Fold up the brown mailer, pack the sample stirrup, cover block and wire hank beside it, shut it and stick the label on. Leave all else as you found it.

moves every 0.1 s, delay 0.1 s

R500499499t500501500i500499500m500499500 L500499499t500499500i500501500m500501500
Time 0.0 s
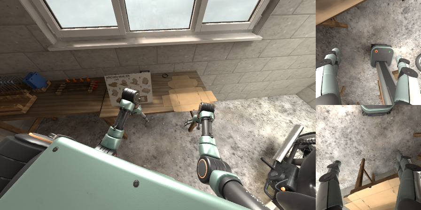C553 R570680339500600499405500531126t500425646i512574647m488574647e554616261 L465658345500600500595500469126t500575645i512426647m488426647e439626274 E518553

R501503495501501502500t500509500i500491500m500491500 L501503497500508498500t500491500i500509500m500509500
R502510488502501506500t500512500i500488500m500488500 L502508493499520495500t500488500i500512500m500512500
R503514482503501508500t500511500i500489500m500489500 L502512490498528493500t500489500i500511500m500511500
R504514480503502509500t500508499i500490499m500490499 L503513489499530492500t500492500i500511500m500511500
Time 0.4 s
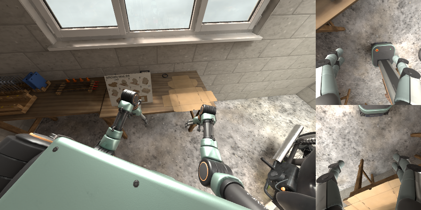C553 R571684335494600502405493532109t500436646i512562647m488562647e556619257 L466661343506600498585494447110t500564646i512437647m488437647e436626272 E518553

R504513481503502509500t500507500i500489500m500489500 L503512489499530492500t500493500i500511500m500511500
R504512481503502509500t500506500i500489500m500489500 L503512489500530491500t500494500i500511500m500511500
R503511482503502509500t500506500i500488500m500488500 L502511489501529491500t500494500i500511500m500511500
R503510481504502509500t500507500i500489500m500489500 L502511488501529490500t500494500i500511500m500511500
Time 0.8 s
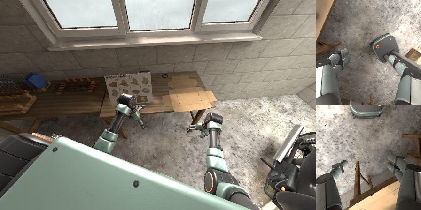C553 R572689329482598506408481534091t500443646i512551647m488551647e560622250 L467666339515599493558486420092t500557646i512448647m488448647e432626271 E518553

R502507480504501508500t500508500i500489500m500489500 L502509488502528489500t500493500i500511500m500511500
R502505479504501508500t500508500i500488500m500488500 L502509487502528489500t500492500i500511500m500511500
R502504480504501509500t500508500i500488500m500488500 L502508487503528489500t500491500i500512500m500512500
R502503480504501509500t500509500i500488500m500488500 L502507486504527488500t500491500i500512500m500512500
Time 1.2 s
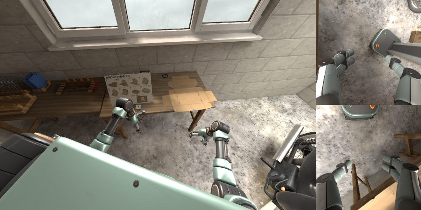C553 R573692321471595511412469534069t500452646i512538647m488538647e565625241 L469671334526596487518482403071t500549646i512461647m488461647e426625268 E518553

R501501480504501508500t500509500i500488500m500488500 L502506486505527487500t500491500i500512500m500512500
R500499480505501508500t500510500i500495500m500495500 L501505486506527486500t500491500i500507500m500507500
R500498480505501509500t500512500i500494500m500494500 L501504487507526486500t500489500i500506500m500506500
R500497480504501509500t500512500 L501504487507525486500t500488500i500504500m500504500
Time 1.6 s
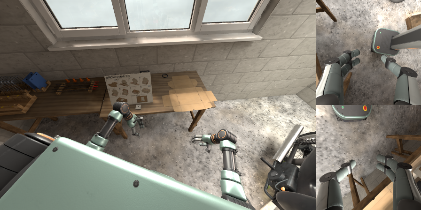C553 R573692312458589519418454533045t500465646i512526647m488526647e571627227 L470674328539590481472493404046t500536646i512474647m488474647e418623264 E518553

R499495480504501508500t500505500i500498500m500498500 L500503487508524486500t500488500
R499493479504501508500t500507498i500492498m500492498 L500502487509524485500t500493498i500507498m500507498
R498491480505500508500t500505500i500499500m500499500 L500501487510523484500t500496500i500501500m500501500
R497490480505500509500t500508498i500495499m500495499 L500500487511523483500t500498500
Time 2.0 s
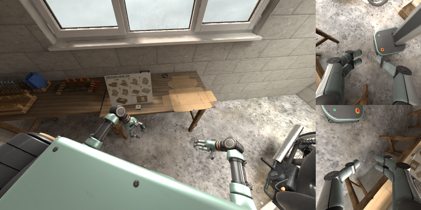C553 R572690305450583524423444532032t500473645i512521646m488521646e575627219 L470674323549584477444510418030t500526645i512478646m488478646e414621263 E518553

R496489480504500509500t500513497i500492498m500492498 L498499489512522484500
R496488480503500509500t500500501i500502500m500502500 L498499489513521484500t500499500i500499500m500499500
R496486480504500509500 L498498490515520483500
R495485481504500509500t500494502 L498497490516518482500
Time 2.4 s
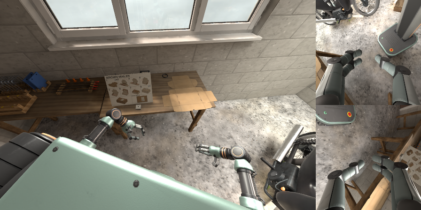C553 R570685298440575528431433528021t500480644i512518645m488518645e580625209 L470674319560575474428538442030t500524646i512477647m488477647e408619261 E518553

R494483480504500509500i500503501m500503501 L496495491517518482500
R493482481503500509500 L495495492518517483500
R493482481503499509500 L495494494519515483500
R493482482503499509500 L494494495520514484500
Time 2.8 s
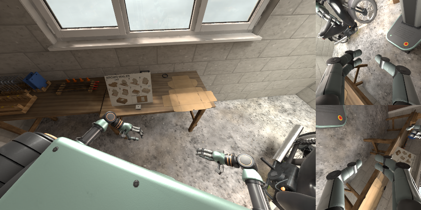C553 R568678290431565532440424525030t500476646i512523647m488523647e585621199 L469672316572565475431567474030t500524646i512477647m488477647e401615258 E518553

R492481483503500509500 L493494497521513484500
R492480483502500509500 L493493498522512484500
R494485487501499507500 L494495498517508489500
L497497499509504495500
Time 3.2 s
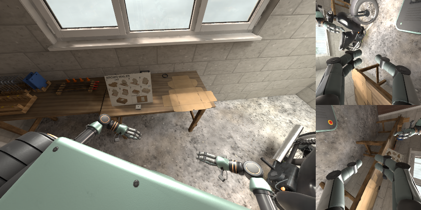C553 R564670283423554533450416521030t500476646i512523647m488523647e590616190 L466670315582554480447584510030t500524646i512477647m488477647e395610257 E518553

R499498498
hold
hold
hold
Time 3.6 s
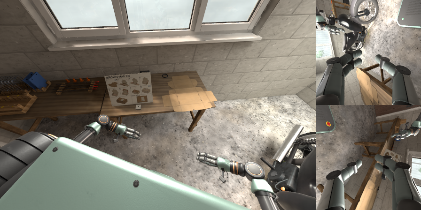C553 R564669282422553533451415521030t500476646i512523647m488523647e590616189 L466669315582553480448585513030t500524646i512477647m488477647e394610256 E518553

L500499498
R500499498
L500499498
hold
hold
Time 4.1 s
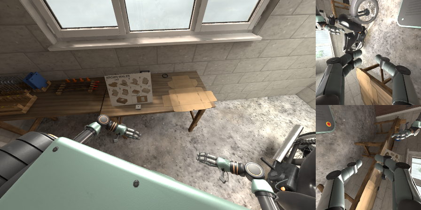C553 R564669282422553533451415521030t500476646i512523647m488523647e590615189 L466669315582553480448585513030t500524646i512477647m488477647e394610256 E518553

hold
B502497501
B507488505
B514476511
B521465516
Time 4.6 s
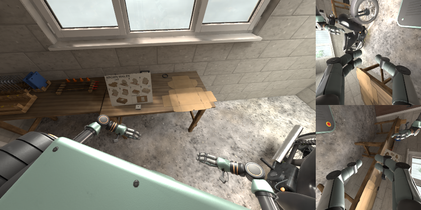C553 R565669282422554533451416521030t500476646i512523647m488523647e594615190 L467669315583553480449585513030t500524646i512477647m488477647e398610256 E518553

B527456520
R506502501500500501500 L506499501 B530450522
R502500501 B534445525
B533446525
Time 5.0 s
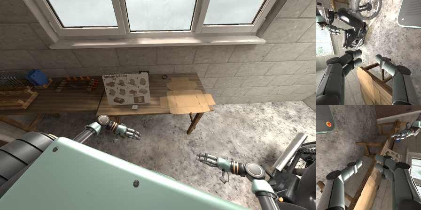C553 R565669282422553533451415521030t500476646i512523647m488523647e591615189 L467669315582553480448585513030t500524646i512477647m488477647e395610256 E518553

B533447524
B529454521
B525460519
B518470514
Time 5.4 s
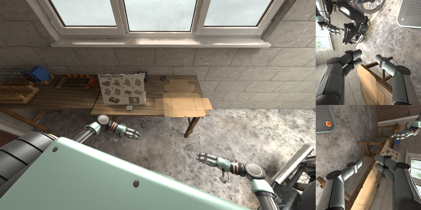C553 R564669282422553533451415521030t500476646i512523647m488523647e589615189 L466669315582553480448585512030t500524646i512477647m488477647e393609256 E518553

B512479509
B505491504
B504497503
B510496505
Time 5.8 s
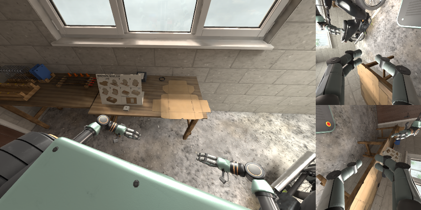C553 R563669282422553533452415521030t500476646i512523647m488523647e588615188 L465669314582554480448584512030t500524646i512477647m488477647e392609255 E518553

B520490509
B530485512
B538481515
B544477518
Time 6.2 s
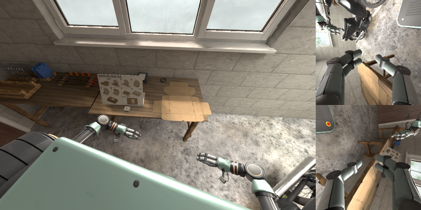C553 R565669283422553534451415521030t500476646i512523647m488523647e593615191 L467669316583553480449585513030t500524646i512477647m488477647e397610258 E518553

B550474521
B554473523
B558472525
B561471526
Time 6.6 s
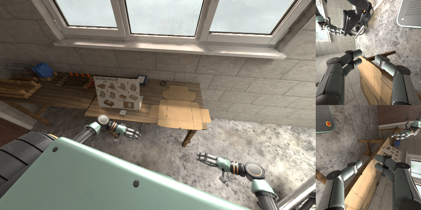C553 R564669283422553533451415521030t500476646i512523647m488523647e590615190 L466669315582553480448585513030t500524646i512477647m488477647e394610257 E518553

B565469527
B565468527
B564468527
B563469527
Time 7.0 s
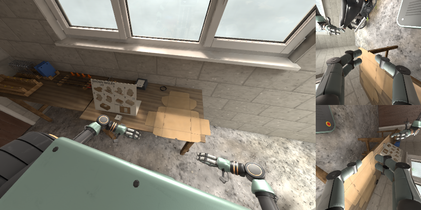C553 R564669282422553533451415521030t500476646i512523647m488523647e590615189 L466669315582553480448585512030t500524646i512477647m488477647e394609256 E518553

B560471525
B554474523
B548476521
B542479518
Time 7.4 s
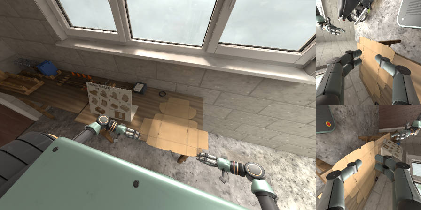C553 R564669282422553533451415521030t500476646i512523647m488523647e589615189 L465669315582553480448585512030t500524646i512477647m488477647e393609255 E518553

B536482515
B529486512
B521489509
B512494505
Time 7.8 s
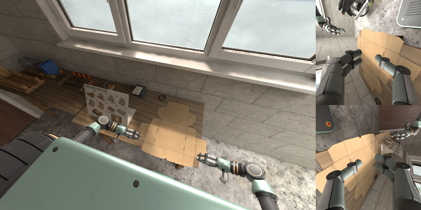C553 R564669282422553533451415521030t500476646i512523647m488523647e590615188 L466669314582553480448585512030t500524646i512477647m488477647e393609255 E518553

hold
hold
hold
hold
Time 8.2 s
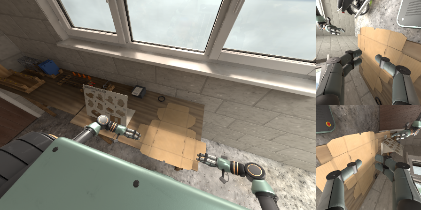C553 R564669282422553533451415521030t500476646i512523647m488523647e590615188 L466669314582553480448585512030t500524646i512477647m488477647e393609255 E518553

hold
hold
hold
hold
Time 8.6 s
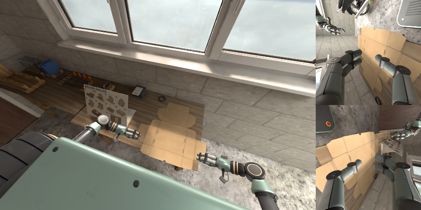C553 R564669282422553533451415521030t500476646i512523647m488523647e590615189 L466669315582553480448585512030t500524646i512477647m488477647e394610256 E518553

hold
hold
hold
hold
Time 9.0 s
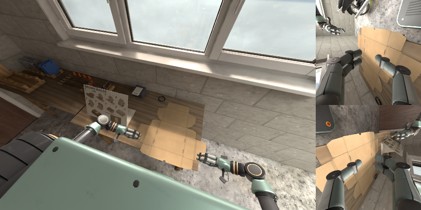C553 R564669282422553533451415521030t500476646i512523647m488523647e590615189 L466669315582553480448585513030t500524646i512477647m488477647e394610256 E518553

hold
hold
hold
E488500
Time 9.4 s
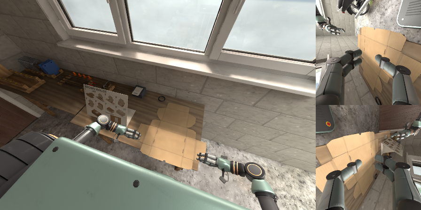C553 R564669282422553533451415521030t500476646i512523647m488523647e590615189 L466669315582553480448585512030t500524646i512477647m488477647e394610256 E518553

E464500
E439499
E429499
E442499
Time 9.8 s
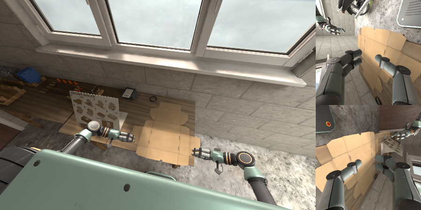C553 R556669291418553521449415513030t500476646i512523647m488523647e596615203 L454669308584553493447585504030t500524646i512477647m488477647e392610239 E509553

hold
hold
hold
hold
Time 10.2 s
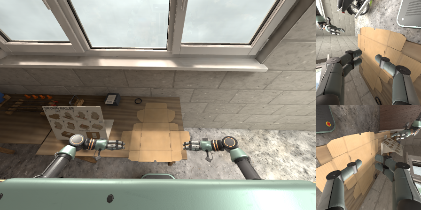C553 R546669299416553508447415505030t500476646i512523647m488523647e600615219 L443669300584553507447585496030t500524646i512477647m488477647e392610222 E500553

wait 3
R500502499 L500502499
R500508499e500508500 L500508499e500508500
R500515499e501517500 L500515500e499517500
R500522500e500523500 L500522500e500523500
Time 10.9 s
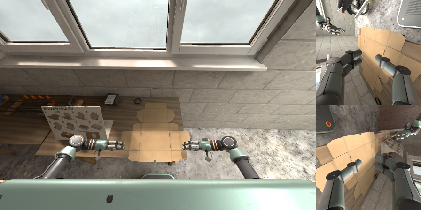C553 R546670299416553507447415505030t500476646i512523647m488523647e599617219 L442670300584553507447585496030t500524646i512477647m488477647e393611222 E500553

R500527500e497524501 L500526500e503525501
R500526500e497523501 L500526499e504524501
R500521499e499521500 L500522499e501522500
R500519499e501520500 L500519499e500520500
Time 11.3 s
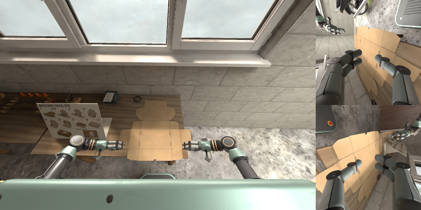C553 R546671300416553507447415505030t500476646i512523647m488523647e598617219 L442671300584553507447585496030t500524646i512477647m488477647e394612222 E500553

R500519498e501520500 L501518499e499520499
R500521499e501521500 L501520499e500521499
R501519499e502521500 L500519499e498520499
R501513500e505518499 L500514499e495517499
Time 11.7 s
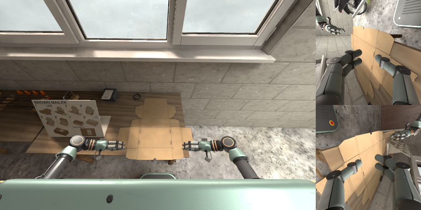C553 R546671299416553507447415505030t500476646i512523647m488523647e599617219 L443671300584553507447585496030t500524646i512477647m488477647e394612222 E500553

R500506499 L500506499
hold
hold
hold
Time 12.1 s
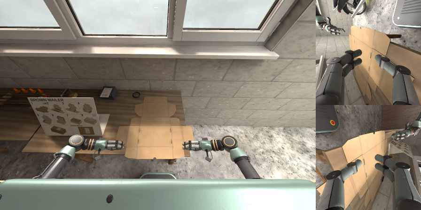C553 R546669299416553507447415505030t500476646i512523647m488523647e600615219 L442669300584553507447585496030t500524646i512477647m488477647e392609222 E500553

hold
hold
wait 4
R504513494 L505513492
R507525490 L509525487500499500500
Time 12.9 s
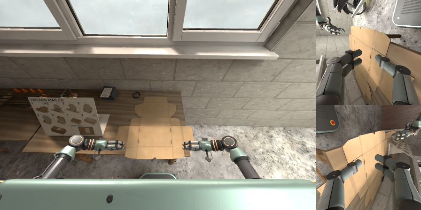C553 R546670299416553507447415505030t500476646i512523647m488523647e599616219 L443670300584553507447585496030t500524646i512477647m488477647e394611221 E500553

R505527491 L508527489
R501522496 L504522495
R500516499 L502516499
R499511500 L500512499500500500500
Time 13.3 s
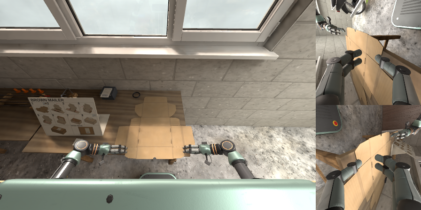C553 R547680297415553507447415505030t500476646i512523647m488523647e596617220 L445679297584553508447585495030t500524646i512477647m488477647e399614221 E500553

R500505500 L500506499
R500502499
hold
Rt500497501 Lt500503500
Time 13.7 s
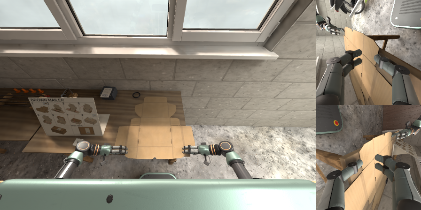C553 R547683297415553507447415505028t500478645i512523647m488523647e594619221 L445682297584554508446584496028t500522645i512477647m488477647e401615221 E500553

Rt500496501 Lt500504500
R500502500 L500504499
R500504500t500495501 L500506499t500505501
R500504500t500494501 L499507499
Rt500492502 Lt500506501
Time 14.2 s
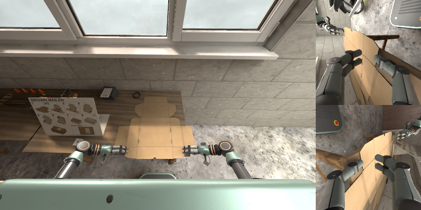C553 R547683297415553507447415504026t500480644i512523647m488523647e594619221 L445683297583554508446584496027t500521645i512477647m488477647e401616222 E500553

Rt500491502 Lt500508501
Rt500490502
Rt500489502 L500505499t500509501
R499500500 L500502499t500510501
R499497500t500488503 L500500499t500511502
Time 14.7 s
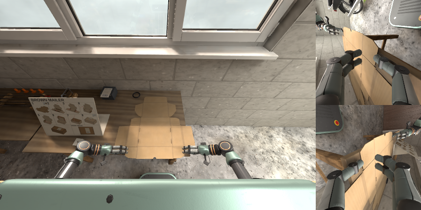C553 R547683297416553507447415504026t500480644i512523647m488523647e594619221 L445683297583555508445583496027t500521645i512477647m488477647e401616222 E500553

R496498499t500488503 L503500499t500511502
R494499499 L506500499
R493500499t500490502 L507501499t500510502
R495501500 L505501499
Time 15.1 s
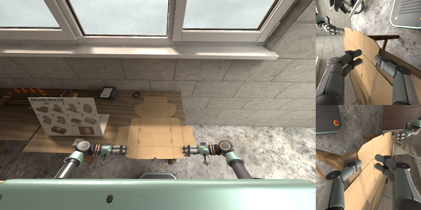C553 R546682297416553507447415505031t500475646i512523647m488523647e594619220 L447682297584554508446584496030t500524645i512477647m488477647e402616221 E500553

R496501500t500493502 L505501499
R496499500 L504500499
R496497499 L504497499
R496495499t500496501 L505495499t500506502
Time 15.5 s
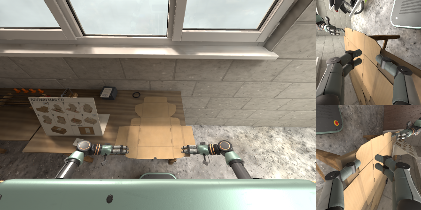C553 R546681297416554507446416505034t500472646i512523647m488523647e594619220 L447681297584554508446584496032t500526645i512477647m488477647e402616221 E500553

R495493499500500500500t500499500 L506493499500500500500t500503502
R494490499500500498500t500502500 L506490499500500502500
R492486499500500495500t500505499 L508486499499500505500t500497501
R489482500499500493500t500508499 L511483500499499507500t500493500
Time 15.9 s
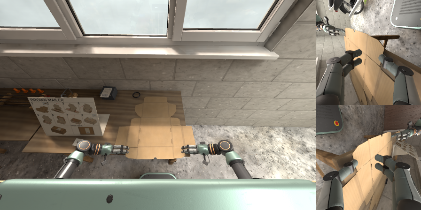C553 R545679296417556507444417505040t500466647i512523647m488523647e594618218 L448679296583556507444583496040t500534647i512477647m488477647e401614219 E500553

R484480500499500491500t500510499 L516480499499500509500t500490499
R480480499499500490500t500512498 L520480499499500510500t500487498
R475482499499500489500t500514498 L525481499499500511500t500484497
R472485499499500490500t500516497 L528484499499499510500t500482496
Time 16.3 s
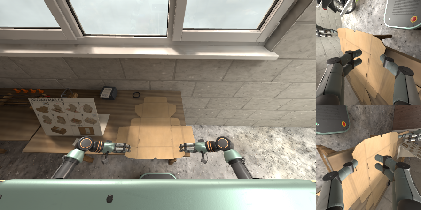C553 R541671297427568506432427505039t500466647i512523647m488523647e593618216 L452672296572569506432573495042t500536648i512477647m488477647e400613216 E500553

R470490500499501491500t500513498 L531489500498499509500t500481496
R472495501499501491500 L531494500498499508500t500487498
R476496501499501494500t500498502 L528496500499499505500
R478496501t500494503 L524497500t500503502
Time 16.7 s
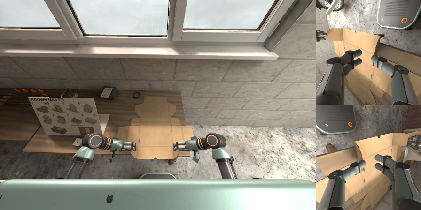C553 R530666297441581505420441506019t500486642i512523647m488523647e566625215 L463666297559581505419559493019t500513642i512477647m488477647e421622215 E500553

R479498500t500492503 L522499500t500507503
R483500500500500501500t500491503 L517500500500500499500t500509503
R503498500500500504500t500490503 L497497500500500496500t500510503
R524495499500500507500t500490503 L475494499501500492500t500511503
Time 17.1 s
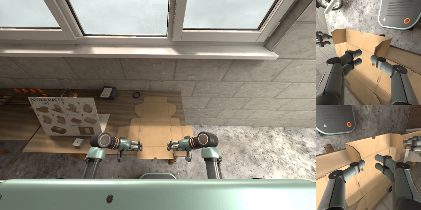C553 R523665297441581505420441506022t500483644i512523647m488523647e555625215 L470665297559581506420559493020t500514643i512477647m488477647e431624215 E500553

R537499499501500508500t500489503 L463498499501500492500t500512503
R539506498500500506500t500491502 L461506499500500495500t500510503
R535514494500500502500 L466514494500501499500t500507502
R527519490501499498500t500501500 L474519489501501502500t500500499
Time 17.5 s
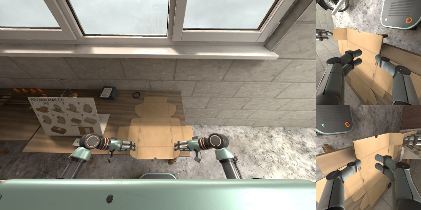C553 R535665297434575505425434506033t500473647i512523647m488523647e584621215 L458665296566575506425566493032t500526646i512477647m488477647e405616215 E500553

R515514491502499497500t500504499 L484514491502501502500t500497499
R506505495 Lt500496499
L499500499
R500500500
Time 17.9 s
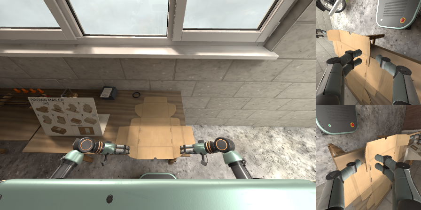C553 R543670294436577506424436504031t500475646i512523647m488523647e592617213 L450671294564576506424565496032t500526646i512477647m488477647e398611214 E500553

hold
hold
R495507500500499502500t500506500i500495500m500495500 L506507499500500499500t500494500i500505500m500505500
R491514501500499503500 L511515499499499497500
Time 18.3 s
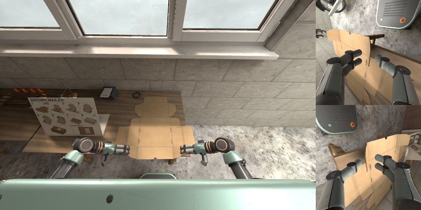C553 R543671294436577506424436504030t500475646i512523647m488523647e591618212 L450671293564576506424565496030t500524646i512477647m488477647e400612213 E500553

R489517502500500503500t500506500i500495500m500495500 L514518500499499496500t500494500i500505500m500505500
R490516502500500503500t500506500i500495500m500495500 L513517501500499496500t500494500i500505500m500505500
R494511501t500506500i500495500m500495500 L508511500t500494500i500505500m500505500
R498504500t500506500i500495500m500495500 Lt500494500i500505500m500505500
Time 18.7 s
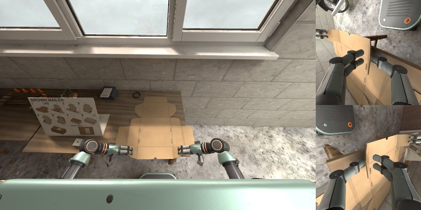C553 R538678294432573505427432504016t500483646i512517647m488517647e584621214 L456678293569573506428569494016t500516646i512483647m488483647e408617213 E500553

Rt500506500i500494500m500494500 Lt500494500i500505500m500505500
Rt500506500i500495500m500495500 L500499499t500494500i500505500m500505500
Rt500506500i500494500m500494500 Lt500494500i500505500m500505500
Rt500506500i500494500m500494500 Lt500495500i500505500m500505500
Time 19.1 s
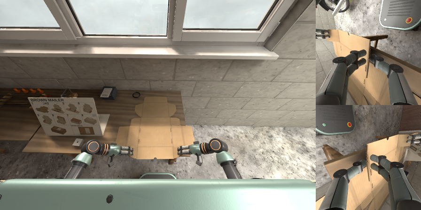C553 R538678295432573505427432504005t500489646i512511647m488511647e584621214 L456678294568573507428569494005t500510646i512488647m488488647e408617213 E500553

Rt500501500i500494500m500497500 Lt500499500i500505500m500503500
Rt500506497i500496498m500495498 Lt500498499i500501499m500501499
Rt500516491i500490494m500489494 Lt500489494i500507496m500508496
Rt500525485i500484490m500482490 Lt500479489i500513493m500515493
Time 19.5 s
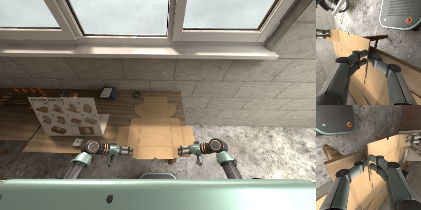C553 R538678295432573505427432504000t500491647i512508648m488509647e584621214 L456678294568573507428569494001t500509646i512492647m488490647e408617213 E500553

Rt500525484i500482490m500481490 L500500500t500474484i500519490m500520490
Rt500524485 L499500500t500476485i500518491
Rt500524486
Lt500477486
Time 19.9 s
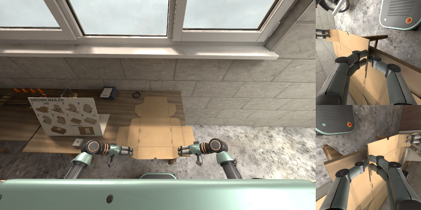C553 R538678295432573505427432504000t500494645i512507646m488508646e583621214 L456678294568573507428569494000t500506645i512492646m488491646e408617213 E500553

hold
hold
R502498503490509503500 L499498503491491497500
R503497505481518507500 L497497506481481494500
R504497507477523508500 L497497507476477492500
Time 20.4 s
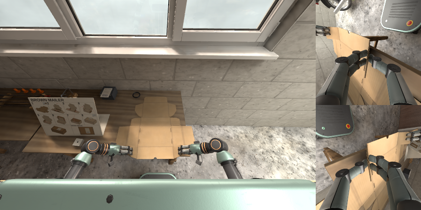C553 R538677296429571504431430522000t500494645i512506645m488509647e585621216 L455678295571571506432570476000t500506645i512493645m488490647e407617215 E500553

R504497506476523508500i500484492m500479489 L497497506476477492500i500516492m500522489
R504497506476522508500i500486493m500477488 L497497506476477493500
R504497506475522507500 L497497507476477493500i500513494m500525487
R503498507473523506500i500488495m500474487 L497498508474478494500
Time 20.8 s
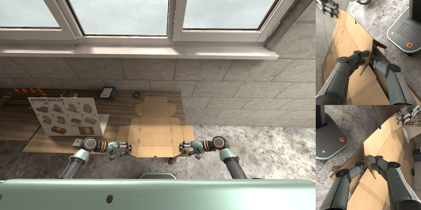C553 R540676298424565504449437559000t500494645i512504644m488513648e588621218 L454677297575565506451563439000t500506645i512496644m488486648e405617217 E500553

R503499508472522505500 L497499508472478494500i500511495m500526487
R503499509472521504500t500523486i500490496 L498499509472478495500m500528486
R503499509471521504500m500470484 L498499509471478495500i500510496m500530485
R502499508471521504500 L498499508472479496500
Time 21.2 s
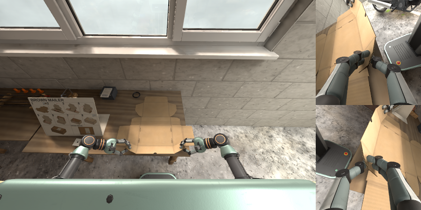C553 R541676302421561503475464590000t500494645i512503644m488514649e590621222 L453676301579561505478536409000t500506645i512496644m488485648e404617221 E500553

R501500508471521503500 L498500508471479497500
R501500507471520501500 L499501507471480498500i500509497m500531484
R501500507470519500500 L500501507471481499500
R501501507470519500500 L500501507470481500500
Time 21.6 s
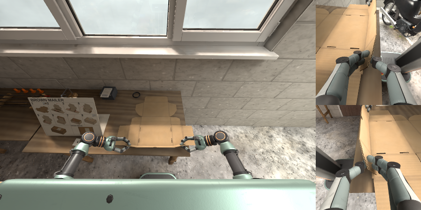C553 R542676305418558501504504600000t500494645i512504644m488514649e590622227 L452676304582558503507496400000t500506645i512496644m488486648e405619226 E500553

R500501508470519500500 L499501507469481500500
R499500508469517499500 L500501508469483501500
R499499509469516497500 L501501509469484502500
R498500510469515497500 L502500510469485502500i500512495
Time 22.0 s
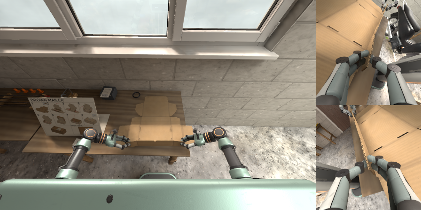C553 R542676308418557496528546584000t500494645i512505645m488512648e588623233 L452676308582557498530454416000t500506645i512495645m488488648e407620232 E500553

R498500511469515497500 L502500510469485502500
R497501512469514496500 L503501512470486503500
R496502513471514496500 L503503512471486504500
R497501508482509497500 L502502508481491503500
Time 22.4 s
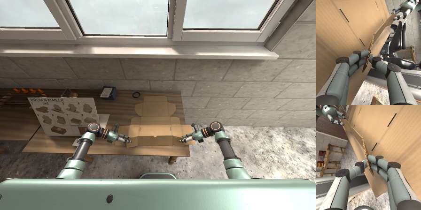C553 R541677313419557488545574549000t500494645i512506645m488511647e585625242 L452677312581557490546426451000t500506645i512494646m488489647e411622240 E500553

R498500502493503498500
L501499499
R499499498
hold
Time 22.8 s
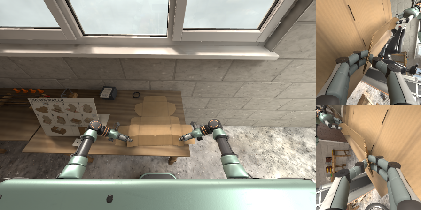C553 R541677315420558486549578538000t500494645i512506646m488510647e583625246 L453677314581558488550422463000t500506645i512494646m488489647e413623244 E500553

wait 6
Lt500478487m500526485
hold
hold
hold
R505499495511491502500 L504499495510508498500
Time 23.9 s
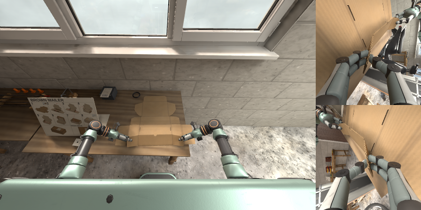C553 R541677315419558486549578539000t500494645i512506646m488510647e583625245 L453677314581558488550422462000t500506645i512494646m488489647e413623244 E500553

R510499492521482505500 L507499492521517496500
R512498490526479505500t500522488m500474485 L509498490526522496500
R512498491526478505500 L509498490526522496500
R512498493526477505500 L509498492526522495500
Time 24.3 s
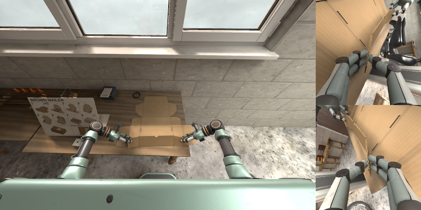C553 R544677312419557484535568565000t500494645i512507646m488509647e586624244 L455677311581557486537432436000t500506645i512493646m488491647e414623242 E500553

R512499496525477506500 L510499495525523495500
R511500499524477506500 L511499499525523495500
R510500501525476505500 L512500501525524495500
R510500501525476505500 L513500501524524496500
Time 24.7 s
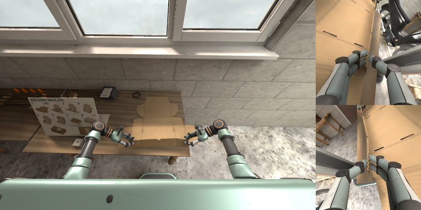C553 R549676311420557479505540591000t500493645i512507646m488508646e588623246 L458677309580557482507460409000t500506645i512493646m488491647e417624243 E500553

R509499502524476505500 L514499501524523496500
R505499504525477503500 L516499504525522498500
R500498507525479501500 L517498507525521500500
R497497508525480500500 L519498508525521501500
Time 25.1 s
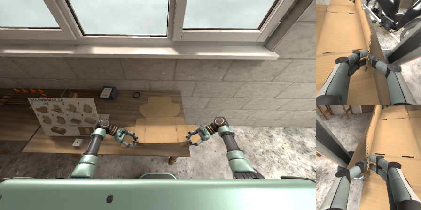C553 R553677311424560473471505595000t500493645i512507646m488508646e588622250 L464677310576560477474495403000t500506645i512493646m488491646e423626246 E500553

R496497509525479500500 L520499508525521501500
R494498509526479500500 L520500508525520501500
R493498508526479500500 L519501507525521500500t500480490i500516493m500527485
R490499505526478501500t500522487i500484493m500477486 L518501505525522499500
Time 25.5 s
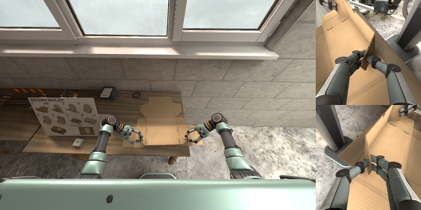C553 R552676316432569475441469574000t500494645i512509647m488508646e585623252 L472676314568570478444531424000t500503643i512491647m488489647e434627248 E500553

R488499504525478503500t500521488i500482492 L516501504525522499500t500483491i500518491m500529483
R486499503525477503500 L515502503525522498500
R485500502526477503500i500479491 L515502503525522497500
R485501501524477504500t500518490i500479490m500475485 L515502502524522497500t500485493i500521489
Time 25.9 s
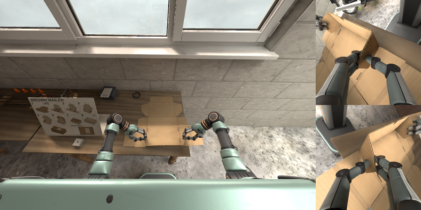C553 R547675318437575479424446536000t500496643i512511648m488509647e581625251 L477675316564575481425554462000t500502642i512489648m488488648e441628248 E500553

R486501500523476505500 L516502501524523496500
R486501498523474506500t500516492i500477489m500473483 L517502500523525495500t500487495i500524489m500530482
R486501497522473506500 L517503498522526494500
R485501497521473507500t500515493i500476488m500472483 L517503498521526493500i500525488m500528484
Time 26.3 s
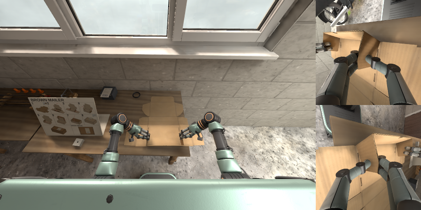C553 R543675318439577481423437489000t500497642i512512648m488511648e576626250 L482675317561578483422563508000t500502642i512487648m488488648e447628248 E500553

R485502497520474508500i500475488m500473484 L517504497520525492500
R490501497513483507500 L512503497513516494500
Rm500472483
R497500498 L504502498501501496500t500485493m500530482
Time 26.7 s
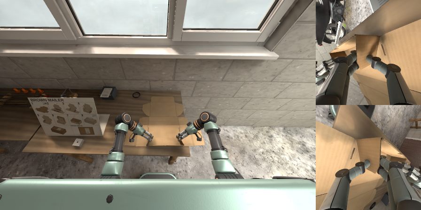C553 R539676317441578480435439455000t500496643i512512648m488511648e572627249 L486675316559579482432560542000t500504643i512488648m488488648e451627247 E500553

hold
hold
R503500499493511502500t500512495i500481492m500479489 L499502499493489498500t500489495i500519491m500521489
R509499499485522500500t500504499i500493498m500492497 L494501500485478500500t500496499i500507498m500508497
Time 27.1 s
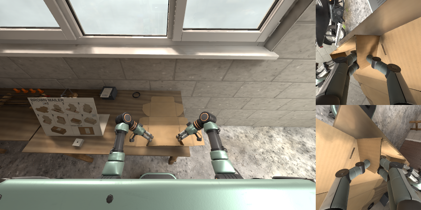C553 R538676317442579480434440455000t500496643i512512648m488511648e573627249 L486675316559579482432560543000t500504643i512488648m488488648e451627247 E500553

R512498499481528499500t500499500i500501500m500501500 L492500500481472501500t500501500i500499500m500499500
R512497499481528498500t500498500i500503500m500503500 L490499501480471502500t500502500i500497500m500497500
R513497498480527497500t500497500i500504500m500503500 L488498499479473503500t500503500i500496500m500497500
R513498497478526497500t500496500i500505500m500503499 L487498497478475503500t500504500i500495500m500497499
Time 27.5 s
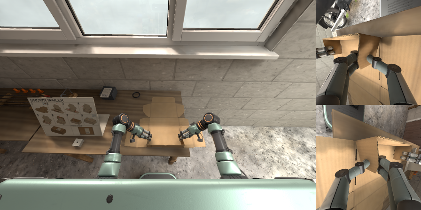C553 R543675317438577483422437499003t500493644i512514648m488514648e579626247 L482675317562577484422562497003t500506643i512486648m488485649e445628246 E500553

R513498496477525498500t500485500i500510499m500510498 L487498496477476502500t500516501i500490499m500490498
R513496495478523498500t500481501 L487497495478477501500t500518501
R514489495481519498500t500487501i500506499m500507499 L486488495482481501500t500514501i500494499m500494499
R513480496486514499500t500495501 L487477496487487501500t500506501i500498500
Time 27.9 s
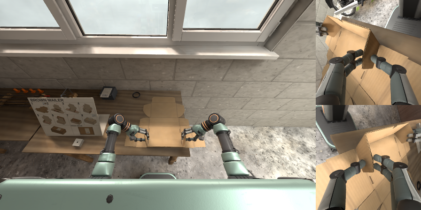C553 R548674316435574481426445540022t500481644i512521647m488520647e584624247 L478675315565574482427553457022t500518644i512479647m488479647e440628246 E500553

R511470498492508499500 L488468499492492501500
R510464500495506499500 L489465502494493501500
R505469507491512498500 L490472507490486503500
R501479512485521496500 L492481512484479504500
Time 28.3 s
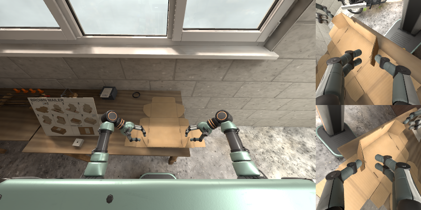C553 R554661316434572481434455560030t500476645i512523647m488523647e593621247 L472661315566572482435543437030t500524645i512477647m488477647e432627247 E500553

R499487515481526495500 L493489515481475505500
R499491515481527495500i500499500 L493492516481473505500
R499495515481527496500 L493496515481473504500
R499497515481528496500 L493498514480473503500
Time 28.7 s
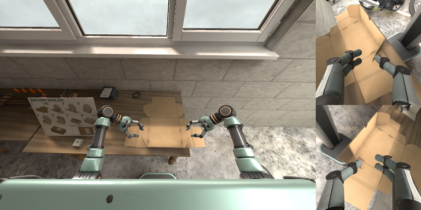C553 R554656322433573487460479589030t500476645i512523647m488523647e594620251 L469657322567573487462519409030t500524645i512477647m488477647e429626251 E500553

R499500515481527497500 L494501514481474503500
R499502516481527498500 L493502515481473503500
R499504516481527498500 L492505515480473503500
R499505515481527498500 L492507515480473502500
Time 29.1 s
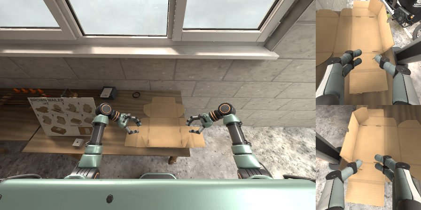C553 R553657329432573493497507600029t500476645i512523647m488523647e592620254 L467658329568573492499490400030t500524645i512477647m488477647e426625255 E500553

R499507515481528499500 L492508515481473502500
R500509515481528499500 L492509515481473501500
R500510515480527500500 L491510515481473501500
R500510514481527500500 L490511515481473501500
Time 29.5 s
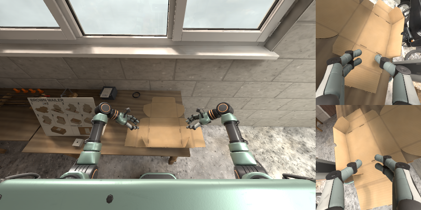C553 R553660335432573499531530590029t500476645i512523647m488523647e590620256 L464661335568573497532466411030t500524645i512477647m488477647e425624257 E500553

R499511514481527500500 L489511514481473501500
R499512513481527500500 L489511513481473500500
R499511513480527501500 L489510513481473500500
R499511513480527502500 L489510514482473499500
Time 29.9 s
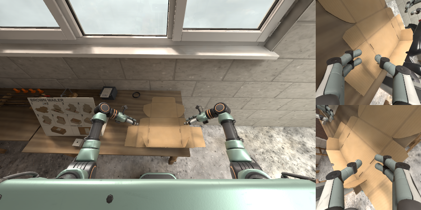C553 R553665342432573505561552559029t500476645i512523647m488523647e587621259 L459666341568573503561446443030t500524645i512477647m488477647e423623260 E500553

R499511513480527502500 L488510514482472499500
R498509513481527502500 L487508513482472499500
R496507513481527502500 L485505512482473498500
R494505511482525502500 L484504510483475498500
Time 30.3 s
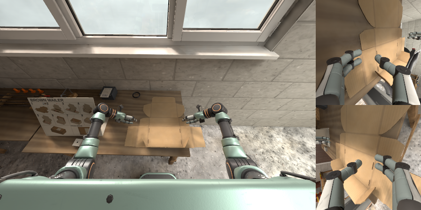C553 R552670348433574511575566508029t500476645i512523647m488523647e583621263 L454671348566574511575434493030t500524645i512477647m488477647e420621263 E500553

R495502507489516501500 L489502506490484499500
L495500502496493500500
hold
R501499499500500500500
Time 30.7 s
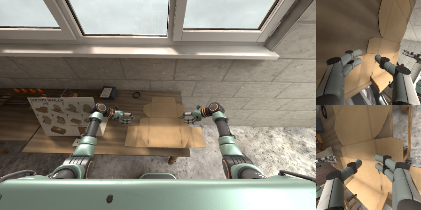C553 R551671351435575513573567485029t500476645i512523647m488523647e582621264 L450672351565575514573434516030t500524645i512477647m488477647e419621263 E500553

hold
hold
hold
hold
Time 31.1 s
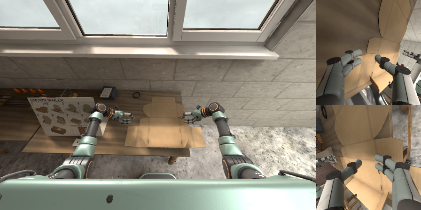C553 R551671351435575513573567485029t500476645i512523647m488523647e582621264 L450672351565575514573434516030t500524645i512477647m488477647e419621263 E500553

hold
R500498498 L500498498
hold
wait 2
B500496500
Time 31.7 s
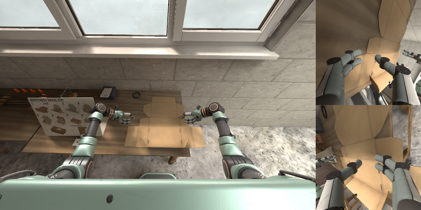C553 R551671351435575513573567485029t500476645i512523647m488523647e582621264 L450672350565575514573434516030t500524645i512477647m488477647e419621263 E500553

B498484500
B497471500
L505497499 B497466500
B498473500
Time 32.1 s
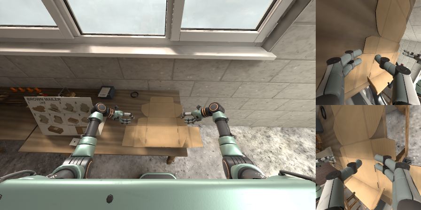C553 R552671351435575513573566485029t500476645i512523647m488523647e582621264 L451672350565575514573433516030t500524645i512477647m488477647e419621263 E500553

hold
L495501500500500499500
hold
hold
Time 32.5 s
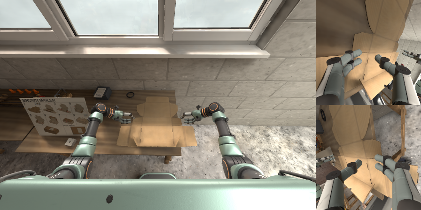C553 R550671351435575513573567485029t500476645i512523647m488523647e582621264 L450672351565575514573433516030t500524645i512477647m488477647e419621263 E500553

hold
hold
R504500499
hold
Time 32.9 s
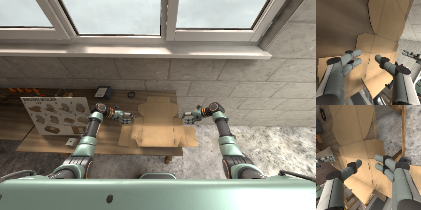C553 R551671351435575513573567485029t500476645i512523647m488523647e581621264 L450671351565575514573433516030t500524645i512477647m488477647e419621263 E500553

hold
hold
hold
hold
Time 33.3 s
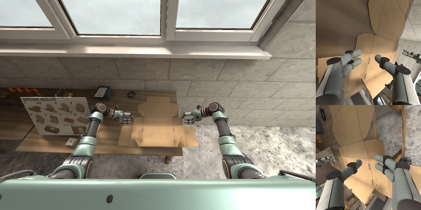C553 R551671351435575513573567485029t500476645i512523647m488523647e582621264 L450672351565575514573433516030t500524645i512477647m488477647e420621263 E500553

hold
hold
hold
R500501501 L500501501
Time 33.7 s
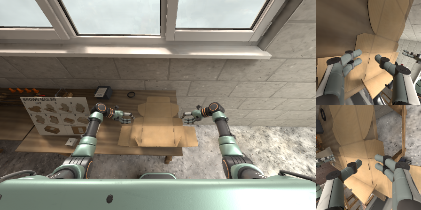C553 R551671351435575513573567485029t500476645i512523647m488523647e582621264 L450671351565575514573433516030t500524645i512477647m488477647e419621263 E500553

R503513509500501500500 L502511512500501500500
R505525516500502500500 L505521522501502500500
R504530513500502500500 L506527519
R500527506 L505526508500501500500
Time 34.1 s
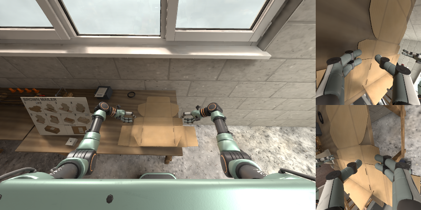C553 R552678356435574514573567484029t500476645i512523647m488523647e581619269 L451677357566574513573433515030t500524645i512477647m488477647e422619270 E500553

R495514499 L505516499500500500500
R492499498 L507504497
R493494498 L507502496i500499500
R495494499m500498500 L505501498m500496502
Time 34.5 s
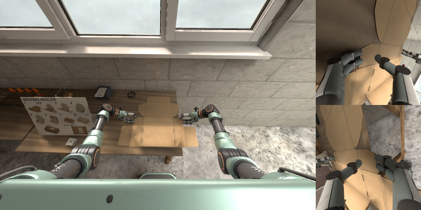C553 R550683356435575515573567484031t500476645i512523647m488526647e578619271 L453683358566574513573433514028t500524645i512478647m488480645e425618274 E500553

R497494500m500495500 L504500499i500499500
R497493500m500494499 L503499498m500495502
R496493500m500493499 L503497498m500495502
R496493499m500492498 L503494498m500495502
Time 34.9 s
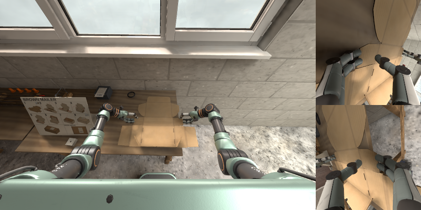C553 R550681356435575515573566484032t500476645i512523647m488527647e578619270 L454682358565575513573433514031t500524645i512475647m488478646e425618273 E500553

R495492499500500500500m500491498 L504491498500500500500
R494491499500500498500m500491498 L505489498499500502500i500505499
R491489499499500495500m500491499 L508485498499500505500i500507499
R489487499498500493500 L512483499499500507500i500509498m500501499
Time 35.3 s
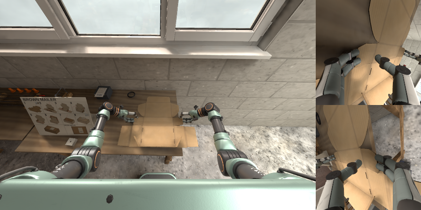C553 R549678356438577514575564484031t500476645i512523647m488525646e578620270 L455679358563577512575436515034t500524645i512471648m488475648e426619272 E500553

R484484499497500491500m500491499 L516481499498500509500i500510498m500502499
R481483500497500489500 L519481499497500511500i500513497
R477483500497501489500m500491499 L523482498497500511500i500515497
R475486500497501490500 L526485498497500510500i500516497
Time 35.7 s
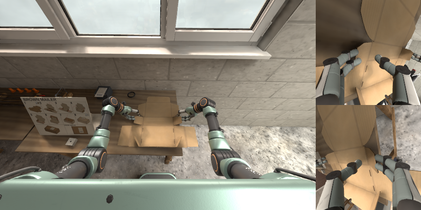C553 R544672357450586511584551482029t500476645i512523647m488522646e572621270 L459672358550586511585449517034t500524645i512470647m488476647e432620272 E500553

R474489500 L528488498i500516497
R476492500m500498501 L527493498i500514498
R479494500m500501501 L523495499500500498500i500506500m500499500
R479493499501500502500m500502501 L521493499501500497500i500495502
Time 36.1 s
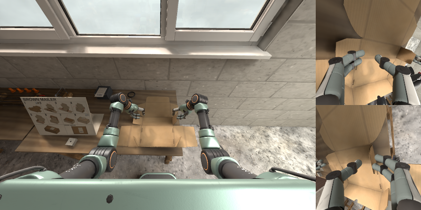C553 R534667357456590509587545480027t500476645i512523647m488517646e559621271 L470667357544589509588455518026t500524645i512486644m488477647e444620272 E500553

R479495498m500503501 L519496497i500492502
R485497498501500503500m500503501 L514497497500500497500
R507494499502500509500m500503500 L493494498502500491500i500496501
R532492498503500514500 L468492499503500486500
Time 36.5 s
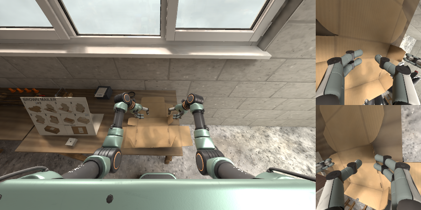C553 R528666357453588511585548481028t500476645i512523647m488520647e556621271 L476666357548587509586451517029t500524645i512479646m488477647e447620273 E500553

R546499498503500513500m500502500 L454499499503500487500
R544510498503499508500m500502500 L456509500503501492500
R533516498509492503500 L468516499509508496500
R519516498515486501500 L481516498515514499500
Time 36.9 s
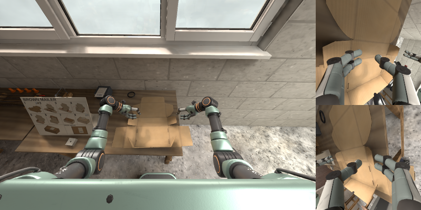C553 R545667356440579514577562485029t500476645i512523647m488522647e574621269 L459667357561579512578438513030t500524645i512477647m488477647e430620271 E500553

R507510498512489500500 L492510498512511500500
hold
L500499499501501500500
R500499499 L500499499
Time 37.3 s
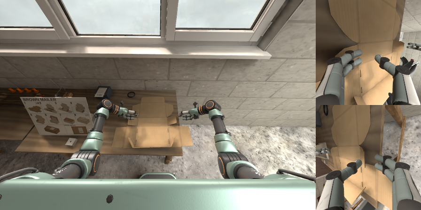C553 R548671356438577516578563503029t500476645i512523647m488523647e578621267 L456671357563576515578437495030t500524645i512477647m488477647e425620269 E500553

hold
R500500499501500501500 L498500499500499499500
R498506500502498504500 L486502496502494494500
R497513500504497508500 L472505493504488489500
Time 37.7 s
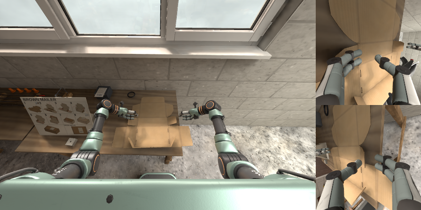C553 R547672356436575516576564504029t500476645i512523647m488523647e578621267 L454671357565574518576435496030t500524645i512477647m488477647e423620267 E500553

R495515501505497510500 L464506491506485487500
R495516500505497510500 L464508492506485487500
R496516501505497510500 L473519494504489490500
R497515501504498510500 L484527497502494494500
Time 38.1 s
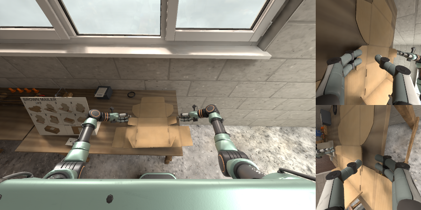C553 R545679357425563518566574513029t500476645i512523647m488523647e579619271 L441676355571560536563423505030t500524645i512477647m488477647e412620258 E500553

R498509501503499506500 L494520499501497498500
hold
R500499499
R500499498500500500500
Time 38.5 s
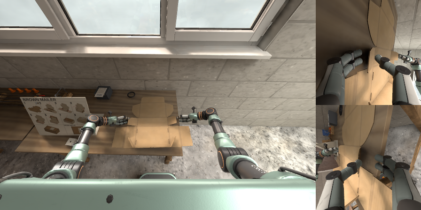C553 R544681357421559519561577515029t500476645i512523647m488523647e578618272 L439681355571559538562421506029t500524645i512477647m488479646e412620259 E500553

Lm500498501
R499499499t500503501i500495500m500495500 L502500499501501500500t500496500i500505500m500503501
R490497499t500504501 L510500500504503500500t500495500m500504501
R480495499500499501500t500505500i500494500m500494500 L519498500507505500500t500495500i500506500m500505500
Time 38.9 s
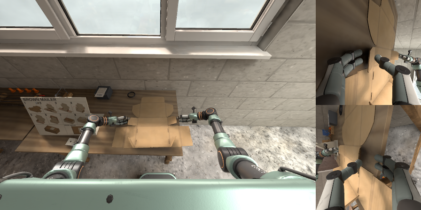C553 R544681357421559519561578515026t500478646i512521647m488521647e578618273 L439681355572559538562422504026t500522645i512479647m488480647e412620259 E500553

R474494499t500506500i500494500m500494500 L523495500508506500500t500495500i500506500m500506500
R475495498500500501500t500506500i500494500m500494500 L521492499507506500500t500495500i500506500m500506500
R484497498t500505500i500494500m500494500 L513493499505504500500t500495500i500501500m500506500
R494498498t500504501i500494500m500494500 Lt500495500m500501499
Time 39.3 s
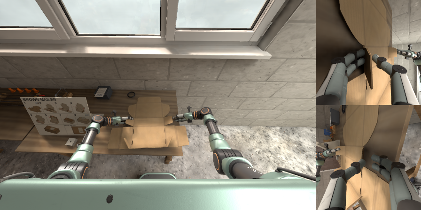C553 R534679357420558518560578515011t500486645i512514647m488514647e574620271 L448679355574555538562422491014t500516645i512485647m488485647e416622258 E500553

Rt500504501i500494500m500494500 Lt500495500m500500499
Rt500504501i500494500m500494500 Lt500495500
Rt500504501i500494500m500494500 L502499500t500495500
Rt500502500i500497499m500497499 Lt500495500m500501500
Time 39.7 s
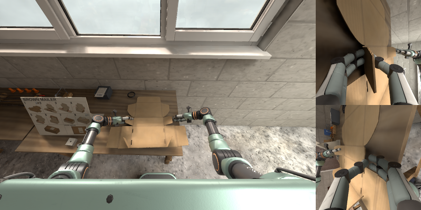C553 R534679357420558518560578515000t500493645i512507647m488507647e573620271 L448679355575555538562422490009t500510645i512483647m488484647e417622258 E500553

Rt500509496i500491496m500491496 Lt500499500i500503499
Rt500517490i500485492m500485492 Lt500495497i500507497m500506498
Rt500522486i500480490m500481490 Lt500488493i500514495m500513495
Rt500518489i500484492m500485492 Lt500480488i500519492m500518492
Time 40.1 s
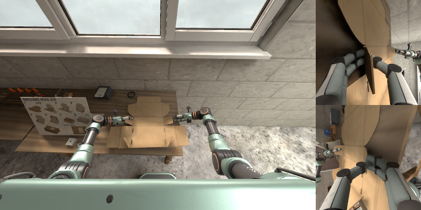C553 R534679357420558518560578515000t500499643i512502645m488503645e573620271 L448679355575555538562422490000t500504643i512487646m488488646e417622258 E500553

Rt500510495i500490496m500490496 Lt500482489i500518493m500516493
Rt500514492i500487494m500487494 Lt500482489
Rt500517490i500484492m500484492 Li500518492
Rt500515491i500487493m500487493
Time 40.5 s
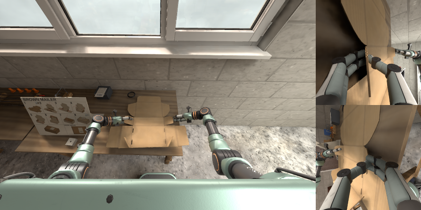C553 R534679357420558518560578515000t500499643i512502646m488502645e573620271 L448679355575555538562422490000t500503643i512487645m488489645e417622258 E500553

R499498500t500501498i500500498m500500498
Rt500485502i500514501m500514501
R499498499t500482502i500514500m500518501
Rt500481503i500516501
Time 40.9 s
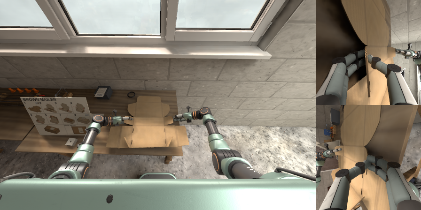C553 R534679357420558518560578516000t500494642i512507645m488508645e573620271 L448679355575555538562422491000t500503643i512487645m488490645e417622258 E500553

Rt500483503i500511501m500510501
R495502499499501502500t500487502
R489506500497501505500t500490502
R483509501495502506500
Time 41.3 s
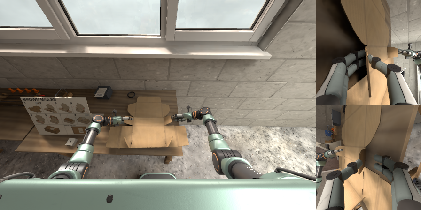C553 R533678358419556519558580515028t500476645i512520646m488521646e573620271 L448679355574555538562422491000t500503643i512487645m488489645e417622258 E500553

R480512501494502506500
R482513501495502504500t500506500
R489511501497502501500t500515499
Rt500523498
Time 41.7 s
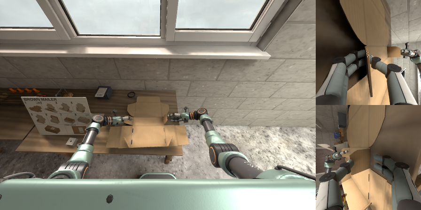C553 R527679359414548517549587509048t500456647i512521647m488521647e571618278 L448679356574555538562422491000t500503643i512487645m488489645e417622259 E500553

Rt500528497
Rt500532496
Rt500536494
Rt500506498i500495500m500495500
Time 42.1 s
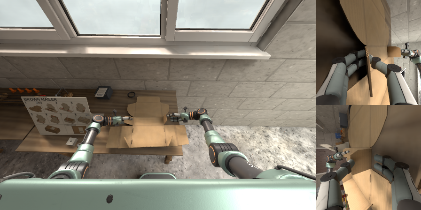C553 R527679359413546517548587509045t500459648i512521647m488521647e570618279 L448679356574555538562422491000t500503643i512487645m488489645e417622260 E500553

Rt500496498
Rt500494498i500495500m500495500
R498507500t500499499i500495500m500495500
Rt500502500i500495500m500495500
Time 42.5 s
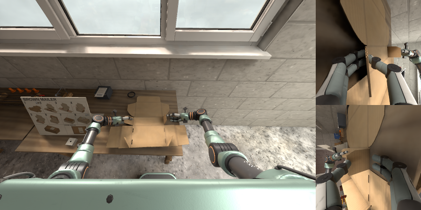C553 R526681358414548517550586508050t500448645i512516647m488516647e570617277 L448679355575555538562422491000t500503643i512487645m488490645e417622258 E500553

Ri500495500m500495500
Ri500495500m500495500
Rt500504500i500495500m500495500
Ri500495500m500495500
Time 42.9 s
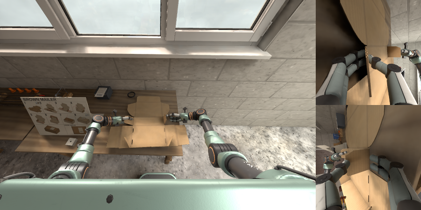C553 R526681359414549517551586508045t500447645i512510647m488510647e570618277 L448679355575555538562422491000t500503643i512487645m488490645e417622258 E500553

Ri500495500m500495500
Rt500507501i500498499m500498499
Rt500511501i500497498m500497498
hold
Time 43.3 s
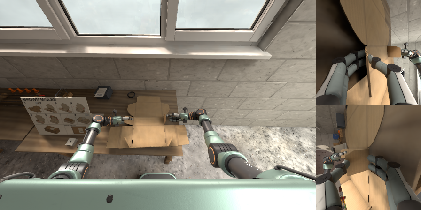C553 R526681359414549517551586508041t500448645i512506646m488506646e570618277 L448679355575555538562422491000t500503643i512487645m488490645e417622258 E500553

Ri500499499m500499499
hold
Rt500509500
hold
hold
Lt500483490i500519491m500514494
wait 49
Li500520490
hold
hold
hold
hold
hold
hold
hold
hold
hold
hold
hold
hold
hold
hold
hold
hold
hold
hold
hold
hold
hold
hold
hold
hold
hold
hold
hold
hold
Lt500484491m500513495
hold
hold
hold
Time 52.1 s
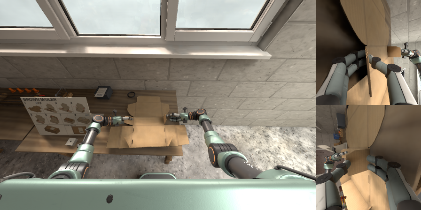C553 R526681359414548517550586508038t500449645i512504645m488505645e570618277 L448679355575555538562422491000t500504643i512488645m488490645e417622258 E500553

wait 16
Rt500492500
Rt500499502
Rt500504503
Rt500510504
Rt500511504
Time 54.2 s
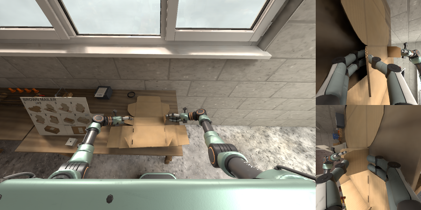C553 R526681358415549517551586508042t500445647i512504645m488505645e570618277 L448679355575555538562422491000t500504643i512488645m488490645e417622258 E500553

Rt500511504
Rt500507503
Rt500500502
Rt500492499
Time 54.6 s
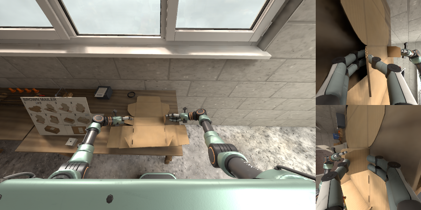C553 R526681358414549517550586508041t500446650i512504645m488505645e570618277 L448679355575555538562422491000t500504643i512488645m488490645e417622258 E500553

Rt500483495
Rt500477492
Rt500477491
Rt500480490
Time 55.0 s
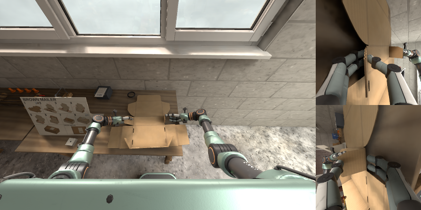C553 R526682358415550517551586507064t500423644i512504645m488505645e569618276 L448679355575554538562422491000t500503643i512488645m488490646e417622258 E500553

Rt500487494
R501499499500500499500t500498500
R507500500500499496500t500506505
R515500501499499492500t500506504
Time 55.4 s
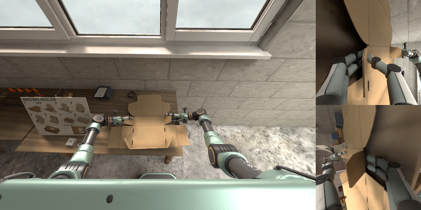C553 R527682358415551517552585507074t500413639i512504645m488505645e569618276 L448679355575554538562422491000t500503643i512489645m488490646e417622258 E500553

R520499502499499489500t500506503
R521499501499499489500t500504502
R521498500500499489500
R521496500500499490500
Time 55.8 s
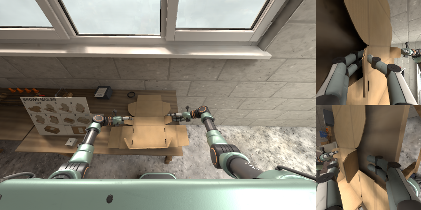C553 R536682359425564515566575507067t500421644i512505645m488505645e572618275 L448679355575554538562422491000t500503643i512488645m488490646e417622258 E500553

R519493500499499492500
R517490500499499493500
R512492500
hold
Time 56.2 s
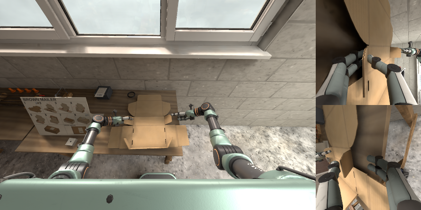C553 R543680359431572514573568508066t500421644i512505645m488505645e574618275 L448679355575554538562422491000t500503643i512488645m488490646e417622258 E500553

hold
Li500519491m500514493
R499498499
R492493498500499498500
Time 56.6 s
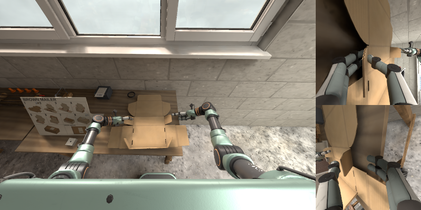C553 R543680359432572513573568507066t500421644i512505645m488505645e575618274 L448679355575554538562422491000t500503643i512488645m488490645e417622258 E500553

R483487496500499496500
R477484495501500495500
R476486495501500495500
R478491496
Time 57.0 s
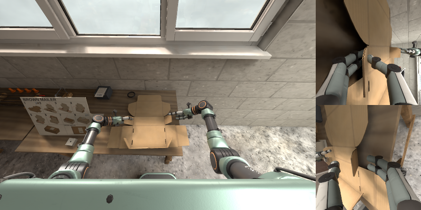C553 R536675358436575514577564508066t500421644i512505645m488505645e571620272 L448679355575554538562422491000t500503643i512488645m488490645e417622258 E500553

R479497498
R480501499
R482503499
R487501498
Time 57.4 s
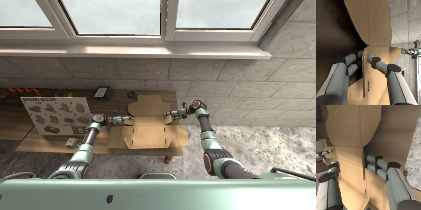C553 R528674358437576513577563509066t500421644i512505645m488505645e564621270 L448679355575554538562422491000t500503643i512488645m488490645e417622258 E500553

hold
hold
hold
R501500499
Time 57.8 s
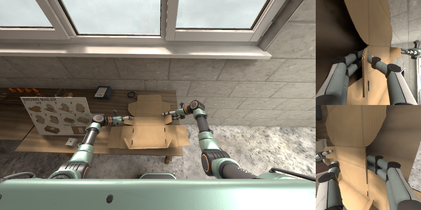C553 R525675358437576513578563509066t500421644i512505645m488505645e562622270 L448679355575554538562422490000t500503643i512488645m488490645e417622258 E500553

Rt500503501
Rt500505501
Rt500521506
Rt500528507
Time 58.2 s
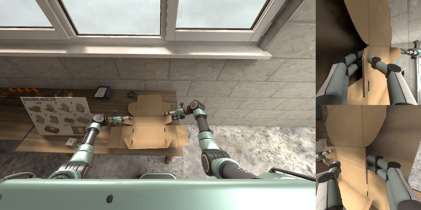C553 R525675358437576513577563509062t500425645i512505645m488505645e562622270 L448679355575554538562422491000t500504643i512488645m488490645e417622258 E500553

Rt500528506
Rt500528502
Rt500528499
Rt500525497
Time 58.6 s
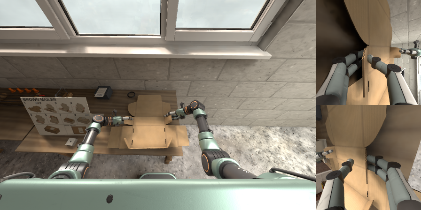C553 R525675358437576513577563509023t500464652i512505645m488505645e562622270 L448679355575554538562422491000t500504643i512488645m488490645e417622258 E500553

Rt500521496
Rt500515495
hold
hold
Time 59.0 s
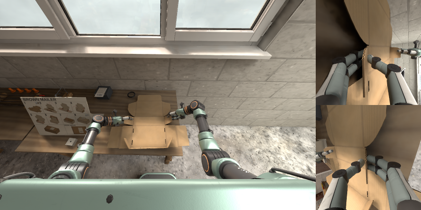C553 R525675358437576513577563509002t500486647i512505645m488505645e562622270 L448679355575554538562422491000t500504643i512488645m488490645e417622258 E500553

Rt500503498
Rt500502499i500503502m500501502
Rt500509497i500498500m500498500
Rt500517493i500490496m500491496
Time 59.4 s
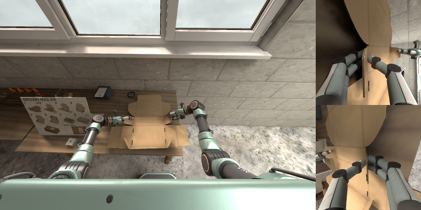C553 R525675358437576513577563509001t500488645i512507646m488506646e562622270 L448679355575554538562422491000t500504643i512488645m488490645e417622258 E500553

Rt500524487i500483491m500483491
Ri500482490m500482490
Rt500522487i500481490m500481490
Rt500522488
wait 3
R501499499
hold
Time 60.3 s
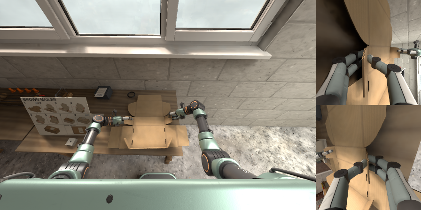C553 R525675358437576513577563509000t500491645i512505646m488505646e562622270 L448679355575554538562422491000t500503643i512488645m488490645e417622258 E500553

hold
Lt500486492i500516493m500512494
Lt500494497i500507498m500505498
Lt500501500i500499500m500499500
L500500499t500502500i500498500m500498500
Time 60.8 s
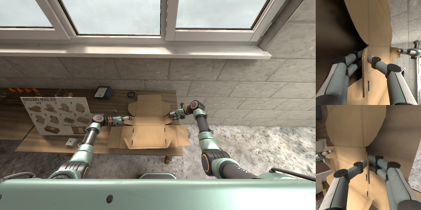C553 R525675358437576513577563509000t500491645i512505646m488505646e562622270 L448679355575554538562422490000t500504643i512488645m488490646e417622258 E500553

Lt500503500i500497500m500497500
Lt500504500i500497500m500497500
L501498499t500509501i500495500m500495500
Lt500509501i500494500
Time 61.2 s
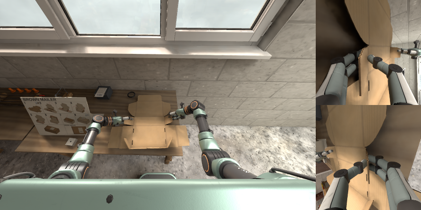C553 R525675358437576513577563509000t500491645i512505646m488505646e562622270 L448680355575554538562422490005t500507643i512484646m488486646e417622258 E500553

Lt500508501m500497500
Lt500505501i500498500
Lm500499501
Li500503501
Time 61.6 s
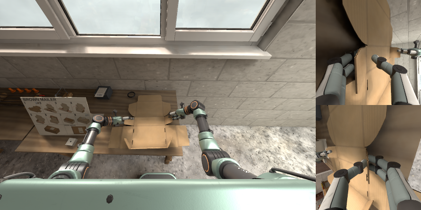C553 R525675358437576513578563509000t500491645i512505646m488505646e562622270 L449679355575554538562422490020t500517645i512479646m488482646e417622258 E500553

R501499499t500521489m500481490
R504500499 L500499499
R508502500 L500500499m500501500
R510504500 Li500502499m500502499
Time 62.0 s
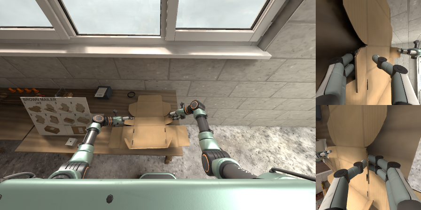C553 R526675358437576513578563509000t500491645i512505646m488505645e562622270 L449679355575554538562422490020t500518645i512480647m488481647e417622258 E500553

R511504500 Li500502499
R511504499 L501499499i500502499m500501500
R511504499
R507502499
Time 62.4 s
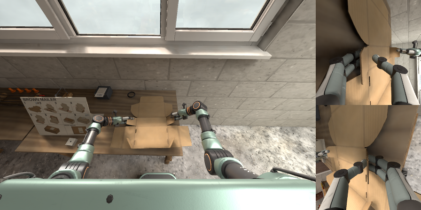C553 R530677358437576513577563509000t500491645i512505646m488504645e565621271 L448680355575554538562422490018t500518645i512482647m488483646e417622258 E500553

L500499499
hold
hold
L500500500t500499501i500503500m500503500
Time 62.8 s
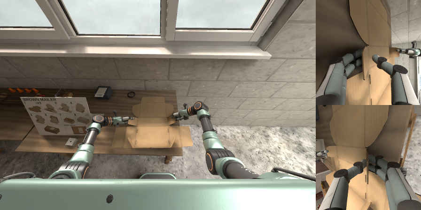C553 R532678358437576513577563508000t500491645i512506646m488504645e566621271 L448680355575554538562422490018t500518645i512482646m488483647e417622258 E500553

L499501501t500496501i500505500m500505500
L499501501t500496500m500506500
L499501501t500494500i500505500m500506500
Ri500480489 Lt500494500i500501500m500506500
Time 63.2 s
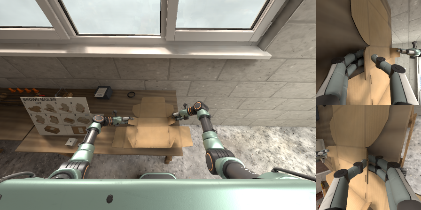C553 R532678358437576513577563508000t500491645i512506646m488504645e566621271 L448681356575554538562422490010t500514646i512486647m488488647e417621259 E500553

Lt500495500m500506500
Lt500495500i500499500m500506500
Lt500498499i500503499m500503499
Lt500490495i500509497m500508496
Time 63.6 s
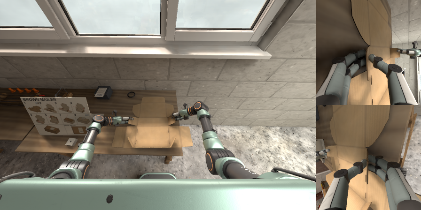C553 R532678358437576513578563509000t500491645i512505646m488504645e566621271 L448681356575554538562422490003t500509646i512486647m488492648e417621260 E500553

Lt500482490i500516494m500515492
Lt500478486i500518492m500519489
Lt500479487m500518490
R501499499502498500500 L500498498501501501500t500478487m500519490
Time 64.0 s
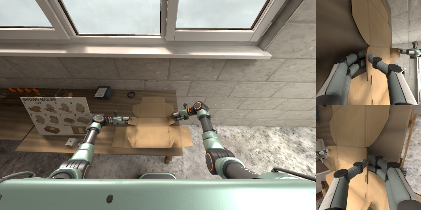C553 R532678358437576513577563509000t500491645i512505646m488504645e566621271 L448681356575554538562422490000t500506644i512490645m488494646e417621260 E500553

R502498495510492501500 L501495496506509505500i500517492
R503496491518486503500 L502491494511518510500
R503495489523482504500 L503487493514523513500t500479488
R503495490524481504500i500478488m500485491 L503488492515524513500
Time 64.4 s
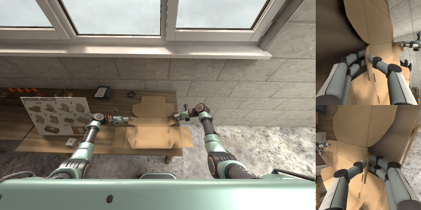C553 R533677356433572517573561529000t500490645i512507646m488502645e568622268 L449679354575558532566430472000t500506644i512489646m488495646e417621260 E500553

R503496488525480503500 L502490491518524512500t500478487i500519492m500516492
R503497487525479501500i500476487m500488493 L501492489521524510500m500514493
R503496486526479499500i500477488m500490494 L499494486523523507500
R503497485527478497500t500524487m500492496 L498496485525523505500i500522490m500511494
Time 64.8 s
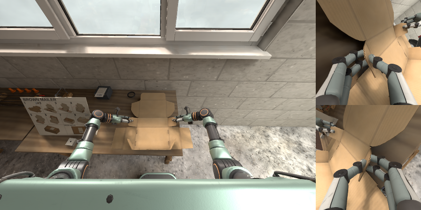C553 R534675352425563521558547567000t500488646i512510647m488498643e572624261 L449676350574563524560453435000t500508645i512487646m488498645e416621260 E500553

R503498484528478496500 L498497485526522504500
R503499485528478495500m500494497 L498498486527522505500i500523490m500509495
R503501487527478494500 L498500488527522506500
R502504489528478493500 L498502489528522507500
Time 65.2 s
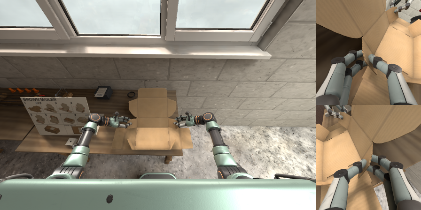C553 R535675345422558522533508594000t500488646i512511646m488499644e576625254 L447675344577559524536491407000t500508645i512485646m488498645e413621253 E500553

R502504491528478493500i500472486 L498503490528522508500i500525489
R502504491528478492500i500471485 L498504490528521508500
R501504491528479492500 L499503492528521508500
R501503492528480492500i500473486m500490494 L500502493527521508500
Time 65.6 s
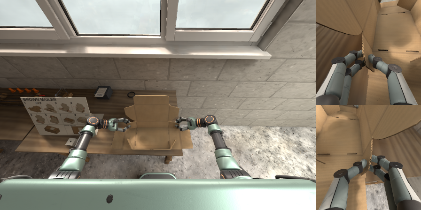C553 R537676342421557522507473596000t500489646i512509646m488501645e578625252 L446676340578557524510526404000t500507645i512488645m488496646e411621251 E500553

R500502494528479492500 L501501495527521509500i500521491m500513493
R500502496527480491500i500477488 L501501496527520509500
R500503496527480491500 L502501496527520509500
R500504495527481491500 L502501495527520509500
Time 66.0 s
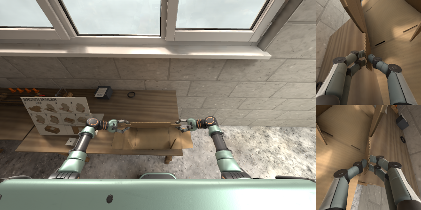C553 R536676340420557521474436572000t500490646i512507645m488502645e578625251 L446677339579557523476563427000t500507645i512490645m488495646e411622249 E500553

R499504493528480491500 L503501494527520509500
R498504493526482492500 L503501493525518508500
R498501495517488495500 L502500494517512505500i500518492m500515492
R499501497
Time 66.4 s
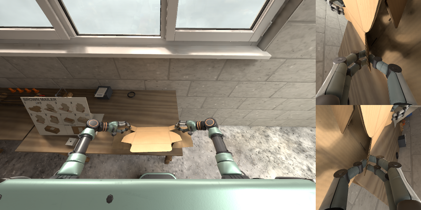C553 R536677338421557521454421540000t500490646i512507645m488501644e578626248 L447678336578558523455579458000t500507645i512490645m488495646e411622247 E500553

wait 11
Ri500477487m500490495 Lm500514493
hold
hold
hold
hold
hold
hold
hold
hold
hold
hold
Rt500523487m500491496
hold
hold
hold
Lt500477486i500519491m500513494
hold
hold
hold
hold
hold
hold
hold
hold
hold
hold
R501500503490508503500t500520490i500480490m500494498 L501499503490492497500t500481489i500517492m500510496
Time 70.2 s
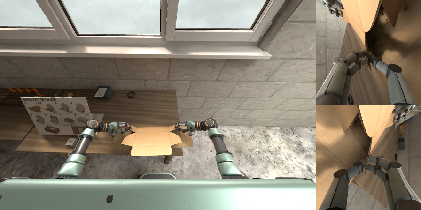C553 R536677337421557521453420538000t500490645i512507645m488501644e578626247 L447678336578557523454579460000t500507644i512490645m488495646e411622246 E500553

R503499507480516506500t500518491i500482491m500497499 L501498507480484494500t500483491i500515493m500508497
R504498509475520507500t500516492i500483492m500497499 L502497510476481492500t500485492i500513494m500507497
R505498509475521507500t500514493i500485492m500497499 L502497510475480492500t500486493i500511495m500507497
R505498506476521507500t500513494i500485493 L502498507476479492500t500487493i500510496m500508497
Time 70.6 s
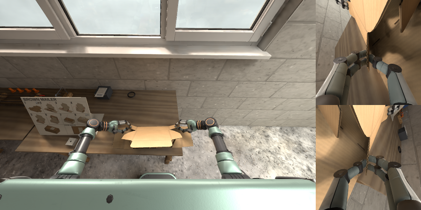C553 R537677340421557523467430563000t500490646i512506645m488503645e578626249 L447677339578557525469570436000t500507645i512491645m488493646e412622248 E500553

R504498503476521508500i500486493 L503498504476478492500t500488494i500509496
R503499500477521508500t500512494i500487494 L504498500477478493500m500508497
R503499498477522508500t500512495i500488495 L504499499477478492500t500489495i500507497
R502500497478522507500 L504500498478479492500
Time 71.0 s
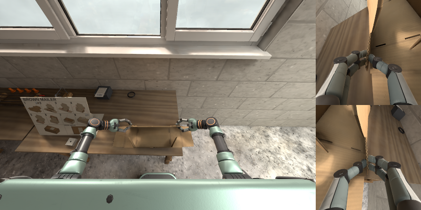C553 R539677342423557528502459591000t500489646i512504644m488505646e580626247 L448677341576558529504541409000t500507645i512492644m488492647e413622247 E500553

R501500497478523507500t500511495i500489495 L505499498478478492500
R498500494479522505500 L508499495478478495500
R495500490479522503500 L512499491479478497500
R492500488479521502500 L514499488479479498500t500490495
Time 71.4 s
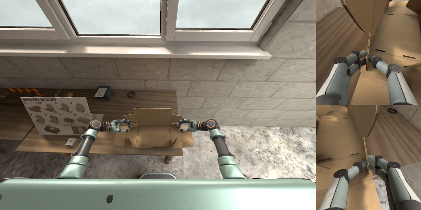C553 R540677341427560533531486594000t500490645i512504645m488505646e579626243 L450677340573560533533512406000t500507645i512491645m488492647e414623243 E500553

R491500487479521502500i500490495 L515500488479479499500
R490501488479522502500 L515500489479479499500i500507498
R489502489479523502500 L516500490479478498500
R487502491480523503500i500492497m500493497 L516501492480477497500
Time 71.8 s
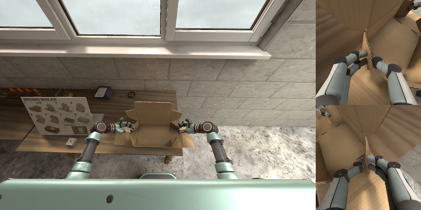C553 R537677337436568535559514579000t500489646i512503644m488505646e574627237 L455677336563569535560485421000t500508645i512491644m488492647e419625237 E500553

R485502493480524504500 L516501493481476496500
R484502495481526505500i500495499 L516501493481475495500
R485502496481525505500 L516502494481475495500
R485502497481525505500 L516502495480476495500
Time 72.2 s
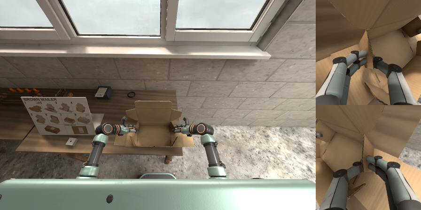C553 R532677334445575536580536547000t500488646i512502643m488506646e565628233 L460677334555575537581464454001t500508645i512490645m488491647e427627233 E500553

R485501499480524506500 L516501497479477494500
R486501501479523507500 L515501500479477493500
R487501503478523507500 L514501502478477492500i500508498m500513495
R487501503478523508500t500514494m500490495 L514501503478478491500
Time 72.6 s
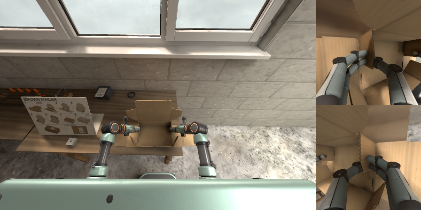C553 R526677333451581534586550505002t500487646i512504644m488507647e554628235 L466677333547581534587451497003t500509645i512490645m488489648e438628235 E500553

R488501504480521508500 L513500503480480492500
R493502502486513506500 L509501501487487494500
R497501501 L504501501
Ri500492497m500487494
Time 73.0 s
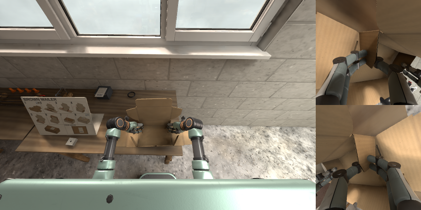C553 R522677334453585526578553467003t500487646i512505645m488509647e549628240 L470677334546585526578447534004t500510645i512489645m488489648e444628240 E500553

L501500499499501498500
hold
hold
R505499499506488499500t500511496i500494498m500490496 L495499499507512501500t500490496i500505498m500510496
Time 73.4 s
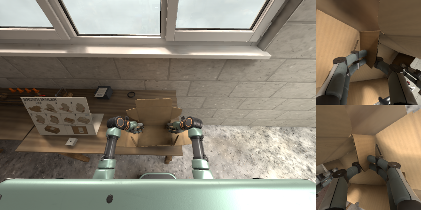C553 R522677334453585525578553467003t500487646i512505645m488509647e549628240 L470677334546585525578448535004t500510645i512489645m488489648e443628240 E500553

R511498499513476496500t500504499i500498499m500497499 L489498499513524503500t500497499i500502500m500504499
R514497500516471495500t500499500i500501500m500501500 L487496500516529505500t500501500i500499500m500499500
R514496500516471495500t500497500i500502500m500503500 L486496500516529505500t500503500i500498500m500498500
R514496502514472496500t500496500i500503500m500504500 L486496502514528503500t500503500i500496500m500496500
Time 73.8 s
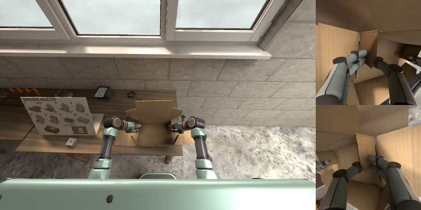C553 R527676334451584524586550503005t500486646i512507646m488509647e556628240 L466676334549584524587450498006t500511646i512489646m488488648e436628240 E500553

R514496505513472498500t500495500i500504500m500505500 L485496506512528501500t500504500i500495500m500495500
R515497508511472499500t500489499i500515500m500513500 L485496508511529501500t500512500i500487501m500488499
R514494508510474500500t500483500i500522501m500520500 L486494508510526500500t500519500i500480501m500482499
R513481503506483500500t500478500i500527501m500523500 L487481503507517500500t500524500i500475501m500478499
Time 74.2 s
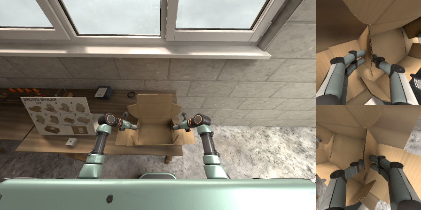C553 R532675336445582519580544541016t500480646i512512646m488515647e564628246 L460675336555582518580456460016t500516646i512483646m488482648e429627246 E500553

R514468496503492501500t500485500m500518500 L486468497503508500500i500483500
R518470491497499503500 L482470491497501498500i500492499
R524481489492503505500 L477481489491496494500
R532498490485508509500 L469497490485491491500
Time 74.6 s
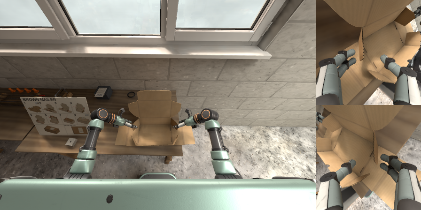C553 R539664335441580512572545553060t500460646i512538647m488538647e577626249 L453664335559580512572455447061t500539646i512461646m488462647e416623249 E500553

R537511491481512512500 L463510491481488489500t500501500
R540516491480515513500 L460516490480485488500
R540516489480517512500 L460516489480482487500
R541516487480520512500 L459516487481480488500
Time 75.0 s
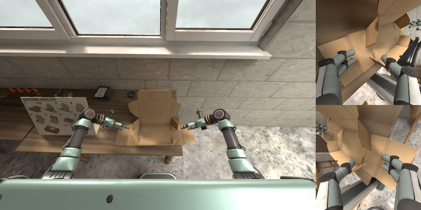C553 R552667332431572505570565530061t500460646i512539647m488538647e590622249 L440667331568573504571435471062t500540646i512461646m488461647e405619249 E500553

R537514488483520511500 L463515488483481489500
R524509492489513507500 L476510491489487493500
R508503497
hold
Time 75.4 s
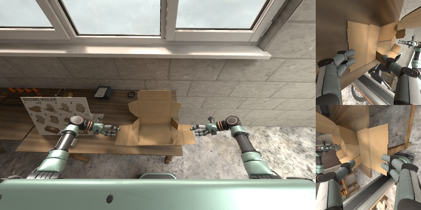C553 R567673328422563507562578495061t500460646i512539647m488539647e600617247 L426673327578563507562422506062t500540646i512461646m488461647e397614249 E500553

hold
hold
hold
R499499498
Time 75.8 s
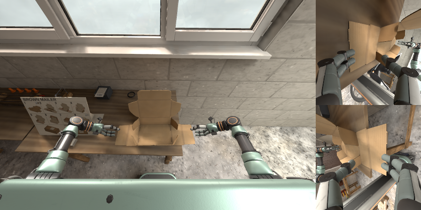C553 R567673328422563507562578495061t500460646i512539647m488539647e600617247 L426673327578563507562422506062t500540646i512461646m488461647e397614249 E500553

hold
R499500499
hold
hold
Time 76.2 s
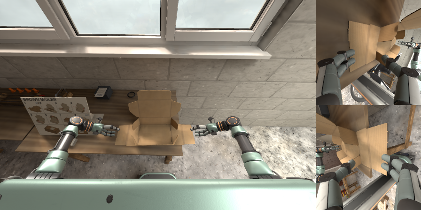C553 R566673327422563507563578495061t500460646i512539647m488539647e600617247 L426673327577563507563422506062t500540646i512461646m488461647e397614249 E500553

L501499499
R500503500 L501503499
R500509503 L502509500
R499515505 L502514501500499500500
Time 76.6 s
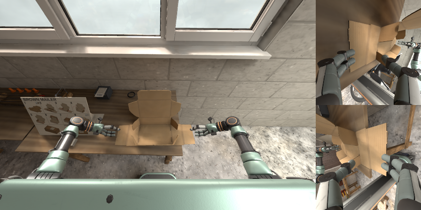C553 R566675328422563507563578495061t500460646i512539647m488539647e599618249 L426675327577563507563422506062t500540646i512461646m488461647e398615250 E500553

R499517505499499500500 L502515501
R497511503 L504512500
R494502501 L507505499
R493496499 L508501498i500499501m500499500
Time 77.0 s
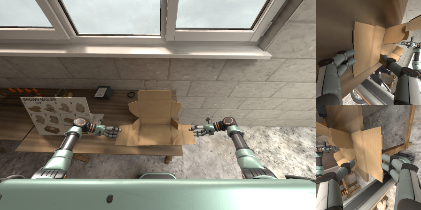C553 R565680330422563505562578495061t500460646i512539647m488539647e596619252 L427679328577563507563422507060t500540646i512462646m488463647e401616251 E500553

R495494498 L507501498m500498500
R496494499 L506501498
R496494500m500495500 L505499498
R496493500i500497499m500494499 L505497498
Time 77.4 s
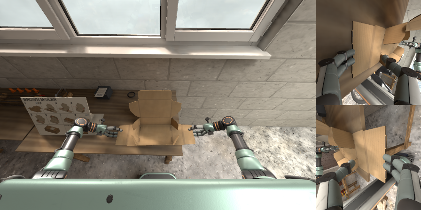C553 R564678330423564505563577495065t500460646i512542647m488543647e596619252 L428679328576564507564423506063t500540646i512461647m488460646e401616251 E500553

R496492499i500496499m500493499 L505495498
R495492499500500500500m500492499 L505493498501499499500m500503501
R494492499500500499500i500496500m500492500 L506491499501499501500m500505501
R491491498500500496500i500496501m500492500 L509487499500500504500i500504500m500507501
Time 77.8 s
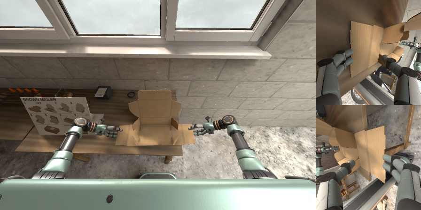C553 R564676330424565505565576495064t500460646i512540646m488542646e596619250 L429677328576565508564424506067t500540646i512457647m488455647e400616249 E500553

R487489498500500492500 L513484500499500507500i500506499m500509500
R482486499499500489500i500495501m500491500 L517482500499500511500i500502500m500513500
R478483499499500487500 L522481500498500513500m500517500
R474484499498500486500m500489499 L526483500498499514500i500499500m500520499
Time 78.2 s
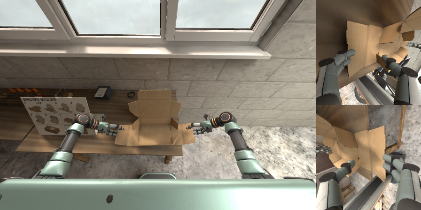C553 R559670330437578505577563495064t500460646i512541646m488543647e593621248 L433671328563578506577437507068t500540646i512462647m488449647e401617246 E500553

R470486499498500486500i500494500 L530485500498499514500m500523499
R469489499499501490500m500488499 L531488500499499510500m500526499
R471493499499501497500i500494501m500488499 L530492499500499503500m500529498
R473497499499500501500 L530496499m500530498
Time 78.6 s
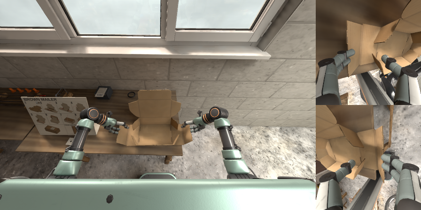C553 R550664331452588504587548494057t500460646i512533645m488536646e580625250 L442664329547588505588453508065t500540646i512461647m488455645e412622248 E500553

R476501499i500502502 L530501500m500526498
R477503499i500506502m500498500 L527504500m500507500
R478504499i500510503m500500501 L524505500i500491503m500490502
R483504499i500513502m500502501 L517505500i500489503m500484503
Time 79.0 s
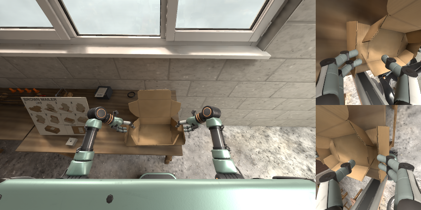C553 R541664330451587504587549494052t500460646i512528645m488532646e572627250 L451664329548587505587451509050t500540646i512469645m488477644e419625248 E500553

R491503500i500515502m500503501 L509504500i500487503
Ri500517502m500503501 Li500486502m500490501
Ri500518501m500504500 Li500485502m500490501
R500502500i500519501m500504500 Li500484502m500489501
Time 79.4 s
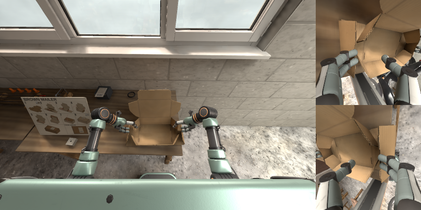C553 R538664331451587504587550494055t500460646i512530646m488535647e568627250 L455664329549587506586450509056t500540646i512467646m488468646e424626248 E500553

Ri500520501m500504500 Li500484502m500488501
R504501500t500497499i500524500m500506500 L495502500t500503500i500480501m500485500
R514494500t500488500i500534498m500516500 L484496500t500512500i500469499m500475499
R524486500t500485500i500541496m500521499 L474487499t500515500i500463497m500469498
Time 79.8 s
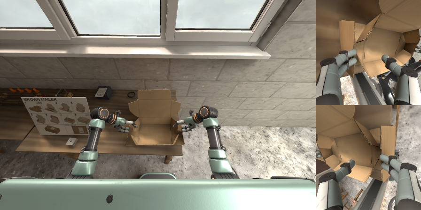C553 R539663331450587504587550494062t500459646i512536646m488541647e568627251 L454663329549587506586450508062t500541646i512463647m488462646e423626248 E500553

R528478499500499501500i500539495m500519499 L470479499500501500500i500464495m500470497
R524474499503495501500i500514498m500509499 L475476498503505499500i500478495m500486498
R515481498509486501500i500489502m500499500 L485482498509515498500i500507501m500505501
R506492497515477502500i500481504m500494501 L494492497515523498500i500516503m500512502
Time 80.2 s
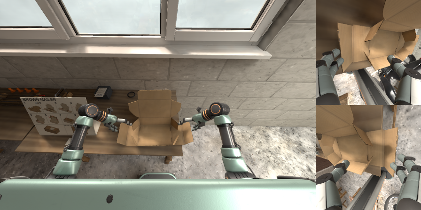C553 R549654330450587504587550500104t500445646i512573643m488561646e582624250 L443654328550587506587450503108t500555646i512427643m488433644e409621247 E500553

R501500497517474503500 L500499498517526498500i500517503m500511502
R499502499518473503500i500492501m500496500 L502501498518527498500
R499503499518474502500 L502503499518527498500
R499502499518474502500 L502503499518526498500i500502500
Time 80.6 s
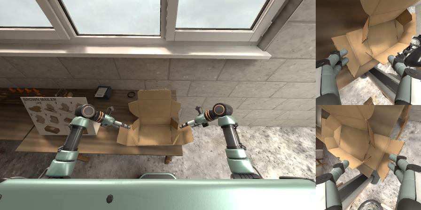C553 R549654330445583505576548544093t500445646i512555647m488554647e586623249 L443654328555583507577453458094t500556646i512445647m488445647e405619246 E500553

R498502498518474502500 L501502498518526498500m500501500
R498502499518473502500 L501502498518527499500
R498502499518473502500 L502502499518527499500
R499502499518474502500 L502502499517526498500
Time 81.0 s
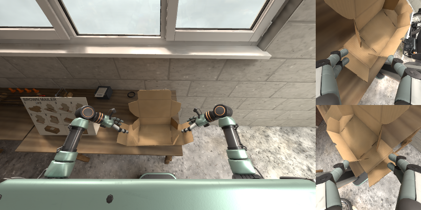C553 R548655330441580504551533579092t500445646i512555647m488554646e588623249 L444656328559580506553467422093t500555646i512446646m488446647e404619245 E500553

R499502499518474502500 L502502499518526498500
R499502499518473502500 L502501499518527498500
R498501499518473502500 L502502499518527499500
R498501499515477502500 L502502499516523499500
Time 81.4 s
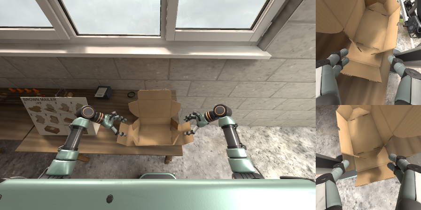C553 R548657329437578501515511598092t500445646i512555647m488554646e588623250 L445656328563577503518489402093t500555646i512446646m488446647e405619247 E500553

R499501499509487501500 L501501499510514499500
hold
R500499498501499500500
hold
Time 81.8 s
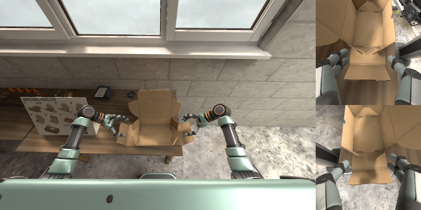C553 R547657329436577499499500600092t500445646i512555647m488554646e587623251 L445657328564577501501500400093t500555646i512446646m488446647e405619248 E500553

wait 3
R501500500
hold
hold
R496515499 L505515499
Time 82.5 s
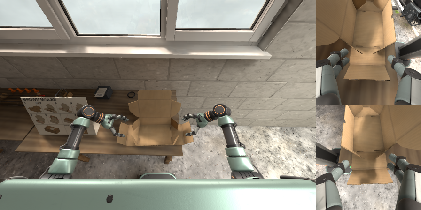C553 R547657329436577499498500600092t500445646i512555647m488554646e587623251 L445657328564577501501500400093t500555646i512446646m488446647e405619248 E500553

R492531499 L510531499
R488537499 L514536498499499500500
R485533499 L516532499
R480524499 L519524499
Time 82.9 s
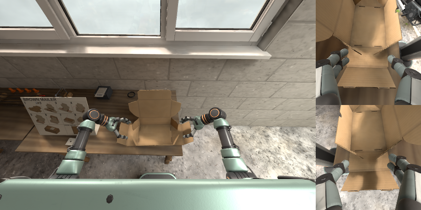C553 R544667329436577499498500600092t500445646i512555647m488554646e582625250 L449667327565576501502500400093t500555646i512446646m488446647e412622247 E500553

R477517498 L523518500
R476510498 L524510500
R476507498 L525506499
R478505499t500498500i500499500m500499500 L523505499
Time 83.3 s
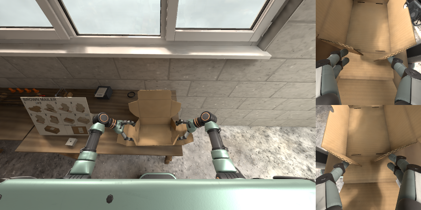C553 R535676329436577499498500600092t500445646i512555647m488554646e572627250 L458676328564577501502499400093t500555646i512446646m488446647e422625248 E500553

R479505500t500503500i500495500m500496500 L521506499
R481507499t500508501i500492501m500493501 L519508500
R484509499t500510501m500493501 L517509500
R486510499t500506500i500497501m500497501 L515509500t500499499
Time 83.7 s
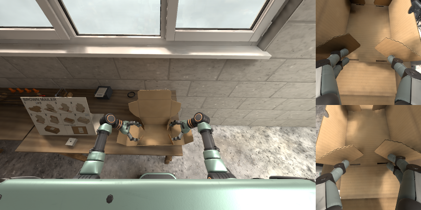C553 R527679329436577499498500600087t500447646i512551647m488551647e564627250 L466679328564577501502499400093t500555646i512446646m488446647e430627248 E500553

R487509500t500500499i500501500m500501500 L513509499
R492505500t500497500i500504500m500503500 L507506499
R497501499t500495500m500504500 L503501499t500501500
Ri500504500
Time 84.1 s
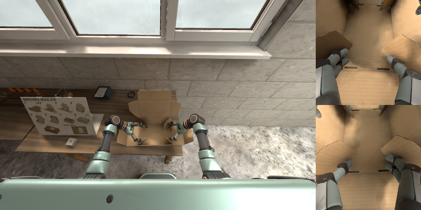C553 R522682329436577499498500600080t500451646i512548647m488549647e560627251 L471682328564577501502499400091t500554645i512446646m488446647e435627248 E500553

Rt500496499m500503499
Ri500503499
Ri500503499 L500500499t500501501
Rt500497500m500501500 Lt500502501i500499501
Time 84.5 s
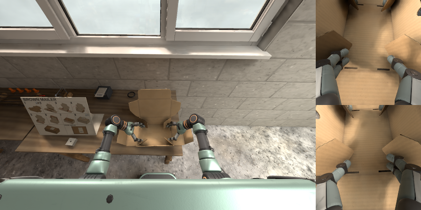C553 R522682329436577499498500600085t500449646i512550647m488552647e560627250 L472682328564577501502499400091t500554645i512446646m488446647e435627248 E500553

Ri500503500
hold
hold
hold
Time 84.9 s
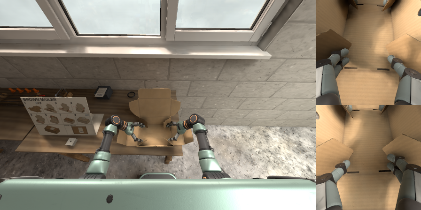C553 R522682329436577499498500600088t500447646i512552647m488553647e560627250 L471682328564577501502499400093t500555646i512446647m488446647e435627248 E500553

Lt500501499i500500499
hold
hold
Li500499500
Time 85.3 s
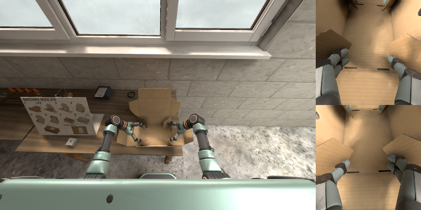C553 R522682329436577499498500600088t500447646i512552647m488553647e560627250 L471682328564577501502499400092t500555646i512447647m488446647e435627248 E500553

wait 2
Li500498500
Lt500501500
hold
Rt500501500i500495500m500494500 Li500497499m500499500
R503501499t500508500i500490500m500488500 L494501499t500510500i500488499m500491500
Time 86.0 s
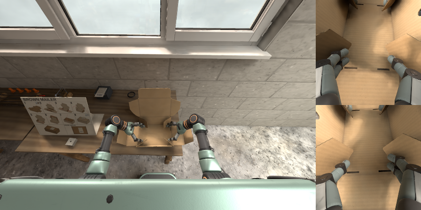C553 R522682329436577499498500600088t500447646i512552647m488553647e560627250 L471682328564577501502499400092t500555645i512446647m488446647e435627248 E500553

R509503499t500518499i500483499m500482499 L484503499t500519499i500484499m500487500
R515503499t500527497i500479498m500478498 L474502499t500518499i500482499
R518502500t500525495i500480497m500480497 L468499499i500485498
R520500500t500525494i500481497m500481497 L466487498t500507498i500490498
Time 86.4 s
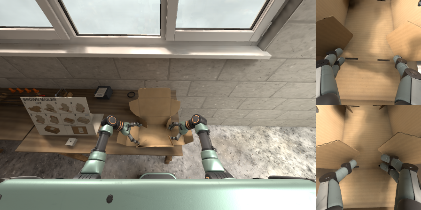C553 R526683329436577499498500600048t500468644i512533646m488533645e563627250 L464683328564577501502499400123t500572645i512430646m488434647e430627248 E500553

R522497499t500509498i500493499m500493499 L465473498t500499500i500497499m500499500
R523491499t500496502i500503501m500503501 L472469499501500495500t500495501i500505501
R523484499t500486504i500511502m500511502 L481474499502501488500i500508502
R523478499500500501500t500483504i500512503m500512503 L489480500503501484500
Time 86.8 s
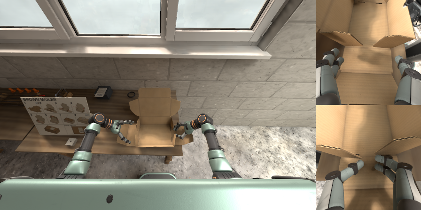C553 R537680329436577499498500600033t500476643i512526645m488526645e572627251 L450672327570572502502501400123t500571645i512428646m488432647e413623247 E500553

R521477498500499501500t500484503i500513502m500513502 L493484500503501483500
R513485497t500489501 L497491500502500489500t500499500
R504494498i500505500
R500499499499500501500 L500499499500500499500
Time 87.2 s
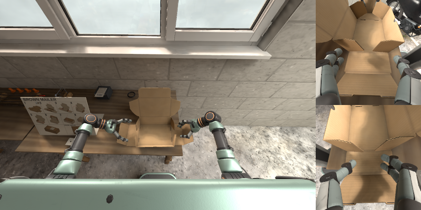C553 R542674329435576498497500600059t500461646i512538647m488537647e578625250 L449668328580560503501503400120t500569645i512431647m488432647e408621248 E500553

hold
R500499499500500500500
R500499499
hold
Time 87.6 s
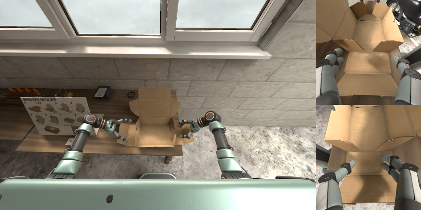C553 R542674329435576498497500600061t500460645i512539647m488539647e579625250 L449668328581559503501503400120t500569645i512432647m488432647e408621248 E500553

R501498499
R502496499 L500498499500500498500
R506493496500498502500 L498495499501501494500
R511487491500496505500 L496491499502501489500
R514482488500494507500 L495488500502501485500
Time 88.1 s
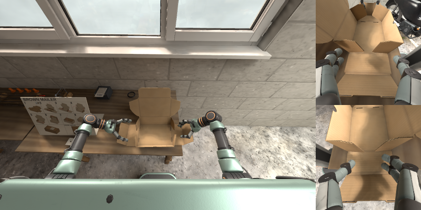C553 R544672328433575497496500600061t500460645i512539647m488539647e582625250 L448667328584554503501504400120t500569645i512432647m488432647e407620248 E500553

R515480487499493509500 L495486500503501482500
R516480486499492510500 L495485500503501481500
R516481486499492509500 L495486500503500482500
R513484487499493508500 L495488500502500485500
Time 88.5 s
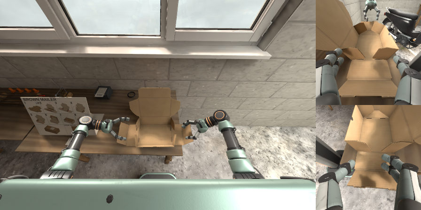C553 R549665323426567490487500599061t500460645i512539647m488539647e589622249 L446661328594534503501507400120t500569645i512432647m488432647e406619251 E500553

R507491492 L497493499501500491500
hold
hold
hold
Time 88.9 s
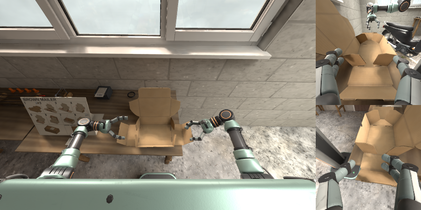C553 R552661320423561485481500598061t500460645i512539647m488539647e594620249 L445658328598520504502509400120t500569645i512432647m488432647e406618253 E500553

hold
hold
B500493500
B499479500
B498464500
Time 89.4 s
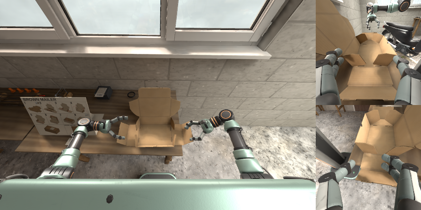C553 R553661320423562485481500598061t500460645i512539647m488539647e595620249 L445658328598520504502509400120t500569645i512432647m488432647e406618253 E500553

B497458500
B498463500
B499478500
hold
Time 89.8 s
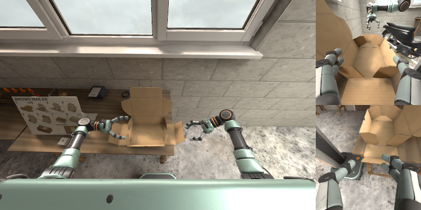C553 R552661320422561485481500598061t500460645i512539647m488539647e592620249 L445658328598521504502509400120t500569645i512432647m488432647e404618253 E500553

hold
hold
R500499499
hold
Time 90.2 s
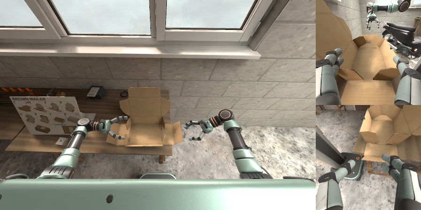C553 R553660320423562485481500598061t500460645i512539647m488539647e596620249 L446659328598520504502509400120t500569645i512432647m488432647e408618253 E500553

hold
hold
hold
hold
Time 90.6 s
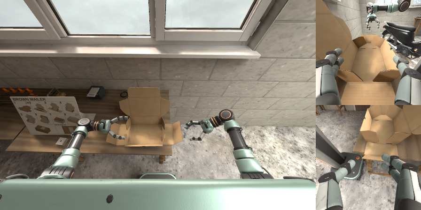C553 R552661320422561485481500598061t500460645i512539647m488539647e593620249 L445658328598521504502509400120t500569645i512432647m488432647e405618253 E500553

hold
hold
hold
hold
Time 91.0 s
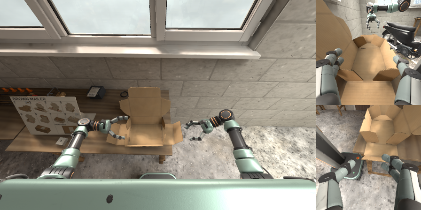C553 R552661320423562485481500598061t500460645i512539647m488539647e594620249 L445658328598520504502509400120t500569645i512432647m488432647e406618253 E500553

hold
hold
R501504500503507500500 L505504500t500505500i500496500m500495500
R502510502505514501500 L510508502500501500500t500506500i500494500m500494500
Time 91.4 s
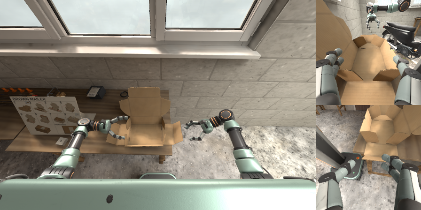C553 R552661320422562486482500598061t500460645i512539647m488539647e595620247 L445658328598521504502509400120t500569645i512432647m488432647e406619254 E500553

R503512502506517502500 L512510502i500495500
R503512502506518501500 L509510501
R502511502506518501500 L504509500
R502511502506518501500 L501508500
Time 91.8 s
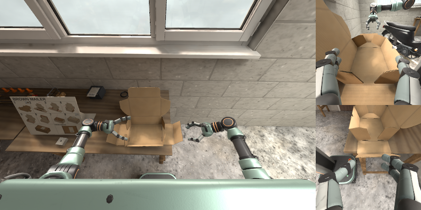C553 R553666322421561510507491599061t500460645i512539647m488539647e598619235 L449663329598520503501509400126t500575645i512426647m488426647e410620257 E500553

R502511503506517501500 L500507499
R501511503506516501500 L500506499
R501507501504511501500
L500502499
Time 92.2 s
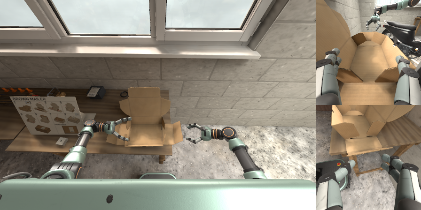C553 R554670324425558531527484595061t500460645i512539647m488539647e599618228 L449666329598520503501509400126t500575645i512426647m488426647e411620258 E500553

hold
hold
Lt500495500i500505500m500504500
Lt500487500i500512500m500512500
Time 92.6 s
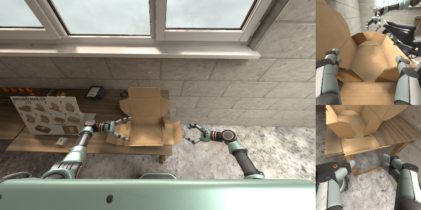C553 R554671324426557535531483593061t500460645i512539647m488539647e599618226 L449666330598520503501508400126t500574645i512427647m488427647e411619259 E500553

L500502498i500512500m500512500
L500503498t500490500i500511500m500511500
L500503499501500500500t500493500i500511500m500512500
L500503499t500495500i500511500m500512500
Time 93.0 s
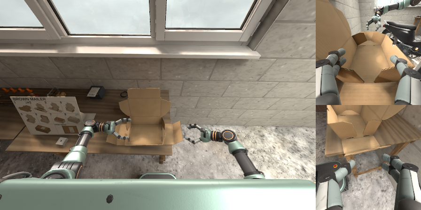C553 R554671324426557535531483593061t500460645i512539647m488539647e599618227 L449666330598520503501509400104t500560646i512440647m488439647e411619259 E500553

L500504498t500496500i500511500m500512500
L500504498500500500500t500495500i500511500m500512500
L500504498t500493500i500511500m500512500
L500504498500500500500t500492500i500511500m500512500
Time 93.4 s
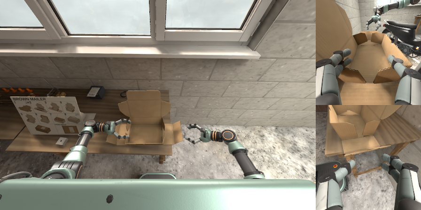C553 R554671324426557535531483593061t500460645i512539647m488539647e598618227 L449667330598521503501510401084t500554646i512453647m488454646e411619260 E500553

L500504498t500492499i500511499m500512500
L500504498500500500500t500492499i500512499m500511500
L500504498t500491500i500505500m500505500
L501504498500500500500t500491500i500505500m500504500
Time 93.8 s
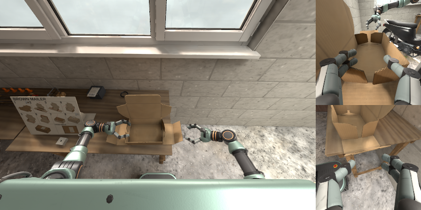C553 R554671324426557535531483593061t500460645i512539647m488539647e598618227 L449668330598521503501511401058t500543645i512467646m488469646e411619260 E500553

L501504499t500488500m500501500
Lt500497500i500504500m500504500
L500504499t500494499i500508499m500505499
L500504499500500500500t500491498i500510498m500507498
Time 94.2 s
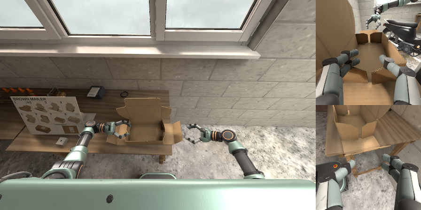C553 R554671324426557535531483593061t500460645i512539647m488539647e598618227 L449668330598521503501512401044t500534645i512471646m488475646e411620260 E500553

L500504499i500507498m500504499
L500504499t500495500i500502500m500499501
L500504499t500499501i500497501m500496502
L500505499t500502501i500496501m500495501
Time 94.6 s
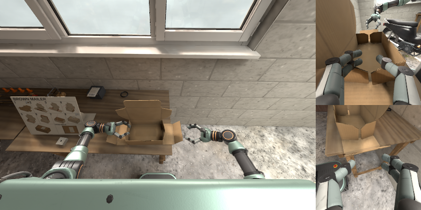C553 R554671324426557535531483593061t500460645i512539647m488539647e598618227 L449669330598521504501513401032t500527644i512477645m488478645e412619261 E500553

L500505499500500500500i500496501m500495501
L501506499t500503501i500497501m500495501
L500507499i500497501m500495501
Lt500504501i500498500m500495501
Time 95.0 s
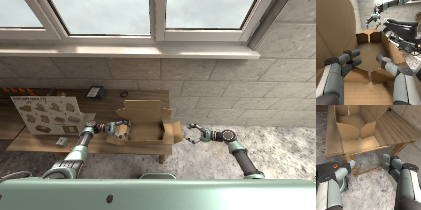C553 R554671324426557535531483593061t500460645i512539647m488539647e598618227 L449669330598521504501514401036t500528645i512473646m488477646e412619261 E500553

L500508499m500495501
L500509499i500499500
L500509498500500500500i500499500
R499502501 L500510498m500494500
R496513501 L500511498500499499500
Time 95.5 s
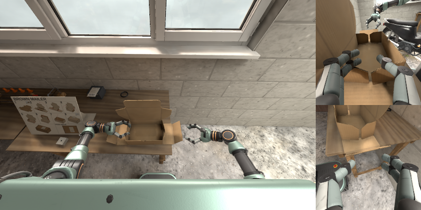C553 R554671325426557535531483593061t500460645i512539647m488539647e598618228 L449669330598521503500514401037t500528645i512471646m488476646e411619262 E500553

R494525502
R493531502 L500512498501500500500m500495501
R494530502 L500512498501500500500
R496519501 Lt500505501
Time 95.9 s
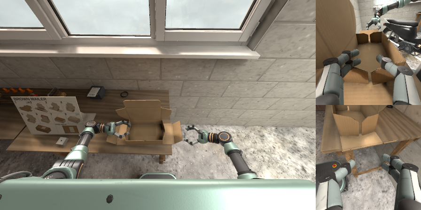C553 R552681325426557535531483593061t500460645i512539647m488539647e591622230 L449669331598521503500515401038t500527645i512471646m488475646e412619262 E500553

hold
hold
hold
hold
R499500502
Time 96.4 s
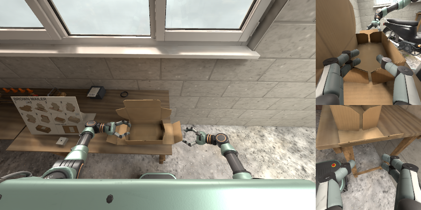C553 R551685325426557535531483593061t500460645i512539647m488539647e590622231 L449669331598521504501515401038t500527645i512471646m488474646e411619262 E500553

R499500503
R499500504
hold
hold
R486501502
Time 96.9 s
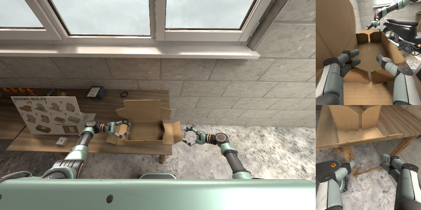C553 R551685325426557535531483593061t500460645i512539647m488539647e589622231 L449669330598521504501515401038t500528645i512471646m488474646e411619262 E500553

R474502502
R468501501
R470500501
R479494501
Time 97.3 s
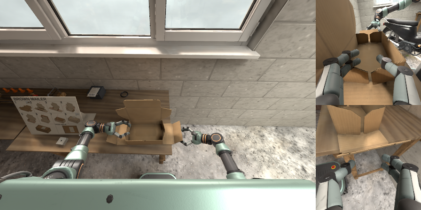C553 R541685325426557535531483593061t500460645i512539647m488539647e581625230 L449669330598521504501515401038t500528645i512471646m488474646e411619262 E500553

R490488501499498500500
R490481503497493502500
R485478505495488504500
R480478506493486505500t500496501
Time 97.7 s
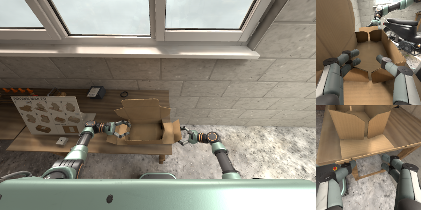C553 R537681325424558531527484595058t500463645i512539647m488539647e580626231 L448669330598521503500515401038t500527645i512471646m488474646e411619262 E500553

R477481505492485504500t500495501
R472483505492485504500
R471486502493485505500t500494501
R472490497495486508500t500495501
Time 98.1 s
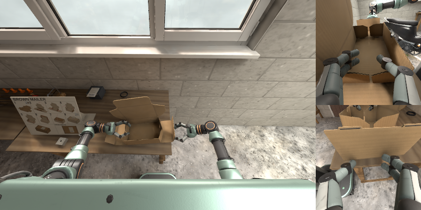C553 R530673326417556508506495600060t500462645i512539646m488539647e576627243 L448670330597522503500513401041t500529645i512471646m488471646e410619262 E500553

R474493493496486510500i500501501
R472494491497487510500
R470494492498489509500t500501500 L502508497t500496500i500501500m500502500
R474499492499492506500t500502500 Lt500491498i500504499m500504499
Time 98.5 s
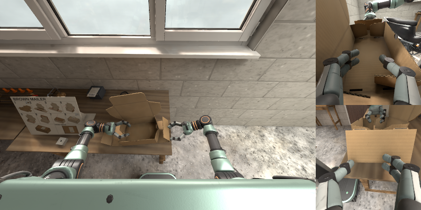C553 R520669323411544488487500599066t500457646i512541646m488540646e568627253 L448671330597524503500512401046t500534646i512471646m488471646e411619262 E500553

R487502495 Lt500498500i500499500m500499500
R498502496500498501500t500502500
R502501497 Lt500503501
hold
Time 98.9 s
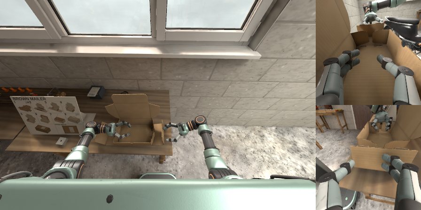C553 R516669321410541483482500598063t500459646i512539647m488539647e567627253 L449672329597523504501515401041t500530645i512472646m488472646e413619261 E500553

Ri500499501 Lt500502500
hold
Ri500499500 L499499499500500500500
hold
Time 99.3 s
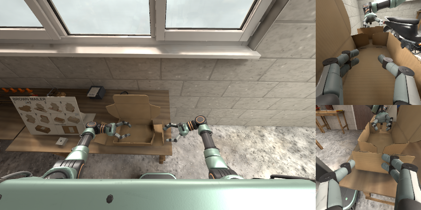C553 R516669321410540483481500598062t500460646i512539647m488539647e567627253 L449672329597522504500515401045t500532646i512471646m488470646e412620260 E500553

R500499499
Ri500501500 L501499499t500499500
hold
hold
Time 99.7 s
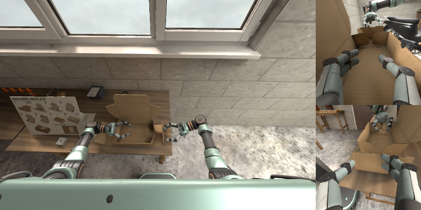C553 R516669321410540483481500598062t500460646i512538647m488539647e567627253 L449672329597523504500515401045t500532646i512471646m488470646e412619260 E500553

R500501498 Lt500499500
R501501497i500502500
hold
Ri500501499
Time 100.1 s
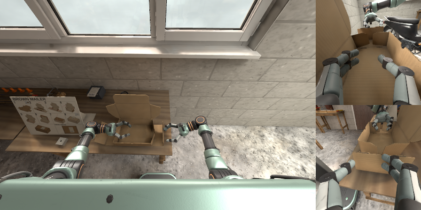C553 R517670320410540483481500598062t500460646i512539647m488539647e567627253 L449672329597523504500515401044t500531646i512471646m488470646e412619260 E500553

hold
hold
hold
hold
R500499497
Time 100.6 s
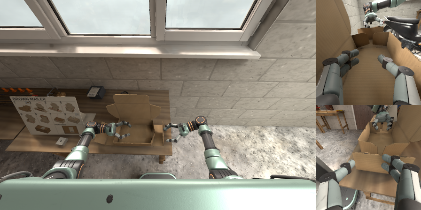C553 R517670320410540483481500598062t500460646i512539646m488539647e567627253 L449672329597523504500515401044t500531646i512471646m488470646e412619260 E500553

hold
Ri500500501
R500499499
hold
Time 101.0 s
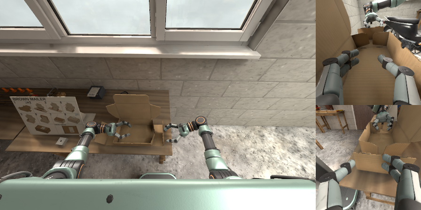C553 R517669320410540483481500598063t500460646i512540646m488539647e567627252 L449672329597523504500515401044t500531646i512471646m488470646e412619260 E500553

hold
R516494498 Lt500509500i500491500m500491500
R533490498500501499500i500499500 L501497499t500511499
R542490499501505498500 L503485499500500500500t500512499i500492500
R542494500503510496500 L505474499500500502500t500506500
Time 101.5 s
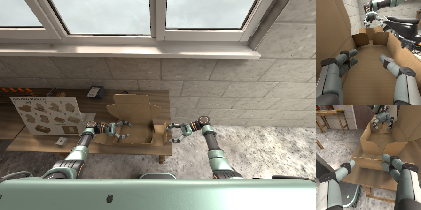C553 R523667319410541484482500598062t500460646i512540647m488539647e573626251 L449672329597523504500515401055t500537645i512465646m488465646e413620260 E500553

R540497501504514494500 L508479497500499507500t500500501
R536499501505516493500 L511493495500499513500
R534500501505516493500 L512503496499499516500
R534501502505516494500 L512506497499498517500
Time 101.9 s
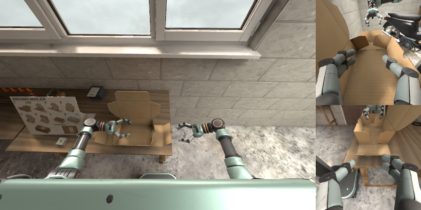C553 R541666321413550505502494600062t500460646i512539647m488539647e591622238 L453665328593536504499514401063t500541646i512462646m488462646e410621250 E500553

R535501503505516494500 L511507497499498518500
R532501502504515494500 L511508497500498517500
R520500501503510496500 L513514498500498516500
R507499500 L514523497499499515500
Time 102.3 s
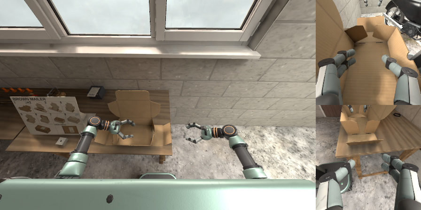C553 R554667323421556524521488597062t500460646i512539647m488539647e600617230 L457669328583556506499513401062t500541646i512462646m488462646e413623246 E500553

L513530499499499512500
L511533500500499509500
L507528499500499505500
L503521498
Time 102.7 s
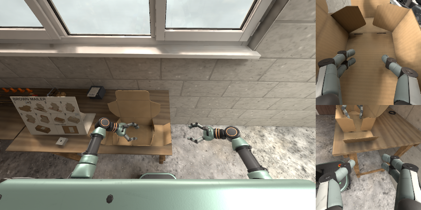C553 R556667323422556528524486596062t500460646i512539647m488539647e602616229 L462681328572569507498512401062t500541646i512462646m488462646e423626245 E500553

L500511499
Lt500499500
hold
hold
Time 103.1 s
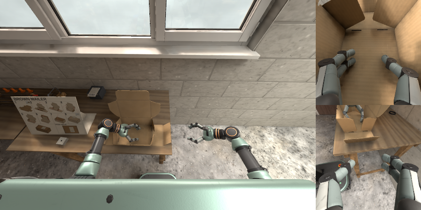C553 R556667324422556528524486596062t500460646i512539647m488539647e602616230 L463685329571570506499510401061t500540645i512462646m488462646e425626248 E500553

hold
Lm500498501
R499500502 Lt500499501
hold
hold
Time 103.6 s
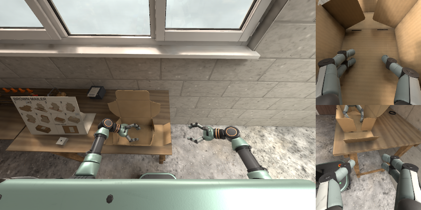C553 R555667324422556528524486596062t500460646i512539647m488539647e601616230 L463684329571570506499510401062t500540645i512462646m488462646e425626248 E500553

Lm500498501
hold
L500509499t500499501
L504507499t500499502m500497501
L510505499502499501500
L518504499
L523504499502498500500m500499500
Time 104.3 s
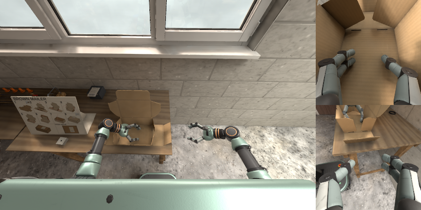C553 R556667324422556528524486596062t500460646i512539647m488539647e602616230 L464684328570571506499510401061t500539646i512462646m488460647e426627247 E500553

L525505499m500501499
L525505499t500502500
L524505498t500503500
L523505498501498500500
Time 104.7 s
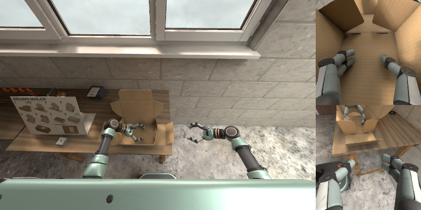C553 R556667324422556528524486596062t500460646i512539647m488539647e602616230 L473684329570571507500510401060t500538646i512462646m488460647e433628246 E500553

L521506498t500504500
L518508498
L511508498t500504501
hold
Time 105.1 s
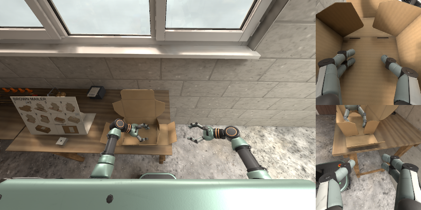C553 R556667324422556528524486596062t500460646i512539647m488539647e602616230 L481684329570571508501510401061t500539645i512462646m488461646e440628246 E500553

hold
R479508500501504498500 L500508498
R462517499503508498500 L498509499
R464528498 L498509499
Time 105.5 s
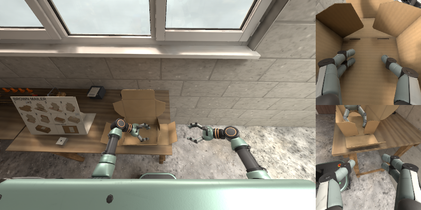C553 R550670324424557531527485595062t500460646i512539647m488539647e593620227 L481684329570571508501510400062t500540645i512462646m488461646e440628247 E500553

R478536499501503499500 Lt500503501
R481533501 L499509498502500501500
R475525501
R469512500 Lm500500501
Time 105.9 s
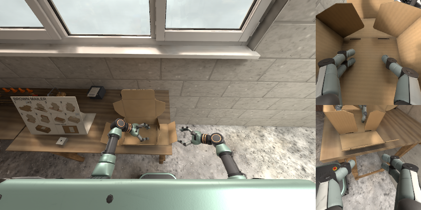C553 R541682323426557535531483593062t500460646i512539647m488539647e583624227 L481684330571570508501510400062t500541645i512462646m488461646e440628248 E500553

R467504500
R476494500 Lt500502501
R488487501499499500500
R491481502497494502500 L499509498t500501501m500499500
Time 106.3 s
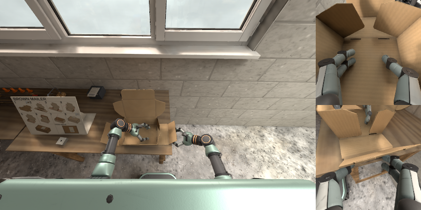C553 R529684323426557535531483593062t500460646i512539647m488539647e572627227 L481684330571570508501510401063t500541645i512462646m488462647e440628247 E500553

R487477503495488503500
R483478504493485504500
R480481504492484504500 Lm500498500
R479484503493484504500t500498499
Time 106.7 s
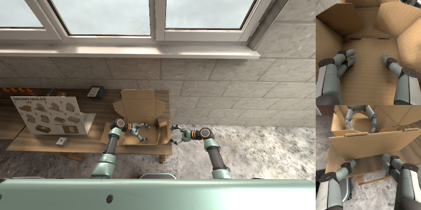C553 R523675324419556518516491598061t500461646i512539647m488539647e569628237 L481684330571570508501510400063t500541646i512462646m488462647e440628247 E500553

R479486501493485505500 Lt500500501
R480491497495485507500
R480494494497486509500t500499500
R478494492498487509500t500500501 Lm500498501
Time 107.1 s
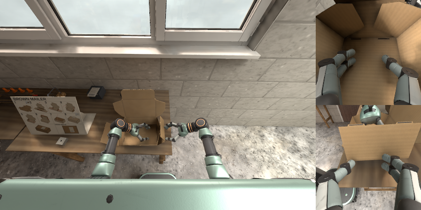C553 R516670323414551498497499600063t500459645i512540647m488539647e565628247 L481684330571570508501510400062t500541646i512462646m488462646e440628247 E500553

R477496491498489508500 Lt500500501
R484498494499494505500t500501500i500497500
hold
Ri500497500 Lt500499501m500497500
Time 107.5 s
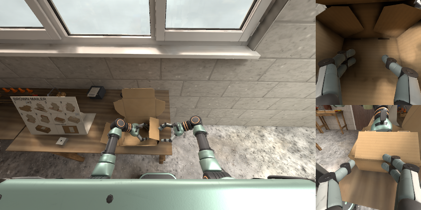C553 R507667320410540484482499598063t500460646i512540647m488539647e560627252 L481684330571570508501510400062t500541646i512462646m488462647e440628247 E500553

R499500500i500497500
hold
R501501500 Lt500504500i500495500m500493500
R512505500500499497500 Lt500514500i500487500m500483499
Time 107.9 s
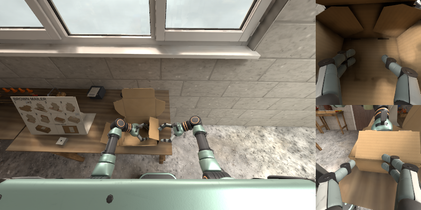C553 R507667320410541484482500598062t500460645i512539647m488539647e560627252 L481684330571570508501510400062t500540646i512462646m488461647e440628248 E500553

R523509500501499494500 Lt500525499i500479500m500473498
R529514499501500493500 Lt500537497i500477500m500476499
R528514499501500494500 Lt500540496i500476500m500479500
R527513499500500495500i500501501 Lt500536494m500489501
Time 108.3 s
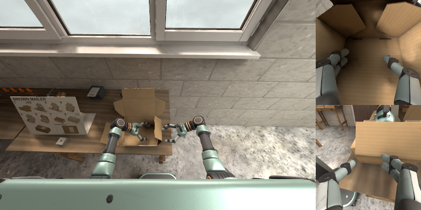C553 R515671320413546484482499598061t500460645i512537646m488539647e565627251 L481684331571570508502510401092t500549647i512443647m488437646e440628248 E500553

R525511500501500495500i500502501 L498510490t500522493
R515506500i500502500 L497498493m500496499
L493485495503501500500
L484468497504501496500t500505498m500496498
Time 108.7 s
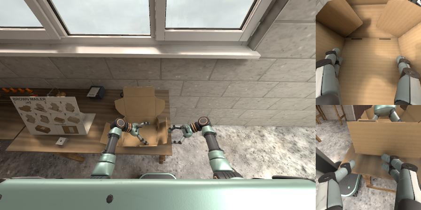C553 R525676319416551484482500598061t500460645i512538647m488539647e571627251 L481684329570571507502509400126t500577644i512426647m488429648e440628246 E500553

L474458498503501492500t500498501m500498499
L467458498502502488500t500494504m500500499
L463465499501502485500t500493503m500501500
L460478500499502483500t500495502
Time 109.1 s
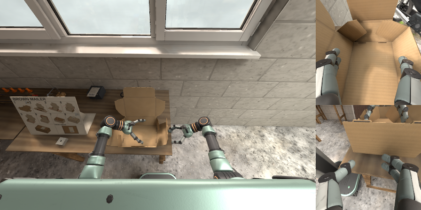C553 R525675319416551484482500598062t500460645i512539647m488539647e571627251 L472669328577563509501512401126t500579643i512426647m488426646e427627244 E500553

L458489500498502482500
L457494500499502481500
L458496500499502481500
L458496500499502481500
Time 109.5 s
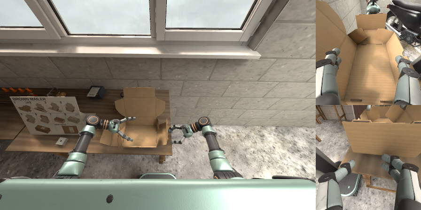C553 R525676319416552484482500598062t500460645i512539647m488539647e571627251 L453662328592539505501510401126t500574645i512426647m488427646e408620249 E500553

L461497500498502482500
L476497500499501489500
hold
hold
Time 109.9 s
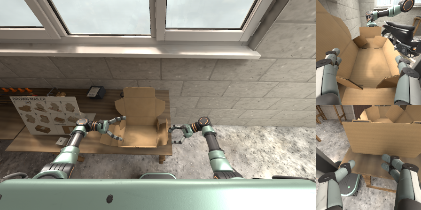C553 R525676319416552484482500598062t500460645i512539647m488539647e572627251 L440661329598520503501508400126t500574645i512426647m488427646e405617257 E500553

hold
hold
hold
R501500498
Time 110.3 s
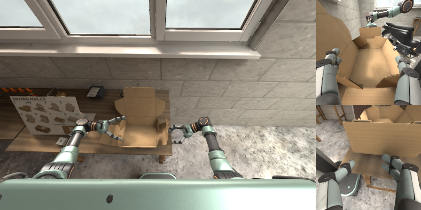C553 R525676319416552484482500598062t500460645i512539647m488539647e571627251 L440661328598520503501509400126t500574645i512426647m488427646e405617257 E500553

hold
hold
R501499498
hold
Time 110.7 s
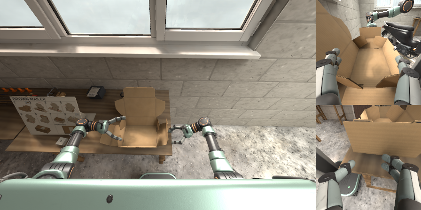C553 R525676319416552484482500598062t500460645i512539647m488539647e572627251 L440661328598520503501508400126t500574645i512426647m488427646e405617257 E500553

L500501499
L500508500
L501515501500501500500
L502512501
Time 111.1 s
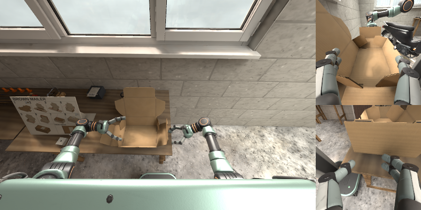C553 R525676319416552484482500598062t500460645i512539647m488539647e572627250 L440663329598520503501508400126t500574645i512426647m488427646e407617261 E500553

hold
hold
L500500498500500501500
Lm500500501
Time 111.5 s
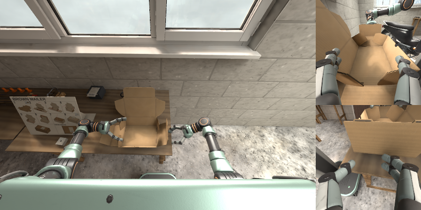C553 R525676319416552484482500598062t500460645i512539647m488539647e572627250 L440665329598520502500508400126t500574645i512426647m488427646e407617262 E500553

Lt500500501
Lt500496501i500503500m500505501
Lt500487500i500511500m500512500
Lt500489500i500511500
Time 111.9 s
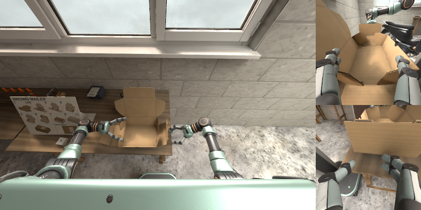C553 R525676319416552484482500598062t500460645i512539647m488539647e572627250 L440666329598521502500508400126t500574646i512427647m488427647e407617262 E500553

L501500498t500491499i500511499m500510499
L501501498501500500500t500493500i500510500m500511500
Lt500494500i500511500m500512500
L500501499t500494500i500512500m500513500
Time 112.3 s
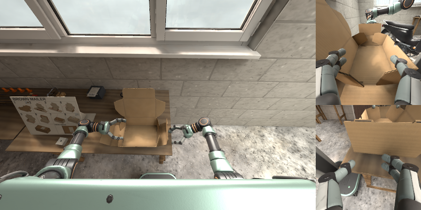C553 R525676319416552484482500598062t500460645i512539647m488539647e572627250 L440666329598521502500509400103t500561646i512441647m488441646e407617261 E500553

L500502498t500494500i500511500m500512500
L501502498501500500500t500493500i500511500m500512500
L501502498t500492500i500512500m500512500
L501502498t500492500i500512500m500512500
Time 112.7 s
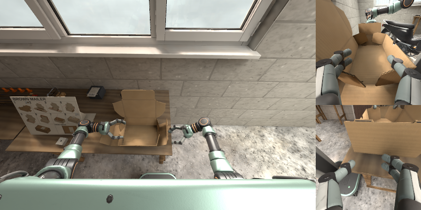C553 R525676319416552484482500598062t500460645i512539647m488539647e572627250 L440667329598521502500510401082t500554646i512455647m488455646e407617261 E500553

L501502499500500499500t500491500i500512500m500512500
L501502499t500491500i500512500m500512500
L501502499t500491500i500505500m500505500
L501502498500500500500t500489499i500505499m500505500
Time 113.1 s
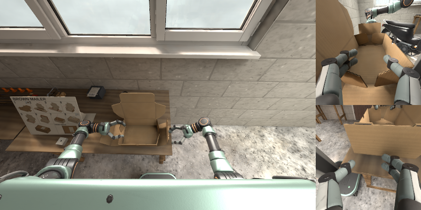C553 R525676319416552484482500598062t500460645i512539647m488539647e572627251 L440667328598520502500511401058t500544646i512468647m488468646e407617262 E500553

L500502498501500500500t500488499
L500503499t500495500i500501500m500501500
L500503499t500497500i500505500m500504500
Lt500494499i500508499m500507499
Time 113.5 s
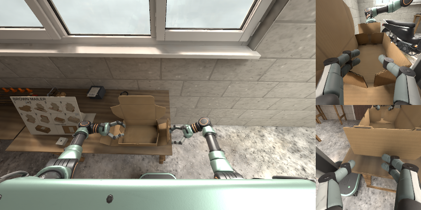C553 R525676319416552484482500598062t500460645i512539647m488539647e571627251 L440668328598520503500512401042t500532645i512473646m488473646e407617262 E500553

L501503498500500500500t500490498i500510498m500509498
Lt500490497i500507498
R500499500 L501503499t500494499i500502500m500502500
L501503499t500499501i500498501m500498501
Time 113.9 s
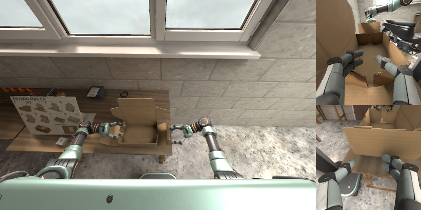C553 R525676319416551484482500598062t500460645i512539647m488539647e572627251 L440669328598521503500513401025t500524643i512482645m488482645e408617262 E500553

L501503499500500500500t500502501i500496501m500495501
L500504498t500503501i500496501m500495501
L500504498500500500500t500503501i500496501m500495501
L500505498t500504501
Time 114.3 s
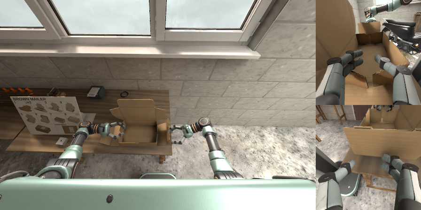C553 R525676319416551484482500598062t500460645i512539647m488539647e571627251 L440669328598521503500514401027t500523644i512479646m488480645e407617262 E500553

L501505498501500499500i500497500m500496501
L501506497t500504501m500496501
Lt500505501
L500506496
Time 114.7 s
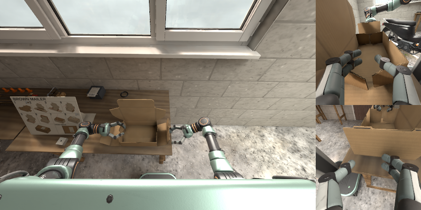C553 R525676319416551484482500598062t500460645i512539647m488539647e571627251 L440669328598520503500515401030t500523644i512475646m488477646e408617262 E500553

L500507496500500500500
L501508496
L501509496501500499500
L501509495
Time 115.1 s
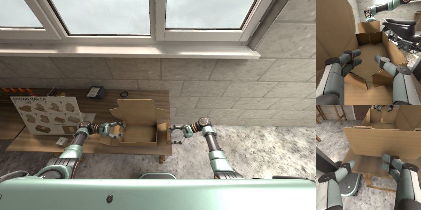C553 R525676319416551484482500598062t500460645i512539647m488539647e571627251 L440669328598521503500515401030t500523644i512475646m488477646e407617262 E500553

hold
L500510495m500498500
Li500499500
hold
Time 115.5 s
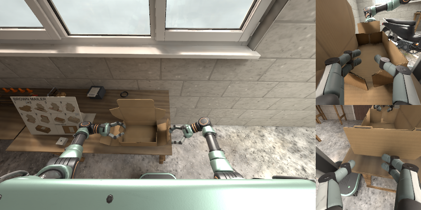C553 R525676319416551484482500598062t500460645i512539647m488539647e571627251 L440669328598521503499515401030t500523644i512475646m488476646e407617263 E500553

hold
R490496497499501501500
R482493495499501502500
R477491495499501503500
R477490497499501504500
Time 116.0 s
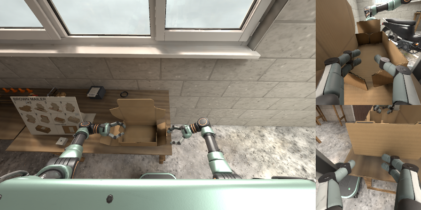C553 R522674318415550485483500598062t500460645i512539646m488539647e569627250 L440669328598521503499515401031t500522644i512474646m488476646e407617263 E500553

R477490499499502505500
R479489501499502504500
R487492502
R494496501500500501500
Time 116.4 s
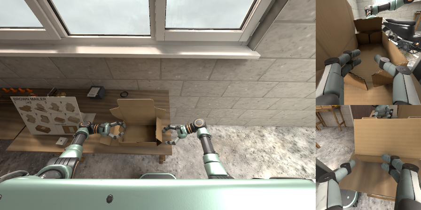C553 R512670318411544487485500599062t500460645i512539646m488539647e563628248 L440669328598521503499515401031t500522644i512474646m488475646e407617263 E500553

hold
hold
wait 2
R499500501
R498500502i500501501
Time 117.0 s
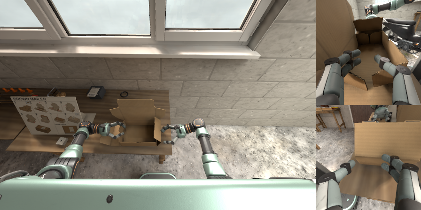C553 R512669318411544487485500599062t500460645i512539646m488539647e563628248 L440669328598521503500515401031t500522644i512474646m488476646e407617263 E500553

hold
hold
Ri500502500
Ri500503500
R494499500499499501500
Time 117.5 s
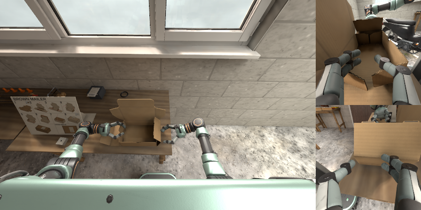C553 R511669318411544487485500599061t500460645i512538647m488539647e563628248 L440669328598521503500515401031t500522644i512474646m488475646e407617263 E500553

R485496500499499503500
R482497500499499503500
R489501498500499502500
R496503498500499500500i500502500
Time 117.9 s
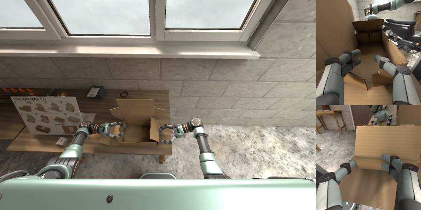C553 R507668318410541486484500599062t500460645i512539647m488539647e560628249 L440669328598521503499515401031t500522644i512474646m488476646e407617263 E500553

hold
hold
hold
R496504499
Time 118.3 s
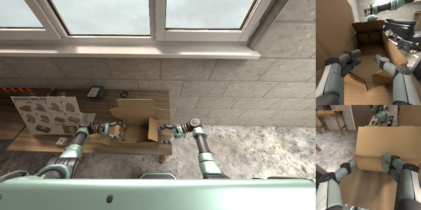C553 R506669318410540485484500599062t500460645i512540646m488539647e559628249 L440669328598521503499515401031t500522644i512474646m488475646e407617263 E500553

R494506499500500498500
R493508498500500496500i500500501
R495509497499500493500i500500501
R495510496499500490500
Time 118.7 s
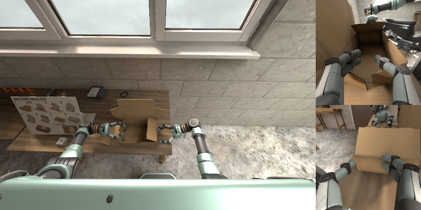C553 R505669318410542487484497599062t500460645i512540646m488539647e558628249 L440669328598521503499515401030t500522644i512474646m488475646e407617264 E500553

R495510496498499488500
R497511496498499488500i500499502
R498511496497499489500
hold
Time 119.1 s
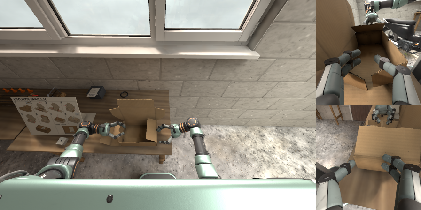C553 R504669318417554489484495599062t500460645i512540645m488539647e553628246 L440669329598521503499515401030t500522644i512474646m488475646e407617264 E500553

hold
Ri500498503
hold
R498512497i500497503
R498508499494499499500i500497503
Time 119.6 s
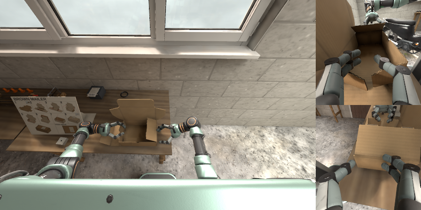C553 R504669318417555489484495599063t500460645i512541646m488539647e553628246 L439669329598521503499515401030t500521644i512474646m488475646e407617264 E500553

R498504500493499502500
R497501500493499506500
R496499500494499509500 L500510496
R494502500i500498501
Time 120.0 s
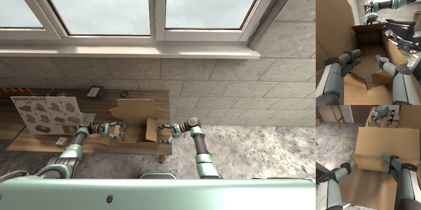C553 R505668318413548487484498599062t500460645i512539648m488539647e555628247 L440669328598521503499515401030t500522644i512474646m488475646e407617263 E500553

R493507499499499499500
R492509497500499493500
R492511495500499490500i500500501
R492511494499499489500i500501501
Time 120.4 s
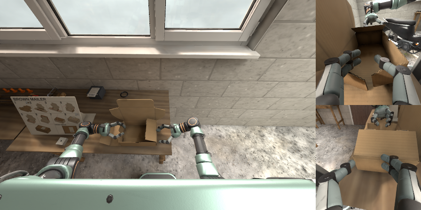C553 R503669319414550488485497599061t500460645i512537647m488539647e554628247 L439669328598521503499515401030t500522644i512474646m488475646e407617264 E500553

R492512494498499489500
R495513495497498491500i500501502
R497513496
R497513496
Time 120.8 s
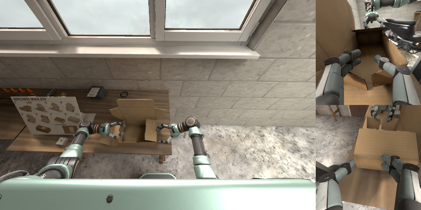C553 R504669319418557490485495599062t500460645i512539645m488539647e552628246 L440669329598521503499515401030t500521644i512474646m488475646e407617264 E500553

hold
R497513496494499497500i500501503
hold
hold
R498510499494498503500i500500503
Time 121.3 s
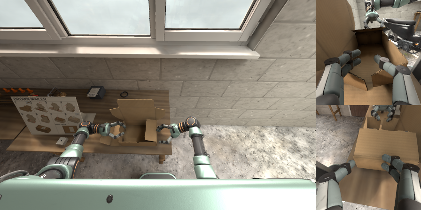C553 R504669318418557490485495599062t500460645i512539646m488539647e552628246 L440669329598521503499515401030t500522644i512474646m488475646e407617264 E500553

R500507501493498510500
R501504502492498514500i500500503
R501502501492498516500
R501501500494499517500
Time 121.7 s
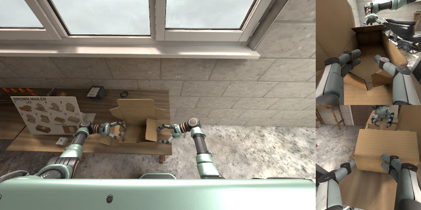C553 R505668318410541486484498599061t500460645i512538648m488539647e558628250 L440669328598521503499515401030t500522644i512474646m488475646e407617263 E500553

R500501500495500516500i500502501
R499502501497500510500i500502500
R498504501499500503500
R497504500501500494500i500502499
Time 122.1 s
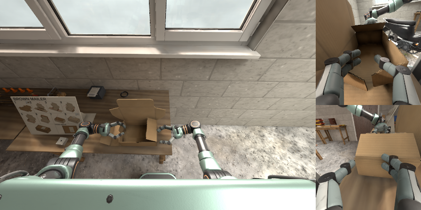C553 R505669318404523484483500599062t500460645i512539649m488539647e561627253 L440669328598521503500515401030t500522644i512474646m488475646e407617263 E500553

R495504499502500486500i500502499
R494504497502499482500i500503499
R493506496502499480500
R493508496501500480500i500503500
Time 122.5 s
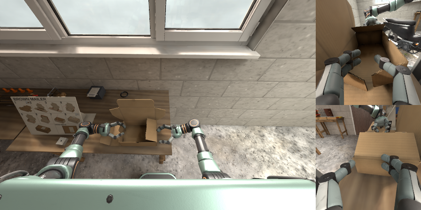C553 R504669319408536485484498599061t500460645i512538647m488539647e558628251 L440669328598521503500515401030t500522644i512474646m488475646e407617264 E500553

R493510496500500481500
R494511496499499485500i500503502
R495512496497499489500
R496512496496499493500i500503504
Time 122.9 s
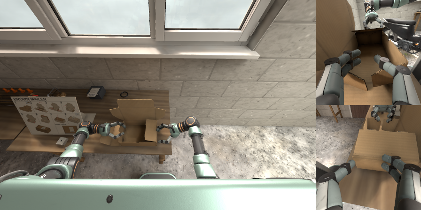C553 R503669319419558489484496599062t500460645i512539644m488539647e551628246 L440669329598521503499515401030t500522644i512474646m488475646e407617264 E500553

hold
R496513496495499496500
Ri500503505
hold
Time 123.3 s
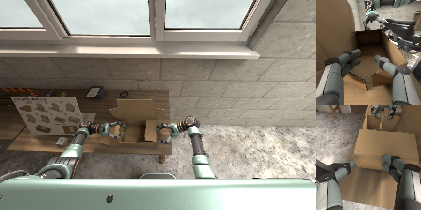C553 R503669319420560490485495599062t500460645i512539645m488539647e550628246 L439669329598521503499515401030t500522644i512474646m488475646e407617264 E500553

hold
R496513497i500503504
hold
L499509496
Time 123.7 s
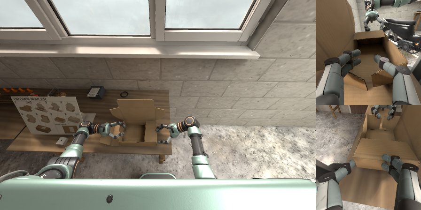C553 R503669319420560490484495599062t500460645i512539647m488539647e550628246 L440669329598521503499515401030t500521644i512474646m488475646e407617264 E500553

L499498496t500509502i500498501m500497501
R497513497i500503502 L500483497t500514502i500492501m500491501
R498512497 L511475499499498502500t500516501i500488500m500488500
L524475501495496507500t500511500i500489500m500489500
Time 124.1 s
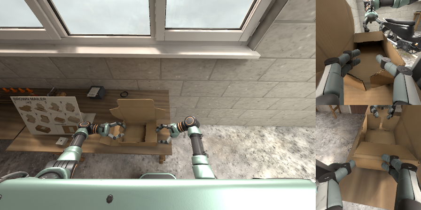C553 R503669318420560490484495599061t500460645i512538647m488539647e550628245 L440666327598521503499515401040t500529645i512472647m488472647e406617259 E500553

L537480500492495510500
L546486501490495512500
Ri500504501 L551493502491495511500
L553499502495496510500
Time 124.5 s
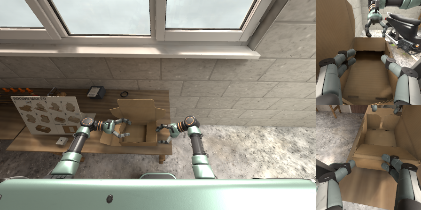C553 R503669318421560490484496599062t500460645i512539647m488539647e551628246 L454658327593535505504505400061t500539645i512462647m488462647e408621248 E500553

L552505501498497508500
L551510501499498507500
L545517500499499505500
L532526500499500503500
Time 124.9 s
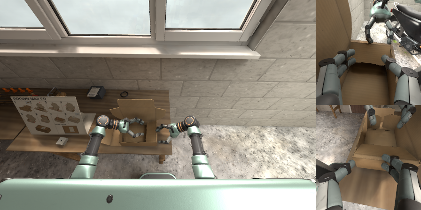C553 R503669318421560489484496599062t500460645i512539647m488539647e550628246 L476660328588547508509501400061t500540645i512461647m488462647e425627244 E500553

R499510497i500504501 L517533500
R499508498495499499500 L511536500
R500505499495499500500 L510535501
R500502500495500501500 L513531501
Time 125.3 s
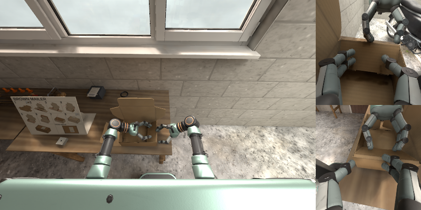C553 R503669318420559488483497599062t500460645i512539647m488539646e551628246 L487675327587549507508500400061t500540645i512461647m488461647e438628247 E500553

R500501500496500501500 L514524500
L513512499
L509501499
L508496499
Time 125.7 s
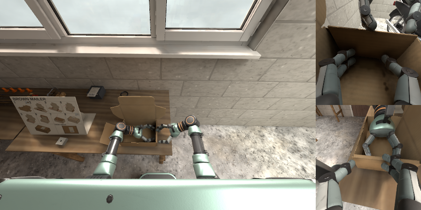C553 R504669318419557487483499599062t500460645i512540648m488538646e552628246 L492682327587549507508500400062t500540645i512461647m488461647e441628248 E500553

L507495499t500501500
Ri500502499 L508494500
R497503498m500501501 L508495500
R496506496500499499500i500502499m500502501
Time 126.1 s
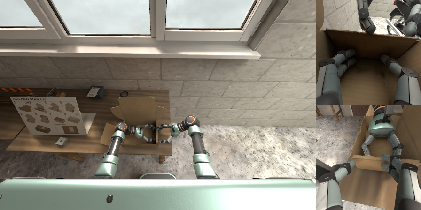C553 R504669318419558487484500599062t500460645i512540647m488538646e553628246 L493682327586550507508500400062t500540645i512461647m488461647e443628247 E500553

R495510495500499498500 L505497499t500501501
R495513493499499496500i500502500m500503502 L504498500
R496515492498499495500 L503499500
R496517492497499495500m500504503 L502499501i500501500
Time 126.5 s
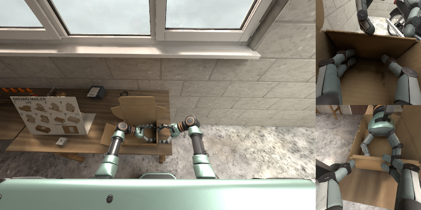C553 R504669318420559489484497599062t500460645i512540646m488538645e551628245 L494682327586550507508500400062t500539645i512460647m488461647e443628247 E500553

R496519492i500500501 L502500501
R496520492i500499501 L501500501t500503501i500502500
R496520492493498497500i500498501m500503504 L500500501
Ri500497501m500503504 Lt500503500
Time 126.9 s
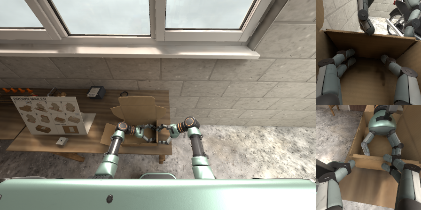C553 R504670318421561492485493599063t500460645i512542646m488539645e550628244 L493682328586550507508500400061t500539646i512460647m488461647e442628249 E500553

Ri500496501 Lt500504500
R496519493i500495501 Li500500499
Ri500494501m500503505
Li500499500
Ri500493501 Lt500504500
R497517493i500493500
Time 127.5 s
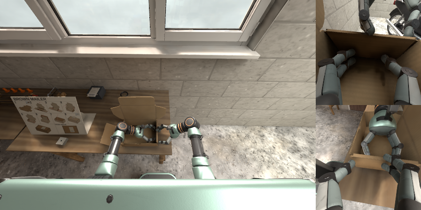C553 R504670318421561493484492598063t500460645i512542647m488538646e550628244 L493682328586550507508500400061t500539646i512461646m488461647e442628249 E500553

R499513495490499499500i500492499 L499500501
R500507497490499501500i500491499m500504504 L497500501
R500502499491499503500 L494499500
R501495500i500491499m500505504 L489493500t500500499
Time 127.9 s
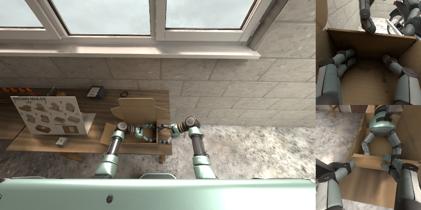C553 R505669318420559489483496599061t500460645i512541648m488537647e552628245 L492682327586550507508500400065t500543646i512460647m488461647e442628248 E500553

R503487500i500492498m500507503 L482484499t500498500
R505479503499503499500i500492498 L475474497500500501500t500497500
R508477508504508496500i500501499m500500498 L470467495500500502500
R510476512507511493500i500505500m500497497 L467463492500500503500
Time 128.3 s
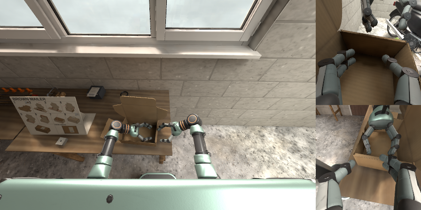C553 R506663319420559490486498599061t500460645i512533646m488543650e553628245 L485674326586551507509500400063t500541646i512460647m488461647e437628245 E500553

R511476514508511493500 L466464488500500503500
R509481511507509495500m500498498 L467468483500501503500
R505491506504505497500i500502500 L468472476500502504500
L474478476500502504500
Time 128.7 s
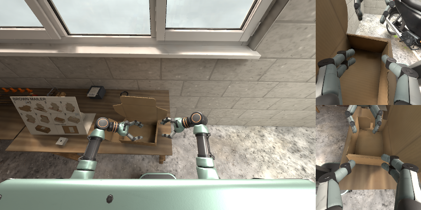C553 R511655325426566508500488599061t500460645i512538646m488539647e553628241 L469659320583556507508500400062t500540646i512460647m488461647e418625236 E500553

R500500499 L487488485
hold
hold
hold
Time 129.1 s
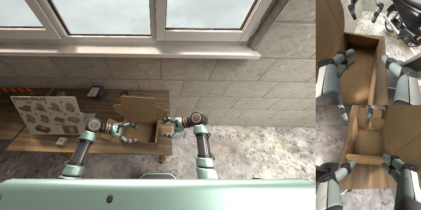C553 R511655325426566508500488599061t500460645i512539646m488539647e553628241 L465656316582557506507500400062t500540646i512460647m488461647e412623234 E500553

hold
hold
R501499497 L499500499
hold
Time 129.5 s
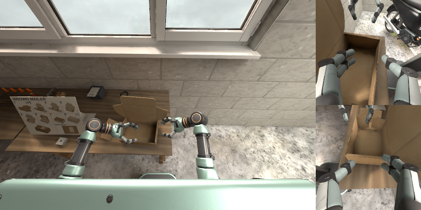C553 R511655325426566508500488599061t500460645i512539646m488539647e553628241 L465656316582557506507500400062t500540646i512460647m488461647e413623234 E500553

hold
hold
L513509512500503497500
L525518525500505494500
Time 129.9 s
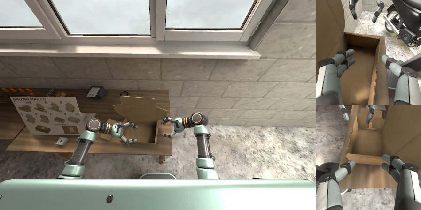C553 R511655325426566508500488599061t500460645i512539646m488539647e553628241 L465656317582557505506500400062t500540646i512460647m488461647e412623234 E500553

L533523528500506494500
L533525521500505496500
L532528509500503498500
L530530500
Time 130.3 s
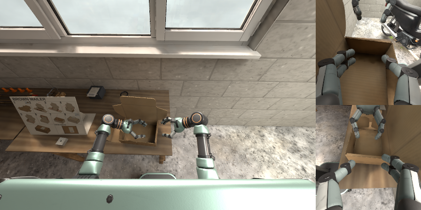C553 R511655324426566508500488599061t500460645i512539646m488539647e553628240 L480668327587549498498500400062t500540646i512460647m488461647e431627249 E500553

L528530496
L527528496
L524520498500498501500
L521512499500497501500
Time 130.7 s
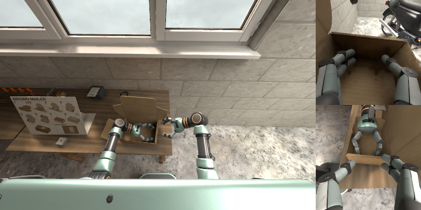C553 R511655324426566508500488599061t500460645i512539646m488539647e553628241 L491679326587550498498500400062t500540646i512460647m488461647e439627251 E500553

L519505499500495500500
L519500500500492500500
L519498502500491500500
L515498502500492500500
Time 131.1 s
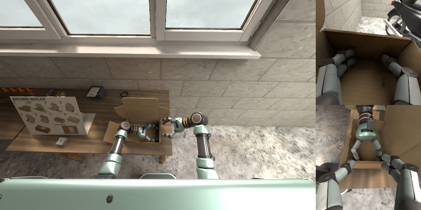C553 R511655324426566508500488599061t500460645i512539646m488539647e553628241 L499681327586550506507499400062t500540646i512460647m488461647e446628248 E500553

L500493501500495500500
L481487498500498501500
L468475498
L463465496500500502500
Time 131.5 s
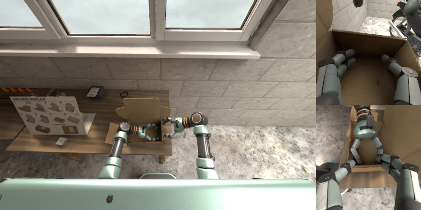C553 R511655324426566508500488599061t500460645i512539646m488539647e553628241 L494676327585551511513499401062t500540646i512460647m488461647e444628243 E500553

L463460493500500503500
L464461488500500503500
L466467478500501504500
L469472472499502504500
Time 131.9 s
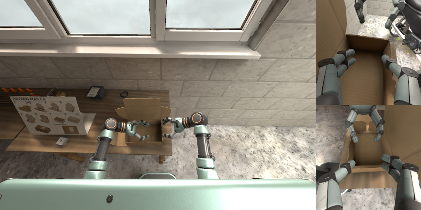C553 R511655325426566508500488599061t500460645i512539646m488539647e553628241 L481662324583555511513500401062t500540646i512460647m488461647e433628239 E500553

L481483480499502502500
hold
L500499499
hold
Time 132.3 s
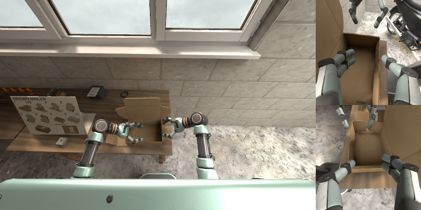C553 R511655325426566508500488599061t500460645i512539646m488539647e553628241 L474656317582557509511499401062t500540646i512460647m488461647e422626233 E500553

B500501500
B500508500
B500522500
B499537500
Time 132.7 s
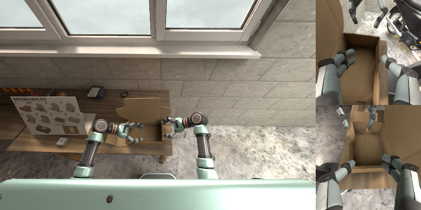C553 R510655325425566508500488599061t500460645i512539646m488539647e552628241 L473656317581557509511499401062t500540646i512460647m488461647e421626232 E500553

B499549500
B499557500
B499560499
B499558499
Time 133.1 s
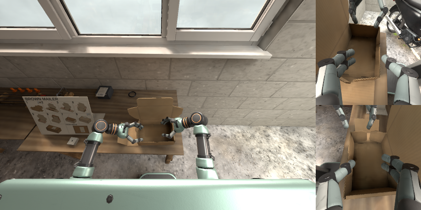C553 R510655325426566508500488599061t500460645i512539646m488539647e556628241 L474656317582557509511499401062t500540646i512460647m488461647e425626233 E500553

B499551500
B500540500
B500525500
B500510500
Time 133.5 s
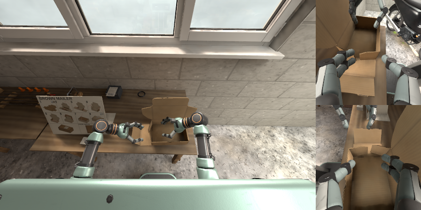C553 R512655325426567508500488599061t500460645i512539646m488539647e556628241 L475656317582556509511499401062t500540646i512460647m488461647e426626233 E500553

hold
hold
hold
hold
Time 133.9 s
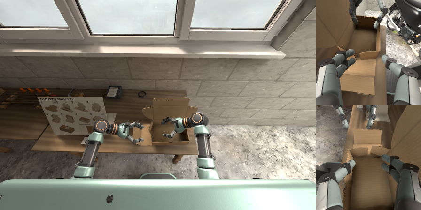C553 R511655325426566508500488599061t500460645i512539646m488539647e552628241 L474656317582557509511500401062t500540646i512460647m488461647e421626233 E500553

hold
hold
hold
hold
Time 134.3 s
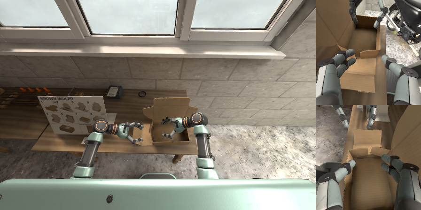C553 R511655325426567508500488599061t500460645i512539646m488539647e553628241 L474656317582557509511499401062t500540646i512460647m488461647e423626233 E500553

hold
hold
hold
hold
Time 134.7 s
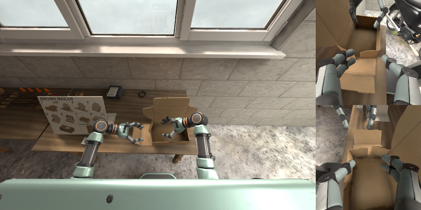C553 R511655325426566508500488599061t500460645i512539646m488539647e553628241 L474656317582557509511499401062t500540646i512460647m488461647e422626233 E500553

hold
R509513504500499498500 L481502503503497500500
R516528508500499496500 L462506507505494501500
R519535510500499495500 L451508509506493501500
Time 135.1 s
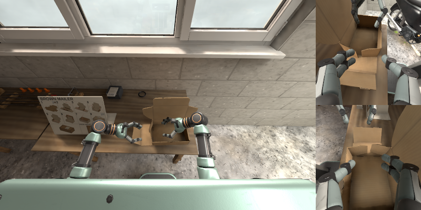C553 R513659326427568508499488599061t500460645i512539646m488539647e554628242 L469657318581557512514502401062t500540646i512460647m488461647e419625232 E500553

R517534509500499496500 L453510508507493501500
R512534506500499497500 L461519505508490502500
R506534502 L471529500507488503500
R503532500 L484537497506489503500
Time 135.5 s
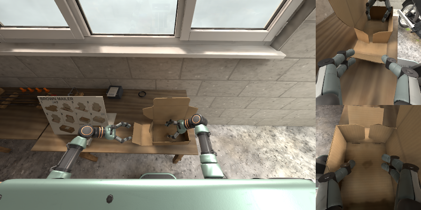C553 R519674329430571506497489599061t500460645i512539646m488539647e560628245 L451664321577557528526512404062t500540646i512460647m488461647e402617228 E500553

R502528499 L494540497504492503500
R501522499 L502540499
R500517500 L506537500
R500509500 L505522500
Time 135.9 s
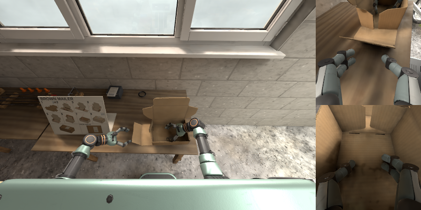C553 R519684330430571506497488599062t500459645i512539646m488539647e560628248 L448680322573557538534517408062t500540646i512460647m488461647e407619225 E500553

Rt500501501 L502508500
hold
hold
hold
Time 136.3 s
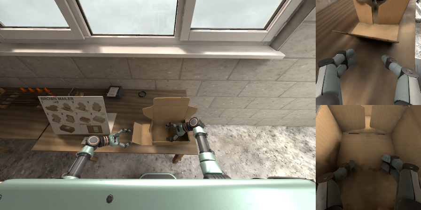C553 R519685330429571505497490599062t500459645i512539646m488539646e561628250 L449684322573557537534517408062t500540646i512460647m488461647e411621227 E500553

hold
Rt500501501 L501499501
Rt500501502m500501500
L501499502
Rt500501502
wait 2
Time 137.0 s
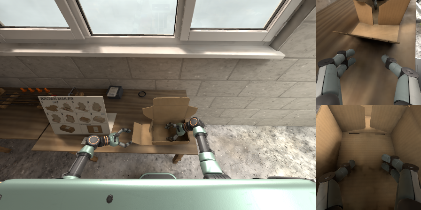C553 R519685330429571505497490599062t500460646i512539646m488539646e561628250 L449684322573558537534517408062t500540646i512460647m488461647e411621227 E500553

Rt500501501 L513500501
L525501501
L531501501
L530500501
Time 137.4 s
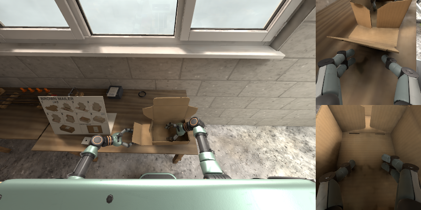C553 R519685330430571504497491600062t500460646i512539646m488539646e561628250 L458685323573558537534517408062t500540646i512460647m488461647e417624226 E500553

L520494501
Rt500501500 L511487501500501499500
L509480502497506498500
L515477504494512496500t500501500
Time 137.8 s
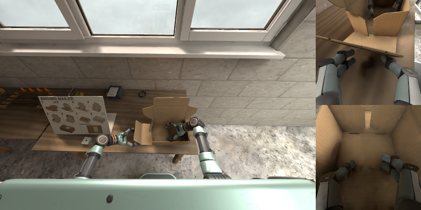C553 R519685330430571504497491600062t500460646i512539646m488539646e561628250 L463681323574557536533517407061t500539645i512460647m488461647e421625226 E500553

L519477506493515495500
Rm500499500 L522479506492515495500t500503500
Rt500502501 L526479505492515494500
L530480503493515492500t500505501
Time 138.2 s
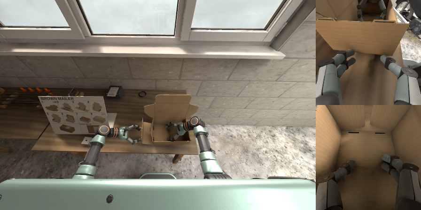C553 R520683331430571504496491599061t500460645i512539646m488539646e562628250 L470674323582557510509506401061t500539645i512461646m488461647e425627239 E500553

Rm500500501 L531483500494514489500
L530488497496513489500
Rt500501501 L524494494497511490500t500499500
L524496494498508491500
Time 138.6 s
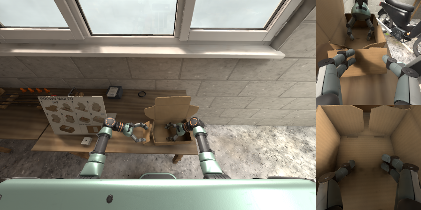C553 R519685330429571505497490599061t500460645i512539646m488538647e560628250 L481668322589545491490501401064t500542646i512461647m488461647e431627249 E500553

Rm500501500 L518502496499505495500t500498500
R499508499502501499500 L510508497
Rm500502500 L504506498500501500500
Rt500501501 L501503499
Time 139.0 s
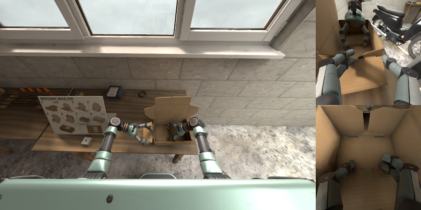C553 R519685330430571505497490599061t500460645i512539646m488538647e560628250 L486669320590541487485501401063t500540646i512461647m488461647e435627251 E500553

hold
hold
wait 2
Rm500502500
L499501501
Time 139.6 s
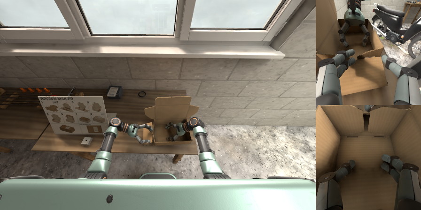C553 R519685330430571505497490599061t500460645i512539646m488539647e560628250 L486670320590541487485501401063t500540646i512461647m488461647e435627251 E500553

hold
hold
hold
L492486500m500499500
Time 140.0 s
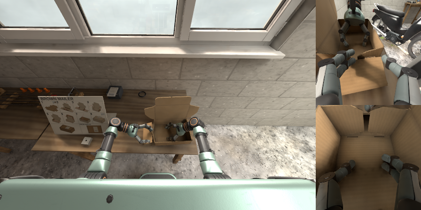C553 R519685330430571504497491600062t500460645i512539646m488539646e560628250 L486670320590541487485500401062t500540646i512461647m488462647e435627251 E500553

L483473500500498501500
L474475500501493503500
L468484500502489505500
L464490500503486506500
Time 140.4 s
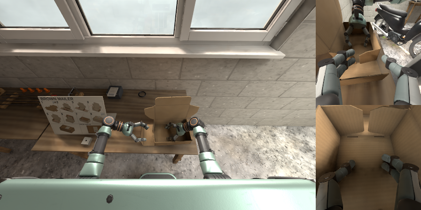C553 R519685330430571504497491600062t500460646i512539646m488539646e560628250 L478662320590544493492501400063t500540646i512461647m488461647e429627247 E500553

Rm500501501 L465493501503485506500
L465495501504484507500
L466497501504484507500
L470504500504485506500
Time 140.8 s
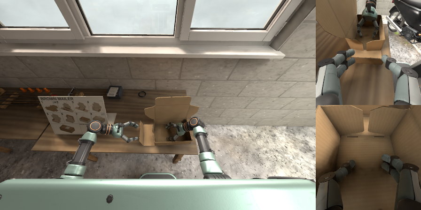C553 R519685330430571505497490599062t500460646i512539646m488539647e561628250 L463659321584553515513507401063t500540646i512461647m488461647e413623235 E500553

L474514499504485505500
L481530498505485505500
L488538498505487504500
Rt500500501 L494529498503492503500
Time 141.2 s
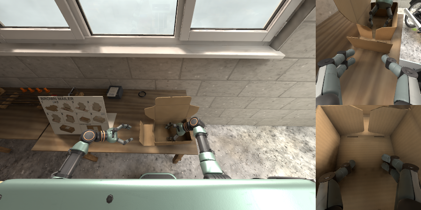C553 R519685330430571505497490599062t500460646i512539646m488540647e561628250 L453667321574557535533515407063t500540646i512461647m488461647e404618224 E500553

Rm500500499 L498511500
hold
hold
hold
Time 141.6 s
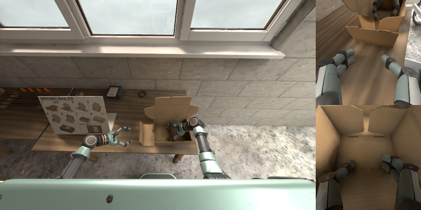C553 R519685330430571505497491599062t500460646i512539646m488539646e561628250 L452673320572558539537517409063t500540646i512461647m488461647e407618221 E500553

hold
L501499501
hold
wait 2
R498511499 L507516501
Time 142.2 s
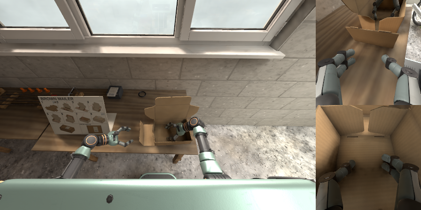C553 R519685330430571504497491600062t500460646i512539646m488540646e561628250 L452672321572558539537517409063t500540646i512461647m488461647e407618221 E500553

R499513499 L514532501
R499515499 L522531501500499500500
R499517498m500499500 L526520502
R499517498m500499501 L529512503500500500500
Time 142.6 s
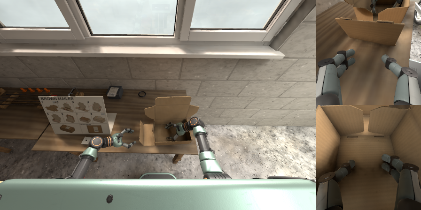C553 R519685331429571504497491600062t500460645i512539646m488539646e561628251 L457682321572557540537517409063t500540646i512461647m488461647e416623223 E500553

Rt500501501 L529506503
L521497503
L513489503
L512483504498505498500
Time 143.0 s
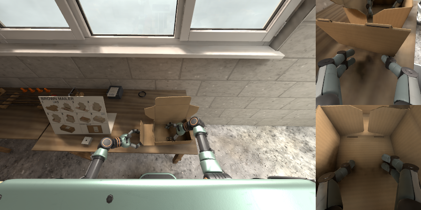C553 R519685331429570504497491600062t500459645i512539646m488539646e561628252 L468684322572557540537517409062t500540646i512461647m488461647e427626224 E500553

L516481505495510497500
L518481507493514496500
Rm500499501 L521483508492515496500
L522486507492516496500
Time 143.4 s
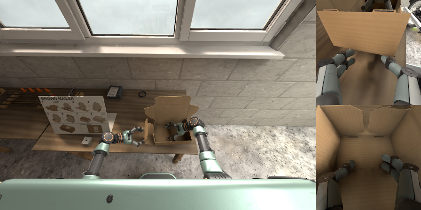C553 R519685331429571505497491600062t500459645i512539646m488539646e561628251 L475676323579556525523510403062t500539646i512461647m488461647e430627233 E500553

L521488505493516495500t500501499
L518491500494516493500
L515494496496515491500i500501501
Rt500502501 L517494495498513490500i500503500
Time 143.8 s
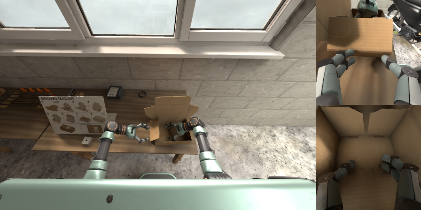C553 R519685331429570505497490599062t500459645i512539646m488539646e561628251 L483670322586550502502501400063t500540645i512459646m488461647e434628245 E500553

L519494496499511490500t500500501
L516501497499507494500i500503500
L510508498
L504508499
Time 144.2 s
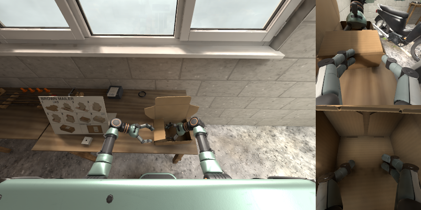C553 R519685331429570505497490599062t500459645i512539646m488539646e561628251 L490668320591540491489501401063t500540645i512461646m488461647e437628249 E500553

L504508499498501501500m500500501
Lm500501501
Rt500502502
R499513499502501499500
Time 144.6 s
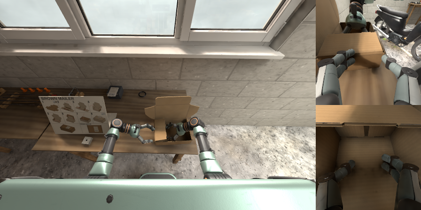C553 R520685331429571505497490599062t500460645i512539646m488539647e561628252 L490668320591540491489503401063t500540646i512460646m488460646e438628249 E500553

R503495499500502502500m500499501 Li500502501
R508473500498503506500 Lm500501502
R511451501497503509500
R511444499496503509500t500499499m500500499 Lm500499501
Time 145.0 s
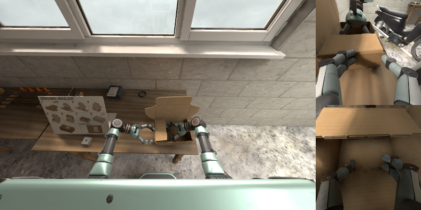C553 R522677330426567505500493600060t500461647i512539646m488539647e566628248 L491668319592539490489502401060t500540646i512463646m488463647e438628247 E500553

R503445498496503510500 Li500498501
R491453498496502511500 L501505497m500498500
R473474498498500511500t500499499 Li500498501
R461496499499499510500
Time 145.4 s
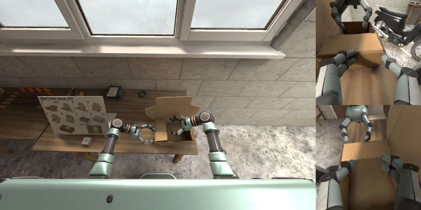C553 R521659330419558504504499600061t500461646i512539646m488539647e569627248 L491669319591539490488502401062t500540646i512462647m488462647e438628248 E500553

R468522498500499507500
R483539499 L501505498498500503500m500498500
R493547499 L502504498499500507500m500499500
R493544499 L502503498500500512500
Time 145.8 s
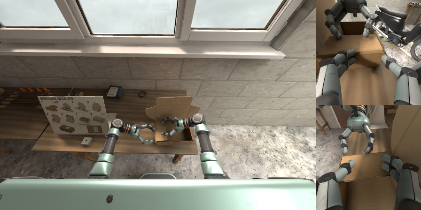C553 R509665329413550503503500600062t500460645i512539646m488539646e561628248 L491669319591540490488502401062t500540646i512462647m488461647e439628248 E500553

R490538499 L503502499500500514500i500498500
R487532499 L503501498499500514500
R490518499 L502502498499500509500
hold
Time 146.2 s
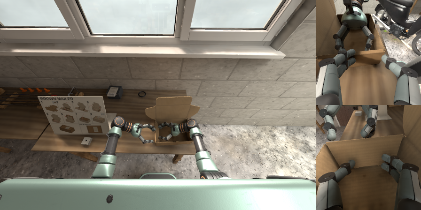C553 R505681329413549502503500600061t500460645i512539646m488539646e557627252 L491668319583554491488502401062t500540646i512461647m488461647e442628245 E500553

R500500500 L500503499
hold
hold
R498499499500501500500 L502503499
R496499499500502500500 L504503499499501501500
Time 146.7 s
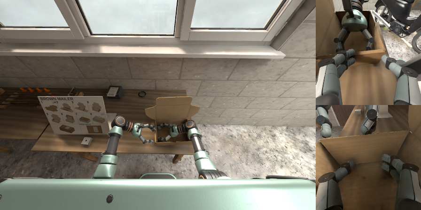C553 R504683329413550503503500600062t500460645i512539646m488539646e556627252 L491668319582557491488502401062t500540646i512461647m488461646e443628245 E500553

R494497499
R494495499t500500501
R493495499
R492495499 Li500498500m500500501
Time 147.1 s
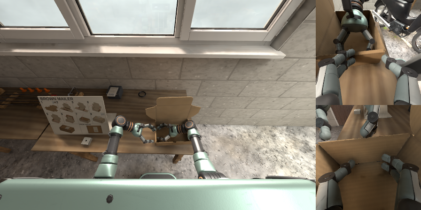C553 R503682328414550504504500600061t500460645i512539646m488539646e555627251 L492668319582557490487502401062t500540646i512461647m488461646e444628245 E500553

L502506497499500502500
L503510496
R495497500i500500501 L504513495498501504500
R496498500t500498500 L504516493498501505500
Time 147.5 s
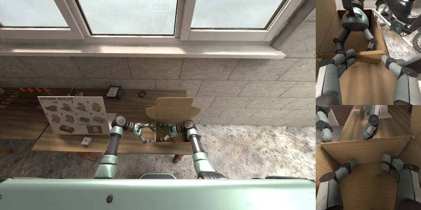C553 R502682328414551504504500600061t500461646i512539646m488539646e555627250 L492669319581558492488503401062t500540646i512461646m488462646e444628245 E500553

R497499501 L503518492497501505500i500498501m500499502
R498500501 L503520492495501505500m500499503
R499500501t500498500 L503521492494501504500
L503522492
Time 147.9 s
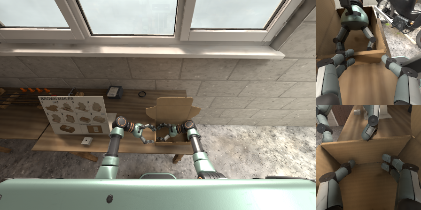C553 R502682329414550504505500600062t500460646i512540647m488539646e555627252 L492670319579561494488506401064t500540646i512459646m488461645e446628244 E500553

Li500501501m500500504
Li500503501
hold
Ri500498500 Li500504501m500501505
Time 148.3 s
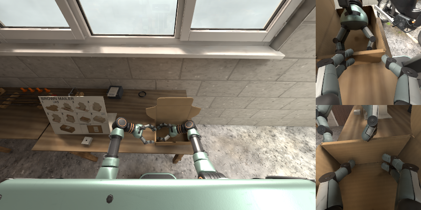C553 R503682329414550504505500600062t500460646i512540647m488539646e556627252 L492670319579561496488509401065t500540646i512458647m488460645e446628243 E500553

Li500505501
Li500505500m500502505
L503520494i500506500
L503517495490501503500
L503514496490501502500i500506499
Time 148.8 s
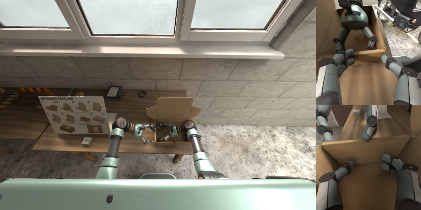C553 R503682329414550504505500600062t500460646i512540647m488539646e556627252 L492670319579561496488509401064t500540646i512458647m488461646e446628243 E500553

L502511497490501500500i500506499
L502507498491501499500i500506499
R500499500 L501504498492501498500i500506498
L501500498493501498500m500498505
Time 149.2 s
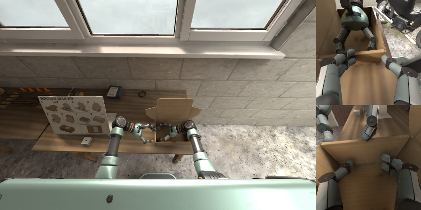C553 R502682329414550504505500600063t500459646i512538647m488539646e555627251 L492669319580560493488506401061t500540646i512461648m488463646e445628244 E500553

R502500500 L500496498i500504497m500497504
R504499500t500501499i500501500 L499491498m500495503
R511494499t500502499 L495481499i500499500m500495501
R518487499 L490471499500500501500i500496501m500497499
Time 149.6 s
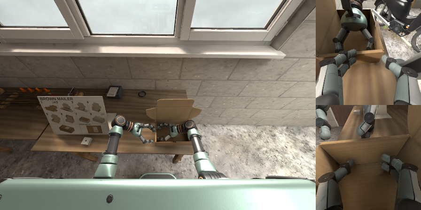C553 R503682328413550504505500600063t500458646i512538647m488539646e556627250 L491667318581558490487501401060t500540646i512466645m488462650e444628245 E500553

R525476498500500499500t500501500 L485467498500500503500i500496501m500500497
R530468497500500498500 L483467497500500504500m500501497
R533465496500500498500 L489478498m500501497
R534465495500500498500 L496492499500500501500i500499500
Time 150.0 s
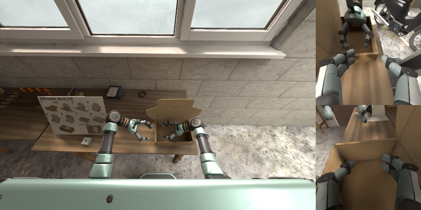C553 R513673328414551504505500600061t500460645i512539647m488539646e563628247 L486654318579561490487500401062t500540646i512462646m488461648e440628245 E500553

R536469493500500498500
R539473492500500498500
R541475491500500498500
R539478490500500498500
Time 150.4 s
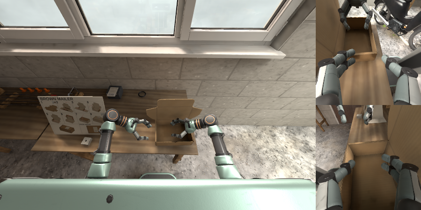C553 R528660326416554505505500600061t500460645i512539647m488539646e578626243 L485653318578562490487500401062t500540646i512462646m488461646e439628245 E500553

R525486493
hold
R499499499
hold
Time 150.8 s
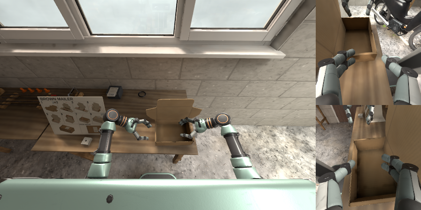C553 R539654324417556505506500600061t500460645i512539647m488539646e590622241 L484653318578562490487500401062t500540646i512461646m488461646e438628246 E500553

hold
hold
L500499498
hold
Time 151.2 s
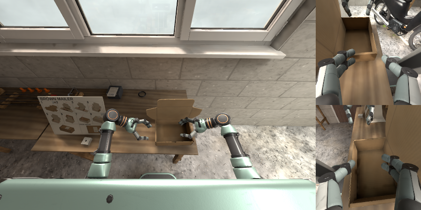C553 R539654324417556505505500600061t500460645i512539647m488539646e590622241 L485653318578562490487500401062t500540646i512461646m488461646e438628245 E500553

L499499498
hold
hold
hold
R518502497500494499500
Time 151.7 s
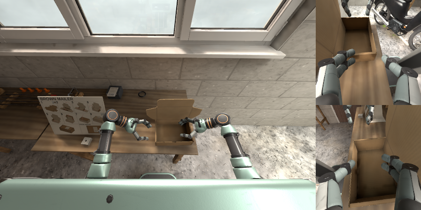C553 R539654323417556505505500600061t500460645i512539647m488539646e590622241 L485652318578562490487500401062t500540646i512461646m488461646e438628245 E500553

R537504495500488499500
R547505494500485499500
R544507493500486499500
R535515494500490499500
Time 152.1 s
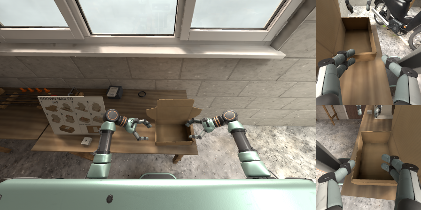C553 R554656321418557491489500599061t500460645i512539647m488539646e597619246 L484653318578562490487500401062t500540646i512461646m488461646e438628245 E500553

R525523496500493499500
R513527497
R505525498
R500521498500500499500
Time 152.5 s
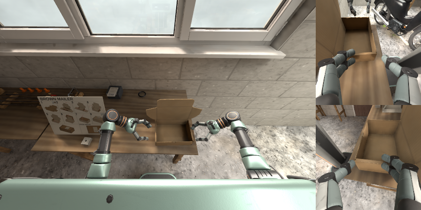C553 R563666320419557484481500598061t500460645i512539647m488539646e599617251 L484652318578562490487500401062t500540646i512461646m488461646e438628245 E500553

R498516497500500498500
R499513495500500497500
R499516493499500496500i500502501
R499518493498500494500m500501501
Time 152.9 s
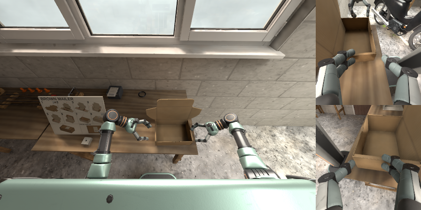C553 R563670321420558486480497598062t500460645i512539646m488539646e598618253 L485653318578562490487500401062t500540646i512461646m488461646e439628246 E500553

R498520493497501493500
R499520493i500499502
Rm500501502
Ri500498503
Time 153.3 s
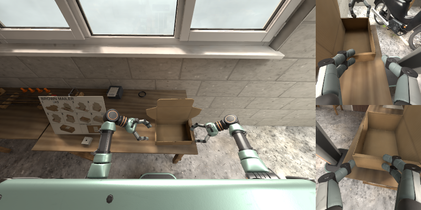C553 R563670321421560489481492598063t500460645i512541645m488540645e599618251 L485653319578561490487500401062t500540646i512461646m488461646e439628247 E500553

Ri500497503
R499518495m500499502
R499515496490500497500i500496503m500499502
R499512498490500498500i500496503m500499502
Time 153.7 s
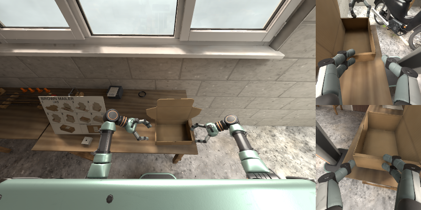C553 R563670321421560490481491598064t500460645i512542646m488540646e599618251 L485653319578561490487500401062t500540646i512461646m488461646e439628247 E500553

R499508500491500499500i500495503
R500505500492500499500
R500501500493500499500i500497502
R500498500
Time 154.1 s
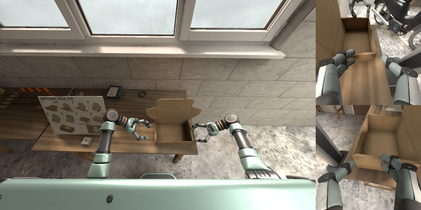C553 R564669320419557487481495598061t500460645i512538648m488537647e598618252 L485652318578562490487500401062t500540646i512461646m488461646e438628246 E500553

R500494500
R501488499i500499500m500502500
R503475497i500501498m500501499
R505464495499500498500i500502498
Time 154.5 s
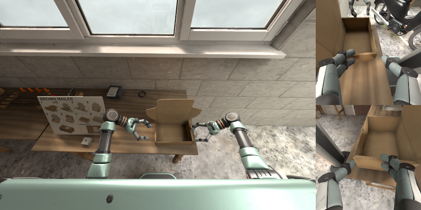C553 R564666320420558485481499598060t500460645i512537649m488539648e599617252 L485652318578562490487500401062t500540646i512461646m488461646e438628245 E500553

R506458493500500497500
R505458492500500496500
R502473494
hold
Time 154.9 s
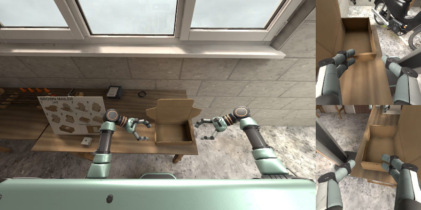C553 R567650318423562485481500598062t500460645i512539647m488539647e608612247 L484652318578562490487500401062t500540646i512461646m488461646e438628245 E500553

hold
hold
hold
R500499499 L510515500500501498500
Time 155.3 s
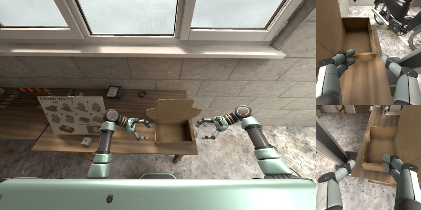C553 R567649317422561485481501598062t500460645i512539647m488539647e609611247 L484652318578562490487500401062t500540646i512461646m488461646e438628245 E500553

L519531501500502496500
L519536501500502496500
L512531501500501498500
L506525499
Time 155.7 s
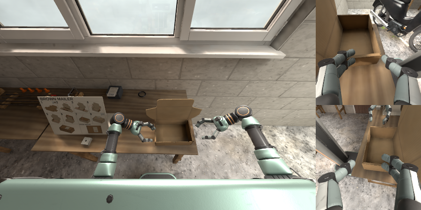C553 R567649318422561485481500598062t500460645i512539647m488539647e609611247 L491666319581558487484500401062t500540646i512461646m488461646e444628246 E500553

L502519497
L501515495501500502500
L500517493499500504500m500499501
L500520492497500506500
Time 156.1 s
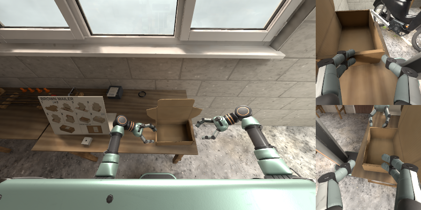C553 R567649318422561485481500598062t500460645i512539647m488539647e610611248 L493669319581558490485504401062t500540646i512461645m488461646e445628247 E500553

L500522492496500507500i500500502
Li500501502
hold
Lm500500502
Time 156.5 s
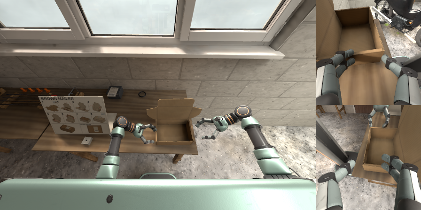C553 R567649318422561485481500598062t500460645i512539647m488539647e609611249 L493670320580560493485508401064t500540646i512459645m488460646e446628246 E500553

Li500503503
hold
L499517495491501504500m500500502
L499513497490501502500i500504503
L499510499490500501500m500501502
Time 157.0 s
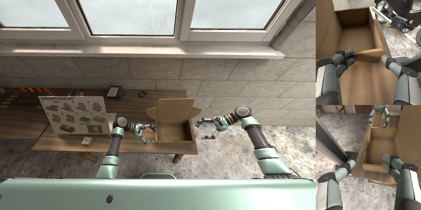C553 R567649318422561485481500598062t500460645i512539647m488539647e609611249 L493670319580559493485509402064t500540646i512459646m488460647e446628245 E500553

L499506500491500501500i500505502
L499503500493501501500
L499499500
L498495499m500498500
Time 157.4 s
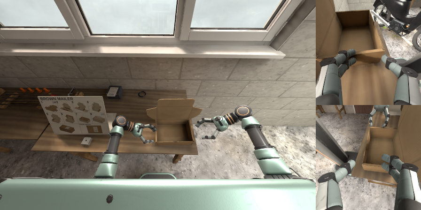C553 R567649318422561485481500598062t500460645i512539647m488539647e609611247 L492669319582557489484503401061t500540646i512462648m488463648e444628246 E500553

L497489498i500501500m500497500
L495477498498500501500i500500499m500498499
L492467497499500502500i500498499
L489461496500500504500i500498499m500500499
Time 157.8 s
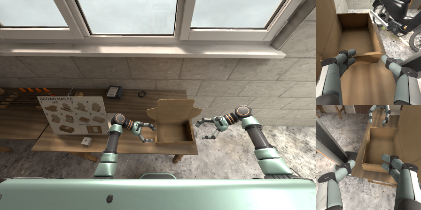C553 R567649318422561485481500598062t500460645i512539647m488539647e609611247 L490661318580558488484500401061t500540646i512463648m488461647e443628246 E500553

L489461495501500504500i500498499
L493474496
L498491498500500501500
L499499499
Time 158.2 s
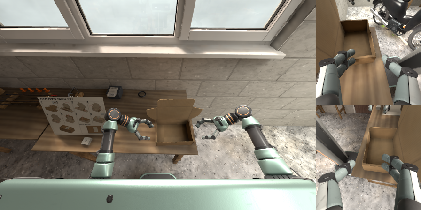C553 R567649318422561485481500598062t500460645i512539647m488539647e609611247 L487650317578562488485501401062t500540646i512461647m488461647e442628246 E500553

hold
L497500501501501500500t500496500i500504500m500504500
L484500512507504505500t500488500i500512500m500512500
L469499523515508510500t500488500i500512500m500512500
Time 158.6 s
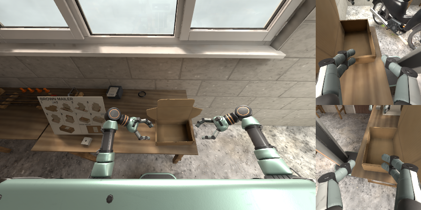C553 R567649318422561485481500598062t500460645i512539647m488539647e609611247 L487650318577563488484502401059t500539646i512463647m488462647e442628246 E500553

L459494529519510512500t500489500i500511500m500512500
L457489527518511513500t500493498i500506499m500506499
L456483524517511513500t500496500i500503500m500503500
L455478521516511513500t500492498i500505499m500505499
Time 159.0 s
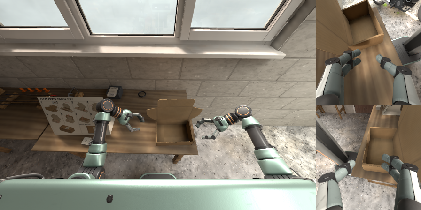C553 R567649318422561485481500598062t500460645i512539647m488539647e610611247 L470648330563577496467522408034t500526645i512475646m488475647e432626255 E500553

L455475519515511514500t500487496i500510497m500510497
L456473518514510514500t500501500i500501500m500501500
L457471518514510514500i500497501m500497501
L457471517513510514500
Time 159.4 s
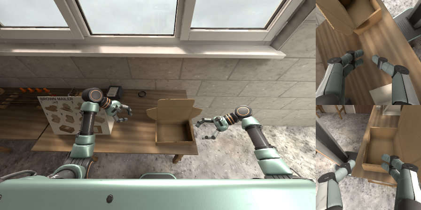C553 R567649317422561485481500598062t500460645i512539647m488539647e610611247 L451638338547588505449532420022t500519644i512480645m488480645e420621263 E500553

L457470517512510515500
L458470518512509515500i500499500m500499500
L459472519511508514500
L458472520511508515500
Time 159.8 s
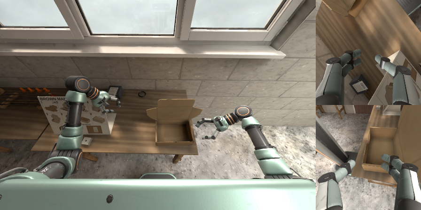C553 R567649317422561485481500598062t500460645i512539647m488539647e610611247 L433625347529594516432532435032t500525645i512476647m488476647e409614270 E500553

L458475522510508514500
L459477524509507514500
L457480526508506514500
L458484527507506514500
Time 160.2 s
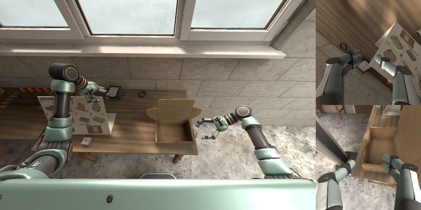C553 R567649317422561485481500598062t500460645i512539647m488539647e610611247 L413615358510596528418524448032t500525645i512476646m488476647e401605278 E500553

L457488529506507514500
L456493529505507515500
L456499529504507515500
L459503527502506514500
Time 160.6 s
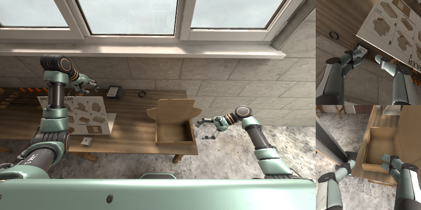C553 R567649317422561485481500598062t500460645i512539647m488539647e610611247 L396611369496594533410511457032t500525645i512476646m488476647e400600282 E500553

L475503516501504509500
L491501506
hold
R500499498 L501500498
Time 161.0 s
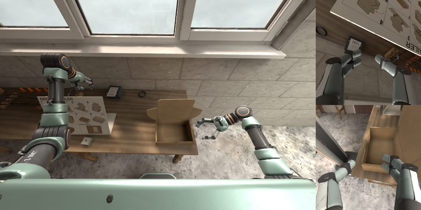C553 R567649317422561485481500598062t500460645i512539647m488539647e610611246 L387612375488593535408502462032t500525645i512476646m488476647e401597286 E500553

hold
hold
B500502499
B499507497
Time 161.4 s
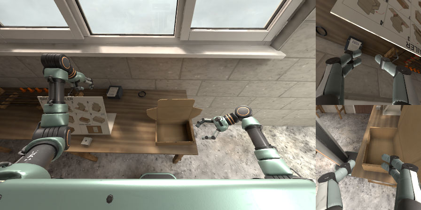C553 R567649317422561485481500598062t500460645i512539647m488539647e610611246 L387613376487593535408502461032t500525645i512476646m488476647e401598286 E500553

B498515494
L498499498500500500500 B497524491
L496500498 B496532488
B495539485
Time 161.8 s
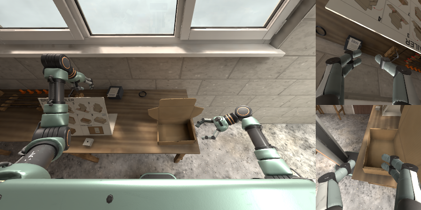C553 R566649317422561485481500598062t500460645i512539647m488539647e610611247 L386612375487593535408502461032t500525645i512476646m488476647e401598286 E500553

B494546481
B494552479
B493557477
B493562475
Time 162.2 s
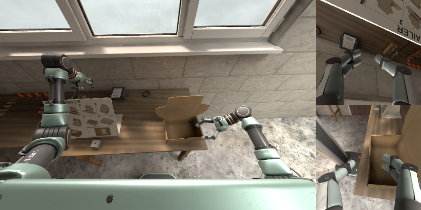C553 R567649317422561485481500598062t500460645i512539647m488539647e612611248 L387612376487593535408502461032t500525645i512476646m488476647e403598286 E500553

B492566474
B492569473
B492571472
B492572471
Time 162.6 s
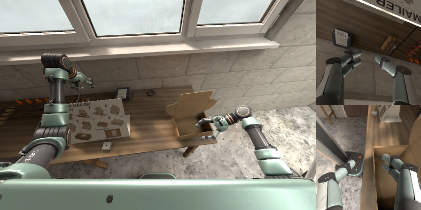C553 R567649317422561485481500598062t500460645i512539647m488539647e613611248 L387612376487593535408502461032t500525645i512476646m488476647e404598286 E500553

B492573471
B492573471
B492570472
B492567473
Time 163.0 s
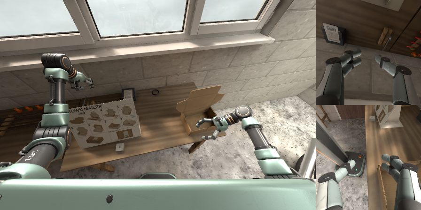C553 R567649317423561485481500598062t500460645i512539647m488539647e610611247 L387613376487593535408502461032t500525645i512476646m488476647e401598287 E500553

B493564475
B493559477
B493556478
B494549480
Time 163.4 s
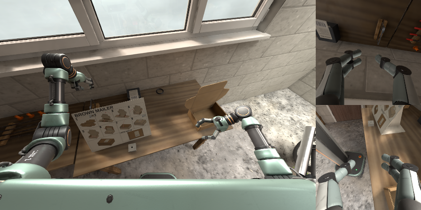C553 R567649317422561485481500598062t500460645i512539647m488539647e613611248 L387613376487593535408502461032t500525645i512476646m488476647e403598286 E500553

B495541483
B496534486
B497527489
B498520492
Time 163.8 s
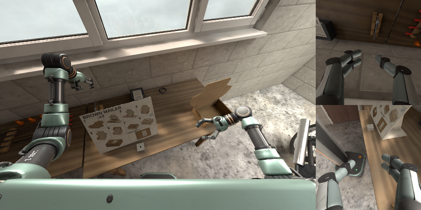C553 R567649317423561485481500598062t500460645i512539647m488539647e611611247 L387613376488593535408502461032t500525645i512476646m488476647e402598287 E500553

B498511496
hold
hold
hold
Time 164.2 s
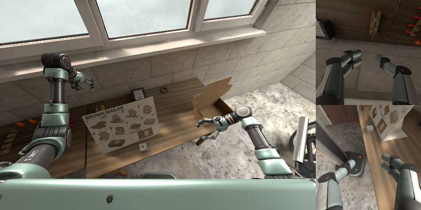C553 R567649317423561485481500598062t500460645i512539647m488539647e610611247 L387613376488593535408502461032t500525645i512476646m488476647e401598286 E500553

hold
hold
hold
hold
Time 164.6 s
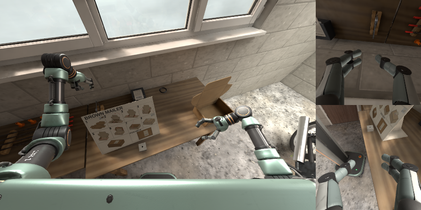C553 R567649317422561485481500598062t500460645i512539647m488539647e610611246 L387613376487593535408502461032t500525645i512476646m488476647e401598286 E500553

hold
hold
hold
hold
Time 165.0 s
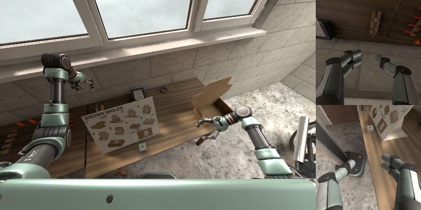C553 R567649317422561485481500598062t500460645i512539647m488539647e610611246 L387613376487593535408502461032t500525645i512476646m488476647e401598286 E500553

hold
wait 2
L495520501496500499500
L490541504492500497500
L489552503489500496500
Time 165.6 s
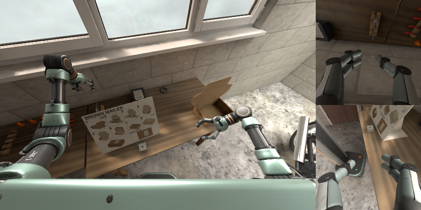C553 R567649317422561485481500598062t500460645i512539647m488539647e610611247 L386618376488594531408501461032t500525645i512476646m488476647e401598287 E500553

L490551500489500496500
L493549494490500497500
L494544489491500498500
L497528491
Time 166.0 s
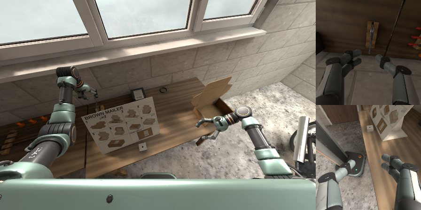C553 R567649317422561485481501598062t500460645i512539647m488539647e610611246 L382640375494599516408500461032t500525645i512476646m488476647e405597289 E500553

L499509496499500499500
L500500498
L500498498500500500500
hold
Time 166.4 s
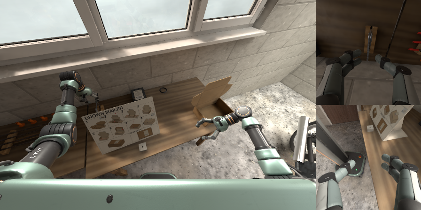C553 R567649317422561485481500598062t500460645i512539647m488539647e610611246 L381645374495599513408500461032t500525645i512476646m488476647e405597290 E500553

L500502500
L499516502
L499529503
L498531503
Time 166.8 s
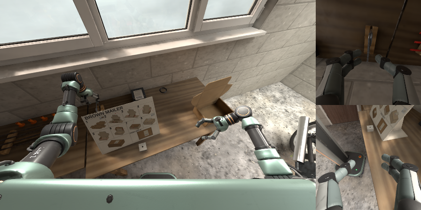C553 R567649317422561485481500598062t500460645i512539647m488539647e610611246 L381650374495599513408500461032t500525645i512476646m488476647e406597290 E500553

L498524503
L499520502
L499517500500500501500
L499509500
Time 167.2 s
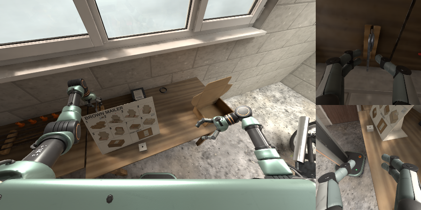C553 R567649317422561485481500598062t500460645i512539647m488539647e610611246 L381661376494599512408500461032t500525645i512476646m488476647e409596293 E500553

L500502500
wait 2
Lt500496500i500505500m500505500
hold
Lt500496500m500505500
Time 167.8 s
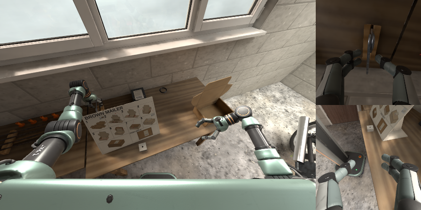C553 R567649317422561485481500598062t500460645i512539647m488539647e610611246 L380662376494599513408499461031t500524645i512477646m488477647e409596293 E500553

Lt500496500i500505500m500505500
Lt500496500i500505500m500505500
Lt500496500i500505500m500505500
Lt500496500i500505500m500505500
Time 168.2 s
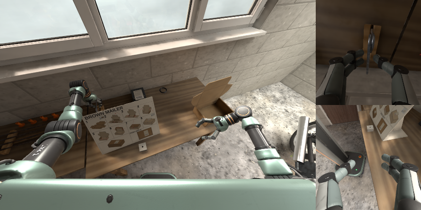C553 R567649317422561485481500598062t500460645i512539647m488539647e610611246 L380662376494599513408499461019t500519645i512483647m488483647e409596293 E500553

Lt500496500i500505500m500505500
Lt500496500i500505500m500505500
Lt500496500i500505500m500505500
Lt500496500i500505500m500505500
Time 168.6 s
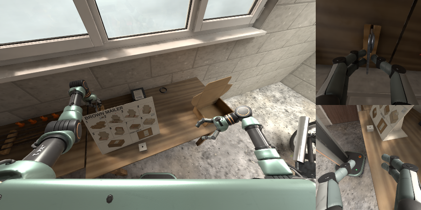C553 R567649317422561485481500598062t500460645i512539647m488539647e610611246 L380662376494599513408499461009t500514645i512488647m488489647e409596293 E500553

Lt500496500i500505500m500505500
Lt500496500i500505500m500505500
Lt500496501
Lt500496501
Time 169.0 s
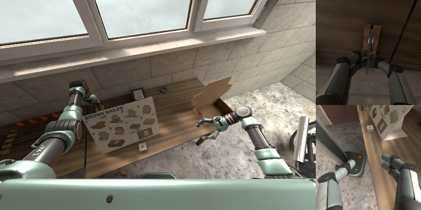C553 R567649317422561485481500598062t500460645i512539647m488539647e610611246 L380662376494599513408499461000t500509645i512494647m488494647e409596293 E500553

Lt500498499i500502499m500503499
Lt500493496i500506497m500506497
Lt500487493i500512495m500513495
Lt500485492i500513494m500514494
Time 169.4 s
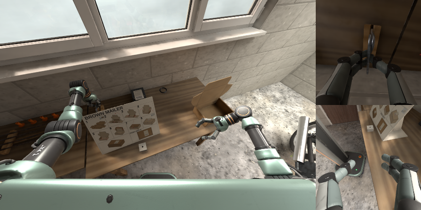C553 R567649317422561485481500598062t500460645i512539647m488539647e610611246 L380662376494599512408499461000t500506645i512497646m488497646e409596293 E500553

hold
hold
hold
hold
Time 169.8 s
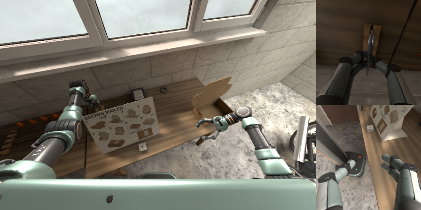C553 R567649317422561485481500598062t500460645i512539647m488539647e610611246 L381662376494599513408499461000t500505644i512499645m488499646e409596293 E500553

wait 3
L500496498
L500490498
L500482499t500489494i500509496m500509495
L500473499t500491496i500507497m500507496
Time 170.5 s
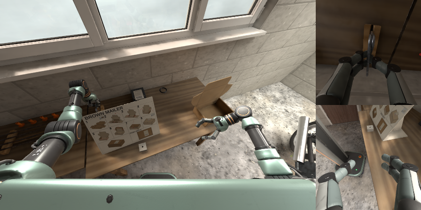C553 R567649317422561485481501598062t500460645i512539647m488539647e610611246 L381661376494599512408499461000t500505644i512499645m488499646e409597293 E500553

L500466499t500490495i500508497m500508496
L500463498t500489495i500509496m500509496
L500469499t500487493i500510495m500510495
Lt500486493i500511495m500511495
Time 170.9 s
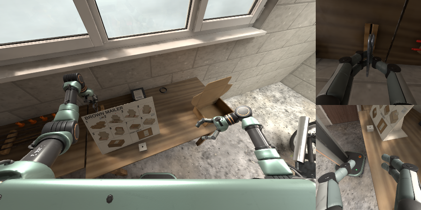C553 R567649317422561485481500598062t500460645i512539647m488539647e610611246 L381648376494599513408499461000t500505644i512499646m488499646e407596292 E500553

L500496499
hold
Lm500511494
L500494499501493499500
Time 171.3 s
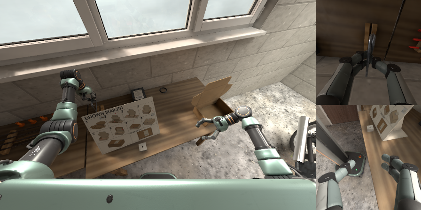C553 R567649317422561485481501598062t500460645i512539647m488539647e610611246 L380645376494599513408499461000t500505644i512499646m488499646e406595292 E500553

L499486500503481497500
L497480501504472496500
L497479501504470495500
L498479501504469495500
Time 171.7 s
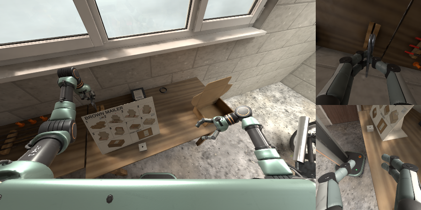C553 R567649317422561485481500598062t500460645i512539647m488539647e610611246 L380640376494599514419504441000t500505644i512499646m488499646e405594292 E500553

L498479501504468494500
L498479501505468494500
L498478500505469494500
L498478499504469494500
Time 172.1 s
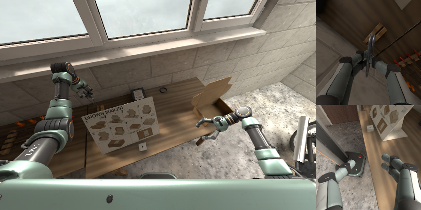C553 R567649317422561485481501598062t500460645i512539647m488539647e610611246 L379632378495598518454514412000t500505644i512499646m488500646e403593292 E500553

L498478499504469493500
L498479498504469493500
L497478496504468493500
L498482495503475495500
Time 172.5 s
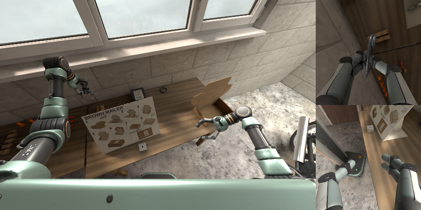C553 R567649317422561485481501598062t500460645i512539647m488539647e610611246 L378622378495597522504522403000t500505644i512499646m488500646e400591292 E500553

L499490496502488497500
hold
L500499499500500500500
hold
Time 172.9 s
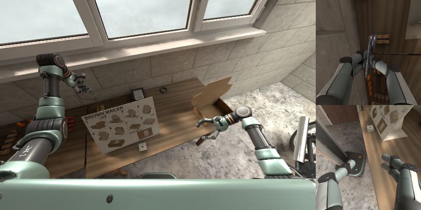C553 R567649317422561485481500598062t500460645i512539647m488539647e610611246 L377619377495597524521524405000t500505644i512499646m488500646e399591291 E500553

hold
B500499500
B501495501
B502489502
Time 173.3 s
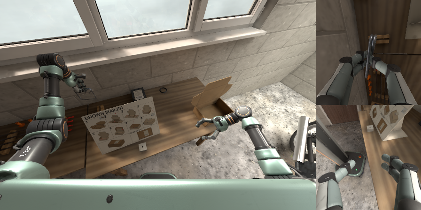C553 R567649317423561485481500598062t500460645i512539647m488539647e611611246 L378619377495597523521524405000t500505644i512499646m488500646e400591291 E500553

B502483503
B503477504
B504471505
B505466506
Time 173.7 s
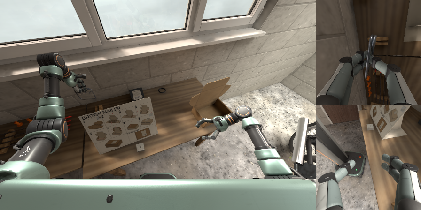C553 R567649317423561485481501598062t500460645i512539647m488539647e611611246 L378620377495597523521524405000t500505644i512499646m488500646e400591291 E500553

B506462507
B507457507
B507452508
B508448509
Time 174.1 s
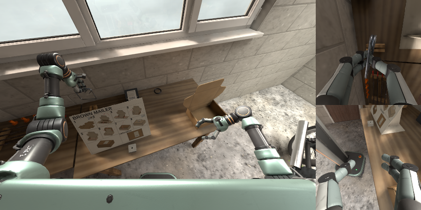C553 R567649317423561485481500598062t500460645i512539647m488539647e610611247 L378619377495597523521524405000t500505644i512499646m488500646e400591291 E500553

B509443510
B509440511
B510436511
B511432512
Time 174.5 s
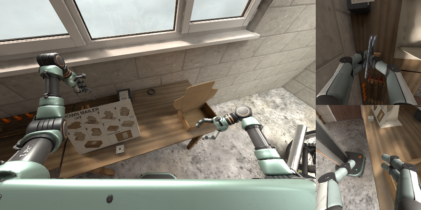C553 R567649317423561485481500598062t500460645i512539647m488539647e610611246 L377619377495597523521524405000t500505644i512499646m488500646e399591291 E500553

B511430512
B511429513
B511426513
B511427513
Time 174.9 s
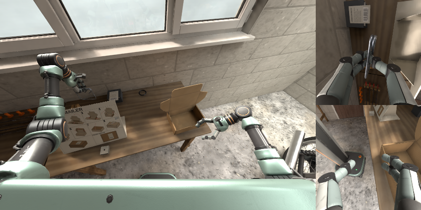C553 R567649317423561485481501598062t500460645i512539647m488539647e610611246 L378619377495597523521524405000t500505644i512499646m488500646e400591291 E500553

B512424513
B512424513
B512424513
B512424513
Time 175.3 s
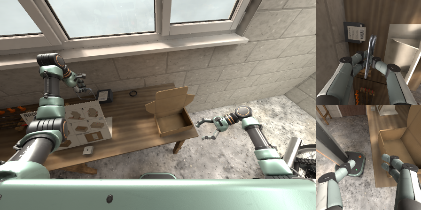C553 R567649317423561485481501598062t500460645i512539647m488539647e614611248 L377619377495597523521524405000t500505644i512499646m488500646e403591291 E500553

B512426513
B511428513
B511430513
B510432512
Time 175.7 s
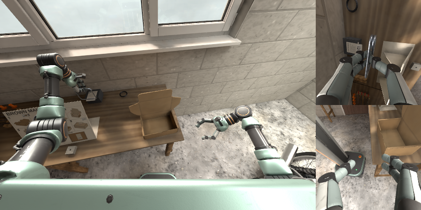C553 R567649317422561485481500598062t500460645i512539647m488539647e609611246 L377619377495597523521524405000t500505644i512499646m488500646e399591291 E500553

B510435511
B510437511
B509442510
B508445510
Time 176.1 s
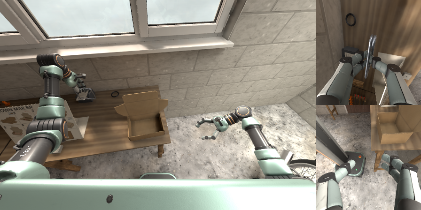C553 R567649317422561485481500598062t500460645i512539647m488539647e609611246 L377619377495597523521524405000t500505644i512499646m488500646e399591291 E500553

B508450509
B508453508
B506458507
B505463506
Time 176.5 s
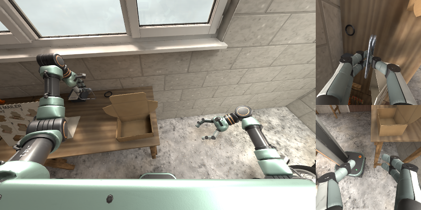C553 R567649317422561485481500598062t500460645i512539647m488539647e612611247 L377619377495597523521524405000t500505644i512499646m488500646e401591291 E500553

B504469506
B504475505
B503480504
B502486502
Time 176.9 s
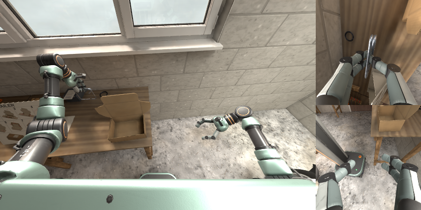C553 R566649317422561485481500598062t500460645i512539647m488539647e609611246 L377619377494597523521524405000t500505644i512499646m488500646e398591291 E500553

B501491501
hold
hold
hold
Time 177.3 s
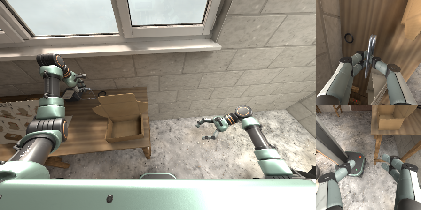C553 R567649317422561485481500598062t500460645i512539647m488539647e609611246 L377619377495597523521524405000t500505644i512499646m488500646e399591291 E500553

hold
hold
hold
hold
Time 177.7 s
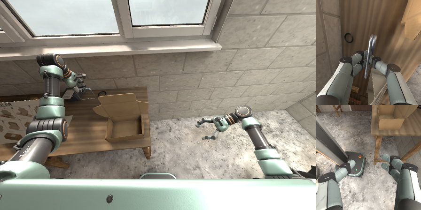C553 R567649317423561485481500598062t500460645i512539647m488539647e610611246 L377619377495597523521524405000t500505644i512499646m488500646e399591291 E500553

hold
hold
hold
hold
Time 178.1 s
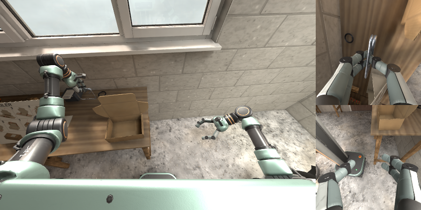C553 R567649317422561485481500598062t500460645i512539647m488539647e610611246 L377619377495597523521524405000t500505644i512499646m488500646e399591291 E500553

L500499495500500501500
L496500477499501504500
L493501457497502508500
L491502446496502510500
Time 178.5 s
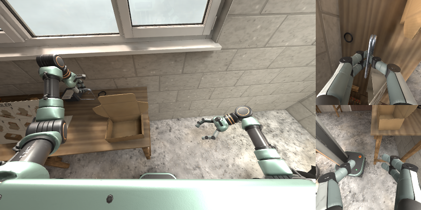C553 R567649317422561485481501598062t500460645i512539647m488539647e610611246 L377619373492597523520524405000t500505644i512499646m488500646e397593288 E500553

L491503444496502510500
L495503445496502508500
L503504447496502506500
L518504453496501502500
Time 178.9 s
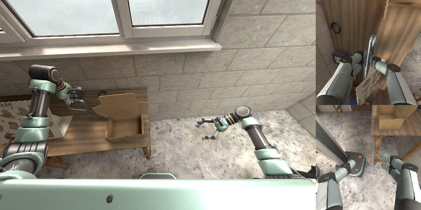C553 R567649317422561485481500598062t500460645i512539647m488539647e610611247 L374621349478596518513521403000t500505644i512499646m488500646e382596263 E500553

L532504460497501497500
L543504472498500493500
L550504481499500489500
L552505487500500488500
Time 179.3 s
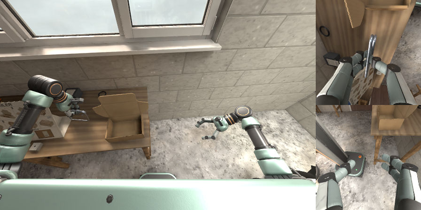C553 R567649318423561485481500598062t500460645i512539647m488539647e610611247 L385623335481597515512518402000t500505644i512499646m488500646e378594254 E500553

L551506489501500488500
L550509489504499489500
L549512488506499489500
L548516487508500490500
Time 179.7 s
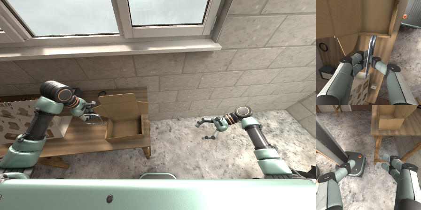C553 R567649317422561485481501598062t500460645i512539647m488539647e610611247 L407626330497598517515518403000t500505644i512499646m488500646e383601252 E500553

L546518488509500491500
L546520488510499492500
L541518490509499493500
L527511493506499495500
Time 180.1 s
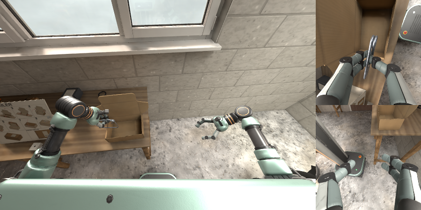C553 R567649317423561485481500598062t500460645i512539647m488539647e610611247 L427634326509595530519528406000t500504644i512499646m488500646e394613243 E500553

L510503497
hold
hold
hold
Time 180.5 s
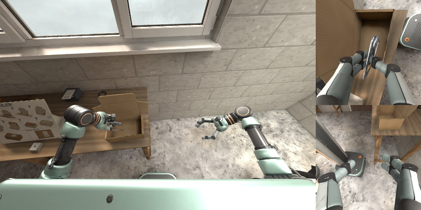C553 R567649318422561485481500598062t500460645i512539647m488539647e609611247 L434637325513593535521532408000t500504644i512499646m488500646e402618238 E500553

hold
L501517499496501504500
L501536499492502508500
L504544498489502510500
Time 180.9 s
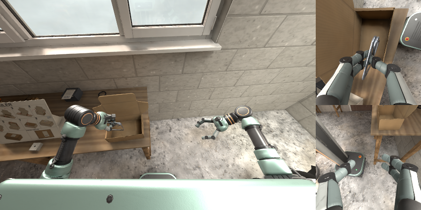C553 R567649318423561485481500598062t500460645i512539647m488539647e610611247 L434642325510595531519529406000t500504644i512499646m488500646e414624238 E500553

L503541498489502510500
L502537499489502507500
L500530502491501504500
L498521509
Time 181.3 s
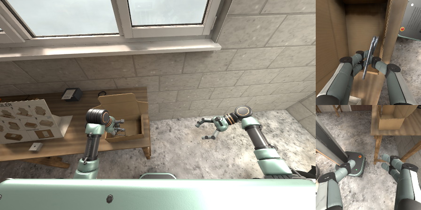C553 R567649318422561485481500598062t500460645i512539647m488539647e609611247 L434659324499599515514515402000t500504644i512500646m488500646e431628241 E500553

L497515516500500501500
L496511522504500501500
L496510524506500501500t500495498i500502498m500502498
L496512524508500501500
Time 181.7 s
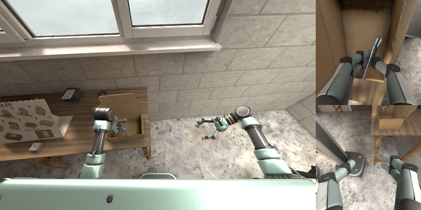C553 R567649318422561485481500598062t500460645i512539647m488539647e610611247 L433665331498599515513515402000t500504644i512500646m488500646e432628245 E500553

L496515523510500501500i500503498m500503498
L496517520511500501500t500490495i500507496m500507496
L497519518512500502500t500487493i500512495m500513495
L498521514512500502500
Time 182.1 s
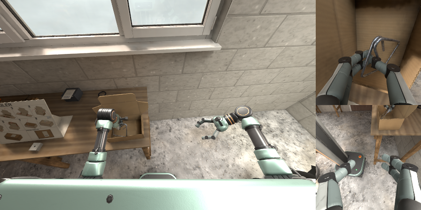C553 R567649317422561485481500598062t500460645i512539647m488539647e610611247 L432673342496595529513530405000t500504644i512498646m488498646e433628246 E500553

L498521512512500501500
L499520509511500501500m500511494
L499518506509500501500t500487493i500511494m500512494
L499512503
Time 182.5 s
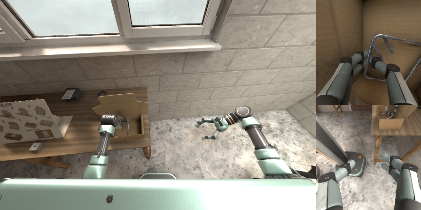C553 R567649317422561485481500598062t500460645i512539647m488539647e609611247 L431680347494590542512543410000t500504644i512499646m488499646e434628243 E500553

Lt500491496i500507497m500508497
L499498500501499500500t500495498i500504498m500504498
L500498499
Li500505498m500505497
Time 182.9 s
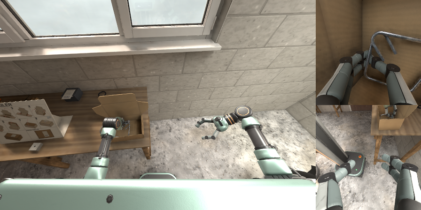C553 R567649317422561485481500598062t500460645i512539647m488539647e609611247 L431683349493588546512547413000t500505645i512499646m488499647e435628242 E500553

Li500505498
L499499498t500498499i500501499m500501499
Lt500506500i500492500m500492500
L500499497t500511500i500487500m500487500
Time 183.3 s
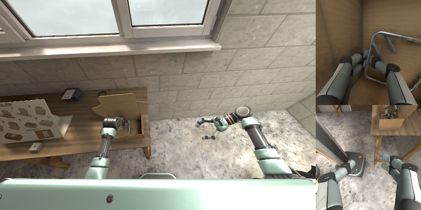C553 R567649317422561485481500598062t500460645i512539647m488539647e609611247 L431683348493588546512547413000t500505645i512498646m488498646e435628241 E500553

L500499497i500488500m500487500
L500499497t500508501
L500499497
L500500497t500501500
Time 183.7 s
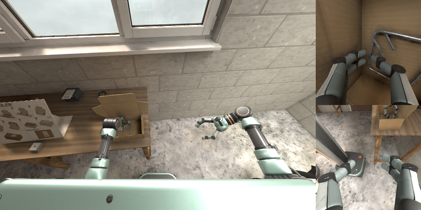C553 R567649318422561485481500598062t500460645i512539647m488539647e609611247 L431683348493588547512547413012t500515645i512487646m488486646e435628241 E500553

L500498496
L500488495
L500475495
L500462493
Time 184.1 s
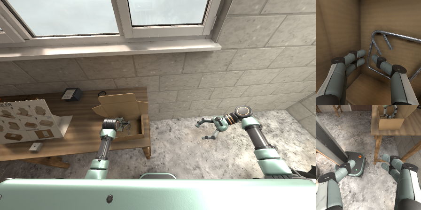C553 R567649317422561485481500598062t500460645i512539647m488539647e609611247 L431680346493588547512547413014t500516645i512486646m488485646e434628239 E500553

L500454491
L501451490
L501452490
L500469493
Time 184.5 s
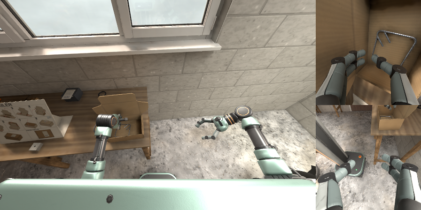C553 R567649318422561485481500598062t500460645i512539647m488539647e609611247 L432664343493588547512547413014t500516645i512486646m488485646e433628238 E500553

L499488498
L499498500
hold
hold
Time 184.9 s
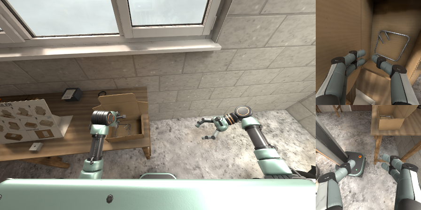C553 R567649318422561485481500598062t500460645i512539647m488539647e609611247 L432656342493588547512547413014t500516645i512486646m488485646e432628239 E500553

hold
L494494495496511504500t500509500i500490500m500491500
L488489492491522507500t500518500i500482500m500483500
L481487489489528509500t500524500i500475500m500476500
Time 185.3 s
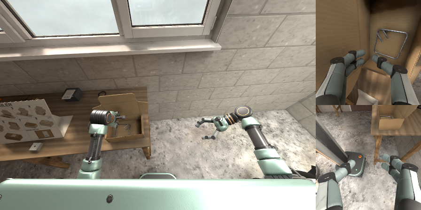C553 R567649318422561485481500598062t500460645i512539647m488539647e609611247 L430654340495591542497542409028t500524645i512478646m488478646e426627241 E500553

L476490487489528509500t500522500i500478500m500478500
L472494485490529509500t500514500
L470497484490529508500
L466500482490528507500i500497500
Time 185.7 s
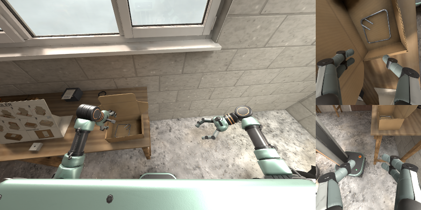C553 R567649317422561485481500598062t500460645i512539647m488539647e610611247 L419651334498596529455525415070t500544645i512457646m488457647e407620243 E500553

L462502482490528507500
L457504482490528506500
L453506482489528504500
L449507484490527503500
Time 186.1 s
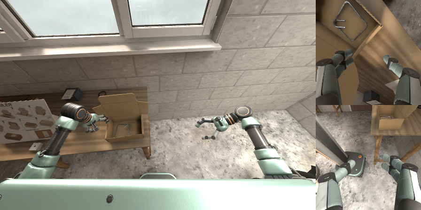C553 R567649318422561485481500598062t500460645i512539647m488539647e610611247 L404653327499599517425510434072t500545645i512456646m488456646e391610241 E500553

L448507486492524502500
L446508488494521501500
L445508491496519501500
L446509492497517501500
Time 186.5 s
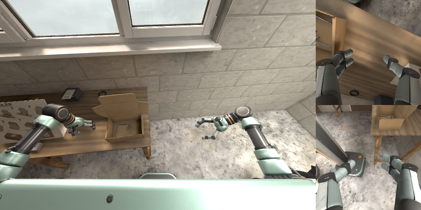C553 R567649318422561485481500598062t500460645i512539647m488539647e610611247 L379657322500600505406502465072t500545645i512456646m488456646e373591239 E500553

L446510492498516501500
L448513490498515501500
L448516487499515501500
L451519483499515501500
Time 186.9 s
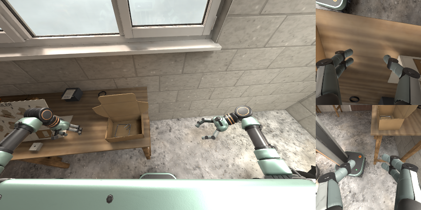C553 R567649318422561485481500598062t500460645i512539647m488539647e610611247 L359662318501600502401501484072t500545645i512456646m488456646e371586240 E500553

L458520482498514501500
L475513487498509501500
L491505494
hold
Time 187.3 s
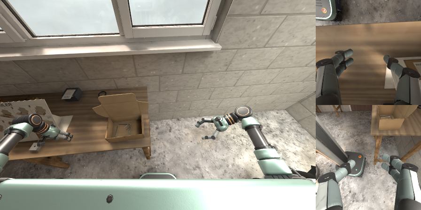C553 R567649318423561485481500598062t500460645i512539647m488539647e610611247 L345669313501600500400501500072t500545645i512456646m488456646e372587241 E500553

hold
hold
hold
B499503500
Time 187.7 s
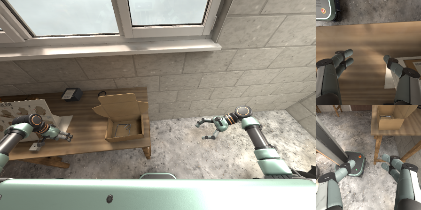C553 R567649318422561485481500598062t500460645i512539647m488539647e610611247 L345669313500600500400500500072t500545645i512456646m488456646e372587241 E500553

B498513500
B496528500
B494542500
B493553500
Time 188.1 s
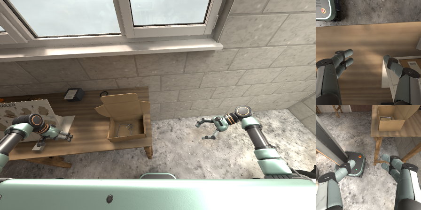C553 R566649317422561485481500598062t500460645i512539647m488539647e609611247 L343668312499600500400499500072t500545645i512456646m488456646e371587241 E500553

B492559501
B491562501
B491562500
B492556500
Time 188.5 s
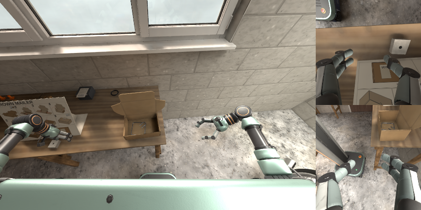C553 R567649317423561485481501598062t500460645i512539647m488539647e614611247 L345669313500600500400500500072t500545645i512456646m488456646e376587241 E500553

B493549500
B495538500
B497525500
L503497500
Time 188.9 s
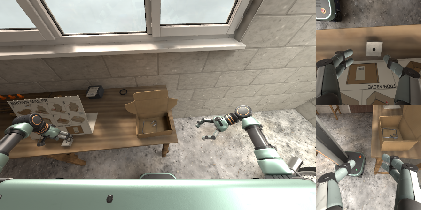C553 R568649318423562485481500598062t500460645i512539647m488539647e613611247 L346669313501600500400501500072t500545645i512456646m488456646e375587242 E500553

hold
hold
hold
hold
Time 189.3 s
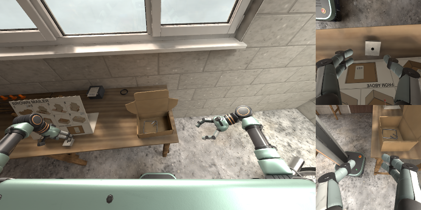C553 R567649318422561485481501598062t500460645i512539647m488539647e609611247 L345668313500600500400500500072t500545645i512456646m488456646e370587241 E500553

hold
hold
hold
hold
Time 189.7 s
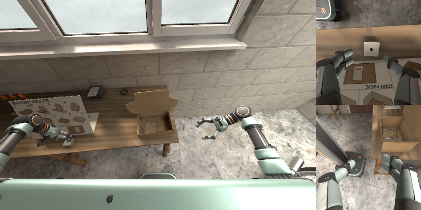C553 R567649318423561485481500598062t500460645i512539647m488539647e611611247 L345669313500600500400500500072t500545645i512456646m488456646e372588241 E500553

hold
hold
hold
hold
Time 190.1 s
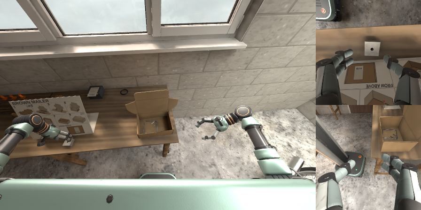C553 R567649318422561485481500598062t500460645i512539647m488539647e610611247 L345669313500600500400500500072t500545645i512456646m488456646e372588241 E500553

hold
hold
hold
L495515498
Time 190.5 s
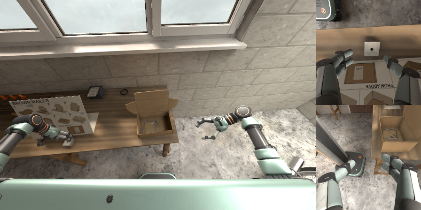C553 R567649318422561485481500598062t500460645i512539647m488539647e610611247 L345669313500600500400500500072t500545645i512456646m488456646e372588241 E500553

L491530498500499500500
L494534498
L497527499
L500521499
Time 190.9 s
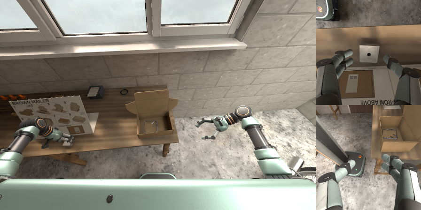C553 R567649318423561485481501598062t500460645i512539647m488539647e610611247 L342680312501600500400501499072t500545645i512456646m488456646e377595245 E500553

L501516499
L500510498
hold
hold
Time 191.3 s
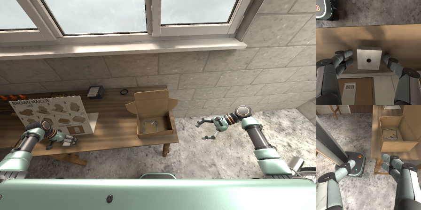C553 R567649318422561485481500598062t500460645i512539647m488539647e610611247 L342686312501600500400501499072t500545645i512456646m488456646e380599249 E500553

hold
Lt500496500i500504500m500504500
Lt500495500i500505500m500505500
Lt500495500
Lt500495500i500505500m500505500
Lt500495500i500505500m500505500
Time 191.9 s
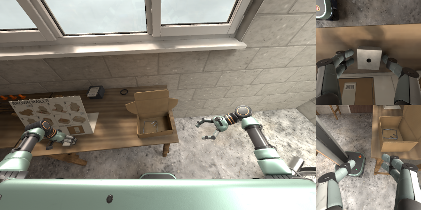C553 R567649318422561485481500598062t500460645i512539647m488539647e609611247 L342686313500600500400500499065t500541645i512459646m488459646e380599249 E500553

Lt500495500i500505500m500505500
Lt500495500i500505500m500505500
Lt500495500i500505500m500505500
Lt500495500m500505500
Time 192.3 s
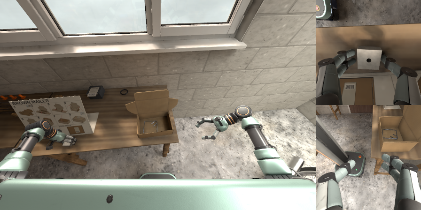C553 R567649318422561485481500598062t500460645i512539647m488539647e610611247 L342686313500600500400500499057t500537646i512463646m488463646e380599249 E500553

Lt500495500i500505501m500505501
Lt500495500
Lt500498500i500505500m500505500
Lt500501500i500505500m500505500
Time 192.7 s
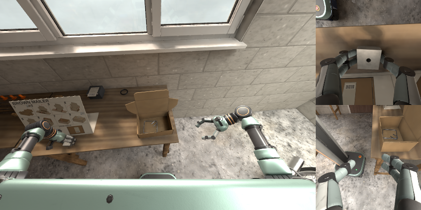C553 R567649318422561485481500598062t500460645i512539647m488539647e609611247 L342686313500600500400500499050t500533646i512466647m488466647e380599249 E500553

Li500505500m500505500
Lt500497500i500502500m500502500
Lt500489498i500505499m500506499
Lt500482496i500510498m500510498
Lt500482495i500513497m500513497
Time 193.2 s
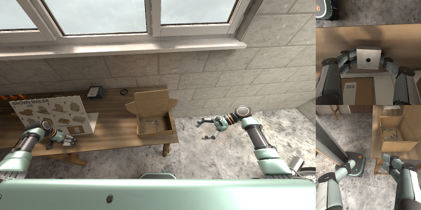C553 R567649318422561485481500598062t500460645i512539647m488539647e609611247 L342686313501600500400501499046t500531646i512468647m488468647e380599249 E500553

Lt500483495i500514497m500515497
Li500515497
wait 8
L499500498
L499495498
L499488498
L500477499
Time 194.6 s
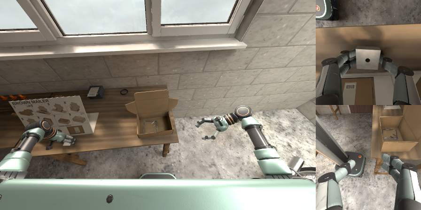C553 R567649318422561485481501598062t500460645i512539647m488539647e610611247 L342685312500600500400500499045t500530645i512468647m488468647e380599248 E500553

L501469499
L501464499
L501465499
L501477499
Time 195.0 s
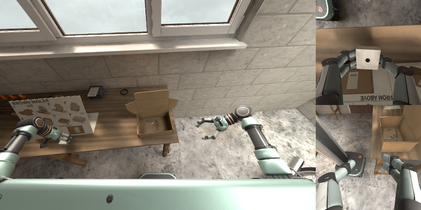C553 R567649318422561485481500598062t500460645i512539647m488539647e610611247 L342674312500600500400500499045t500530645i512468647m488468647e374592243 E500553

hold
L500498499
hold
R499499500 L504499499500502500500
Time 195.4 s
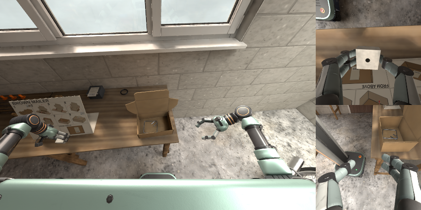C553 R567649318423561485481501598062t500460645i512539647m488539647e610611247 L342669312500600500400500499045t500530645i512468647m488468647e372587242 E500553

R494497503501500502500 L523501499499509500500
R489495508502501504500 L544503498497517499500
R486495510502501506500 L554502497497520499500
R485494511502501506500 L557500495497521499500
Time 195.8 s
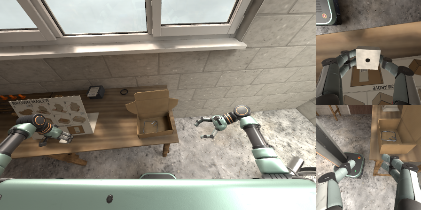C553 R564648319421559486481499598062t500460645i512539647m488539647e608612248 L351670312500600498401501512045t500530645i512468647m488468647e372589240 E500553

R485493511502501505500 L556498491497521499500
R485493510502501505500 L555496489498521499500
R485493509502501505500 L554493487499520499500
R484492510502501506500 L554491485500520498500
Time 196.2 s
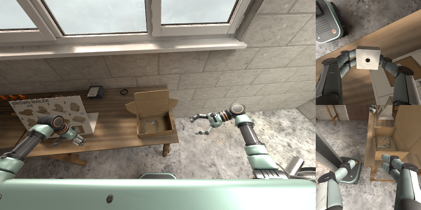C553 R558645324416553488483495598062t500460645i512539647m488539647e603615252 L374670309500600494409502541045t500530645i512468647m488468647e375593235 E500553

R485492510501500505500 L552488484500519498500
R485492510501500505500 L551486482501519499500
R485492509502500505500 L550483481502519499500
R485491508502500505500 L548480479502518499500
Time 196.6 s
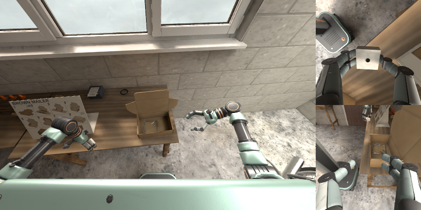C553 R551642329412547489484492598062t500460645i512539647m488539647e598617256 L396665303499600495424503565045t500530645i512468647m488468647e378596229 E500553

R484491508502500505500 L547476478503517499500
R486491508501501505500 L542476478504515499500
R491494505501501503500 L525485486502509499500
L510493494
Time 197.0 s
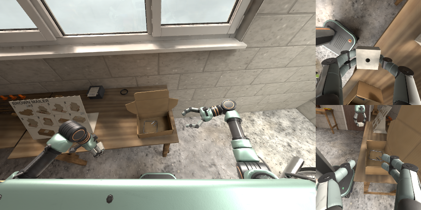C553 R543638333409540491485488598062t500460645i512539647m488539647e592619259 L417655294499600500444499583045t500530645i512468647m488468647e382599222 E500553

L501499499500500499500
hold
hold
hold
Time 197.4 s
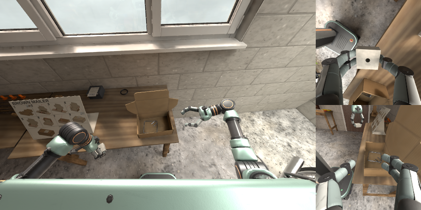C553 R543638334409540491485488598062t500460645i512539647m488539647e592619259 L418655293500600500445500584045t500530645i512468647m488468647e381599222 E500553

B503494493
B509483480
B515470466
B520459453
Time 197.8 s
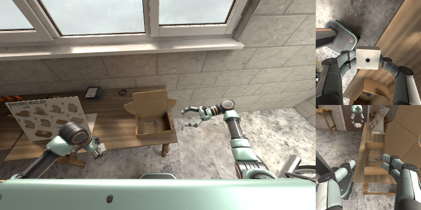C553 R544638334409541491485488598062t500460645i512539647m488539647e594619261 L419656294501600500445500584045t500530645i512468647m488468647e383599224 E500553

B524450443
B527443435
B528440432
B526442434
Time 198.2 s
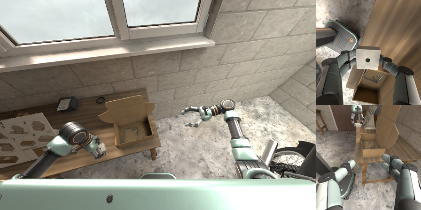C553 R544638334409540491485488598062t500460645i512539647m488539647e593619259 L418655293500600500445500584045t500530645i512468647m488468647e383600222 E500553

B524447438
B522452443
B519460453
B514471466
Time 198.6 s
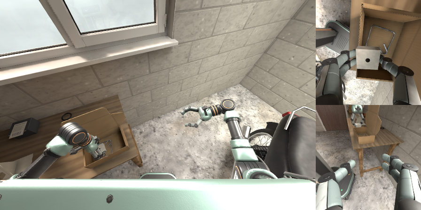C553 R543638333409540491485488598062t500460645i512539647m488539647e594619258 L417655293500600500445500583045t500530645i512468647m488468647e382599224 E500553

B509483480
hold
hold
hold
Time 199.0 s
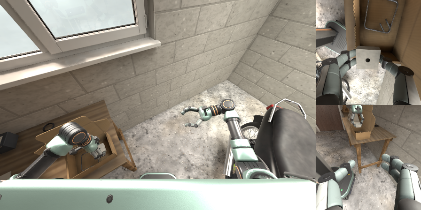C553 R542638333409540491485488598062t500460645i512539647m488539647e590619258 L417655293500600500445500583045t500530645i512468647m488468647e379598221 E500553

hold
hold
L503498501
hold
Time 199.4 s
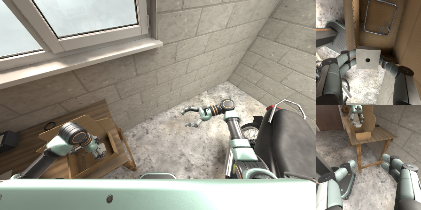C553 R543638334409540491485488598062t500460645i512539647m488539647e593619260 L418655293500600500445500584045t500530645i512468647m488468647e382599223 E500553

hold
hold
hold
hold
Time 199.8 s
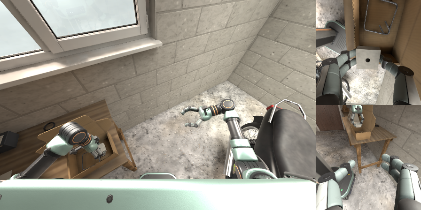C553 R543638334409540491485488598062t500460645i512539647m488539647e592619259 L418655293500600500445500583045t500530645i512468647m488468647e381599222 E500553

hold
hold
hold
hold
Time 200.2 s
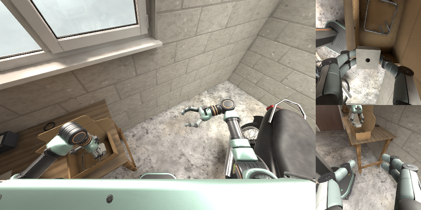C553 R543638334409540491485488598062t500460645i512539647m488539647e592619259 L418655293500600500445500583045t500530645i512468647m488468647e381599222 E500553

L492508509
L485518518500499500500
L486527518
L491533511
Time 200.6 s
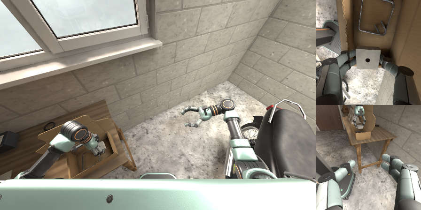C553 R543638334409540491485488598062t500460645i512539647m488539647e592619259 L414660298500600500444500583045t500530645i512468647m488468647e384602224 E500553

L496535504
L499534500
L500532499
L500529499
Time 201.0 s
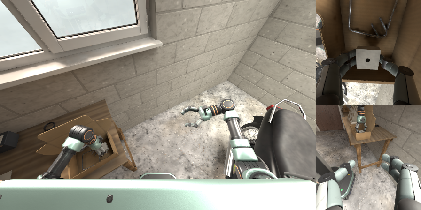C553 R543638334409540491485488598062t500460645i512539647m488539647e592619259 L412675300501600500444501583045t500530645i512468647m488468647e395612223 E500553

L500523499
L500516499
L500507499
hold
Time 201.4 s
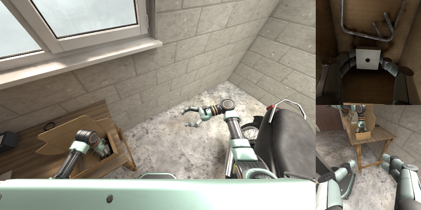C553 R543638334409540491485488598062t500460645i512539647m488539647e592619259 L412685300500600500444500583045t500530645i512468647m488468647e402616222 E500553

hold
L501499499
hold
Lt500488497i500511498m500511498
L500499499t500496499i500504499m500504499
Lt500501500i500499500m500499500
Lt500502500i500498500m500498500
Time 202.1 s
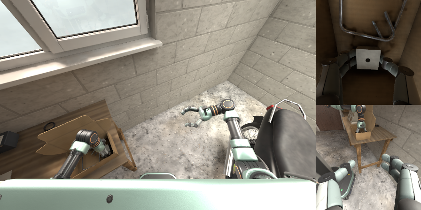C553 R543638334409540491485488598062t500460645i512539647m488539647e592619259 L412685300500600500444500583046t500531645i512468647m488468647e403617222 E500553

Lt500503500i500496500m500496500
Lt500503500i500496500m500496500
Lt500507500i500495500m500495500
Lt500505500i500497500m500497500
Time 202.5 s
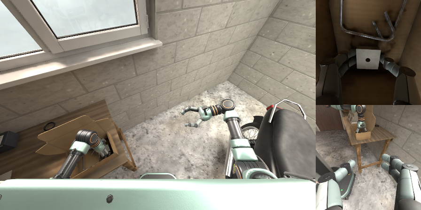C553 R543638334409540491485488598062t500460645i512539647m488539647e592619259 L412685300500600500444500583053t500534645i512464647m488464647e403617222 E500553

hold
hold
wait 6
L500497499
L500487499
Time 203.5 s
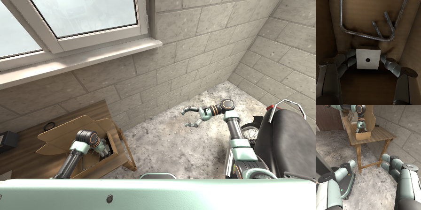C553 R543638334409540491485488598062t500460645i512539647m488539647e592619259 L412685300500600500444500583059t500539645i512462647m488462647e403617222 E500553

L500475499
L499461500
L500452500
L500447499
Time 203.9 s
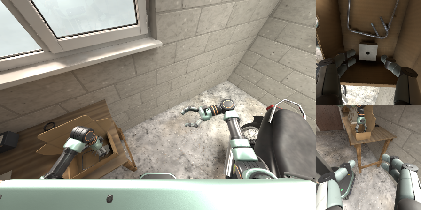C553 R543638334409540491485488598062t500460645i512539647m488539647e592619259 L412673300500600500444500583059t500539645i512462647m488462647e396613222 E500553

L500452499
L500468499
L500488499
L500498499
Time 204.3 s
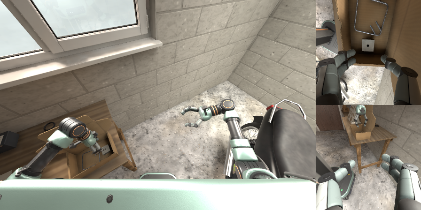C553 R543638334409540491485488598062t500460645i512539647m488539647e592619259 L412657300500600500444500583059t500539645i512462647m488462647e382601227 E500553

hold
hold
B496505500
B490514500
B481525500
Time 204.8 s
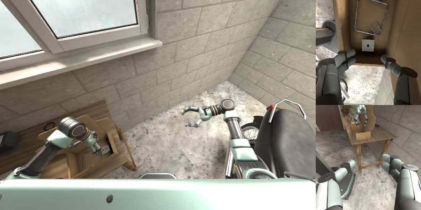C553 R543638333409540491485488598062t500460645i512539647m488539647e590619257 L412657300500600500444500583059t500539645i512462647m488462647e379600225 E500553

B474534500
B469541500
B464547500
B461551500
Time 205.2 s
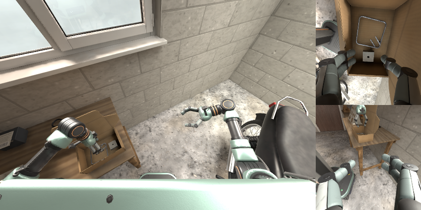C553 R543638333409540491485488598062t500460645i512539647m488539647e592619258 L412657300500600500444500583059t500539645i512462647m488462647e380599226 E500553

B460552499
B461552499
B463550500
B465546500
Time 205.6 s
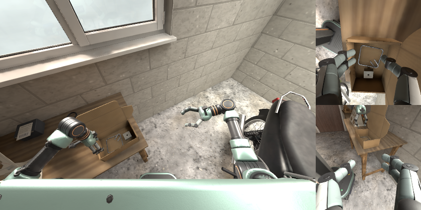C553 R543638334409540491485488598062t500460645i512539647m488539647e592619259 L412657300500600500444500583059t500539645i512462647m488462647e381600227 E500553

B471539500
B476531500
B484521500
B491511500
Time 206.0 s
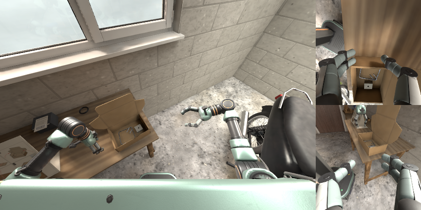C553 R544638334409540491485488598062t500460645i512539647m488539647e593619260 L413657301501600500444500583059t500539645i512462647m488462647e382600227 E500553

B500507500
B511513500
B521526500
B527536500
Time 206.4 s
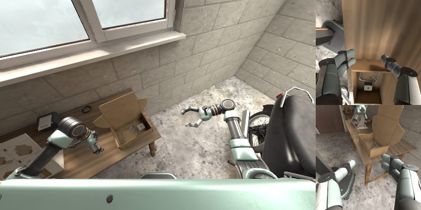C553 R542638334408539492485487598062t500460645i512539647m488539647e588619262 L411656301500600501444499583059t500539645i512462647m488462647e377600230 E500553

B527537500
B522530501
B513518500
hold
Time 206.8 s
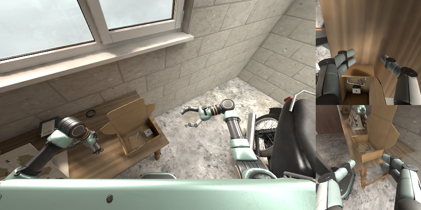C553 R544638333409541491485488598062t500460645i512539647m488539647e595619258 L413658300501600500444501583059t500539645i512462647m488462647e384600225 E500553

hold
hold
hold
hold
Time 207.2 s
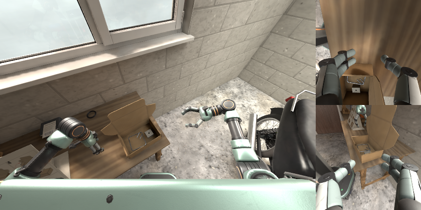C553 R543638333409540491485487598062t500460645i512539647m488539647e591619260 L412656300500600500444500583059t500539645i512462647m488462647e380600227 E500553

hold
hold
hold
hold
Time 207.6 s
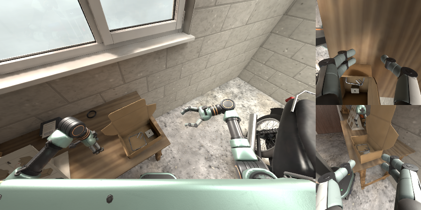C553 R543638333409540491485488598062t500460645i512539647m488539647e593619259 L412657300500600500444500583059t500539645i512462647m488462647e382600226 E500553

hold
hold
hold
hold
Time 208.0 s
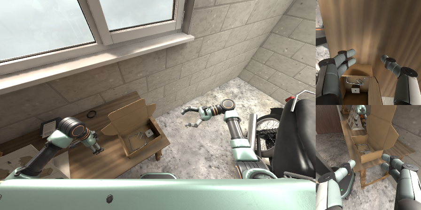C553 R543638334409540491485488598062t500460645i512539647m488539647e592619259 L412657300500600500444500583059t500539645i512462647m488462647e381600227 E500553

hold
hold
Lt500501500
Lt500506501i500495501m500495501
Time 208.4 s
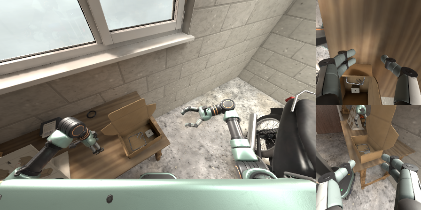C553 R543638334409540491485488598062t500460645i512539647m488539647e592619259 L412657300500600500444500583059t500539645i512462647m488462647e381600227 E500553

Lt500514503i500484503m500484503
Lt500529502i500472502m500472502
Lt500530499i500471499m500471499
Li500481498
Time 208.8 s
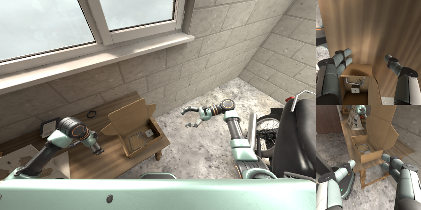C553 R543638334409540491485488598062t500460645i512539647m488539647e592619259 L412657300500600500444500583089t500553648i512447650m488447650e381600227 E500553

Lt500510497i500489497m500489497
Lt500505499
Lt500502499i500497499
L497499501500498500500t500495500i500503500m500504500
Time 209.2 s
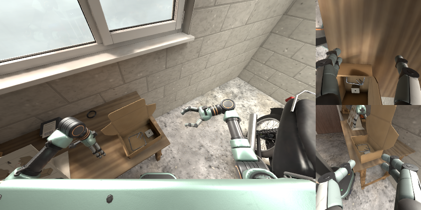C553 R543638334409540491485488598062t500460645i512539647m488539647e592619259 L412657300500600500444500583126t500575646i512427647m488427647e381600227 E500553

L484499513502488502500t500488500i500512500m500512500
L469498526504476504500t500488500m500512500
L462496532505470505500t500490499i500511499m500511499
L462495533505468504500t500493500i500511500m500511500
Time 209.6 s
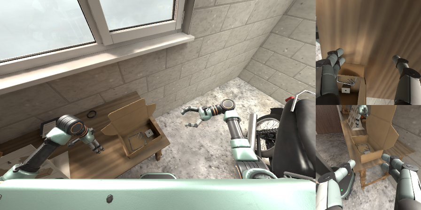C553 R543638334409540491485488598062t500460645i512539647m488539647e592619259 L406657306497600502431497572111t500565646i512437647m488437647e379598230 E500553

L464493532505468503500t500494500i500511500m500512500
L467492532506468503500t500495500i500512500m500512500
L471490532506469503500t500494500i500511498m500512497
L474489533506468502500t500493500i500512494m500512492
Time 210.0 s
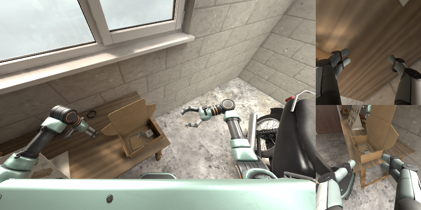C553 R543638334409540491485488598062t500460645i512539647m488539647e592619259 L389654322490599507405488528087t500556646i512451647m488452647e380600241 E500553

L477488534506468501500t500492500i500513488m500513486
L480488533506468501500t500491498i500513486m500512487
L481487531506468500500t500491495i500511490m500511492
L482486529505468499500t500491491i500509494m500505496
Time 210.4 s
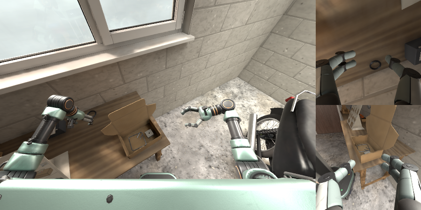C553 R543638333409540491485488598062t500460645i512539647m488539647e592619259 L379649336485598509403487480061t500546645i512468634m488469633e386604254 E500553

L481484527505468499500t500490488i500502498
L481484525506468499500t500488488i500503499m500503499
L481483522506468498500t500490492i500502500
L482482521505467497500t500492496
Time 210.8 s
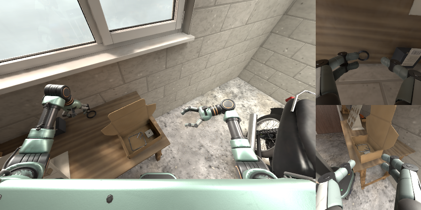C553 R543638333409540491485488598062t500460645i512539647m488539647e592619259 L371644346483598508419491442045t500534633i512473630m488473630e389603264 E500553

L485481520504468497500t500503504
L488482518504470497500t500502503i500504499m500504499
L494488510503481499500t500499499i500500501m500501500
Lt500493496i500501500m500501500
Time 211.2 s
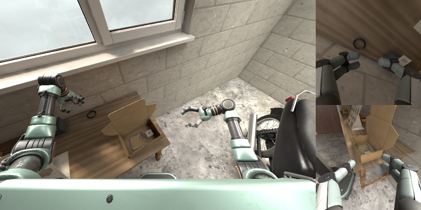C553 R543638333409540491485488598062t500460645i512539647m488539647e592619259 L365637355485599507453499412039t500531633i512475630m488475630e391598276 E500553

Lt500489495i500503499m500503499
L500499498t500498500i500499500m500499501
Lt500501501
R500503499e499504502 L500503499e501503502
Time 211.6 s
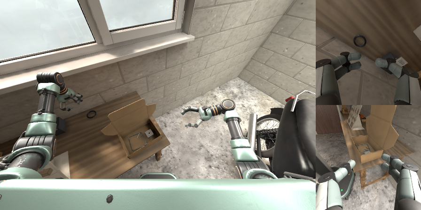C553 R543638333409540491485488598062t500460645i512539647m488539647e592619259 L364636356484598507460500409028t500523628i512478630m488477630e392597277 E500553

R500509499e499510502 L501509499e501510502
R500516499e499517502 L501516499m500499500e501517502
R501521499e499520502 L501521499e501521501
R501527499e498522502 L500526499e502523501
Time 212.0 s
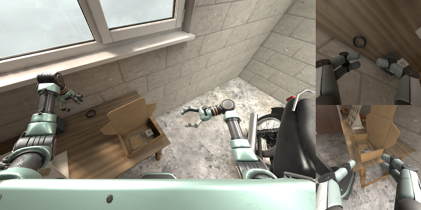C553 R543639333409540491485488598062t500460645i512539647m488539647e592620259 L364636356484598507459500409034t500526630i512475631m488475631e392599277 E500553

R500525499e498522502 L500524499e502522501
R500521499e499522502 L501521499e501521501
R500518499e500521502 L501519499e501520502
R501520499e500521502 L501520498e501521501
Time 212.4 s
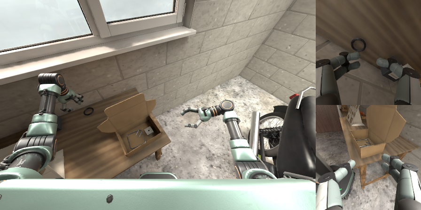C553 R543640333409540491485488598062t500460645i512539647m488539647e592619259 L364638356484598507459500409034t500526630i512475631m488475631e392598277 E500553

R501520499e499521502 L500520498e501521501
R500519499e499520502 L500518499e500520502
R500520499e499521501 L500519499e501521502
R500519499e500521501 L501519499e501520502
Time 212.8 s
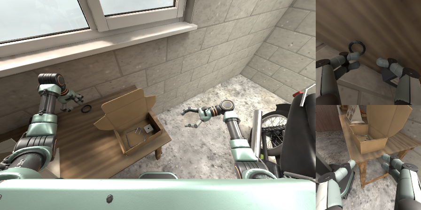C553 R543640333409540491485488598062t500460645i512539647m488539647e592620259 L364638356484598507459500409034t500526630i512475631m488475631e392599277 E500553

R501520499e500521501 L501520499e501521501
R501518499e500520501 L501518499e501520502
R501515499e501520502 L500515499e500519502
R500508499e501515502 L500508499e499513502
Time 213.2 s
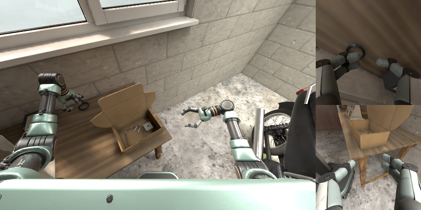C553 R543640333409540491485488598062t500460645i512539647m488539647e592619259 L364638356484598507459500409034t500526630i512475631m488475631e392598277 E500553

hold
hold
hold
hold
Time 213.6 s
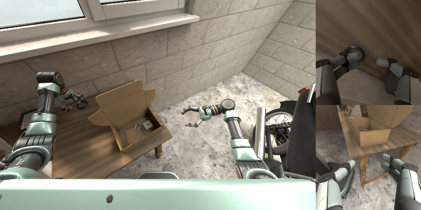C553 R543638333409540491485488598062t500460645i512539647m488539647e592619259 L364636356484598507459500409034t500526630i512475631m488475631e392597277 E500553

hold
hold
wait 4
L491508510
L482518520
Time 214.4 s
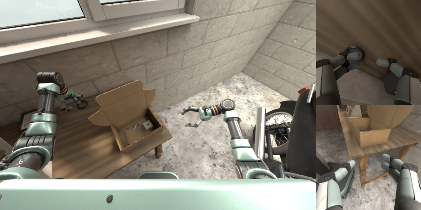C553 R543638333409540491485488598062t500460645i512539647m488539647e592619259 L364636357484598507459500409034t500526630i512475631m488475631e392597279 E500553

L483527520
L488530513500500500500
L492527505
L495520501
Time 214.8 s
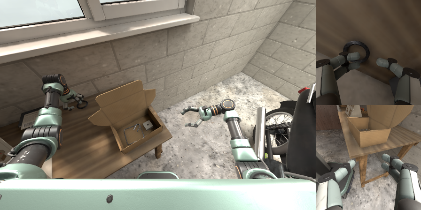C553 R543638333409540491485488598062t500460645i512539647m488539647e592619258 L358646364485599506459500409034t500526630i512475631m488475631e396594286 E500553

L498517500
L498515500
L499509500
hold
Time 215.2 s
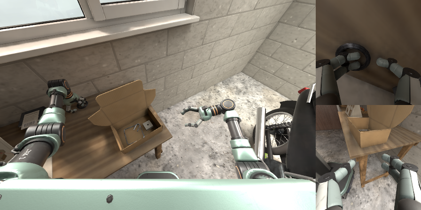C553 R543638333409540491485488598062t500460645i512539647m488539647e592619259 L356655365484599507459500409034t500526630i512475631m488475631e398593288 E500553

hold
hold
Lt500495500i500504501m500505500
hold
Lt500495500i500504501m500505500
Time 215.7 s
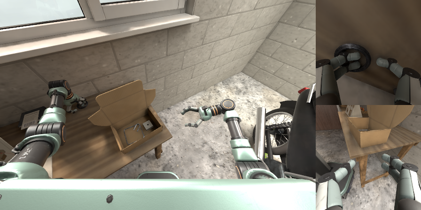C553 R543638333409540491485488598062t500460645i512539647m488539647e592619259 L356655365484599507459500409032t500525630i512476630m488476631e398593288 E500553

Lt500497500i500504501m500505500
Lt500498500i500504501m500505500
Lt500498500i500505501m500505500
Lt500497500i500505501m500505500
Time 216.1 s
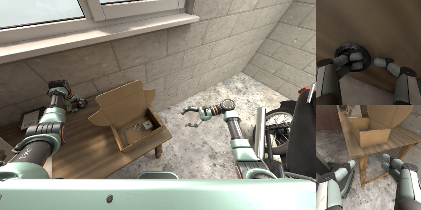C553 R543638333409540491485488598062t500460645i512539647m488539647e592619259 L356655365484599507459500409022t500520630i512481630m488482631e398593288 E500553

Lt500496500i500505501m500505500
Lt500496499i500505500m500505499
Lt500496499i500505500m500505499
Lt500496500i500500501m500505500
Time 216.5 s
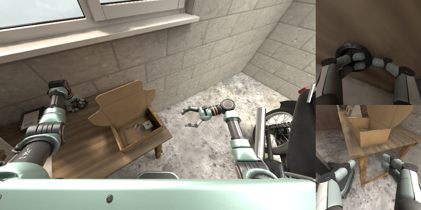C553 R543638333409540491485488598062t500460645i512539647m488539647e592619259 L356655365484599507459500409012t500516630i512487630m488488631e398593288 E500553

Lt500500499i500500501m500501500
Lt500498498i500501499m500502498
Lt500496497i500504498m500504497
Lt500494497i500505498m500505497
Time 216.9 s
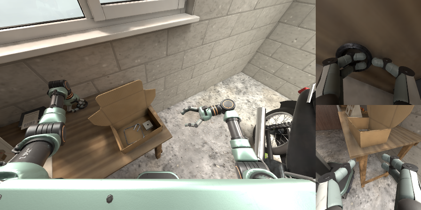C553 R543638333409540491485488598062t500460645i512539647m488539647e592619259 L356655365484599507459500409011t500516630i512488630m488489631e398593288 E500553

hold
Lt500494497m500506498
hold
hold
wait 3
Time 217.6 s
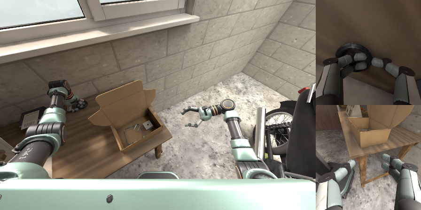C553 R543638333409540491485488598062t500460645i512539647m488539647e592619259 L356655365484599507459500409009t500515629i512489630m488489631e398593288 E500553

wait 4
L500497499
L500491499
L500482499
L500472499
L500465499m500506496
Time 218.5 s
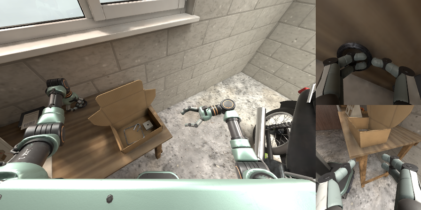C553 R543638333409540491485488598062t500460645i512539647m488539647e592619259 L356651365484599507459500409009t500515629i512489630m488489631e398593288 E500553

L501462499
L501470499
L501485499
L500495499
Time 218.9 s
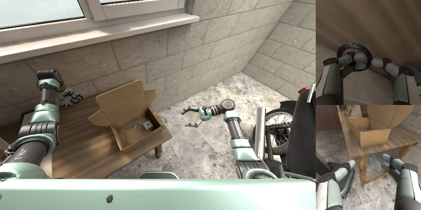C553 R543638333409540491485488598062t500460645i512539647m488539647e592619259 L356638365484598507459500409009t500515629i512489630m488489631e395591287 E500553

hold
hold
L493499485505488503500
L488500470509476505500
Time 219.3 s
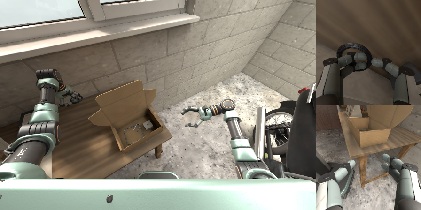C553 R543638333409540491485488598062t500460645i512539647m488539647e592619259 L355638364484598507461500408009t500515629i512489630m488489631e395590287 E500553

L493501458512472505500
L505499457512474504500
L521499457510477502500
L534500458508481500500
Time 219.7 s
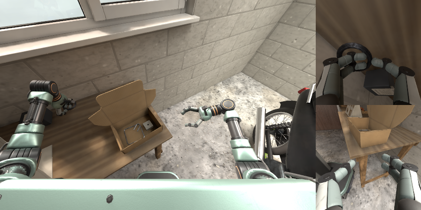C553 R543638333409540491485488598062t500460645i512539647m488539647e593619259 L356639346472595515501516401009t500515629i512489630m488489631e382597259 E500553

L541503460506486497500
L543504462503489496500
L543505463501491495500
L543506462500492494500t500494498m500507496
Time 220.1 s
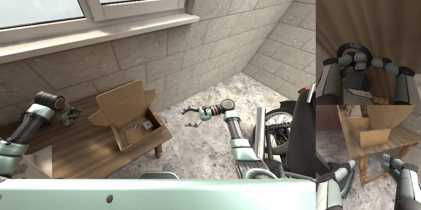C553 R543638333409540491485488598062t500460645i512539647m488539647e592619259 L371640332472595516517521404009t500515629i512489630m488489631e375592246 E500553

L542505461498493494500
L540503463498494494500
L526501476498496496500
L510500490
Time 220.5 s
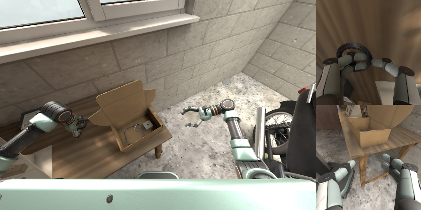C553 R543638334409540491485488598062t500460645i512539647m488539647e592619259 L388643317478597512527518405009t500515630i512489630m488489631e370584237 E500553

hold
L499499500
hold
hold
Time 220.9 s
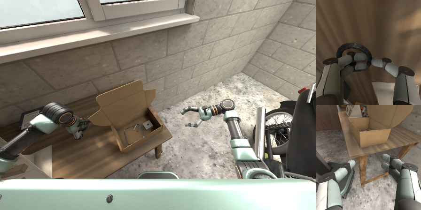C553 R543638334409540491485488598062t500460645i512539647m488539647e592619259 L389643316479597511528517406009t500515630i512489630m488489631e370584237 E500553

R501498499 L500497499
R501494499e500494501 L500493499e500495500
R501487499e499487501 L501486499e501488500
R500479499e500480501 L501478499e500481500
R500474499e500478501 L500474499e498474501
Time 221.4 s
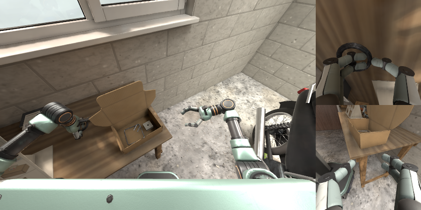C553 R543638333409540491485488598062t500460645i512539647m488539647e592619259 L389643316479597511528517406009t500515630i512489630m488489631e369583237 E500553

R501473499e501478501 L500472499e497472502
R501476499e501479501 L500475499e498476501
R500478499e500480501 L500477499e500479500
R500478499e499479501 L500478499m500507495e501480500
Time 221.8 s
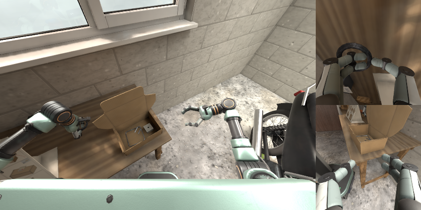C553 R543636334409540491485488598062t500460645i512539647m488539647e593617259 L389641316479597511528517406009t500515630i512489630m488489631e368580237 E500553

R501479499e499479501 L501478498e501480499
R501479499e499478501 L501478498e501481499
R501479499e499479501 L501478499e501481500
R500478499e499479501 L500478499e501480500
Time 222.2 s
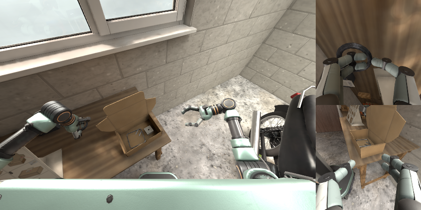C553 R543636334409540491485488598062t500460645i512539647m488539647e593619259 L389641316479597511528517406009t500515630i512489630m488489631e368581237 E500553

R500479499e499479500 L500479499e501481500
R500479499e499479500 L500478499e501481500
R501482498e499480500 L500481498e503486499
R501487499e498483500 L500487498e505492498
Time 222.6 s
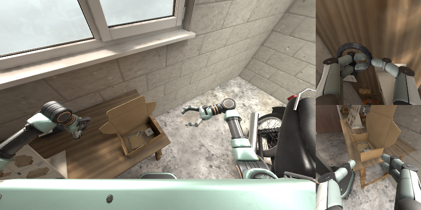C553 R543637334409540491485488598062t500460645i512539647m488539647e593617259 L389641316479597511528517406009t500515630i512489630m488489631e369581237 E500553

L501494499
L501498499
R500499499
hold
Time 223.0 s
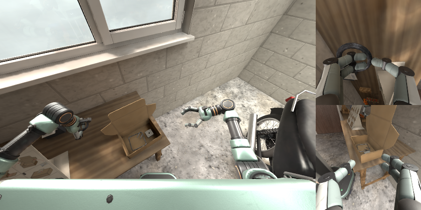C553 R543638334409540491485488598062t500460645i512539647m488539647e592619259 L389643316479597511528517406009t500515630i512489631m488489631e370584237 E500553

hold
B500498501
B500490508
B499477519
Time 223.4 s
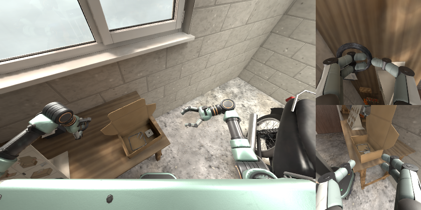C553 R543638333409540491485488598062t500460645i512539647m488539647e592619259 L389643316479597511528517406009t500515630i512489631m488489631e370584237 E500553

B499462532
B499450541
B499442547
B499438551
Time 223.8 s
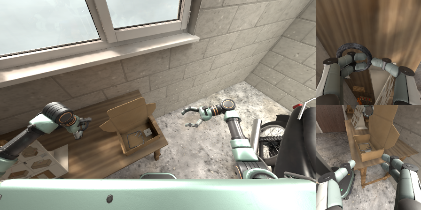C553 R544638333409540491485488598062t500460645i512539647m488539647e594619259 L390643316479597511528517406009t500515630i512489631m488489631e371584237 E500553

B499440550
L497501500 B499443548
B499453539
B499465529
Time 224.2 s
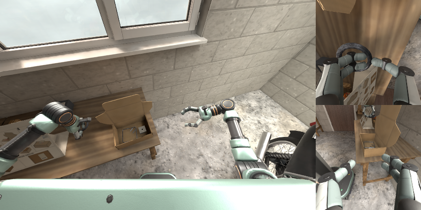C553 R543638334409540491485488598062t500460645i512539647m488539647e591619260 L388643316478597511528517406009t500515630i512489631m488489631e369584237 E500553

B499478519
hold
hold
hold
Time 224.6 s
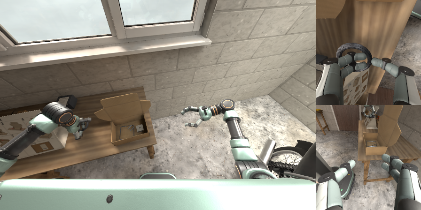C553 R542638334409539491485488598062t500460645i512539647m488539647e590619259 L388642316478597511528517406009t500515630i512489631m488489631e368584237 E500553

hold
hold
hold
hold
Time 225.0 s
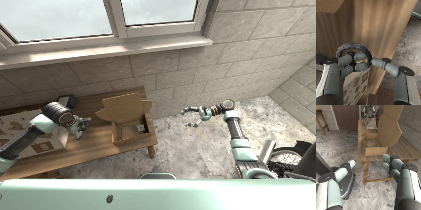C553 R543638333409540491485488598062t500460645i512539647m488539647e593619259 L389643316479597511528517406009t500515630i512489631m488489631e370584237 E500553

hold
hold
hold
hold
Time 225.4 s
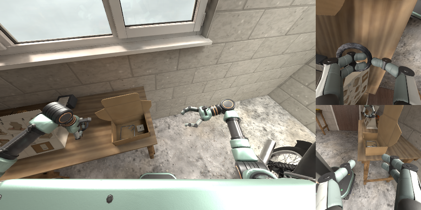C553 R543638333409540491485488598062t500460645i512539647m488539647e592619259 L389643316479597511528517406009t500515630i512489631m488489631e370584237 E500553

hold
hold
hold
L522505492501501498500
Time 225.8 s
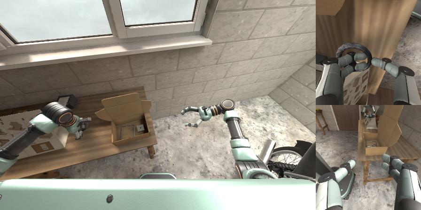C553 R543638333409540491485488598062t500460645i512539647m488539647e592619259 L389643316479597511528517406009t500515630i512489631m488489631e369584237 E500553

L543511487503501495500
L551512490503501494500
L546510498503501495500
L544510506503501495500
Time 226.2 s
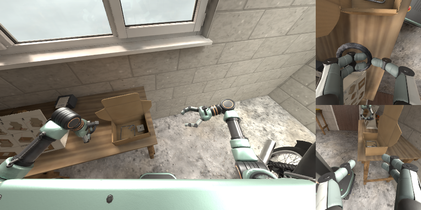C553 R543638334409540491485488598062t500460645i512539647m488539647e592619259 L403647313484598514528518406009t500515630i512489631m488489631e379599233 E500553

L543510512503501495500
L543511516503501495500
L546512519503501494500
L547512519503501494500
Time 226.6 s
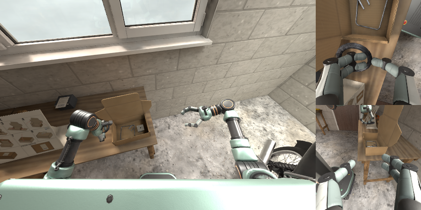C553 R543638334409540491485488598062t500460645i512539647m488539647e592619259 L420652318492598518528520406009t500515630i512489631m488489631e408621234 E500553

L548512519503501495500
L542510516503501495500
L522505508
L506501502
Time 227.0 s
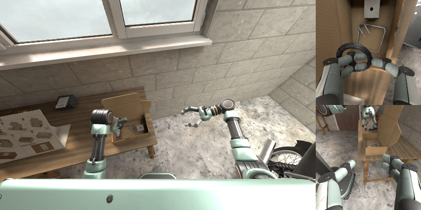C553 R543638333409540491485488598062t500460645i512539647m488539647e592619259 L439657326500598521528520406009t500515630i512489631m488489631e438628239 E500553

hold
hold
hold
L499517503494500498500
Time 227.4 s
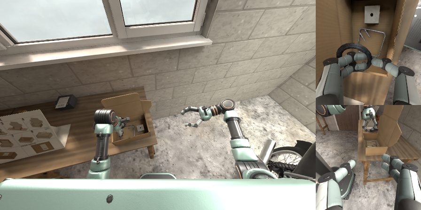C553 R543638333409540491485488598062t500460645i512539647m488539647e592619259 L441658327501598522528521406009t500515630i512489631m488489631e441628239 E500553

L498536506488500496500
L497543507488500496500
L498540504491500497500
L499536501494500498500
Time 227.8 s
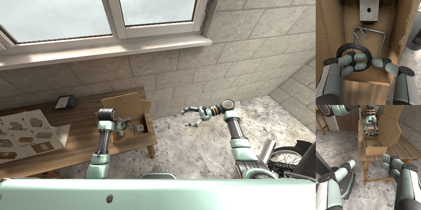C553 R543638333409540491485488598062t500460645i512539647m488539647e592619259 L441669329504599509529508405009t500515630i512489631m488489631e437628245 E500553

L499532499496500499500
L500524499498500499500
L500517499
L500508499
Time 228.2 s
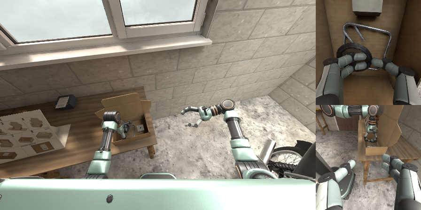C553 R543638333409540491485488598062t500460645i512539647m488539647e592619259 L441684329507600502529500404009t500515630i512489631m488489631e437628248 E500553

hold
hold
Lt500496498m500505497
Lt500499499i500501499m500502499
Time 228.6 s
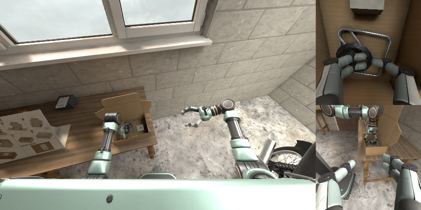C553 R543638333409540491485488598062t500460645i512539647m488539647e592619259 L441686329507600502529500404009t500515630i512489630m488489630e437628248 E500553

Lt500501500i500499500m500499500
Lt500502500i500498500m500498500
Lt500503500i500496500m500496500
Lt500505500i500495500m500495500
Lt500503499i500494500m500493500
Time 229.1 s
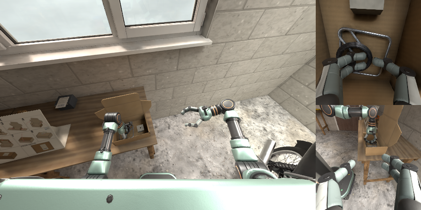C553 R543638333409540491485488598062t500460645i512539647m488539647e592619259 L441686329507600502529500404014t500518630i512486631m488487630e437628248 E500553

hold
hold
hold
hold
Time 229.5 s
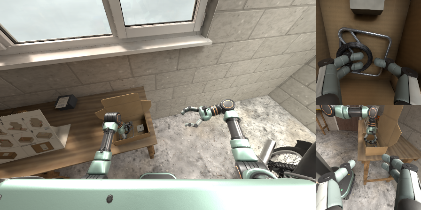C553 R543638333409540491485488598062t500460645i512539647m488539647e592619259 L441686329507600502529500404022t500520629i512481631m488481630e437628248 E500553

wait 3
L499498499
L499489499
L500478499
L500467500
L500461499
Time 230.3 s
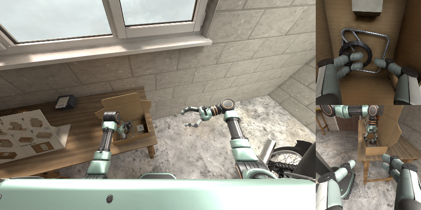C553 R543638333409540491485488598062t500460645i512539647m488539647e592619259 L441681329507600502529500404022t500520629i512481631m488481630e436628248 E500553

L501458494503500501500
L503457488506500502500
L506458480510500503500
L506463477512500504500
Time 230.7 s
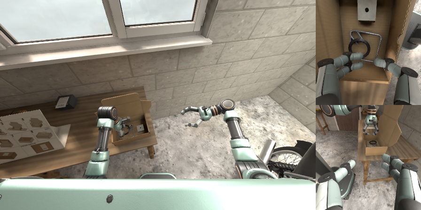C553 R543638333409540491485488598062t500460645i512539647m488539647e592619259 L441665327506600507529505404022t500520629i512481631m488481630e437628246 E500553

L504477484509500503500
L501491493
hold
hold
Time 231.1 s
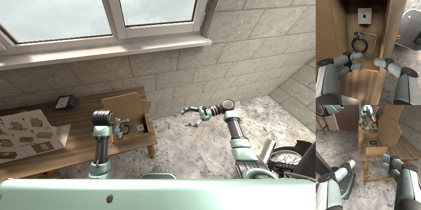C553 R543638334409540491485488598062t500460645i512539647m488539647e592619260 L443654321502598519529518406022t500520629i512481631m488481630e442628238 E500553

hold
hold
Lt500502502i500498502m500498502
Lt500510510i500486511m500487511
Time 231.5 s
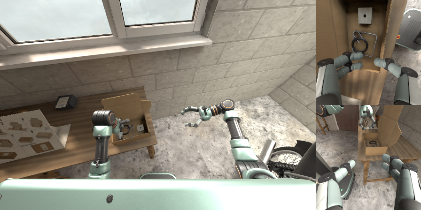C553 R543638333409540491485488598062t500460645i512539647m488539647e592619259 L443655321502598519529517406022t500520629i512481631m488481630e442628237 E500553

Lt500532518i500466517m500467517
Lt500546514i500457514m500457514
Lt500539507i500462506m500462506
Lt500523500
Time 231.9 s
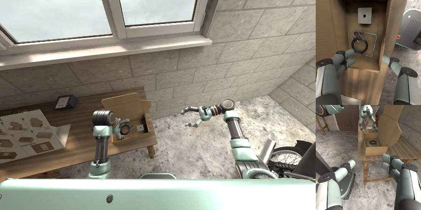C553 R543638333409540491485488598062t500460645i512539647m488539647e592619259 L443655321502598519529517406095t500557648i512445648m488445648e442628237 E500553

Lt500512498i500487498m500487498
Lm500493499
Lt500504499
hold
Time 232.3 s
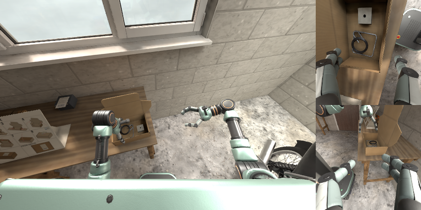C553 R543638334409540491485488598062t500460645i512539647m488539647e592619259 L443655321502598519529517406126t500573646i512428647m488428647e442628237 E500553

R499496503499501500500t500508501i500492500m500492500 L506502500500503497500t500491500i500508500m500509500
R498491510498502501500t500512501i500488500m500488500 L516508501499508491500t500488500i500512500m500512500
R496487515498503501500t500512501i500488500m500488500 L523511500499510486500t500489500i500511500m500511500
R495486517498503502500t500501500i500499500m500498500 L525511499499511484500t500492499i500510499m500510499
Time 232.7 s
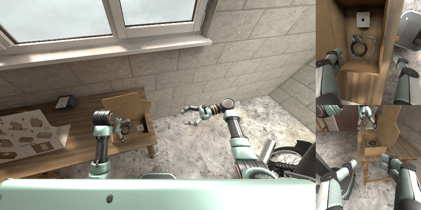C553 R543637336408539492487489599050t500466646i512533647m488534647e591619261 L446656322508598518524515404116t500567646i512434647m488434647e441628238 E500553

R496485516497503502500t500508498i500493499m500493499 L525509498499510484500t500493499i500511499m500511499
R497485516497503502500t500505500i500496500m500496500 L525506496499509484500t500494500i500511500m500511500
R496485515498504501500t500508499i500494499m500494499 L524504495498508483500t500494500i500512500m500512500
R496485515498504501500t500515496i500488497m500488497 L522502495498508483500t500493500i500513500m500513500
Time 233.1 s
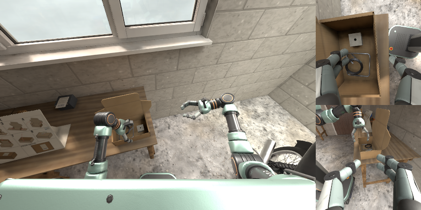C553 R541631343407536494491493599034t500475645i512526647m488526647e590617267 L458660321532594513513509401094t500558646i512447646m488447646e437628237 E500553

R496483515497503502500t500504499i500497499m500496499 L520499495499507483500t500492500i500512500m500512500
R496484515497502502500t500496501i500501501m500501501 L518498494499506483500t500492500i500512500m500512500
R495483515497503502500 L518496494498505482500t500492500i500512500m500512500
R495483514497503502500m500503501 L517494494498504482500t500491500i500512500m500512500
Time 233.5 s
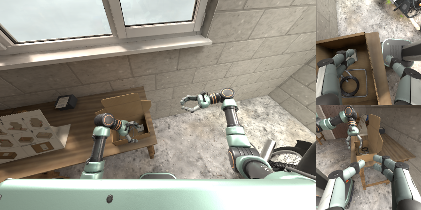C553 R539624351406534497496497600024t500479645i512521646m488521646e587615274 L468660319558581506504504400069t500548646i512463647m488462647e431628237 E500553

R496483513497502502500 L514491495498503482500t500491500i500512500m500512500
R496482513497502502500 L513490495497502482500t500490500i500505500m500505500
R496486510498502501500 L509491497498501486500t500488500i500505500m500505500
R498493505 L504495498t500488500i500503500m500503500
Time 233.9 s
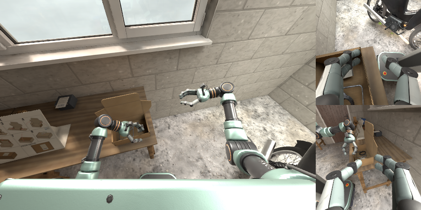C553 R537617357405531499500502600030t500476645i512523647m488523647e585612279 L475656317576564500500500400047t500537646i512474647m488474647e427627237 E500553

L500498498500500498500i500501500m500501500
Lt500497499i500504499m500505499
Lt500496500i500501500m500501500
Lt500497499i500502499m500502499 B501502504
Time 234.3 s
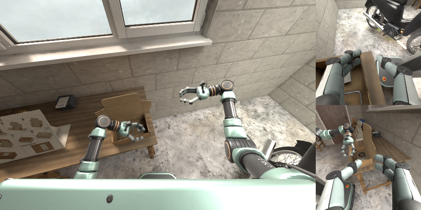C553 R537616358405531500500502600030t500476645i512523647m488523647e585612280 L475656317579562500500500400034t500528645i512477646m488477646e426627237 E500553

Lt500493498i500504499m500504499 B502507517
Lt500499500i500501500m500501500 B504513535
Lt500496499i500503500m500503500 B506519552
Lt500501501i500498501m500498501 B507523561
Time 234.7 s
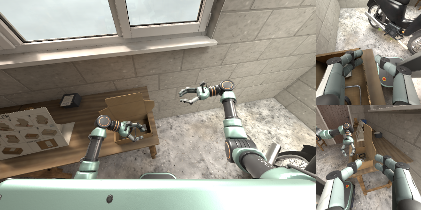C553 R537616358405531500500502600030t500476645i512523647m488523647e581612282 L474655317578562500500500400027t500523645i512479646m488479646e423627237 E500553

Li500498501m500498501 B507525565
B506523558
B505519549
Li500499500m500499500 B503512533
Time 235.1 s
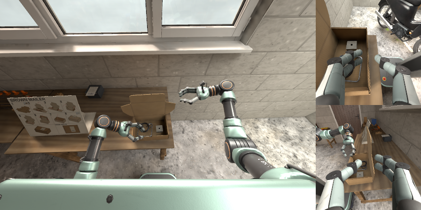C553 R537616357405531500500502600030t500476645i512523647m488523647e586612279 L475656316579562500500500400029t500524645i512478647m488478647e427627236 E500553

hold
hold
hold
hold
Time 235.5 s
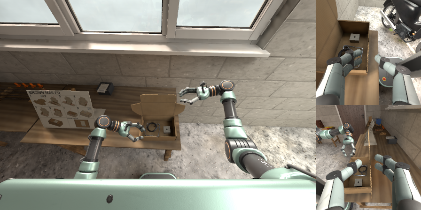C553 R538616357405531500500502600030t500476645i512523647m488523647e586612279 L476656316579561500500500400030t500524645i512477647m488477647e427627237 E500553

hold
hold
hold
hold
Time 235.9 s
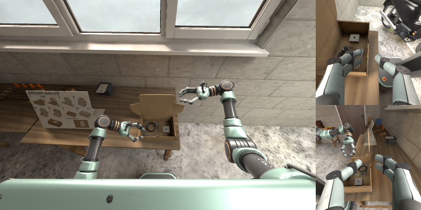C553 R537616358405531500500502600030t500476645i512523647m488523647e586612280 L475656317579562500500500400030t500524645i512477647m488477647e426627237 E500553

hold
hold
hold
hold
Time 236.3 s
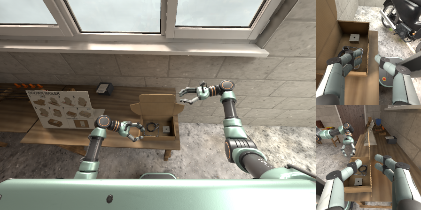C553 R537616358405531500500502600030t500476645i512523647m488523647e585612280 L475656317579562500500500400030t500524645i512477647m488477647e426627237 E500553

hold
hold
L500518500
L500535500
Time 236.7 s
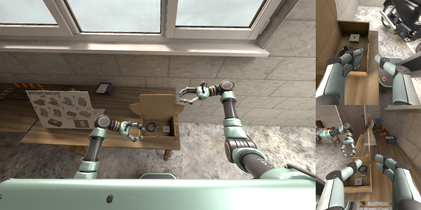C553 R537616358405531500500502600030t500476645i512523647m488523647e585612280 L475658317579562500500500400030t500524645i512477647m488477647e427627237 E500553

L499528500
L499510500
L499500499
hold
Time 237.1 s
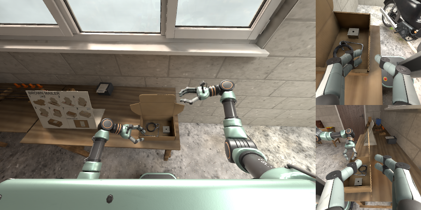C553 R537616358405531500500502600030t500476645i512523647m488523647e585612279 L475665317579562500500500400030t500524645i512477647m488477647e428627237 E500553

hold
hold
R491499499501500500500t500505500i500495500m500495500 L510507499t500496500i500505500m500505500
R482499499 L519515499
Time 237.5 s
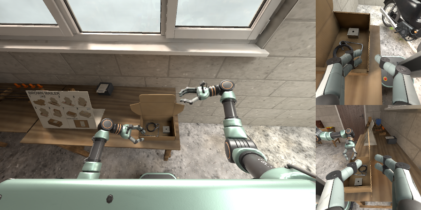C553 R536616358405531500500501600028t500477645i512522647m488522647e585612280 L476667317579562500500500400029t500523645i512478647m488478647e430628237 E500553

R477499499502499500500t500505500i500494500m500495500 L524518499t500496500i500505500m500505500
R478499499t500505500i500494500m500495500 L522517500t500496500i500505500m500505500
R477498499502500500500t500505500i500494500m500495500 L515511500t500496500i500505500m500505500
R478498499502500500500t500505500i500494500m500495500 Lt500496500i500505500m500505500
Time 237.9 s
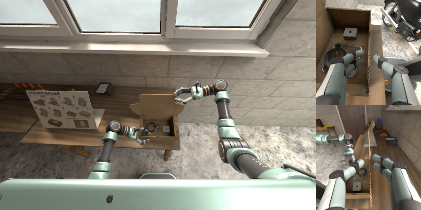C553 R526616358405531500499499600015t500483645i512515647m488516647e578614280 L485674317579562500500500400017t500518645i512484647m488484647e439628238 E500553

R486498499t500505500i500494500m500495500 Lt500496500i500505500m500506500
Rt500505500i500494500m500495500 Lt500496500i500505500m500505500
R500499498t500505500i500494500m500495500 Lt500496500i500505500m500506500
Rt500505500i500494500m500495500 Lt500496500i500505500m500506500
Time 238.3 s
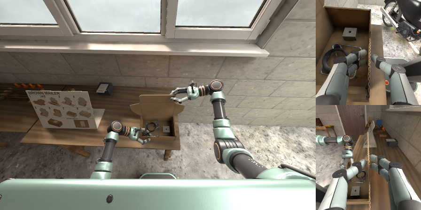C553 R523616358405531500499498600003t500489645i512509647m488510647e575615280 L485674317579562500500500400007t500513645i512490647m488490647e439628238 E500553

Rt500505500m500495500 Lt500496501i500506500m500506500
Rt500504499i500495498m500497499 Lt500496501i500505500
Rt500513493i500488494m500491495 Lt500497498i500503498m500504498
Rt500521487i500481489m500484491 Lt500488493i500509495m500511494
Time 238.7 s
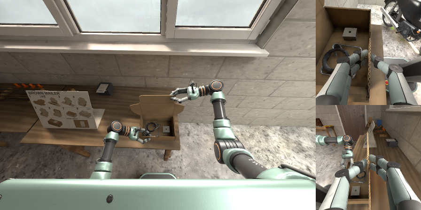C553 R523616357405531500499498600000t500491646i512507648m488507647e575615280 L485673317579562500500500400000t500511646i512493647m488493648e439628238 E500553

Rt500524485i500479488m500482490 Lt500479487i500516491m500518490
Ri500479489 Lt500477486i500518490m500520489
R500499498502499501500 Lt500478487
R501500491513496501500 Li500517491
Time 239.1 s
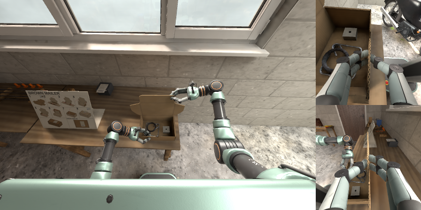C553 R523616357405531500499498600000t500492645i512506647m488506646e575615280 L485674317579562500500500400000t500509644i512495646m488495646e439628238 E500553

R501502483526492501500m500483492
R501503478532490502500
R502504478533490502500
R502507479534492502500i500477488m500486493
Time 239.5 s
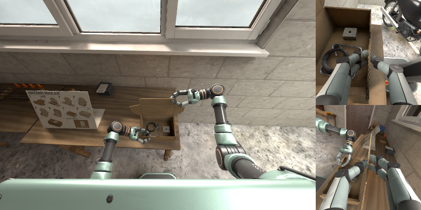C553 R523616351404528500489463592000t500492645i512508647m488504645e577618275 L485674317579562500500500400000t500509644i512495646m488495646e439628238 E500553

R501509482533493503500
R501511483534494503500i500475487 L499499499
R501513485534495503500
R501515488534497502500i500474486m500488494
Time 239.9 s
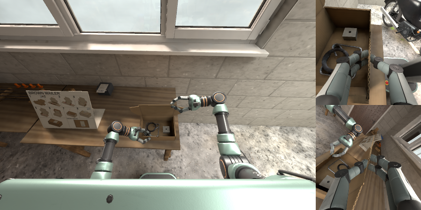C553 R523619344403523504485424563000t500492645i512509648m488504645e579621265 L485674317579562500500500400000t500509644i512495646m488495646e439628238 E500553

R501516493533498500500
R501517497533499499500
R501517499533501498500
R501518503531503496500
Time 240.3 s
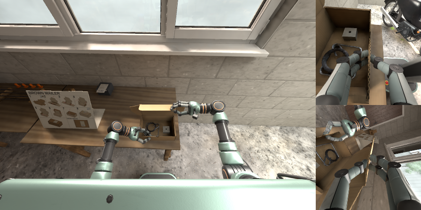C553 R523625342402518512484404522000t500492645i512509648m488505645e580624257 L485674317579562500500500400000t500509644i512495646m488495646e439628238 E500553

R501520506531504494500
R501521509530505493500
R501520510529505492500
R501517512530504489500
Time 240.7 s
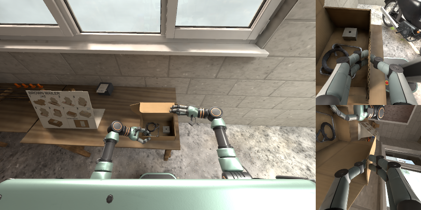C553 R523633345405517526477405480000t500492645i512508647m488506645e579625251 L485674317579562500500500400000t500509644i512495646m488495646e439628238 E500553

R501513513530503487500m500484493
R501510514530503486500
R501509514530503485500
R501508514529502485500i500476487m500486494
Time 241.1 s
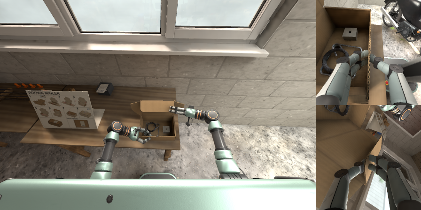C553 R523637351409519537462426444000t500491645i512508647m488505645e576626249 L485674317579562500500500400000t500509644i512495646m488495646e439628238 E500553

R501507514527502485500
R501504509518502489500t500526485m500488495
hold
R501499500
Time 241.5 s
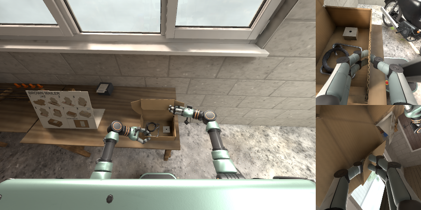C553 R523640355413520545451453426000t500490646i512508647m488505645e573627249 L485674317579562500500500400000t500509644i512495646m488494646e439628238 E500553

hold
hold
hold
R503497494492501503500t500514493i500487494m500494498 L499499499t500489494i500508496m500510495
R505496488484501507500t500501500i500499500m500499500 L499499499500501500500t500499500i500501500m500501500
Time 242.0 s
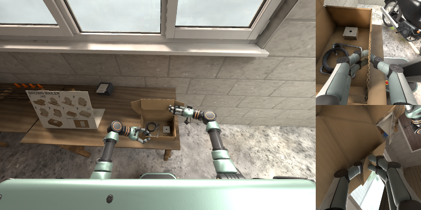C553 R523640355413520545451453426000t500490646i512508647m488505645e573627249 L485674317579562500500500400000t500509644i512495646m488494646e439628238 E500553

R505495485480500509500t500498500i500502500m500502500 L499498499t500501500i500499500m500499500
R506494485478500510500t500497500i500503500m500503500 L499498499t500503500i500497500m500498500
R509493486477499510500t500496499i500503499m500504499 L498498499500501500500t500503499i500496499m500497499
R512491487475498510500t500493500i500508499m500508500 L497497499t500508500i500490500m500490499
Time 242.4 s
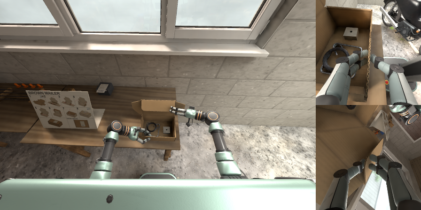C553 R525638350410519540459430442004t500488646i512511648m488508646e577626247 L485673317579562500499500400002t500511645i512493646m488492647e439628238 E500553

R515488489474498511500t500489499i500514498m500516500 L489490500t500512501i500486501m500484500
R518486490473498511500t500491500i500514498m500517501 L480483500t500510501i500488501m500487500
R520485490473497510500m500510501 L474479501
R521484490472497509500i500503500m500502501 L472477502500500499500
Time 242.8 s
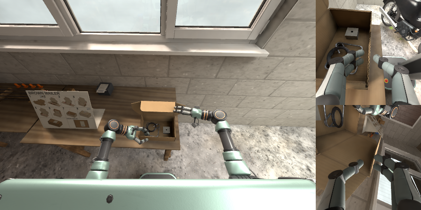C553 R531634346407519531472408472027t500478645i512523646m488521646e585624248 L480670317579562499499500400025t500521645i512481647m488479646e434628238 E500553

R523483490471497508500i500498501 L473475507501499498500
R526483490469498507500i500496501 L473472511501499497500i500499500
R525487492469500506500 L473469514500499497500
R521493496468503506500 L474469514500500497500
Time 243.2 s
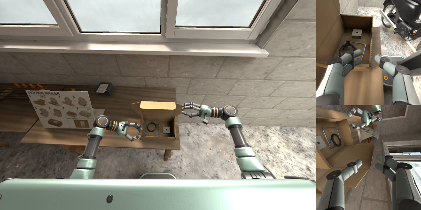C553 R543627341403518519485403518031t500476646i512525647m488523647e599617251 L468658321580560500500501400030t500524645i512478647m488477646e417624242 E500553

R515499501468506505500 L475469514500500497500
R510503503469508503500 L475470514499499496500
R508506505469509502500 L475469516499499496500
R509507505469509502500 L476470517499499496500
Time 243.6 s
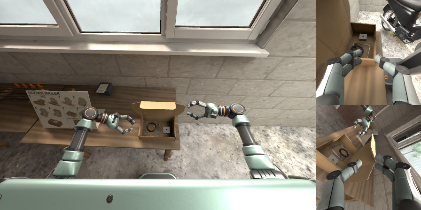C553 R548626341404520518493417556030t500476646i512523647m488523647e602616251 L458647326582557500500500400030t500524645i512477647m488477646e407620247 E500553

R509506506468509502500 L477472519500498495500
R509506506469509502500 L478476522500497495500
R509506506468510502500 L478480528500496494500
R509507506469509502500 L482488532501495493500
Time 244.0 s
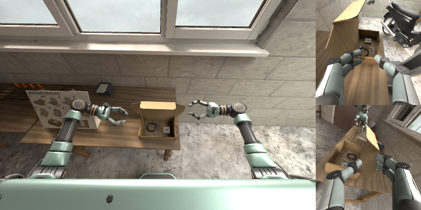C553 R552630344406527520505451587030t500476646i512523647m488523647e603615253 L448635335586551502503499400030t500524645i512477647m488477646e399614255 E500553

R509508508469509502500 L490499535501494491500
R507511511472509501500 L499511534502494491500
R501519519481506501500 L507521532502494492500
R495524524492503500500 L511525526502494494500
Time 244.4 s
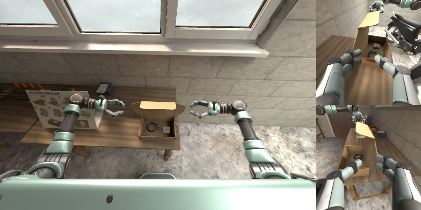C553 R556634348408533519518492598030t500476646i512523647m488523647e602614257 L444634350591540509510499401030t500524645i512477647m488477646e402612265 E500553

R494517517498500500500 L509517515501496496500
R497505505
hold
hold
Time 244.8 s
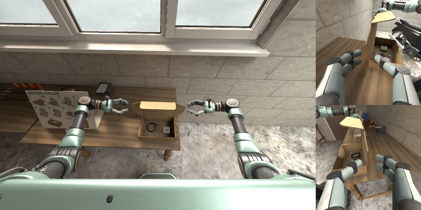C553 R554641355408534518519500598030t500476646i512523647m488523647e595615265 L447641357593534514515500401030t500524645i512477647m488477646e408613270 E500553

hold
L500500500
R500500501
hold
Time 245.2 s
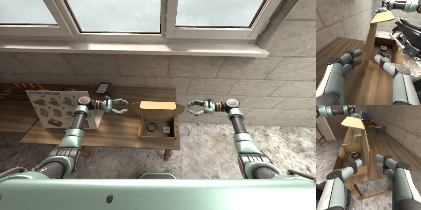C553 R554641355408534518520500598030t500476646i512523647m488523647e595615265 L447641357593534515516500401030t500524645i512477647m488477646e408613270 E500553

hold
R501498499
hold
R500499499
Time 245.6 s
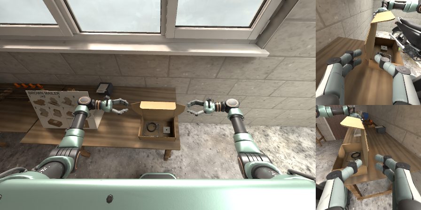C553 R554641355408534518520500598030t500476646i512523647m488523647e595615266 L447641357593534515516500401030t500524645i512477647m488477646e408613270 E500553

R494499500500501500500t500506500i500495500m500495500 L504499502t500496500i500505500m500504500
R483499502500502500500 L512499507500502500500
R476499502500502500500t500506500i500495500m500494500 L518499508t500496500i500505500m500504500
R472499501t500506500i500495500m500494500 L522498505t500496500i500505500m500504500
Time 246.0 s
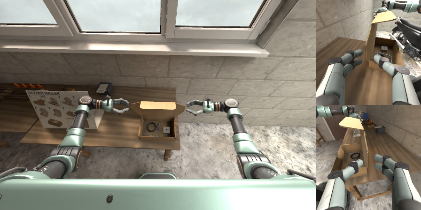C553 R550641356408534520521500598021t500481646i512520647m488520647e592617265 L450641359593534513514500401023t500520645i512481647m488480646e412613274 E500553

R478499499t500506500i500495500m500494500 L523499500t500496500i500505500m500504500
Rt500506500i500495500m500494500 L523499498t500496500i500505500m500504500
Rt500506500i500495500m500494500 L518499498t500496500i500505500m500504500
R501499499t500506500i500495500m500494500 L509499498t500496500i500505500m500504500
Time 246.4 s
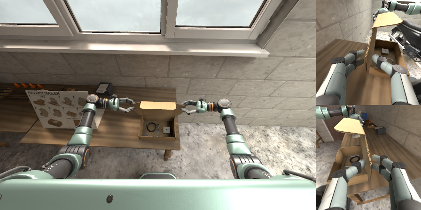C553 R543641356408534521522500598010t500487646i512515647m488514647e589618264 L459641360593534513514500401015t500516645i512486647m488483646e416615273 E500553

Rt500506500i500495500m500494500 L503499498500501500500t500496500i500505500m500504500
Ri500495500m500494500 Lt500496500i500506500m500504500
Rt500500499i500495500m500499500 L499499499t500496500i500506499m500504500
Rt500502499i500497500m500497499 Lt500496500i500505499m500504500
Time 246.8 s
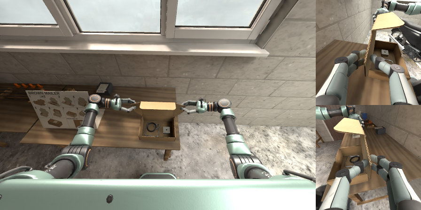C553 R543641356408534521522500598000t500492646i512510647m488509648e588618264 L461641359593534512513500401006t500512645i512491647m488488646e417616273 E500553

Rt500508497i500497498m500494497 Lt500496500i500500499m500504500
Rt500513495i500494497m500490496 Lt500501500m500504500
Rt500516492i500491495m500488494 Lm500505500
Rt500514493 Lt500496498i500504499m500502499
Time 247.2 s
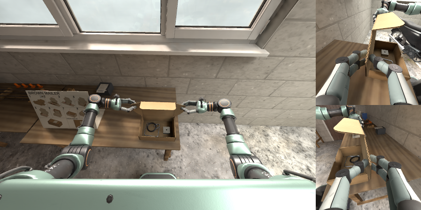C553 R543641356408534521522500598000t500493646i512508647m488509647e588618265 L461641359593534512513500401002t500510646i512492647m488492647e417616273 E500553

Lt500490496i500507498m500504498
Lt500485494i500510496m500507496
Li500510496m500508496
hold
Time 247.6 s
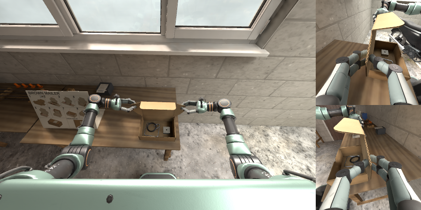C553 R543641356408534520522500598000t500494646i512508646m488509647e588618264 L461641359593534512513500401000t500508645i512493646m488492646e417616273 E500553

Lm500509496
Li500511495
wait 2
R498499492500508500500 L501499492500492500500
R496499485500515500500 L502500485500484500500
R495499479500518500500 L503500479500481500500
R493500479500519500500 L505500479500481500500
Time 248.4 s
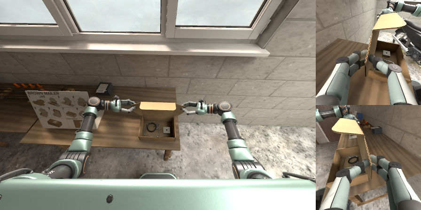C553 R543641353411535530532500595000t500494645i512508646m488509647e590620256 L461641357591534522523500403000t500508645i512493646m488492646e415619264 E500553

R491500482500519501500t500512494m500485494 L506500481500481500500
R489500483500519501500 L508500482500481500500
R485500483500519501500 L513501482500481499500t500490495m500512495
R481501483500519501500 L517502481500481499500
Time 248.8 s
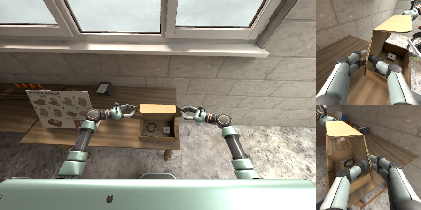C553 R540641346424535555559499581000t500494645i512509646m488510647e589623232 L462641350580535549552500415000t500507645i512493646m488491646e414623239 E500553

R478502484500519501500 L520503481500481499500
R477503485500518501500i500489496m500488495 L522504482500482500500m500508497
R474505487500516501500 L526506483500484500500
R473507488500514500500 L528508484500486500500
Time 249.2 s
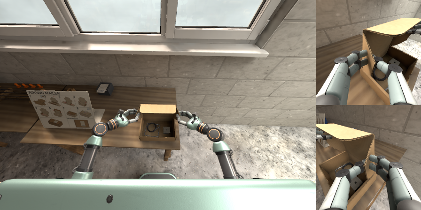C553 R534642342439534572576500564000t500492646i512510646m488507647e574625220 L468642345566534567571500430000t500509646i512490646m488493646e425626226 E500553

R479507491499508500500 L523508489499492500500
hold
L509505501
hold
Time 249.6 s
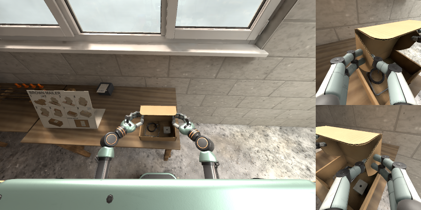C553 R528643339452532582586499551006t500493646i512520649m488513649e553623212 L474643341554532578582501443008t500508645i512479649m488486649e443625217 E500553

R494506499 L507507499
R495513492498494501500 L507514491498506500500
R497521484499492501500 L506521482
R499526480499490501500 L505526478499507499500
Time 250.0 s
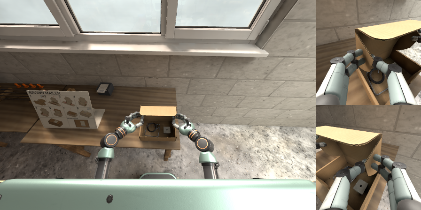C553 R528644337452532581586499551006t500493646i512520649m488513649e554623210 L474644339554532578582501443008t500508645i512479650m488486649e443625215 E500553

R500527481500490501500 L503528479500508498500
R502528484500491502500 L499529483500509498500
R504528487500492502500 L496529485500509498500
R503519492500494501500 L497520491
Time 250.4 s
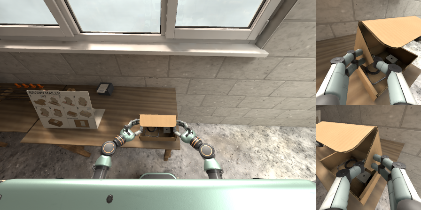C553 R529653329445530578581499558005t500494646i512518649m488513648e562621206 L473653331558530576579501439007t500507645i512480650m488486648e437623209 E500553

Rt500513493i500483494
Lt500488494i500519493
hold
R499503499 L503504499
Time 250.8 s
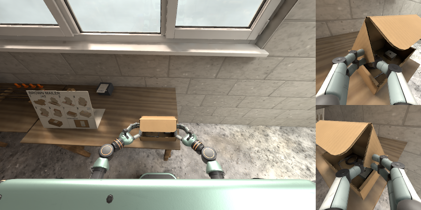C553 R531657327442528577580499560004t500493646i512516648m488512648e566621205 L471657328561528574577501436005t500508645i512483649m488488648e434622208 E500553

R500509497 L502510497
R501515495 L502516495
R501513495 L502514495
Rt500515493i500486495m500487495
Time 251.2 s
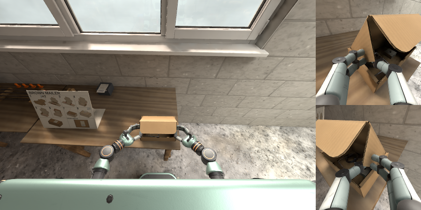C553 R531661326442528576580499561004t500492646i512515648m488510648e567621205 L472661327561528574577501436006t500509646i512484649m488489648e434622208 E500553

Li500517494m500511495
R500503499 L502504499
Lt500489495i500513496m500508497
Lt500496498i500504499m500503499
Lt500501500i500499500m500499500
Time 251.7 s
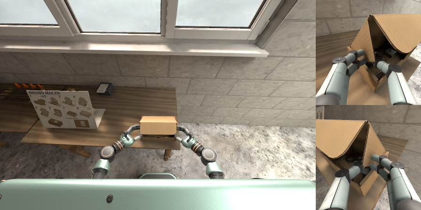C553 R531661326442528576580499561005t500491647i512515648m488510648e567621205 L472661327561528574577500436007t500510646i512484649m488489647e435622208 E500553

Lt500502500i500498500m500498500
L501502500t500503500i500497500m500497500
Lt500504500i500496500m500496500
Ri500487496m500488495 Lt500512499i500490498m500489499
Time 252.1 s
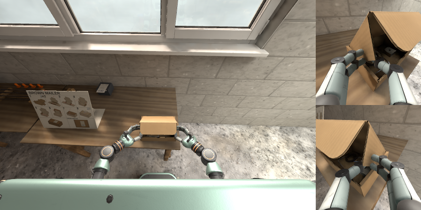C553 R531661326442528576580499561004t500491646i512514648m488510648e567621205 L472662327563529572576500435012t500512646i512481649m488486647e434622208 E500553

Lt500519500i500484498m500483499
Lt500525499i500479498m500477499
Lt500527500i500476499m500474500
Lt500528500i500475500m500473500
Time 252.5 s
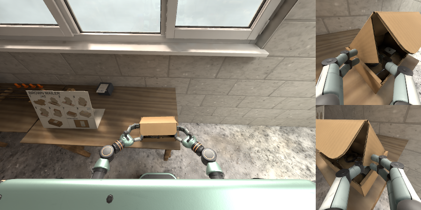C553 R531661325442529576579499561002t500492646i512514648m488510648e567621205 L472662327563529572575500434059t500538646i512460647m488464647e434622209 E500553

Lt500528500i500476500m500472500
Lt500521500i500478499
Rt500516492m500489496 Li500486499m500484499
Lt500508499
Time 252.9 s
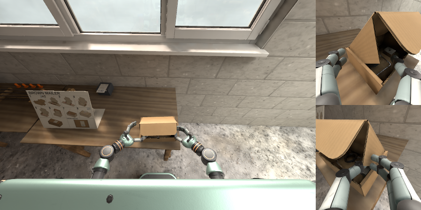C553 R531661325442529576579499561002t500492646i512514648m488510647e567621205 L472662327563529572575500434111t500565646i512435647m488438647e434622209 E500553

Lt500506500
Lt500504500
Lt500501500
Lt500499500
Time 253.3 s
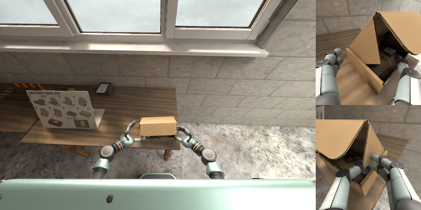C553 R531661325442529576579499561002t500493646i512514648m488510648e567621205 L472662327563529572575500434122t500570646i512431647m488431647e434622209 E500553

hold
L499499500
hold
L499499500
hold
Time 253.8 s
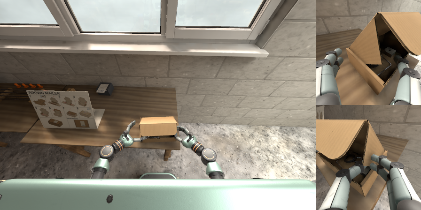C553 R531661325442529576579499561002t500493646i512514648m488510648e567621205 L472662327563529572575500434122t500570646i512431647m488431647e433622209 E500553

L499499500
hold
L499499499
L499499499
L499499499
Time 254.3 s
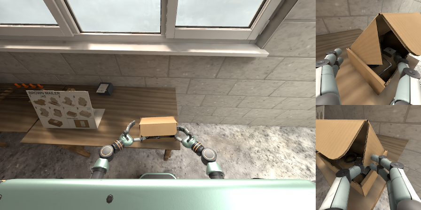C553 R531661325442529576579499561002t500493646i512514648m488510648e567621205 L471662327563529572575500434122t500570646i512431647m488431647e433622209 E500553

L498499495
L497498490
L495498485
Rt500516491i500489496 L492499483
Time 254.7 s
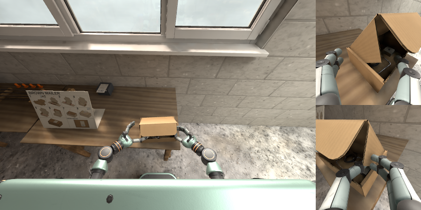C553 R531661325442529576579499561002t500493646i512513648m488510648e567621205 L470661325563529572575500434122t500570646i512431647m488431647e431621207 E500553

L481498483
L470495486500501500500
L470490494497504501500
L477485503493508502500
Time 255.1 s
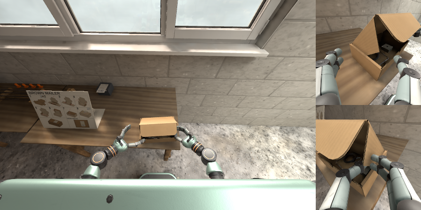C553 R531661325442529576579499561002t500493646i512514648m488510648e567621205 L461660318564530571574500433122t500570646i512431647m488431647e415615202 E500553

L490481510490511503500
L499480514488513503500
L503480515487513504500
L504480516487514504500
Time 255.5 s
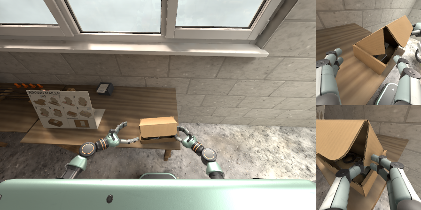C553 R531661325441529576579499561002t500493646i512513648m488510648e567621205 L458653321573542554563492422122t500570646i512431647m488431647e402614215 E500553

L504481515487514504500
L503481515487513504500
L503480515487513504500
L504481515488514504500
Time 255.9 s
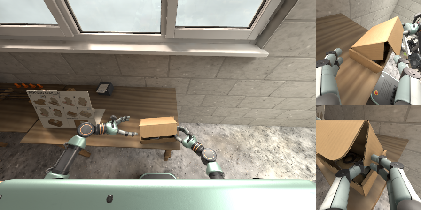C553 R531661325441529576579499561002t500493646i512513648m488510648e567621205 L459646327578553533549481415122t500570646i512431647m488431647e401617229 E500553

L504481515488514504500
L505481515487514504500
L511484513488513504500
L517488511489512504500
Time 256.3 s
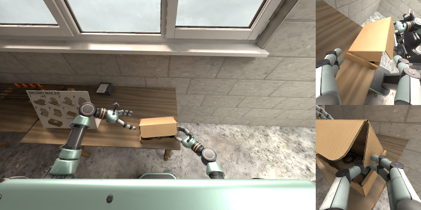C553 R531661325441529576579499561002t500493646i512513648m488510648e567621205 L461638333578562504532466412122t500570646i512431647m488431647e412621257 E500553

L524496506493508503500
L528504501
Rt500517490i500490497m500490496 L528508498
L526509498500500500500
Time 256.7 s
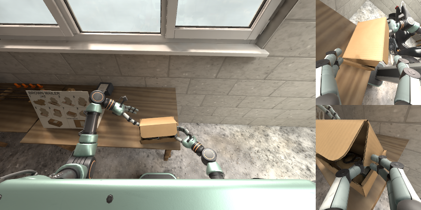C553 R531661325441529576579500561002t500493646i512513648m488510648e567621205 L469637335576564491524459412122t500570646i512431647m488431647e423622264 E500553

L521508498
L518508499
L515508499
L513508499
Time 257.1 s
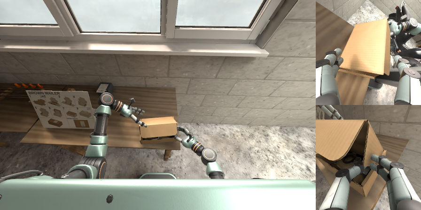C553 R531661325441529576579500561002t500493645i512513648m488510648e567621205 L478641335576564491524459412122t500570646i512431647m488431647e433624264 E500553

L513508499
L513507499
L508504499
hold
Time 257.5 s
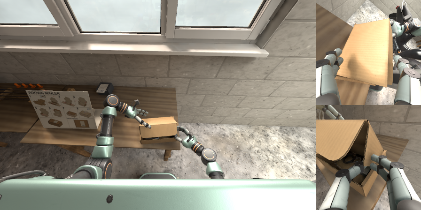C553 R531661325441529576579500561002t500493645i512513648m488510648e567621205 L484644335576564491524459412122t500570646i512431647m488431647e439625263 E500553

L500499499
hold
L500499498
L500502492503497501500
L500504484506494503500
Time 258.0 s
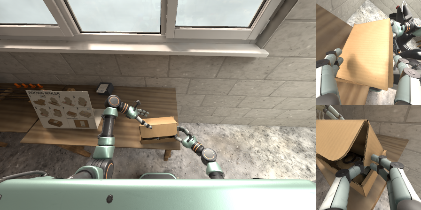C553 R531661325441529576579500561002t500493645i512513648m488510647e567621205 L485645334576564494526460412122t500570646i512431647m488431647e440625260 E500553

L501505479507493503500
L501504480506494503500
L500503488504496502500
hold
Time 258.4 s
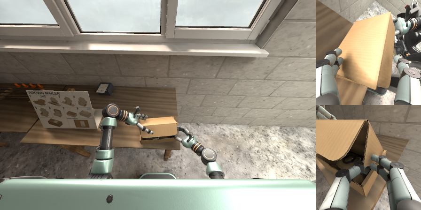C553 R531661325441529576579500561002t500493645i512513648m488510647e567621205 L485647327573568506535469412122t500570646i512431647m488431647e442628247 E500553

hold
hold
Rt500513494i500493498m500492498 L501502497502502501500
Rt500505498i500497499m500497499 L501503495504503503500
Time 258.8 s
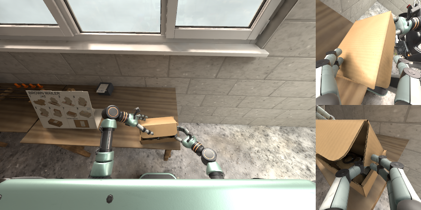C553 R531661325441529576579500561002t500493645i512513648m488510648e567621205 L485648327573568506535471411122t500570646i512431647m488431647e442628247 E500553

R501500499t500499500i500501500m500501500 L501502496
Rt500498500i500502500m500502500 L500501498
R501500499t500497499i500504500m500504500
Rt500497499i500505500m500505500
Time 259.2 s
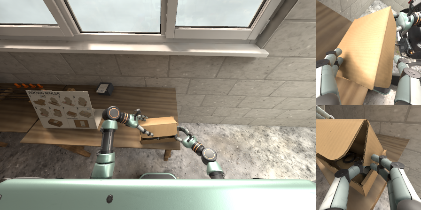C553 R531662325441529575579500562006t500490646i512515648m488511648e567621205 L485648326572569507534474410122t500570646i512431647m488431646e444628246 E500553

R501499499t500486499i500510499m500511499
Rt500477499i500516499m500517499
R501498499t500474500i500522499m500523499
Ri500516499
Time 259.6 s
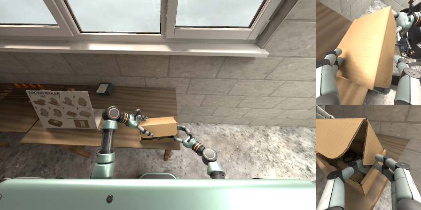C553 R532662325441529575578500562035t500474645i512527647m488524647e568621205 L485648326572569507534474410122t500570646i512431647m488430646e443628246 E500553

R501499500 Lm500501501
R501499499i500503500
R502498495
R503498489
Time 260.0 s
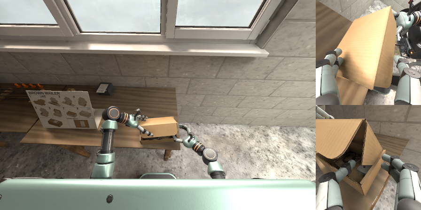C553 R532662325441529575578500562061t500460645i512539647m488538647e569621205 L485648326572569507534474410122t500570646i512431647m488430647e443628246 E500553

R505498484
R507499479
R509499469 Lm500502500
R510500460
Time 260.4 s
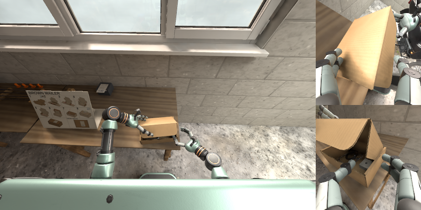C553 R535661316441529575578500562062t500460645i512540647m488539646e574616197 L485648326572569507534474410122t500570646i512431647m488431647e443628245 E500553

R506502453500498500500
R500503453500494501500
R487506462501488501500
R475509474501483501500 L500499499
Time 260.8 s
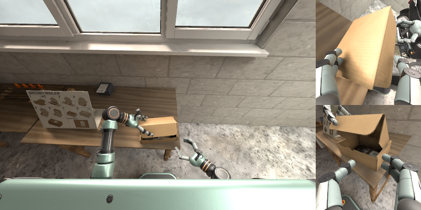C553 R535663298434529570573500569062t500460645i512540647m488539646e579607188 L485648326572570507534474410123t500570646i512431647m488430646e443628246 E500553

R468511481501480500500
R466512483500479500500
R466513484500479500500
R466513488500481501500 Lm500503501
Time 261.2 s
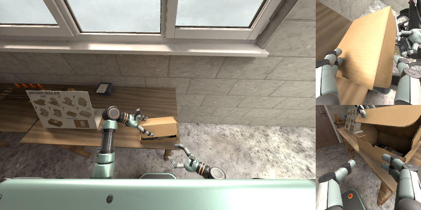C553 R523667290419528551554500584062t500460645i512539647m488539646e574611190 L485648326572569507534474410122t500570646i512431647m488430646e444628246 E500553

R465515499500486501500
R466517511500492500500
R469516518
R473514519
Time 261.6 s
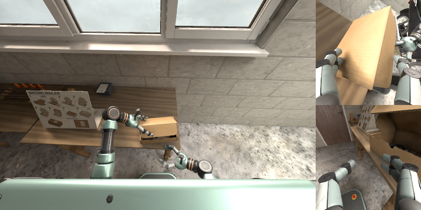C553 R507675292411527537538500592062t500460645i512539647m488539646e559619201 L485648326572569507534474410122t500570646i512431647m488431646e444628246 E500553

R482509519
R492504517
R498501510
hold
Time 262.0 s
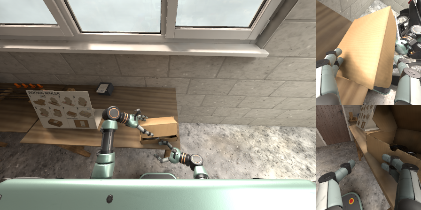C553 R501678299411527537538500592061t500460645i512539647m488539646e554622208 L485648326572569507534474410122t500570646i512431647m488431647e444628245 E500553

hold
L500501497502499501500t500496500i500504500m500506500
L501502496504499502500t500488500i500512500m500513500
L501503496505499502500i500512500
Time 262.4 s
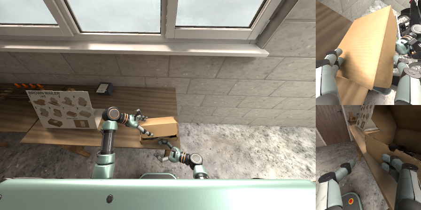C553 R501678299411528537538500592061t500460645i512539647m488539646e554622208 L485649326571570509535476409118t500568646i512433647m488432646e444628245 E500553

L500504497505500502500t500496500i500512500m500501501
L500505498506500503500t500505500i500499500m500504501
L500506499505500503500t500501501i500501501m500508502
L500506500505500502500t500498501m500508501
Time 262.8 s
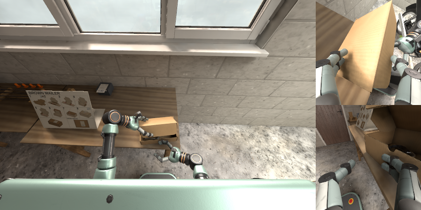C553 R501677299411528537538500592061t500460645i512539647m488539646e554622208 L485650326568571515536485408108t500564646i512443647m488435646e446628241 E500553

L500505500505500502500t500493501i500504500m500507501
L500505500505499502500
L500505500505499502500t500494500i500504500m500506501
L500505501505499502500t500495500m500506501
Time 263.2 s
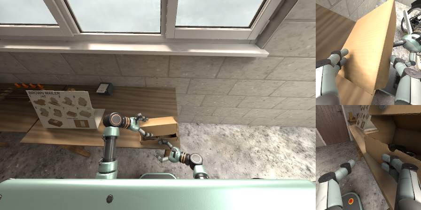C553 R501677299411528537538500592061t500460645i512539647m488539646e554622209 L485652326566572521537493407100t500560647i512446647m488440646e448628238 E500553

L500505501504500502500i500503500m500506501
L500505501504500502500t500496500i500503500m500506501
L499505501504499502500t500496500i500503500m500506500
L500504500504499502500t500495500i500503500m500506500
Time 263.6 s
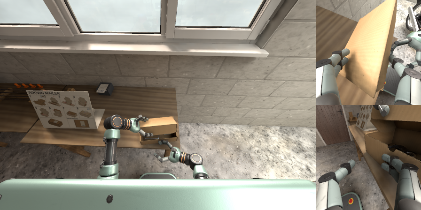C553 R501677299411528537538500592061t500460645i512539647m488539646e554622209 L485653327564572526537501407093t500557646i512449647m488444647e450628235 E500553

L500504499503500502500t500495500i500503500m500506500
L500504499503501502500t500495500i500504500m500506500
L500504499502501501500
L500503498t500496500
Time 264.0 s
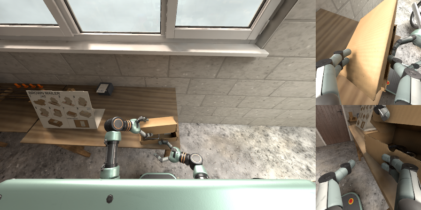C553 R501677299411528537538500592061t500460645i512539647m488539646e554622209 L485655327562572530537507407087t500554646i512453647m488446646e452627232 E500553

L500502498500500500500m500506501
hold
Lt500498500
L500503498500500501500
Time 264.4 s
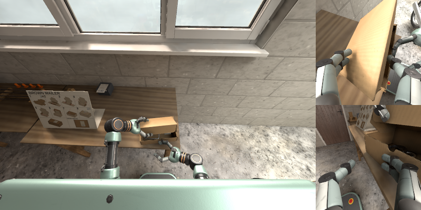C553 R501677299411528537538500592061t500460645i512539647m488539646e554622209 L485655327562572531537508407085t500552646i512454647m488446646e452627231 E500553

Ri500500499 L500506495503502502500
L500509492506503504500
L500511491507504504500
Ri500501500 L501511492507505503500
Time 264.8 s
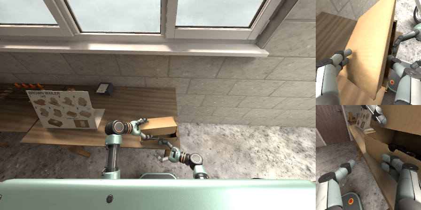C553 R501677299411528537538500592061t500460645i512538646m488539646e554622208 L485657325560572534534515407086t500552646i512454647m488445646e454627228 E500553

L501511493506505501500
L501510494504505500500
L501510495503506500500m500509501
L501510495502506500500
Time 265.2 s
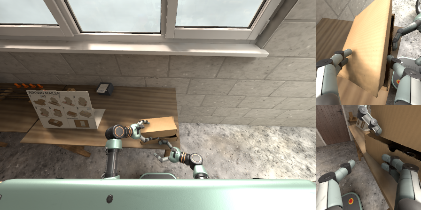C553 R501677299411528537538500592061t500460645i512539646m488539646e554622209 L485660324561570536527524407087t500552646i512454647m488444646e454626224 E500553

L501508496501504500500t500499500m500510501
hold
Ri500501501
hold
Rt500504500i500496500m500496500 L502502498498501500500m500507501
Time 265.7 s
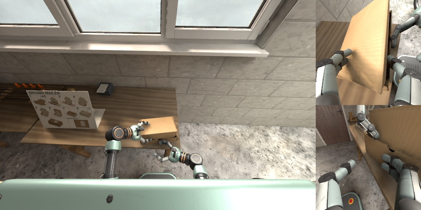C553 R501677299411528537538500592061t500460645i512539646m488539646e554622209 L485662323563569536523527407087t500553646i512454647m488444646e452626223 E500553

Rt500512500i500488500m500488500 L502502497495502500500t500499500m500502500
Rt500512500i500488500m500488500 L503502496493503500500t500501500i500499500m500499500
Rt500512500i500488500m500488500 L502502495492503500500t500503500i500497500m500500501
R502500498t500502500i500498500m500499500 L502502494492503499500t500504500i500496500m500500501
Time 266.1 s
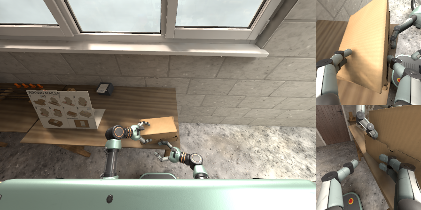C553 R501677299411528537538500592044t500469645i512531647m488530647e554622209 L485662322563571532522523405089t500553646i512454647m488440645e452627225 E500553

R511499490500499500500t500506499i500495499m500495499 L502503494492502499500t500505500i500495500m500501501
R522498482500498500500t500502500i500498500m500498500 L502504495493502499500t500508500i500487500m500498502
R535493483t500506499i500495499m500495499 L502506494i500488500m500500503
R544487489t500502500i500497500m500498500 L502508493497501500500
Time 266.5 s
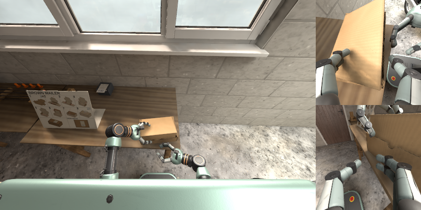C553 R508677295411528535537500593031t500476645i512524646m488524646e563621204 L486662320564573524519515403105t500560646i512445648m488431644e451627227 E500553

R549481496t500503500m500498500 L502509494i500496499m500505503
R551478500t500507498i500495499m500495499 L502509495499501500500m500508503
R551478501t500501500i500499500m500499500 L501510497m500510504
R551478502t500505499i500496499m500496499 L501510497500501500500m500512505
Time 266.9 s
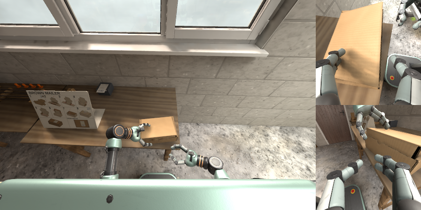C553 R526670293411528535536500593025t500479645i512521646m488522646e580617202 L486665318564573524519515403113t500563646i512439647m488427645e451627225 E500553

R553478501t500496502i500501501m500501501 L501510498m500513505
R549479502t500497501 L501511498m500514504
R531487501 L501509498m500516504
Lm500516503
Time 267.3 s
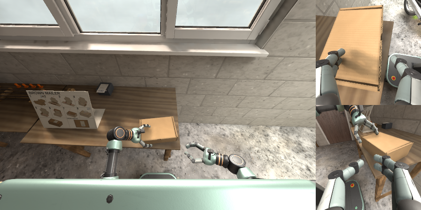C553 R547661294411528535536500593024t500480645i512520646m488521646e606605205 L486668318564573525518517403113t500563646i512438647m488429646e451627224 E500553

R499499501 Lm500518503
Lm500519503
Lm500520504
Lm500521504
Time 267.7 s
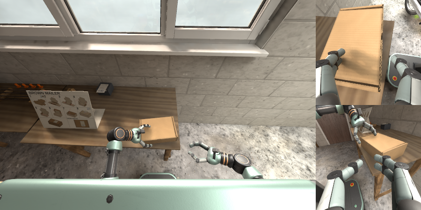C553 R550660294411528535537500593025t500478645i512521647m488521647e609603206 L486668318564572526518519403112t500563646i512438647m488429645e451626224 E500553

Lm500522504
Lm500523504
Lm500524504
R499500500 Lm500524504
Lm500525504
R499500499 Lm500525504
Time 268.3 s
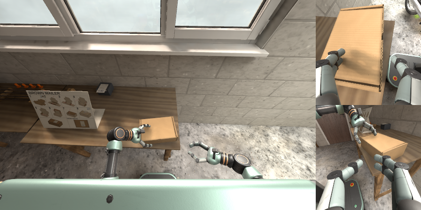C553 R550660294411528535537500593025t500478645i512521647m488521647e609603206 L486668318564572526518519404112t500563646i512438647m488431645e451626224 E500553

Lm500526504
Lm500526504
R502503511504501497500 L500502496t500497500i500505500m500515502
R505509529512504492500 L500494496m500510502
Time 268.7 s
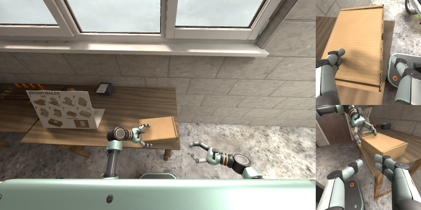C553 R550660294411528535537499593026t500478645i512521647m488521647e609603206 L486668318564572526518519404110t500563646i512438647m488432645e451626224 E500553

R507513543519506489500 L501487497i500505500m500508501
R508514548520507487500 L500481500497500499500t500498500i500505500m500506500
R507512549520507486500 L499478501502500498500i500505500
R506510549519507485500 L499477500508500495500t500498500i500505500m500504500
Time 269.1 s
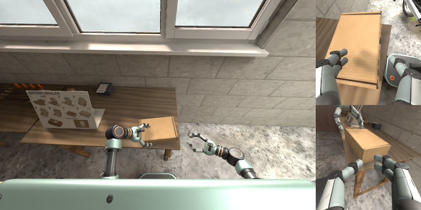C553 R553666312419530550542470586026t500478645i512521647m488521647e603611211 L486662317564573524518516403098t500559646i512445647m488443647e452626224 E500553

R505508549519507485500 L499475498513500493500t500497500i500505500m500505500
R503506551519507484500 L498472497515500492500t500496500i500505500m500505500
R501504552518507484500 L499477497512500494500t500496500i500505500m500505500
R499502551517507484500 L499489499506500497500t500496500i500505500m500505500
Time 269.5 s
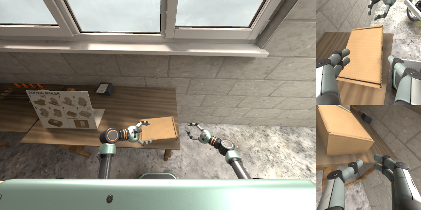C553 R555669334431530566539439569026t500478645i512521647m488521647e594619222 L486651317570561536520531407090t500556646i512450646m488448647e448626218 E500553

R497499552517506483500 Lt500496500i500505500m500505500
R495497550516505483500 Lt500496500i500505500m500505500
R492494551515505483500 L500500499t500496500i500505500m500505500
R489491550515505483500 Lt500496500i500505500m500505500
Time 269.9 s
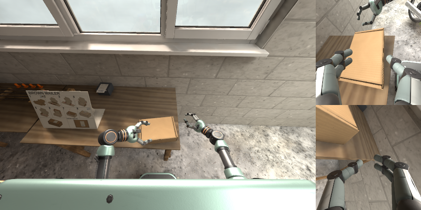C553 R554669359445527579524415546026t500478645i512521647m488521647e581626238 L486649317571559538521534408078t500551646i512457646m488455647e447625216 E500553

R486488548514504482500 Lt500496500i500505500m500505500
R484485548513504482500 Lt500496500i500505500m500505500
R482483545512503483500 Lt500496500i500505500m500505500
R479481544512503483500 Lt500496500i500505500m500505500
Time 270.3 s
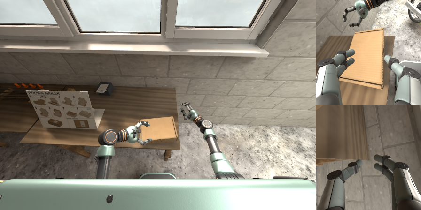C553 R547663380455523587503404527026t500478645i512521647m488521647e570626253 L486649317571559538521533408068t500546646i512462646m488460647e447625216 E500553

R483484532509502487500 Lt500496500i500505500m500505500
R491490515 Lt500496500i500505500m500505500
R498497502501500498500 Lt500495500i500505500m500505500
Lt500495500i500505500m500505500
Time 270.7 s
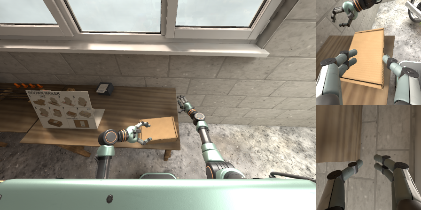C553 R543659389459521589492402519026t500478645i512521647m488521647e565625260 L486649317571559538521533408059t500542646i512467647m488465647e447625216 E500553

Lt500495500i500505500m500505500
Lt500495500i500505500m500505500
Lt500495500i500505500m500505500
Lt500495500i500505500m500505500
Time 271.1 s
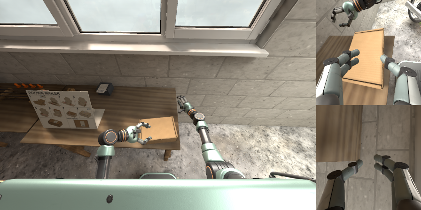C553 R543659389459521589491402519026t500478645i512521647m488521647e565625260 L486649317571559538521533408048t500536646i512473647m488470647e447625216 E500553

Lt500495500i500505500m500505500
Lt500494500i500505500m500505500
Lt500494500i500505500m500505500
Lt500494500i500505500m500505500
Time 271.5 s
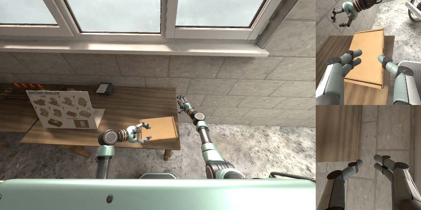C553 R543659389459521589491402519026t500478645i512521647m488521647e565625260 L486649317571559538521533408036t500530646i512478647m488476647e447625216 E500553

Lt500494500i500505500m500505500
Lt500494500i500505500m500505500
Lt500494500i500505500m500505500
R500499499 Lt500494500i500505500m500505500
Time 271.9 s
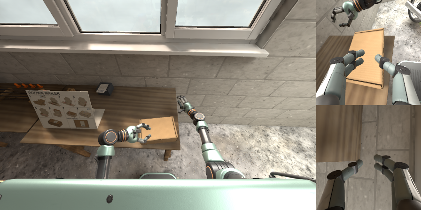C553 R543659389459521589491402519026t500478645i512521647m488521647e565625260 L486649317571559538521533408023t500523646i512484647m488482647e447625216 E500553

Lt500494500i500505500m500505500 B500501501
Lt500494500i500505500m500505500 B502506502
Lt500494500i500505500m500505500 B504515505
Lt500494500i500505500m500505500 B507524509
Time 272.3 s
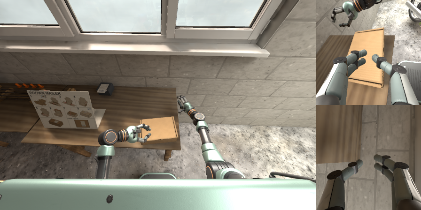C553 R543659389459521589492402519026t500478645i512521647m488521647e564625260 L485649317571559538521534408011t500516646i512489647m488487647e446625216 E500553

Lt500494500i500505500m500505500 B509532512
Lt500494500i500505500m500505500 B511540515
Lt500494500i500503500m500505500 B512548517
Lt500495498i500504499m500504499 B514555520
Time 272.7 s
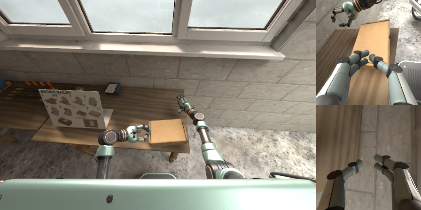C553 R542659389459521589492402519026t500478645i512521647m488521647e567625259 L485650317571559538521533408000t500509646i512495647m488493647e448625216 E500553

Lt500487493i500510495m500510495 B515559522
Lt500481489i500515492m500515492 B516564524
Lt500478487i500517491m500517491 B517566525
Lt500486492i500511494m500511495 B518570526
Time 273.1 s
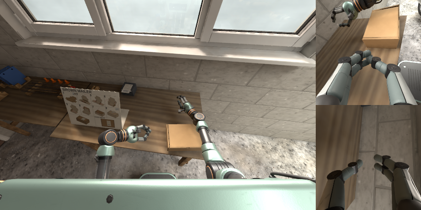C553 R543659389459521589491402519026t500478645i512521647m488521647e565625260 L486649317571559538521533408000t500502643i512498645m488498645e447625216 E500553

Lt500494497i500506498m500505498 B518571526
Lt500501500i500501500m500500501 B518571526
Lt500502501i500499501m500499501 B518570526
Lt500501500 B517567525
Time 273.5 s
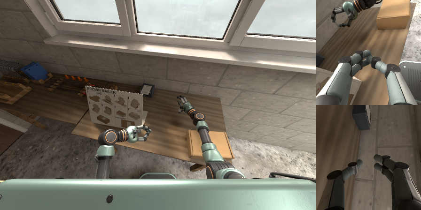C553 R543659389459521589491402519026t500478645i512521647m488521647e569625258 L486649317571559538521533408000t500504644i512498646m488497646e451625215 E500553

B515561522
B514557521
B514552520
B512545517
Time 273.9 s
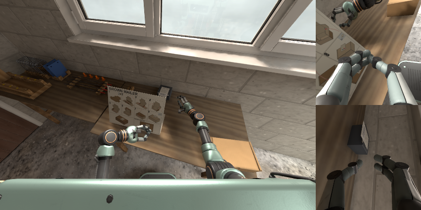C553 R543659389459521589491402519026t500478645i512521647m488521647e568625258 L486649317571559538521533408000t500505644i512497646m488497646e450625215 E500553

B510539514
B508531511
B506522509
B504512505
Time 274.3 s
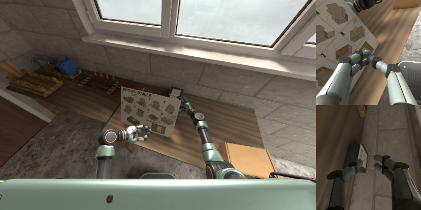C553 R544659389459521589491402519026t500478645i512521647m488521647e567625259 L486650317572559538521533408000t500505644i512497646m488497646e449625215 E500553

hold
Lt500499500
hold
Li500501499
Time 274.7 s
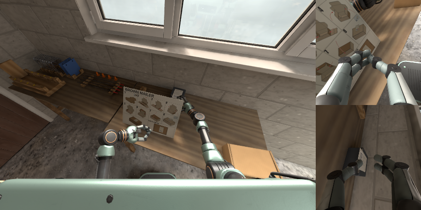C553 R543659389459521589491402519026t500478645i512521647m488521647e564625260 L486649317571559538521534408000t500505644i512497646m488497646e446625216 E500553

hold
hold
hold
hold
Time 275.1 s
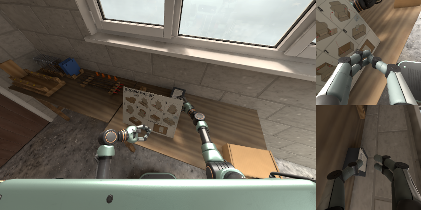C553 R543659389459521589491402519026t500478645i512521647m488521647e565625260 L486650317571559538521533408000t500505644i512497646m488497646e447625216 E500553

Lm500501500
hold
hold
Lm500501499
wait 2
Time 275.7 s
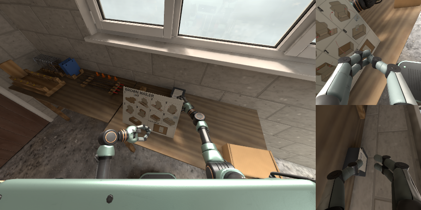C553 R543659389459521589491402519026t500478645i512521647m488521647e565625260 L486649317571559538521533408000t500505645i512497646m488497646e447625216 E500553

R499509500
R498526501
R497529505
R497518512
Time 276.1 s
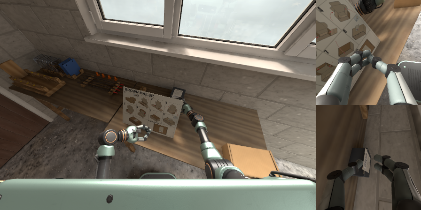C553 R542666389459521589492402519026t500478645i512521647m488521647e564625263 L486649317571559538521534408000t500505645i512497646m488497646e447625216 E500553

R497508517
R497502518
R497500518 Lt500498500
R498500518
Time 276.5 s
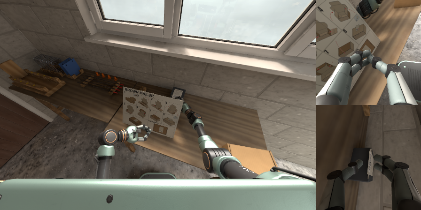C553 R541670396459520589492402519026t500478645i512521647m488521647e563620273 L486649317571559538521533408000t500505645i512497646m488497646e447625216 E500553

R498500513
hold
Lt500500499m500501500
hold
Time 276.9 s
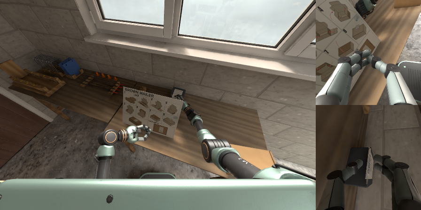C553 R541670401459521589491402519026t500478645i512521647m488521647e563616281 L486649317571559538521533408000t500505645i512497646m488496646e447625216 E500553

hold
R500499499 Lt500498500
Rt500505500i500495500m500495500
hold
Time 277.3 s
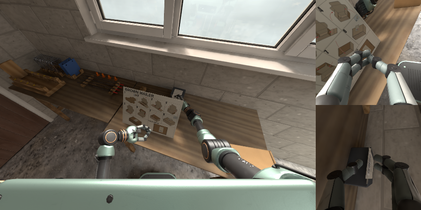C553 R541670401459521589491402519025t500478645i512521647m488521647e563616281 L486649317571559538521533408000t500505645i512497646m488497646e447625216 E500553

Ri500495500m500495500
Rt500505500i500494500m500495500 Lt500499500
Rt500504500i500495500m500495500
Rt500504500i500494500m500495500 Li500501500
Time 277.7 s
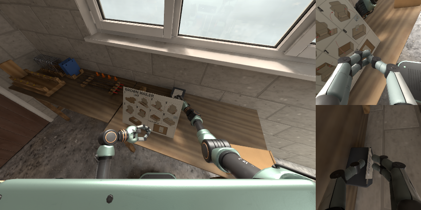C553 R541670401459521589491402519011t500485645i512514647m488514647e563616281 L486649317571559538521533408000t500505645i512497646m488496646e447625216 E500553

Rt500505500i500494500m500495500
Ri500494500m500495500
Rt500505500i500494500m500495500
Rt500505500m500495500
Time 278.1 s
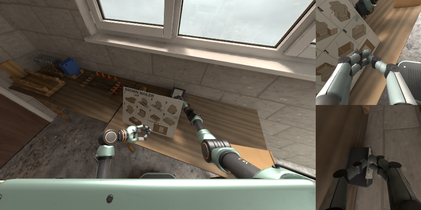C553 R541670401459521589491402519001t500490645i512507647m488509647e563616281 L486649317571559538521533408000t500505645i512496647m488496646e447625216 E500553

R500497499t500505500m500495500
R499491498t500503498i500496498m500497498
R498484496t500509495i500491495m500493496
R498479494t500514492i500486493m500490494
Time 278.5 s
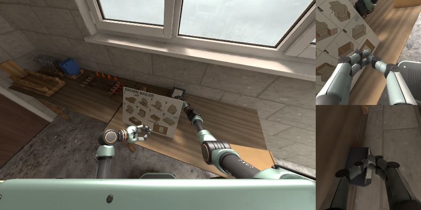C553 R540668401459521589491402519000t500492646i512506647m488506646e563617280 L486649317571559538521533408000t500505645i512496647m488496646e447625216 E500553

R498476494500499500500i500489495
R498469494t500513493i500491496m500491496
R499462495t500506497i500495498m500497499
R499459495t500502499i500498499m500500501
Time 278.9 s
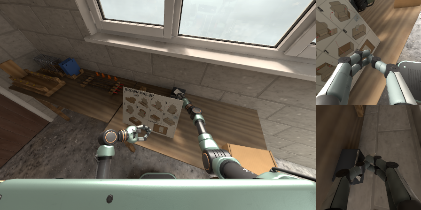C553 R540657399459521589491402519000t500496643i512501645m488502644e563621272 L486649317571559538521533408000t500505645i512496647m488496646e447625216 E500553

R499462496
R499476497t500503499i500497499
hold
hold
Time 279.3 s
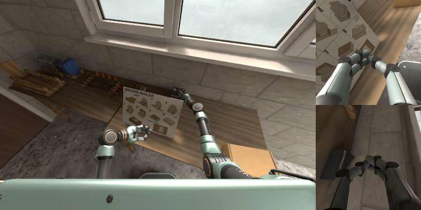C553 R540645398459521589491402519000t500495644i512502645m488503645e563623267 L486649317571559538521533408000t500505645i512496647m488496646e447625216 E500553

R500499500t500504498m500498499
hold
hold
Rt500505498i500496498
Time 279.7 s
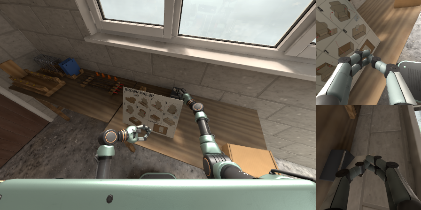C553 R540645398459521589491402519000t500495644i512502645m488503645e563623267 L486649317571559538521533408000t500505645i512496647m488496646e447625216 E500553

hold
Ri500495498m500497499
hold
hold
hold
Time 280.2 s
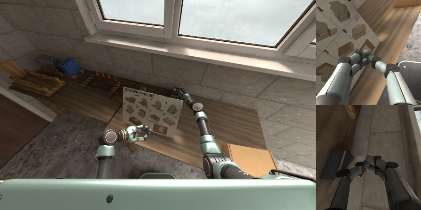C553 R540645398459521589491402519000t500495644i512502645m488503645e563623267 L486649317571559538521533408000t500505645i512496647m488496646e447625216 E500553

hold
Rt500506497
hold
hold
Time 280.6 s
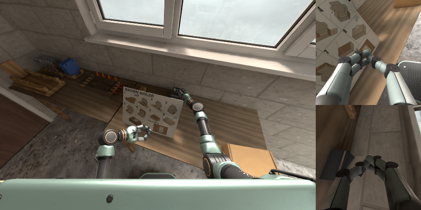C553 R540645398459521589491402519000t500495644i512502645m488503645e563623267 L486649317571559538521533408000t500505645i512496647m488496646e447625216 E500553

Rt500504498i500496499m500498499
hold
hold
hold
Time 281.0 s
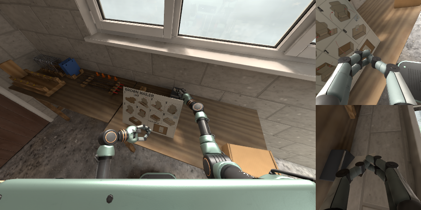C553 R540645398459521589491402519000t500495644i512502646m488503645e563623267 L486649317571559538521533408000t500505645i512496647m488496646e447625216 E500553

hold
Rm500497499
Rt500505498
Ri500495498
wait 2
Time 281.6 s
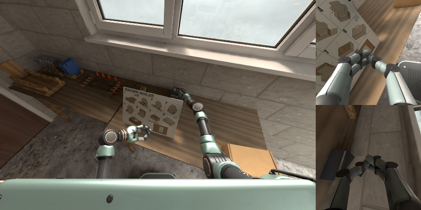C553 R540645398459521589491402519000t500495644i512502646m488503646e563623267 L486649317571559538521533408000t500505645i512496647m488496646e447625216 E500553

hold
hold
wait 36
R501489498
R502480498
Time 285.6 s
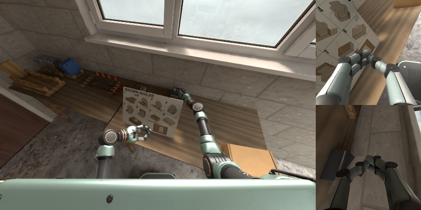C553 R540644398459521589491402519000t500495644i512502646m488503646e563623267 L486649317571559538521533408000t500505645i512496647m488496646e447625216 E500553

R503475498
R503478498
R502485499
hold
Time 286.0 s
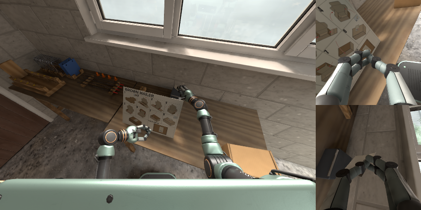C553 R541636398459521589491402519000t500495644i512502646m488503646e564623266 L486649317571559538521533408000t500505645i512496647m488496646e447625216 E500553

hold
R500499499
hold
hold
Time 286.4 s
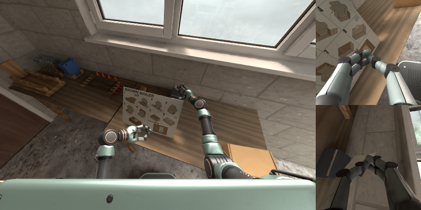C553 R541635398459521589491402519000t500495644i512502646m488503646e564623266 L486649317571559538521533408000t500505645i512496647m488496646e447625216 E500553

hold
R500498498
hold
hold
R500499499
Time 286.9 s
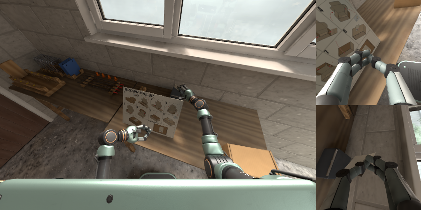C553 R541635397459521589491402519000t500495644i512502646m488503646e564623266 L486649317571559538521533408000t500505645i512496647m488496646e447625216 E500553

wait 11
B500499500
B498494498
B494486495
B491477493
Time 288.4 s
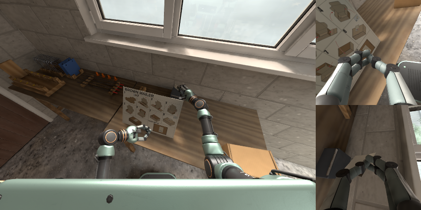C553 R541635397459521589491402519000t500495644i512502646m488503646e565623266 L486650317571559538521533408000t500505645i512496647m488496646e448625216 E500553

B488469491
B485461488
B481454485
B480449483
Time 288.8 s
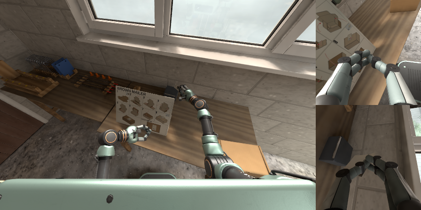C553 R542635397459521589491402519000t500495644i512502646m488503646e565623265 L487650316571559538521533408000t500505645i512496647m488496646e448625215 E500553

B477444482
B476440481
B474436480
B473433478
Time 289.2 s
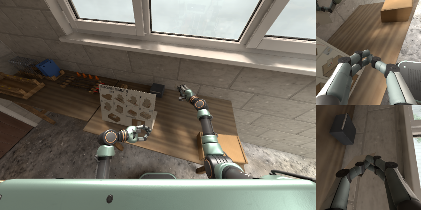C553 R541635397459521589491402519000t500495644i512502646m488503646e565623265 L486650317571559538521533408000t500505645i512496647m488496646e447625215 E500553

B473433478
B473434478
B473433479
B474436480
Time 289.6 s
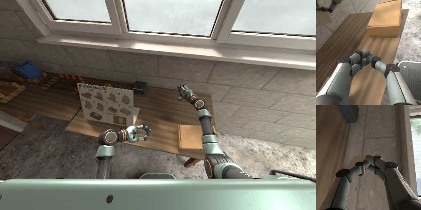C553 R541635397459521589491402519000t500495644i512502646m488503646e568623264 L486649317571559538521533408000t500505645i512496647m488496646e450625215 E500553

B475439480
B477443481
B479448483
B482455485
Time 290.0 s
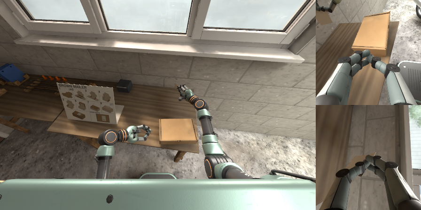C553 R541635397459521589491402519000t500495644i512502646m488503646e564623266 L486649317571559538521534408000t500505645i512496647m488496646e446625216 E500553

B485462488
B488469490
B491476493
B494486495
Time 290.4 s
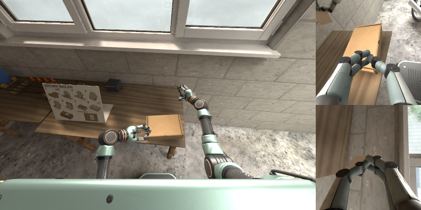C553 R541635398459521589491402519000t500495644i512502646m488503646e564623266 L486649317571559538521534408000t500505645i512496647m488496646e447625216 E500553

B498494498
hold
hold
hold
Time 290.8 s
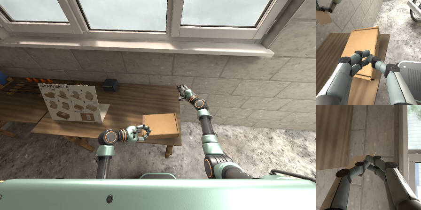C553 R541635398459521589491402519000t500495644i512502646m488503646e564623266 L486649317571559538521534408000t500505645i512496647m488496646e446625216 E500553

hold
hold
hold
hold
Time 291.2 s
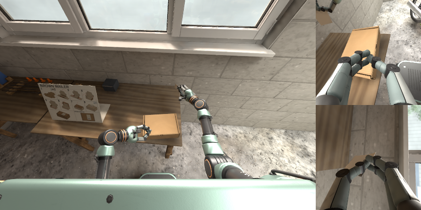C553 R541635397459521589491402519000t500495644i512502646m488503646e564623266 L486649317571559538521533408000t500505645i512496647m488496646e447625216 E500553

hold
hold
hold
L500499499
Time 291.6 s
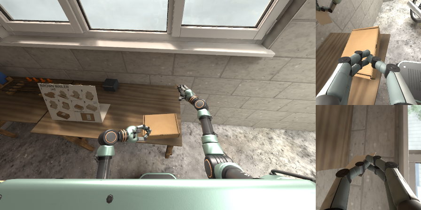C553 R541635397459521589491402519000t500495644i512502646m488503646e564623266 L486649317571559538521533408000t500505645i512496647m488496646e447625216 E500553

hold
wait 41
R492502481501495496500 L501501508500503497500
R485504462503490491500 L502503517499506495500
R481507452504488489500t500507497i500495497m500496498 L502504521499507493500
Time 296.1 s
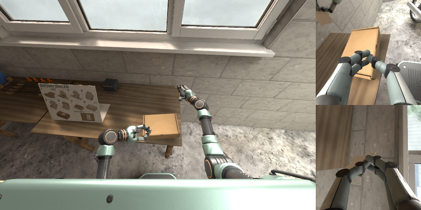C553 R539636392455522587486403518000t500495644i512502646m488503646e564625260 L486650319574557536519533407000t500505645i512496647m488496646e443627221 E500553

R481505453504487489500t500508496i500493497m500495498 L503504520499507493500
R481506453505487490500t500510495i500492496m500493497 L503504520500506493500
R482506454506487491500t500511495i500491496m500492497 L503504521500506493500
R482507453507488492500t500512494i500490495m500491496 L503504521499507494500
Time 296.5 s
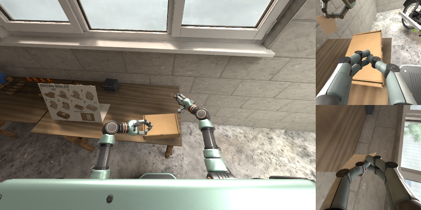C553 R532639375446524580471405509000t500495644i512501646m488503646e564628249 L488652327581551528514530406000t500505645i512496647m488496646e440628231 E500553

R482506454507488492500t500513493 L503504521499507494500
R481507454508487492500i500489495m500490495 L503504521500507493500
R481507454509487492500 L502504520500506493500
R482507453510488493500 L502504521499506494500
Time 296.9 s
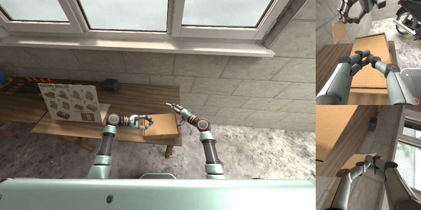C553 R524642356435524572459409493000t500496644i512501646m488503646e563628234 L489654336588543519507528404000t500505645i512496647m488496646e438628245 E500553

R482506454510489494500t500511495i500493496m500492496 L503504520499507494500
R482507454511489494500t500509496i500495497m500494497 L504504521499507494500
R483506457511489495500t500510495i500493496m500492496 L503504519499506494500
R489504473507493497500t500508496i500494497m500494497 L502502512500504496500
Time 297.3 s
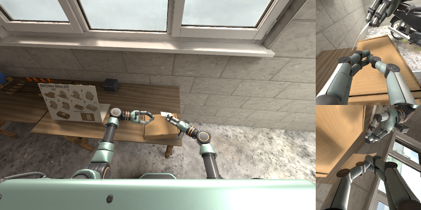C553 R515645334425520563453417471000t500496644i512501646m488503646e559625216 L491656346594533508499526403000t500505645i512496647m488496646e437624264 E500553

R496501489t500511494i500490495m500491496
hold
Rt500509495i500493496m500493496
Rt500507496i500495497m500494497
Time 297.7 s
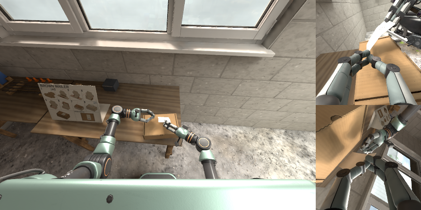C553 R513646329423519561453419465000t500496644i512501646m488502646e558625214 L491656348595530505497526404000t500505645i512496647m488496646e437623267 E500553

Rt500503499i500498499m500497499
R500500500t500504498i500495499
hold
R500499500t500505497m500496498
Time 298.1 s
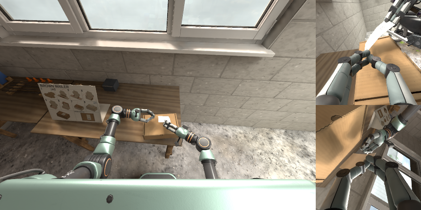C553 R513646329423519561453419465000t500496644i512502646m488503646e558625215 L491656348595531506497526404000t500505645i512496647m488496646e437623267 E500553

Rt500506497i500494497
Rm500495498
hold
Rt500507497
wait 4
Rt500505498i500495498m500496498
hold
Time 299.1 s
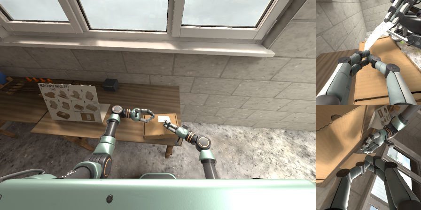C553 R513646329423519561453419465000t500496645i512501646m488503646e558625215 L491656348595531506497526404000t500505645i512496647m488496646e437623266 E500553

hold
hold
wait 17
R501506503500497498500 L505499501
R501512506500494496500 L510500502
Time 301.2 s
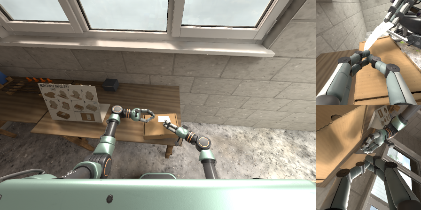C553 R513647330422520560453419465000t500495645i512501646m488503646e559625216 L492656348595531506497526404000t500505645i512496647m488496646e438623267 E500553

R502514506500495497500 L512501503
R502513502499497498500 L513501503500499500500
R501511497498498499500 L512500502
R500509493497499499500 L511500501
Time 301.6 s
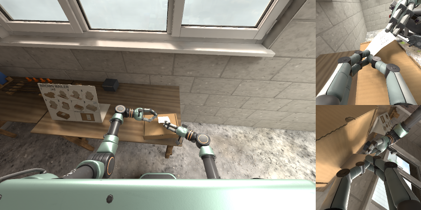C553 R514652331420523555452421463000t500495645i512501646m488503646e561626220 L496657349595531506498526404000t500505645i512496647m488496646e440623268 E500553

R500510492496500499500 L511500502
R500510493496500500500 L512500503
R500510494495500500500 L512500503
R500509494495500500500 L511500503
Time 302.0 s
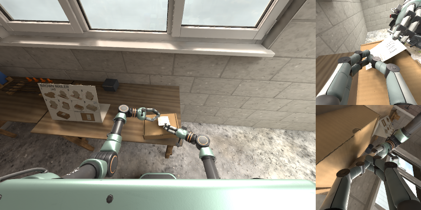C553 R514657329420526553452419467000t500495645i512501646m488503646e561626220 L501657351595531507498526404000t500505645i512496647m488496646e444622269 E500553

R500505496 L507500501
hold
L500499499
R500499499
hold
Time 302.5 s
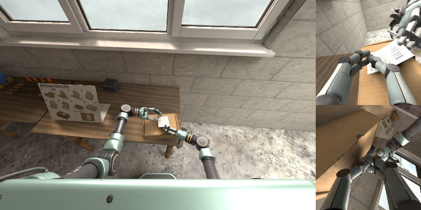C553 R514659328420528553452418470000t500495645i512501646m488503646e561626219 L504657352595531507498526404000t500505645i512496647m488496646e446621270 E500553

hold
L499499499
hold
hold
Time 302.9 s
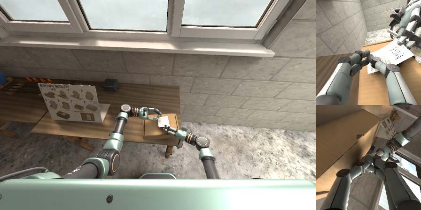C553 R514659328420528553452418470000t500495645i512501646m488503646e561626219 L503657352595531507498526404000t500505645i512496647m488496646e446621270 E500553

hold
hold
hold
L500499500
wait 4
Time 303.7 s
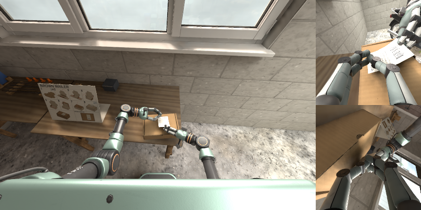C553 R514659328420528553452418470000t500495645i512501646m488503646e561626219 L503657352595531507498526404000t500505645i512496647m488496646e446621271 E500553

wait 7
L505502499
L511506499
L514507499500500501500
L513507499
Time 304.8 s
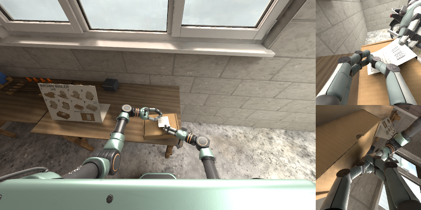C553 R514659328420528553452418470000t500495645i512501646m488503646e561626219 L506659352595531507498526404000t500505645i512496647m488496646e447621271 E500553

L509508499
L505510499
L501510499
L500509499
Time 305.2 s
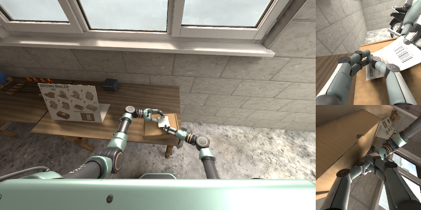C553 R514659328420528553452418470000t500495645i512501646m488503646e561626219 L509663352595531507498526404000t500505645i512496647m488496646e449620272 E500553

L499506499
Rt500508496i500494497m500495498
Rt500510495i500493496m500494497
Rt500511494i500492496m500493496
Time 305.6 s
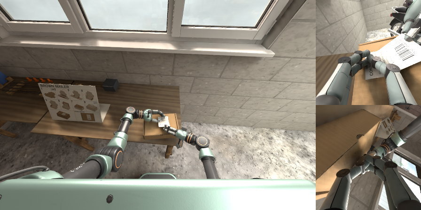C553 R514659328420528553452418470000t500495645i512501646m488502646e561626220 L510664352595530507498527404000t500505645i512496647m488497646e449620274 E500553

Rt500513494i500491496m500492496
Rt500512494
R500498498t500505498i500497499m500497499
R499497498499500499500t500499500i500501500m500501500
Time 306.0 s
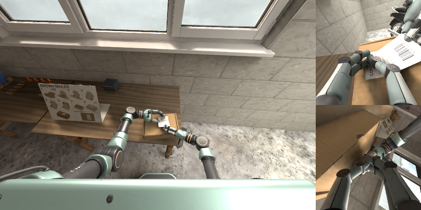C553 R514659328420528553452418470000t500495645i512500646m488502645e561626220 L510664352595530507498527404000t500505645i512496647m488497646e449620274 E500553

R499496498t500498500i500502500m500502500
R498496498500500500500t500497500i500503500m500504500
R498497498t500497499i500505499m500505500
R498497498t500490499i500513500m500511500
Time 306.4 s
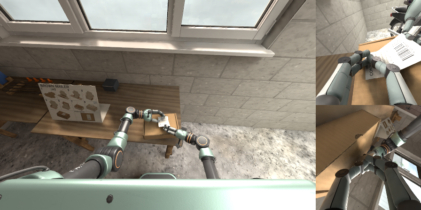C553 R513658328420529553451418470000t500491646i512502646m488504646e560626219 L510664353595530507498527404000t500505645i512496647m488497646e449620274 E500553

R498497498t500488499i500513500m500511501
R498497499t500490499i500511501m500509501
R499498499t500492500
Rm500503500
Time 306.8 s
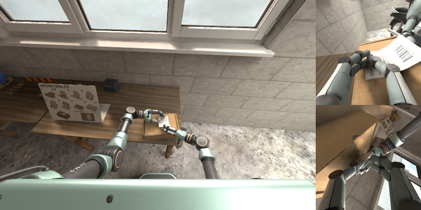C553 R513657327420529553451418470017t500480645i512514646m488514646e560626219 L510664353595531507498527404000t500505645i512496647m488496646e449620274 E500553

L499504496
Rt500499500m500501500 L499504493
Rt500501500 L500504490
Rt500502500 L501504488
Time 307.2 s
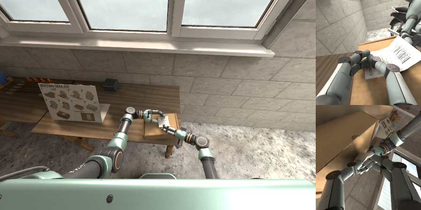C553 R513657327420529552451418470023t500476645i512516646m488517646e559626218 L510664352595531507498527404000t500504645i512496647m488494647e449620273 E500553

L501504487
Rt500503500 L501504487
Rt500503501 L500504487
L500503487
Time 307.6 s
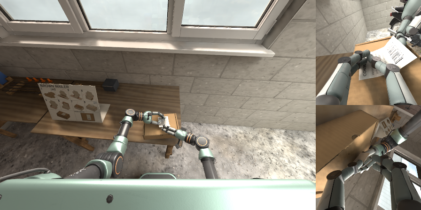C553 R513657327420529553451418470021t500478645i512516646m488517646e560626218 L510665348595531507498527404000t500504645i512496647m488490648e450622268 E500553

Rt500502501 L500503488
L500503488t500496498i500504498m500510496
L500503491t500490495i500509496m500515494
L500503494t500487492i500512494m500518492
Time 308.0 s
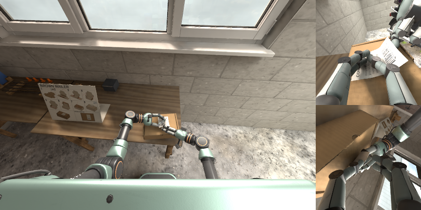C553 R513657327420529553451418470019t500480646i512516646m488517646e560626218 L510665344595531507498527404000t500503645i512496646m488491648e450624263 E500553

Rt500502499 Lt500488493
Lt500491495i500510495m500514494
Lt500488493i500513494m500516492
R500499497
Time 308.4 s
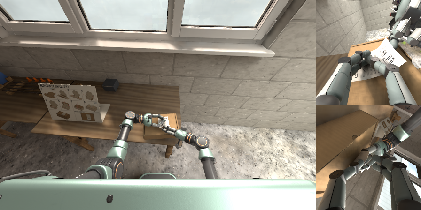C553 R513657327420529553451418471019t500481646i512516646m488517646e559626218 L510665344595531507498527404000t500501643i512497646m488494647e450624263 E500553

R500499495t500501499 Li500512494
R500500493 Lt500482488i500519490m500521489
R501500492
R501499492
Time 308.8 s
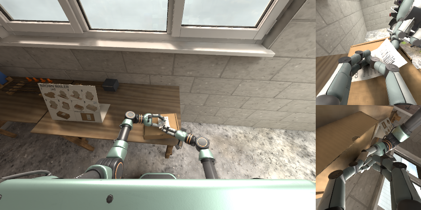C553 R513657326420529552451418471021t500479646i512516646m488517646e559625217 L511664343595531507498527404000t500500643i512498646m488495647e451624263 E500553

R501499492t500504498
R501500492t500505498
R501500492t500507498
R501500492t500504499
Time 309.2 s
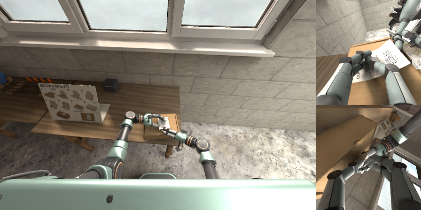C553 R513658323420529552451418470018t500481645i512516646m488517646e560625214 L511664343595531507498527404000t500500642i512499645m488498646e451624263 E500553

R500501493t500500501
R500501494
R500500494 Lt500493496i500507496m500509495
R500500493
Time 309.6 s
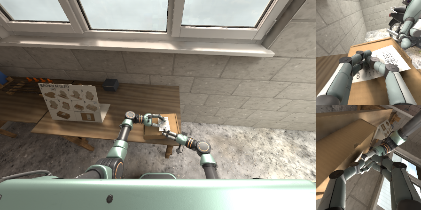C553 R513658320420529553451418470017t500482645i512516646m488517646e560624212 L511664343595531507498527404000t500500642i512499645m488498646e450624264 E500553

R500501493 Lt500492496i500508496m500510495
R500500495 Lt500487492i500512493m500513493
Lt500490495i500510495m500511495
Lt500495497i500506497m500507496
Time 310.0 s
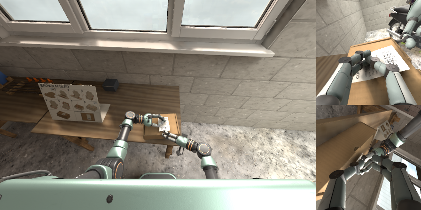C553 R513658318420529553451418470017t500482646i512516646m488517646e560623210 L511664343595531507498527404000t500500642i512499645m488497646e450624264 E500553

R500500500 Lt500500499i500502499m500503498
Lt500504501i500498500m500499500
Lt500503501i500499500m500501500
Lm500501500
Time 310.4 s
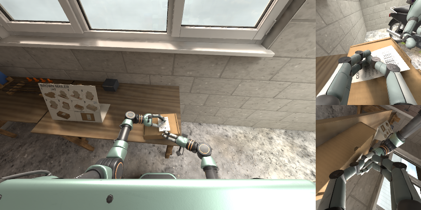C553 R513658318420529553451418470017t500482646i512516646m488517646e560623210 L511665343595531507498527404000t500502643i512498646m488497646e450624264 E500553

R503503498494502507500
R506506496486504515500 Lm500501500
R509509495482505519500 Li500499501m500500499
R509509495481505520500 Lt500502501
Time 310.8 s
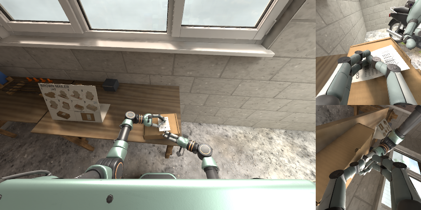C553 R515660317419526552459411479017t500482646i512516646m488517646e563623210 L511665343595531507498527404000t500503643i512497646m488496646e451624264 E500553

R509512497485504517500 Li500499500m500500499
R508515500490503511500 Lm500500501
R507517503494501506500 L498504495i500499500
R506516505 L499504490
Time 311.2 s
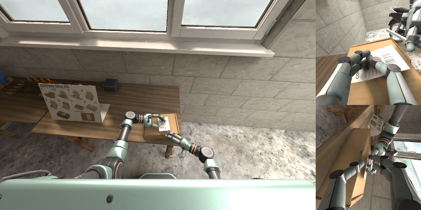C553 R519666316417517553482402503017t500482646i512516646m488517646e568624213 L510665343595531507498527404000t500503643i512497646m488496646e450624263 E500553

R504510505 L500504485t500503500m500501499
L501503483m500504498
L501503482m500507497
L501503483
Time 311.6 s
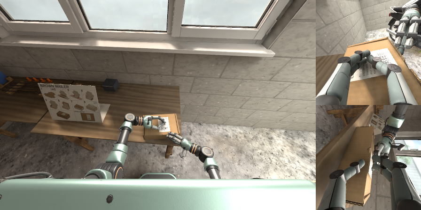C553 R520669317416517552483402504017t500483645i512516646m488517646e569625215 L510665339595531507498527404000t500504643i512497646m488489649e451625258 E500553

L501503484m500509497
R499500500 L500503484
L500503484t500498500i500501500m500509497
L500503484t500489495i500508496m500516493
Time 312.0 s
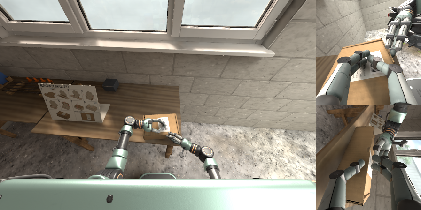C553 R520669317416517552483402504017t500483645i512516646m488517646e568625215 L511665333595531507498527404000t500506643i512496646m488490648e452627251 E500553

Rt500499500 L501503483t500481489i500515491m500523488
L500503484t500485491i500513493m500520490
L500503483t500494497i500507497m500512495
L500503484t500501501i500502500m500506498
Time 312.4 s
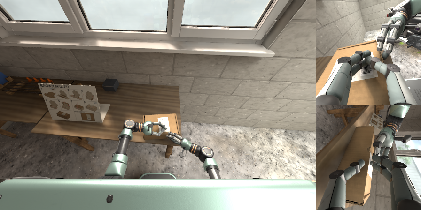C553 R520669317416517552483402504017t500482645i512516646m488517646e568625215 L511665327595531507499527404000t500500640i512498645m488496646e453627246 E500553

L500496490t500506503i500498502m500502500
Rt500499501 L499487500499501500500i500498501
L499484517t500504501
L498490532
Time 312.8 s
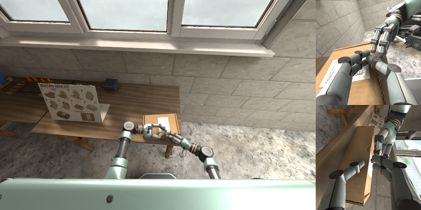C553 R520669317416517552483402504017t500482645i512516646m488517646e568625215 L511663325595531507498526404000t500504642i512496647m488496647e453627244 E500553

Rt500499500 L497496540
L496498544
L496500541m500501499
L497503535i500501500
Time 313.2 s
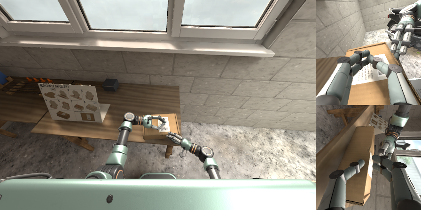C553 R520669317416517552483402504017t500482645i512516646m488517646e568625215 L510661340595531506497526404000t500505642i512495647m488497647e451625259 E500553

L498509523t500501501
L499513511
L499511502
L500505499i500501499m500501499
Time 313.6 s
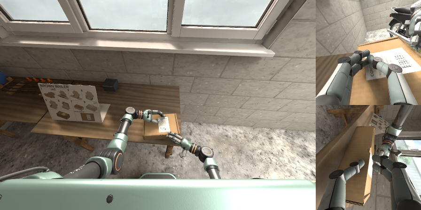C553 R520669317416517552483402504018t500482645i512516646m488517646e568625215 L510664351595531506497526403000t500505643i512496647m488497646e449620272 E500553

L499504494m500501500
Rt500501500 L500504489
L501504485t500500501
L502503483t500498499i500503499m500506497
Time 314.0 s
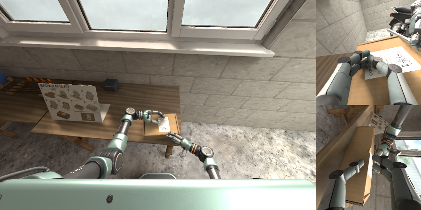C553 R520669317416517552483402504018t500482645i512516646m488517646e569625215 L510664349595531507498527404000t500506643i512496646m488493648e450622269 E500553

L501503482t500489494i500510495m500515493
L501503483t500481488i500517491m500522489
L500503484t500484491i500514493m500518491
L500503484t500493496i500508496m500511494
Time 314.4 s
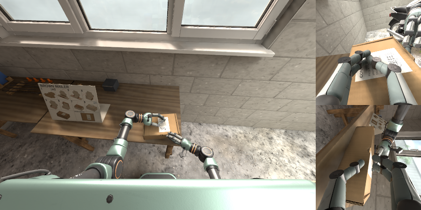C553 R520669317416517552483402504017t500482646i512516646m488517646e568625215 L510664344595530507498527404000t500500640i512499645m488497646e450624263 E500553

L500504483t500501500i500502499m500505497
L501503483t500506503i500498501m500501500
L501503487t500505502
hold
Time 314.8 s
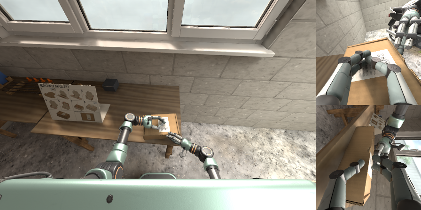C553 R520669317416517552483402504017t500482646i512516646m488517646e568625215 L510665339595531507498527404000t500502641i512497646m488495647e451625259 E500553

Lm500505498
hold
R500499499t500497500i500503500m500503500 L500502497m500505498
R501496493t500487500i500511500m500511500 L499494497499500501500t500506502i500495501m500500499
R503492485t500486500i500511500 L498484498t500517503i500484502m500490500
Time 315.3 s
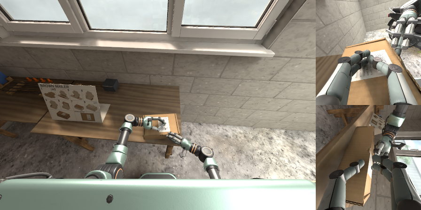C553 R520669317416517552483402504020t500481646i512518646m488518646e568625215 L510665338595531506498527404000t500505642i512497646m488493647e451625258 E500553

R511486484t500492500 L490476495t500523502i500482501m500481500
R520480489 L478475490t500521501i500479500m500480500
R527476495 L467478486t500512500m500486500
R530475499 L461481484
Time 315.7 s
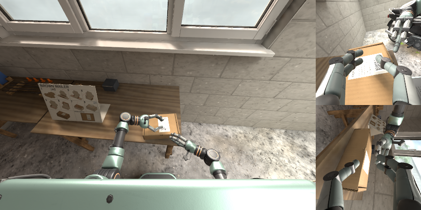C553 R527662312416517552482402504040t500470646i512528647m488528646e578621209 L502655335595532507498526404037t500529645i512475647m488476647e446627252 E500553

R531474501 L458483482
R530475501 L459484482
R530475500 L458484482t500499500
R530475500 L458483482
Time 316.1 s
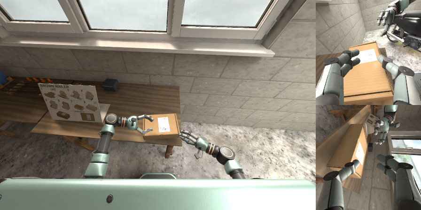C553 R541651313416517552482402504040t500470646i512528647m488528646e597613208 L485648327595532506498526403041t500530645i512471647m488473647e429627244 E500553

R530475500 L458483482
R530475501 L459484483i500501499
R520483500 L473489488
R507493500 L489495495
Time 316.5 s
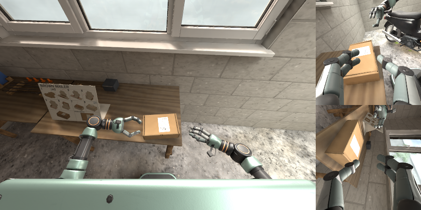C553 R552642313416518552482402504040t500470646i512528647m488528646e615600212 L469642321595532506498526403040t500530645i512472646m488473647e411622238 E500553

hold
hold
hold
hold
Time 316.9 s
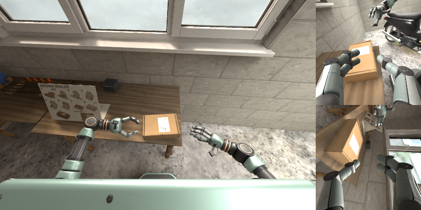C553 R552642313416517552483402504040t500470646i512528647m488528646e615600211 L469642321595531506498526403040t500530645i512472646m488473647e410622238 E500553

hold
hold
L500499499
hold
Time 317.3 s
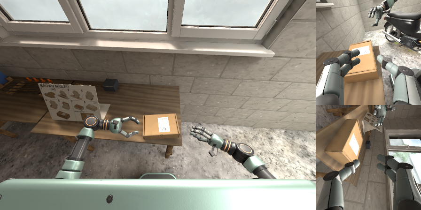C553 R552642313416517552483402504040t500470646i512528647m488528646e615600211 L469642321595531506498526403040t500530645i512472646m488473647e410622238 E500553

hold
hold
hold
hold
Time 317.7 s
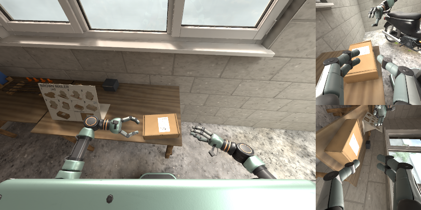C553 R552642313416517552483402504040t500470646i512528647m488528646e615600211 L469642321595531506498526403040t500530645i512472646m488473647e410622238 E500553

done
